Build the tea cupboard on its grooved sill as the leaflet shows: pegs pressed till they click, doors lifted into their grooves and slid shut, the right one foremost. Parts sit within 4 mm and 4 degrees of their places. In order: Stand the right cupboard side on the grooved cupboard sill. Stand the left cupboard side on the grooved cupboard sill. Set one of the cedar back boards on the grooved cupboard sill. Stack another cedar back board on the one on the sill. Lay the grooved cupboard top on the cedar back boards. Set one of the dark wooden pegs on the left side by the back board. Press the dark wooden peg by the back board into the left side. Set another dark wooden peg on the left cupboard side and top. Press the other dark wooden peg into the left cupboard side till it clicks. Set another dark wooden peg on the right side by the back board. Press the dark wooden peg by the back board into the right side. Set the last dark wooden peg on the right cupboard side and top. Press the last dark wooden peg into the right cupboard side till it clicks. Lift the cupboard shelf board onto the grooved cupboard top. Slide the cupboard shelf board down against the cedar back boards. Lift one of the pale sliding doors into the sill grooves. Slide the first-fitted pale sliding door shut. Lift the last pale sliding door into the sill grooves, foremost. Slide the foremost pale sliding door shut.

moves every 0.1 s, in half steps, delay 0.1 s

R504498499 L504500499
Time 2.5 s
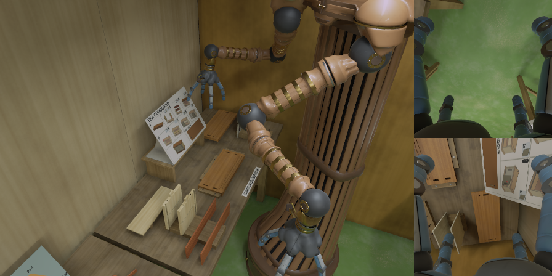C537 R491726656487599491476506597195t500390679i609500679m500609679r391500679e598674692 L561739394488599499561509579196t500610679i610500679m500390679r390500679e536658493

B500501497
B501505489
B501511478
B502516466
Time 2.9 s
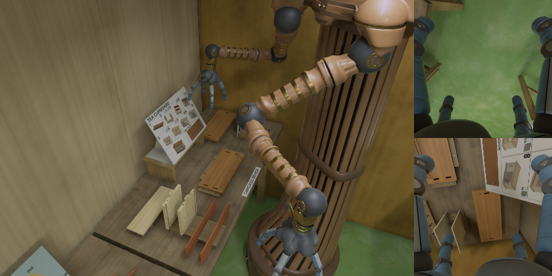C537 R493727658488599491479506598195t500390679i609500679m500609679r391500679e600674691 L557739395488599499563509577196t500610679i610500679m500390679r390500679e536658493

B503521456
B504525448
L502500498 B505528440
B506531433
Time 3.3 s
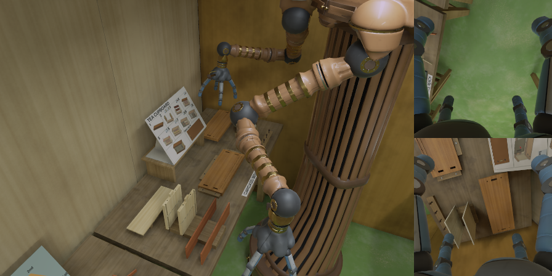C537 R511726666486599493493506600195t500390679i609500679m500609679r391500679e620674685 L537739396488599501573509567196t500610679i610500679m500390679r390500679e530658496

B506534427
B506535424
B506535423
B506535423
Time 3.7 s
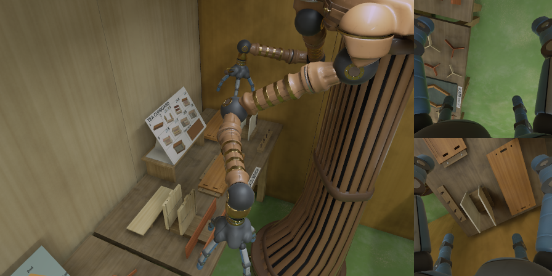C537 R540726675485599496515506599195t500390679i609500679m500609679r391500679e649674669 L505739406488599503587509549196t500610679i610500679m500390679r390500679e521658505

R502498498 B506535424
B506534427
B506532433
B505528439
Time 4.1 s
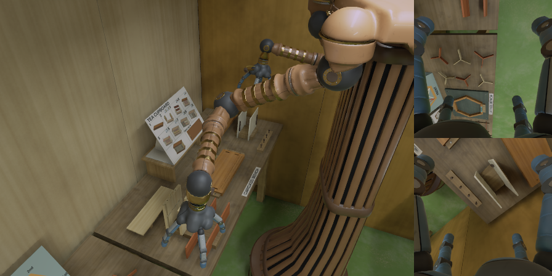C537 R571726677485599500537506593195t500390679i609500679m500609679r391500679e677674646 L477739423489599506596509528196t500610679i610500679m500390679r390500679e514658516

B504524447
B503520456
B502516466
B501511477
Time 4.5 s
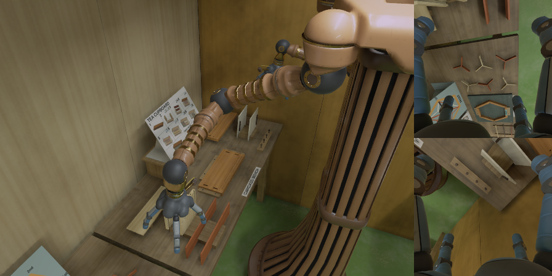C537 R592726674485599502551506586195t500390679i609500679m500609679r391500679e693674626 L459739437490599507599509514196t500610679i610500679m500390679r390500679e511658525

B501505489
hold
hold
hold
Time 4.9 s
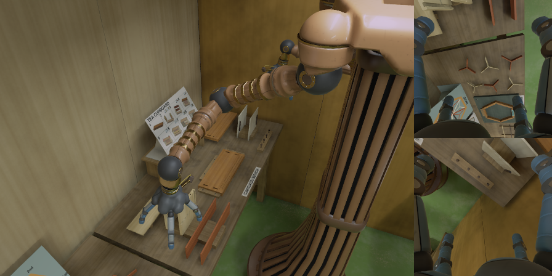C537 R596726673485599503553506584195t500390679i609500679m500609679r391500679e696674620 L456739441491599508599509511196t500610679i610500679m500390679r390500679e510658527

hold
hold
hold
hold
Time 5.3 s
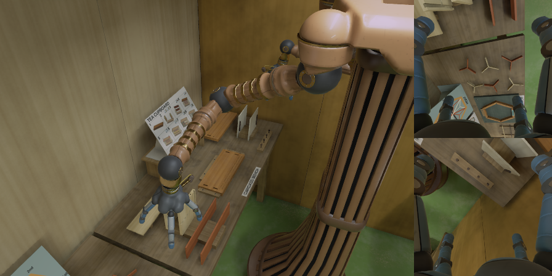C537 R596726673485599503553506584195t500390679i609500679m500609679r391500679e696674621 L457739441490599508599509511196t500610679i610500679m500390679r390500679e510658527

L502498498
Re497506507 Le499504504
Re498512509 Le499508504
R502496498e498514511 Le497512503
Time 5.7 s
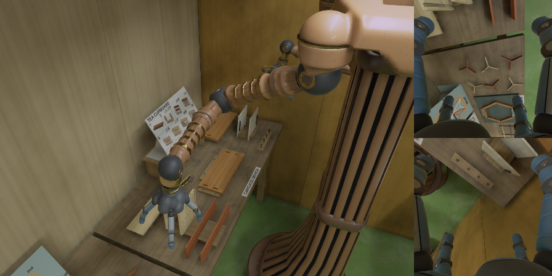C537 R596727673485599503553506584195t500390679i609500679m500609679r391500679e696674621 L457739441490599508599509511196t500610679i610500679m500390679r390500679e510658527

Re498514511 Le497512503
Re497518513 Le497514503
Re497520515 Le495516505
Re497522515 Le495518505
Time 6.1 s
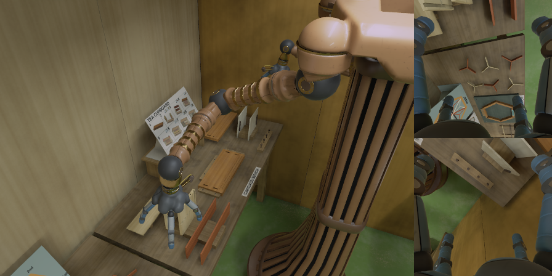C537 R596726673485599503553506584195t500390679i609500679m500609679r391500679e696678622 L457739441490599508599509511196t500610679i610500679m500390679r390500679e509661528

Re498524517 Le493520506
Re496526519 L500498498e493520506
Re496526519 Le493522504
Re496526519 Le493522504
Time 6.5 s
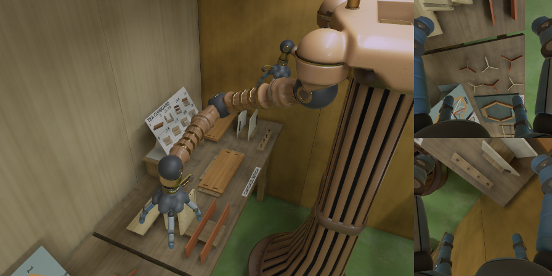C537 R596726673485599503553506584195t500390679i609500679m500609679r391500679e696683625 L456739441490599508599509511196t500610679i610500679m500390679r390500679e508666529

Re496526521 Le493524504
Re496526521 Le491524504
Re495526524 Le491522504
Re495526524 Le491524504
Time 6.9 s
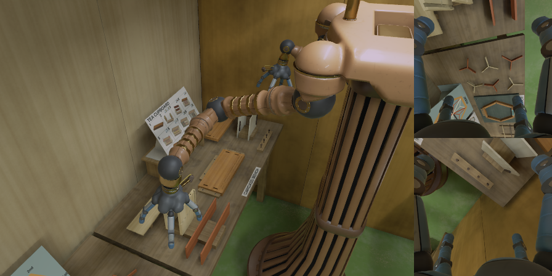C537 R596726673485599503553506584195t500390679i609500679m500609679r391500679e696689629 L456739441490599508599509511196t500610679i610500679m500390679r390500679e506671529

Re495526524 Le492526502
Re495524524 Le492524502
Re495522524 Le490522502
Re495522524 Le490522502
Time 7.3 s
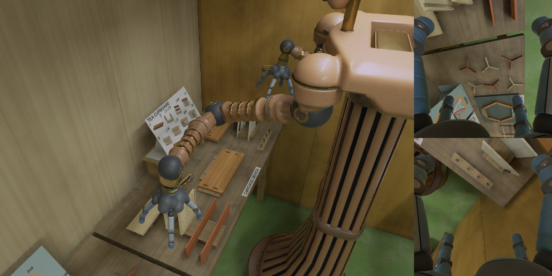C537 R596726673485599503553506585195t500390679i609500679m500609679r391500679e696694633 L456739441490599508599509511196t500610679i610500679m500390679r390500679e504676530

Re495522524 Le492522502
Re495522524 Le492522502
Re495520524 Le492522502
Re495520524 Le492522502
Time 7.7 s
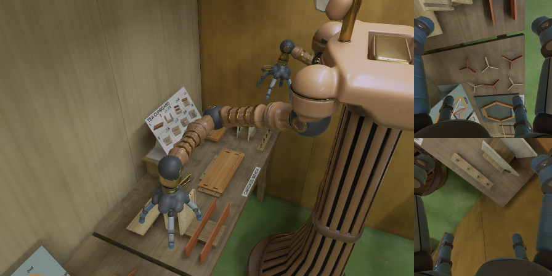C537 R596726673485599503553506584195t500390679i609500679m500609679r391500679e695699637 L456739441490599508599509511196t500610679i610500679m500390679r390500679e502681530

Re493518524 Le492520502
Re495518522 Le492520502
Re494514520 L501502496e492516502
Re495510515 Le494512501
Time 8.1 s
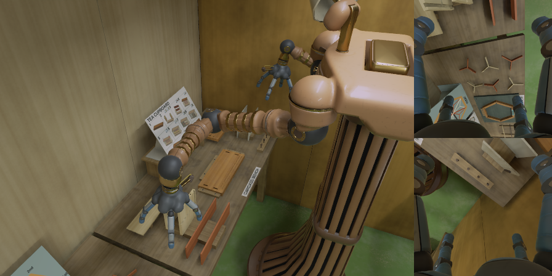C537 R596726673485599503553506584195t500390679i609500679m500609679r391500679e695703642 L456739441490599508599509511196t500610679i610500679m500390679r390500679e500686530

Re496508511 Le496510501
R502500498e496508509 Le498508502
Re496506509
L502502498
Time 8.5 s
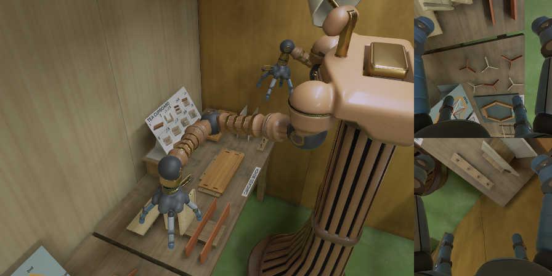C537 R596726673485599503553506584195t500390679i609500679m500609679r391500679e694705644 L456739441490599508599509511196t500610679i610500679m500390679r390500679e499688530

hold
hold
R501500496
L502500498
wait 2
Li504500499r496500499
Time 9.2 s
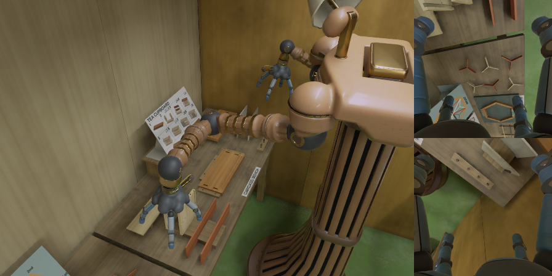C537 R596726673485599503553506584195t500390679i609500679m500609679r391500679e694706644 L456739441490599508599509511196t500610679i610500679m500390679r390500679e499688530

Li514500494r486500494
Li525500487r475500487
Li528500483r472500483
hold
Li512500490r488500490
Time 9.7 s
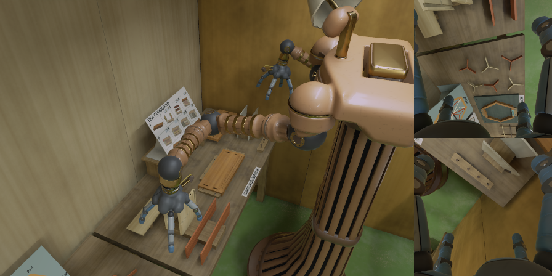C537 R596726673485599503553506584195t500390679i609500679m500609679r391500679e694706644 L456739441490599508599509511196t500610679i634500667m500390679r366500667e499688530

hold
hold
R506500490496500511500t500502500i499500500m500499500r501500500 L479524496490498500500t500498500m500502500e516504517
R511504483491502523500t500507500i493500500m500493500r507500500 L454546494478496501500t500493500m500507500e532524524
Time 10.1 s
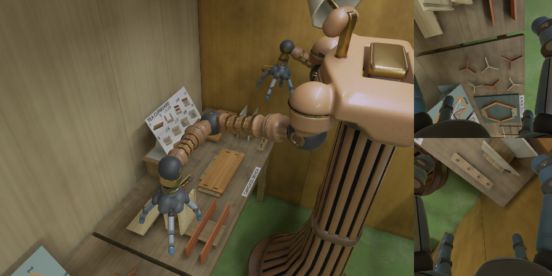C537 R596726673485599503553506584195t500390679i609500679m500609679r391500679e694706644 L456739441490599508599509511196t500610679i645500658m500390679r355500658e499688530

R514504481486504530500t500512500i488500500m500488500r512500500 L435554494469494507500t500488500m500512500e546548525
R514504479487504534500t500511500i489500500m500489500r511500500 L423554494466494512500t500489500m500511500e551560518
R512500479489504535500t500508500i489500500m500489500r511500500e517556418 L415548494467494517500t500492500m500511500e552562513
R510496481490504537500t500505500i489500500m500489500r511500500e528534420 L410538493468496523500t500495500m500511500e549560508
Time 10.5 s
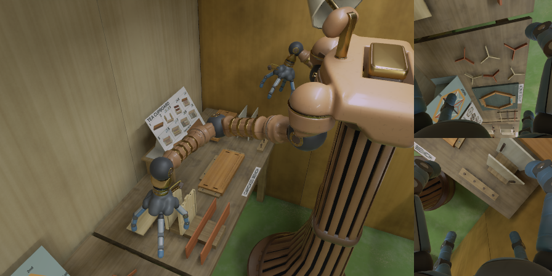C537 R598727670465594495552524582176t500402679i598500679m500598679r402500679e699718630 L443750439488598487598514512176t500598679i646500657m500402679r354500657e507697534

R511494483492506537500t500504500i489500500m500489500r511500500e519538420 L409528495469498527500t500495500m500511500e544556503
R511490485494508536500t500506500i489500500m500489500r511500500 L409518497471498529500t500494500m500511500e539552500
R512486487496508538500t500507500i489500500m500489500r511500500 L408508502474500532500t500493500m500511500e536550494
R510484490498508537500t500508500i489500500m500489500r511500500 L408502502477502534500t500492500m500511500e530546489
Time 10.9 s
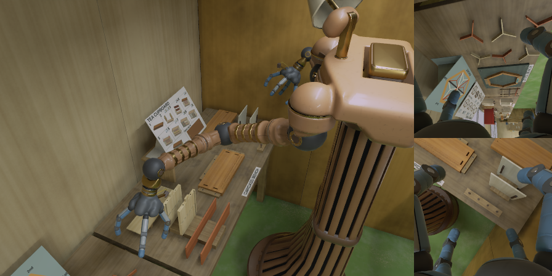C537 R599726666441580491546543578156t500409679i585500679m500585679r415500679e702728612 L423756438473590465594532510155t500590679i646500657m500415679r354500657e514708534

R510482492502510536500t500509500i489500500m500489500r511500500 L409496504479502535500t500492500m500512500e526544486
R509480494503512534500t500509500i489500500m500489500r511500500 L411490505481504537500t500492500m500512500e523542485
R509476496503512534500t500509500i488500500m500488500r512500500 L415484506483506536500t500492500m500512500e519540482
R512474497504512536500t500509500i488500500m500488500r512500500 L418480508486506538500t500492500m500512500e516536480
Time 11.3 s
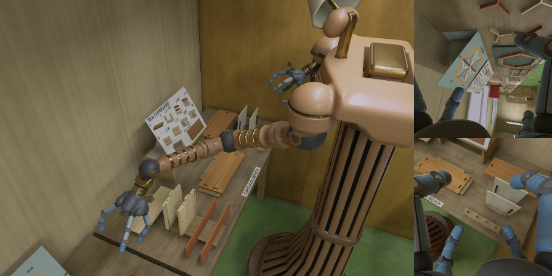C537 R600721665420560497538554575131t500421679i571500679m500571679r429500679e694742594 L402755438453574453584555502131t500580679i646500657m500430679r354500657e519716531

R512472499506512536500t500509500i488500500m500488500r512500500 L420474509486508538500t500492500m500512500e511534477
R513468501507512533500t500511500i487500500m500487500r513500500 L424470508486508538500t500491500m500512500e509534476
R513466501509514533500t500512500i487500500m500487500r513500500 L426468510488510539500t500489500m500513500e506532472
R513464503509514533500t500512500i487500500m500487500r513500500 L431466511490510539500t500488500m500513500e504530471
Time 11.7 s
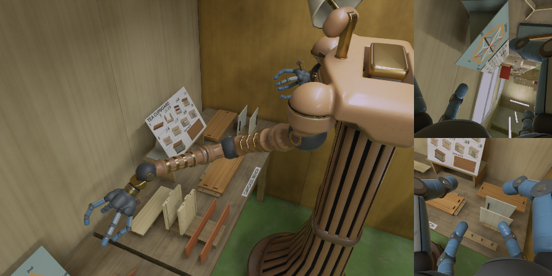C537 R602714666407537508530560574104t500433679i556500679m500556679r444500679e679754581 L384749440434554448567574492106t500569679i646500657m500444679r354500657e520722527

R513462505511514532500t500513500i488500500m500488500r512500500 L437464510490512537500t500488500m500513500e501532467
R513460505511514532500t500513499i494500499m500494499r506500499 L442464508492514537500t500487500m500513500
R514460507510514528500t500513499i495500499m500495499r505500499e384530505 L451464509493514534500t500487500m500512500
R514460507512512526500t500503499i495500498m500495498r505500498 L459468507493512532500t500487500m500506500
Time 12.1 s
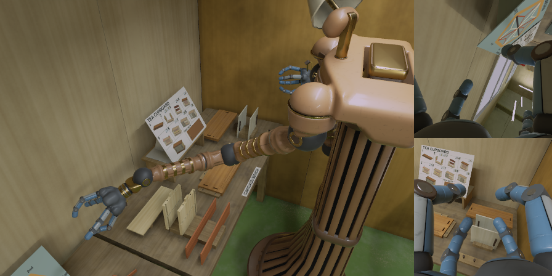C537 R605705668403511521523561576073t500449679i542500679m500542679r458500679e658763575 L369741442419531451544588482074t500554679i646500657m500460679r354500657e520728521

R514458507512512526500t500509497i482500494m500482494r518500494 L461470509493514532500t500487499m500504499
R516452509514514528500t500503501i500500501m500500501r500500501 L463472508495518532500t500487499
R517444511517516529500t500502501 L469480509495522532500t500494498i498500502m500511496r502500502
R517438513517516529500t500501502e407496533 L476494511497524531500t500499500i501500500m500501500r499500500
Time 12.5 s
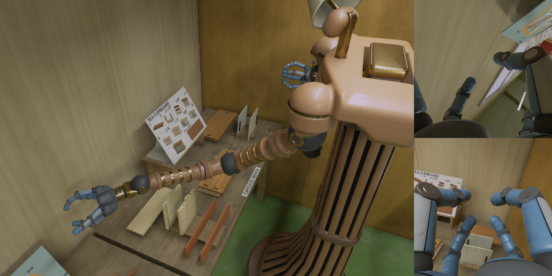C537 R608695671405489531519558579053t500459677i531500676m500531676r469500676e631766580 L359734445410509458522594475050t500536679i646500657m500467679r354500657e520735511

R517438513516514527500e437494522 L487512513500526529500t500499499i501500500m500502499r499500500
R519442512516512525500i501500500m500501500r499500500 L501526512503526524500t500489496i495500504m500512494r505500504
R517446511513510524500e440488527 L508536510504524518500t500500501i499500501m500497501r501500501
R512446510513508522500e441488531 L515544511505524513500t500501501m500500501
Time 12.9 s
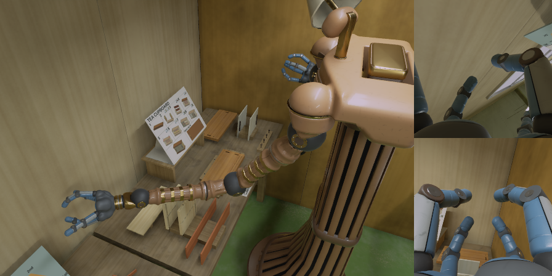C537 R612681675414466538516552584060t500460679i540500679m500540679r460500679e617765585 L355734448404491473498596473038t500531677i645500659m500474676r355500659e524747490

R508446510514508519500e457490528 L519550510508522508500t500504503i506500494m500491504r494500494
R508446510514508517500e468490523 L521554510511520504500i503500497r497500497
R510444508514506515500e475490526 L521548512513520501500i502500498r498500498
R511436506515506513500e483488536 L519544512516518499500
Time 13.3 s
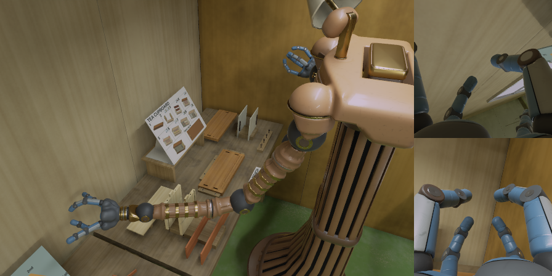C537 R614669677422451538514545588060t500460679i540500679m500540679r460500679e609763591 L358744451402486486489597481043t500532679i643500660m500469678r357500660e531755473

R511428506519506510500e481484551 L518542515520516496500i504500496r496500496
R511426504520504506500e467472575 L514534517520516496500
R513432503518504500500e465462592 L508522519517514494500
R516434500517506494500e478460595 L504512518517512492500i503500497r496500496
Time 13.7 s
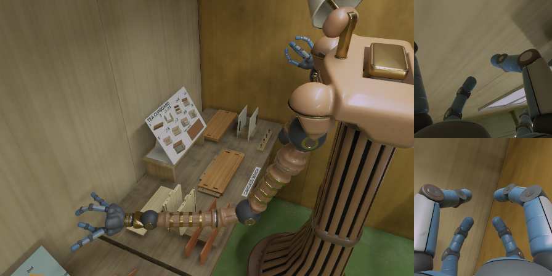C537 R616654678426441533514534593060t500460679i540500679m500540679r460500679e605759603 L361753455401489496489599496045t500532679i643500660m500468679r357500660e535757461

R518436500515506493500e491458592 L502502518517512492500i503500497
R522432499515506493500e500454592 L498494519516514488500
R525428501513508493500e506448591 L495486522517516486500e486490446
R525424501513508493500e509442590 L493482524517516486500i503500497e481486451
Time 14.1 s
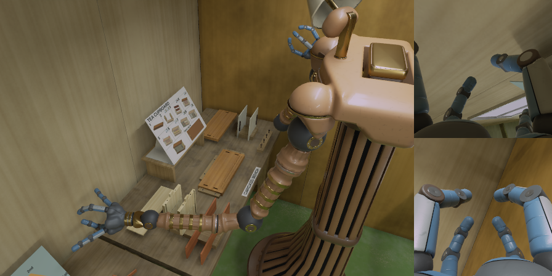C537 R619640679424442529520522596060t500460679i540500679m500540679r460500679e603749625 L361755459400495504496600509045t500532679i642500661m500468679r357500660e535757452

R518412500513508495500e509434590 L491468535516520480500e473480440
R512398497512506497500e509426590 L491458535513524477500e464472430
R502390491511506495500e513418589 L499456533509526474500i503500497e463468432
R495390487512506489500e517410586 L509460533504526471500e464468440
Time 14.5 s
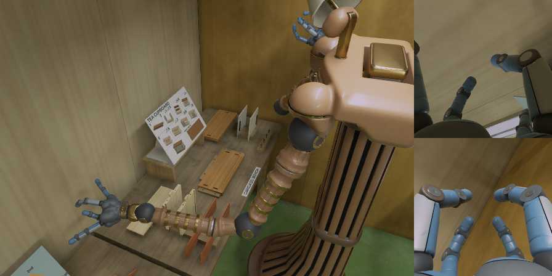C537 R622620679423442527525512596060t500460679i540500679m500540679r460500679e605734646 L359750467402508517511597521045t500532679i641500662m500468679r357500660e531754441

R486392485511508485500e522404581 L519466531501524469500i503500497e466468448
R478392482509508484500e530404573 L529474529497522470500i503500497
R465396481506510480500e556416559 L537484529491522469500i503500497
R462406484505512478500e556418551 L537492527489520470500i503500497
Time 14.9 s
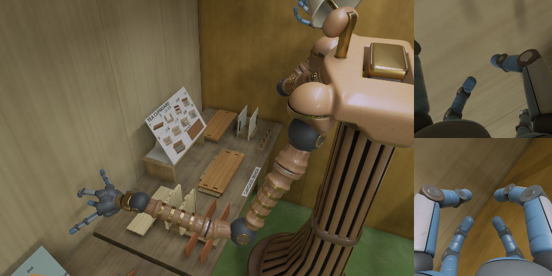C537 R619597677418449527531501595060t500460679i540500679m500540679r460500679e612712665 L363744475410528533536592519045t500532679i639500663m500468679r357500660e526749431

R477444489503508487500e529448529 L524494515494512481500i503500497
R492482493 Li504500496
hold
Li506500495
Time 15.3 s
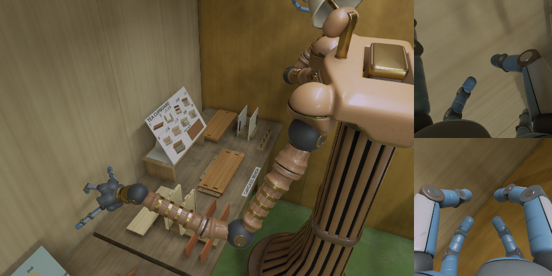C537 R613584675415457530536495593060t500460679i540500679m500540679r460500679e620700672 L369744479418542539550586511045t500532679i637500665m500468679r357500660e523746427

hold
hold
R505498495 Li505500496
R505498493 L502496498i505500496
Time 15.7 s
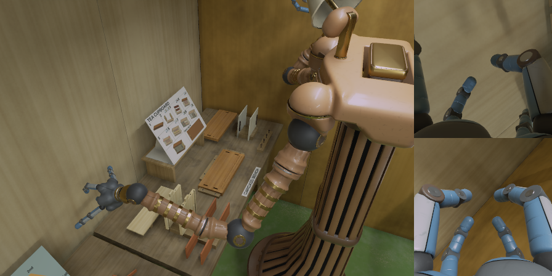C537 R613584675415457530536495593060t500460679i540500679m500540679r460500679e620701672 L368744479419542540550586511045t500532679i639500664m500468679r357500660e522745427

R505498495 L502496498i505500496
Li504500496
Li503500497
hold
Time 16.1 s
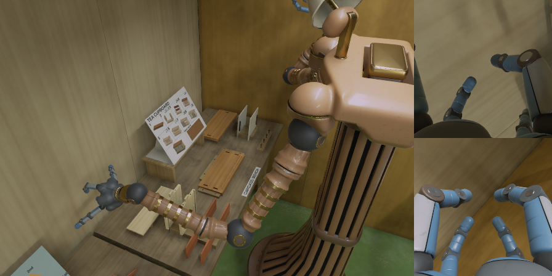C537 R613584675415457530536495593060t500460679i540500679m500540679r460500679e620701672 L368744479419542540550586511045t500532679i644500660m500468679r357500660e522745427

R495490495501502496500e507494503 L508498500499502496500
R467460491503508485500e542466515 L527500511493506485500
R440436489503516475500e575436527 L545504519486510474500
R426438490503520469500e570422530 L558506522485512468500
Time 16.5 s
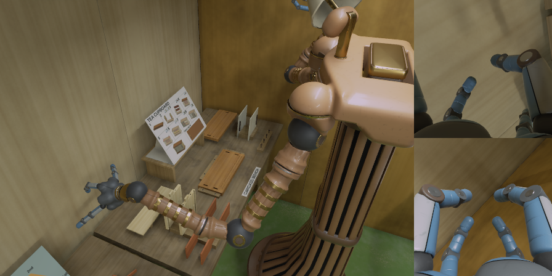C537 R610581675414461532538493592060t500460679i540500679m500540679r460500679e624697674 L371744480421547540554584507045t500532679i646500658m500468679r357500660e522744426

R419450493505520468500e564418521 L564504523483512469500
R413466496505520468500e550426516 L567506524481512467500
R415482502505520468500e536430513 L571506523481512467500
R416494508510518469500e540440506 L575506525479512468500
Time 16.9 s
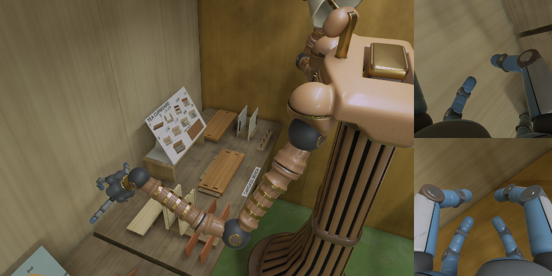C537 R592571675412481544548480585060t500460679i540500679m500540679r460500679e639680679 L385746486438568539571570493045t500532679i646500658m500468679r357500660e518740423

R417504512512518469500e528446504 L579504524479510468500
R417516514512516469500e499456506 L585502524477510468500
R413526513512512469500e481464506 L589502524475510469500
R408536512514508468500e475476506 L592504527475510469500
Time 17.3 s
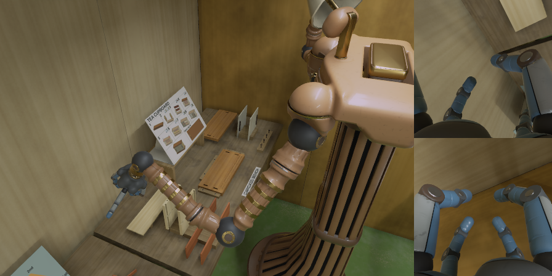C537 R573572678417498555552461576060t500460679i540500679m500540679r460500679e644667681 L403748491457585531584550478045t500532679i646500658m500468679r357500660e512736422

R406544512514506468500e472488504 L594502529475510471500e463474510
R411554513514504468500e472498504 L599500532475510471500e458456493
R417562514516502468500e476506501 L601498531477510470500e448436479
R424570517514500468500e480516500 L601498533477510470500e443426476
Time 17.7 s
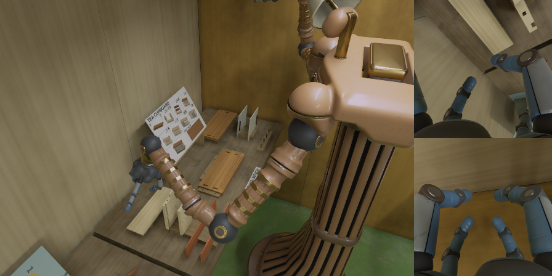C537 R553583682421512560544443569060t500460679i540500679m500540679r460500679e639664681 L424749497477596516590527465045t500532679i646500658m500468679r357500660e506731422

R430576517514498468500e484520500 L597502532480510474500e443424484
R437582520512496469500e487524499 L580516528485508477500e455436489
R445588520512496469500e491528498 L560532520490506482500e467450491
R451592521511496467500e495530497 L533548511495504489500e478458482
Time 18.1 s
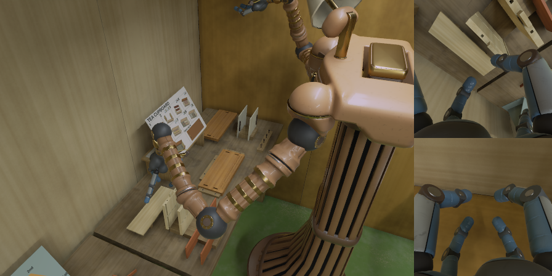C537 R537600687425524562528427562060t500460679i540500679m500540679r460500679e636668681 L444750504495600502590506457045t500532679i646500658m500468679r357500660e496716418

R460596521509494467500e499530496 L511552502e487464478
R465598520508494470500e505534493 L501534496e493478487
R473598518508494470500e509534494
R481600518508492470500e510534492
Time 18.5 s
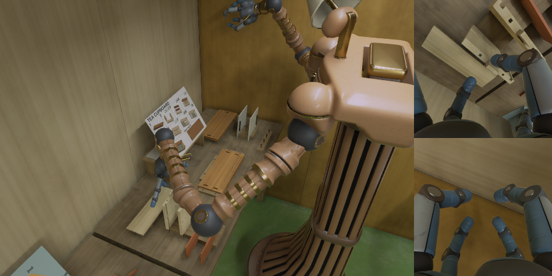C537 R527622693430536562507418557060t500460679i540500679m500540679r460500679e637674680 L448760506500600500589500455045t500532679i646500658m500468679r357500660e493709414

R490602519506492470500e512534491
R496604517505492468500e512532491
R500604516503492469500e521530491
R505604515504490471500e520530487
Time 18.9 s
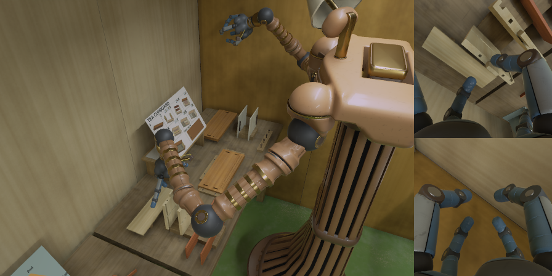C537 R524645697436548560484416551060t500460679i540500679m500540679r460500679e641682678 L448760506500600500589500455045t500532679i646500658m500468679r357500660e493709413

R511604512502490471500e522532487
R519602510500490471500e524528487
R525600511500492471500e526528486
R528600508500492473500e530524485
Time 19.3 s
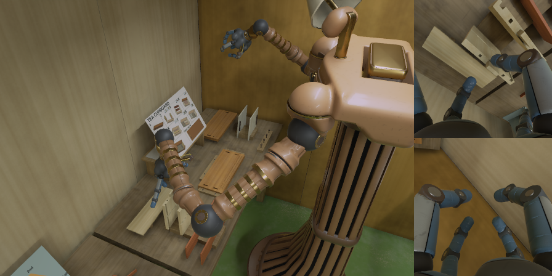C537 R526669701444560557462420548060t500460679i540500679m500540679r460500679e647689675 L448760506500600500589500455045t500532679i646500658m500468679r357500660e493709413

R532600505500490473500
R538598504498490472500
R541596501496490472500e529522483
R545596500496490474500e535518482
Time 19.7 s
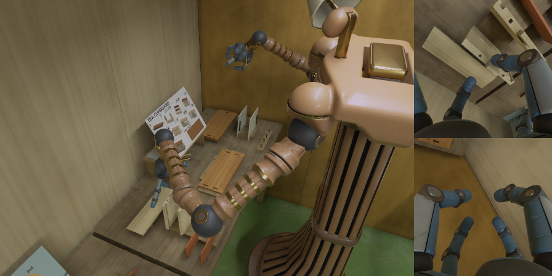C537 R533692703454571554444430544060t500460679i540500679m500540679r460500679e655696671 L448760506500600500589500455045t500532679i646500658m500468679r357500660e493709413

R549594500496492474500e535516482
R553590497496492474500e535516480
R556590494495490477500e534516478
R559588491493490477500e536516478
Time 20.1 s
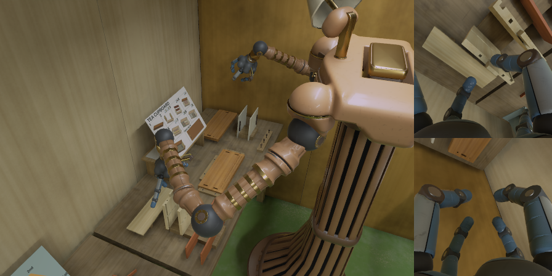C537 R544714703465579549428443540060t500460679i540500679m500540679r460500679e664700666 L448760506500600500589500455045t500532679i646500658m500468679r357500660e493709413

R559582489493492477500e535510480
R551568491494494481500
R541550491495496485500
R523526493
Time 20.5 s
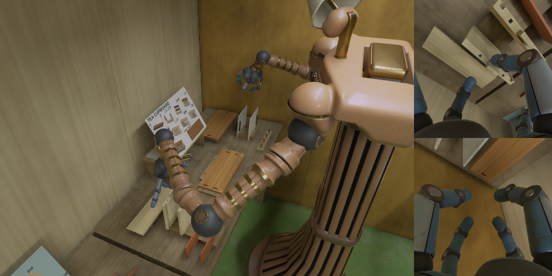C537 R556733702474586544418457537060t500460679i540500679m500540679r460500679e673703660 L448760506500600500589500455045t500532679i646500658m500468679r357500660e493709413

hold
hold
hold
hold
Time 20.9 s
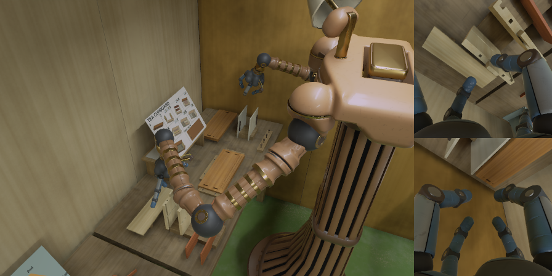C537 R559736701477588543416460537060t500460679i540500679m500540679r460500679e674704659 L448760506500600500589500455045t500532679i646500658m500468679r357500660e493709413

hold
R500496498 L503500497
hold
R500496498
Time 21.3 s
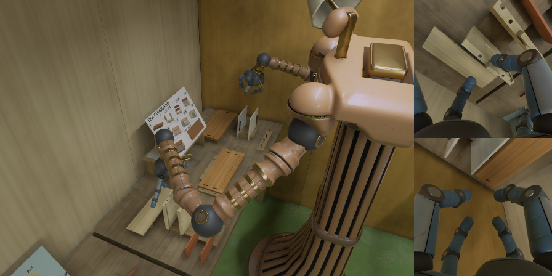C537 R559736701477588542416460537060t500460679i540500679m500540679r460500679e674704660 L448760506500600500589500455045t500532679i646500658m500468679r357500660e493709413

R500496498500498500500
hold
L501498494
L501498477500498500500e498480480
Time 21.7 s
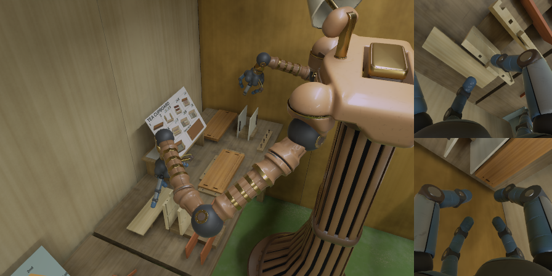C537 R558736702477588542416461536060t500460679i540500679m500540679r460500679e674704660 L448760506500600500589500455045t500532679i646500658m500468679r357500660e493709413

L501496465500496500500e499466466
L500496473e499476476
hold
L502500498500500500500
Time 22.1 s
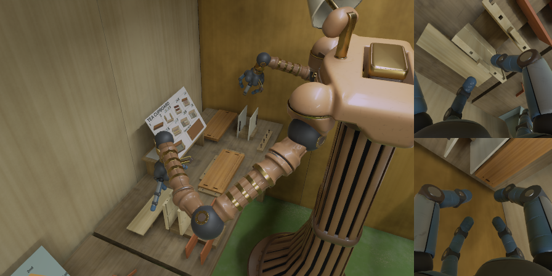C537 R559736701477588542416460536060t500460679i540500679m500540679r460500679e674704660 L448760501500600500590500457045t500532679i646500658m500468679r357500660e494705408

hold
L502504498t500496500m500503500r497500497
R503498497 L502520498t500495500m500505500
L502538498t500495500
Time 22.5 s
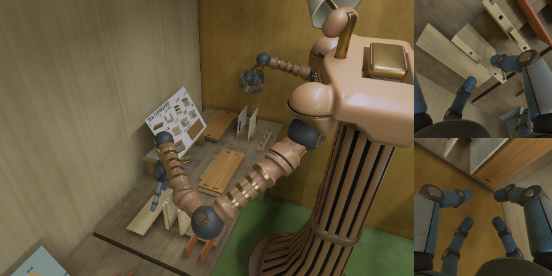C537 R558736702477588542416460536060t500460679i540500679m500540679r460500679e674704660 L448761501500600500590500457042t500530679i646500658m500469679r357500661e494705408

L502548498t500496498i499500501m500506498r497500497
L503550497500498500500t500490495i493500506m500514493r501500500
L502546498t500500501i501500500m500500501r497500497e509516504
L502538498t500503502r497500497e505510503
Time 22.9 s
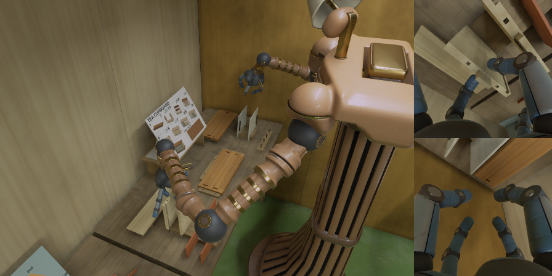C537 R559736701477588542416460536060t500460679i540500679m500540679r460500679e674704660 L448772501500600500590500457022t500522676i643500660m500480675r361500664e496710409

L502520498500500502500r496500497
hold
Lm500499500r495500496
Lt500497500m500504500r494500495
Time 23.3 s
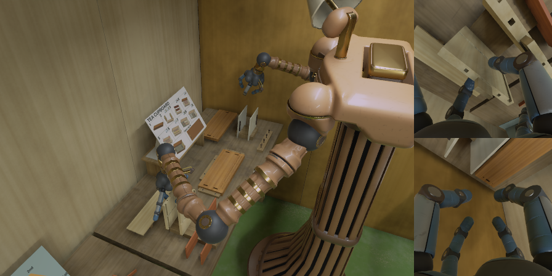C537 R559736702477588542416460536060t500460679i540500679m500540679r460500679e674704660 L448775501500600500591500457033t500526679i646500657m500474679r359500662e497711409

Lt500495500m500506500
Lt500495500
Lt500495500m500506499
Lt500495500m500506499
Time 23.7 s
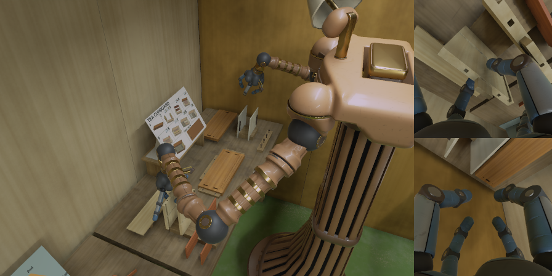C537 R559736702477588542416460536060t500460679i540500679m500540679r460500679e674704660 L448775501499600500590500457023t500521679i646500657m500479679r356500659e497711409

Lt500495500m500506500
Lt500495500m500505500
Lt500495500m500505500
Lt500499499m500501499
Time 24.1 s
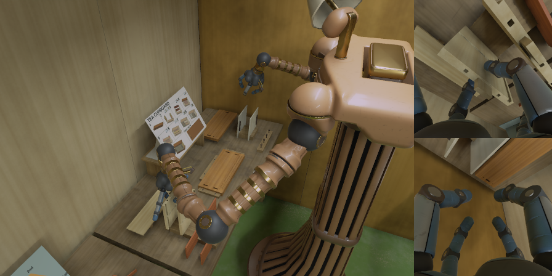C537 R559736702477588542416460536060t500460679i540500679m500540679r460500679e674704660 L448775501499600500590500457012t500516679i646500657m500484679r356500659e497711409

Lt500490493i496500503m500517490r501500500
Lt500480486i493500506m500530478r504500503
Lt500474482i492500506m500538471r507500506
Li492500506r506500505
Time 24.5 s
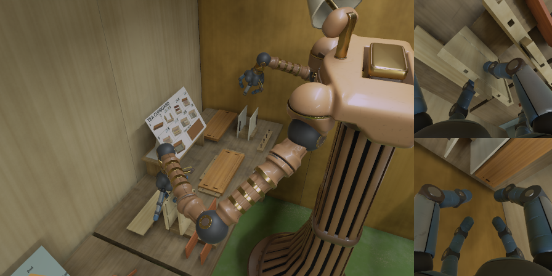C537 R559736702477588542416460536060t500460679i540500679m500540679r460500679e674704660 L448776501500600500590500457008t500514678i641500661m500487678r362500664e497711409

Li492500506m500536472r505500504
R502498498 Li492500505r505500503
Li492500505r504500503
Li492500505r502500501
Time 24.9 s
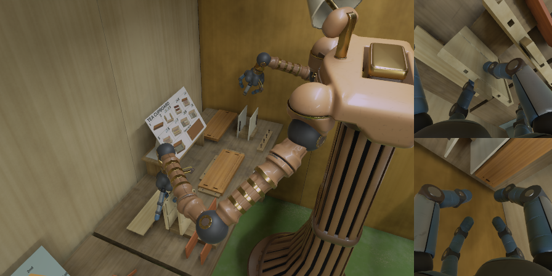C537 R559736702477588542416460536060t500460679i540500679m500540679r460500679e674704660 L448776501499600500590500457007t500514678i631500668m500487678r371500671e497711409

L502492498i492500504
L502464498i492500504
L507440505500502500500i493500504r497500498
L523444530502512502500
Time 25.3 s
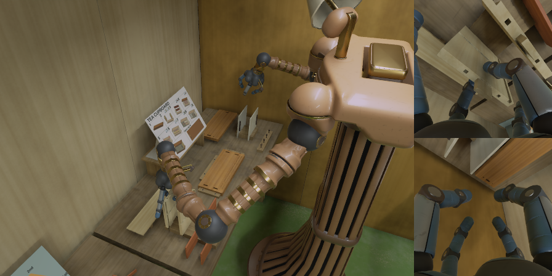C537 R558736702477588542416460536060t500460679i540500679m500540679r460500679e674704660 L448771501499600500590501457007t500514678i622500673m500487678r375500674e497710408

L543462558502522502500i496500503e475484528
L554480576503530503500e472490541
L560490585505534503500e476500548
L564494586507534503500e477504552
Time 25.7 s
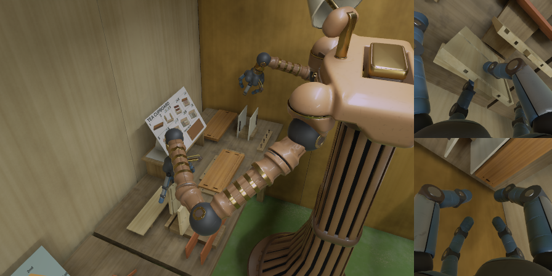C537 R559736702477588542416460536060t500460679i540500679m500540679r460500679e674704660 L458764515497600502581503441007t500514678i617500677m500487678r374500673e492707414

L563494584507534503500e477502556
L563496584507534503500i498500500e478502560
L563496584507534503500e477500564
L563496584507534503500e478500568
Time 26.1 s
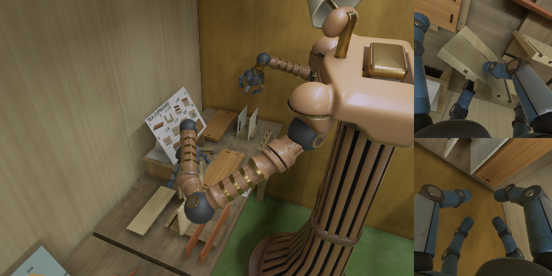C537 R559736702477588542416460536060t500460679i540500679m500540679r460500679e674704660 L471763535496600507563508423007t500514678i615500677m500487678r374500673e487708426

L562496585507534503500e481500572
L562498585507534503500e484498575
L563498584507534503500e486498577
L563498584507534503500e488498578
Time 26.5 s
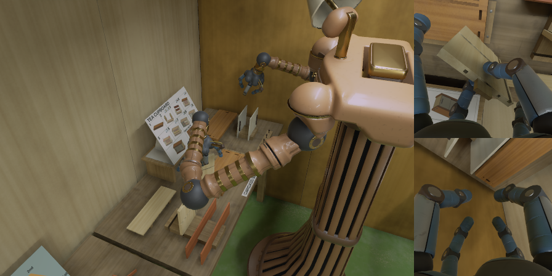C537 R559736702477588542416461536060t500460679i540500679m500540679r460500679e674704660 L485763555497599511541512409007t500514678i615500677m500487678r374500673e482707441

L562500585507534505500e491496580
L562500585507534505500e495496581
L561502583507532503500e500496582
L562502585507532503500e502494584
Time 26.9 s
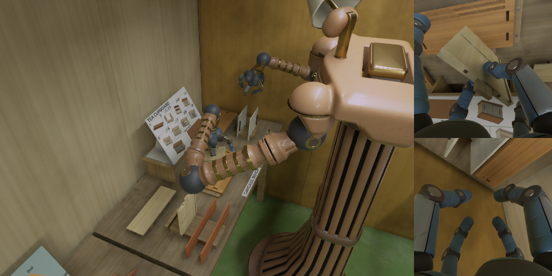C537 R559736702477588542416461536060t500460679i540500679m500540679r460500679e674704660 L498763574497599516515516402007t500514678i615500677m500487678r374500673e480706459

L562502585507534503500e504492585
L563502584507534503500e508492584
L562502585507534505500e513492585
L562502585509534504500e516490584
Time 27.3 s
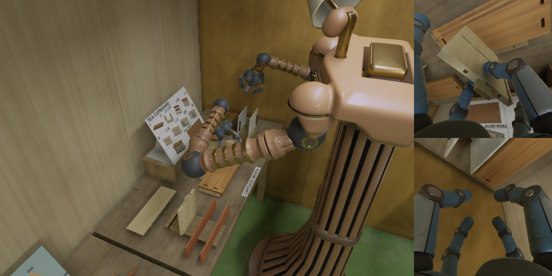C537 R559736702477588542416461536060t500460679i540500679m500540679r460500679e674704660 L512765594500598519490519402007t500514678i615500677m500487678r374500673e481704479

L562502585509534502500e520488584
L559502583507532503500e524488583
L555506576507530503500e527492576
L540520551507522503500
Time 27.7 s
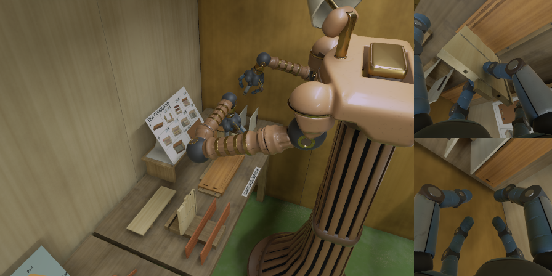C537 R559736702477588542416461536060t500460679i540500679m500540679r460500679e674704660 L525766614503597523465522409007t500514678i615500677m500487678r374500673e485701498

L520528524504510501500
L506518507
hold
L499498496502500502500
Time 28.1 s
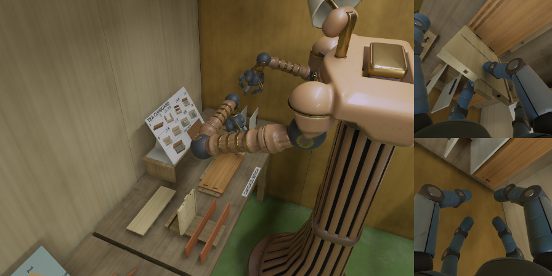C537 R559736702477588542416460536060t500460679i540500679m500540679r460500679e674704660 L529770620504597524458524412007t500514678i615500677m500487678r374500673e489702505

hold
hold
hold
L499500496503500497500
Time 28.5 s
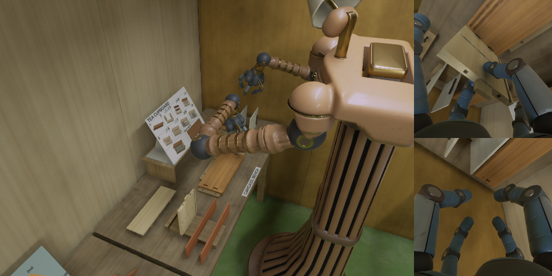C537 R559736702477588542416460536060t500460679i540500679m500540679r460500679e674704660 L529770620504597525458524413007t500514678i615500677m500487678r374500673e488703505

L497504497505500497500
L497504497
hold
L502502498
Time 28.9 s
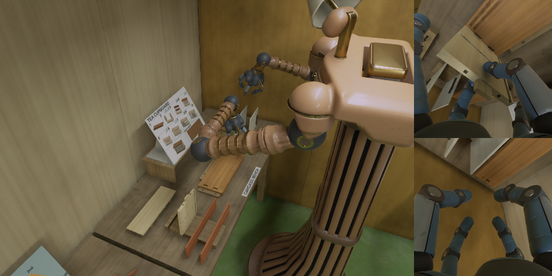C537 R559736701477588542416460536060t500460679i540500679m500540679r460500679e674704660 L528772620505596527458526413007t500514678i615500677m500487678r374500673e488704503

L503504497
L505502493
L502498489500500500500
L494498501493502495500
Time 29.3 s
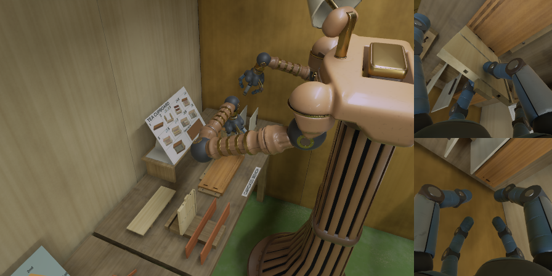C537 R559736702477588542416460536060t500460679i540500679m500540679r460500679e674704660 L529773619505596527458526413007t500514678i615500677m500487678r374500673e489705502

L487500515488506492500
L492498518489502494500
L501496512490496500500
L510496516487496507500
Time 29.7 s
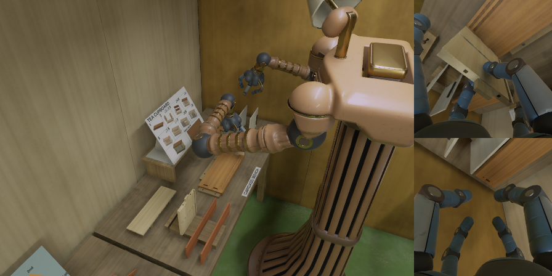C537 R558736702477588542416461536060t500460679i540500679m500540679r460500679e674704660 L527773622509598519458521412007t500514678i615500677m500487678r374500673e490703507

L513498524482500510500e532464579
L517500531480500511500e542460591
L517500533482500510500
L511498520489500506500
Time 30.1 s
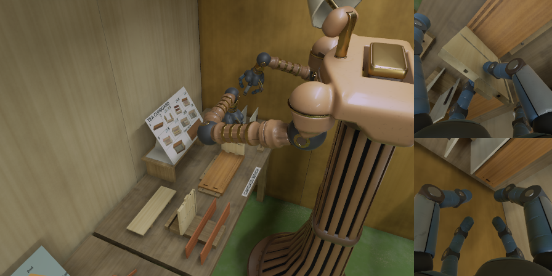C537 R559736702477588542416460536060t500460679i540500679m500540679r460500679e674704660 L529773628503600505458506410007t500514678i615500677m500487678r374500673e496696522

L505496503497500503500
hold
L499496494502500502500
hold
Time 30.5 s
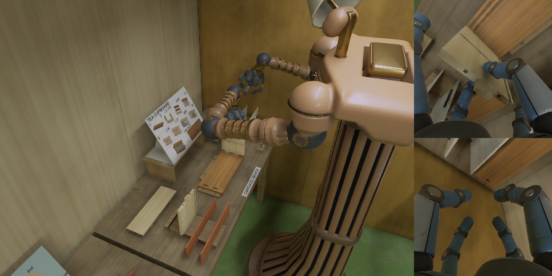C537 R559736702477588542416460536060t500460679i540500679m500540679r460500679e674704660 L530773629501600502457502410007t500514678i615500677m500487678r374500673e500694528

L502500500
L502506500
L502512498
L501514496
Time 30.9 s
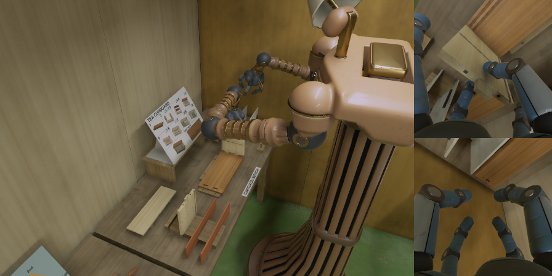C537 R559736702477588542416460536060t500460679i540500679m500540679r460500679e674704660 L530775630500600502457502410007t500513678i615500677m500487678r374500673e500694528

L501514496t500481488m500529480r498500499
Lt500493496m500510494r499500500
Lt500501500m500499500
Lt500501500m500499500
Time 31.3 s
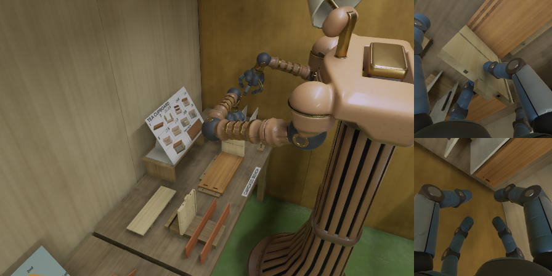C537 R559736701477588542416460536060t500460679i540500679m500540679r460500679e674704660 L530777629500600502457502410009t500514678i615500677m500486678r373500672e500696528

Lt500502500m500499500
Lt500502499m500498499
Lt500506500i507500497m500494500r495500497
L499498496t500513500i519500490m500487500r492500495
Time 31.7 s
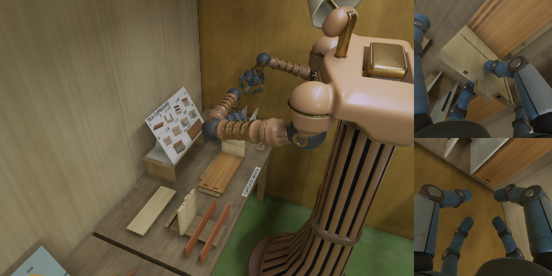C537 R559736702477588542416460536060t500460679i540500679m500540679r460500679e674704660 L530777630500600502457502410014t500517678i615500677m500484678r374500673e500696528

Lt500514501i520500489m500485501r487500490
Li516500490r491500493
L502498498i513500490
Li510500492r487500489
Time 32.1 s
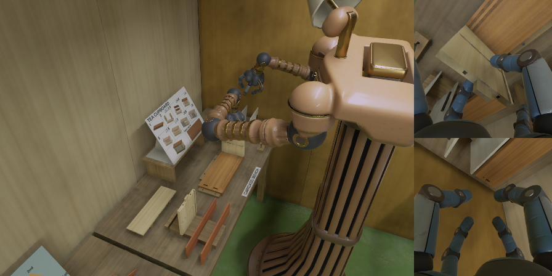C537 R559736702477588542416460536060t500460679i540500679m500540679r460500679e674704660 L530777629500600502457502410043t500532678i637500665m500469679r366500668e500696528

Lr489500491
Li504500497r490500491
Lr495500496
Lr495500496
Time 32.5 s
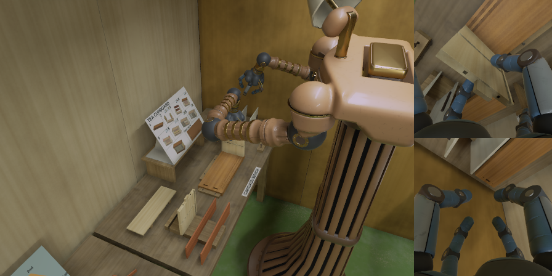C537 R559736702477588542416460536060t500460679i540500679m500540679r460500679e674704660 L530777629500600502457502410045t500532679i646500658m500468679r358500661e500696528

hold
L502492498r498500498
L502468498
L501438494r498500498
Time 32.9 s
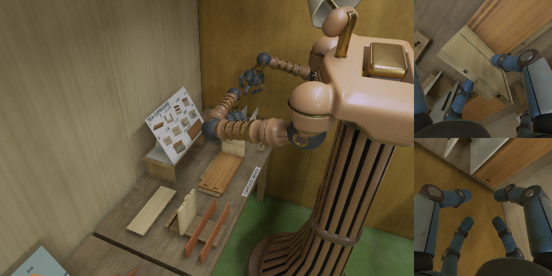C537 R559736702477588542416460536060t500460679i540500679m500540679r460500679e674704660 L530776630500600502457502410045t500532679i646500658m500468679r356500659e500696528

L496420482500504502500e479462496
L489418468503510505500e468460484
L477434442504518509500e454468457
L466454417507524515500e444478432
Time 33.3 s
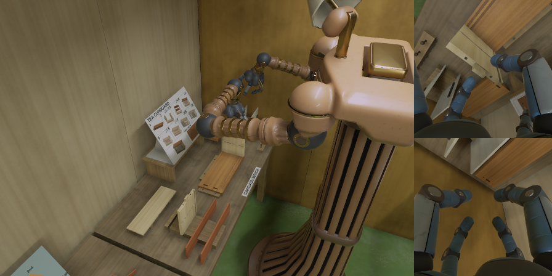C537 R559736702477588542416460536060t500460679i540500679m500540679r460500679e674704660 L528760625497600505453503412045t500532679i646500658m500468679r356500660e495689525

L461464406508528517500e441478419
L461466404508530517500e444474414
L461466406506530517500
L461466406506528517500
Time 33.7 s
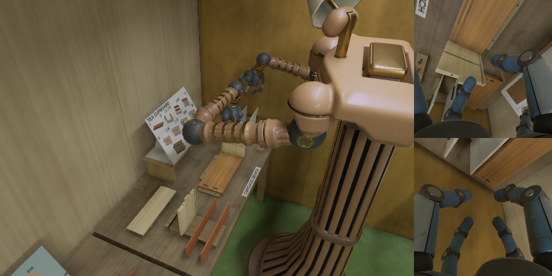C537 R558736701477588542416460536060t500460679i540500679m500540679r460500679e674704660 L519752605486598513435501424045t500532679i646500658m500468679r356500660e481684506

L461468404506528517500
L461470404506528517500e460468394
L460472402505530515500e468464390
L458476403503530512500e474466383
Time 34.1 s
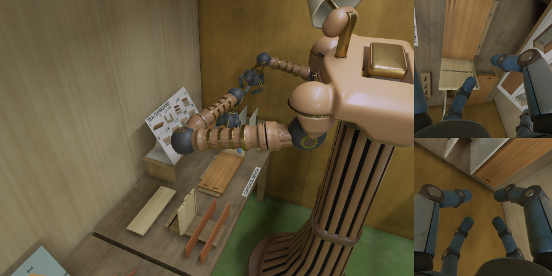C537 R559736702477588542416460536060t500460679i540500679m500540679r460500679e674704660 L510745585477594523420495440045t500532679i646500658m500468679r356500660e472678484

L458480403500530510500e481466377
L456484403500530508500e493470373
L456490403497530507500e500468369
L456494401495530505500e509462371
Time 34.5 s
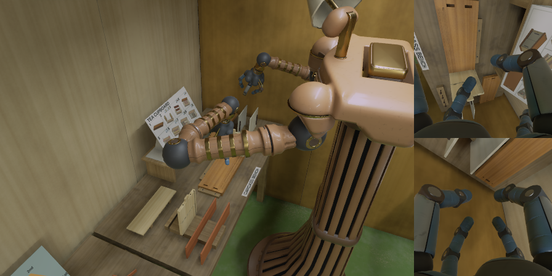C537 R559736702477588542416460536060t500460679i540500679m500540679r460500679e674704660 L501740565476592530409489461045t500532679i646500658m500468679r356500660e468671455

L456500403492530502500
L454502404490530500500
L454508404488530501500
L455512405487530499500
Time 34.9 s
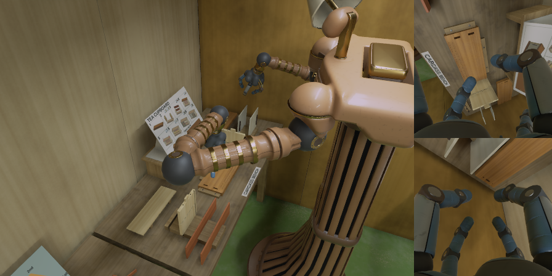C537 R559736702477588542416460536060t500460679i540500679m500540679r460500679e674704660 L491741544481594530402485484045t500532679i646500658m500468679r356500660e472662427

L455516407485530495500
Re495498503 L453520408480528494500e528452439
L453522408480528494500e525456454
L455522407480530494500e524462458
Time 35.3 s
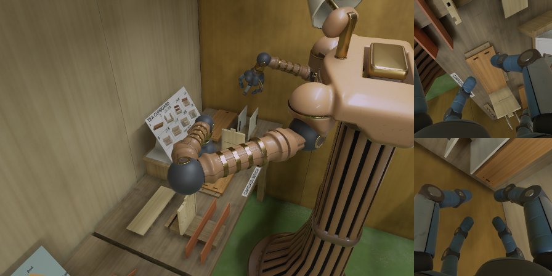C537 R559736702477588542416460536060t500460679i540500679m500540679r460500679e674704660 L481745523490597521401488508045t500532679i646500658m500468679r356500660e480653409

L456522409481530496500e520468469
L458524409479528496500
L458526409478528495500
L459528415480528494500
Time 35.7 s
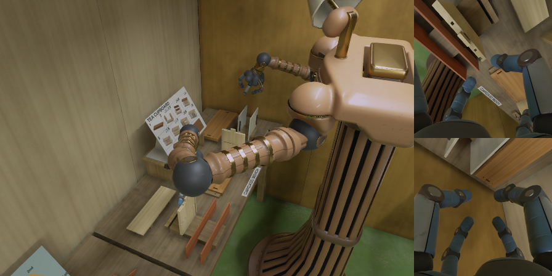C537 R559736701477588542416460536060t500460679i540500679m500540679r460500679e674704660 L472751503497600508405495532045t500532679i646500658m500468679r356500660e485646400

L472538445487518497500
L488546474494508499500e493518508
L498532490
hold
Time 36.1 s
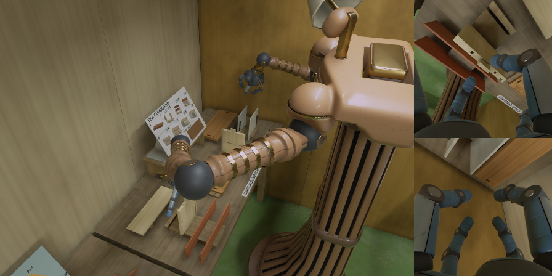C537 R559736701477588542416460536060t500460679i540500679m500540679r460500679e674704660 L467760492501600500410500543045t500532679i646500658m500468679r356500660e486647398

hold
hold
L502518500t500498500m500503500r498500498
L502538500t500496500m500505500
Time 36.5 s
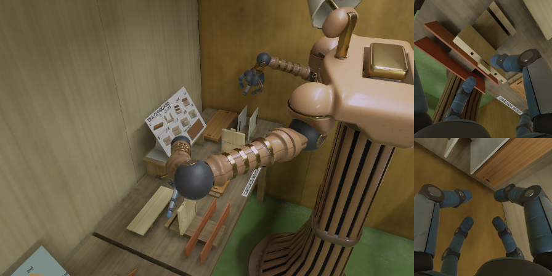C537 R559736701477588542416460536060t500460679i540500679m500540679r460500679e674704660 L467760492500600500410500543045t500532679i646500658m500468679r356500660e486647398

L502550500t500496500m500505500
L500550500498500502500t500498499m500504498
L502546500t500490496i497500503m500515493r500500499
L502536500t500499500i499500500m500503499r497500497e494522510
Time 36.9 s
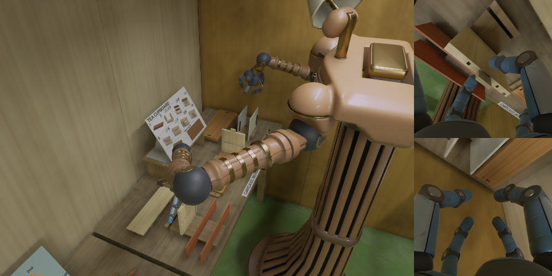C537 R558736701477588542416461536060t500460679i540500679m500540679r460500679e674704660 L467771493500600500410500543034t500528678i646500658m500474678r357500661e484655400

L503520497t500494497i498500502m500509496r499500499e497510505
Lt500504503i502500498m500493504r494500495
L502500498t500503502r495500496
Lt500503503m500495504r495500495
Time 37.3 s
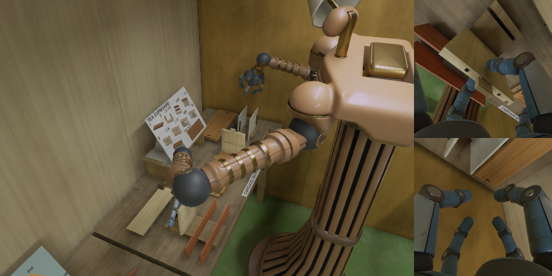C537 R559736702477588542416460536060t500460679i540500679m500540679r460500679e674703659 L467775493500600500410500543027t500525678i645500659m500478677r358500661e484657401

Lt500496500m500502501
Lt500495500m500505500
Lt500495500m500505500r499500499
Lt500495500m500505500
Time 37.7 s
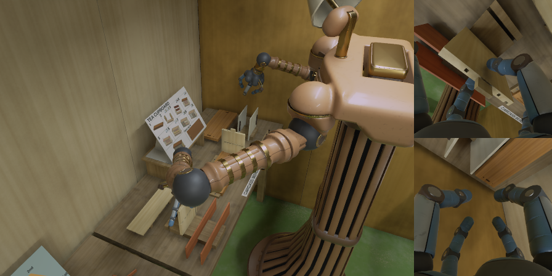C537 R559736702477588542416460536060t500460679i540500679m500540679r460500679e674703659 L467775493499600499410500543024t500522679i642500661m500478679r354500657e484657401

Lt500495500m500505500
Lt500495500m500506500
Lt500495500m500506500
Lt500495500m500506500
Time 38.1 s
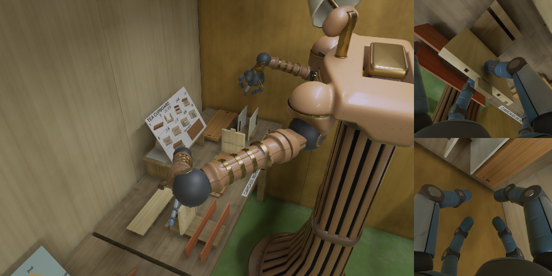C537 R559736702477588542416460536060t500460679i540500679m500540679r460500679e674703659 L467775493499600499410500543013t500516679i642500661m500484679r354500657e484657401

Lt500495497m500508495r501500501
Lt500486490i500500499m500523484r505500504
Lt500476483i496500503m500535473r508500506
Lt500474481i493500505m500537470r508500506
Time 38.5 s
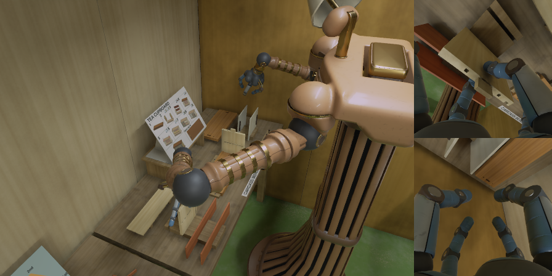C537 R559736702477588542416460536060t500460679i540500679m500540679r460500679e674703659 L467775493499600499410500543008t500514678i640500663m500486678r357500660e484657401

Li494500504m500537471r508500506
Lt500475483i497500502r508500506
Li499500500r508500505
Lr508500505
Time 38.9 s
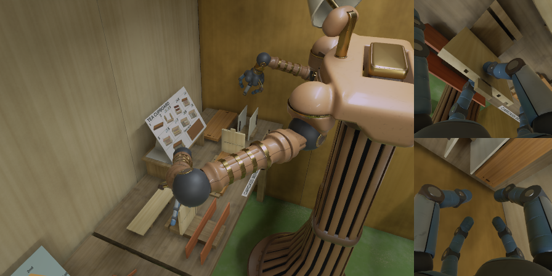C537 R559736701477588542416460536060t500460679i540500679m500540679r460500679e674703659 L467775493499600499410500543007t500513678i627500672m500487678r367500667e484657401

L502492500r508500505
L502466500r507500504
L502442500500496500500i505500497r507500504
L503442514502486500500r507500504
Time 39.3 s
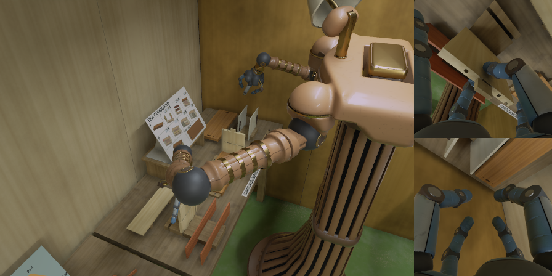C537 R558736701477588542416460536060t500460679i540500679m500540679r460500679e674703659 L467770493499600500410500543007t500513678i624500674m500487678r376500673e484656401

L505460532503476497500
L505478544503468495500r505500503e484506528
L504490548503464493500e479516535
L507494550505464493500e483520532
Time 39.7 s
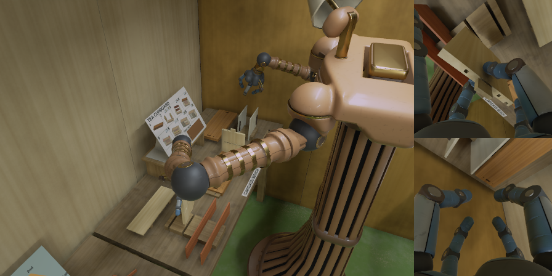C537 R559736701477588542416460536060t500460679i540500679m500540679r460500679e674704660 L468763501501600502403501524007t500513678i628500672m500487678r383500676e483653403

L507494550505464495500e484520530
L510496545505464495500e486522530
L514496544505466495500e488522527
L514496544505464495500e489524525
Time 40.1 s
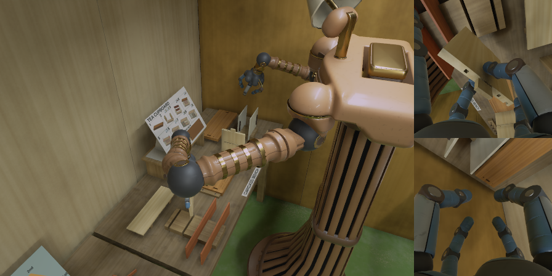C537 R559736702477588542416460536060t500460679i540500679m500540679r460500679e674704660 L469762512505600506400505496007t500513678i628500672m500487678r384500677e479657409

L518500543505464495500e491526523
L519500541505464495500e491522524
L523500540507464494500e494524520
L527500539507464494500e495526522
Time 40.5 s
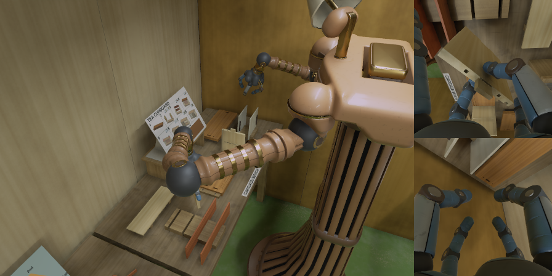C537 R559736702477588542416460536060t500460679i540500679m500540679r460500679e674704660 L473763522507599510406510469007t500513678i628500672m500487678r384500677e477662414

L530500534505464495500e495524522
L532502534505464495500
L534504534505464495500
L536504533505466495500
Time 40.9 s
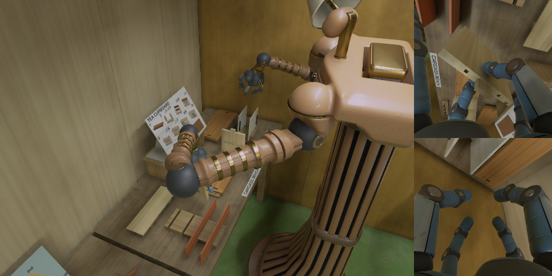C537 R559736702477588542416460536060t500460679i540500679m500540679r460500679e674704660 L479763531507598516419515444007t500513678i628500672m500487678r384500677e476667418

L538504533505466495500
L535504531505464495500
L538504533505464495500e498530521
L538504533505464495500e498530521
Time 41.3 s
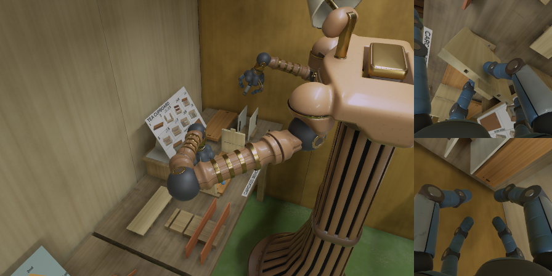C537 R559736702477588542416460536060t500460679i540500679m500540679r460500679e674704660 L487765539506598521438520425007t500513678i628500672m500487678r384500677e476674421

L535506531505466495500e501534522
L525520521503476495500
L515530511503486497500
L507522503
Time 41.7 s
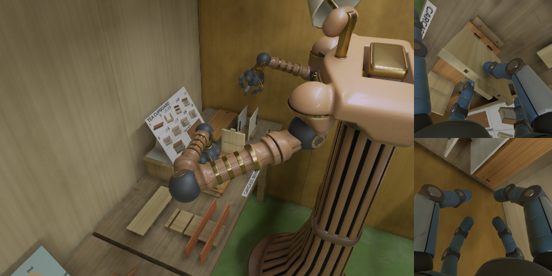C537 R559736702477588542416460536060t500460679i540500679m500540679r460500679e674703660 L493768545505597524456524413007t500513678i628500672m500487678r384500677e476681426

hold
L501498496
L501498496500500500500
L502498498
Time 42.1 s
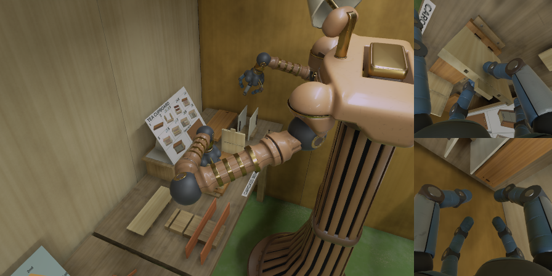C537 R559736702477588542416460536060t500460679i540500679m500540679r460500679e674704660 L493770546504597525457525413007t500513678i628500672m500487678r384500677e477684426

hold
hold
L502500498
L502504498
L502504500
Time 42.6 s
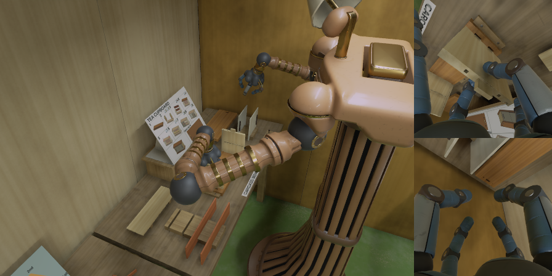C537 R559736702477588542416460536060t500460679i540500679m500540679r460500679e674704660 L493770546504597525457524413007t500513678i628500672m500487678r384500677e477684426

L502504498
L502504498
L501504496502498500500
L503502493
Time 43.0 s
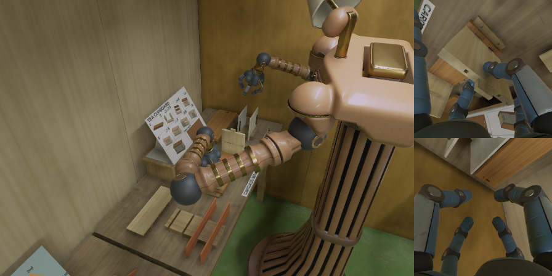C537 R559736702477588542416460536060t500460679i540500679m500540679r460500679e674704660 L493772546504597525457524413007t500513678i628500672m500487678r384500677e477685427

L502500491500500500500
L496500501493504495500
L489500515488506492500
L492498518487500495500
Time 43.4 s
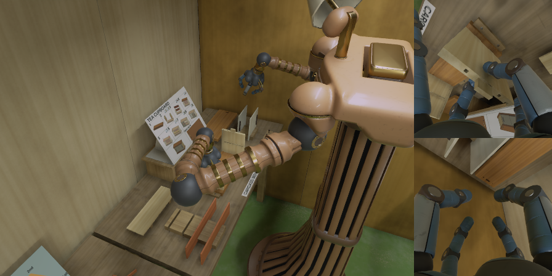C537 R559736701477588542416460536060t500460679i540500679m500540679r460500679e674704660 L493772545506597523457524413007t500513678i628500672m500487678r384500677e476685427

L499496515488496501500
L508496517487498507500
L515498523484500510500e480478584
L517500531480500511500
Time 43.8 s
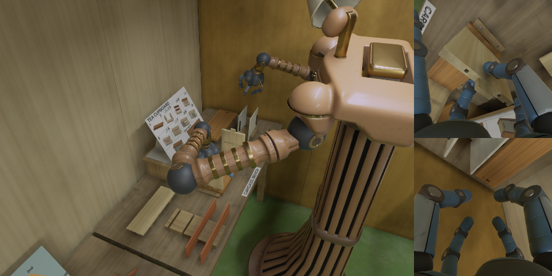C537 R558736702477588542416461536060t500460679i540500679m500540679r460500679e674704660 L492773550507599514458515411007t500513678i628500672m500487678r384500677e473682439

L516502533480500511500
L511500520487500507500
L505498505
hold
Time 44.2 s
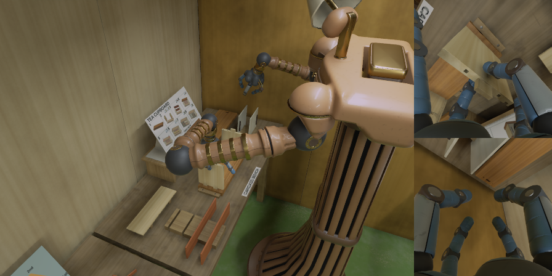C537 R559736702477588542416461536060t500460679i540500679m500540679r460500679e674704660 L495773556500600500458500409007t500513678i628500672m500487678r384500677e470679457

hold
hold
hold
hold
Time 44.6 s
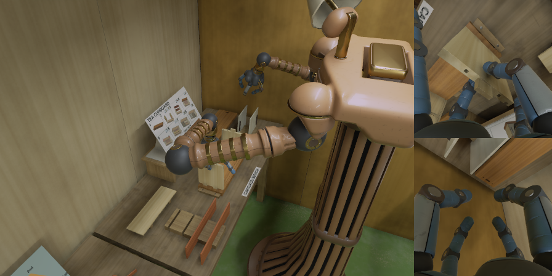C537 R559736701477588542416460536060t500460679i540500679m500540679r460500679e674704660 L495773556500600501458500409007t500513678i628500672m500487678r384500677e470679457

L502500498
hold
hold
hold
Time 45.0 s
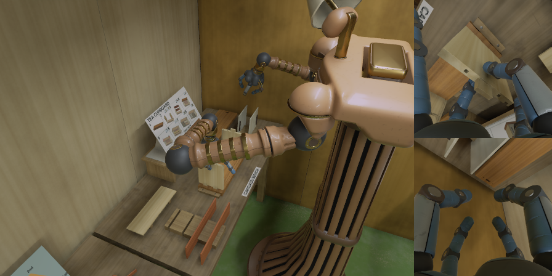C537 R559736702477588542416460536060t500460679i540500679m500540679r460500679e674704660 L495773556500600500457500409007t500513678i628500672m500487678r384500677e470679457

hold
L502506498
L502514498
L500516498
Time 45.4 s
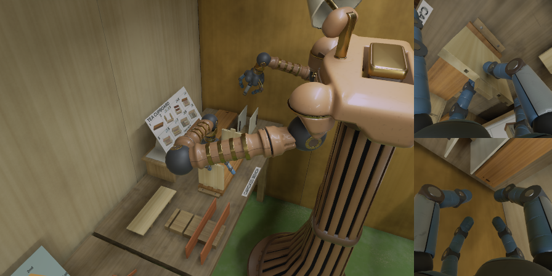C537 R559736702477588542416460536060t500460679i540500679m500540679r460500679e674704660 L495775556500600500457500409007t500513678i628500672m500487678r384500677e470679457

L500512498
L502506498
L502504498
hold
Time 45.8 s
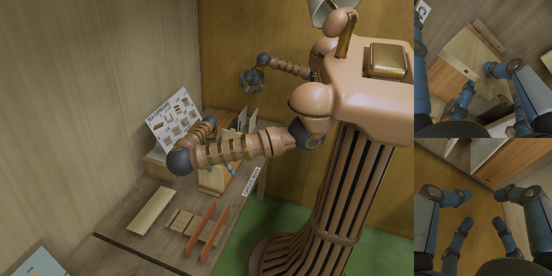C537 R559736702477588542416460536060t500460679i540500679m500540679r460500679e674704660 L495777556500600501457500409007t500513678i628500672m500487678r384500677e470681457

hold
Lt500484490i499500500m500526482r501500500
Lt500506502i495500502m500503497r502500500
Lt500548511i494500503m500454510r504500501
Lt500579506i492500502m500421506r504500501
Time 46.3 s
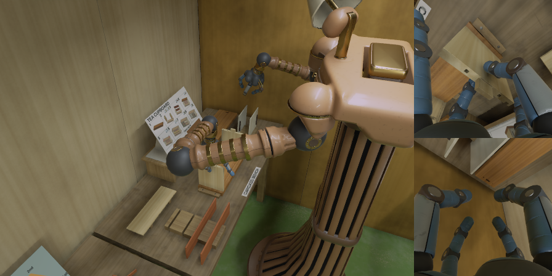C537 R559736702477588542416460536060t500460679i540500679m500540679r460500679e674704660 L495777556500600500457500409012t500518679i621500676m500486678r386500677e470681457

Lt500574499i497500500m500416501r504500501
Lt500543493i498500499r502500501
Lt500523493i495500500m500471492
Li495500501
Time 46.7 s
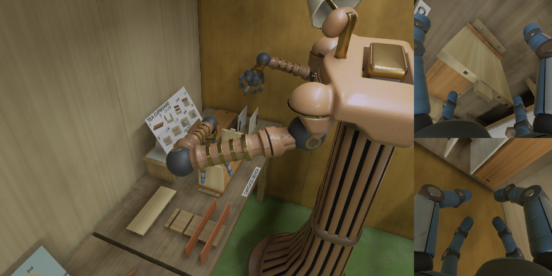C537 R559736702477588542416460536060t500460679i540500679m500540679r460500679e674704660 L495777556500600500457500409182t500601682i615500678m500400682r390500679e470681457

hold
Lt500504499
Lt500501500
Lt500499500
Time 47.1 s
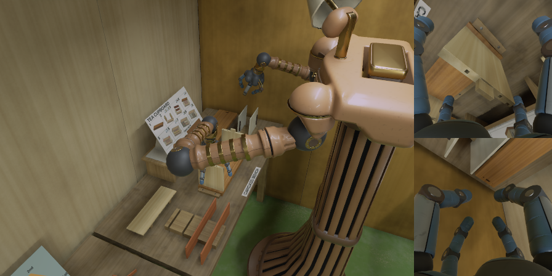C537 R559736702477588542416460536060t500460679i540500679m500540679r460500679e674704660 L495777556500600501457500409196t500611679i610500678m500391679r390500679e470681457

L502490498t500494500i495500500m500504500r504500500
L502460498t500490500i489500500m500509500r510500500
L500430492500498500500t500489500i488500500m500512500r511500500e492462492
L502420473500494500500t500491500i488500500m500511500r511500500e491450475
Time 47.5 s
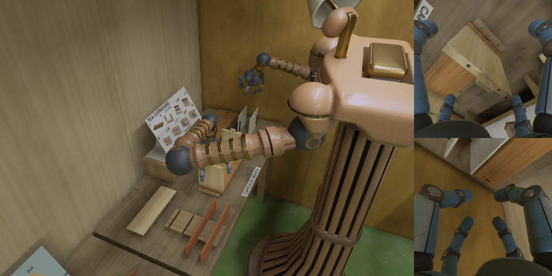C537 R559736702477588542416460536060t500460679i540500679m500540679r460500679e674704660 L495771556500600501458501409185t500602679i602500679m500398679r398500679e470680457

L505428448500488502500t500493500i488500500m500511500r511500500
L507448419502478502500t500495500i488500500m500511500r511500500
L508468396502472502500t500495500i488500500m500511500r511500500
L508480386502470502500t500493500i488500500m500511500r511500500e521490389
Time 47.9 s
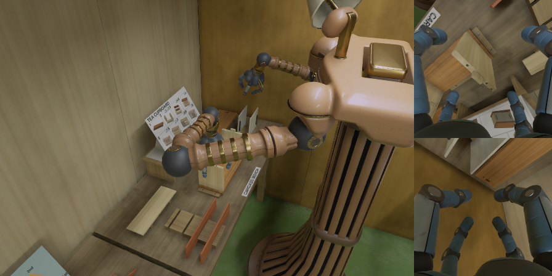C537 R559736702477588542416460536060t500460679i540500679m500540679r460500679e674704660 L496758543498600502470502405161t500593679i587500679m500412679r411500679e469671445

L508486386500468500500t500492500i488500500m500511500r511500500e527490388
L508496388500468500500t500491500i488500500m500511500r511500500e535496390
L509506390500470500500t500491500i488500500m500511500r511500500e544500390
L509518390498470498500t500491500i488500500m500512500r511500500e550506393
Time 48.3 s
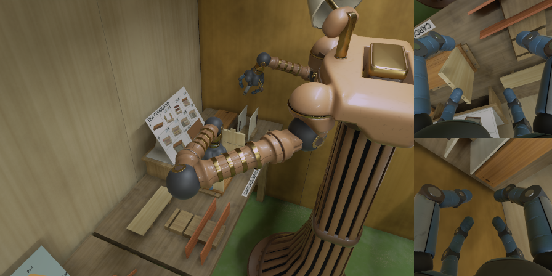C537 R559736702477588542416460536060t500460679i540500679m500540679r460500679e674704660 L498756519496600503493503400138t500582679i572500679m500425679r425500679e476669419

L507532392498470498500t500491500i488500500m500512500r512500500e557512395
L506544398497472497500t500491500i488500500m500512500r512500500e561516403
L507552402497474497500t500490500i488500500m500512500r512500500e565520412
L506558407497474497500t500489500i488500500m500512500r513500500e568520418
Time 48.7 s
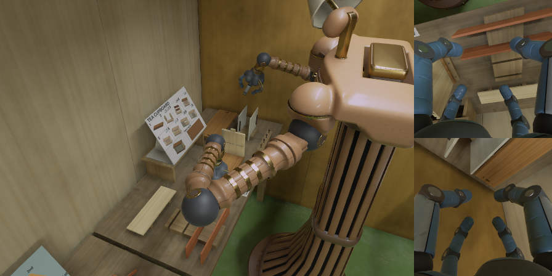C537 R559736702477588542416460536060t500460679i540500679m500540679r460500679e674704660 L499764496498600502515502401112t500571679i557500679m500440679r439500679e489672395

L505562413497476497500t500488500i488500500m500513500r513500500e567522430
L504568425497480497500t500487500i488500500m500513500r513500500e558524446
L505572446498484498500t500487500i488500500m500513500r513500500e544532466
L504568472t500487500i488500500m500513500r513500500e522536489
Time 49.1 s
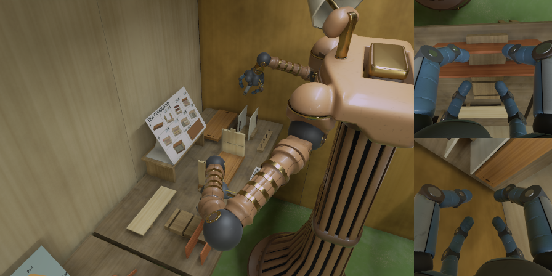C537 R559736701477588542416460536060t500460679i540500679m500540679r460500679e674704660 L500778478500600501531501405080t500555679i543500679m500455679r455500679e504677379

L502556491500498500500t500487500i495500500m500506500r508500500e507532505
L502530498t500487499i495500499m500506499r507500499
Lt500493499i498500499m500503499r503500499
Lt500493497i485500495m500516495r515500495
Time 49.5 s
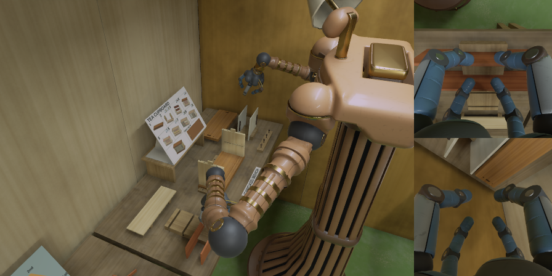C537 R558736702477588542416461536060t500460679i540500679m500540679r460500679e674704660 L501788476500600500534500406054t500538679i534500679m500465679r465500679e508683378

Lt500497500i498500500m500502500r502500500
Lt500497501m500499501
Lt500498501i505500502m500496502r496500502
L500518500t500496500i498500501m500502501r502500501
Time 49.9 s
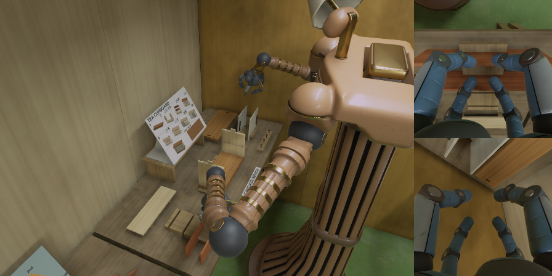C537 R559736701477588542416460536060t500460679i540500679m500540679r460500679e674704660 L501788476500600500534500406045t500534679i530500678m500469678r469500678e508683378

L500542500t500495500i497500501
L500554498
L500554498t500497499i495500498m500506498r506500498
L500536498500500502500t500499500i499500500m500501500r500500499
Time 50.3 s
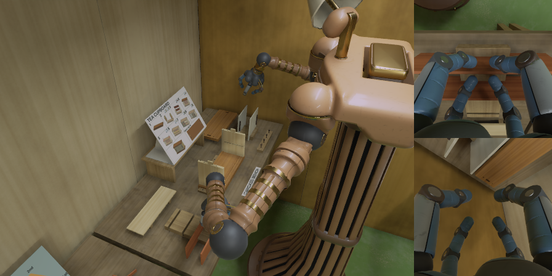C537 R559736702477588542416460536060t500460679i540500679m500540679r460500679e674704660 L500797476500600500533500406037t500529679i528500679m500472679r472500679e509688379

L502514500r499500500
hold
L502498498i499500500m500501500
Lt500496500i495500500m500505500r504500500
hold
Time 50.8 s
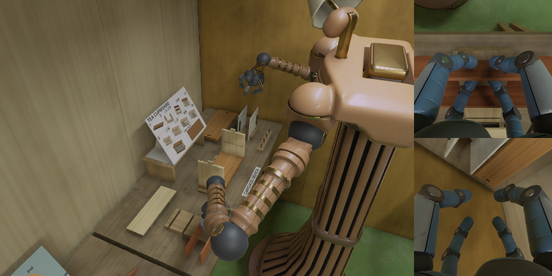C537 R559736701477588542416460536060t500460679i540500679m500540679r460500679e674704660 L500801476500600500533500406036t500528679i527500679m500473679r472500679e509691380

Lt500495500i495500500m500505500r505500500
Lt500495500i495500500m500505500r505500500
Lt500495500i495500500m500505500r505500500
Lt500495500i494500500m500505500r505500500
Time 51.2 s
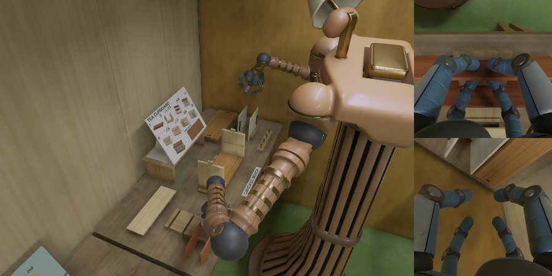C537 R559736701477588542416460536060t500460679i540500679m500540679r460500679e674704660 L500801476499600500533501406024t500522679i521500679m500479679r477500679e509691380

Lt500495500i494500500m500506500r505500500
Lt500495500i494500500m500506500r505500500
Lt500497500i499500499m500501499r505500500
Lt500498499i495499497m501505497r504500498
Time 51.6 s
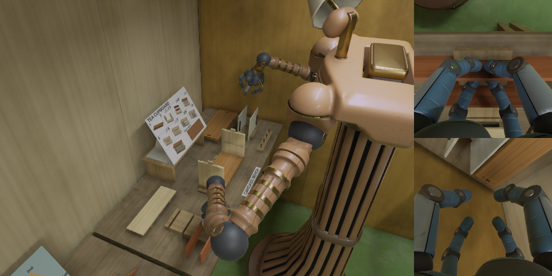C537 R559736701477588542416460536060t500460679i540500679m500540679r460500679e674704660 L500800476499600500533501406014t500517679i516500680m499484680r482500679e509691380

Lt500495496i490499494m501510494r507501495
Lt500493495i486499492m501514492r511501492
Lt500493496i487499493
Li489497494m503511494r509502495
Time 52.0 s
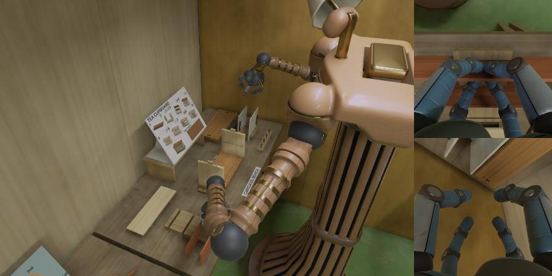C537 R559736701477588542416460536060t500460679i540500679m500540679r460500679e674704660 L500801476499600500533500406010t500515678i514502678m498486678r485499678e509691380

hold
Li490496495r509503496
hold
L502476500
L500444500
L497418505t500493496m504511494r509504495
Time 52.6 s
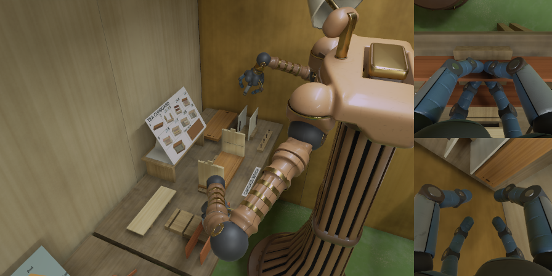C537 R559736701477588542416460536060t500460679i540500679m500540679r460500679e674704660 L500799476500600500533501406010t500515678i513502678m498486678r485499678e509690380

L494404511
L489396517
L488394519i490495494m505511494r509505495e468436513
L489394525
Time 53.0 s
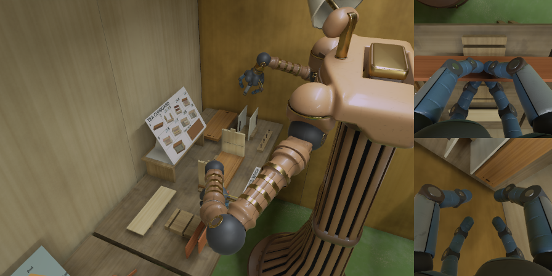C537 R559736701477588542416460536060t500460679i540500679m500540679r460500679e674704660 L499778479499600500534501406009t500515678i513502678m498486678r485499678e506679379

L488396529
L489402541500500500500
L492410557i490494495r509506495
L496426577500500502500
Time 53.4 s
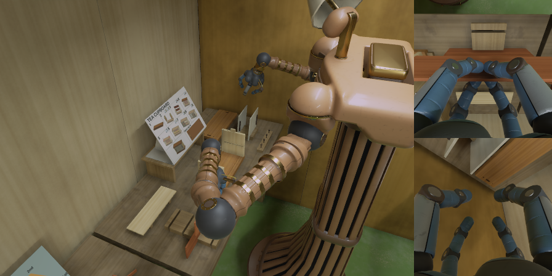C537 R559736701477588542416460536060t500460679i540500679m500540679r460500679e674704660 L496756486499600500534501406009t500515678i513502678m498486678r485499678e499666383

L500444592503500503500e430482593
L504466603503500503500i490493494m506510494r509507495e429492604
L507484607503500503500e434506611
L509494607503500503500e443514613
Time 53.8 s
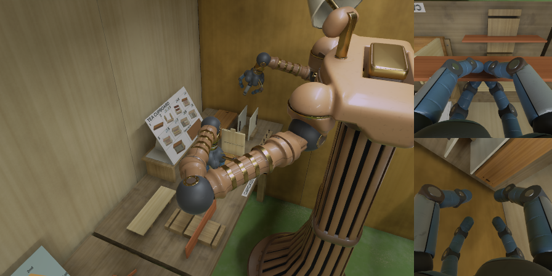C537 R558736702477588542416461536060t500460679i540500679m500540679r460500679e674704660 L495743505497600501534502406009t500515678i513501678m498486678r485499678e484662402

L509496607505500503500e453516615
L511498608505500505500e460512615
L511500606505500505500
L509498607505502505500
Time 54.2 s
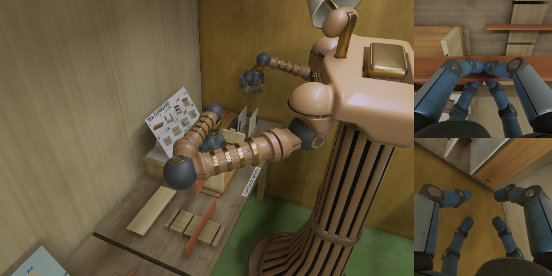C537 R559736702477588542416461536060t500460679i540500679m500540679r460500679e674704660 L496743529494600503534504406009t500515678i513501678m498486678r485499678e472665428

L509498607505502505500i490492494m507510495e484510612
L509500605505500505500e489504611
L509500605505500505500e495502610
L509498605505500505500e501502606
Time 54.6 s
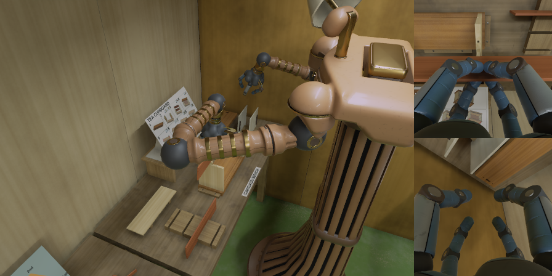C537 R559736702477588542416461536060t500460679i540500679m500540679r460500679e674704660 L498743554491599505533507406009t500515678i513501678m498486678r485499678e468666453

L509498607505500505500e507504605
L509498607505500505500e512506604
L509498605505500505500e518506602
L507502599505500505500e520502592
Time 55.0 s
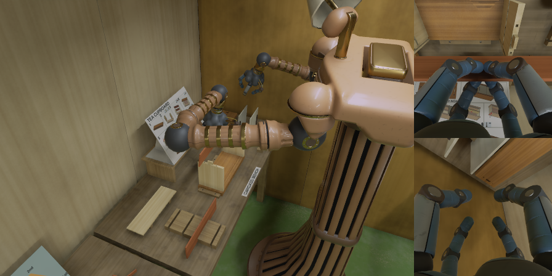C537 R559736702477588542416461536060t500460679i540500679m500540679r460500679e674704660 L500743578488599507533510406009t500515678i513501678m498486678r485499678e469667477

L506508591505500505500e522502583
L503522561
L501540524
L498536502t499493496m508511494
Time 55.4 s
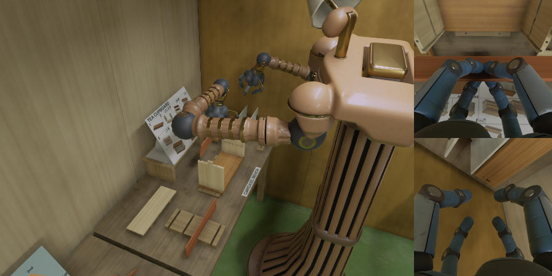C537 R559736702477588542416461536060t500460679i540500679m500540679r460500679e674704660 L501746598486599508533512406009t500515678i513501678m498486678r485499678e474668495

hold
hold
hold
L502498498
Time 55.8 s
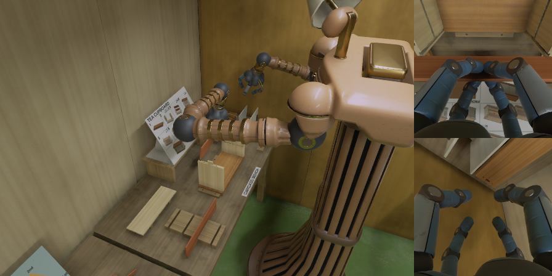C537 R558736701477588542416460536060t500460679i540500679m500540679r460500679e674704660 L501751599486599509533513406009t500515678i513501678m499486678r485499678e474671495

hold
hold
hold
hold
L501496494
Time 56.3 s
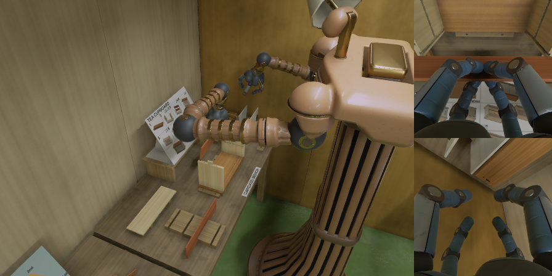C537 R559736702477588542416460536060t500460679i540500679m500540679r460500679e674704660 L501751599485599509533513406009t500515678i513501678m499486678r485499678e474671495

hold
hold
hold
L502502500502500502500
L504508499503502503500
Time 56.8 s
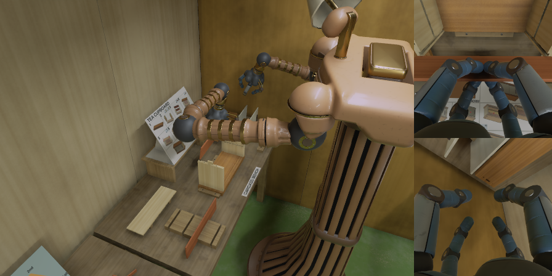C537 R559736702477588542416460536060t500460679i540500679m500540679r460500679e674704660 L501750598485599509533513406009t500515678i513501678m499486678r485499678e474671494

L503508497
L502504498
L502504498
L502504498
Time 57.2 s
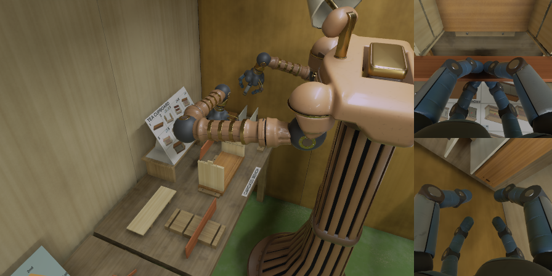C537 R559736702477588542416460536060t500460679i540500679m500540679r460500679e674704660 L501752599484598510532515406009t500515678i513501678m499486678r485499678e474672495

L501504496
hold
L501500494
L500498492
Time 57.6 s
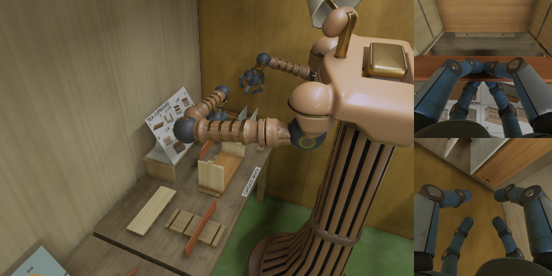C537 R559736702477588542416460536060t500460679i540500679m500540679r460500679e674704660 L501753599484598510532515406009t500515678i513501678m499486678r485499678e474673495

L501500494
L502502498498500500500
L505502497
hold
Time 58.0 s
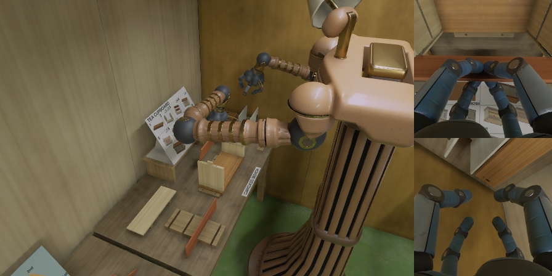C537 R559736702477588542416460536060t500460679i540500679m500540679r460500679e674704660 L501754598484598510532514406009t500515678i513501678m499486678r485499678e474673495

L500498500496500491500
L491500504489500480500e505502511
L485502505489500478500
L483502508492500483500
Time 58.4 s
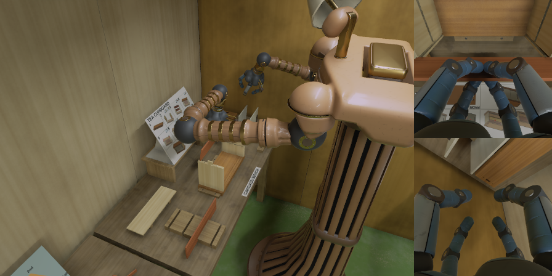C537 R559736702477588542416460536060t500460679i540500679m500540679r460500679e674704660 L500754598491599505533508406009t500515678i513501678m499486678r486499678e475673496

L493502504496500491500
hold
hold
hold
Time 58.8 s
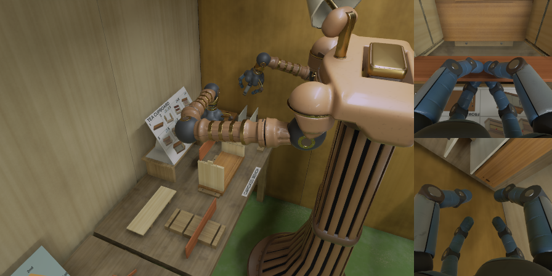C537 R558736702477588542416460536060t500460679i540500679m500540679r460500679e674704660 L498755600499600501533501406009t500515678i513501678m499486678r485499678e475674497

hold
L499522496t499493496
L500546498
L502558498t499492496
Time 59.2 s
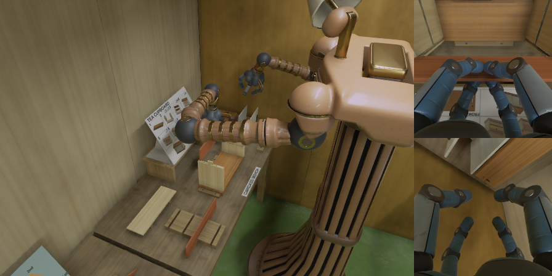C537 R559736702477588542416460536060t500460679i540500679m500540679r460500679e674704660 L498757600499600501533502406009t500515678i513501678m499486678r485499678e476675497

L502558498e510528508
L501556496t499492496e510526508
L503556495t499493496e510526508
L501558496t499493496
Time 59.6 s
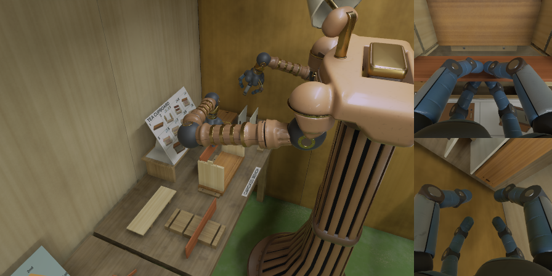C537 R559736702477588542416460536060t500460679i540500679m500540679r460500679e674704660 L498770600499600501533501406009t500515678i513501678m499486679r485499678e478682498

L502558498t499492496
L502556498t499492496
L502556498t499492496
L501554496t499492496e514528509
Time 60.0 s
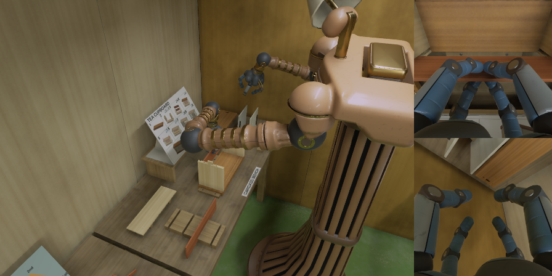C537 R559736702477588542416460536060t500460679i540500679m500540679r460500679e674704660 L498783600499600501533501406009t500514678i513501678m499486679r485499678e480689498

L502548498t499492496e513522512
L502536498t499492495e510516510
L503526497t499494496i492496496m504509495r507504496
L501512496t500498499i497498499m502503499r502502499
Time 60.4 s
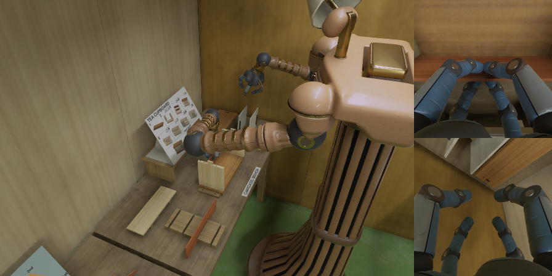C537 R559736702477588542416460536060t500460679i540500679m500540679r460500679e674704660 L499794600499600501533501406009t500514678i513501678m499486679r485499678e482694500

Lt500501500i501500500m500499500r499500500
Lt500501500i502500500m501499500r499500500
Lt500502500i502499500m501498500r498501500
Lt500503500i503499500m501498500r498501500
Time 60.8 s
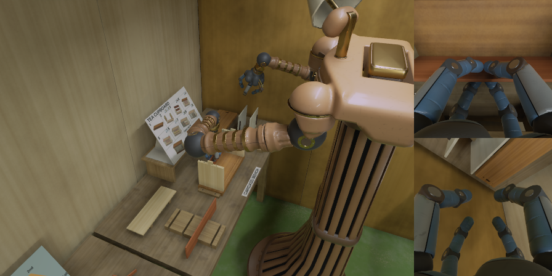C537 R559736702477588542416460536060t500460679i540500679m500540679r460500679e674704660 L499796600499600502533502406012t500516678i514502678m497484679r484498678e483695500

Lt500506500i507499500m501493500r494501500
Lt500513500i514499500m502486499r487502500
Lt500513501i515499501m502485500r486501501
Lm501490501
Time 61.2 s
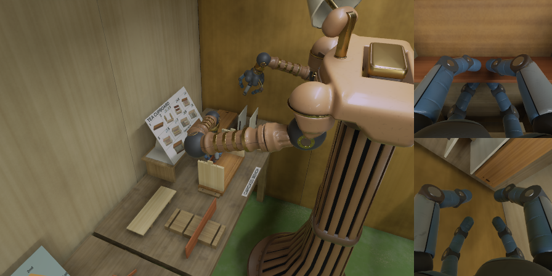C537 R559736702477588542416460536060t500460679i540500679m500540679r460500679e674704660 L499796599499600501533502406026t500523678i521501678m499478678r478499678e483695499

Lm500495501
Li502500500
hold
hold
L502466498
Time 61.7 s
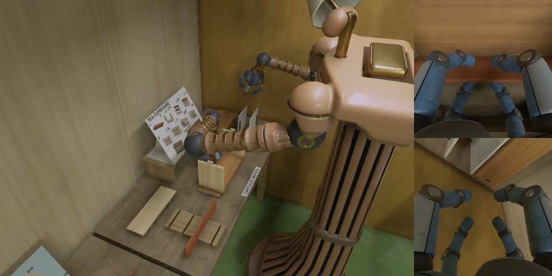C537 R559736702477588542416460536060t500460679i540500679m500540679r460500679e674704660 L499796600499600501533502406045t500532679i532500679m500468679r468500679e483695499

L502430498
L500410498e484456500
L502404498e482446504
L502400498
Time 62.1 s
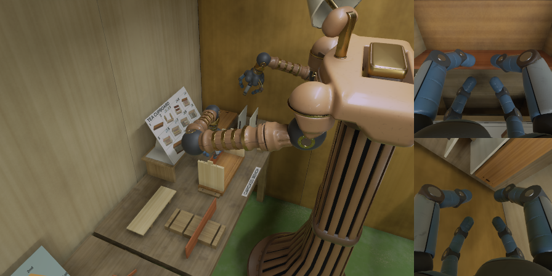C537 R559736702477588542416460536060t500460679i540500679m500540679r460500679e674704660 L498784600499600502533502406045t500532679i532500679m500468679r468500679e480689498

L501400496
L500400490e487454497
L499406476500500502500e482448483
L496426444503500505500e474458448
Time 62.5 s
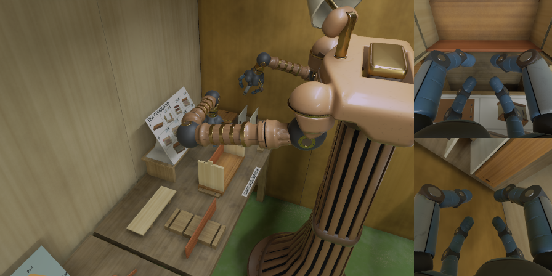C537 R559736702477588542416460536060t500460679i540500679m500540679r460500679e674704660 L498762599499600502533502406045t500532679i532500679m500468679r468500679e476678496

L491446412506500507500e471472416
L488458396508500508500e474480401
L489462392508500508500e479482396
L489464392506500509500e485482393
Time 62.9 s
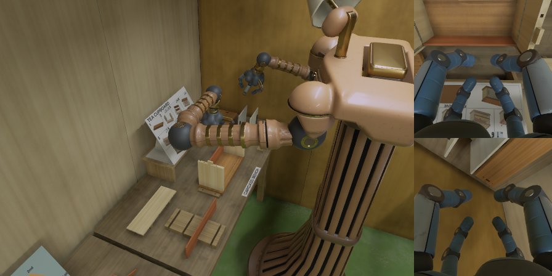C537 R559736702477588542416460536060t500460679i540500679m500540679r460500679e674704660 L496749583493599507533509406045t500532679i532500679m500467679r468500679e470671479

L489466394506500509500e491478392
L489472392506500509500e498482388
L488478390506500507500e505484382
L488488388503498503500e512490379
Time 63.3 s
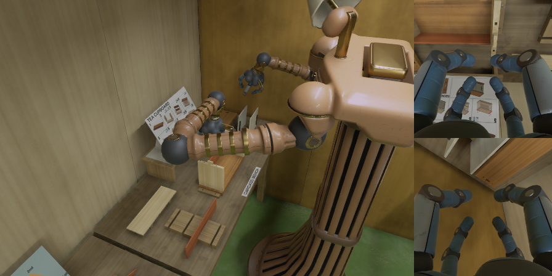C537 R559736702477588542416460536060t500460679i540500679m500540679r460500679e674704660 L494741560485598513532517407045t500532679i532500679m500467679r468500679e468666453

L485500386500498502500e521496379
L486512388e528498385
L487524392498500498500e535502390
L486536399495500497500e539508395
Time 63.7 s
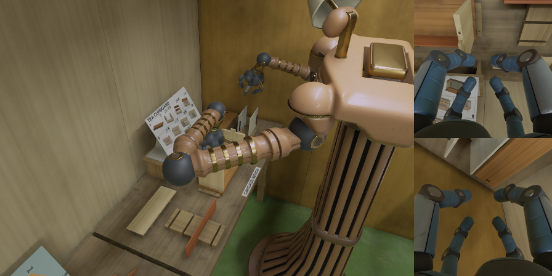C537 R559736701477588542416460536060t500460679i540500679m500540679r460500679e674704660 L491741536483597515532520407045t500532679i532500679m500467679r468500679e473665426

L486548401494500493500e543510409
L488556406492500492500
L487562411490500492500
L487568415490500490500
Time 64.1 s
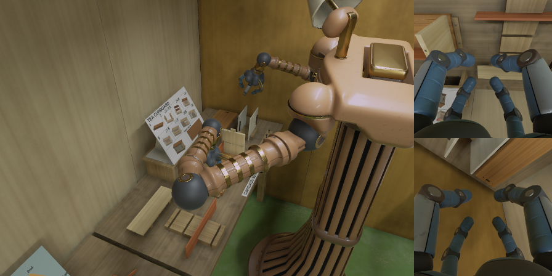C537 R559736702477588542416460536060t500460679i540500679m500540679r460500679e674704660 L488751514487598512532515407045t500532679i532500679m500467679r468500679e483667404

L487570415491500488500e538512449
L487570415492498490500e536508451
L488570419490498490500
L491572430490500492500
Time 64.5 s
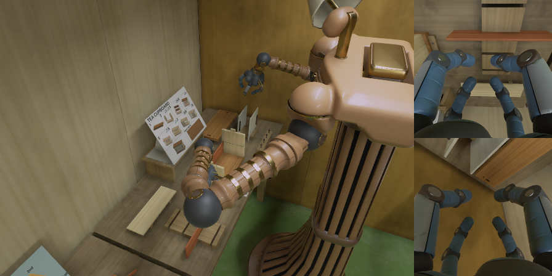C537 R559736702477588542416460536060t500460679i540500679m500540679r460500679e674704660 L485767496495600505533507406045t500532679i532500679m500467679r468500679e492670391

L492574446494500493500
L497572470497500497500
L502562489
L502536498e495518513
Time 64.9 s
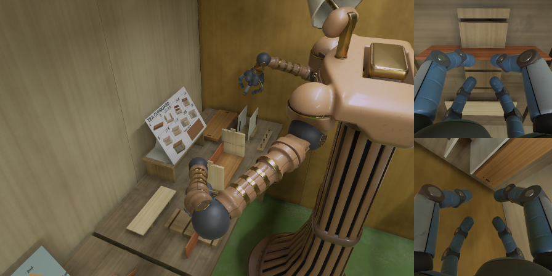C537 R559736701477588542416460536060t500460679i540500679m500540679r460500679e674704660 L484783484501600501534500406045t500532679i532500679m500467679r468500679e497676387

hold
hold
hold
hold
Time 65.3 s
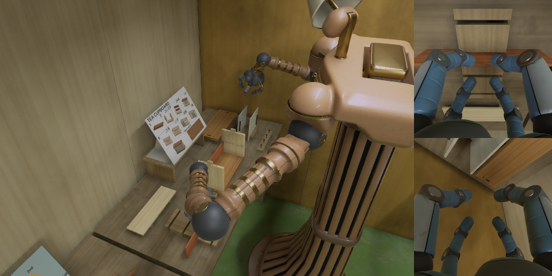C537 R559736702477588542416460536060t500460679i540500679m500540679r460500679e674704660 L484788484500600500534500406045t500532679i532500679m500467679r468500679e496678388

hold
L500500500
hold
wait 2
L502524500t500498500i498500500m500502500r502500500
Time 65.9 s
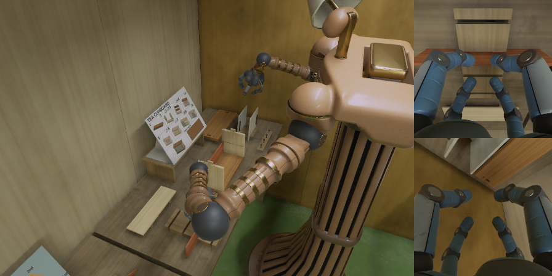C537 R559736701477588542416460536060t500460679i540500679m500540679r460500679e674704660 L484788484500600500534500406045t500532679i532500679m500467679r468500679e496678388

L500550500500500502500t500496499i495500498m500506498r505500498
L500558500t500498500i498500500m500503500r502500500
L500550500t500499499i498500499m500502499r502500499
L502528500t500496498i495500498m500505498r505500498
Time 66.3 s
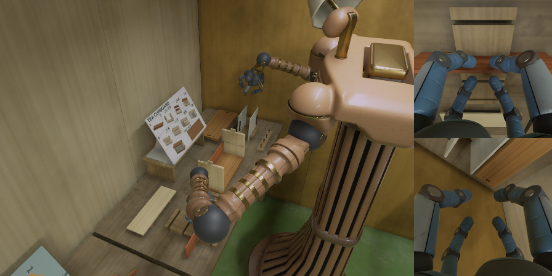C537 R559736701477588542416460536060t500460679i540500679m500540679r460500679e674704660 L483797485500600500534500406038t500529679i529500678m500471678r471500678e497684390

Lt500500501i501500500m501500500r500501500
L502498498t500498500i497500499m500503499r503500499
Lt500501501i501500502m500499502r499500502
Lt500496500i498500501m500502501r502500501
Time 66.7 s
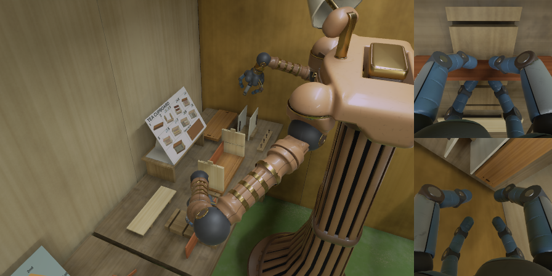C537 R559736701477588542416460536060t500460679i540500679m500540679r460500679e674704660 L483800485500600500534501406035t500528679i528500677m500473678r473500677e497687390

Li498500501m500503501r502500501
Lt500496500i496500500m500505500r504500500
Lt500496500i495500500m500505500r504500500
Lt500496500i495500500m500505500r505500500
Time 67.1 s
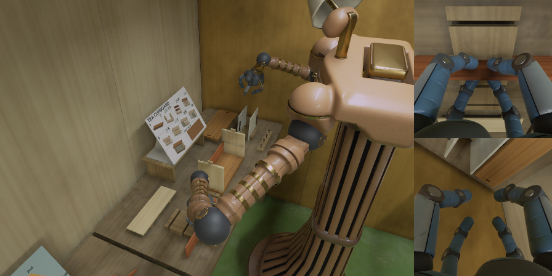C537 R559736701477588542416460536060t500460679i540500679m500540679r460500679e674704660 L483800485499600500534501406027t500523679i525500679m500477679r475500679e497687390

Lt500496500i495500500m500505500r505500500
Lt500496500i495500500m500505500r505500500
Lt500496500i495500500m500505500r505500500
Lt500495500i495500500m500506500r505500500
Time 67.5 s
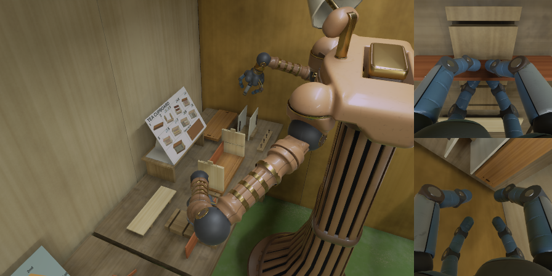C537 R559736701477588542416460536060t500460679i540500679m500540679r460500679e674704660 L483800485499600500534501406017t500518679i519500679m500482679r481500679e497687390

Lt500501500i495500500m500501500r505500500
Lt500499499i497500499m500504498r503500499
Lt500495497i493499496m501508495r507501496
Lt500491496i490499493m501512493r510501493
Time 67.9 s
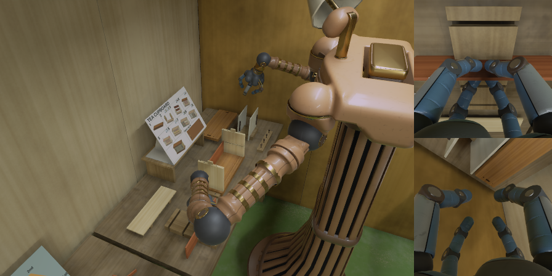C537 R559736702477588542416460536060t500460679i540500679m500540679r460500679e674704660 L483800485499600500534501406014t500518679i516501680m499484680r484499680e497687390

Lt500491495i489499493m501512493r511501493
L502494498t500493496m502511494r510502494
L502468500i492497495
L500438500i492497496m503511494r509503495
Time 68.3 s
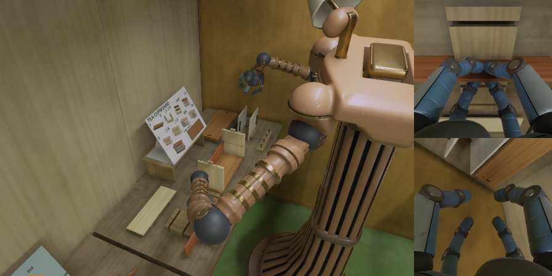C537 R559736701477588542416460536060t500460679i540500679m500540679r460500679e674704660 L483799485500600500534501406009t500515678i514502677m498486678r485499678e497686390

L497416505e488448492
L492406512e482440500
L490400519i492496496r509504495e479440507
L488398521e479440509
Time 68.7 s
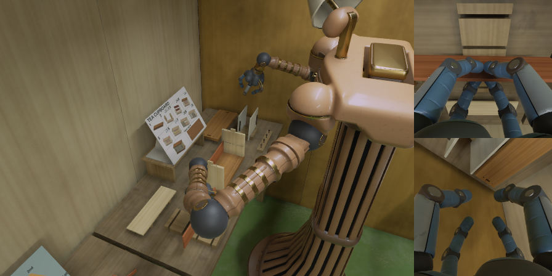C537 R559736701477588542416460536060t500460679i540500679m500540679r460500679e674704660 L482781487499600501534501406009t500515678i514502678m499486678r485499678e495676389

L489396523e480440511
L489398527e479442515
L494404540500500500500i492495496m504510495r509505495e473452526
L498412556502500502500e467460544
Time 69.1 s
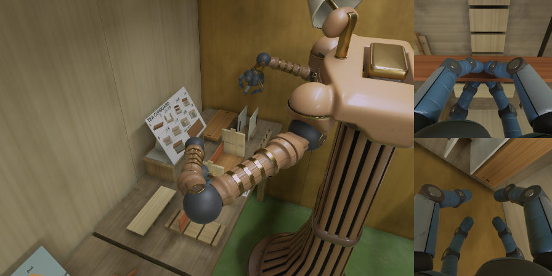C537 R559736701477588542416460536060t500460679i540500679m500540679r460500679e674704660 L479758492499600501534501406009t500515678i514502678m499486678r485499678e491663391

L506428572e457472565
L513446585500500502500e450480579
L517466597503500503500i492494495m504511494r510506494e449492593
L522482600503500503500
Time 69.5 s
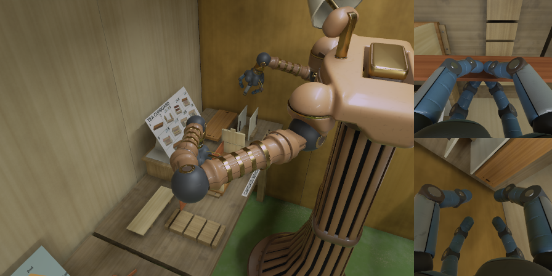C537 R559736702477588542416460536060t500460679i540500679m500540679r460500679e674704660 L481744510497600501534502406009t500515678i514502678m499486678r485499678e482656403

L526492601503500503500
L528496600505500505500
L526498601i492493496m505510494r509507495e468508607
L526500599503502505500
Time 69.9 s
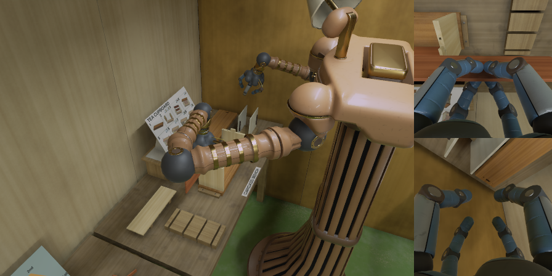C537 R559736702477588542416461536060t500460679i540500679m500540679r460500679e674704660 L486743533494600503534505406009t500515678i514502677m499486678r486499678e473658425

L526500599503500505500
L528500598505500505500e486510605
Re495498503 L526498601e492508606
L526498601505500505500e499510607
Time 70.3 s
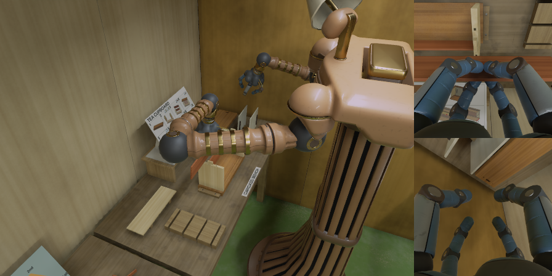C537 R559736702477588542416461536060t500460679i540500679m500540679r460500679e674704660 L491743555491599505533508406009t500515678i514501678m499486678r486499678e468659450

L526498599505500505500e505508607
L530502598505500505500e508508603
L526498599e514504601
L526498599503500505500e520508602
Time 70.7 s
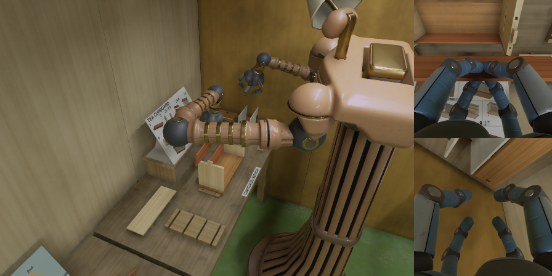C537 R559736702477588542416460536060t500460679i540500679m500540679r460500679e674704660 L496743578488599507533510406009t500515678i514501678m499486678r486499678e468660474

L524504591505500505500e525508595
L521516575e523512577
L511528543t499493496i492492495m506510494e517522548
L505542513502502502500e508530517
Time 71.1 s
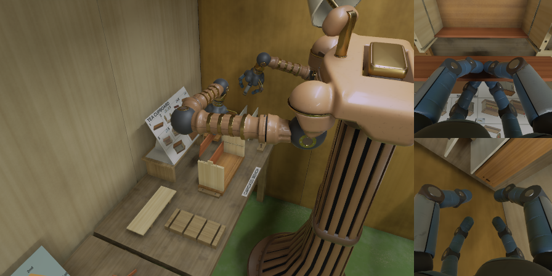C537 R559736702477588542416461536060t500460679i540500679m500540679r460500679e674703660 L500746598486599508533512406009t500515678i514501678m499486678r486499678e473661494

L500528498
L501508494502500502500
hold
hold
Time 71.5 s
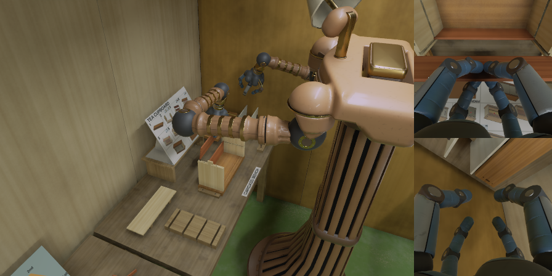C537 R558736701477588542416460536060t500460679i540500679m500540679r460500679e674703660 L501751599485599509533513406009t500515678i514501677m499486678r486499678e474665496

hold
hold
L501504496500500502500t499493497m507510495
L503508497501500504500
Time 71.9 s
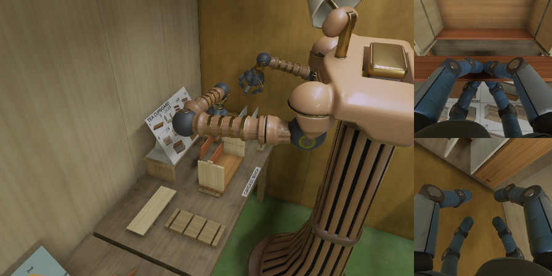C537 R559736702477588542416460536060t500460679i540500679m500540679r460500679e674704660 L501751599485598509533513406009t500515678i514501677m499486678r486499678e474665496

L503506497
L503504497
L502504498
L502504498t499493496m507511494
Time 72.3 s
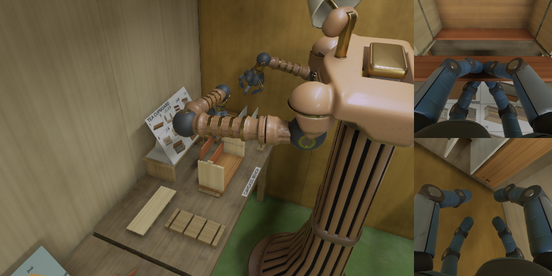C537 R559736702477588542416460536060t500460679i540500679m500540679r460500679e674704660 L501753599484598509532514406009t500515678i514501678m499486678r486499678e474666496

L501502496
hold
L501500494
L501500494
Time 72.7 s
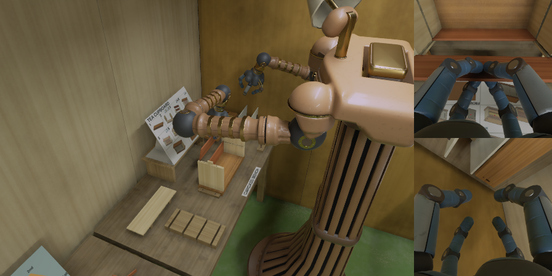C537 R559736702477588542416460536060t500460679i540500679m500540679r460500679e674704660 L501753598484598509532514406009t500514678i514501678m499486678r486499678e474667496

hold
L502502498498500502500
L503502497
L505500495498500498500
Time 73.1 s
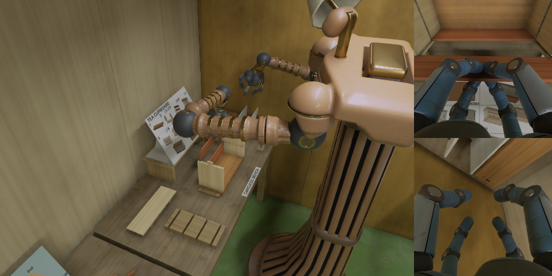C537 R559736702477588542416460536060t500460679i540500679m500540679r460500679e674704660 L501754598483598508532514406009t500514678i514501678m499486678r486499678e474667497

L500498498495500489500
L491500504492500481500t499493496i492493496
L485502505489500480500t499493496
L485504505490500484500t499493496
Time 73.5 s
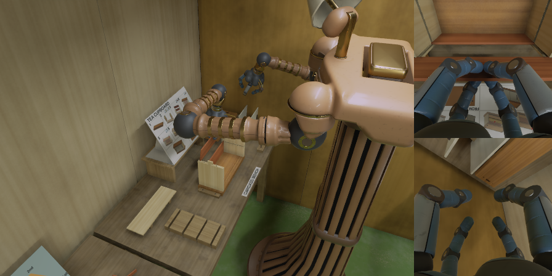C537 R559736702477588542416460536060t500460679i540500679m500540679r460500679e674704660 L500754599492600504533506406009t500515678i514501678m499486678r486499678e474668497

L491502504495500489500t499493496e505502513
L498498500499500496500t499493496e501496506
Lt499493496
Lt499493496
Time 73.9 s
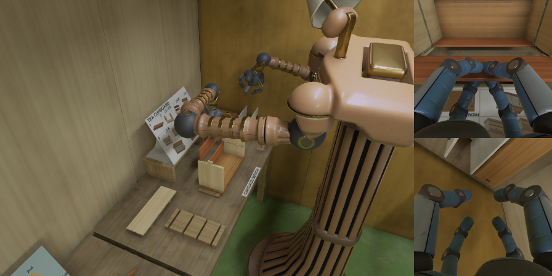C537 R559736702477588542416460536060t500460679i540500679m500540679r460500679e674704660 L498755600499600500534500406009t500515678i514501678m499486678r486499678e475669499

Lt499493496
Lt499493496
L502500498t499493496
L502516498t499493496
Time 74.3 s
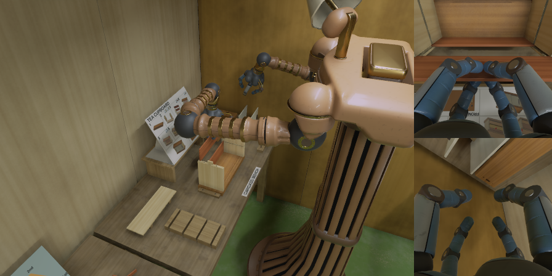C537 R559736702477588542416460536060t500460679i540500679m500540679r460500679e674704660 L498755600498600500534501406009t500515678i514501678m499486678r486499678e475669499

L501538496t499493496
L501552496t499493496
L501554496t499493496
L502552498t498493496e510528508
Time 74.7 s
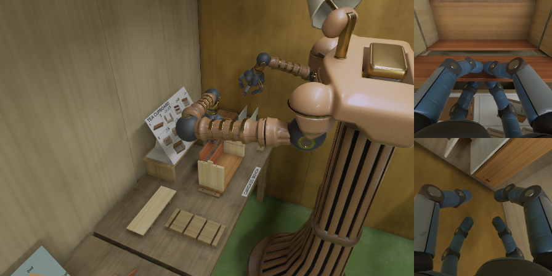C537 R559736702477588542416460536060t500460679i540500679m500540679r460500679e674704660 L498764600498600500534500406009t500515678i514501678m499486678r486499678e476674499

L502546498t498493496e508518508
L502536498t498493496i492493495e508518508
L503526497t498493496
L502512498t498493496
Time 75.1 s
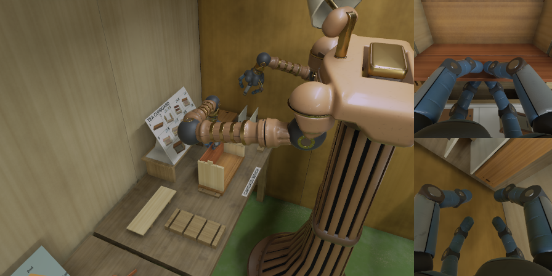C537 R559736702477588542416460536060t500460679i540500679m500540679r460500679e674704660 L499774600499600500534500406009t500515678i514501678m499486678r486499678e477679500

Lt498493496
L501502496t498493496
Lt498493496
Lt498493496i494496497r506507497
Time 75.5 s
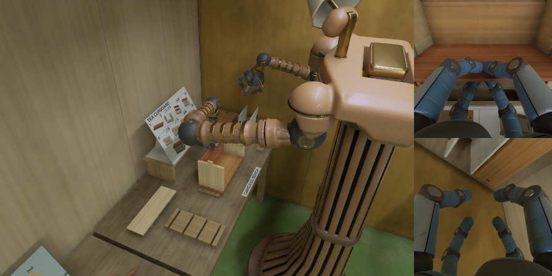C537 R559736702477588542416460536060t500460679i540500679m500540679r460500679e674704660 L499774600498600500534501406009t500515678i514501677m499486678r486499678e478680500

Lt499503501i505496503m504501499r495504502
Lt499530509i547496512m504476508r454504511
Lt500566509i589497505m503440509r412503505
Lt500581500i613501480m500420503r387498481
Lt500558493i580502475m498429493r413497470
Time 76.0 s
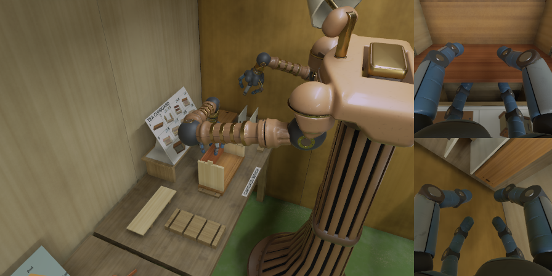C537 R559736702477588542416460536060t500460679i540500679m500540679r460500679e674704660 L498775600498600500534501406096t500563688i577498689m502448688r423502689e478680500

Lt500527494i540502480r460498479
Lt500512496i515501490m499480493r486500490
Li511500491r491500493
Lt500506498i509500492
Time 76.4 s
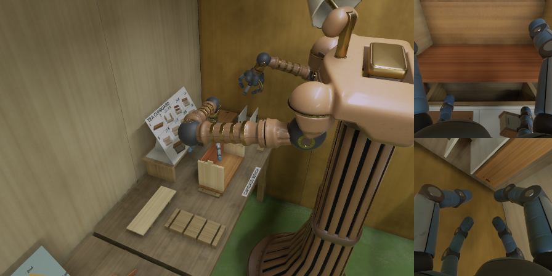C537 R559736702477588542416460536060t500460679i540500679m500540679r460500679e674704660 L499775600498600500534501406196t500608680i638500664m500392679r360500663e478680500

Rt500499500i501500500m500501500r499500500 Lt500503499
Rt500488503i519500505m500512503r481500505 Lt500500499
Rt500468506i556500504m500535506r444500504 Lt500498500
Rt500446503i585500489m500556503r415500489
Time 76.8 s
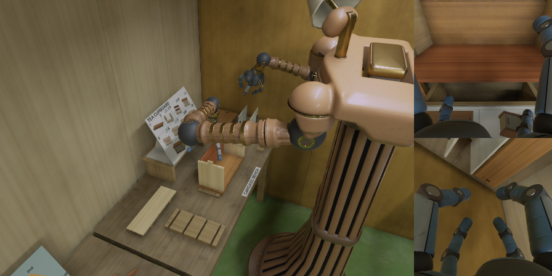C537 R559736702477588542416460536075t500452681i551500683m500547681r449500683e674704660 L498775600498600500534501406196t500611679i646500658m500390679r356500659e478680500

Rt500449497i576500479m500556496r424500479
Rt500465494i543500482r457500482
Rt500483495i518500489m500517495r482500489
Ri513500491r487500490
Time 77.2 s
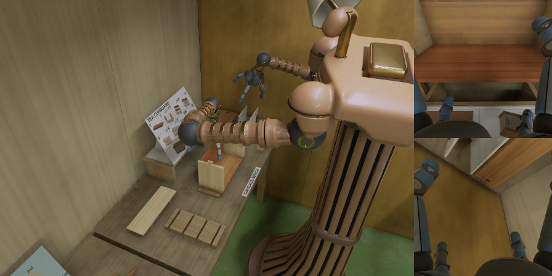C537 R559736702477588542416460536193t500394680i634500667m500606680r366500667e674704660 L498775600498600500534501406196t500610679i646500657m500390679r356500659e478680500

Ri511500491r489500491
hold
R496502499t500508500m500497500 L502490498t500496500m500504500
R472518504493500495500t500507500i501500499m500495500 L502462498t500491500m500510500
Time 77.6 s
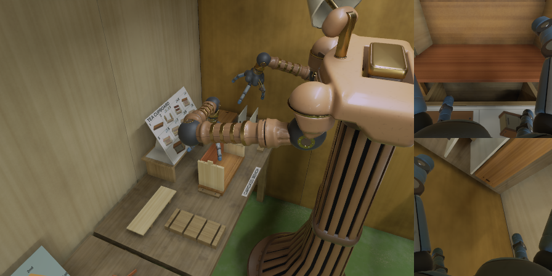C537 R559736702477588542416460536195t500390679i645500658m500609679r355500658e674704660 L499775600498600500533501406196t500610679i646500657m500390679r356500659e478680500

R447538512486500491500t500505500 L500434498t500488500m500513500e492464500
R426552518481500490500m500496500 L497414497t500490500m500512500e490452500
R416560518479498488500t500506502i498500502m500489503r502500502 L495412489500498500500t500493500m500512500e487452488
R416560518479498488500t500499500i501500500m500499500r499500500 L480422463503492503500t500495500m500512500
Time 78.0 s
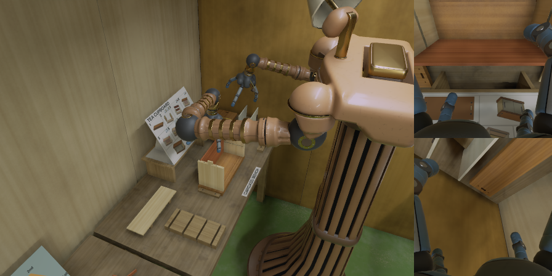C537 R546746705483594531413471540186t500398679i646500657m500603679r354500657e661703666 L498760599498600501534501406171t500596679i646500657m500405679r356500659e476673499

R418560518479498490500t500505502i498500502m500490502r502500502 L462442437506486507500t500495500m500512500
R416560516479498490500t500514502i492500506m500478502r508500506e384492521 L451464418508482508500t500493500m500512500e473480412
R416560518481498490500t500503500i499500500m500498500r501500501e379486516 L445480410508480508500t500492500m500505500e477486403
R418562520481500490500t500493498i503500497m500512497r497500497e375488507 L443488406508478508500t500492500m500505500e482490400
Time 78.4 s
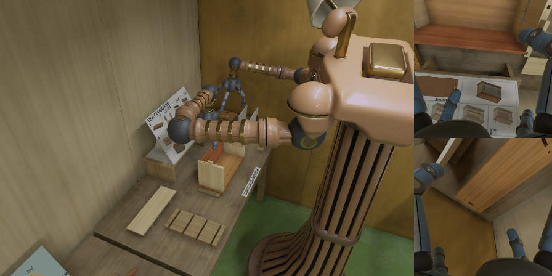C537 R527761709492599514411487543158t500408682i641500662m500586682r359500661e637702672 L489749586492600505544508410148t500588679i646500657m500420679r356500659e470666484

R426568518481500490500i505500496r495500496 L443488408508478510500t500492500m500504500e488494396
R442574515486498493500 L443490410508480510500t500492500m500504500e493492401
R461578511493498497500 L445490408508480508500t500502500m500504500e499492400
R482582504498500500500 L445492408508478508500t500499500i496500504m500509500r501500500e504498399
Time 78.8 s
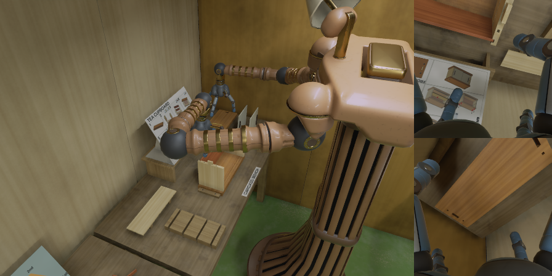C537 R512777712500600501410500543184t500398679i646500657m500602679r354500657e611700671 L476747566483598511556518420134t500578679i646500657m500424679r356500659e468663460

R496580499 L445492408508478510500t500498500i501500500m500501500r498500498e510502397
R502576498502500502500 L445498408508478510500t500495500m500498500e515504400
R504560499 L443498408508478510500t500500499i501500499m500498500e520504404
R504532499 L441500408508480510500t500498500i501500499m500498500r495500496e525504407
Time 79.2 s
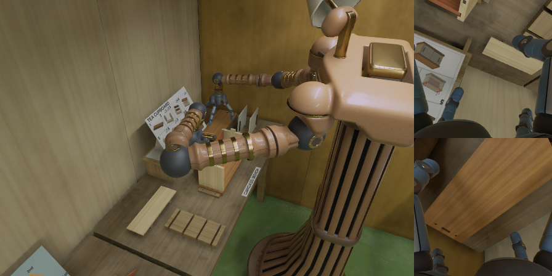C537 R511794713500600499410501543185t500398679i646500658m500602679r354500657e603705667 L463746546474596514567528432130t500576679i645500658m500427679r357500661e470663436

R502508498 L443502408508480510500e529506410
L443502408509478512500t500498500r498500498e534508411
L443504408509478512500e537510416
L443504408508478510500e540510420
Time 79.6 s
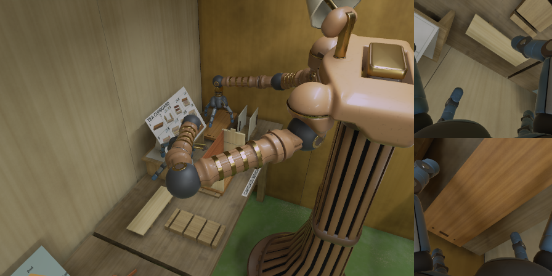C537 R511797713500600500410500543185t500398679i646500658m500602679r354500657e603707666 L450746526464592515575539446130t500575679i645500659m500426679r354500658e477664415

L446504412508480510500e541514427
L453504426508484508500e537514443
L467502444506486507500e528514459
L483500471e513510483
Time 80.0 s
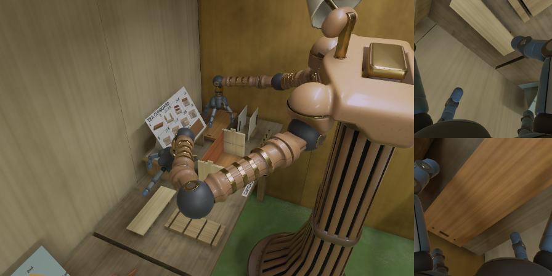C537 R511797713500600500410500543185t500398679i646500658m500602679r354500657e603707666 L438747509456588515578546459130t500575679i645500659m500426679r354500658e487666398

L496500493500498502500e500502500
hold
hold
L503498497
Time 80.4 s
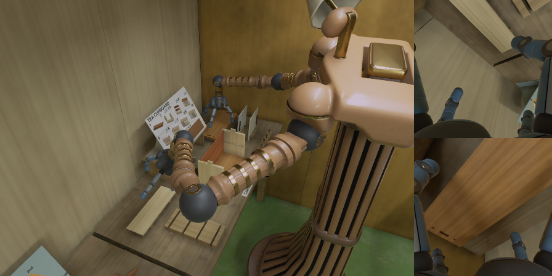C537 R511797713500600500410500543185t500398679i646500658m500602679r354500657e603707666 L437747507454588515579548461130t500575679i645500659m500426679r354500658e489667395

hold
L503498495
L503498497
hold
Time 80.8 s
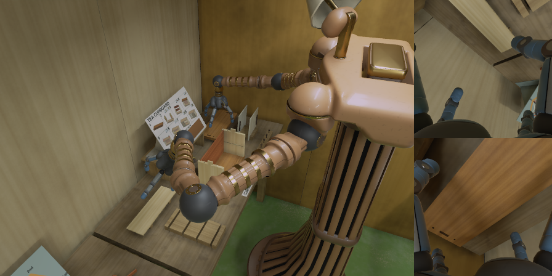C537 R511797713500600500410500543185t500398679i646500658m500602679r354500657e603707666 L437747506454588515579548461130t500575679i645500659m500426679r354500658e489667395

hold
R502502498t500502500m500499500
R502516498t500505500m500495500
R502532500
R502542500m500495501r501500501
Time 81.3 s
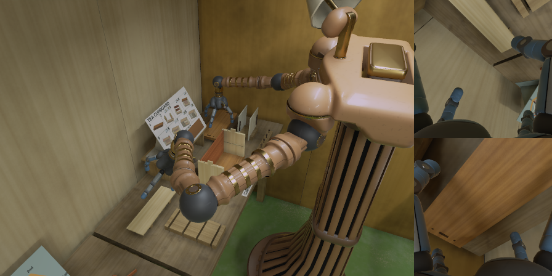C537 R511799713500600500410500543180t500400679i646500658m500600679r354500657e603708666 L437747507454588515579548461130t500575679i645500659m500426679r354500658e489667395

R502544500500500500500t500512502i495500504m500482503r505500504
R502540498t500500499i501500500m500500499r501500500
R500532498t500505501i498500502m500490501r502500502
R502518500t500494499i502500498m500509498r497500497
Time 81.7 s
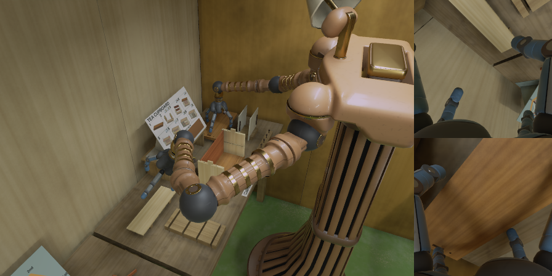C537 R511809713500600499410500543160t500409680i644500659m500588681r357500660e599711663 L437747507454588515579548461130t500575679i645500659m500426679r354500658e489667395

Ri501500499r499500499
Ri501500499r498500498
Rt500505499m500499499r499500499
Rt500509500m500496500
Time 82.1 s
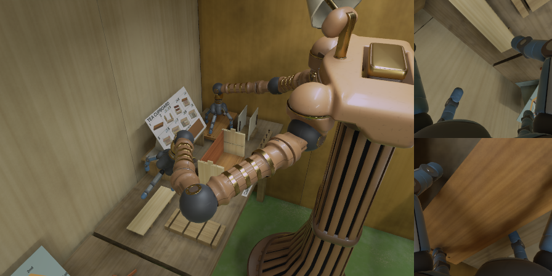C537 R511811713500600500410500543173t500403679i646500657m500596679r355500659e598712662 L437747506454588515579548461130t500575679i645500659m500426679r354500658e489667395

Rt500507500m500495500
Rt500502500m500495500
Rm500495500
Rm500495500
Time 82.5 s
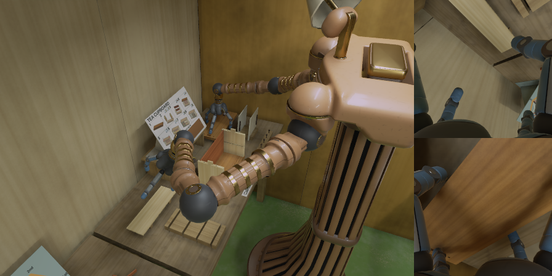C537 R511811713500600500410500543160t500411679i646500657m500591679r355500659e598712662 L437747507454588515579548461130t500575679i645500659m500426679r354500658e489667395

Rt500502500m500495500
Rt500503500m500495500
Rt500504500m500495500
Rt500503500m500495500
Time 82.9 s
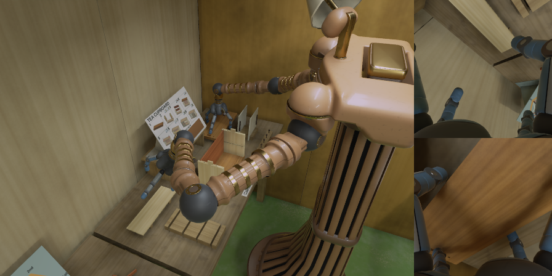C537 R511811713500600500410500543152t500413679i646500657m500585679r355500659e598712662 L437747507454588515579548461130t500575679i645500659m500426679r354500658e489667395

Rt500503500m500495500
Rt500499500m500499500
Rt500510500i496500503m500483500r501500501
Rt500523499i493500506m500465497r504500504
Rt500532497i492500506m500453492r508500507
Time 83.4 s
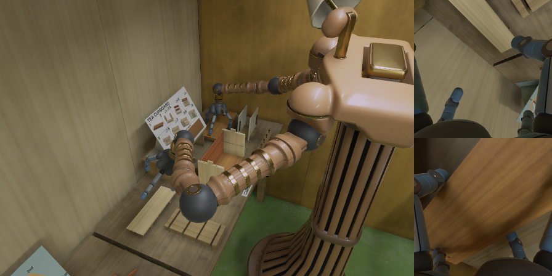C537 R510811713500600500410500543145t500416679i646500657m500581679r355500659e598712662 L437747507454588515579548461130t500575679i645500659m500426679r354500658e489667395

Rr510500508
Rt500534496i492500506m500452490
hold
Rr508500506
R503496495
R503474495
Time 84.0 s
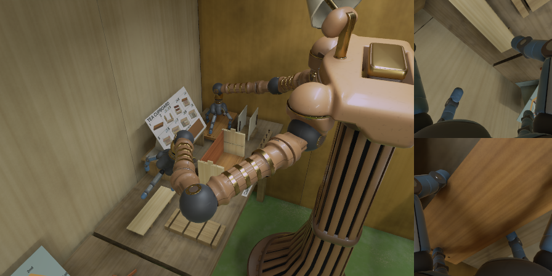C537 R510811713500600500410500543143t500417679i644500658m500580679r356500659e598712662 L437747507454588515579548461130t500575679i645500659m500426679r354500658e489667395

R505446497e512480516
R512414497e526470525
R521394493e539470526
R527386492e540470526
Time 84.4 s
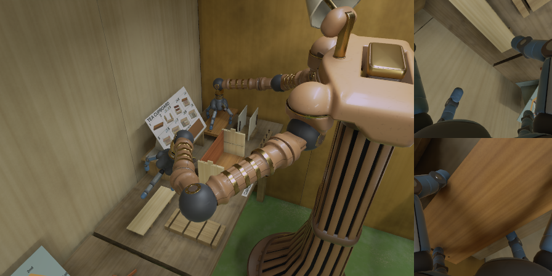C537 R512799712500600500410500543143t500417679i644500658m500580679r357500660e603709665 L437747507454588515579548461130t500575679i645500659m500426679r354500658e489667395

R527386492e536466525
R527388492e530464524
R526388490e527464523
R528390479i492500506r508500506e529466518
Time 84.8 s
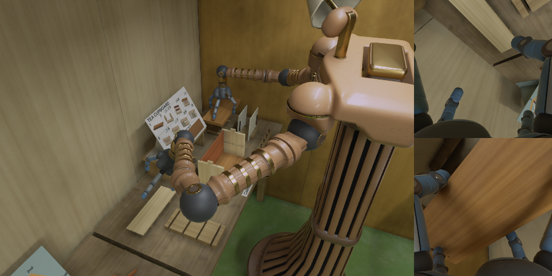C537 R518776711500600501410500543143t500417679i644499658m500580679r357500660e614703670 L437747507454588515579548461130t500575679i645500659m500426679r354500658e489667395

R529396465e530472514
R530416440e533484509
R529436418e533500501
R526458402498500500500e528510496
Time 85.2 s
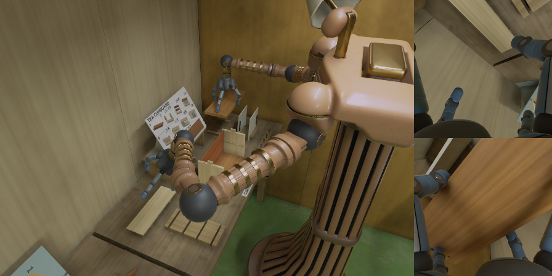C537 R524757701500600501410499543143t500417679i643500659m500580679r358500660e624698673 L437747507454588515579548461130t500575679i645500659m500426679r354500658e489667395

R520476395e533492503
R517490390498500500500e524488505
R515490390e516476509
R511492389e506484507
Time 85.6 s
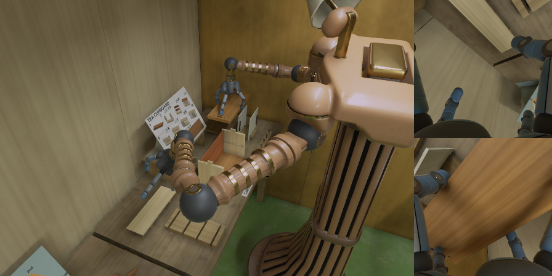C537 R528754679499600501410498543143t500417679i643499659m500580679r358500661e632699673 L437747507454588515579548461130t500575679i645500659m500426679r354500658e489667395

R505492390498500500500e492504500
R498492388e480494504
R490492390e470478511
R484494391498498500500e456490505
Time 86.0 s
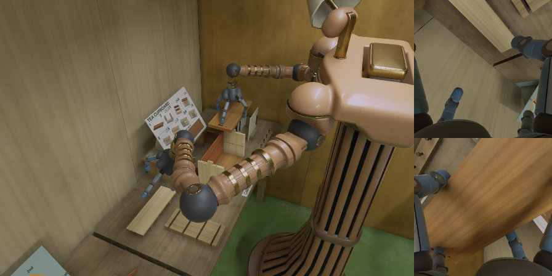C537 R529754655498600501410498544143t500417679i643499659m500580679r358500661e632697674 L437747507454588515579548461130t500575679i645500659m500426679r354500658e489667395

R480496390e444510496
R476494393500500502500e437516491
R475496393e428494497
R475496393e421476503
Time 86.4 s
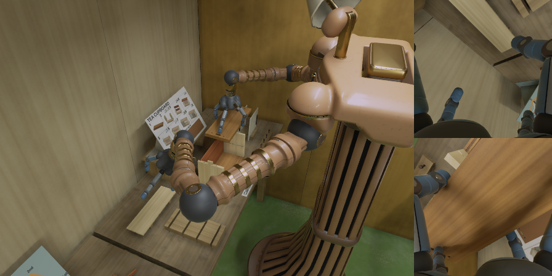C537 R524754632498600502410497544143t500417679i643499659m500580679r358500661e622697674 L437747507454588515579548461130t500575679i645500659m500426679r354500658e489667395

R473496395498498502500e417488494
R473496395e416508481
R475496395e414516474
R476496399500500502500e413516468
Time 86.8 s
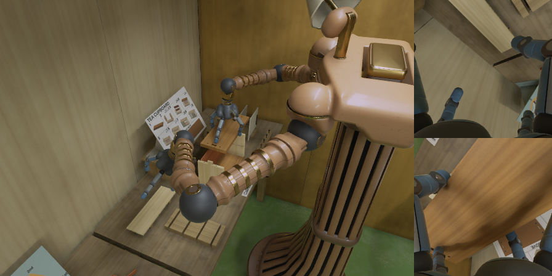C537 R518754609497600502410497543143t500417679i643499659m500580679r358500661e604696672 L437747507454588515579548461130t500575679i645500659m500426679r354500658e489667395

R478500407e421516466
R486516436e449518474
R496532470e482520483
R501524494e501514494
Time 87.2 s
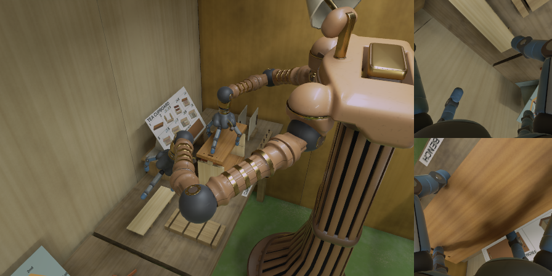C537 R513758592497600503410496544143t500417679i643499659m500580679r358500661e588699665 L437748506454588515579548461130t500575679i645500659m500426679r354500658e489667395

R504504499498498502500e502504500
R504494501e500500500
Re500498500
hold
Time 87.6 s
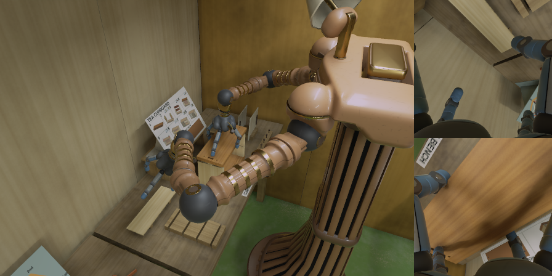C537 R513760592496600502410496543143t500417679i643499659m500580679r358500661e588701664 L437747507454588515579548461130t500575679i645500659m500426679r354500658e489667395

hold
hold
hold
R503496503
L504498499
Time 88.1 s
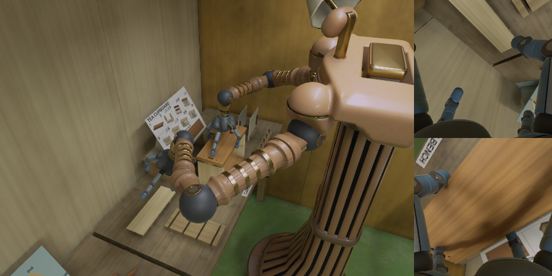C537 R513760592496600502410496543143t500417679i643499659m500580679r358500661e588701664 L437747506454588515579548461130t500575679i645500659m500426679r354500658e489667395

hold
hold
R503496505
R504498507502500502500
R505498505
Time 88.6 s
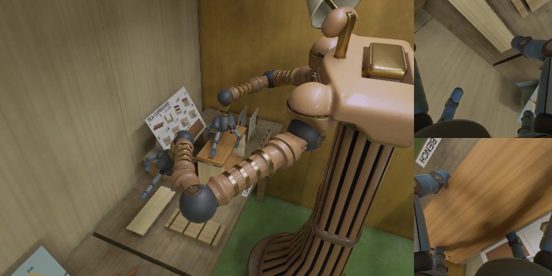C537 R513760592496600502410496543143t500417679i643499659m500580679r358500661e589701664 L437747506454588515579548461130t500575679i645500659m500426679r354500658e489667395

R504498501
R502500502
R502500500
R500500500
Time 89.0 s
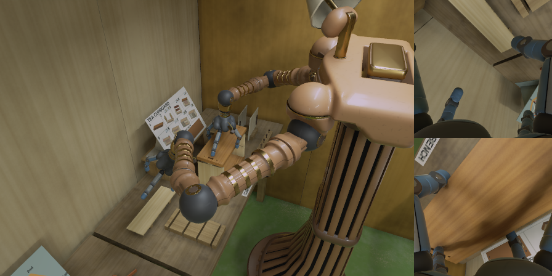C537 R513761593496600503410495543143t500417679i643499659m500580679r358500661e589702665 L437747506454588515579548461130t500575679i645500659m500426679r354500658e489667395

R498498502
R498498502500500500500
R498498502498500498500
R502500500497500497500
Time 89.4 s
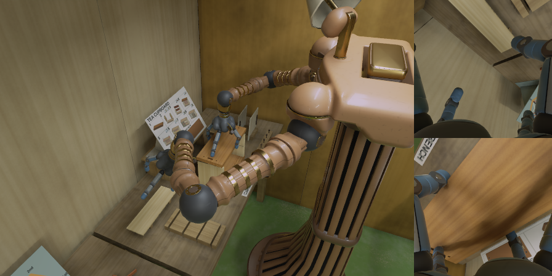C537 R513762593496600503410495543143t500417679i643499659m500580679r358500661e589702664 L437747506454588515579548461130t500575679i645500659m500426679r354500658e489667395

R504500499497500495500
Ri492501506m501452490r508500506
hold
hold
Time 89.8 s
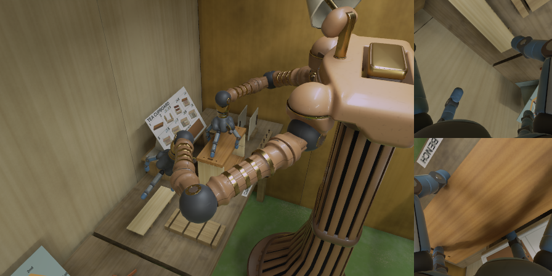C537 R513763593500600501410500543143t500417679i643499659m500580679r358500661e589702664 L437747506454588515579548461130t500575679i645500659m500426679r354500658e489667395

R504502501
R504510501
R502514500
R502514500t500525499i495500504m501463495r505500504
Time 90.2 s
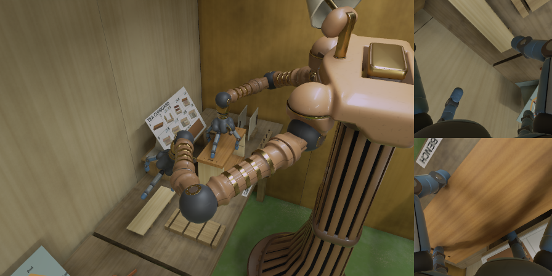C537 R513765593500600501410499543143t500417679i642500659m500580679r358500661e589703664 L437747506454588515579548461130t500575679i645500659m500426679r354500658e489667395

R502508500t500509500i498500502m500487500r502500502
Rt500499500i499500500m500501500r501500500
Rt500499500i499500500m500501500r501500500
Rt500499500m500501500
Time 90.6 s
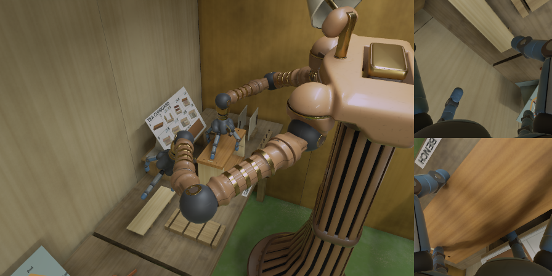C537 R513766593500600501410499543147t500415679i643499659m500582679r358500660e589704663 L437747506454588515579548461130t500575679i645500659m500426679r354500658e489667395

Rt500498500m500502500r501500502
Rt500495500i499500502m500505500
Rt500490500m500511500r500500501
Rt500488500i503501499m500515500r498501499
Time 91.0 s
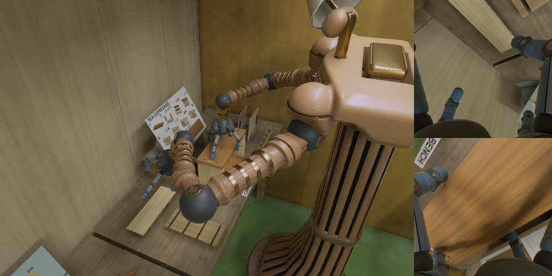C537 R513767593499600501410499543155t500411679i644499659m500586679r356500659e590704663 L437747506454588515579548461130t500575679i645500659m500426679r354500658e489667395

Rt500490500i502501499m500512500r502501501
Rr500501500
R504502501t500499500i500501500r498500498
hold
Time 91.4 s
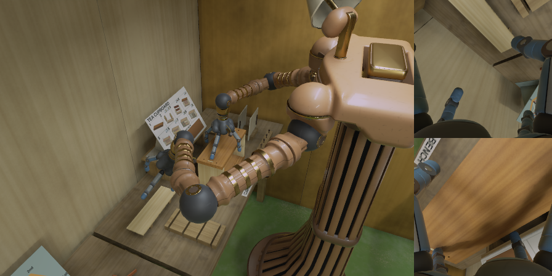C537 R513767593499600501410499543180t500399679i647500657m500599679r355500658e590704663 L437747506454588515579548461130t500575679i645500659m500426679r354500658e489667395

Rr498500498
hold
Ri500499500
hold
Rr501500501
Ri499500501
R502496500r502500502
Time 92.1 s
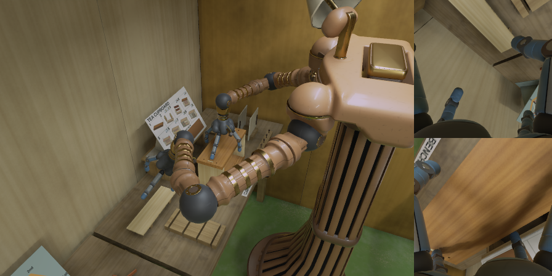C537 R513767593499600500410499543180t500400679i647500656m500599679r353500656e590704663 L437747506454588515579548461130t500575679i645500659m500426679r354500658e489667395

R502474500e487482505
R502452500i499500501
R502444500
R502450502e482458512
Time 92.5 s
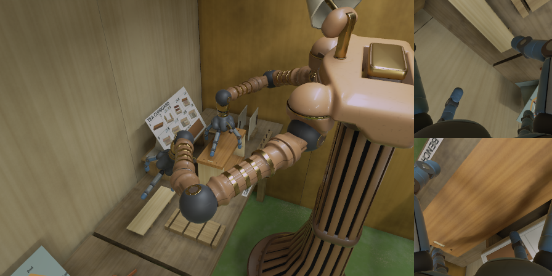C537 R513760593499600501410499543180t500400679i646500657m500599679r354500658e589701664 L437747506454588515579548461130t500575679i645500659m500426679r354500658e489667395

R502470502e484462510
Rr499500499
hold
hold
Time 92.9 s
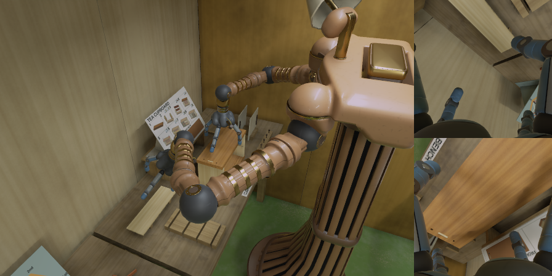C537 R513755593499600501410499543180t500400679i646500657m500599679r354500658e587695666 L437747506454588515579548461130t500575679i645500659m500426679r354500658e489667395

Ri498500501r502500501
Rt500497500i490500508m500503500r510500508
Rt500494501i478500515m500507500r522500516
Rt500492500i470500517m500509500r530500518
Rt500494500i474500514m500507500r527500514
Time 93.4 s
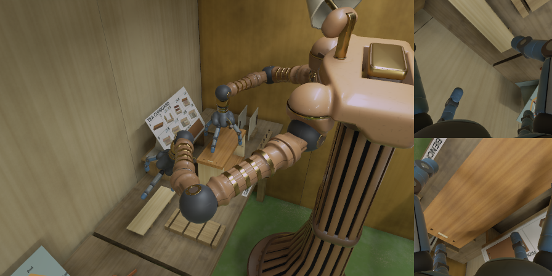C537 R513755593499600501410499543190t500395679i631500669m500605679r369500669e587695666 L437747506454588515579548461130t500575679i645500659m500426679r354500658e489667395

Ri485500507r516500507
hold
hold
hold
R521482510500494500500t500505500i494500500m500494500r506500500
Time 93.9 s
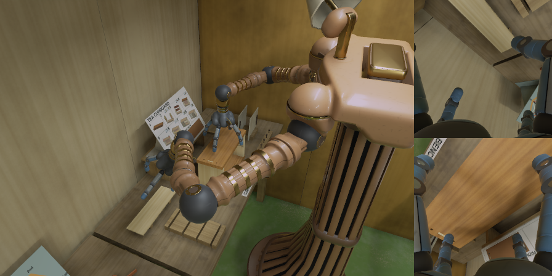C537 R513755593499600501410499543195t500390679i611500679m500610679r390500679e587695666 L437747506454588515579548461130t500575679i645500659m500426679r354500658e489667395

R540466524500486500500t500511500i488500500m500488500r512500500
R564470541500476500500t500511500i489500500m500489500r511500500
R583480553500468500500t500508499i489500499m500490499r511500499e590472538
R593486560500464500500t500506500i489500500m500490500r511500500e606468536
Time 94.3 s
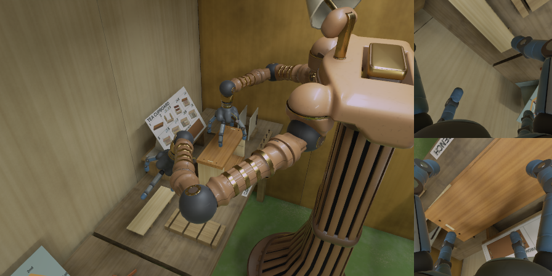C537 R520750598499600501406499533179t500401679i599500679m500599679r401500679e595692671 L437747506454588515579548461130t500575679i645500659m500426679r354500658e489667395

R593486561502464498500t500505500i489500500m500489500r511500500
R590488558502466498500t500506500i488500500m500489500r512500500
R590486558500466498500t500507500i489500500m500489500r512500500
R590488558500466498500t500508500i489500500m500489500r512500500
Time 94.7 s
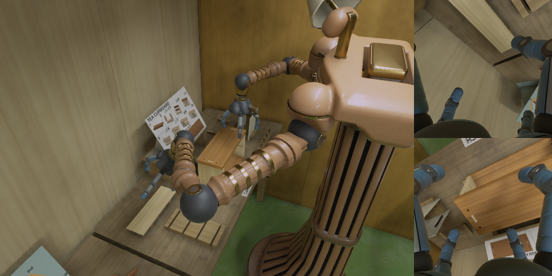C537 R540747612498600501400498506158t500409679i586500679m500586679r415500679e620686678 L437747506454588515579548461130t500575679i645500659m500426679r354500658e489667395

R590490558502466498500t500508500i488500500m500489500r512500500e621458500
R589502558502468498500t500509500i488500500m500489500r512500500e621462490
R585520559500472498500t500509500i488500500m500488500r512500500e622476477
R574544558500478498500t500509500i488500500m500488500r512500500e611490472
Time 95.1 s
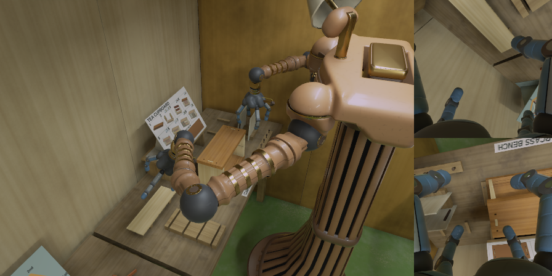C537 R559746625498600501402499480134t500419679i571500679m500573679r430500679e650678678 L437747506454588515579548461130t500575679i645500659m500426679r354500658e489667395

R561562554500484498500t500509500i488500500m500488500r512500500e587504469
R545578547502490498500t500511500i488500500m500488500r512500500e563520472
R533588540t500512500i488500500m500487500r512500500e542530475
R528594535500500498500t500512500i488500500m500487500r512500500e530534477
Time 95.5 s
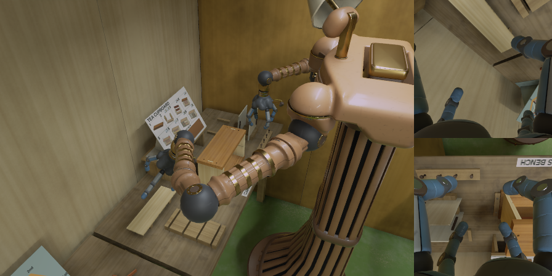C537 R573759637499600500406499467107t500432679i557500679m500558679r444500679e671679671 L437747506454588515579548461130t500575679i645500659m500426679r354500658e489667395

R523596532t500512500i488500500m500487500r512500500e520536479
R517594521t500512500i487500500m500487500r512500500e509540484
R510590510t500513500i487500500m500487500r513500500
R505578503t500513500i487500500m500487500r513500500
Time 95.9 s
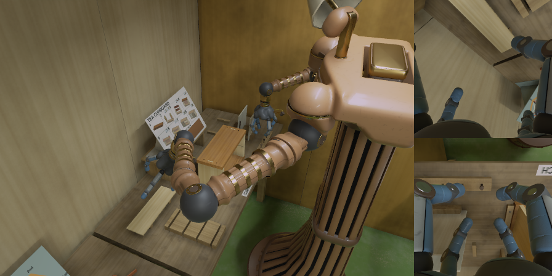C537 R578781644500600500406500466075t500447679i542500679m500542679r459500679e677687666 L437747507454588515579548461130t500575679i645500659m500426679r354500658e489667395

R502562500t500513500i488500500m500487500r512500500
R502534498t500513499i494500499m500493499r506500499
Rt500513499i495500499m500495499r504500499
R502498498t500503499i494500498m500494498r506500498
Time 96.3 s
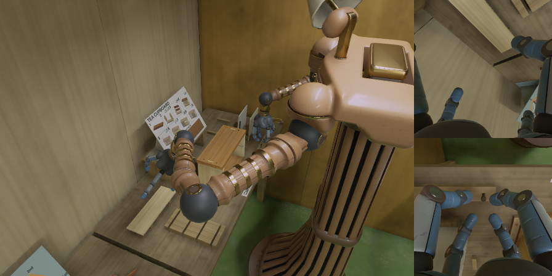C537 R578795645500600500406500466044t500464679i528500679m500528679r472500679e676694664 L437747507454588515579548461130t500575679i645500659m500426679r354500658e489667395

Rt500508496i482500492m500482492r518500492
Rt500503500i500500501m500500501r500500501
Rt500501501i505500502m500505502
Rt500500503r491500504
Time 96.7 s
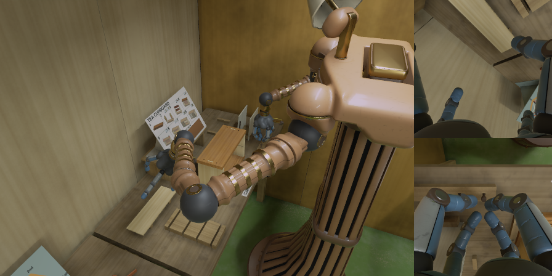C537 R578795645500600500406500467023t500474676i517500675m500517675r483500675e676694664 L437747507454588515579548461130t500575679i645500659m500426679r354500658e489667395

Rt500504498i493500496m500493496r507500496
Rt500513493i479500489m500480489r520500489
R501498496t500500501i503500501m500503501r497500501
Ri510500505
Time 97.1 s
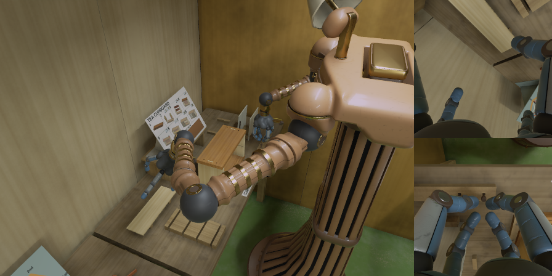C537 R578795645500600500406500467017t500479675i516500674m500516674r484500674e676694664 L437747507454588515579548461130t500575679i645500659m500426679r354500658e489667395

hold
Rt500498501
hold
R500512500
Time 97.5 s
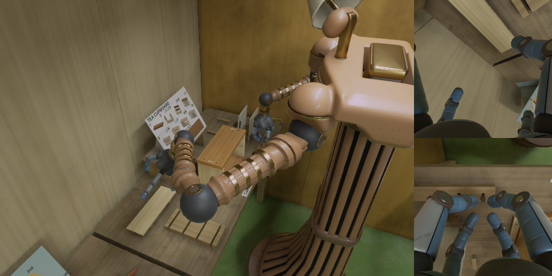C537 R578795644500600500406500467031t500475679i525500679m500525678r475500679e676694664 L437747507454588515579548461130t500575679i645500659m500426679r354500658e489667395

R500534500
R500548498
R500548500
R502534500
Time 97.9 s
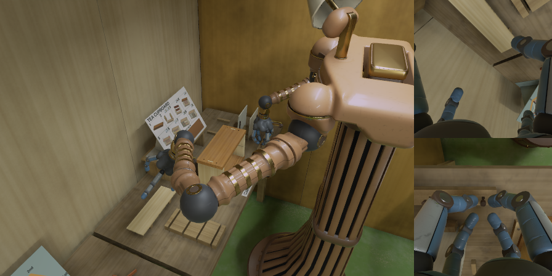C537 R578801645500600500406500466032t500475679i525500679m500526678r474500679e675697663 L437747506454588515579548461130t500575679i645500659m500426679r354500658e489667395

R500514498
hold
R502498500
Rt500505500i495500500m500496500r505500500
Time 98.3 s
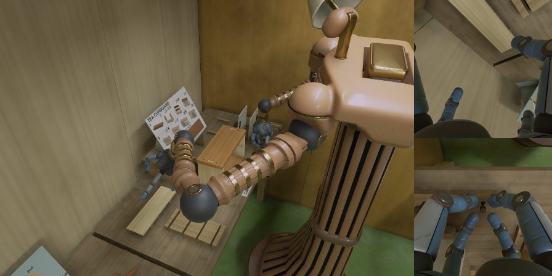C537 R578806645500600500406500466032t500475679i525500679m500526678r474500679e674700662 L437747507454588515579548461130t500575679i645500659m500426679r354500658e489667395

hold
Rt500505500i495500500m500496500r505500500
Rt500505500i495500500m500495500r505500500
Rt500505500i495500500r505500500
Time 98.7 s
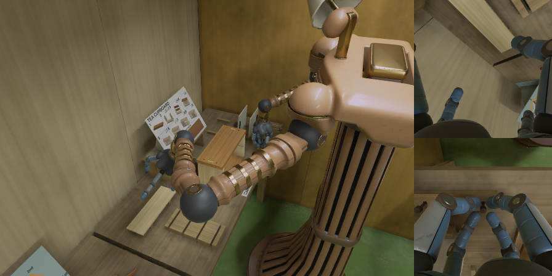C537 R578806645500600500406500467022t500480679i520500679m500522679r479500679e674700662 L437747507454588515579548461130t500575679i645500659m500426679r354500658e489667395

Rt500505500i495500500m500495500r505500500
Rt500506500i494500500m500495500r506500500
Rt500506500i494500500m500495500r506500500
Rt500506500i494500500m500495500r506500500
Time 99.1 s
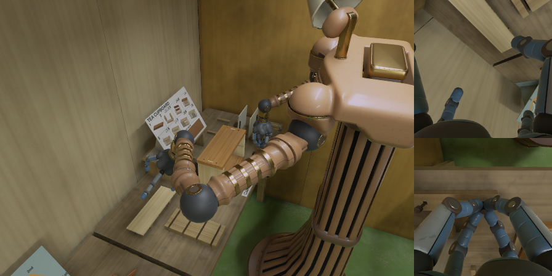C537 R578806645500600500406500467010t500487679i515500680m500516679r485500680e674700662 L437747507454588515579548461130t500575679i645500659m500426679r354500658e489667395

Rt500503498i495500497m500496498r505500497
Rt500507494i488500492m500489493r511500492
Rt500511492i482500488m500483489r517500488
Rt500512493m500482489r518500489
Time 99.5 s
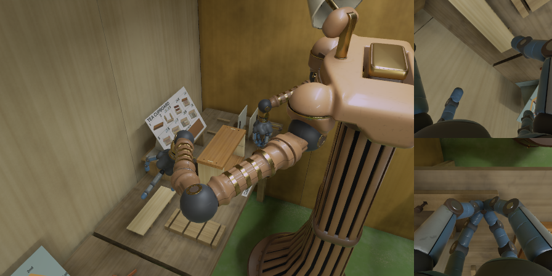C537 R578806645500600500406500467007t500488679i513500679m500515679r487500679e674700662 L437747506454588515579548461130t500575679i645500659m500426679r354500658e489667395

hold
Rm500483490
hold
Rt500511493
R502484498
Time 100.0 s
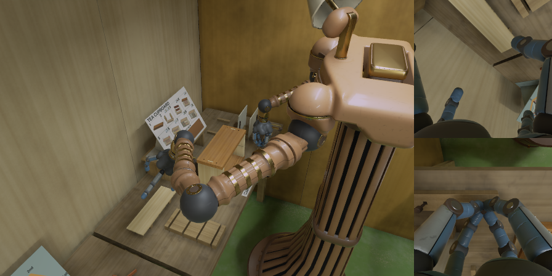C537 R578806645500600500406500467006t500489679i513500679m500514678r487500678e674700662 L437747507454588515579548461130t500575679i645500659m500426679r354500658e489667395

R502456498
R502428498
R502412498
R499402496
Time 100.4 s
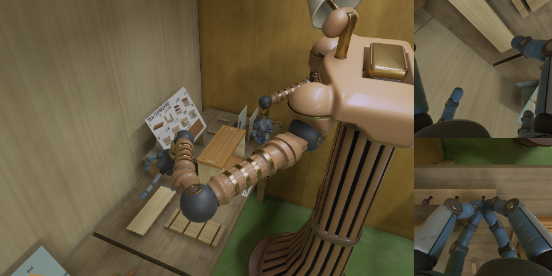C537 R578797645500600500406500467006t500489678i513500679m500514678r487500678e676695663 L437747507454588515579548461130t500575679i645500659m500426679r354500658e489667395

R496398491
R490398482
R484400473500500500500
R478402466
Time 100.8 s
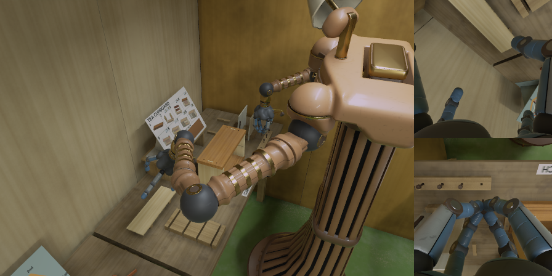C537 R577775643500600501406500467006t500489678i513500679m500514678r487500678e676685667 L437747507454588515579548461130t500575679i645500659m500426679r354500658e489667395

R473404459500500500500
R467410454
R457420446500500500500e420478536
R446436438e396486537
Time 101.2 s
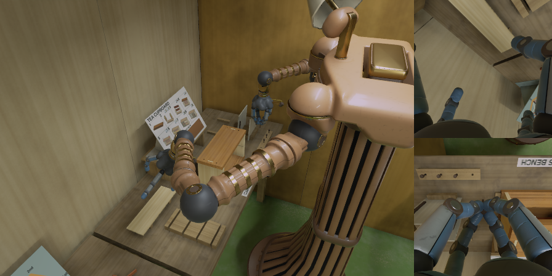C537 R571755635499600501406500467006t500489678i512500679m500515678r487500678e668678672 L437747507454588515579548461130t500575679i645500659m500426679r354500658e489667395

R434454434e379496535
R425472430e365508528
R421488427e356516517
R421498427e358518506
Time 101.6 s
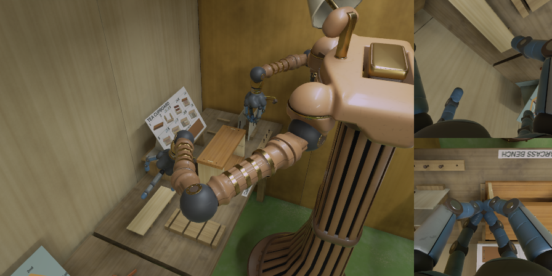C537 R557744621499600502406500467006t500489678i512500679m500515678r487500678e643677679 L437747507454588515579548461130t500575679i645500659m500426679r354500658e489667395

R421500429
R421502431i482501489m500483489
R423502431
R423502429
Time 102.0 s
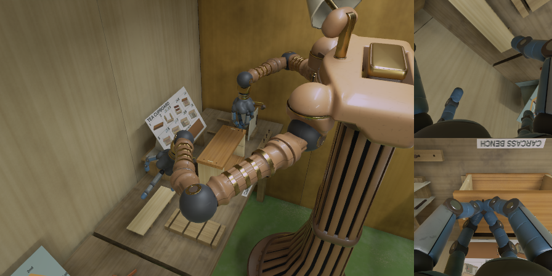C537 R539744606500600502406501467006t500489678i512500679m500514678r487500678e612680678 L437747506454588515579548461130t500575679i645500659m500426679r354500658e489667395

R421502431e384504468
R421502431
R422500433
R424502433
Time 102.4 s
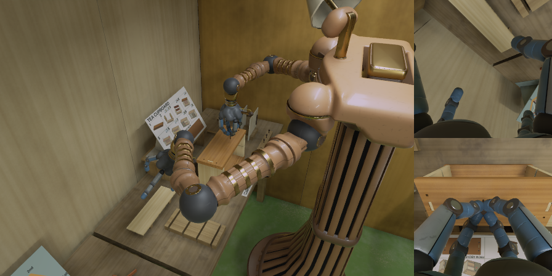C537 R521745590500600501406501467006t500489678i512500679m500515678r487500678e585682670 L437747506454588515579548461130t500575679i645500659m500426679r354500658e489667395

R424502433498500502500
R422502433e412498445
R422502433e415496441
R422500435498500502500e421498437
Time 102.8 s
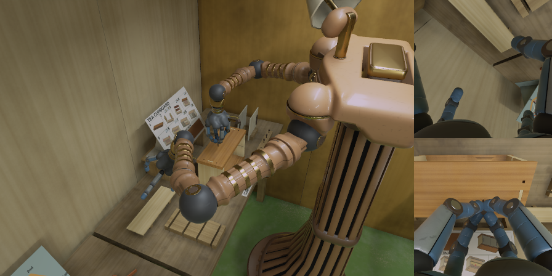C537 R504746575501600501406501467006t500489678i512500679m500515678r487500678e564683658 L437747506454588515579548461130t500575679i645500659m500426679r354500658e489667395

R425502437e429498438
R442512451e448502448
R470530474
R490534492
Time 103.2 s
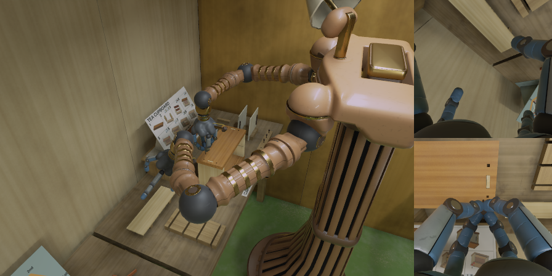C537 R488747561501600501406502467006t500489678i512500679m500515678r487500678e548682645 L437747506454588515579548461130t500575679i645500659m500426679r354500658e489667395

hold
hold
Rt500510494r517502490
hold
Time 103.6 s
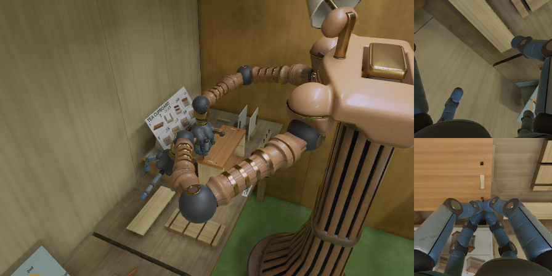C537 R486752560500600501406500467006t500489678i512500679m500515678r487500678e548685643 L437747506454588515579548461130t500575679i645500659m500426679r354500658e489667395

hold
R502500502
hold
hold
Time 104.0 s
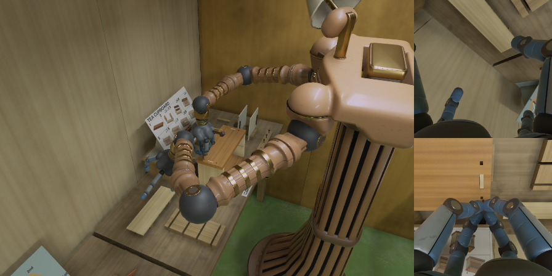C537 R486752559500600501406500467006t500489678i512500679m500515678r487500678e548685643 L437747506454588515579548461130t500575679i645500659m500426679r354500658e489667395

R505498505
hold
hold
hold
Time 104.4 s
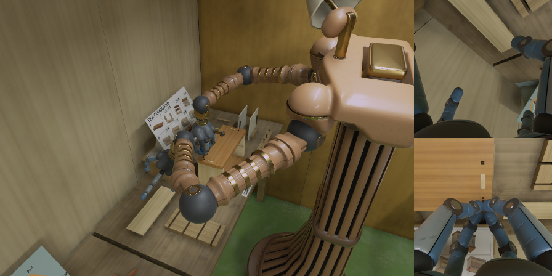C537 R486752560500600500406500467006t500489678i512500679m500515678r487500678e549685644 L437747506454588515579548461130t500575679i645500659m500426679r354500658e489667395

R502502502501498494500
R500502502500498490500
R500502502
R502504502500500498500
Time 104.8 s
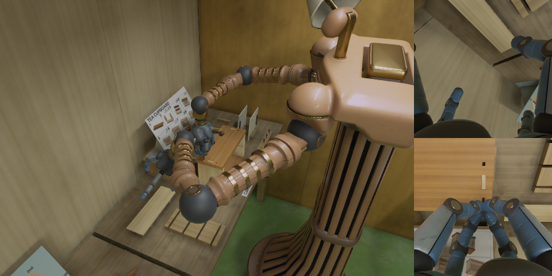C537 R486752560504600500406504466006t500489678i512500679m500515678r487500678e547685642 L437747506454588515579548461130t500575679i645500659m500426679r354500658e489667395

R504506501
R504506501
R502508502
R502510502
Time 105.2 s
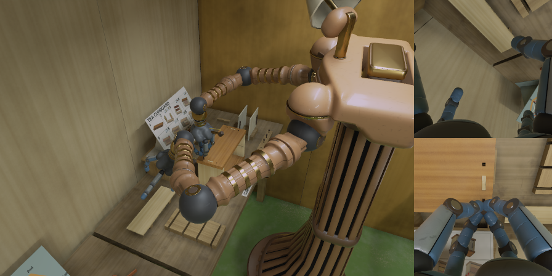C537 R486754560505600500406505466006t500489678i512500679m500515678r487500678e547685642 L437747506454588515579548461130t500575679i645500659m500426679r354500658e489667395

hold
hold
hold
hold
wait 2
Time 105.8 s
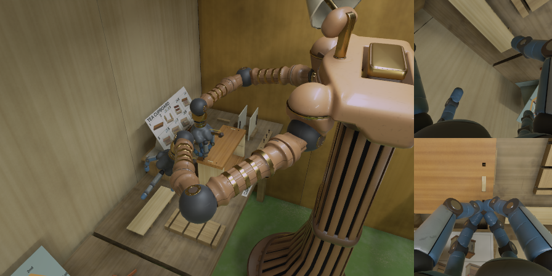C537 R486755560505600500406505466006t500489678i512500679m500515678r487500678e548686642 L437747506454588515579548461130t500575679i645500659m500426679r354500658e489667395

hold
R502514500t500517490i472501480m499473482r527501482
R502528500t500516490i474501482m499475484r525501483
R504522501t500505497i491500495m500491495r509500495
Rt500499500i501500500m500501500r499500500
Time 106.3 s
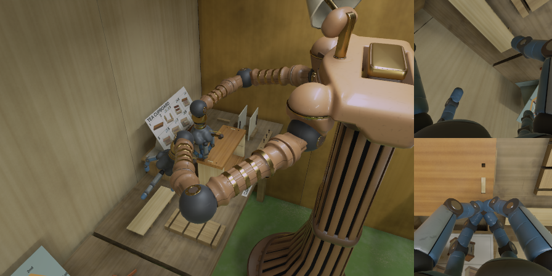C537 R486758560505600500406505466005t500490678i512500678m500514678r487500678e548688641 L437747506454588515579548461130t500575679i645500659m500426679r354500658e489667395

Rt500498500i502500500m500502500r498500500
Rt500498500i502500500m500502500r498501500
Rt500498500i502500500m500502500r498501500
Rt500494500i506500500m500506500r495500500
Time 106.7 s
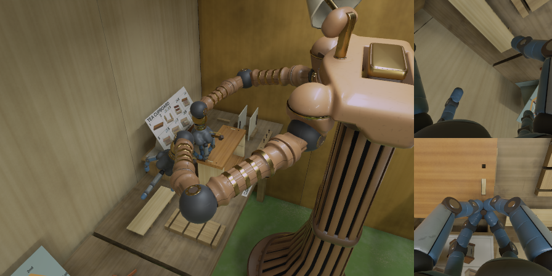C537 R486759560505600500406505466010t500487678i515500679m500517678r485500679e548689641 L437747506454588515579548461130t500575679i645500659m500426679r354500658e489667395

Rt500491500i508500500r494500500
Rt500494500i506500500
Rm500501500
R502494502m500500501e496490501
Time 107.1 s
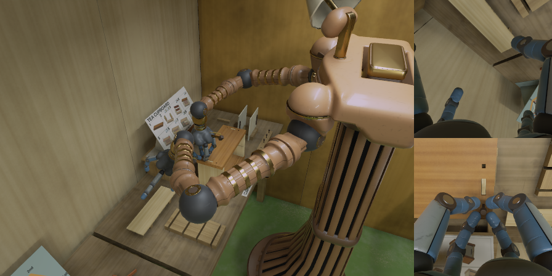C537 R486759560505600500406505466024t500479678i521500678m500522678r480500678e548689642 L437747506454588515579548461130t500575679i645500659m500426679r354500658e489667395

R504478501499500504500
R504464501500500510500
R504474501
R504490501
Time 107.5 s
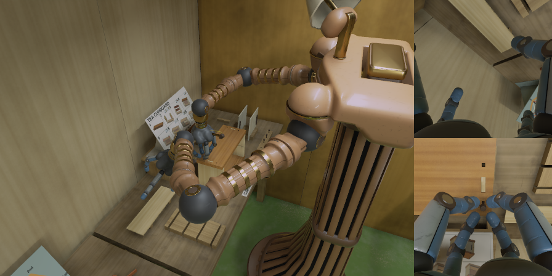C537 R486755560501600500406501466024t500478679i522500679m500522679r478500679e549686643 L437747506454588515579548461130t500575679i645500659m500426679r354500658e489667395

hold
Rt500502500i498500500m500497500r502500500
Rt500504500i496500500m500495500r504500500
Rt500504500i495500500m500494499r505500500
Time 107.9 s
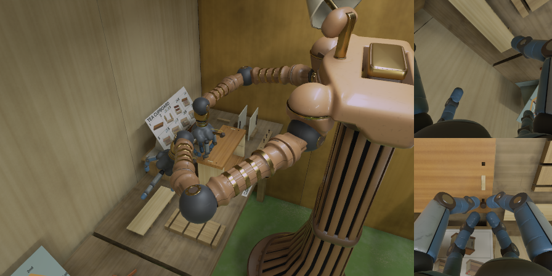C537 R486754560500600500406501466023t500479679i522500679m500522679r479500679e549686643 L437747506454588515579548461130t500575679i645500659m500426679r354500658e489667395

Rt500504500i495500500m500494499r505500500
Rt500504500i495500500m500495500r505500500
Rt500504500i495500500m500496500r505500500
Rt500504500i495500500m500495500r505500500
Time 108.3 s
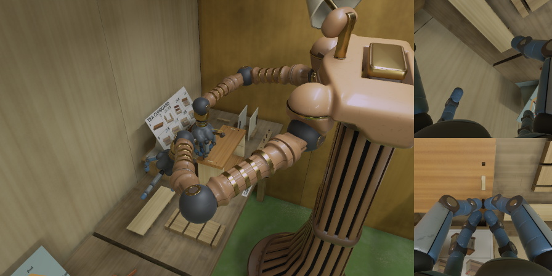C537 R486754560501600500406501466011t500484679i516500679m500515679r484500679e549686643 L437747506454588515579548461130t500575679i645500659m500426679r354500658e489667395

Rt500505500i495500500m500495500r506500500
Rt500505500i494500500m500495500r506500500
Rt500505500i493500499m500494499r507500499
R504500501t500503499i496500498m500495498r505500498
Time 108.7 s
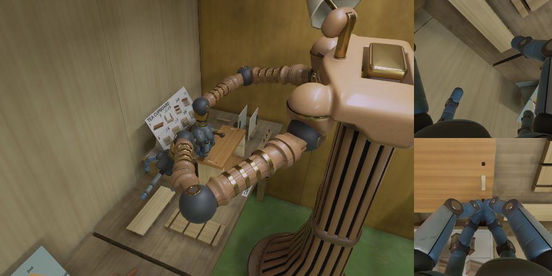C537 R486754560501600500406501466004t500488680i513500680m500512680r488500681e549686643 L437747506454588515579548461130t500575679i645500659m500426679r354500658e489667395

R504510501t500511494i485500491m500484491r516500491
R502520502t500520488i471500481m500470481r530500480
R502524502t500526482i463500472m500462472r538500471
R504530501t500522486i469500478m500469478r532500477
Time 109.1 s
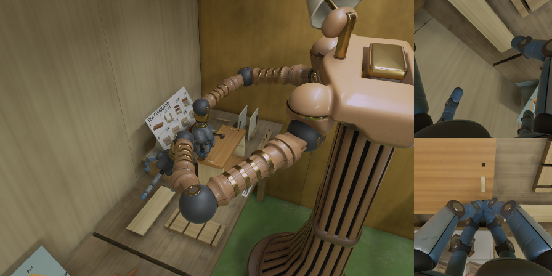C537 R486756560500600500406500466000t500490680i511500680m500510680r490500680e549687643 L437747506454588515579548461130t500575679i645500659m500426679r354500658e489667395

R502536502t500517490i474501484m500475484r527500483
R502534502t500513492i480501488m499480488r521500487
R504526501t500509495i486501492m499486492r515500492
Rt500507496i489501494m499489494r512500494
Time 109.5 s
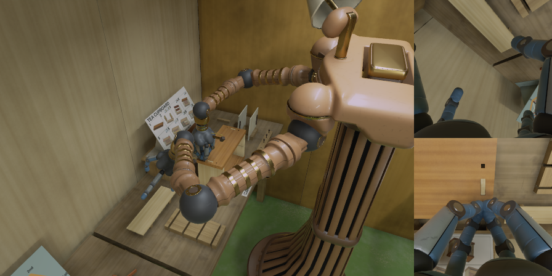C537 R486760560500600500406500466000t500490680i511499680m501509680r490500680e549689643 L437747506454588515579548461130t500575679i645500659m500426679r354500658e489667395

hold
hold
R507490505t500504498i494500497m500494497r506500497e499490504
R515464511t500501500i499500500m500499500r501500500e503478514
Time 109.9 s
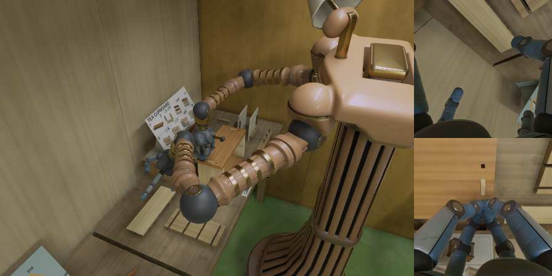C537 R486760560500600500406500466001t500489680i511499680m500510680r489500681e549689643 L437747506454588515579548461130t500575679i645500659m500426679r354500658e489667395

R540458532t500497499i503500499m500504499r496500499e529482537
R569466554t500491500i507500498m500508498r492500498e558492557
R584480568t500488499i511500498m500513499r488500498e573496564
R585486569500500500500t500489499i512501499m500513499r488500499e579496563
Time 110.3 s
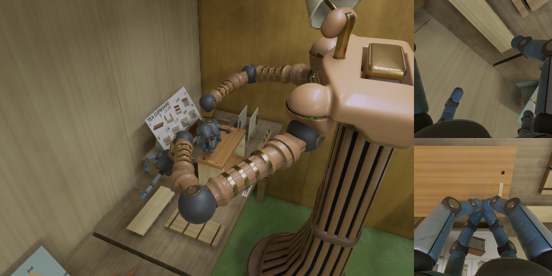C537 R496753569500600500406500466013t500483680i516499679m500515679r484500679e556686651 L437747506454588515579548461130t500575679i645500659m500426679r354500658e489667395

R582488568e580496556
R582490568m500504500e586494555
R580488568e591492552
R582488568e597490548
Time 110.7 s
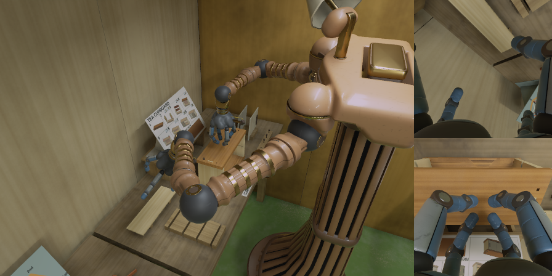C537 R514750584499600500406499466032t500474679i526500678m500526679r474500679e575685665 L437747506454588515579548461130t500575679i645500659m500426679r354500658e489667395

R585488569
R585490569502500500500
R582490568
R582490568e612482527
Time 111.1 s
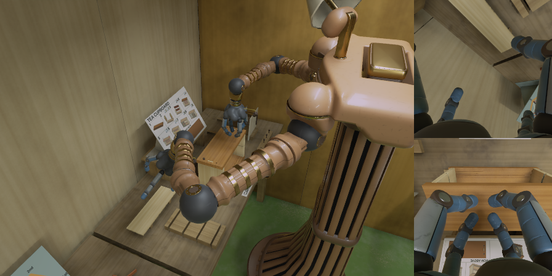C537 R531748599498600501406499466032t500474679i526500678m500526679r474500679e599683675 L437747506454588515579548461130t500575679i645500659m500426679r354500658e489667395

R582488568e615474522
R580488568
R580490566
R580494568
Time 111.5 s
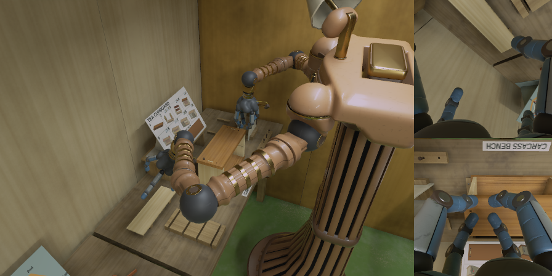C537 R549746614498600501406499466032t500474679i526500678m500526679r474500679e626679680 L437747506454588515579548461130t500575679i645500659m500426679r354500658e489667395

R579504569
R575516570e618482478
R569530571e611486472
R564542570e601492468
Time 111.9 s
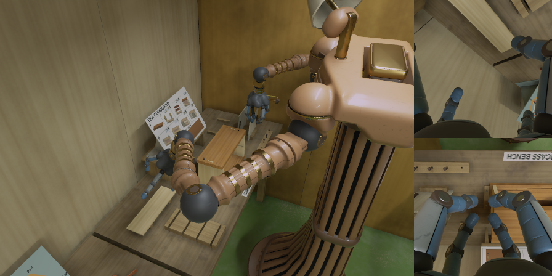C537 R565748630499600501406499466032t500474679i526500678m500526679r474500679e656675677 L437747506454588515579548461130t500575679i645500659m500426679r354500658e489667395

R556554568e583506466
R549562563e565512467
R542570560
R538574559
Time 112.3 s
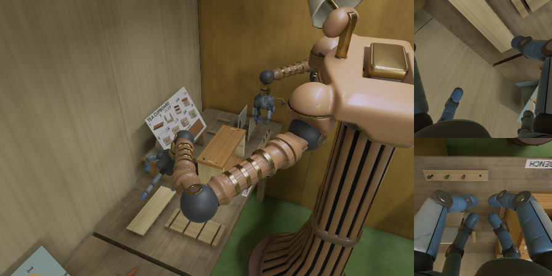C537 R577761645499600500406499466032t500474679i526500678m500526679r474500679e676676669 L437747506454588515579548461130t500575679i645500659m500426679r354500658e489667395

R535578556500502498500e520498489
R533580550e504484501
R524582536502500500500e498504500
R514584519
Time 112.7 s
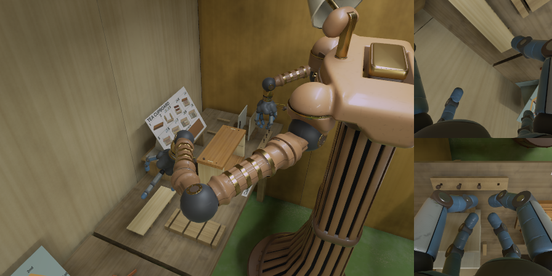C537 R584779657500600500406500467032t500474679i526500678m500526679r474500679e682676666 L437747507454588515579548461130t500575679i645500659m500426679r354500658e489667395

R506576507
R502560500
R501532496
R502508498
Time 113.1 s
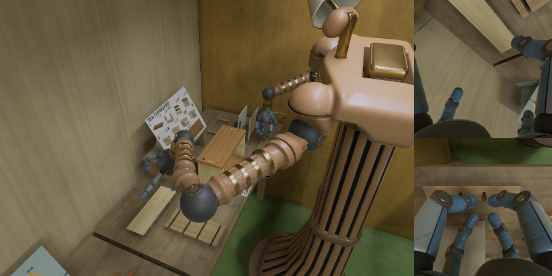C537 R585794658500600500406500467032t500474679i526500678m500526679r474500679e681684664 L437747507454588515579548461130t500575679i645500659m500426679r354500658e489667395

hold
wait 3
R499498496
R499498494
hold
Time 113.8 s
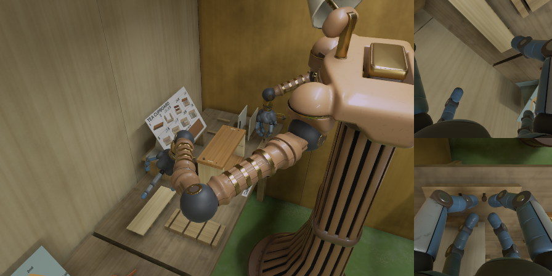C537 R585795658500600500406500467032t500474679i526500678m500526679r474500679e681685664 L437747507454588515579548461130t500575679i645500659m500426679r354500658e489667395

hold
hold
R500522498
R500546498
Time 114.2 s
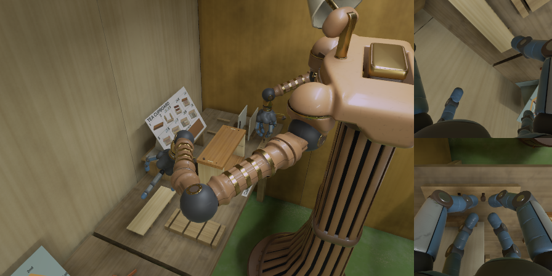C537 R584795658500600500406500467032t500474679i526500678m500526679r474500679e681685664 L437747507454588515579548461130t500575679i645500659m500426679r354500658e489667395

R500552500
R500544500
R502526498
hold
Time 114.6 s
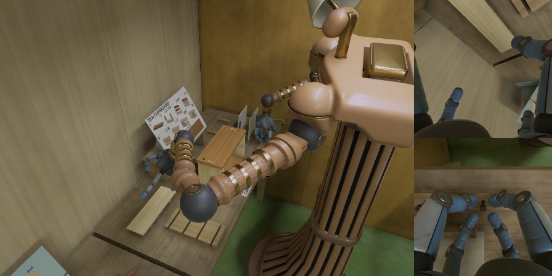C537 R584806658500600500406500467032t500474679i526500678m500526679r474500679e679691663 L437747507454588515579548461130t500575679i645500659m500426679r354500658e489667395

hold
Rt500502500i498500500m500497500r503500500
Rt500504500i496500500m500495500r505500500
Rt500504500r505500500
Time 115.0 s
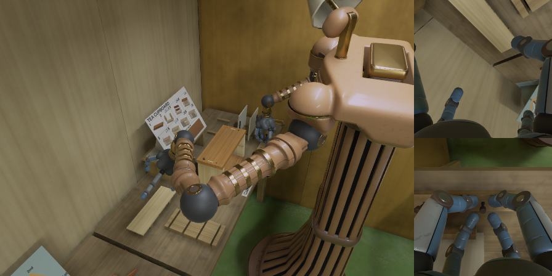C537 R584806658500600500406500467030t500475679i525500678m500525679r475500679e679692663 L437747507454588515579548461130t500575679i645500659m500426679r354500658e489667395

Rt500504500i496500500m500495500r506500500
Rt500504500i496500500m500495500r506500500
Rt500504500i496500500m500495500r506500500
Rt500504500i495500500m500494499r506500499
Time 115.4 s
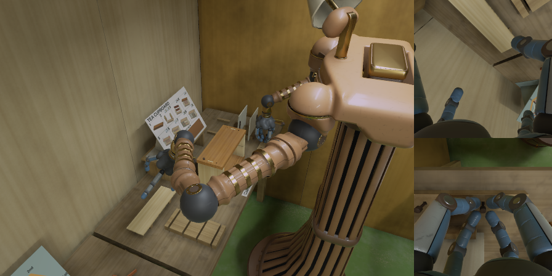C537 R584806658500600500406500467018t500481679i520500679m500519679r482500679e679692663 L437747507454588515579548461130t500575679i645500659m500426679r354500658e489667395

Rt500504500i495500500m500494499r506500499
Rt500505500i495500500m500495500r506500500
Rt500505500i495500500m500496500r505500500
Rt500502499i496500498m500497498r503500498
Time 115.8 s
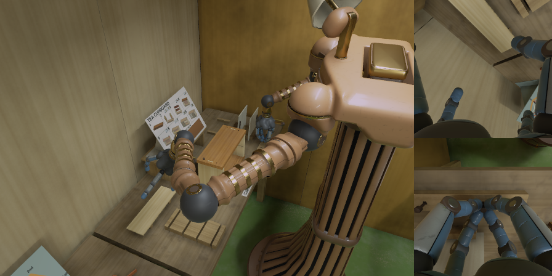C537 R584806658500600500406500467009t500485679i516500680m500514679r488500680e679692663 L437747507454588515579548461130t500575679i645500659m500426679r354500658e489667395

Rt500506496i490500494m500490494r510500493
Rt500510493i484499489m500484489r516500489
Rt500511493i483500489m500483489r518500488
Rr517500489
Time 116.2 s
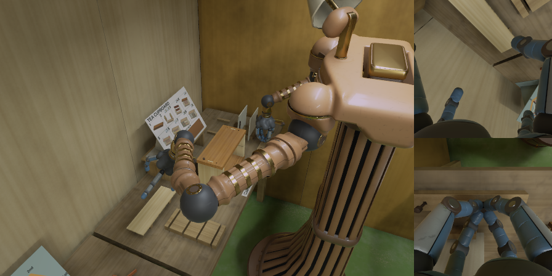C537 R584806658500600500406500467006t500486678i515500678m500512678r489500678e679692663 L437747507454588515579548461130t500575679i645500659m500426679r354500658e489667395

R502494498
R502468498
R502440500m500485491
R502418500
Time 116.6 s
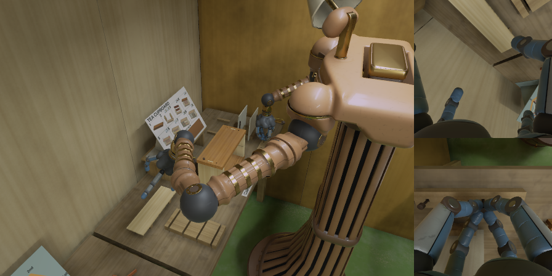C537 R584801658500600500406500467006t500487678i515500678m500512678r489500678e679690663 L437747507454588515579548461130t500575679i645500659m500426679r354500658e489667395

R501404496
R495398487
R489398476
R479406460e484454522
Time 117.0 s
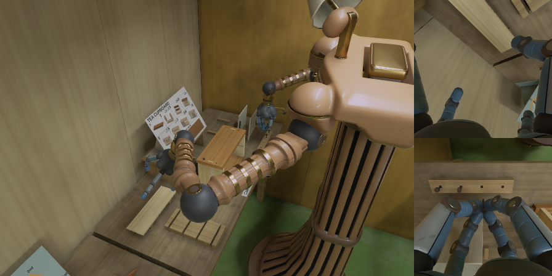C537 R583781656500600501406500467006t500487678i515500678m500512678r489500678e682679665 L437747507454588515579548461130t500575679i645500659m500426679r354500658e489667395

R472412445
R466416438500500500500
R463420434
R461426433
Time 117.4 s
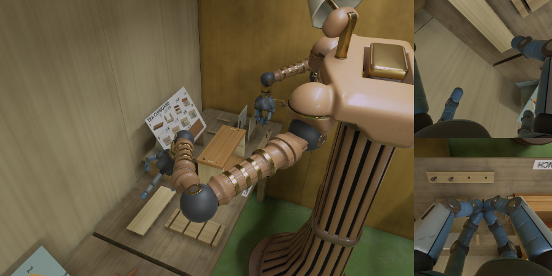C537 R577761645499600501406500467006t500487678i515500678m500512678r489500678e677671670 L437747507454588515579548461130t500575679i645500659m500426679r354500658e489667395

R456432428
R448442423500500500500
R443454418e387500537
R439468417e372502532
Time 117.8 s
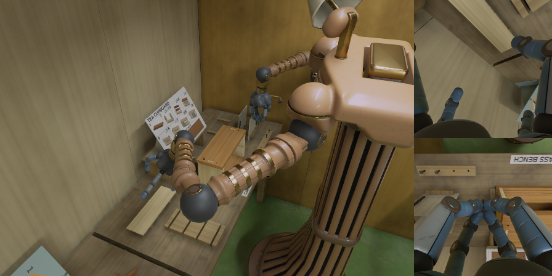C537 R567748630499600502406500467006t500487678i515500678m500512678r489500678e662669676 L437747507454588515579548461130t500575679i645500659m500426679r354500658e489667395

R435478416
R432490415
R434498414
R432500415
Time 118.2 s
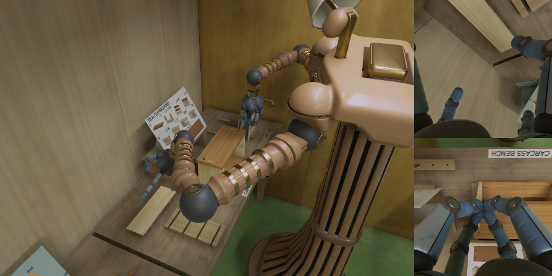C537 R552744611500600502406500467006t500487678i515500678m500512678r489500678e632671681 L437747507454588515579548461130t500575679i645500659m500426679r354500658e489667395

R433500416e361518483
R433502418e367516474
R433504418e374518466
R433502418e378518457
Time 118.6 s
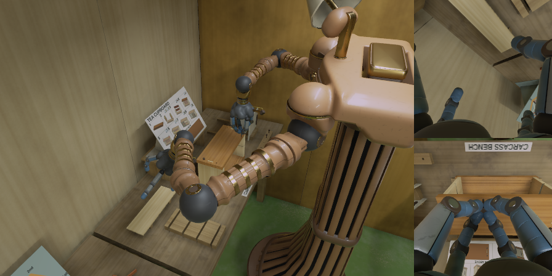C537 R537744593500600502406501467006t500487678i515500678m500512678r489500678e601675677 L437747506454588515579548461130t500575679i645500659m500426679r354500658e489667395

R433502418i484499491r516502490e385516451
R433502418e392512448
R433502418496500501500e399510440
R435502418e407508439
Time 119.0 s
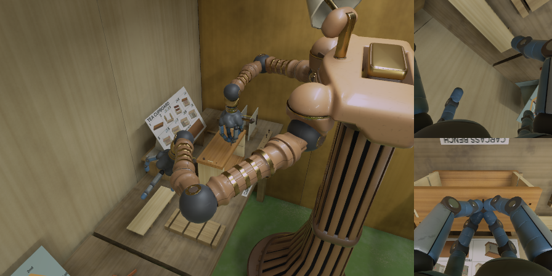C537 R521745575500600502406501467006t500487678i515500678m500512678r489500678e574678666 L437747506454588515579548461130t500575679i645500659m500426679r354500658e489667395

R435502420
R436502422
R439506429
R461524453
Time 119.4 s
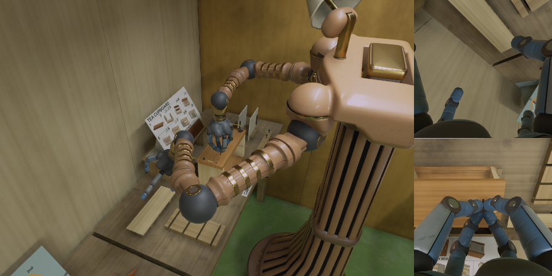C537 R507746557501600501406501467006t500487678i515500678m501512678r489500678e554679651 L437747506454588515579548461130t500575679i645500659m500426679r354500658e489667395

R483536479e485516479
R497526497
hold
hold
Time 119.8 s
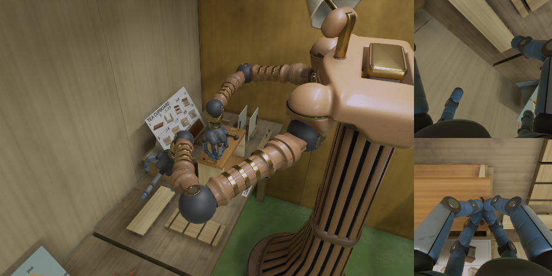C537 R502752552501600501406501467006t500487678i515500678m501512678r489500678e548682644 L437747506454588515579548461130t500575679i645500659m500426679r354500658e489667395

Ri484501491r516500490
hold
hold
hold
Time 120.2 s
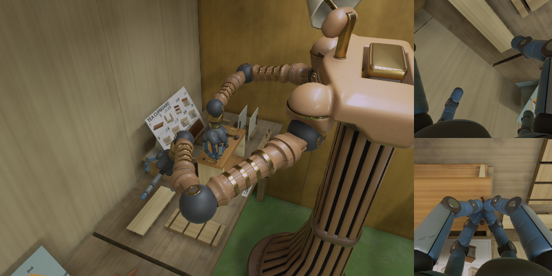C537 R502752552500600500406500467006t500487678i515500678m501512678r489500678e549682645 L437747506454588515579548461130t500575679i645500659m500426679r354500658e489667395

hold
R505498503
R505498505
hold
R504500501
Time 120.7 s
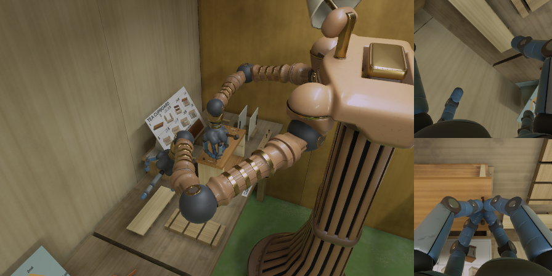C537 R503752552500600500406500467006t500487678i515500678m501512678r489500678e549682645 L437747506454588515579548461130t500575679i645500659m500426679r354500658e489667395

hold
hold
R502500502502498500500
R502502502502498498500
R502504502
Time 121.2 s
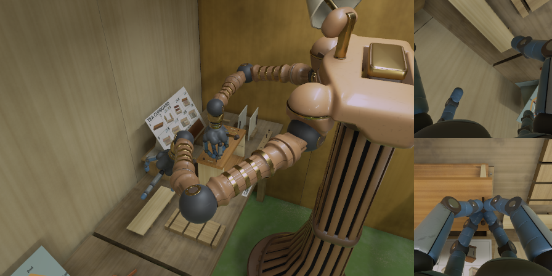C537 R503752552500600501406501466006t500487678i515500678m501512678r489500678e549682645 L437747506454588515579548461130t500575679i645500659m500426679r354500658e489667395

R502504502
R502504502
R504506501
R504508501
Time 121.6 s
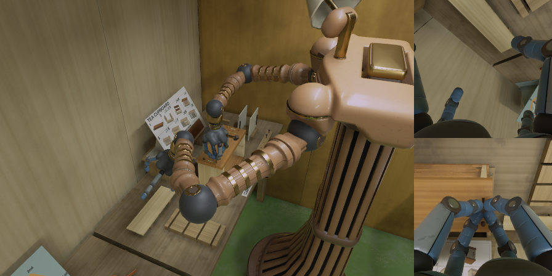C537 R502753552501600501406502466006t500487678i515500678m501512678r489500678e549683645 L437747506454588515579548461130t500575679i645500659m500426679r354500658e489667395

R502510502
hold
hold
Rr516502490
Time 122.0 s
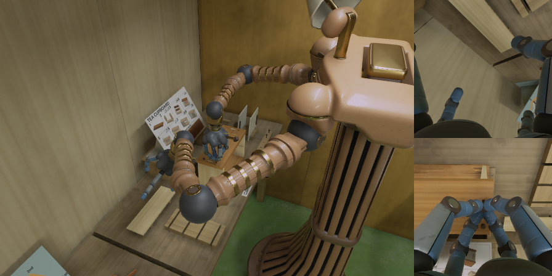C537 R503755552501600501406502466006t500487678i515500678m501512678r489500678e549684645 L437747506454588515579548461130t500575679i645500659m500426679r354500658e489667395

hold
R504502499t500513492i480500488m500481488r520502487
R504516501t500521486i469500478m500469478r531501477
R502528502t500519488i472500481m500473481r528501480
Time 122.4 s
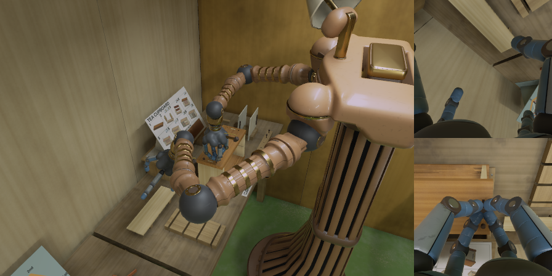C537 R503755552501600501406502466006t500487678i515500678m501512678r489500678e549684644 L437747506454588515579548461130t500575679i645500659m500426679r354500658e489667395

R502520502t500506497i490500495m500490495r510500495
Rt500499500i501500500m500501500r499500500
Rt500498500i502500500m500502500r498500500
Rt500498500i502500500m500502500r498500500
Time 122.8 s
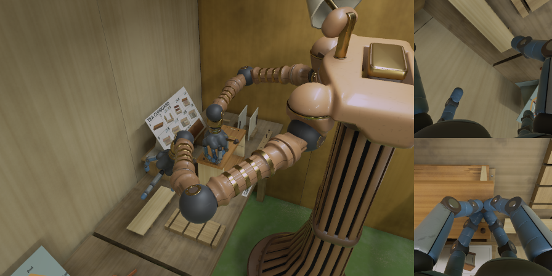C537 R503759552501600501406501466007t500486678i515500678m501513678r488500678e550686644 L437747506454588515579548461130t500575679i645500659m500426679r354500658e489667395

Rt500498500i502500500m500502500r498500500
Rt500494500i506500500m500506500r493500500
Rm500506500r492500500
Ri503500501m500505501
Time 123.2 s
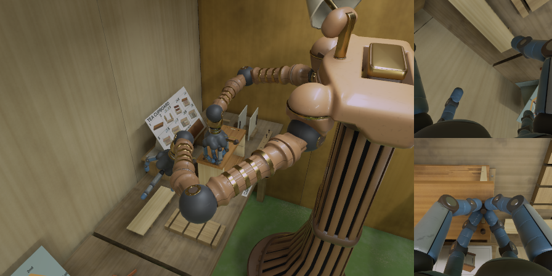C537 R502759552501600501406502466014t500482678i518500678m501516678r485500678e550686644 L437747506454588515579548461130t500575679i645500659m500426679r354500658e489667395

Rt500499501
R502496502
R502480502498500502500m500501500
R502466502e497480505
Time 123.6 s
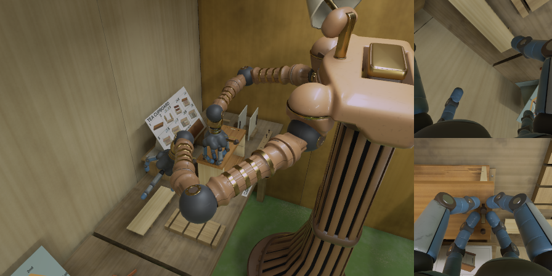C537 R503759552501600501406502466022t500479679i522500679m501521679r479500678e550686644 L437747506454588515579548461130t500575679i645500659m500426679r354500658e489667395

R504472501
hold
hold
Rt500503500i496500500m499498501r502500501
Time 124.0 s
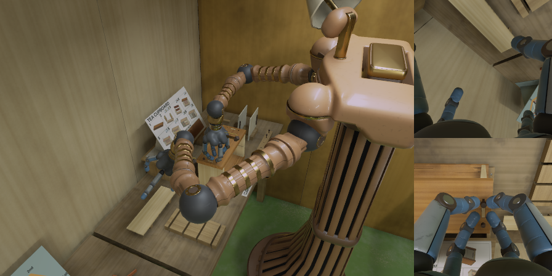C537 R503754552500600500406500466023t500479679i522500679m501521679r479500678e549683645 L437747506454588515579548461130t500575679i645500659m500426679r354500658e489667395

Rt500505500i494500500m499495501r504500501
Rt500506500i494500500m500495500r505500500
Rt500506500i494500499m500493499r506500499
Rt500506499i494500499m500493499r506500499
Rt500506500i494500500r505500500
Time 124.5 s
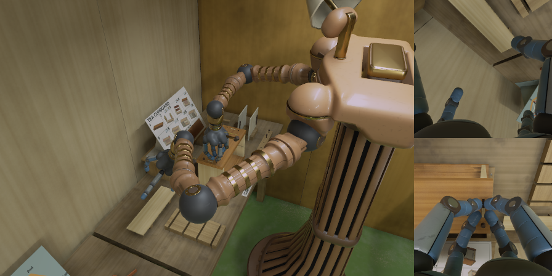C537 R503754552500600500406500466011t500485679i515500679m500516679r483500679e549683645 L437747506454588515579548461130t500575679i645500659m500426679r354500658e489667395

Rt500505500i495500500m500494500r505500500
Rt500506500i494500500m500494500r506500500
R502500500t500505499i493499499m500493499r507500499
R502510500t500506497i492499496m500492496r507500497
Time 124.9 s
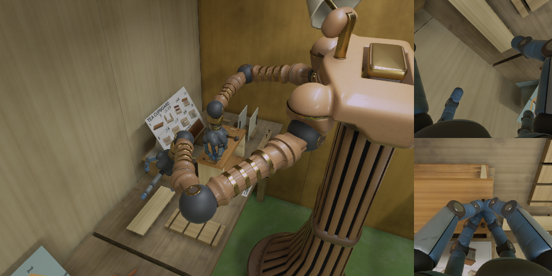C537 R503754552500600500406500466003t500489681i512501681m500512681r487500680e549683645 L437747506454588515579548461130t500575679i645500659m500426679r354500658e489667395

R502520502t500513493i482499490m500483490r516500491
R504526501t500521487i471499480m500471481r528500481
R504532501t500516491i477499486m501477486r522500487
R503536503t500511494i484499491m501484491r515499492
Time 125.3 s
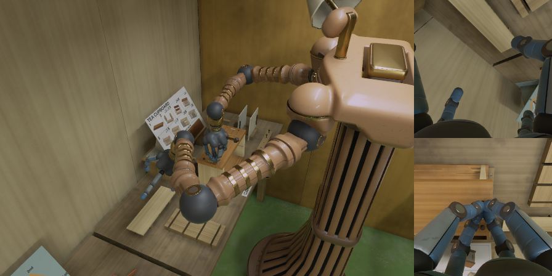C537 R503757552500600500406500466000t500492680i510501681m499511681r489501680e550685645 L437747506454588515579548461130t500575679i645500659m500426679r354500658e489667395

R501534504t500509496i488499494m501488494r511499494
R502524502
hold
hold
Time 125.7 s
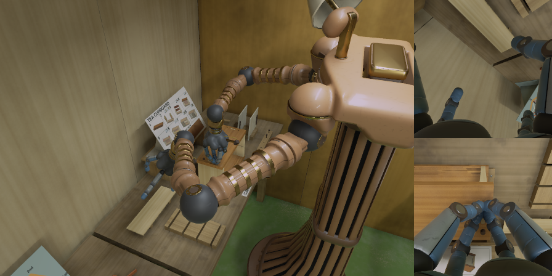C537 R503760552500600500406500466000t500492680i511502681m499511681r488501681e550687645 L438747506454588515579548461130t500575679i645500659m500426679r354500658e489667395

Rm501487493
R503518503t500508495
R505494505t500502497i494498495m501494495r506499495
R513466513t500489500i506498497m501505497r495499497e505476515
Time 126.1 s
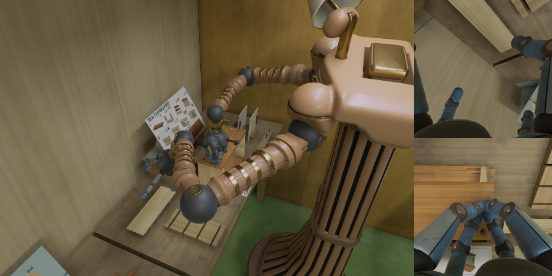C537 R503760552500600500406500466000t500492680i511502681m499511681r488501681e550687645 L437747506454588515579548461130t500575679i645500659m500426679r354500658e489667395

R538458541t500486499i517499500m501516500r487500499
R562466568500500502500t500484501i513500499m500514500r487500500
R575480582t500492499
R576484584t500497499e589488569
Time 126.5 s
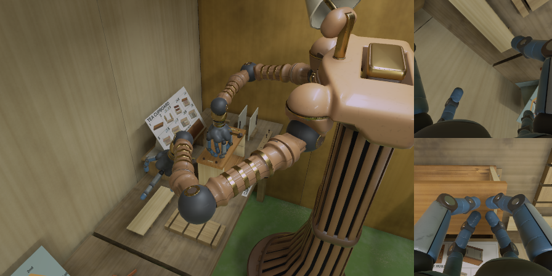C537 R509753560500600500406500466025t500477680i523500679m500522679r479500679e558683653 L437748506454588515579548461130t500575679i645500659m500426679r354500658e489667395

R573488582e592482564
R571488583i501500500e597482559
R571488583e604482555
R573488582e611480549
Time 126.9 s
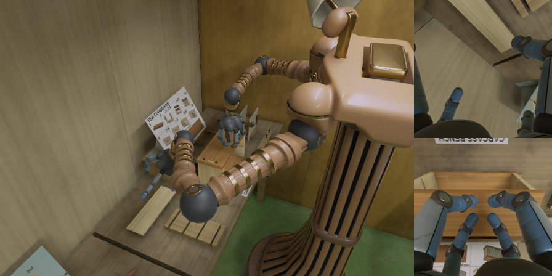C537 R525750579499600500406499466031t500475679i525500679m500526679r474500679e579680668 L437747506454588515579548461130t500575679i645500659m500426679r354500658e489667395

R573488582e614474543
R573488582502500500500
R573488582
R573488582
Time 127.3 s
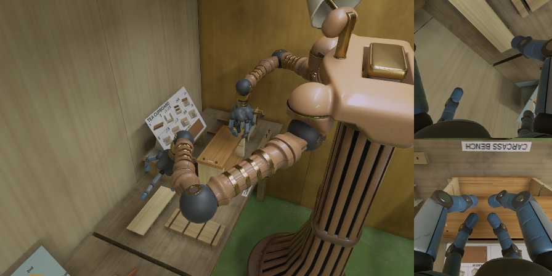C537 R540748597499600500406499466031t500475679i526500679m500526679r474500679e606675678 L437747506454588515579548461130t500575679i645500659m500426679r354500658e489667395

R571490583502502498500
R571494583
R569500583e629470492
R567508582e621470484
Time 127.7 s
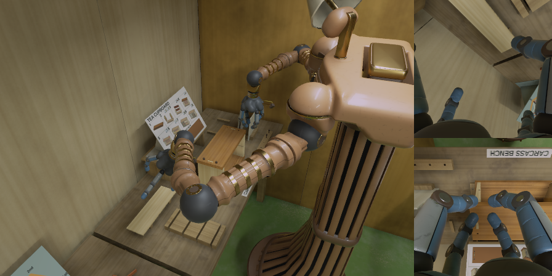C537 R556746615499600501406499467031t500475679i526500679m500526679r474500679e637670681 L437747506454588515579548461130t500575679i645500659m500426679r354500658e489667395

R565518582502500500500
R561526583
R557536584
R554544580
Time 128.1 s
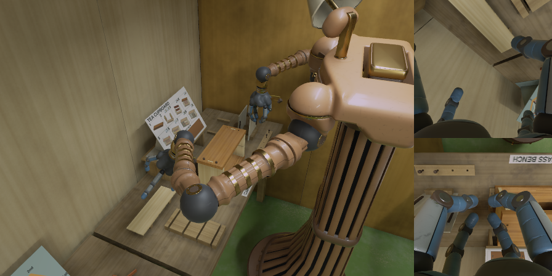C537 R569750634499600501406499466031t500475679i526500679m500526679r474500679e665666676 L437747506454588515579548461130t500575679i645500659m500426679r354500658e489667395

R552552577
R547556576e547504473
R545560574500500498500
R542562573e522490489
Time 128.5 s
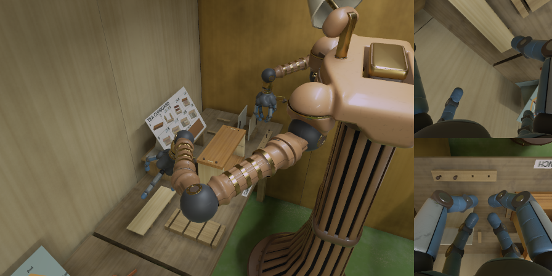C537 R580761652499600501406499466032t500474679i526500679m500526679r474500679e681667668 L437747507454588515579548461130t500575679i645500659m500426679r354500658e489667395

R542564571e509480496
R539566567e505494497
R529576549
R518584527
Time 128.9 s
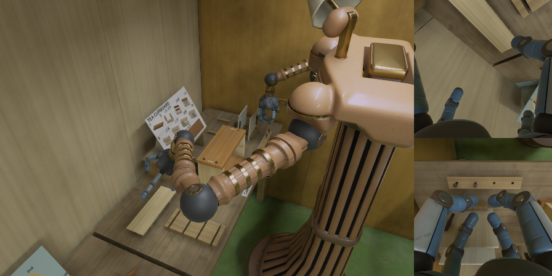C537 R589776668500600500406500466032t500474679i526500679m500526679r474500679e685665666 L437747507454588515579548461130t500575679i645500659m500426679r354500658e489667395

R508578510
R502562500
R501534496
hold
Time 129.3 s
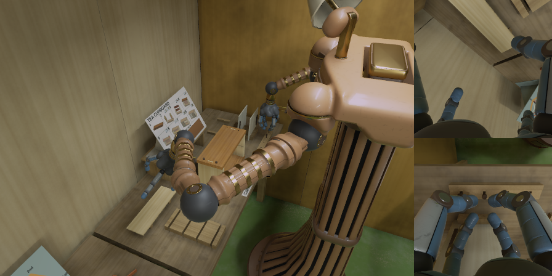C537 R591793672500600500406500466032t500474679i526500679m500526679r474500679e684675665 L437747507454588515579548461130t500575679i645500659m500426679r354500658e489667395

hold
hold
hold
hold
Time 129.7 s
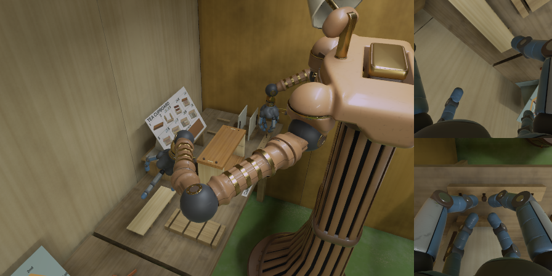C537 R591794672500600500406500466032t500474679i526500679m500526679r474500679e684676665 L437747507454588515579548461130t500575679i645500659m500426679r354500658e489667395

hold
R499500496
R499498494
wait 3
R500522498
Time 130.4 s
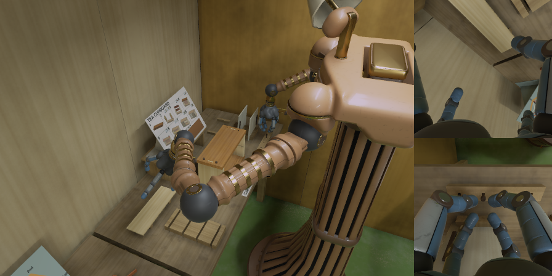C537 R591794672500600500406500466032t500474679i526500679m500526679r474500679e684676665 L437747507454588515579548461130t500575679i645500659m500426679r354500658e489667395

R500546498
R500554498
R500546498500502500500
R500526498
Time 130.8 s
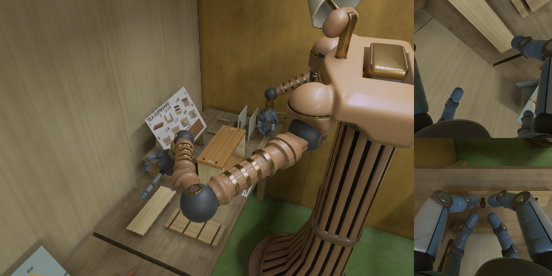C537 R591802672500600500406500466032t500474679i526500679m500526679r474500679e682682665 L437747507454588515579548461130t500575679i645500659m500426679r354500658e489667395

hold
hold
Rt500502500i498500500m500496500r503500500
R502498498t500505500i495500500m500494500r506500500
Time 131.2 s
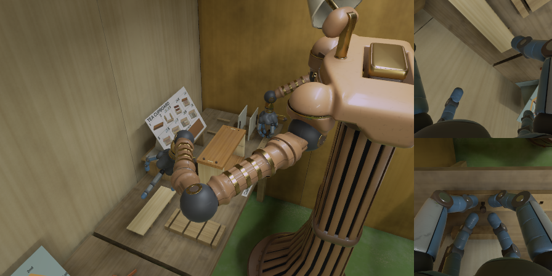C537 R591806672500600500406500467032t500474679i526500679m500526679r474500679e681684664 L437747507454588515579548461130t500575679i645500659m500426679r354500658e489667395

Rm500494499
Rt500505500i495500500m500494499r506500499
Rt500505500i495500500m500494500r506500500
Rt500505500i495500500r505500500
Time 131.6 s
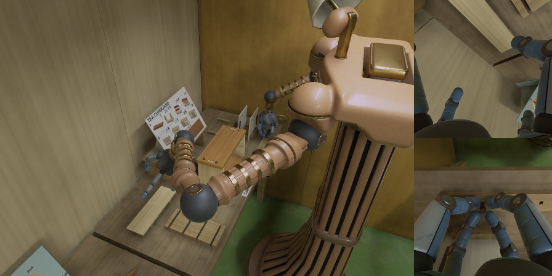C537 R591806672500600500406500467020t500480679i521500679m500519679r480500679e681684664 L437747507454588515579548461130t500575679i645500659m500426679r354500658e489667395

Rt500505500i495500500m500495500r505500500
Rt500505500i495500500m500494500r506500500
Rt500505500i494500500m500494500r506500500
Rt500500499i494500500m500499499r501500499
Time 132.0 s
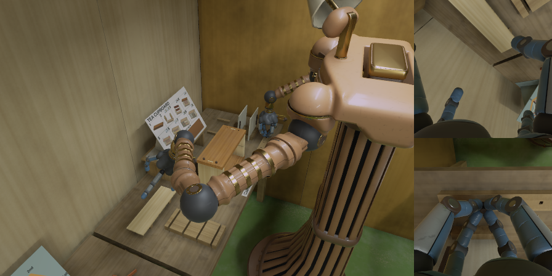C537 R591806672500600500406500467009t500486679i515500679m500514680r486500680e681684664 L437747507454588515579548461130t500575679i645500659m500426679r354500658e489667395

Rt500504498i495500497m500493496r506500496
Rt500509495i489500492m500486491r513500492
Rt500510494i488500491m500485491r515500491
Rt500509495
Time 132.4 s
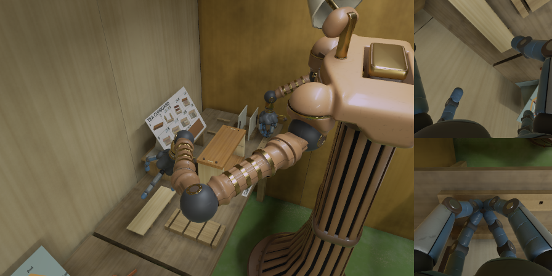C537 R591806672500600500406500467007t500487679i513500679m500513680r487500679e681684664 L437747507454588515579548461130t500575679i645500659m500426679r354500658e489667395

Ri488500493r514500492
Rm500486492
hold
R502494498
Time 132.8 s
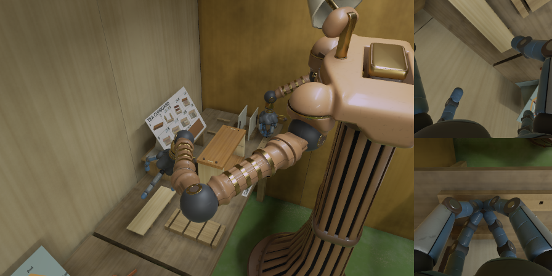C537 R591806672500600500406500467006t500487679i513500678m500513679r487500679e681684664 L437747507454588515579548461130t500575679i645500659m500426679r354500658e489667395

R502470498e496476509
R502440498e504458509
R500416498t500510495i487500493m500485492
R502404498t500510494i486500492m500485491r515500491
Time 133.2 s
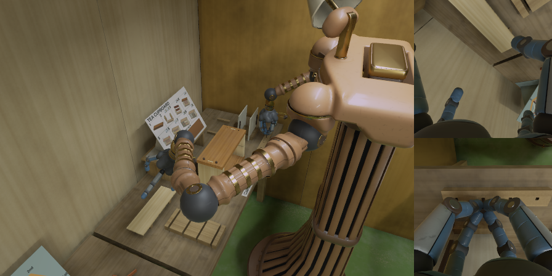C537 R590800672500600500406500467006t500487679i513500678m500513679r487500679e682679665 L437747507454588515579548461130t500575679i645500659m500426679r354500658e489667395

R498398490t500512493i485500491m500483490r517500490
R492396483t500513493i483500490m500481489r518500489
R484398473
R477402462500498500500t500512493e488440513
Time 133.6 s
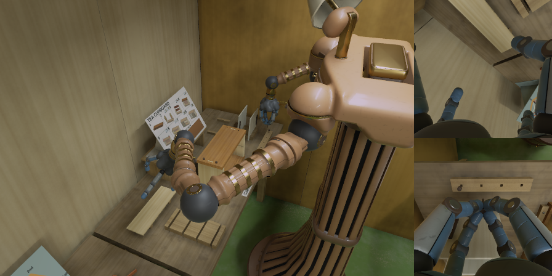C537 R590778670500600501406500467006t500487679i513500678m500513679r488500679e686666666 L437747507454588515579548461130t500575679i645500659m500426679r354500658e489667395

R474404455
R467408454500500500500
R457416452
R442426449
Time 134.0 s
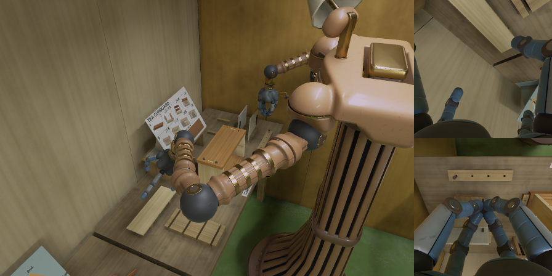C537 R584757661499600502406500467006t500487679i513500678m500513679r487500679e683654668 L437747507454588515579548461130t500575679i645500659m500426679r354500658e489667395

R426444451
R412464454e397490545
R405482457
R401496458
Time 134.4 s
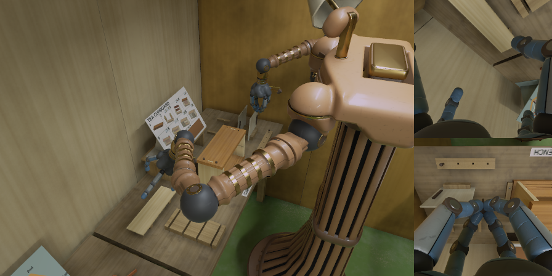C537 R568745651500600502406500467006t500487679i513500678m500513679r487500679e667650675 L437747507454588515579548461130t500575679i645500659m500426679r354500658e489667395

R401502458
R402502462
R402504462e378514514
R404504462
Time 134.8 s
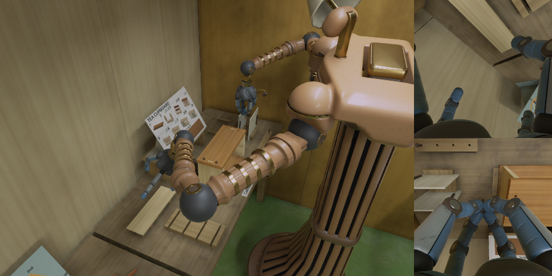C537 R546745643500600501406501467006t500487679i513500678m500513679r487500679e640654682 L437747507454588515579548461130t500575679i645500659m500426679r354500658e489667395

R404502464
R411506466498500500500m499480488
R442524478
R475538489
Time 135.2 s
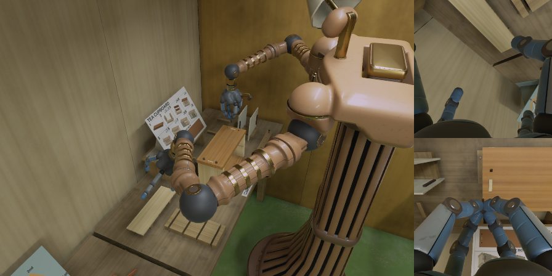C537 R525746635501600500406501467006t500487679i513500678m500513679r487500679e616657682 L437747506454588515579548461130t500575679i645500659m500426679r354500658e489667395

R497526497e489514498
hold
hold
hold
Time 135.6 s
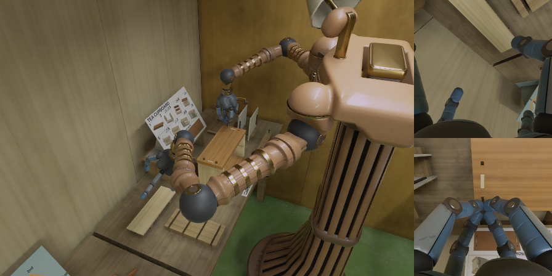C537 R521751633501600500406501467006t500487679i513500678m500513679r487500679e612660681 L437747506454588515579548461130t500575679i645500659m500426679r354500658e489667395

hold
hold
hold
hold
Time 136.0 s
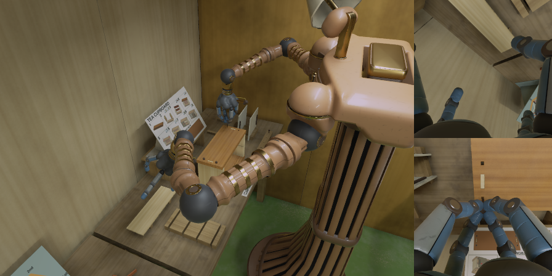C537 R521751633500600500406500467006t500487679i513500678m500513679r487500679e612660681 L437747506454588515579548461130t500575679i645500659m500426679r354500658e489667395

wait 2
R502502502503500503500
R504502501503500505500
R504502499
R504504499
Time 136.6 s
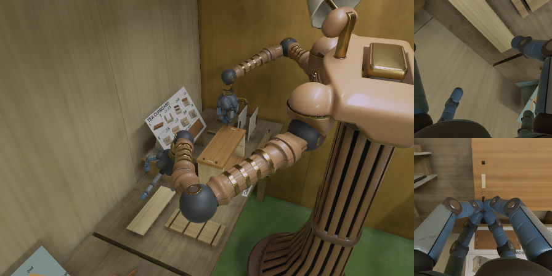C537 R521752634498600501406499467006t500487679i513500678m500513679r487500679e613661681 L437747506454588515579548461130t500575679i645500659m500426679r354500658e489667395

R502506500
R502506500
R502508500
R502508500
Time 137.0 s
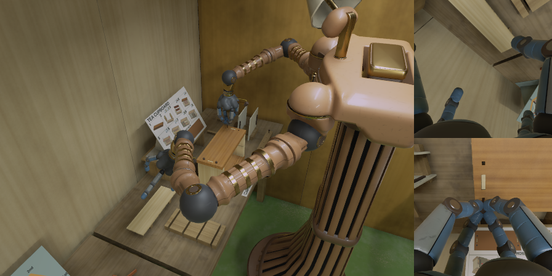C537 R522753634498600501406498467006t500487679i513500678m500513679r487500679e613662681 L437747506454588515579548461130t500575679i645500659m500426679r354500658e489667395

R502506500
hold
hold
hold
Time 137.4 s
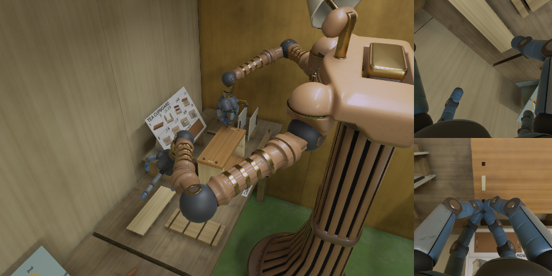C537 R522755634498600501406498467006t500487679i513500678m500513679r487500679e613663681 L437747506454588515579548461130t500575679i645500659m500426679r354500658e489667395

R502514498t499519487i475500483m499471480r527501482
R502528500t500518488i476500484m499473481r526500483
R504522499t500506497i492500496m500490495r509500495
Rt500499500i501500500m500501500r499500500
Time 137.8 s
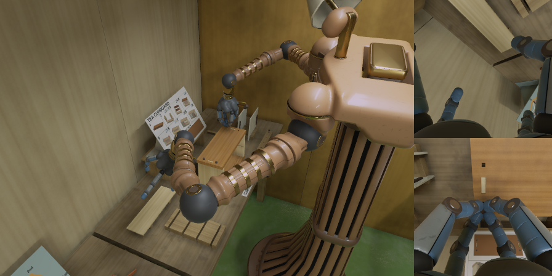C537 R522758634498600501406499467005t500488678i513500678m500512679r488500679e613665681 L437747506454588515579548461130t500575679i645500659m500426679r354500658e489667395

Rt500498500i502500500m500502500r498500500
Rt500498500i502500500m500502500r498500500
Rt500497500i503500500m500502500r498500500
Rt500494500i506500500m500506499r494500499
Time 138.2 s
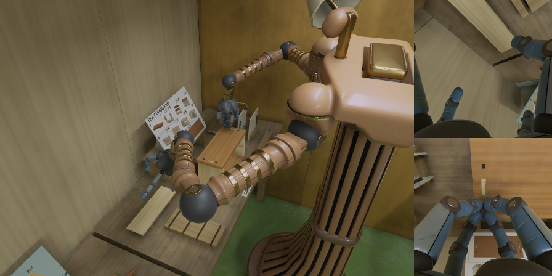C537 R522759634498600501406499467011t500485679i515500678m500515680r485500679e613665681 L437747506454588515579548461130t500575679i645500659m500426679r354500658e489667395

Rt500494500i507500500m500507499r493500500
Ri505500500r495500500
Rm500503500
R500496500
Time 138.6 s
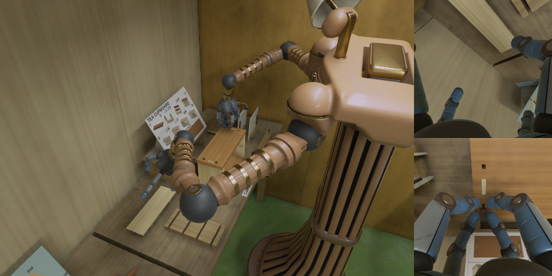C537 R522759634498600501406499467023t500479679i522500678m500522679r479500679e613665681 L437747506454588515579548461130t500575679i645500659m500426679r354500658e489667395

R500480498500500498500
R500464498499500496500e484476500
R502472498499500496500
hold
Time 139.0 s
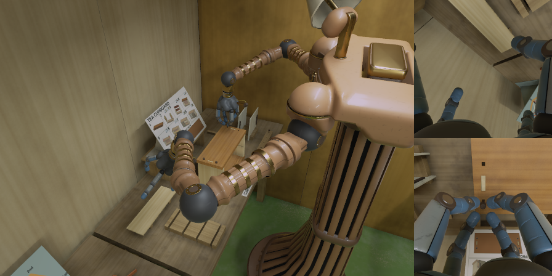C537 R521754634500600501406500467024t500479679i522500678m500522679r479500679e612663681 L437747506454588515579548461130t500575679i645500659m500426679r354500658e489667395

hold
Rt500502500i498500500m500498500r503500500
Rt500505500i496500500m500496500r505500500
Rm500496500r505500500
Rt500505500i496500500m500495500r505500500
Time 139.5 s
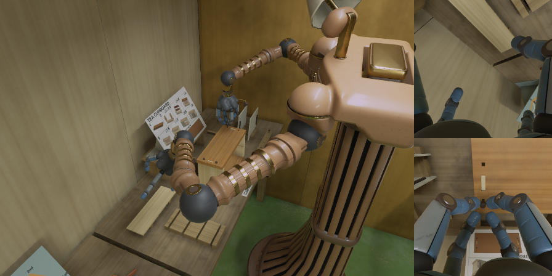C537 R522754634500600501406501467020t500481679i521500678m500521679r481500679e612662681 L437747506454588515579548461130t500575679i645500659m500426679r354500658e489667395

Rt500505500i496500500m500495500r505500500
Rt500505500i496500500m500495500r505500500
Rt500505500i496500500m500495500r506500500
Rt500505500i495500500m500495500r506500499
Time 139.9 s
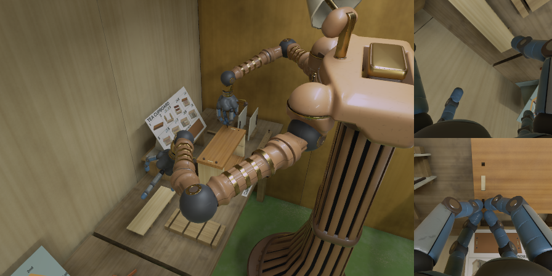C537 R521754634500600501406501467008t500487679i516500679m500515679r486500679e612662681 L437747506454588515579548461130t500575679i645500659m500426679r354500658e489667395

Rt500505500i495500500m500494500r507500499
Rt500505499i495499500m500493499
R502500500i493499499
R502510500i496499498r506499497
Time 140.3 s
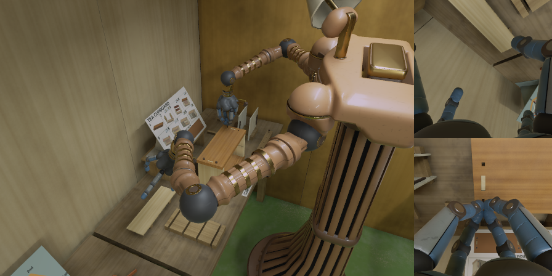C537 R521754634500600501406501467003t500490681i513501680m500512681r488501681e612662681 L437747506454588515579548461130t500575679i645500659m500426679r354500658e489667395

R502520500t500512494i486500492m500484491r517500491
R502524498t500521487i473500482m500471481r530500480
R503530497t500516491i479500487m500477486r524499486
R504536499t500511494i486499492m500484491r517499491
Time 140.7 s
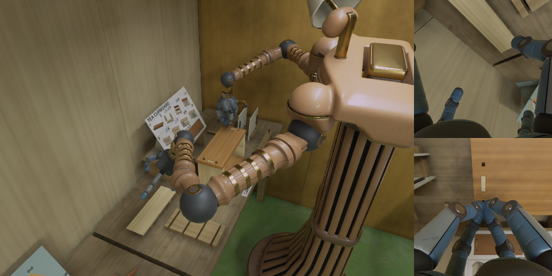C537 R521756634500600501406500467000t500491680i511501680m500511681r490501681e611663681 L437747506454588515579548461130t500575679i645500659m500426679r354500658e489667395

R502534500t500508496i491499495m500489494r512499494
R502526500r513499493
hold
hold
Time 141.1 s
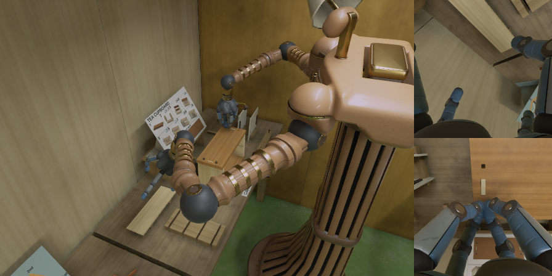C537 R521760634500600501406500467000t500491680i512501680m500511681r490502681e611666681 L437747506454588515579548461130t500575679i645500659m500426679r354500658e489667395

hold
R506490501t500504498i495500497m500494497r506499497e502490502
R518464506t500501500i499500500m500500501r500500501e515470505
R549456518t500497499i502500499m500502499r497500499
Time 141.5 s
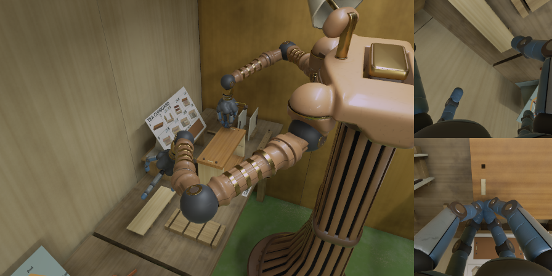C537 R522759634500600501406501467001t500491680i512501680m500511681r489502681e611665681 L437748506454588515579548461130t500575679i645500659m500426679r354500658e489667395

R583460531502500502500t500490501i507499499m500506498r494499498
R600472537503500503500t500489499i511499498m500511498r487499499
R603478541502500502500t500487499i514500499m500513499r487499498
R599482542502500500500t500492498i509500500r491499499e605470493
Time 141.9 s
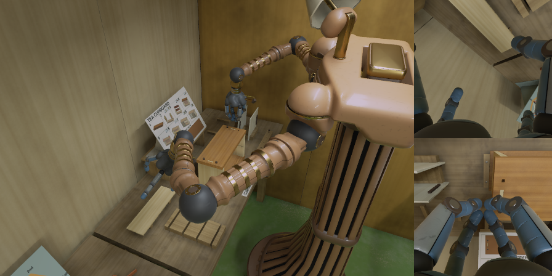C537 R536751640499600502406499467015t500482681i518500679m500517679r483501680e630658682 L437747506454588515579548461130t500575679i645500659m500426679r354500658e489667395

R595484541504500499500i503500501m500505500e608466487
R595484541504500501500e606470477
R597484540e610472470
R597488542502500500500
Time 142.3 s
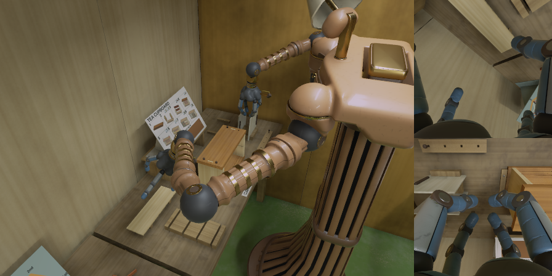C537 R557747650497600505406499467032t500474679i526500679m500526679r474500679e655652679 L437747507454588515579548461130t500575679i645500659m500426679r354500658e489667395

R596500545502500500500
R589516552
R582532556
R568550559500500498500e551514470
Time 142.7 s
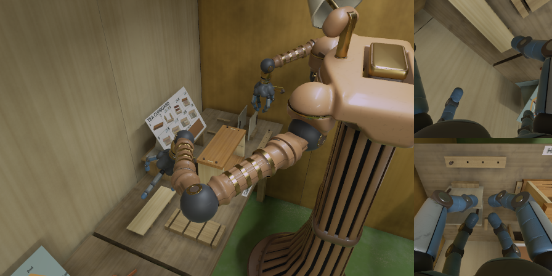C537 R578748660497600506406499466032t500474679i526500679m500526679r474500679e680648670 L438747506454588515579548461130t500575679i645500659m500426679r354500658e489667395

R556564557498500498500e523498485
R545574556495500497500e491468504
R539576557495502497500e474472514
R535578556497500497500e482512512
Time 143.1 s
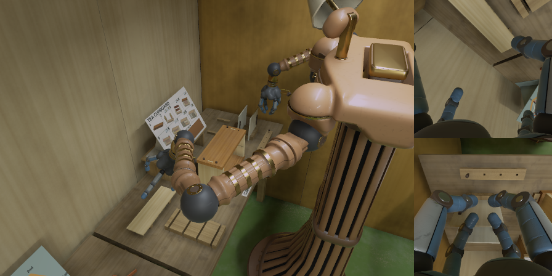C537 R591762674498600503406499466032t500474679i526500679m500526679r474500679e686647666 L437747507454588515579548461130t500575679i645500659m500426679r354500658e489667395

R533582548498500498500e490544508
R523588532498500498500e488558511
R514588517e482566510
R506578507e485558507
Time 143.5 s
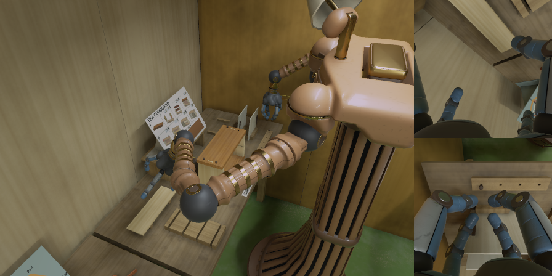C537 R597780684500600500406500466032t500474679i525500679m500526679r474500679e684653668 L437747507454588515579548461130t500575679i645500659m500426679r354500658e488667395

R502562500
R499534496
hold
hold
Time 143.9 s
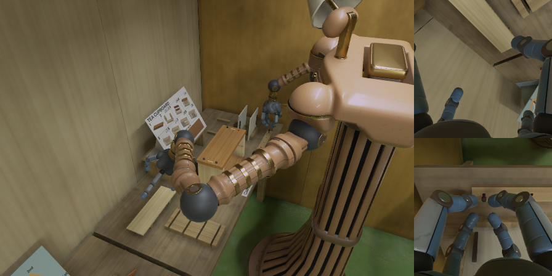C537 R598795686500600500406500466032t500474679i525500679m500526679r474500679e681664668 L437747507454588515579548461130t500575679i645500659m500426679r354500658e489667395

hold
R502498498
hold
hold
hold
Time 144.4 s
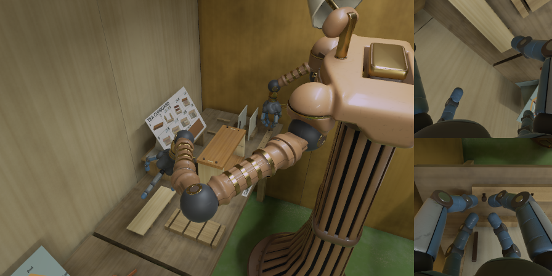C537 R598794685500600500406500466032t500474679i525500679m500526679r474500679e681664668 L437747507454588515579548461130t500575679i645500659m500426679r354500658e489667395

hold
R501496496
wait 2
R500498498
hold
R500512498
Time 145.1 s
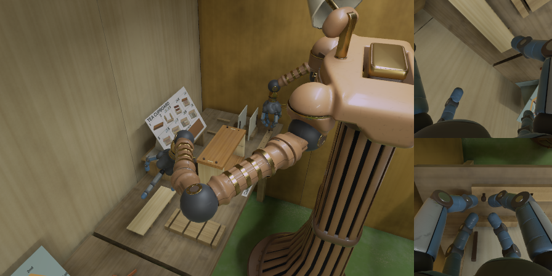C537 R598794685500600500406500466032t500474679i525500679m500526679r474500679e681664668 L437747507454588515579548461130t500575679i645500659m500426679r354500658e489667395

R500534498
R499550496
R499550496
R500536498
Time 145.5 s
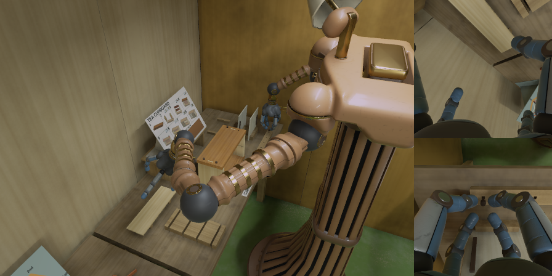C537 R597801685500600500406500466032t500474679i525500679m500526679r474500679e680669669 L437747507454588515579548461130t500575679i645500659m500426679r354500658e489667395

R502514500
R501502496
R501498496500502500500
Rt500505500i494500500m500495500r505500500
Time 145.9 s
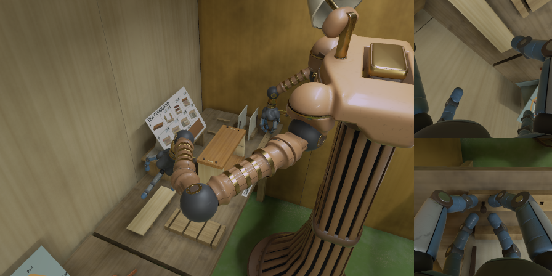C537 R597806685500600500406500466032t500474679i525500679m500526679r474500679e679673669 L437747507454588515579548461130t500575679i645500659m500426679r354500658e489667395

hold
Rt500505500i494500500m500494500r506500500
Rt500505500i494500499m500494499r506500499
Rt500505500i494500499m500494499r506500499
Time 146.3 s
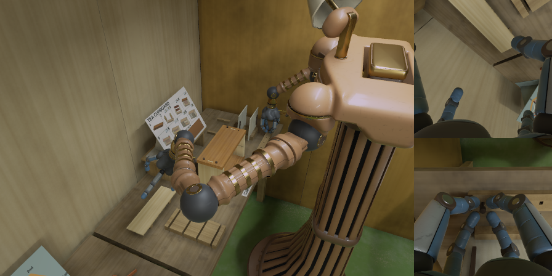C537 R597806685500600500406500467023t500479679i520500679m500522679r479500679e679673668 L437747507454588515579548461130t500575679i645500659m500426679r354500658e489667395

Rt500505500i494500500m500494500r506500500
Rt500505500i495500500m500495500r505500500
Rt500505500i495500500m500495500r505500500
Rt500501500i499500500m500494500r501500500
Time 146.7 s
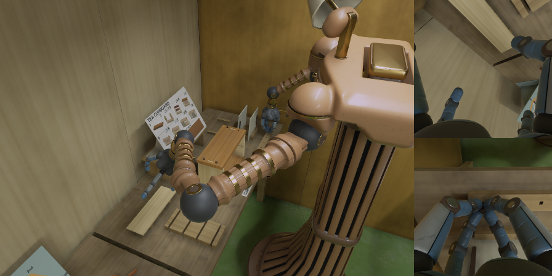C537 R597806685500600500406500467010t500485679i514500680m500515679r485500679e679673668 L437747507454588515579548461130t500575679i645500659m500426679r354500658e489667395

Rt500503498i494500497m500495497r506500497
Rt500508495i487500492m500488492r512500492
Rt500513492i481500488m500483488r518500488
Ri481500488r518500489
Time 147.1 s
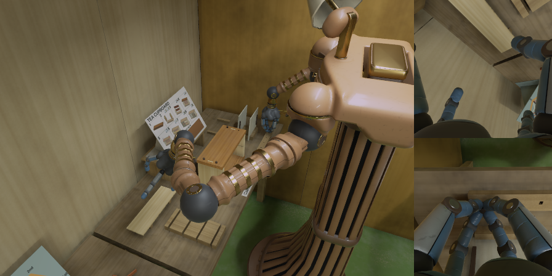C537 R597806685500600500406500467007t500486679i513500679m500513679r486500679e679673668 L437747507454588515579548461130t500575679i645500659m500426679r354500658e489667395

Ri482500489
hold
hold
R500468498
R502436498e509454502
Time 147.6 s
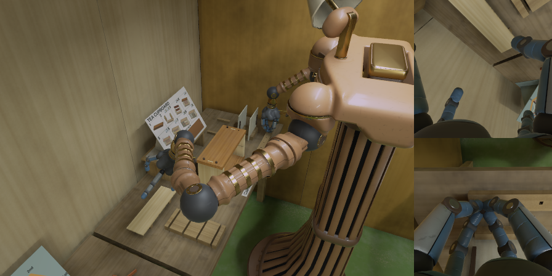C537 R597806685500600500406500467006t500487678i512500679m500512678r487500678e679673668 L437747507454588515579548461130t500575679i645500659m500426679r354500658e489667395

R502412498e513436501
R499402496e514432499
R495398489500500502500e514428497
R489396480502500502500e509426496
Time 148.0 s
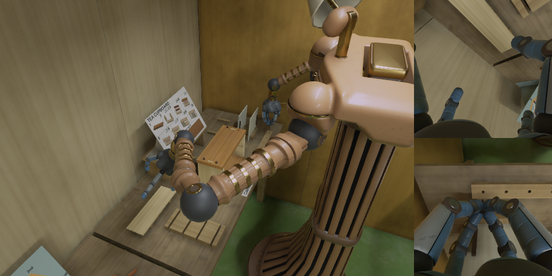C537 R597789685500600501406500467006t500487678i512500679m500512678r487500678e682660668 L437747507454588515579548461130t500575679i645500659m500426679r354500658e489667395

R482398465504500501500e507436494
R475402452505498503500e503442493
R470408445507498503500e495444497
R467412444507500503500e488446501
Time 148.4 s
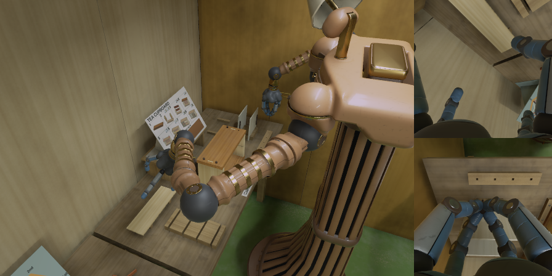C537 R593767678498600504406500467006t500487678i512500679m500512678r487500678e685645666 L437747507454588515579548461130t500575679i645500659m500426679r354500658e489667395

R458420440505500503500e475454508
R449430435503500503500e460466515
R438446430e444480526
R429460428e426492537
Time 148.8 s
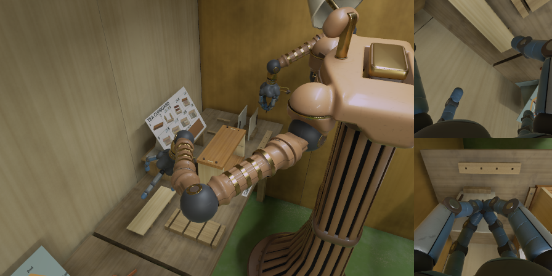C537 R584750666496600509406499467006t500487678i512500679m500512678r487500678e681635667 L437747506454588515579548461130t500575679i645500659m500426679r354500658e489667395

R423478427498500498500e407508545
R419492430495500497500e393518546
R417500430493498497500e384524542
R416502432493498497500e383526536
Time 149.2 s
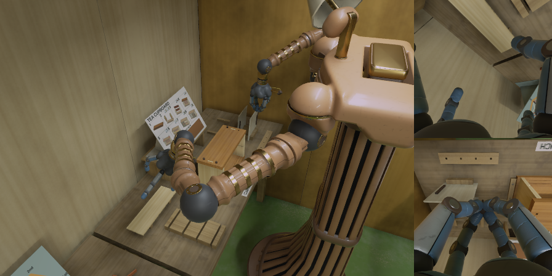C537 R568744650497600508406500467006t500487678i512500679m500512678r487500678e662635675 L437747507454588515579548461130t500575679i645500659m500426679r354500658e488667395

R418504432494500499500e381528526
R417504430494500499500
R420504432494500499500
R425508439494500499500
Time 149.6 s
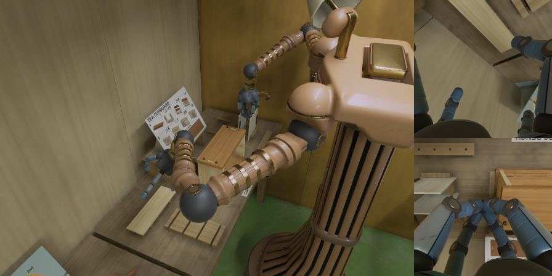C537 R549745635499600503406500467006t500487678i512500679m500512678r487500678e636641681 L437747507454588515579548461130t500575679i645500659m500426679r354500658e489667395

R452524459e422528501
R479536478
R496526493
hold
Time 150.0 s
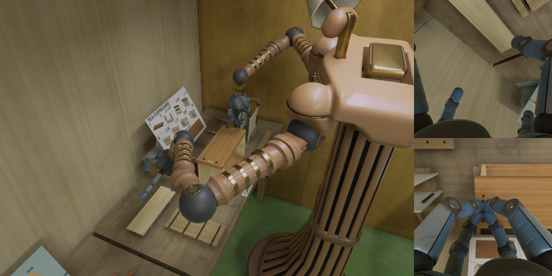C537 R537750626500600501406501467006t500487678i512500679m501512678r487500678e619647682 L437747506454588515579548461130t500575679i645500659m500426679r354500658e489667395

R504498501500500500500
R502498500
hold
hold
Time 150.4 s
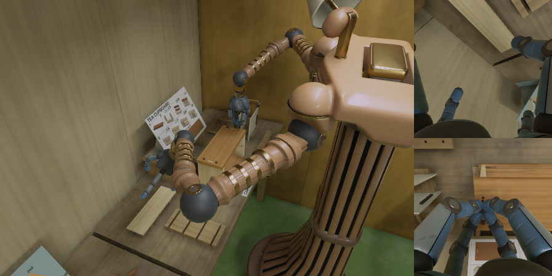C537 R538751626500600501406500467006t500487678i512500679m501512678r487500678e618648682 L437747506454588515579548461130t500575679i645500659m500426679r354500658e489667395

hold
hold
hold
R504498501
Ri482499489m499484490r517499490
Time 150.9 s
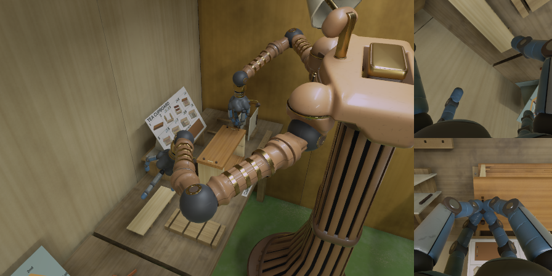C537 R537751626500600501406500467006t500487678i512500679m501512678r487500678e618648682 L437747506454588515579548461130t500575679i645500659m500426679r354500658e489667395

hold
hold
R502502500498500498500
R502506500496500499500
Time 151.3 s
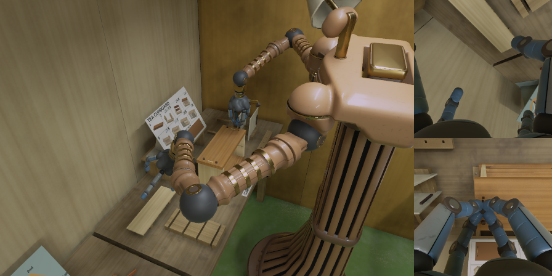C537 R538751626500600500406501467006t500487678i512500679m500512678r487500678e619648682 L437747506454588515579548461130t500575679i645500659m500426679r354500658e489667395

R502506500
R502504500
R502504500
R502506498
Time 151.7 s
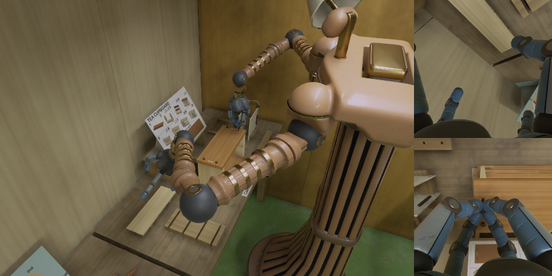C537 R538753626501600499406500467006t500487678i512500679m500512678r487500678e619649682 L437747506454588515579548461130t500575679i645500659m500426679r354500658e489667395

R502508498
R502510500
hold
hold
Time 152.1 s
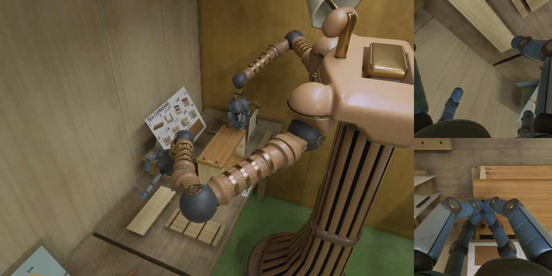C537 R538755626501600499406500467006t500487678i512500679m500512678r487500678e619651682 L437747506454588515579548461130t500575679i645500659m500426679r354500658e489667395

hold
R502516498t500519488i472500481m499475483r526500483
R502530498t500518489i474500482m499476484r525500484
R502522500t500506497i491500495m500492495r509500495
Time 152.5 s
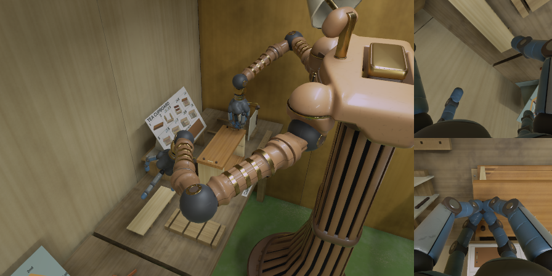C537 R538757626501600499406500467005t500487678i512500679m500512678r487500678e619652682 L437747506454588515579548461130t500575679i645500659m500426679r354500658e489667395

Rt500499500i501500500m500501500r499500500
Rt500498500i502500500m500501500r499500500
Rt500498500i502500500m500502500r498500500
Rt500497500i502500500m500502500r498500500
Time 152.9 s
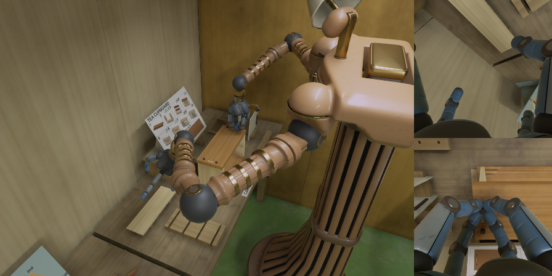C537 R538759626501600499406500467010t500485679i514500679m500514679r485500679e619654682 L437747506454588515579548461130t500575679i645500659m500426679r354500658e489667395

Rt500494500i507500500m500506500r494500500
Rt500494500i509500500m500506500
Ri506500500
hold
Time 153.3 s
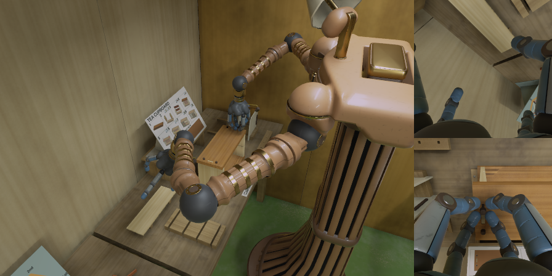C537 R538759626501600499406500467021t500479679i521500679m500520678r480500679e619654682 L437747506454588515579548461130t500575679i645500659m500426679r354500658e489667395

R502496498
R502480498
R502464498502500502500m500501500
R502472500e496476499
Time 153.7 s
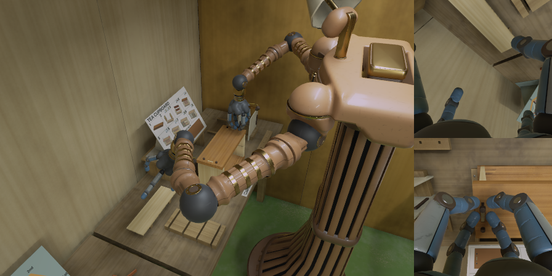C537 R538757626501600499406500467023t500478679i522500679m500521678r479500679e619653682 L437747506454588515579548461130t500575679i645500659m500426679r354500658e489667395

Re494488499
hold
Rt500502500i497500500m500498500r503500500
Rt500504500i495500500m500496500r505500500
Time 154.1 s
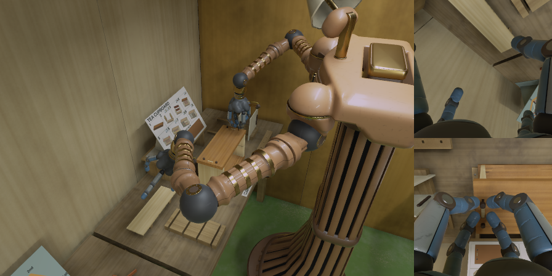C537 R538754626500600500406500467024t500478679i522500679m500522678r479500679e619650682 L437747506454588515579548461130t500575679i645500659m500426679r354500658e489667395

Rt500505500i495500500m500496500
Rt500505500i495500500m500495500r505500500
Rt500505500i495500500m500495500r505500500
Rt500505500i494500500m500495500r505500500
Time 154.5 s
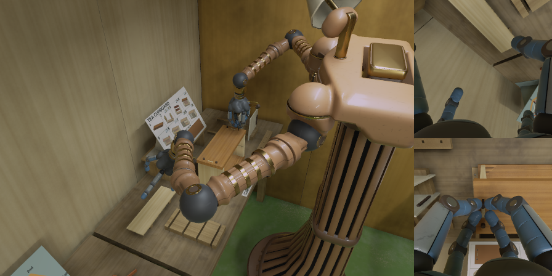C537 R538754626500600500406500467013t500484679i516500679m500517679r484500679e619650682 L437747506454588515579548461130t500575679i645500659m500426679r354500658e489667395

Rt500505500i494500500m500495500r506500500
Rt500505500i494500500m500495500r506500500
Rt500505500i493500499m500494500r507500499
Rt500506499m500493499
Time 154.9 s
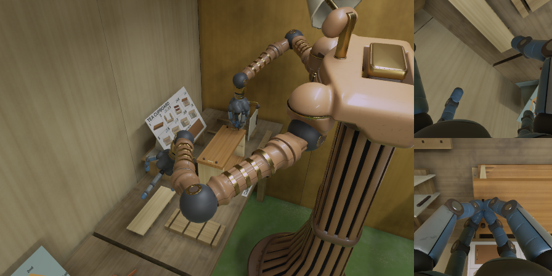C537 R538754626500600500406500467005t500488680i512500681m500513680r488500681e619650682 L437747506454588515579548461130t500575679i645500659m500426679r354500658e489667395

R502500498t500506497i491500495m500492496r509500495
R502510498t500515491i477500486m500479487r523500486
R502520500t500525484i464500475m500466476r536500475
R504524499t500529480i458500468m500460469r543500469
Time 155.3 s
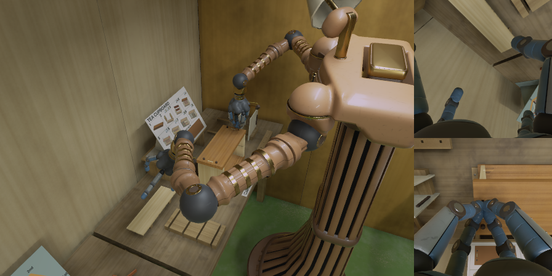C537 R537756626500600500406500467001t500490680i510501680m500511680r490501680e619650682 L437747506454588515579548461130t500575679i645500659m500426679r354500658e489667395

R504532499t500524484i464499474m500465475r537499475
R502536500t500520487i469499479m500471480r531499479
R502534500t500516490i475499484m500476485r526499484
R504524499t500512493i480499488m500482489r520499489
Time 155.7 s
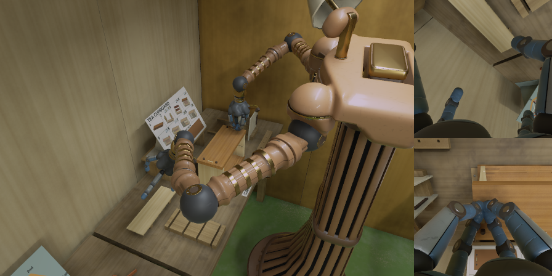C537 R537760626500600500406500467000t500491680i510501680m500511680r491501681e618654682 L437747506454588515579548461130t500575679i645500659m500426679r354500658e489667395

Rt500508496i486499493m499488493r514499493
Rt500508496i488499494m500489494r512499494
hold
R504520501t500506497i490500495m500491495r510499495 L499502504500500498500
R504494501t500502499i497500499m500497499r503500499 L484520512495500489500
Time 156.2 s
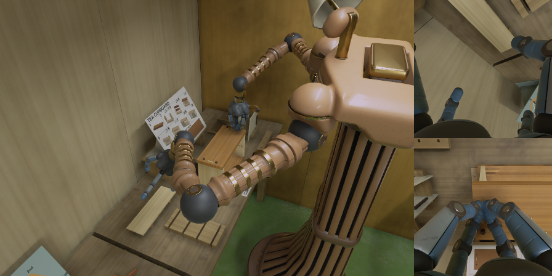C537 R537760626500600500406500467002t500490680i510500681m501512680r491501681e618654682 L437747506454588515579548461130t500575679i645500659m500426679r354500658e489667395

R502464502500496500500t500499500i501500500m500501500r499500500e502474500 L468544521493500479500
R493444508505488503500t500497499i503500499m500502499r496500498e495454497 L457560528492500471500
R487440513512478508500t500493498i507500497m500506498r491499498e495448497 L453568529488500466500
R485454514514472509500t500486501i512500498m500511498r487499499e495458497 L451570529488500466500
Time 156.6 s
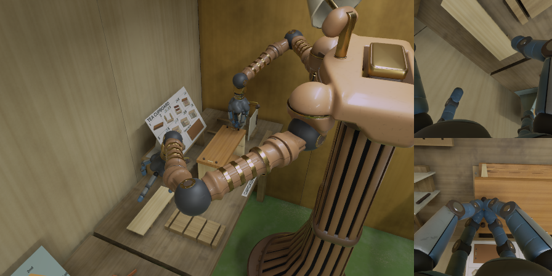C537 R537753627499600502407500463007t500488680i513501681m500514681r488501681e618648682 L431757510468594511585534459130t500575679i645500659m500426679r354500658e483669404

R483466516515470511500t500485499i515499499m500515499r485500499e490466494 L453570529489500468500
R481472518515470511500t500487499i515499500m500515500r486500499 L460578525490500472500
R480472519517470511500m500509500 L466584522493500477500
R481472518517470511500i505500500 L480590513495500485500
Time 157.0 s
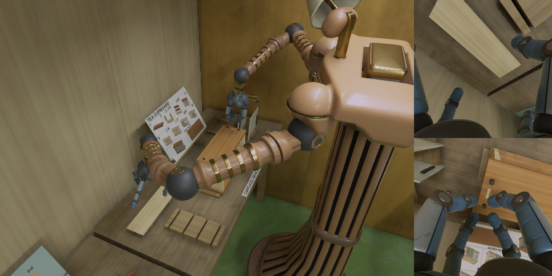C537 R532745631490599511418498443036t500472679i527500679m500527679r473500679e618640681 L421774516493600503590507457130t500575679i645500659m500426679r354500658e475676426

R481470518517470511500 L491588504e499550553
R481470516515470511500 L500578500e503540534
R481472516515470511500 L501564496500500502500e506536525
R482472520517470511500 L501538496
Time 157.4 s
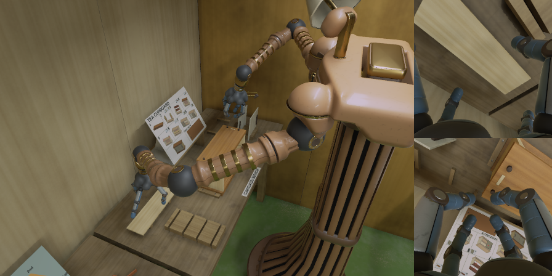C537 R527739636479596519433500425044t500468679i532500679m500531679r468500679e620634680 L418793518501600500590499457130t500575679i645500659m500426679r354500658e474687437

R482474520517470511500
R483476516512474510500 L502500500
R488482511510480508500
R495488505507488505500
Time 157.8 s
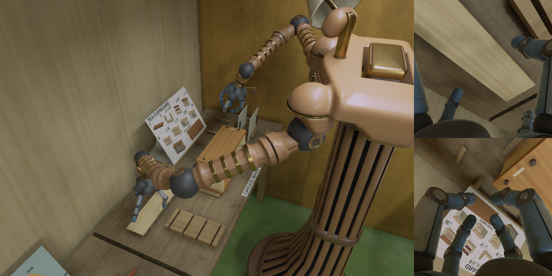C537 R522733640467591524451505413044t500468679i532500679m500531679r468500679e624629679 L418798518501600500590499457130t500575679i645500659m500426679r354500658e475689439

hold
R500498500500500502500
hold
hold
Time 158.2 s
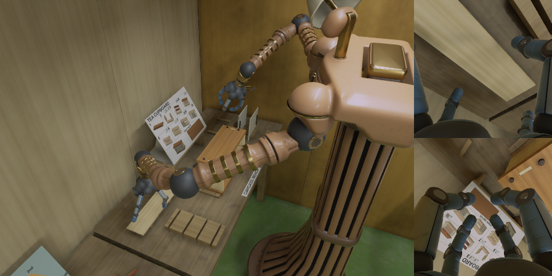C537 R521732641464590525456507410044t500468679i532500679m500531679r468500679e625628679 L418798518501600500590499457130t500575679i645500659m500426679r354500658e475689439

hold
hold
L500498500
hold
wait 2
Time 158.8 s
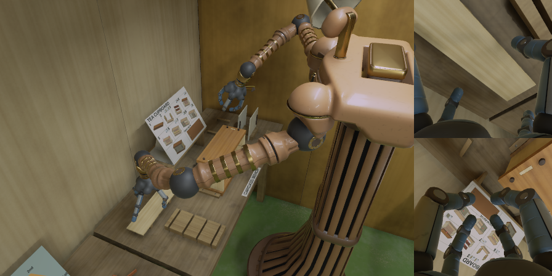C537 R521732641463590525456507411044t500468679i532500679m500531679r468500679e626628679 L418798518501600500590499457130t500575679i645500659m500426679r354500658e475689439

L502526498500500502500i501500499m500501500
L502554498t500492500i499500500m500512500r502500502
L502564500t500498500i501500499m500502500r500500499
L500554500500500502500t500493499i502500498m500509499r501500501e508530527
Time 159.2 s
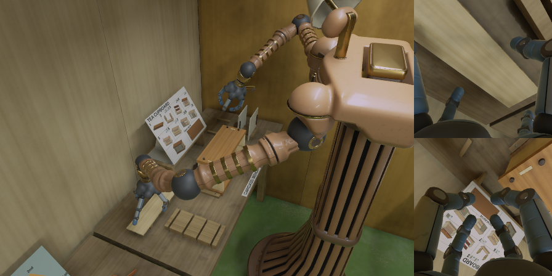C537 R521732641463590525456507411044t500468679i532500679m500531679r468500679e626628679 L418806518500600500590500457120t500571679i642500661m500431679r355500658e476693440

L502532498t500501500i505500496m500497500r499500499e504516518
R503498497 Lt500501500i505500496
hold
Lt500497500i501500499m500504500
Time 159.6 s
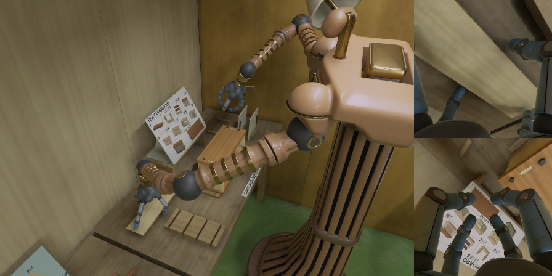C537 R521732641463590525456507411044t500468679i532500679m500531679r468500679e626628679 L418812518500600500590500457121t500571679i645500658m500430679r355500658e477697443

Lt500495500
Lt500495500m500505500
Lt500495500m500505500
Lt500495500m500505500
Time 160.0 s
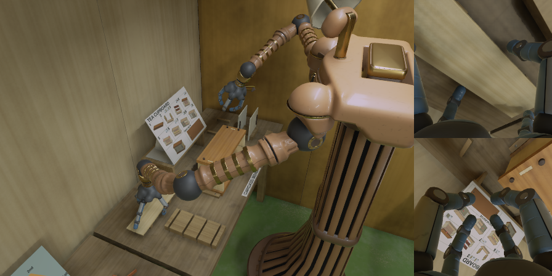C537 R521732641463590525456507411044t500468679i532500679m500531679r468500679e626628679 L418812518499600500590501457112t500566679i645500659m500435679r354500658e477697443

Lt500495500m500505500
Lt500495500m500505500
Lt500495500m500505500
Lt500495500m500505500
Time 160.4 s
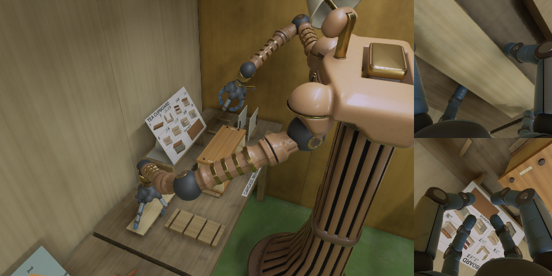C537 R521732641463590525456507411044t500468679i532500679m500531679r468500679e626628679 L418812518499600500590501457100t500560679i645500659m500440679r354500658e477697443

Lt500496499i501500499m500507498
Lt500485496i498500502m500523494r505500505
Lt500474492i494500505m500538487r508500506
Lt500471490i491500507m500542484r508500506
Lt500470490i491500507m500542484r508500506
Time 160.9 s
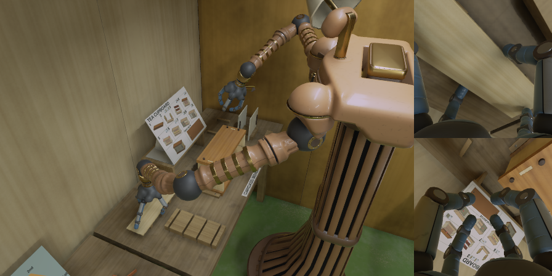C537 R521732641463590525456507411044t500468679i532500679m500531679r468500679e626628679 L418812518500600500590501457095t500557678i639500663m500443678r361500663e477697443

Lt500470490i494500505r508500506
Li495500504
Lr508500505
L502494498i494500504r508500505
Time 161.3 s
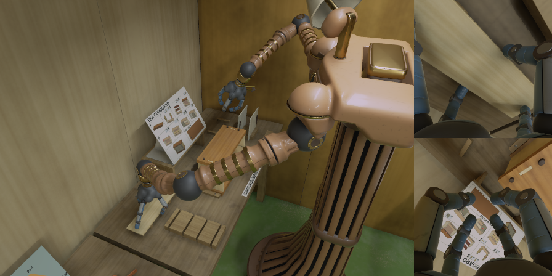C537 R521732641463590525456507411044t500468679i532500679m500531679r468500679e626628679 L418812518500600500590500457094t500557678i635500667m500443678r364500666e477697443

L502472498
L503444497
L509420494e490458474
L517406492e489450470
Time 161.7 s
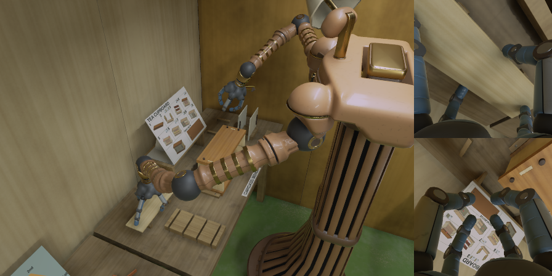C537 R521732641463590525456507411044t500468679i532500679m500531679r468500679e626628679 L418804518499600500590501457094t500557678i633500668m500443679r364500665e476694440

L516396490e491446467
L518392490e491444469
L518392490e494444471
L519392492e494442475
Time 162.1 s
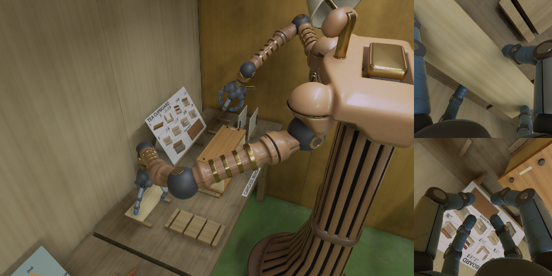C537 R521732641463590525456507411044t500468679i532500679m500531679r468500679e626628679 L422781516498600500590502457094t500557678i633500668m500443679r364500665e475682431

L518392490e497444476
L518394490e498446480
L516410490e497454488
L513430493e500466490
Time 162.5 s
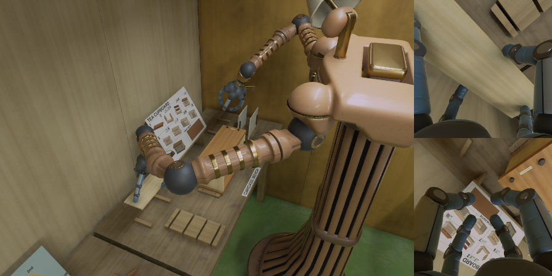C537 R521732641463590525456507411044t500468679i532500679m500531679r468500679e626628679 L426759515498600501590502457094t500557678i633500668m500443679r364500665e474669423

L507460496
hold
hold
hold
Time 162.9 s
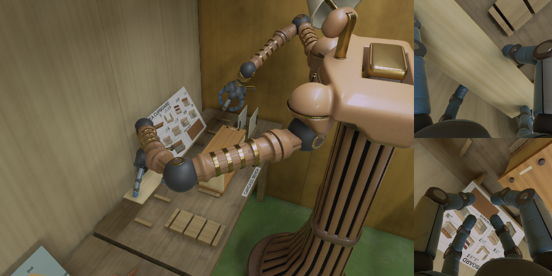C537 R521732641463590525456507411044t500468679i532500679m500531679r468500679e626628679 L427752514499600500590501457094t500557678i633500668m500443679r364500665e474664421

hold
hold
B497500500
B489501500
B478502500
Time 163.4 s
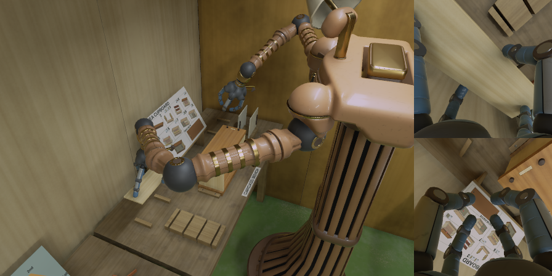C537 R521732641463590525456507411044t500468679i532500679m500531679r468500679e626628679 L427752514500600500590500457094t500557678i633500668m500443679r364500665e475664421

B467503501
B456504502
B448506502
B442506501
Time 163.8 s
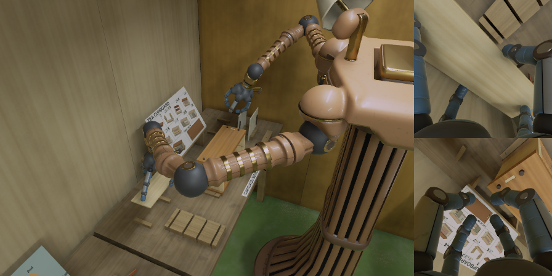C537 R532732635463590524456506410044t500468679i532500679m500531679r468500679e638628673 L439752507500600500590500457094t500557678i633500668m500443679r364500665e487663414

B438506502
B436506502
B437506502
B439506502
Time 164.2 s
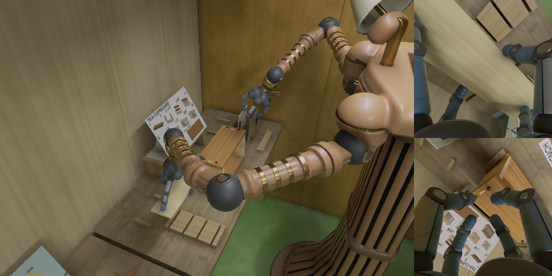C537 R556731620463590524457507410044t500468679i532500679m500531679r468500679e660628659 L463752492500600500591501458094t500557678i633500668m500443679r364500665e511664400

B444506502
B451505501
B460504501
B470503501
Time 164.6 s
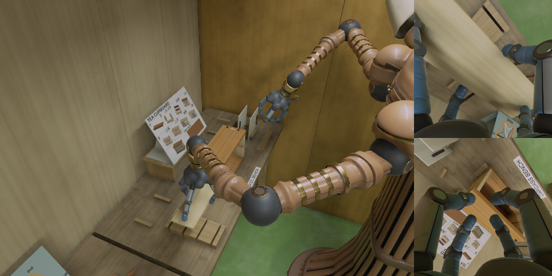C537 R577731608463590524457507410044t500468679i532500679m500531679r468500679e681629648 L485751479499600500591501458094t500557678i633500668m500443679r364500665e533664388

B481502501
B492501500
hold
hold
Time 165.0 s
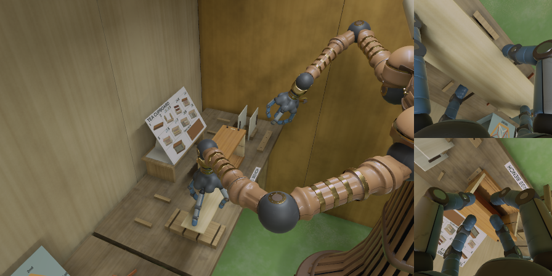C537 R585731603463590524457507410044t500468679i532500679m500531679r468500679e688629643 L493752474499600500591501458094t500557678i633500668m500443679r364500665e541664384

hold
hold
hold
hold
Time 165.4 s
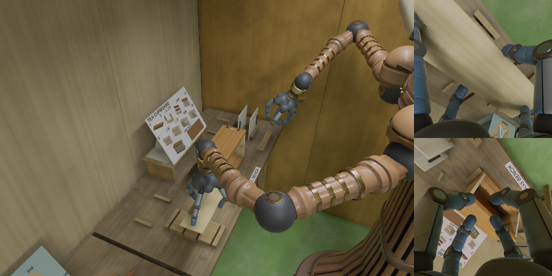C537 R584732604463590524457507410044t500468679i532500679m500531679r468500679e689628643 L492752475500600500591500458094t500557678i633500668m500443679r364500665e541664383

hold
hold
R499504504504490501500 L510498528
R498508509511480504500 L525496556
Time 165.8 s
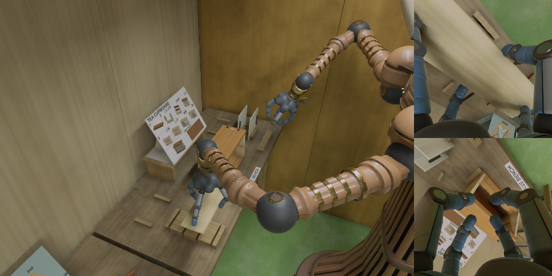C537 R584732603463590524457507410044t500468679i532500679m500531679r468500679e689628643 L492752475499600500591501458094t500557678i633500668m500443679r364500665e541664383

R499512513516472507500 L534494579e480502566
R497516515516468507500 L536494590e479500574
R497516515516468507500 L537496596e480504584
R497516515518468506500 L537496596e483504583
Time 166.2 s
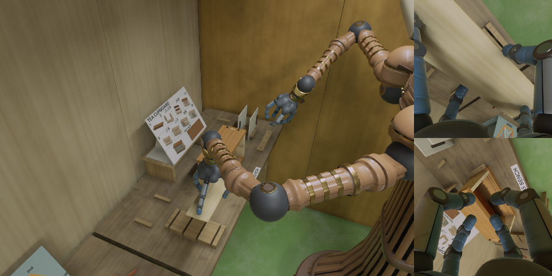C537 R583734606455586525475515404044t500468679i532500679m500532679r468500679e692630643 L498751491500600500591500458094t500557678i633500668m500443679r364500665e537664395

R495514513518468506500 L537494594e487504583
R495514513518468506500 L537496592e492510584
R497514513518468506500 L536498590e495510587
R496514511518468506500 L537496592500502500500e498504586
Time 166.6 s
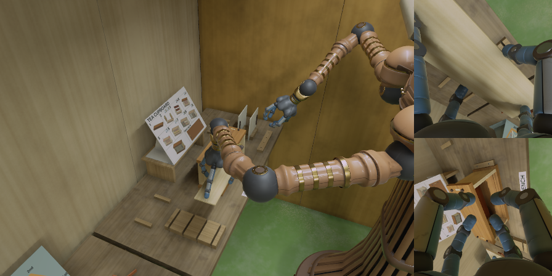C537 R581738610445580524498527404044t500468679i532500679m500532679r468500679e696631644 L506751512500600500591500459094t500557678i633500668m500443679r364500666e534665413

R494514510520470506500 L537496592e502504592
R494514510520472506500 L537496592e506508593
R493512506522472507500 L536496590e510508592
R492510502524472507500 L536496590e514504591
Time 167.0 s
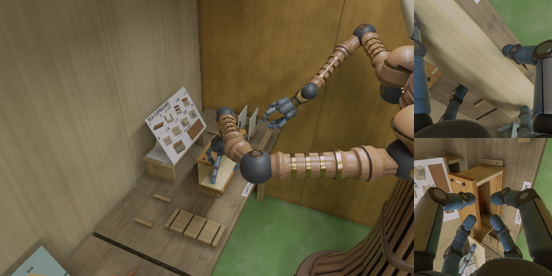C537 R579741613437575521519541411044t500468679i532500679m500532679r468500679e699634644 L513751533500600499591500458094t500557678i633500669m500443679r364500666e534665432

R493510497526474507500 L537494592e519502594
R493512495526474507500 L537496592e524504593
R490510494526476507500 L537496592e529506596
R490508492528478506500 L536496590e534504599
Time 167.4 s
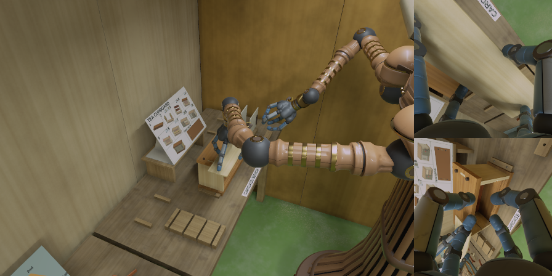C537 R577744613429567521534558426044t500468679i532500679m500532679r468500679e700639645 L521750555500600499591499458094t500557678i632500669m500443679r364500666e538666452

R489508488530480508500 L538496590502502502500e539506594
R491508486530480508500 L536494588e544502597
R490508482530482508500 L530496573e543502583
R489506480533484509500 L524494554e536506564
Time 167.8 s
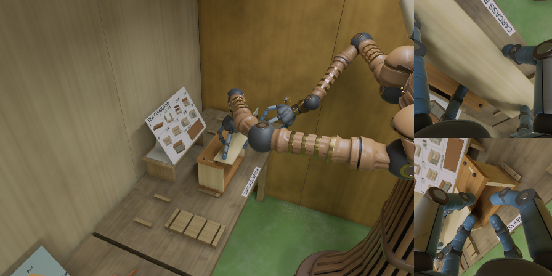C537 R574746612422559522541574447044t500468679i532500679m500532679r468500679e698645646 L528750575500600499590499457094t500557678i632500669m500443679r364500666e546666473

R489504478533486509500 L512496526e522504536
R489504476533486509500
R486506474533486509500 L499496496
R487506476533486509500
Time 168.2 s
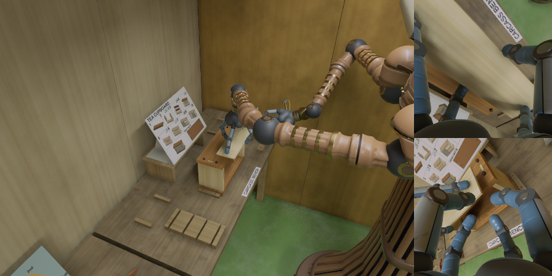C537 R571747608416547526541587472044t500468679i532500679m500532679r468500679e694654646 L531750583500600500590500457094t500557678i632500669m500443679r364500666e550666481

R489506478533486509500e495560497 L503498497
R491504477533486509500e503568493
R491504479533486511500e503562493
R489506478533486509500e508566490
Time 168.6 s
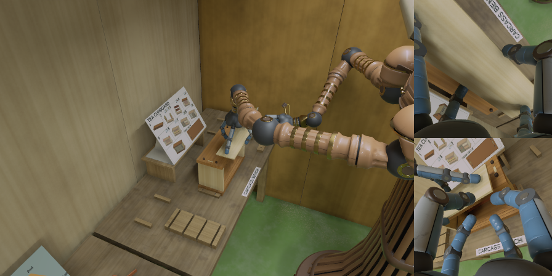C537 R568748603410535527536593499044t500468679i532500679m500532679r468500679e692665646 L531750583500600500590500457094t500557678i632500669m500443679r364500666e550666481

R487506478533486509500e502558489
R487504478533486509500e504550491
R489504478533486509500e512552489
R489506478533486509500e504546489
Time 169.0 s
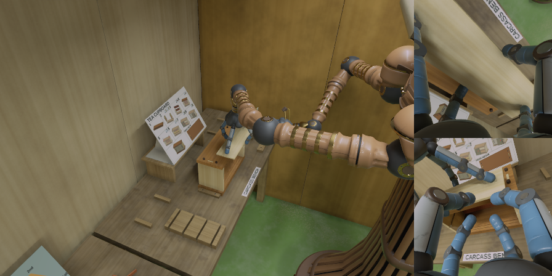C537 R565749599405522524528592527044t500468679i532500679m500532679r468500679e693677644 L531750583500600500590500457094t500557678i632500669m500443679r364500666e550666480

R489506478533486509500e510546488
R489504478533486509500e508542488
R489504480533486511500e502536489
R489504480533484509500e508534488
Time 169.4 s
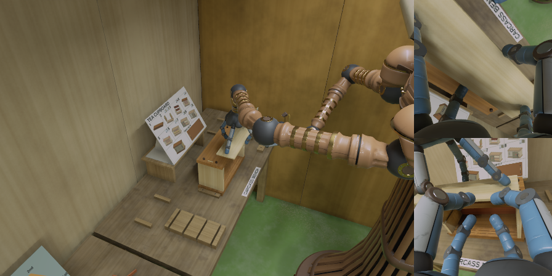C537 R562751595402510518518584551044t500468679i532500679m500532679r468500679e695687641 L531750583500600500590500457094t500557678i632500669m500443679r364500666e550666481

R490504482528486506500e506526490
R493502485520490506500e491512496
R498500490511494504500
hold
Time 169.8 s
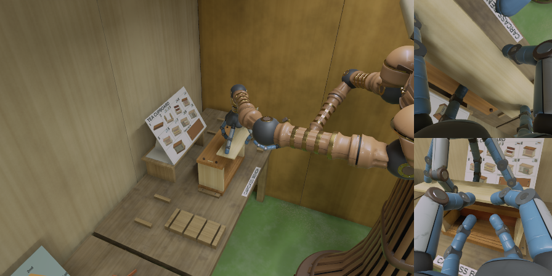C537 R559751591400501510508572569044t500468679i532500679m500532679r468500679e696693640 L531750583500600500590500457094t500557678i632500669m500443679r364500666e550666481

R502498498
hold
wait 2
R499498496 L501496496
R499498494 L501496494
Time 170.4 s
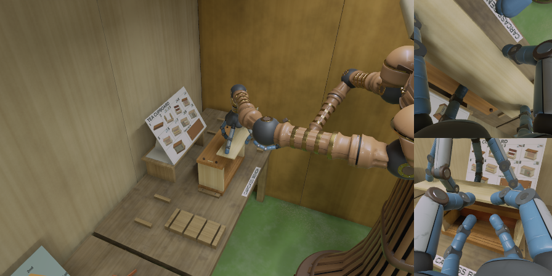C537 R559752591400500509507571570044t500468679i532500679m500532679r468500679e695692640 L531750583500600500590500457094t500557678i632500669m500443679r364500666e550666481

hold
hold
hold
R482498500500502502500
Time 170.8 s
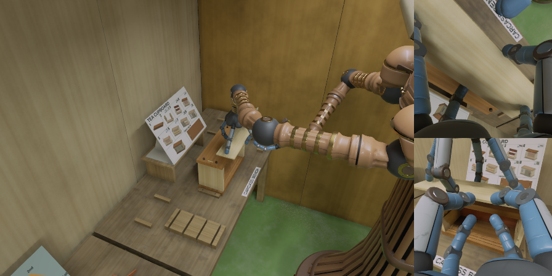C537 R559752590400500509507571570044t500468679i532500679m500532679r468500679e695692640 L531750583500600500590500457094t500557678i632500669m500443679r364500666e550666480

R462498502
R454500504498500502500 Li497500502m501542484r508500505
R458498503
R464496502
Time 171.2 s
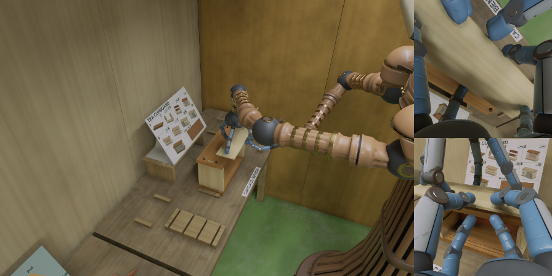C537 R551752591400499509506571570044t500468679i532500679m500532679r468500679e690695639 L531750583500600500590500457094t500557678i632500669m500443679r365500666e550666480

R471496500
R484498500
R495498497
hold
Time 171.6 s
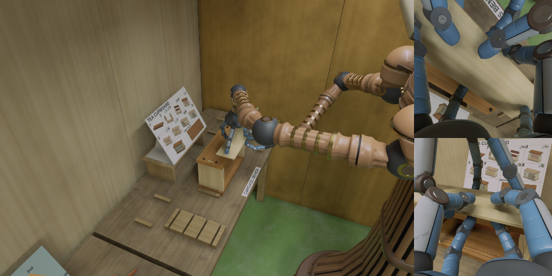C537 R545752592400499509506572570044t500468679i532500679m500532679r468500679e685695638 L531750583500600500590500457094t500557678i632500669m500443679r365500666e550666480

Rt500502500i498500500m500498500r503500500
Rt500505500i495500500m500496500r505500500
Rm500496500
Rt500505500i495500500m500495500r505500500
Rt500505500i495500500m500495500r505500500
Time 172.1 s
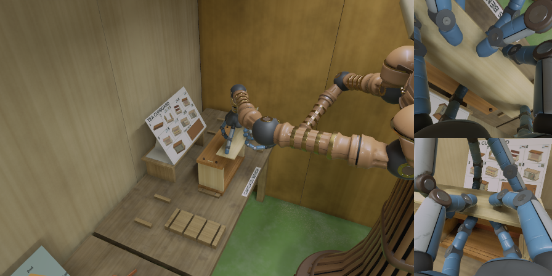C537 R545752592400499509506572570036t500473679i528500679m500528679r472500679e685695638 L531750583500600500590500457094t500557678i632500669m500443679r365500666e550666480

Rt500505500i495500500m500495500r505500500
Rt500505500i495500500m500495500r505500500
Rt500505500i495500500m500495500r505500500
Rt500505500i495500500m500495500r505500500
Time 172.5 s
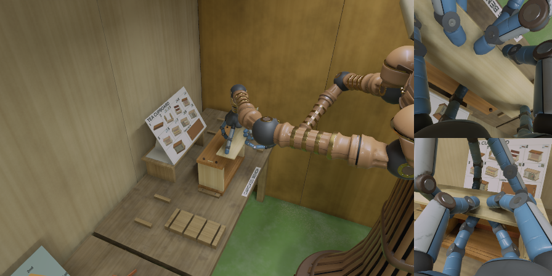C537 R545752592400499509506572570024t500479679i522500679m500522679r478500679e685695638 L531750583500600500590500457094t500557678i632500669m500443679r365500666e550666480

Rt500505500i494500500m500495500r506500500
Rt500505500i494500500m500495500r506500500
Rt500499500i494500500m500499500r501500500
Rt500504497i494500496m500494496r506499496
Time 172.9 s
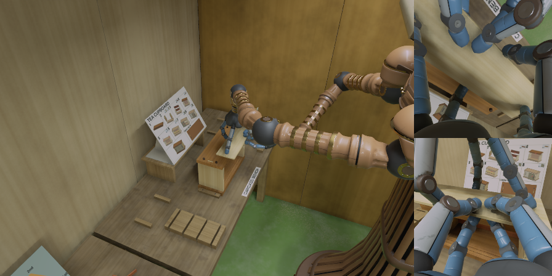C537 R545752592400499509506572570016t500483680i517500680m500518680r483501680e685695638 L531750583500600500590500457094t500557678i632500669m500443679r365500666e550666480

Rt500510494i487501491m500485491r515499491
Rt500515491i481501486m501479487r522499486
Rt500515492i481502488m502480488r522498487
Ri483504490r520496488
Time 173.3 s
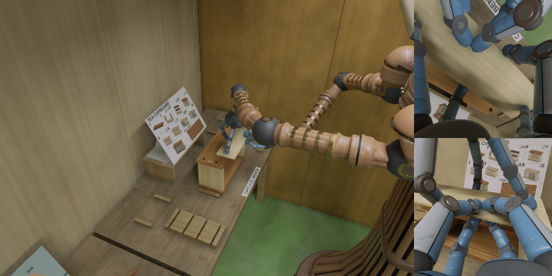C537 R545752592400499509506572570009t500486678i512498677m498515677r486503678e685695638 L531750583500600500590500457094t500557678i632500669m501443679r365500666e550666480

Rm504482489
Ri484505490r519495488
Rr519494488
hold
Lt500477493i501500500m500533489r506500504
Lt500492499i500500501m500512498r502500501
Ri484506491m505482490r519493488 Lt500501500m500499500r500501500
Lt500501500i501500500r499500500
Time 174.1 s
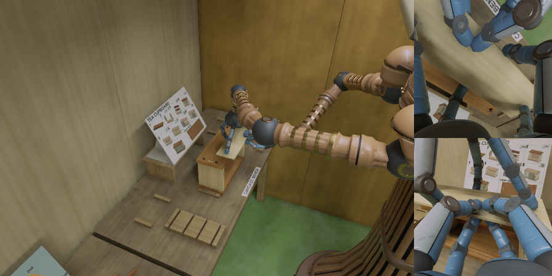C537 R545752592400499509506572570009t500486678i512498677m498515677r486502678e685695638 L531750583499600500590500457096t500558679i634501668m501442679r365499666e550666480

Lt500501500i498500501m500498500
Rt499514492i484507490m506482489r519491488 Lt500501500i498500501m500498500r501500500
Lt500505500i500499500m500494500r499500499
Lt500512500i505499496m499489500r494500495
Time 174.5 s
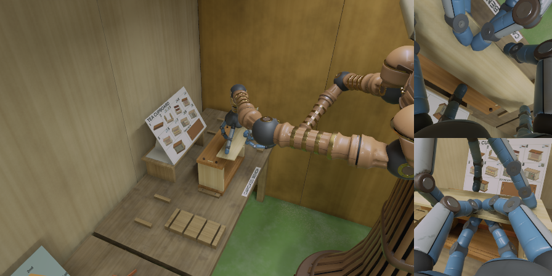C537 R545752592400499509506572570009t500486678i512498677m498514677r486502678e685695638 L531750583500600500590500457101t500560679i632501669m501440679r365500666e550666480

Lt500512500i511499492m499489500r491500494
Rt499514491i484508490m507483489r519490488 L503500497t500507500i513500490r493500494
Lr495500496
Rt499514491i484509489r519489487
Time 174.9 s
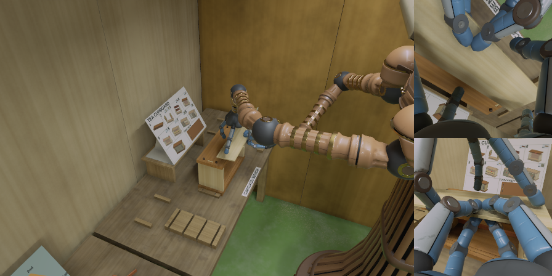C537 R545752592400499509506571570009t500486678i513498677m499514677r486502678e685695638 L531750583500600500590500457124t500572679i644500659m500429679r357500660e550666480

L501492496i501500499
Rt499514492i484510490r519488488 L501464496
Rt499514492i484510490m507483490 L502436491500502500500t500502500m500497500
Rt499514492r519487489 L500432473502510502500t500508500i502500498m500491500e483466479
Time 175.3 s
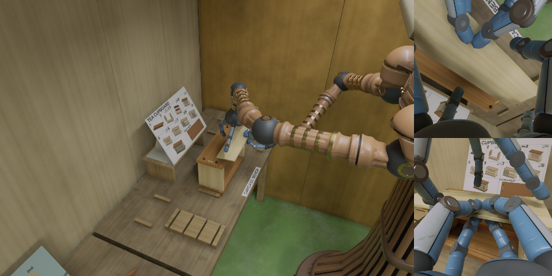C537 R545752592400499509506571570009t500486678i513498677m499514677r486502677e685695638 L531745583499600500590501457125t500572679i644500659m500428679r354500658e550665480

R507498494t499514491i484511490r519486488 L500442453503520505500t500513500m500486500e471464451
R531500483498500502500 L498468435506528509500t500516500m500483500
R557506471497500507500 L498494425506534509500t500516500m500483500
R576518463496500509500t499514492m508483490 L499504420506534509500t500517500m500483500
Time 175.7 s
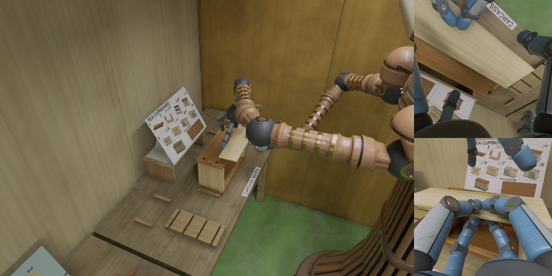C537 R550752590400498509505572569009t500486678i513498677m499514677r486502678e687696638 L530736573494600504581507442157t500588679i644500659m500412679r354500658e543658468

R579536460496500509500t499514492i484512490 L499506422506534509500t500516500m500483500e472500410
R558566473497500507500t499514491 L497506423506534509500t500512500m500487499e476496409
R530592485t499514491e503536487 L497508423506534509500t500507500e480502410
R508606492498500502500t499514491e494572464 L497510423506534509500t500504500e484508409
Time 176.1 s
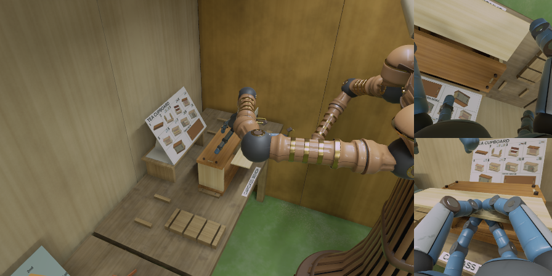C537 R564763584401494509502574567009t500486678i513498677m499514677r486502678e696704634 L530737556488599512562517424196t500608679i644500659m500392679r354500658e536657446

R499602496t499514491i484513489e509584449 L494504424506534511500t500501500m500499500e490502406
R500598498t499514491m509483489e511582446 L497506421506534509500e494504405
R498584500503500503500t498514491e496564454 L499504420506534509500e497504404
R487566507506500509500t498514491e473554459 L499510420506534509500e503508403
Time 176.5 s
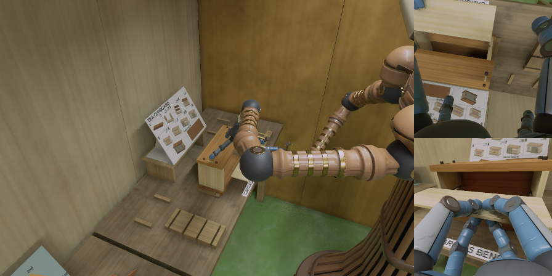C537 R564785584401492509500574567009t500486678i513498677m499514677r486502678e697720625 L529739540484597521538525411196t500610679i644500659m500390679r354500658e534658424

R476546511507500515500t498514491m509483490 L497518423506534509500e508510406
R470528513508500517500t498514491 L495524423506534509500e513514401
R472516510508500517500t498514491 L495528423508534510500e519520402
R485506505t498514492 L497532423508534510500e524520405
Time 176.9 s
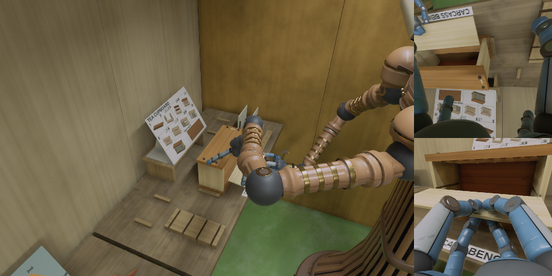C537 R559794586402480508491570571009t500486678i513498677m499514677r486502678e689731617 L528743524483594530511532406196t500610679i644500659m500390679r354500658e535659402

Rt498514492m510483490 L499538420506534509500e529520406
R502496500500502500500t498514491 L499544422506534509500e533522407
Rt498514491 L497550423508534510500e538524412
Rt498514491 L495558423508532510500e540522420
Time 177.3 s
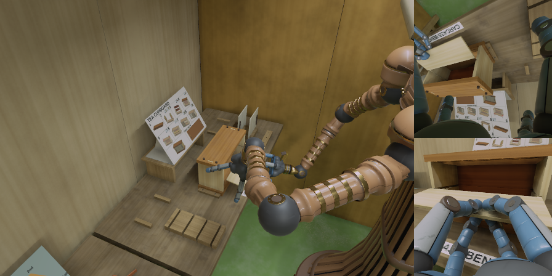C537 R557795587403477508490568572009t500486678i513498677m499514677r486502678e686733614 L528752507485591539483537409196t500610679i644500659m500390679r354500658e542663381

Rt498514491 L495564423506532509500e541520424
Rt498514491 L498568425506534509500e539516434
Rt498514491 L498568425506534511500
Rt498514491 L495568423506534511500
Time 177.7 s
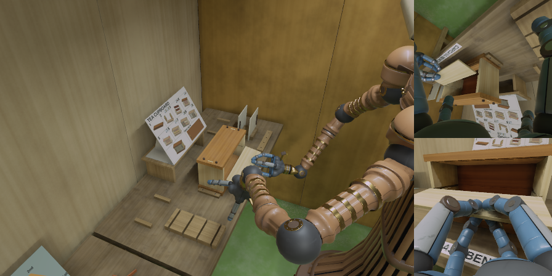C537 R557795587403477508490568572009t500486678i513498677m499514677r486502678e686733614 L527767491489587548457539419196t500610679i644500659m500390679r354500658e551667363

Rt498514491m511483490 L496566425506532511500
Rt498514491 L496556435506528509500
Rt498515491 L500544451505522505500
Rt498515491 L500524473503512503500
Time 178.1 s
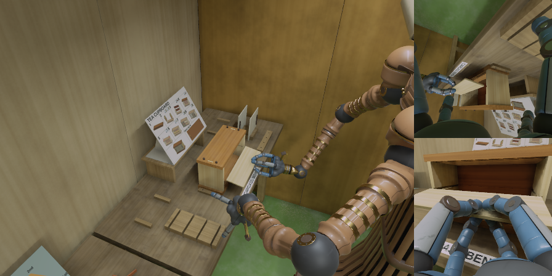C537 R557795586403477508490568572009t500486678i513498677m499514677r486502678e686733614 L526780476495584554437539433196t500610679i644500659m500390679r354500658e559668354

Rt498515491m511483489
Rt498515491 L502498502498500500500
Rt498515491
Rt498515491
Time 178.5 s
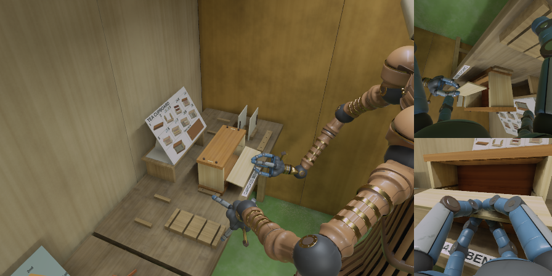C537 R557795586403477508490568572009t500486678i513498677m500514677r486502678e686733614 L526782474496584555434539436196t500610679i644500659m500390679r354500658e560669352

Rt498515491
Rt498515491
R502498502t498515491 L504498501
Rt498515491
Rt498515491
Rt498515491
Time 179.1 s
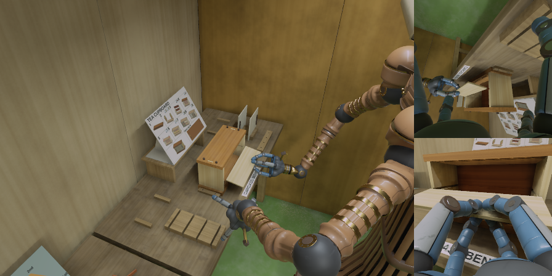C537 R557795587403477508490568572009t500486678i513498677m500514677r486502678e686733614 L526782474496584554434539435196t500610679i644500659m500390679r354500658e560669352

Rt498515490i483513489
R500498500t498515490
R498498500498502502500t498515490
R494498501t498515491
R494498501t498515491
R495498503t498515491
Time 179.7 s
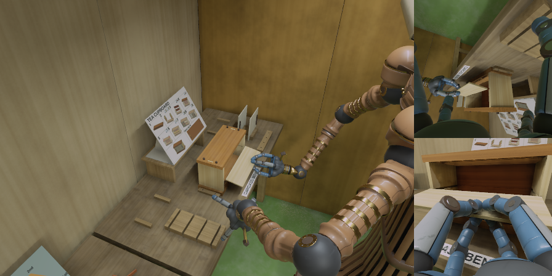C537 R556795587403477509490569572009t500486677i513498677m500514677r486502678e686734613 L526782474496584554434539435196t500610679i644500659m500390679r354500658e559669352

R495498503t498515490
R497498503t498515490
Rt498515490
R500500502t498515490
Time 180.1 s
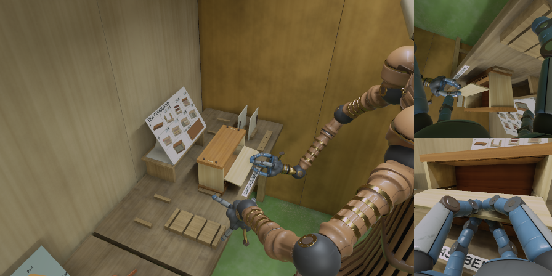C537 R555795588403477509490569572009t500486677i513498677m500514677r486502678e685734613 L526782474496584554434539435196t500610679i644500659m500390679r354500658e560669352

R500504502t498515491
R500502500500502498500t498515491
R502494500496502493500t498515490
R502486502493500487500t498515490
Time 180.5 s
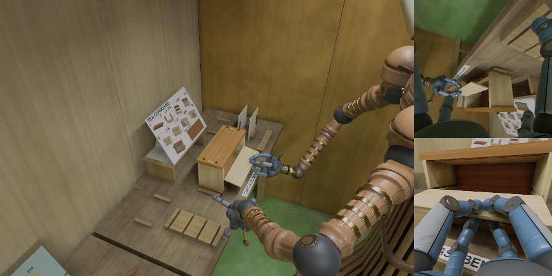C537 R554796588403477510491569572009t500486677i513498677m500514677r486502677e684734613 L526782474496584554434539435196t500610679i644500659m500390679r354500658e559669352

R500482502493500485500t498515490
R500482500493500485500t498515491
R498482502493500487500t498515491
R498484500494498491500t498515491
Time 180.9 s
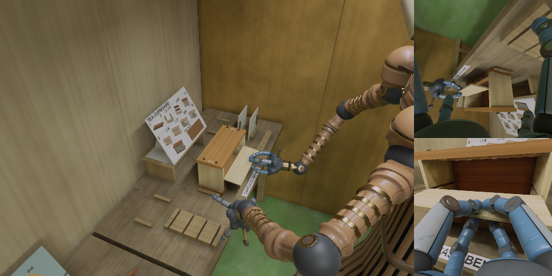C537 R554793588401488511499573569009t500486677i513498677m500514677r486502677e689729618 L526782474496584554434539435196t500610679i644500659m500390679r354500658e560669352

Rt498515490
Rt498515490
Rt498515490
Rt498515490
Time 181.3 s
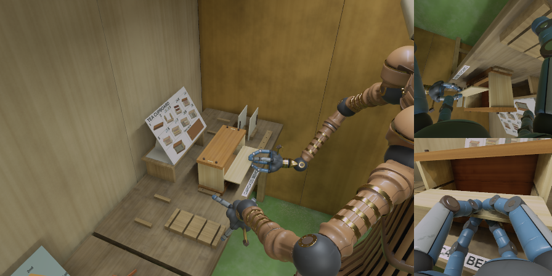C537 R554792588401493511502575567009t500486677i513498677m500514677r486502677e690726620 L526782474496584554434539435196t500610679i644500659m500390679r354500658e560669352

R489498506t498515490
R465498518t498515490
R446498526t498515491
R440498527t498515491
R443498529t498515491
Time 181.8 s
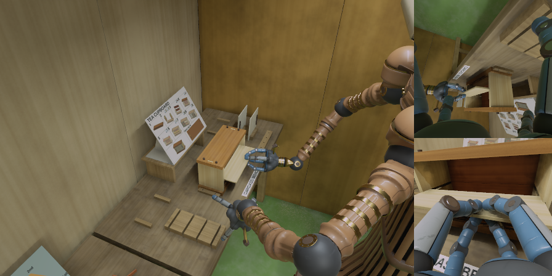C537 R546792592401492510501575567009t500486677i513498677m500514677r486502677e685726620 L526782474496584554434538435196t500610679i644500659m500390679r354500658e560669352

R443498529t498515490
R445498528t498515490
R446498526t498515490
R454496524t498515490
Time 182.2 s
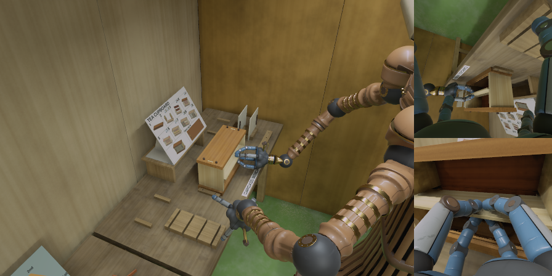C537 R533792598401492510501575567009t500486677i513498677m500514677r486502677e674726619 L526782474496584554434539435196t500610679i644500659m500390679r354500658e559669352

R465498518t498515491
R480498511t499508496i491504495m504491495r510496495
Rt500500499i499500500m500499500r501500500
Rt500499500i501500500m500501500r499500500
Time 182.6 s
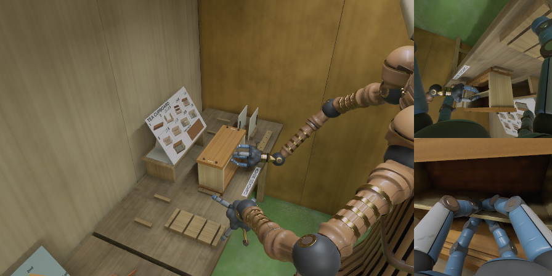C537 R525792602401492510501575567009t500486677i513498677m499514677r486503678e668726617 L526783474496584554434539435196t500610679i644500659m500390679r354500658e560669352

Rt500499500i502501500m501502500r499499500
Rt500499499i502501499m501502499r498499499
Rt500498499i503501499m501502499r498499499
Rt500490500i511502500m502510500r489497500
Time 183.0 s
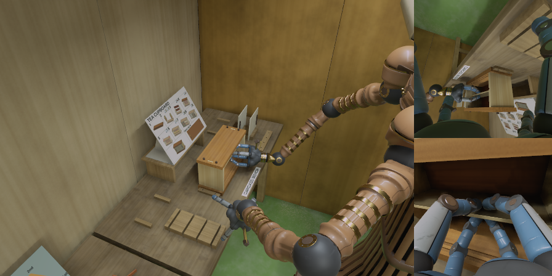C537 R525792602401493510501575567014t500483677i516497677m499517677r484504678e668726617 L526782474496584554434539435196t500610679i644500659m500390679r354500658e560669352

Rt500487501i513502501m502514501r485496500
Rt500491501i510502502m501510501r488497501
Rt500497501m500504501r495499501
Rr500500501
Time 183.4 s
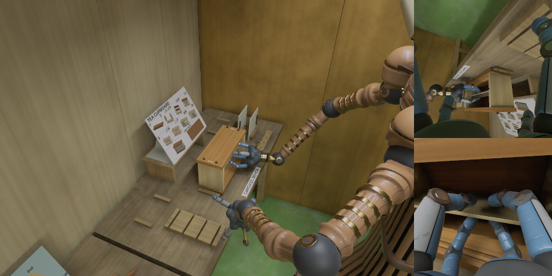C537 R525792602401492510501575567038t500471678i528499678m500529678r471500678e668726617 L526782474496584554434539435196t500610679i644500659m500390679r354500658e560669352

Rt500500501
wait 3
R530500497
R558502493
R578504493
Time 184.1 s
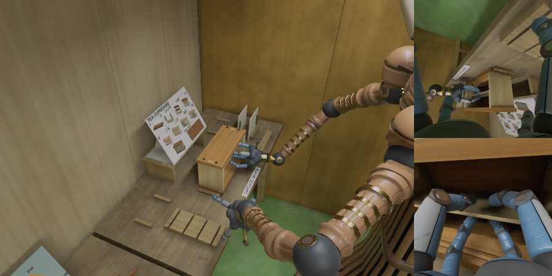C537 R527792602401493510501575567038t500471679i528500678m500529678r471500678e670726618 L526783474496584554434539435196t500610679i644500659m500390679r354500658e560669352

R586502491
R587492493
R584478498
R575456504
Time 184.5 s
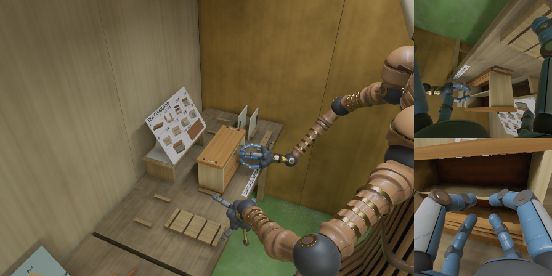C537 R544792600401493511502575566038t500471679i528500678m500529678r471500678e684724622 L526782474496584554434539435196t500610679i644500659m500390679r354500658e560669352

R565436508e572460529
R556422512e588468518
R549414516e585464514
R545410517
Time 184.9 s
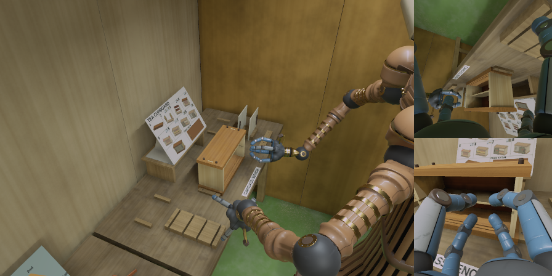C537 R559780602401493511502575566038t500471679i528500678m500529678r471500678e701717627 L526782475496584554434539435196t500610679i644500659m500390679r354500658e560669352

R542414515
R533430511
R524446509
R515470503
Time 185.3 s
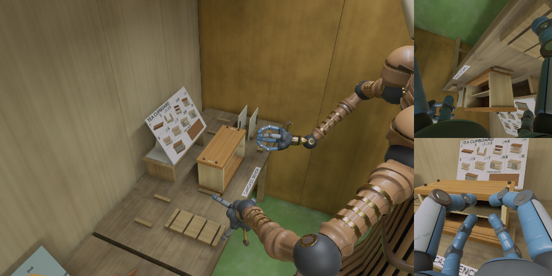C537 R568762605401493511502575566038t500471679i528500678m500529678r471500678e715705632 L526782475496584554434539435196t500610679i644500659m500390679r354500658e559669353

R506490501
R502498500
hold
hold
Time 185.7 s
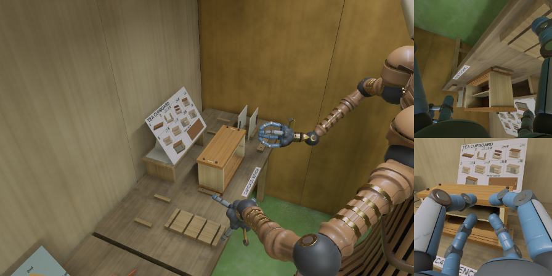C537 R569758606401493510502575567038t500471679i528500679m500529678r471500678e717703632 L526782475496584554434539435196t500610679i644500659m500390679r354500658e559669353

R500498500
R495494505496502501500
R489488515493504504500
R482482522489506505500
R478474529485508507500e482504502
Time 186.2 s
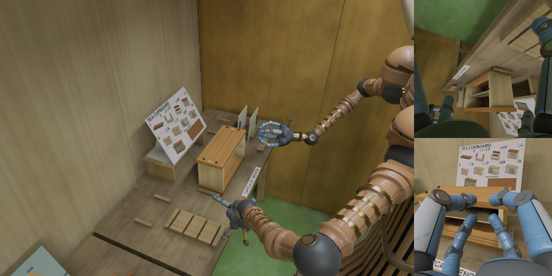C537 R568757607401492512501577564038t500471679i528500679m500529678r471500678e716703632 L526782475496584554434539435196t500610679i644500659m500390679r354500658e559669353

R473468537480510511500e478506503
R468464548476510511500e478506503
R463460553472512514500e476510501
R460452560469514517500e471510500 L502498500
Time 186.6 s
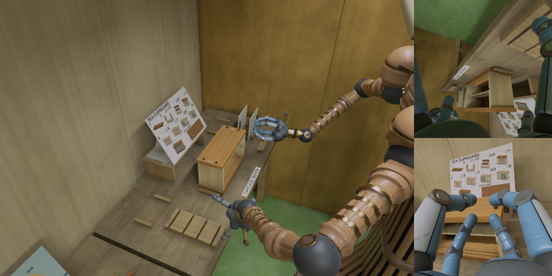C537 R561751616403488520500585552038t500471679i528500679m500529678r471500678e713704633 L526782475496584554434539435196t500610679i644500659m500390679r354500658e559669353

R461446566463514520500e469512499
R461442574460516523500e469512499
R460438580457518526500e465514497
R463434586453518529500e463514498
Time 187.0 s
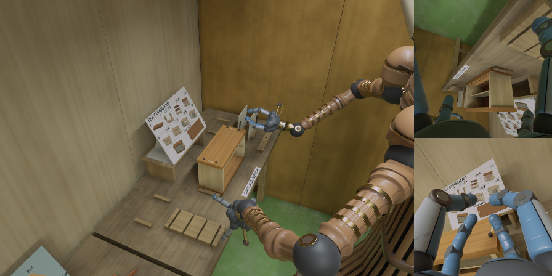C537 R552740631408481534491596528038t500471679i528500679m500529678r471500678e707706633 L526782475496584554434538435196t500610679i644500659m500390679r354500658e559669353

R468432589448518534500e460516496
R473432592445518539500e458516495
R478434595443518541500e456514495
R484436598442518543500e456516493
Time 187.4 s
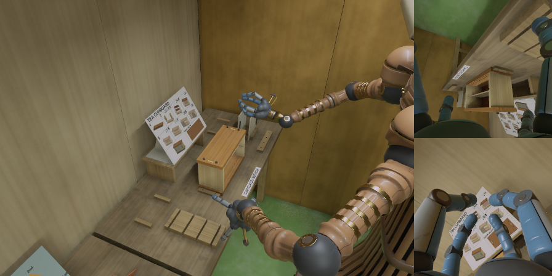C537 R544725652419477553468594492038t500471679i528500679m500529678r471500678e699708632 L526782475496584554434538435196t500610679i644500659m500390679r354500658e559669352

R491442598439520548500e453516492
R499448597438520553500e453514492
R504454595436520555500e453514492
R510464592435520557500e453516490
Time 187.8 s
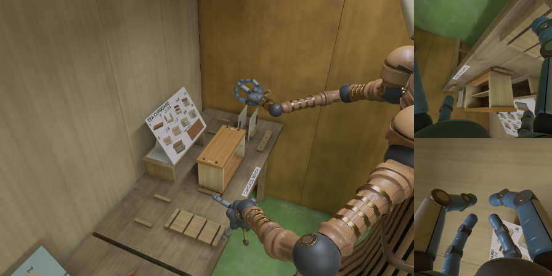C537 R541713674435480573435565460038t500471679i528500679m500529678r471500678e691711631 L526782475496584554434538435196t500610679i644500659m500390679r354500658e559669352

R517474588434522562500e452514488
R522486581434522564500e454514487
R523498575434524564500e454514487
R525510568434526564500e454514486
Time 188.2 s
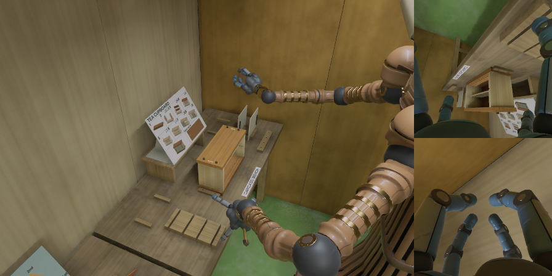C537 R545708695453496588412506453038t500471679i528500679m500529678r471500678e683714629 L526782475496584554434538435196t500610679i644500659m500390679r354500658e560669352

R525518558436526565500e456512485
R525528548436528565500e460510486
R525536538436530563500e460510486
R522540528438530561500e462510486
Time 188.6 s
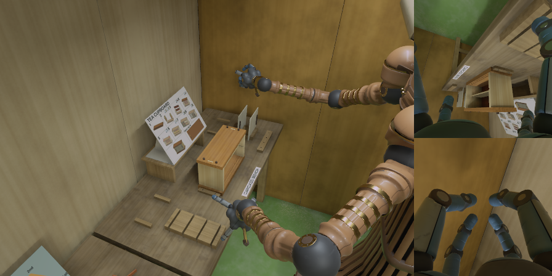C537 R550713708467522592418446483038t500471679i528500679m500529678r471500678e675717625 L526782475496584554434538435196t500610679i644500659m500390679r354500658e560669352

R518546519439530558500e466510483
R516550509441532556500e468508484
R512552499442532554500e468508486
R508550492443532549500e470508486
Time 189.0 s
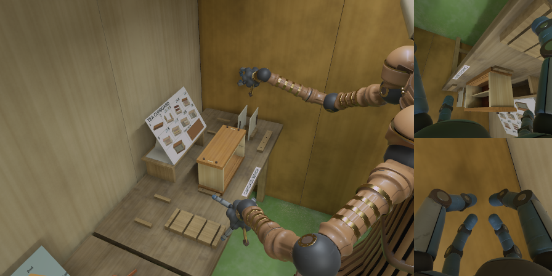C537 R554725713471550582452419532038t500471679i528500679m500529678r471500678e668720622 L526782475496584554434538435196t500610679i644500659m500390679r354500658e560669352

R508548488444532545500e472508486
R504546483448530542500e475508487
R501540477449528538500e477506487
R499538476452528533500e477504489
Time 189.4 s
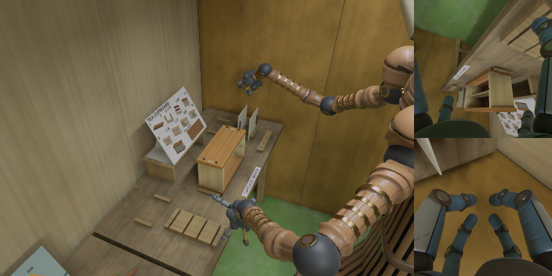C537 R554737710467570563493431572038t500471679i528500679m500529678r471500678e664723618 L526782475496584554434539435196t500610679i644500659m500390679r354500658e560669352

R498534474455526530500
R498530474459524527500
R496524474460520523500
R499522476465518520500
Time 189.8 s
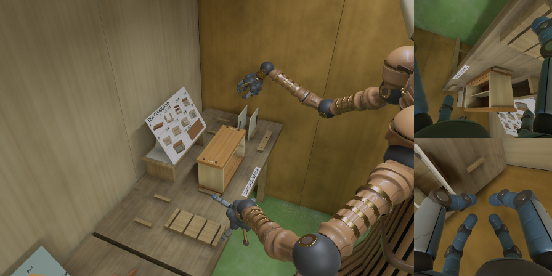C537 R553745704460580544523462590038t500471679i528500679m500529678r471500678e661725615 L526782475496584554434539435196t500610679i644500659m500390679r354500658e560669352

R499516478469516517500
R498514480474514514500
R499510484478512511500
R499508486484510510500
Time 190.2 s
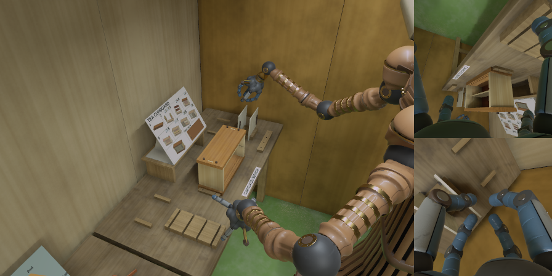C537 R552750699454584529538489592038t500471679i528500679m500529678r471500678e659727613 L526782475496584554434539435196t500610679i644500659m500390679r354500658e560669352

R500502490489506506500
R500502492493502504500
hold
hold
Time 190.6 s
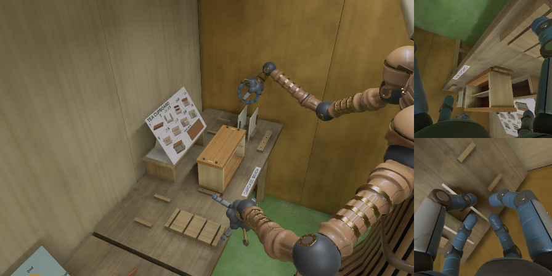C537 R552751696451584524543500590038t500471679i528500679m500529678r471500678e658727612 L526782475496584554434539435196t500610679i644500659m500390679r354500658e560669352

hold
Rt500498501i504500502m500502502r497500502
Rt500482505i521500507m500518506r474500507
Rt500457507i562500506m500546507r430500504
Rt500441503i599500486m500567501r406500488
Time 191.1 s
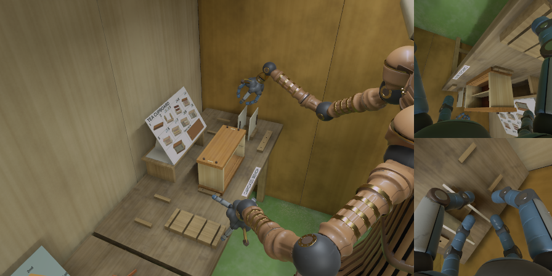C537 R552751696451584523543500590060t500460683i542500684m500539683r456500684e658727612 L526782475496584554434539435196t500610679i644500659m500390679r354500658e560669352

Rt500445496i592500472m500562494r416500475
Rt500462492r456500480
Rt500480494r483500489
Ri507500493r488500491
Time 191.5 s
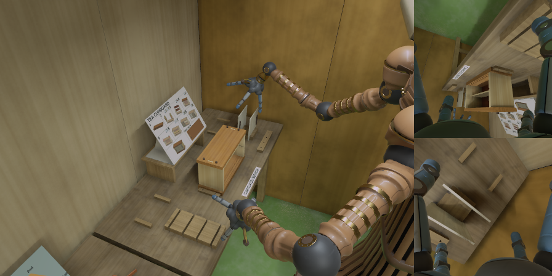C537 R552751696451584523543500590193t500395680i642500662m500607680r364500666e658727612 L526782475496584554434539435196t500610679i644500659m500390679r354500658e560669352

Ri503500497
hold
Rt500503500m500499500
R502520500t500504501m500498501
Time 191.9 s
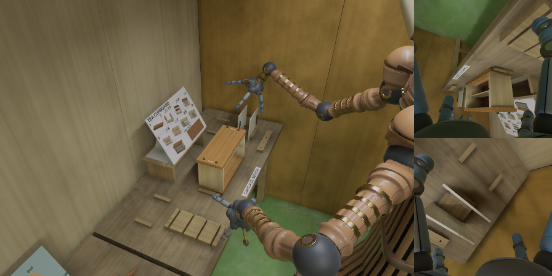C537 R552751696451584523543500590195t500390679i646500657m500610679r355500658e658727612 L526782475496584554434539435196t500610679i644500659m500390679r354500658e560669352

R504550499500502500500t500507502i497500503m500491503r502500502
R503574497t500503500i500500501m500497500r499500500
R504580499t500503499m500498499e507518484
R504580499m500500498
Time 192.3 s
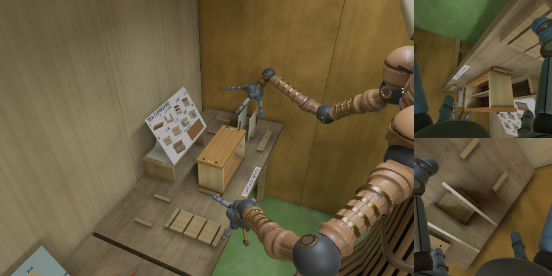C537 R552764696451584523543500590188t500396680i646500658m500604680r354500658e658730610 L526782475496584554434539435196t500610679i644500659m500390679r354500658e560669352

R504574499t500501500
R502568498t500505501i499500501m500491502r501500501
R502560498t500501500i501500499m500498500r499500499
R502538498t500505501i500501500m500492502r501500500
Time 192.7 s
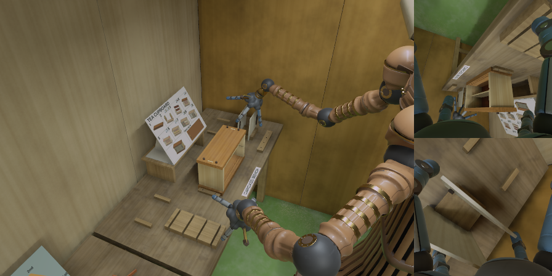C537 R552780696451584523543500590180t500400680i645500659m500600680r355500659e659734606 L526782475496584554434538435196t500610679i644500659m500390679r354500658e560669352

R503514497t500498500i501500499m500503499r499500499
Rt500498499i502500498r496500497
Rt500499499m500503498r496500496
Rt500506499i502500498m500495499
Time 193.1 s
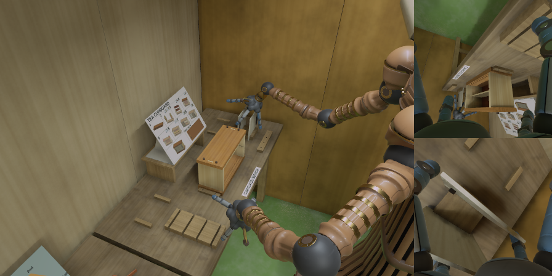C537 R552784696451584524543500590182t500399679i644500659m500601679r356500659e659735605 L526782475496584554434539435196t500610679i644500659m500390679r354500658e560669352

Rt500512500m500489500r499500499
Rt500512500m500488500
Rt500502501i502500498m500496501r501500501
Rt500505501i499500501m500489502r506500505
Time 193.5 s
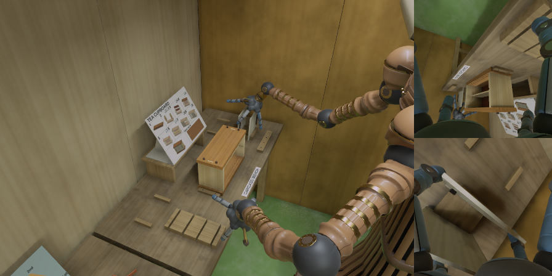C537 R552784696451584524543500590162t500410679i643500660m500591679r354500657e659735605 L526782475496584554434539435196t500610679i644500659m500390679r354500658e560669352

Rt500512501i495500504m500479502r508500506
R502498500t500515501i492500506m500477501r508500506
Rt500518500i491500507m500475500r508500506
R502480500i492500506r508500505
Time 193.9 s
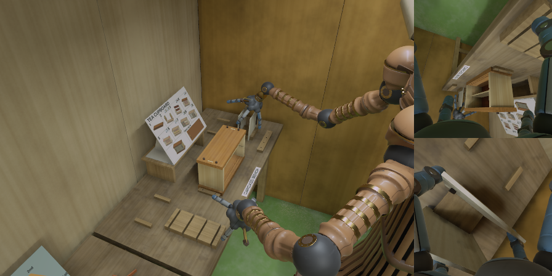C537 R552784696451584524543500590159t500410679i637500665m500589680r362500664e659735605 L526782475496584554434539435196t500610679i644500659m500390679r354500658e560669352

R502454500t500518500i492500505m500475500r508500505
R502428500i495500503r508500505
R502412498i496500502r507500504e497478523
R502400498i494500503r507500504e496472528
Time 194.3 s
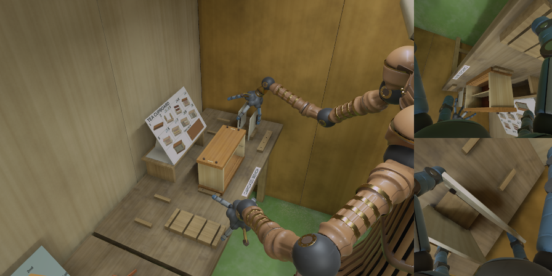C537 R552773696451584524544500590159t500411679i628500671m500589680r372500670e659734606 L526782475496584554434539435196t500610679i644500659m500390679r354500658e560669352

R502392500i494500503r507500504e490466529
R500390500i494500503r506500503e486462530
R500388500i494500503r506500503e484458532
R502402500i495500502r505500503
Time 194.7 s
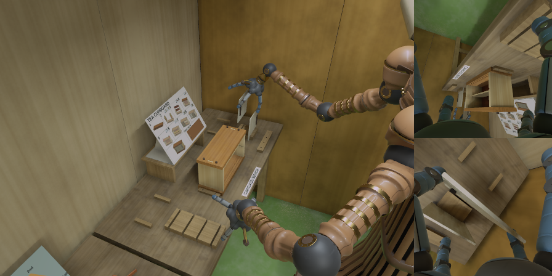C537 R552750696451584524544500590159t500411679i621500675m500589680r380500675e659728612 L526782475496584554434539435196t500610679i644500659m500390679r354500658e560669352

R502420498
R502450498i497500501
R500478500
R502496500
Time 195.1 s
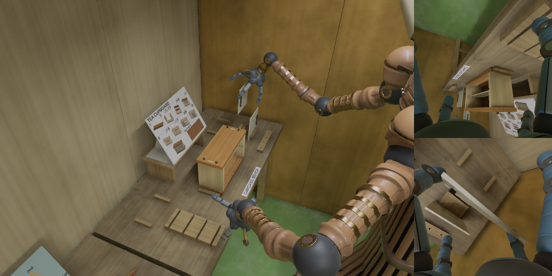C537 R552736696451584524544500590159t500410679i616500677m500589679r384500677e657722616 L526782475496584554434539435196t500610679i644500659m500390679r354500658e560669352

hold
hold
hold
R527498476
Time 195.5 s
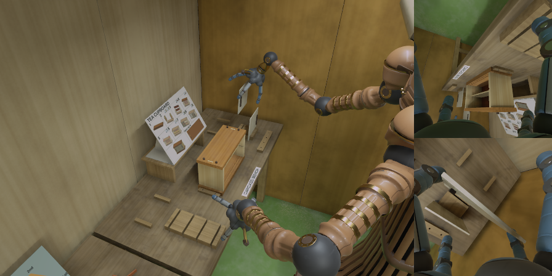C537 R552736696451584524544500590159t500410679i616500677m500589679r384500677e656722616 L526782475496584554434539435196t500610679i644500659m500390679r354500658e560669352

R552498450
R567498434e544556466
R576496426e547556461
R577500422e543556454
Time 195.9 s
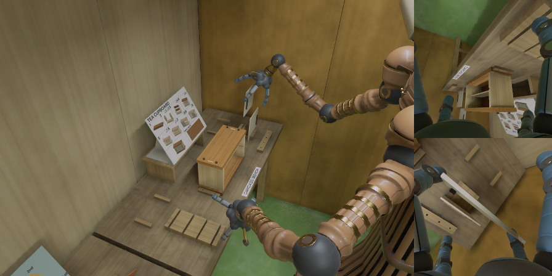C537 R563735685451584524544499590159t500410679i616500677m500589679r384500677e663731611 L526782475496584554434539435196t500610679i644500659m500390679r354500658e560669352

R574502418498498500500e538554449
R563508413498500502500e534554441
R551514405500500502500
R533522399501500504500
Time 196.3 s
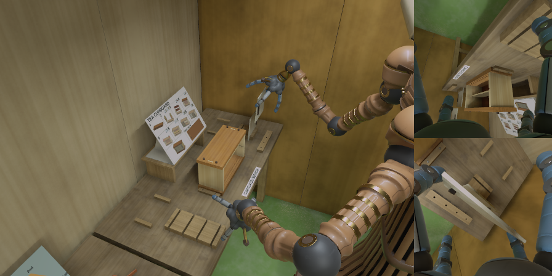C537 R578737667449582525544500590159t500410679i616500677m500589679r384500677e673744599 L526782475496584554434539435196t500610679i644500659m500390679r354500658e560669352

R516530396501498506500
R496536397502498508500
R480538398504500507500
R472540402504500509500
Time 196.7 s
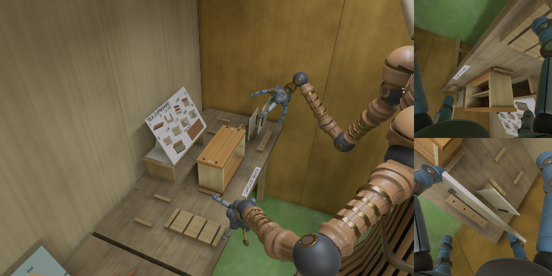C537 R580743645445579527543500590159t500410679i616500677m500589679r384500677e677756579 L526782474496584554434539435196t500610679i644500659m500390679r354500658e559669352

R467542405504500509500
R467542405505500511500
R466540403505500511500
R467540407505500511500
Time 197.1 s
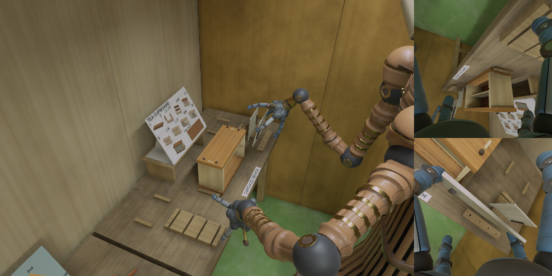C537 R572753624439574530544500590159t500410679i616500677m500589679r384500677e680764556 L526783474496584554434539435196t500610679i644500659m500390679r354500658e559669353

R467542407506500511500
R467542407506500511500
R465542407505498511500
R460544410504500509500e522498423
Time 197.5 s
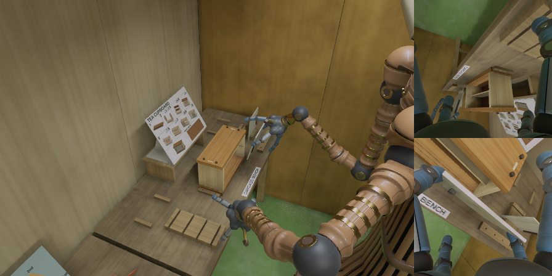C537 R564761603434567532544500590159t500410679i616500677m500589679r384500677e686767534 L526782474496584554434539435196t500610679i644500659m500390679r354500658e559669353

R455544416504500507500
R450546421503500505500
R444548422
R441548427501500504500
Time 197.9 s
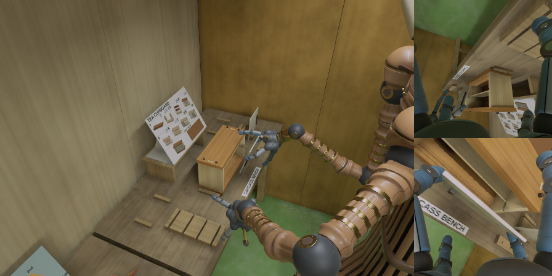C537 R553772584431564534544500590159t500410679i616500677m500589679r384500677e690766521 L526782474496584554434539435196t500610679i644500659m500390679r354500658e559669353

R439546436
R441536456
R444524479
R445512502
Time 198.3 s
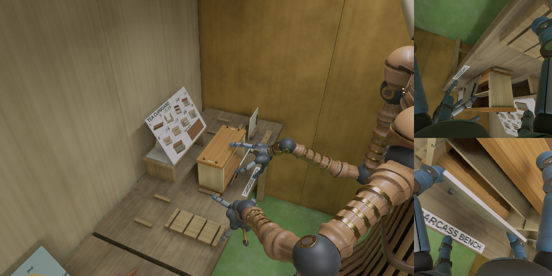C537 R540781572430563535544500590159t500410679i616500677m500589679r384500677e688766525 L526783474496584554434539435196t500610679i644500659m500390679r354500658e559669353

R449502519
R455498526
R458496525
R465494520
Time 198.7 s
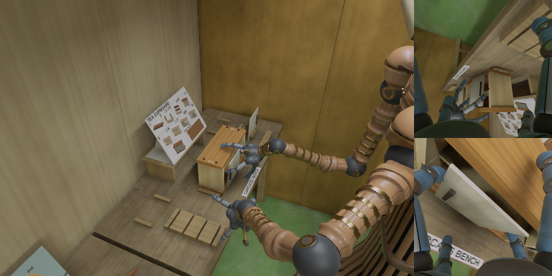C537 R528782575430563535544500590157t500411679i616500677m500588679r384500677e679766541 L526783474496584554434539435196t500610679i644500659m500390679r354500658e559669353

R475492516
R488494509
hold
hold
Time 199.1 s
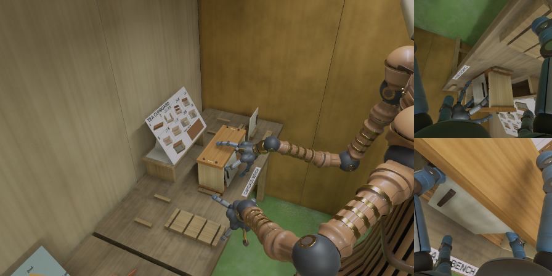C537 R523781577430563534544500590153t500413679i616500677m500586680r384500677e673764549 L526783474496584554434539435196t500610679i644500659m500390679r354500658e559669353

hold
Rm501479500
R503500503
hold
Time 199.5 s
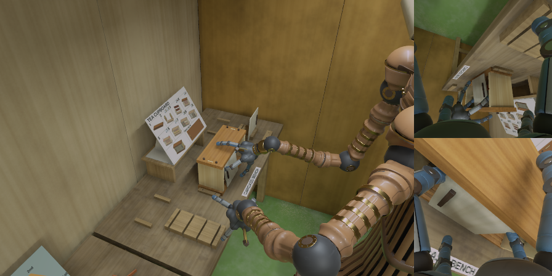C537 R523781577430563534544500590154t500413679i616500677m500586679r384500677e673764549 L526782474496584554434539435196t500610679i644500659m500390679r354500658e559669353

R503500503
hold
hold
hold
R502496502e495498515
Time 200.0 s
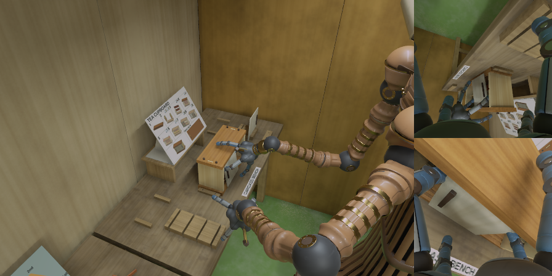C537 R523782578430563534544500590155t500412679i616500677m501587679r384500677e673764549 L526782474496584554434539435196t500610679i644500659m500390679r354500658e559669353

R502494502500498500500
R502494502
R504494499
R504494499
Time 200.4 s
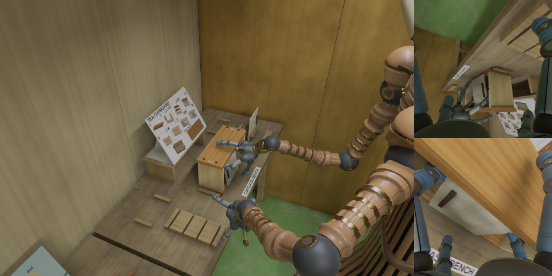C537 R523781578430563534543500590156t500412679i616500677m501588679r384500677e673764550 L526782474496584554434539435196t500610679i644500659m500390679r354500658e559669353

R502492500
R502492500
R502492502
hold
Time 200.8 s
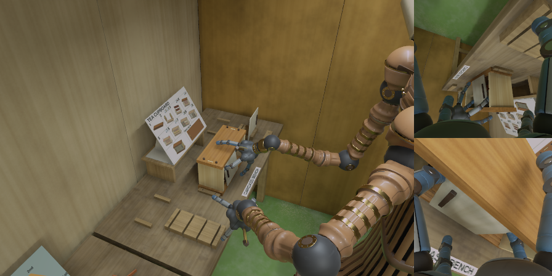C537 R523780577430563534543500590156t500412679i616500677m501588679r384500677e673764550 L526782474496584554434539435196t500610679i644500659m500390679r354500658e559669352

hold
hold
R502492500
R502490500
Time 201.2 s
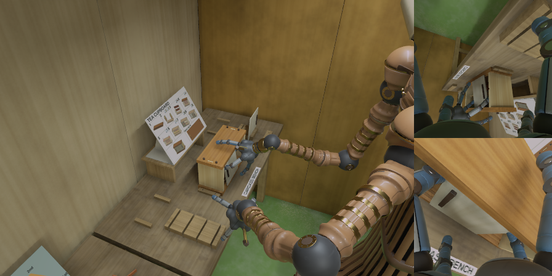C537 R523779578430563534543500590156t500412679i616500677m501588679r384500677e673764551 L526782474496584554434539435196t500610679i644500659m500390679r354500658e559669352

R500492502501500504500
R498498502502500508500
R498500502504500509500
R500500502504500509500
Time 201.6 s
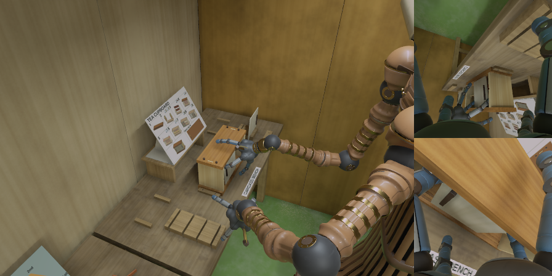C537 R522778578428560534543500590156t500412679i616500677m501588679r384500677e673764550 L526783474496584554434539435196t500610679i644500659m500390679r354500658e559669352

R500502502
hold
R502500502500500502500
hold
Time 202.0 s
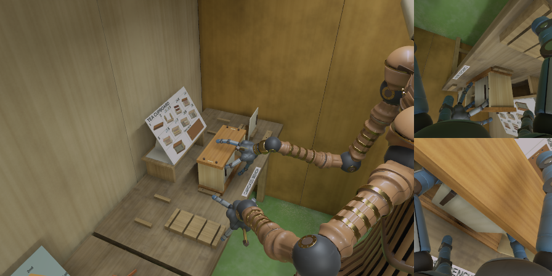C537 R521778578426557535543501590156t500412679i616500677m501588679r384500677e675765548 L526782474496584554434539435196t500610679i644500659m500390679r354500658e559669352

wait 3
Rt500508501m500488501
Rt500501500m500500501
Rt500499500m500501500
Rt500499500m500501500
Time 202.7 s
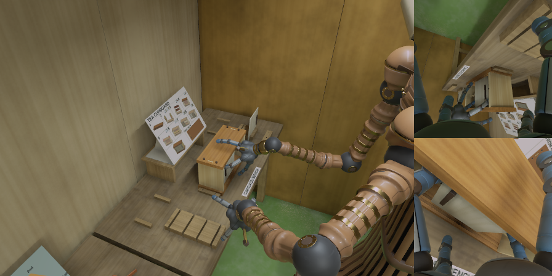C537 R522779578426557535543501590158t500411679i616500677m501589679r384500677e675765547 L526782474496584554434539435196t500610679i644500659m500390679r354500658e559669353

Rt500498501m500501500
Rt500498500m500502500
Rt500490501i513500494m500511500r487500493
Rt500488499i520500489m500512499r483500491
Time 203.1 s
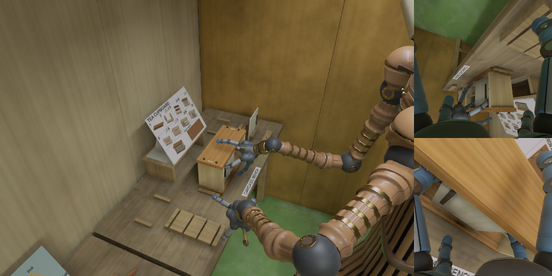C537 R522779578426557535543501590164t500408680i616500677m500591679r384500677e675765547 L526782474496584554434539435196t500610679i644500659m500390679r354500658e559669353

Rt500492499i520500488m500507499r483500490
Rt500498499i515500489r484500489
R512506497499500496500t500502500i511500491r486500490
R531520491498500492500i508500494r490500492
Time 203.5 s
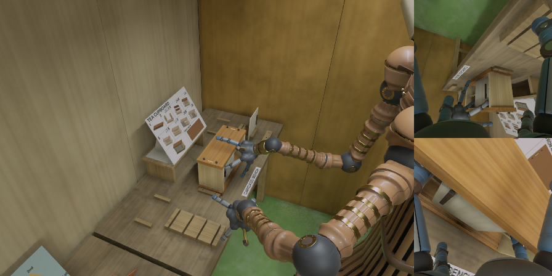C537 R522779578426557535543501590184t500398679i637500665m500601679r365500666e675765547 L526782474496584554434539435196t500610679i644500659m500390679r354500658e559669353

R543526499496500491500t500501500i505500496
R545524521496500491500r498500498
R540518544r497500497
R535514558
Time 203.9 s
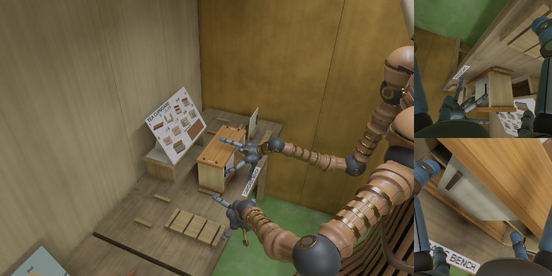C537 R529784579429562534543500590182t500400679i646500658m500601679r357500660e679766541 L526782474496584554434539435196t500610679i644500659m500390679r354500658e559669352

R523508556r496500496
R500502539
R487500523
R484500512
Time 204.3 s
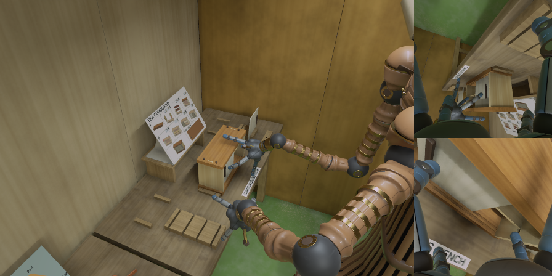C537 R533786589430563534543500590182t500399679i646500658m500601679r357500660e681766540 L526782474496584554434539435196t500610679i644500659m500390679r354500658e559669353

R491498506
hold
R499498496
R499498488
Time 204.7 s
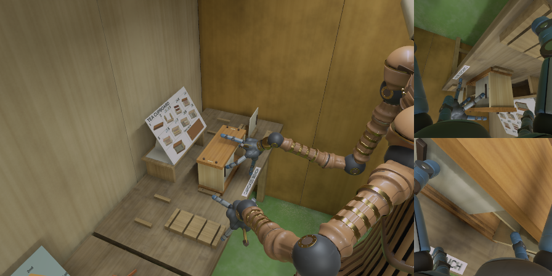C537 R531786591430563533542500591182t500399679i646500658m500601679r357500660e679766544 L526782474496584554434539435196t500610679i644500659m500390679r354500658e559669353

R495498479
R492498473
R490498472
R490498474
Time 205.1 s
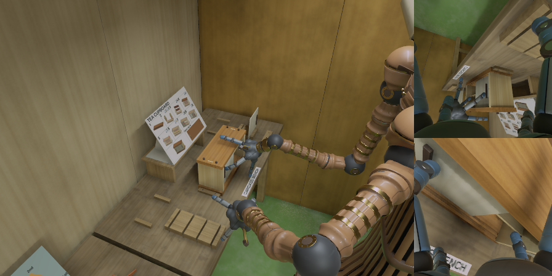C537 R529786586430563534543500590182t500400679i646500658m500601679r357500660e678766544 L526783474496584554434539435196t500610679i644500659m500390679r354500658e559669353

R491498477
R494500483
R498500490
hold
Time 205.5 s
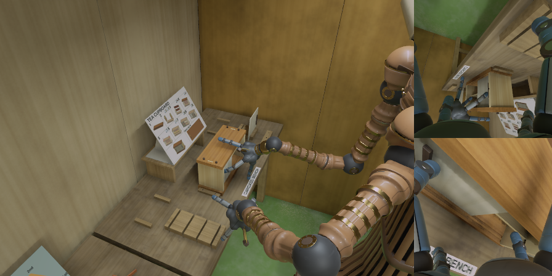C537 R527786581430563534543500590182t500400679i646500658m500601679r357500660e677765545 L526782474496584554434539435196t500610679i644500659m500390679r354500658e559669353

hold
hold
R530488487
R558478475t500497500m500502500
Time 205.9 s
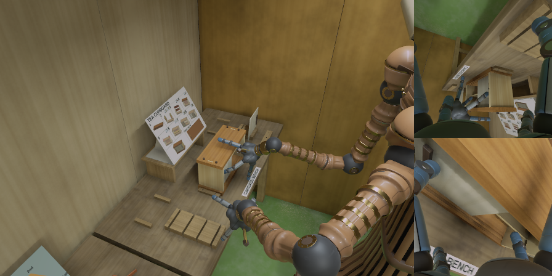C537 R527786581430563534543500590182t500400679i646500658m500601679r357500660e677765545 L526783474496584554434539435196t500610679i644500659m500390679r354500658e559669353

R576472481t500493500m500507500
R583468504500502498500
R582470539e528498439
R577474569e516498460
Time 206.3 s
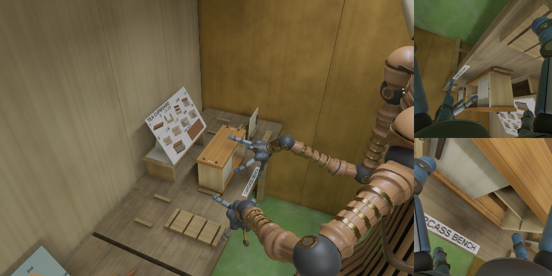C537 R543779579430563533543500590195t500393679i646500658m500608678r357500660e687767528 L526782474496584555434539435196t500610679i644500659m500390679r354500658e559669352

R574474584498500498500e506498482
R572474587497500497500
R572474587
R570474587499502496500
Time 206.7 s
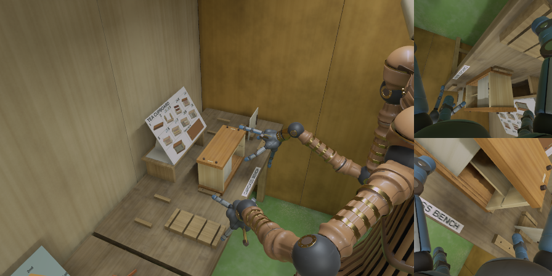C537 R559774596431565532543500590195t500392679i646500658m500608678r357500660e689766522 L526783475496584554434539435196t500610679i644500659m500390679r354500658e559669353

R565474590
R557476594499500496500
R550480600
R545482603497500497500
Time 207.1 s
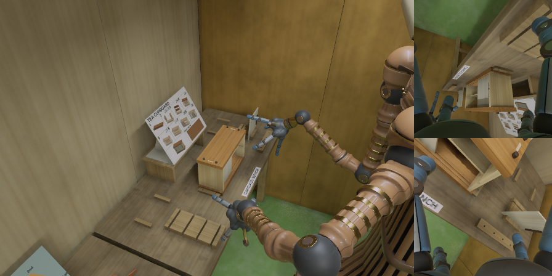C537 R572769616432566532543500590195t500392679i646500658m500608678r357500660e688767527 L526782474496584554434539435196t500610679i644500659m500390679r354500658e559669353

R537482604
R531482606
R525484607499500496500
R520486608
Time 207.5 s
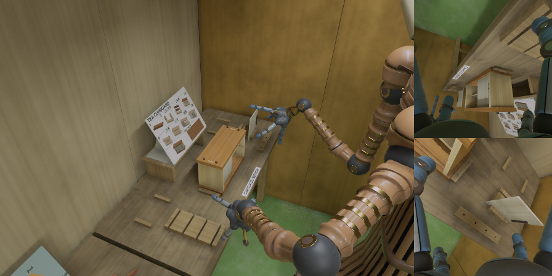C537 R579766639434568531543500590195t500392679i646500658m500608678r357500660e685766544 L526782474496584554434539435196t500610679i644500659m500390679r354500658e559669353

R516486609500502498500e493480600
R513488608498502498500
R516488609
R511490606500500498500
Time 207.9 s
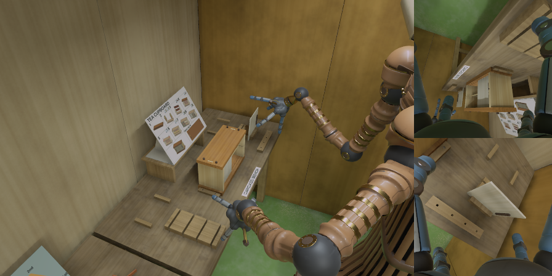C537 R581763663435570530543501590195t500392679i646500658m500608678r357500660e683762565 L526782474496584554434539435196t500610679i644500659m500390679r354500658e559669352

R499502597
R483520580
R471534553
R467538528
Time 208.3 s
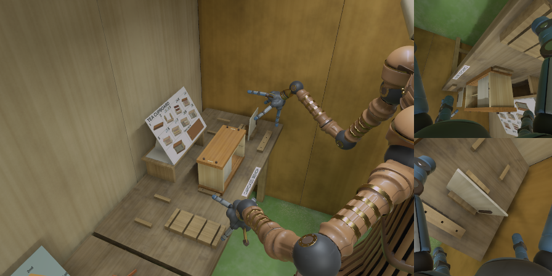C537 R579766683436571530543501590195t500392679i646500658m500608678r357500660e681755582 L526782475496584554434538435196t500610679i644500659m500390679r354500658e559669352

R479524509
R493506497
R501500496
R502500498500500500500
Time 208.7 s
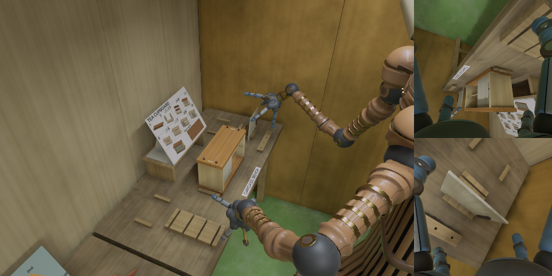C537 R575770685436571530543500590195t500392679i646500658m500608678r357500660e679754585 L526782475496584554434539435196t500610679i644500659m500390679r354500658e559669352

hold
R500502500t500503500m500496500r497500497
R496516499t500505500m500494500
R490532500t500505500e500498502
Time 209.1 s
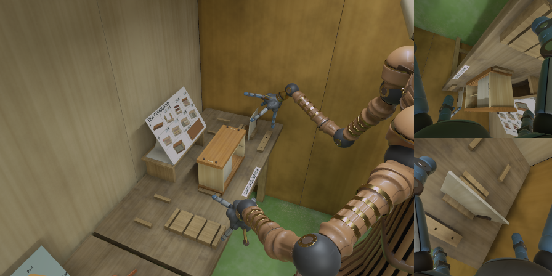C537 R575771686436571530543500590192t500394679i646500658m500606679r357500660e679754585 L526782475496584554434539435196t500610679i644500659m500390679r354500658e559669352

R486544503t500503501i499500501m500494502r497500497
R485546507t500499500i500500499m500499500
R487542505t500501500i499500500m500494501
R491534504502500500500t500507502i495500504m500486502r499500499
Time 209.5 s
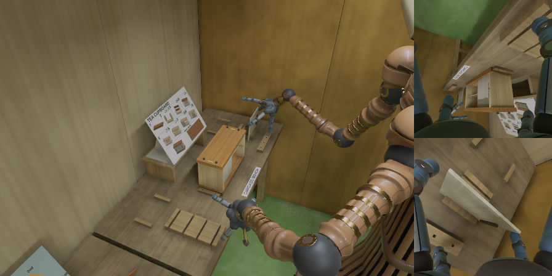C537 R571781687436571530543500590183t500397679i645500658m500600679r358500661e679754585 L526782475496584554434539435196t500610679i644500659m500390679r354500658e559669352

R496518501t500501499i501500499m500502499r497500497
Rt500498499r495500496
Rr497500497
Rt500502500i502500499m500498500r495500495
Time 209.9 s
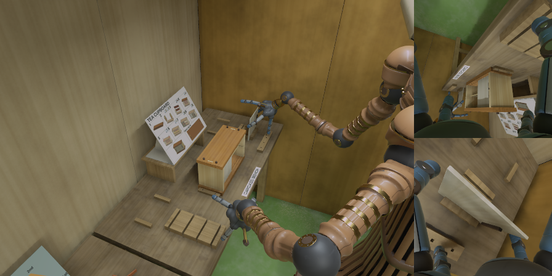C537 R570784687436571530543500590181t500399679i645500658m500599679r358500661e678754584 L526782475496584554434539435196t500610679i644500659m500390679r354500658e559669352

Rt500509500m500490500
Rt500514500m500488500
Rt500503500i499500501m500498500r495500496
Rt500506501i497500503m500492502r497500498
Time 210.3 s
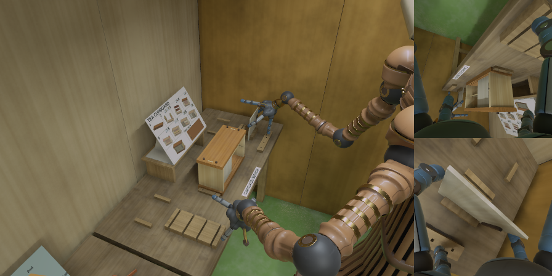C537 R570784687436571531543500590163t500409679i647500657m500591679r359500662e678754584 L526782475496584554434539435196t500610679i644500659m500390679r354500658e559669352

Rt500512501i493500506m500482502r501500501
R502496500t500517501i491500508m500476501r507500505
R502482500i492500507r509500507
R502464500t500517500i492500506m500475500r508500506
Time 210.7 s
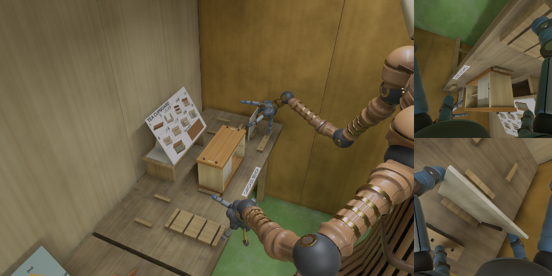C537 R570784687436571530543500590159t500410680i639500664m500589680r362500665e678754584 L526782475496584554434539435196t500610679i644500659m500390679r354500658e559669352

R502452500t500518500i492500506r508500505
R502450500r508500505
R502452500i498500501r508500505
R502460500r508500505
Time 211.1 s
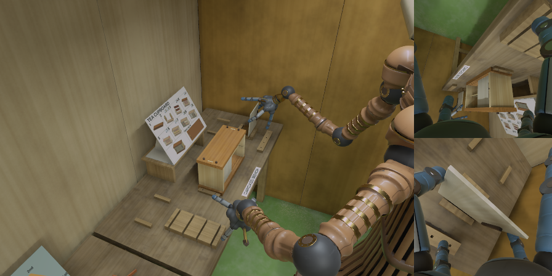C537 R570774687436571531543500590159t500411679i630500671m500589680r372500671e677753586 L526782475496584554434539435196t500610679i644500659m500390679r354500658e559669352

R502474500
Ri497500502
Ri495500503r501500500
hold
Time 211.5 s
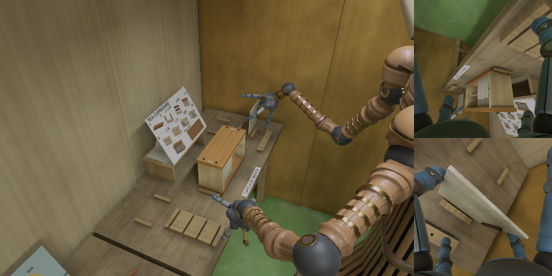C537 R570770687436571531543500590159t500411679i628500672m500589679r379500675e677752588 L526782475496584554434539435196t500610679i644500659m500390679r354500658e559669352

Ri498500501r501500500
Ri498500501m500474500r503500501
R502498498
Rr504500501
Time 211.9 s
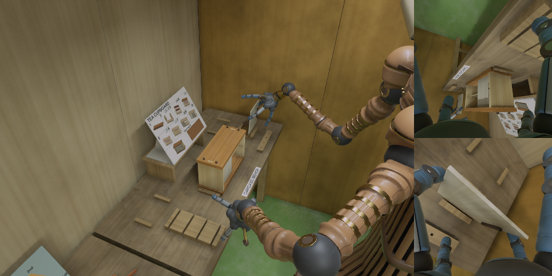C537 R570770687436571531543500590159t500410679i623500674m500589679r382500676e677752588 L526782475496584554434539435196t500610679i644500659m500390679r354500658e559669352

R502498498
R502498498
Ri498500501m500476501
hold
R511496485
R530492461
R546488437e526528449
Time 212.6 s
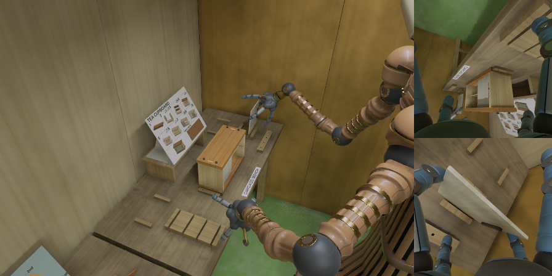C537 R571769686436571530543500590159t500410679i622500675m500589679r385500677e677753586 L526782475496584554434539435196t500610679i644500659m500390679r354500658e560669352

R555486423
R552490411
R541494405
R521500399500500502500
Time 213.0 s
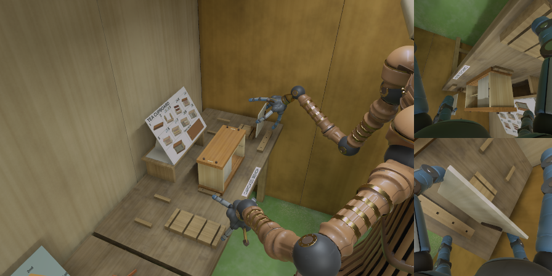C537 R582767670436570531543499590159t500410679i621500675m500589679r385500677e683760571 L526782474496584554434539435196t500610679i644500659m500390679r354500658e560669352

R503508399
R484514397501500504500
R468516401501500506500
R463518404
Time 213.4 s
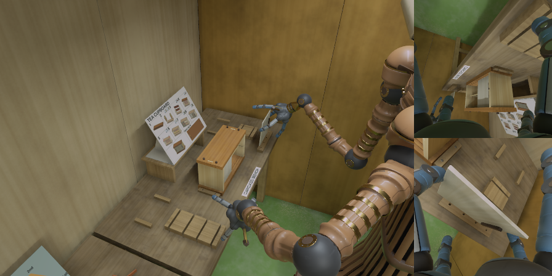C537 R583768648435569532543499590159t500410679i621500675m500589679r385500677e685765550 L526782474496584554434539435196t500610679i644500659m500390679r354500658e559669353

R463518404503498503500
R463518406503498505500
R463518406501500506500
R461518406501500506500e510498432
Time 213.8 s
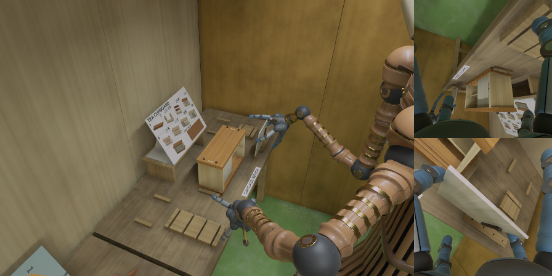C537 R574772626433566533543499590159t500410679i621500675m500589679r385500677e687767533 L526783474496584554434539435196t500610679i644500659m500390679r354500658e559669353

R457520407
R454520412501500504500
R450522413501500504500
R447522417
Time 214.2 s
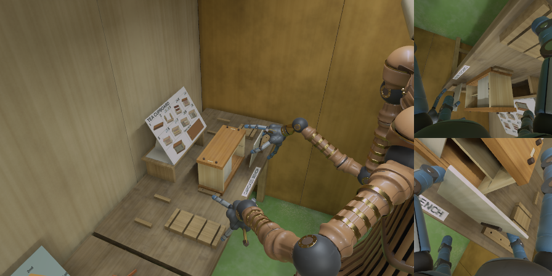C537 R564777606431564534543499590159t500410679i621500675m500589679r385500677e690766520 L526782474496584554434539435196t500610679i644500659m500390679r354500658e559669353

R446520420
R446516438
R447512464
R448506489
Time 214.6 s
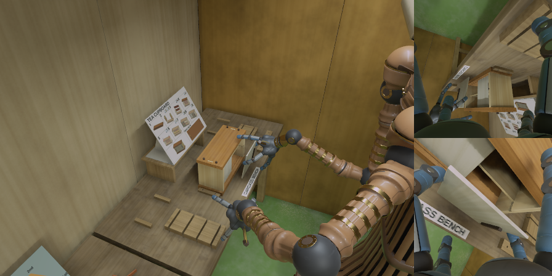C537 R552781589430563534544499590159t500410679i621500675m500589679r385500677e690766519 L526782474496584554434539435196t500610679i644500659m500390679r354500658e559669353

R451502511i499500500m501476500
R453498520
R458496522i498500500
R465494520i497500501
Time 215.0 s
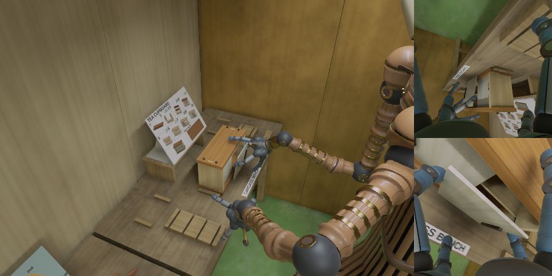C537 R540782589430563534544499590159t500410679i620500675m501589679r385500677e684767533 L526783474496584554434539435196t500610679i644500659m500390679r354500658e559669353

R473494516i496500502
R482494512
hold
hold
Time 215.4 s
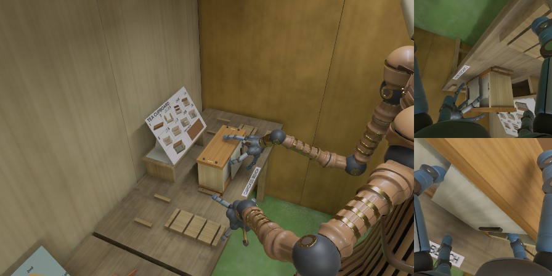C537 R533782593430563534543499590159t500410679i617500677m501589679r385500677e680766543 L526783474496584554434539435196t500610679i644500659m500390679r354500658e559669353

hold
hold
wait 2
R502500502
hold
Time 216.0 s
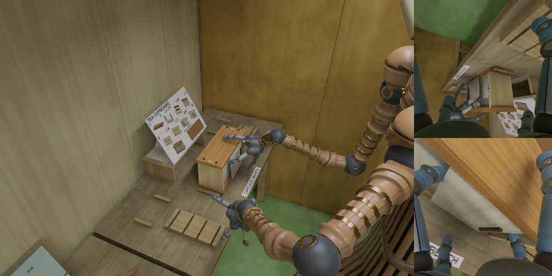C537 R533782593430563534543500590159t500410679i616500677m501589679r385500677e680766543 L526783474496584554434539435196t500610679i644500659m500390679r354500658e559669353

hold
R502498502
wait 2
R503498503
R505496503502500502500
R505494503
R502492502
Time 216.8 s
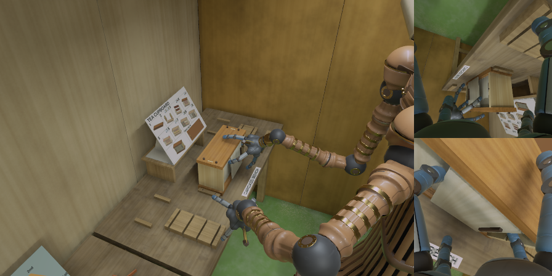C537 R533781593430563534543499590159t500410679i616500677m501589679r385500677e680766543 L526783474496584554434539435196t500610679i644500659m500390679r354500658e559669353

R502492502
R502494500
R502492500
R502492502
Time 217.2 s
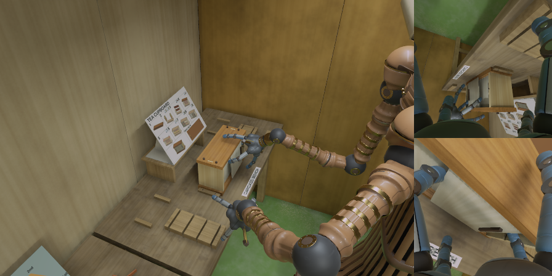C537 R533780593430563534543499590159t500410679i616500677m501589679r385500677e680766543 L526783474496584554434539435196t500610679i644500659m500390679r354500658e559669353

R502494502
hold
hold
hold
R504494501498500500500
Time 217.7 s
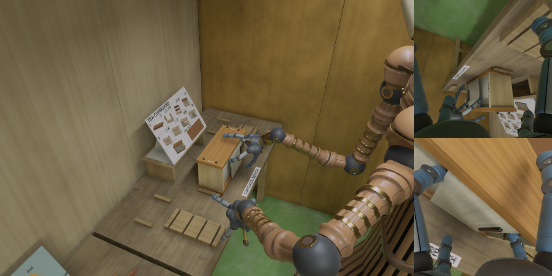C537 R533779593430562534543499590159t500410679i616500677m501589679r385500677e679766544 L526782474496584554434539435196t500610679i644500659m500390679r354500658e559669353

R506492499
R504494501
R500496502
hold
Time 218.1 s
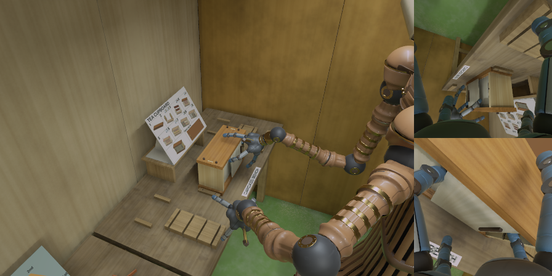C537 R533778593430563534543500590159t500410679i616500677m501589679r385500677e679766544 L526783474496584554434539435196t500610679i644500659m500390679r354500658e559669353

R500498502
R502500502
hold
hold
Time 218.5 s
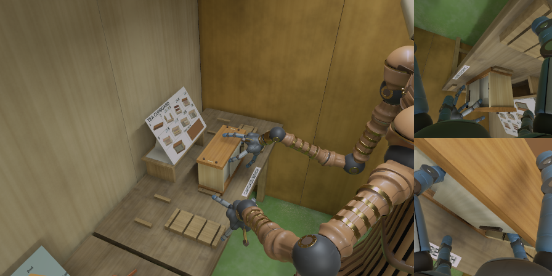C537 R533779593430563534543500590159t500410679i616500677m501589679r385500677e679765545 L526782474496584554434539435196t500610679i644500659m500390679r354500658e559669353

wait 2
Rt500509501m500488501
Rt500501500m500500501
Rt500499500m500501500
Rt500498500m500501500
Rt500498500m500501500
Rt500497500i502500499m500503500r498500499
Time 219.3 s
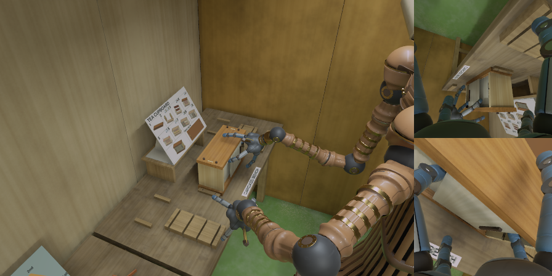C537 R533779593430563534543500590164t500408679i616500677m501591679r385500677e679766545 L526782474496584554434539435196t500610679i644500659m500390679r354500658e559669353

Rt500492501i514500493m500508500r487500493
Rt500492500i517500491m500508499r483500491
Rt500496500i517500490r479500487
Ri512500491m499503500
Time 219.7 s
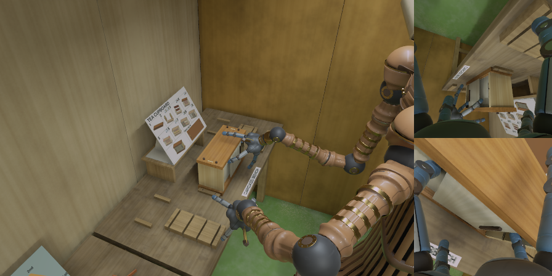C537 R533779593430563534543500590180t500400679i630500670m501599679r371500669e679766545 L526782474496584554434539435196t500610679i644500659m500390679r354500658e559669353

R511508495i509500493r490500493
R528522488500500498500r493500495
R531528473r494500496
R515524456i505500496
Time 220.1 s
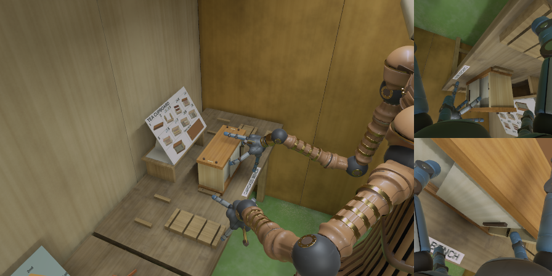C537 R536782591430563534543499590182t500400679i638500665m500601679r356500660e681766541 L526783474496584554434539435196t500610679i644500659m500390679r354500658e559669353

R494518444i505500496r499500499
R479514439i505500496r499500499
R472508455i505500495
R471504482
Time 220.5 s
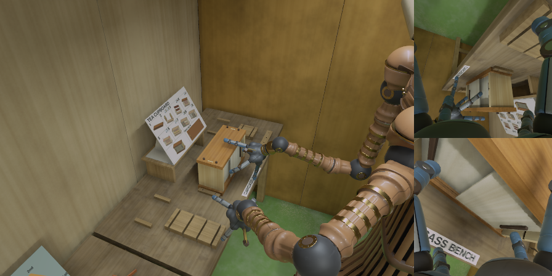C537 R534786579430563534543499590182t500400679i643500661m500601679r356500659e683766535 L526782474496584554434539435196t500610679i644500659m500390679r354500658e559669353

R476500501t500499500i504500496
R485498507i503500497
R493496506i503500497e489498527
R498498502
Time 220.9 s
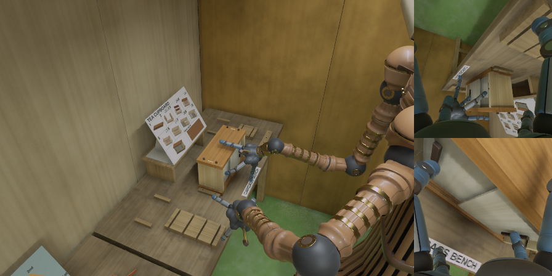C537 R529786578431563534543499590183t500399679i641500662m499601679r355500659e679766542 L526783474496584554434539435196t500610679i644500659m500390679r354500658e559669353

R506500507i503500497m501499500
R511500512i503500497m502499500
R517498521i503500497
R518498527i507500494
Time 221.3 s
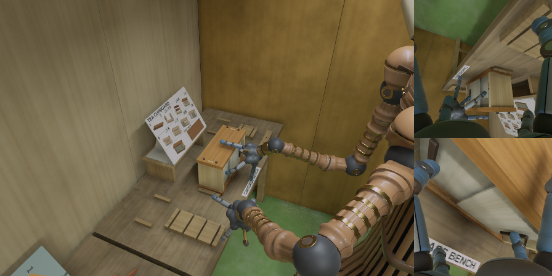C537 R530786580431563534543499590182t500399679i639500664m500600679r355500659e679766542 L526782474496584554434539435196t500610679i644500659m500390679r354500658e559669353

R517500529
R517498529i508500493
R516498525i503500497m500501500
R513498520
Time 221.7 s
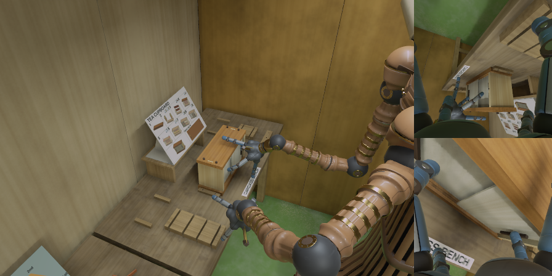C537 R533786586430563534543499590182t500399679i646500657m500600679r355500659e681766540 L526782474496584554434539435196t500610679i644500659m500390679r354500658e559669353

R507500513
hold
hold
hold
R530490487m499502499
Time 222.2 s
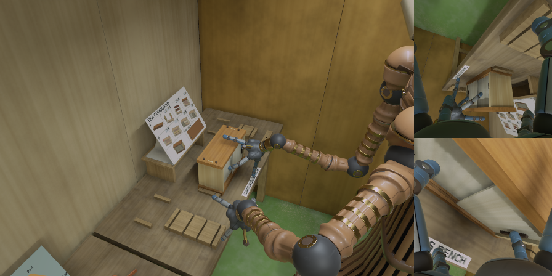C537 R534786588431563534543499590181t500399679i646500657m500600680r355500659e681766540 L526782474496584554434539435196t500610679i644500659m500390679r354500658e559669353

R558480473
R573470478
R582462499m501500500
R582454527m500499500e519494438
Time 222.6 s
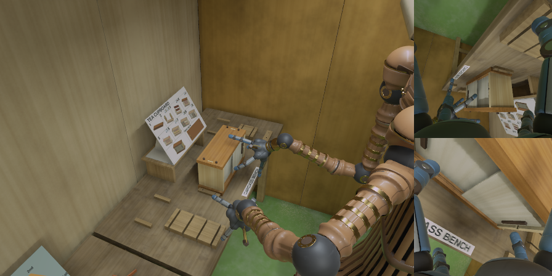C537 R544782585430563534543499590183t500399679i646500657m500601679r355500659e687767526 L526782474496584554434539435196t500610679i644500659m500390679r354500658e559669353

R579450550
R577448561
R577446563
R577444561
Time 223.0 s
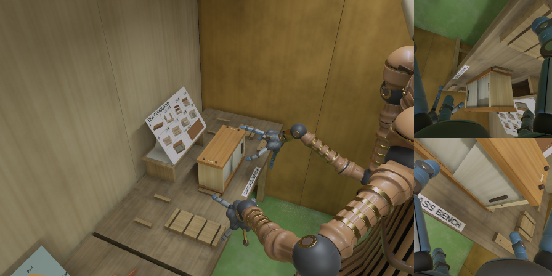C537 R561772593430563534543499590182t500399679i646500657m500600679r355500659e691765515 L526783474496584554434539435196t500610679i644500659m500390679r354500658e559669353

R574446558
R566454551
R552466540
R527480523
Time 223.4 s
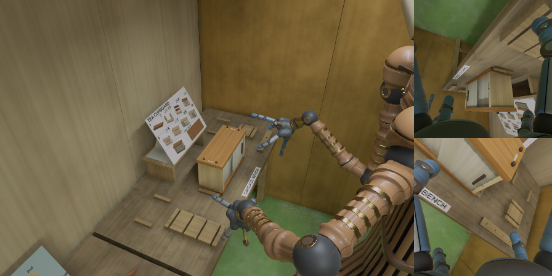C537 R576761605430563534543499590182t500399679i646500657m500600679r355500659e691766517 L526782474496584554434539435196t500610679i644500659m500390679r354500658e559669353

R510492510
hold
hold
hold
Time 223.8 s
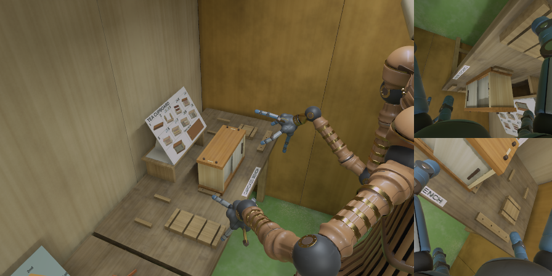C537 R579758608430563534543499590182t500399679i646500657m500600679r355500659e690766519 L526783474496584554434539435196t500610679i644500659m500390679r354500658e559669353

hold
hold
hold
hold
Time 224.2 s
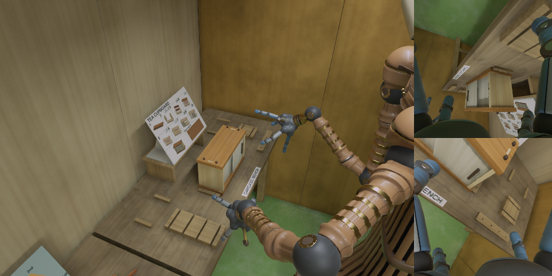C537 R579758608430563534543499590182t500399679i646500657m500600679r355500659e690766519 L526782474496584554434539435196t500610679i644500659m500390679r354500658e559669353

hold
hold
hold
hold
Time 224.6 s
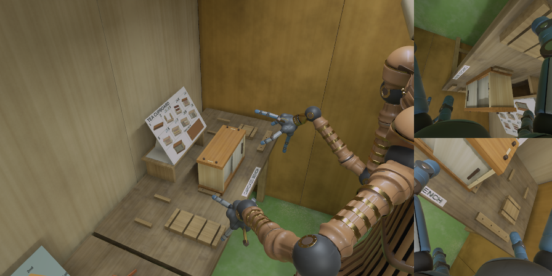C537 R579758608430563534543499590182t500399679i646500657m500600679r355500659e690766519 L526782474496584554434539435196t500610679i644500659m500390679r354500658e559669353

done
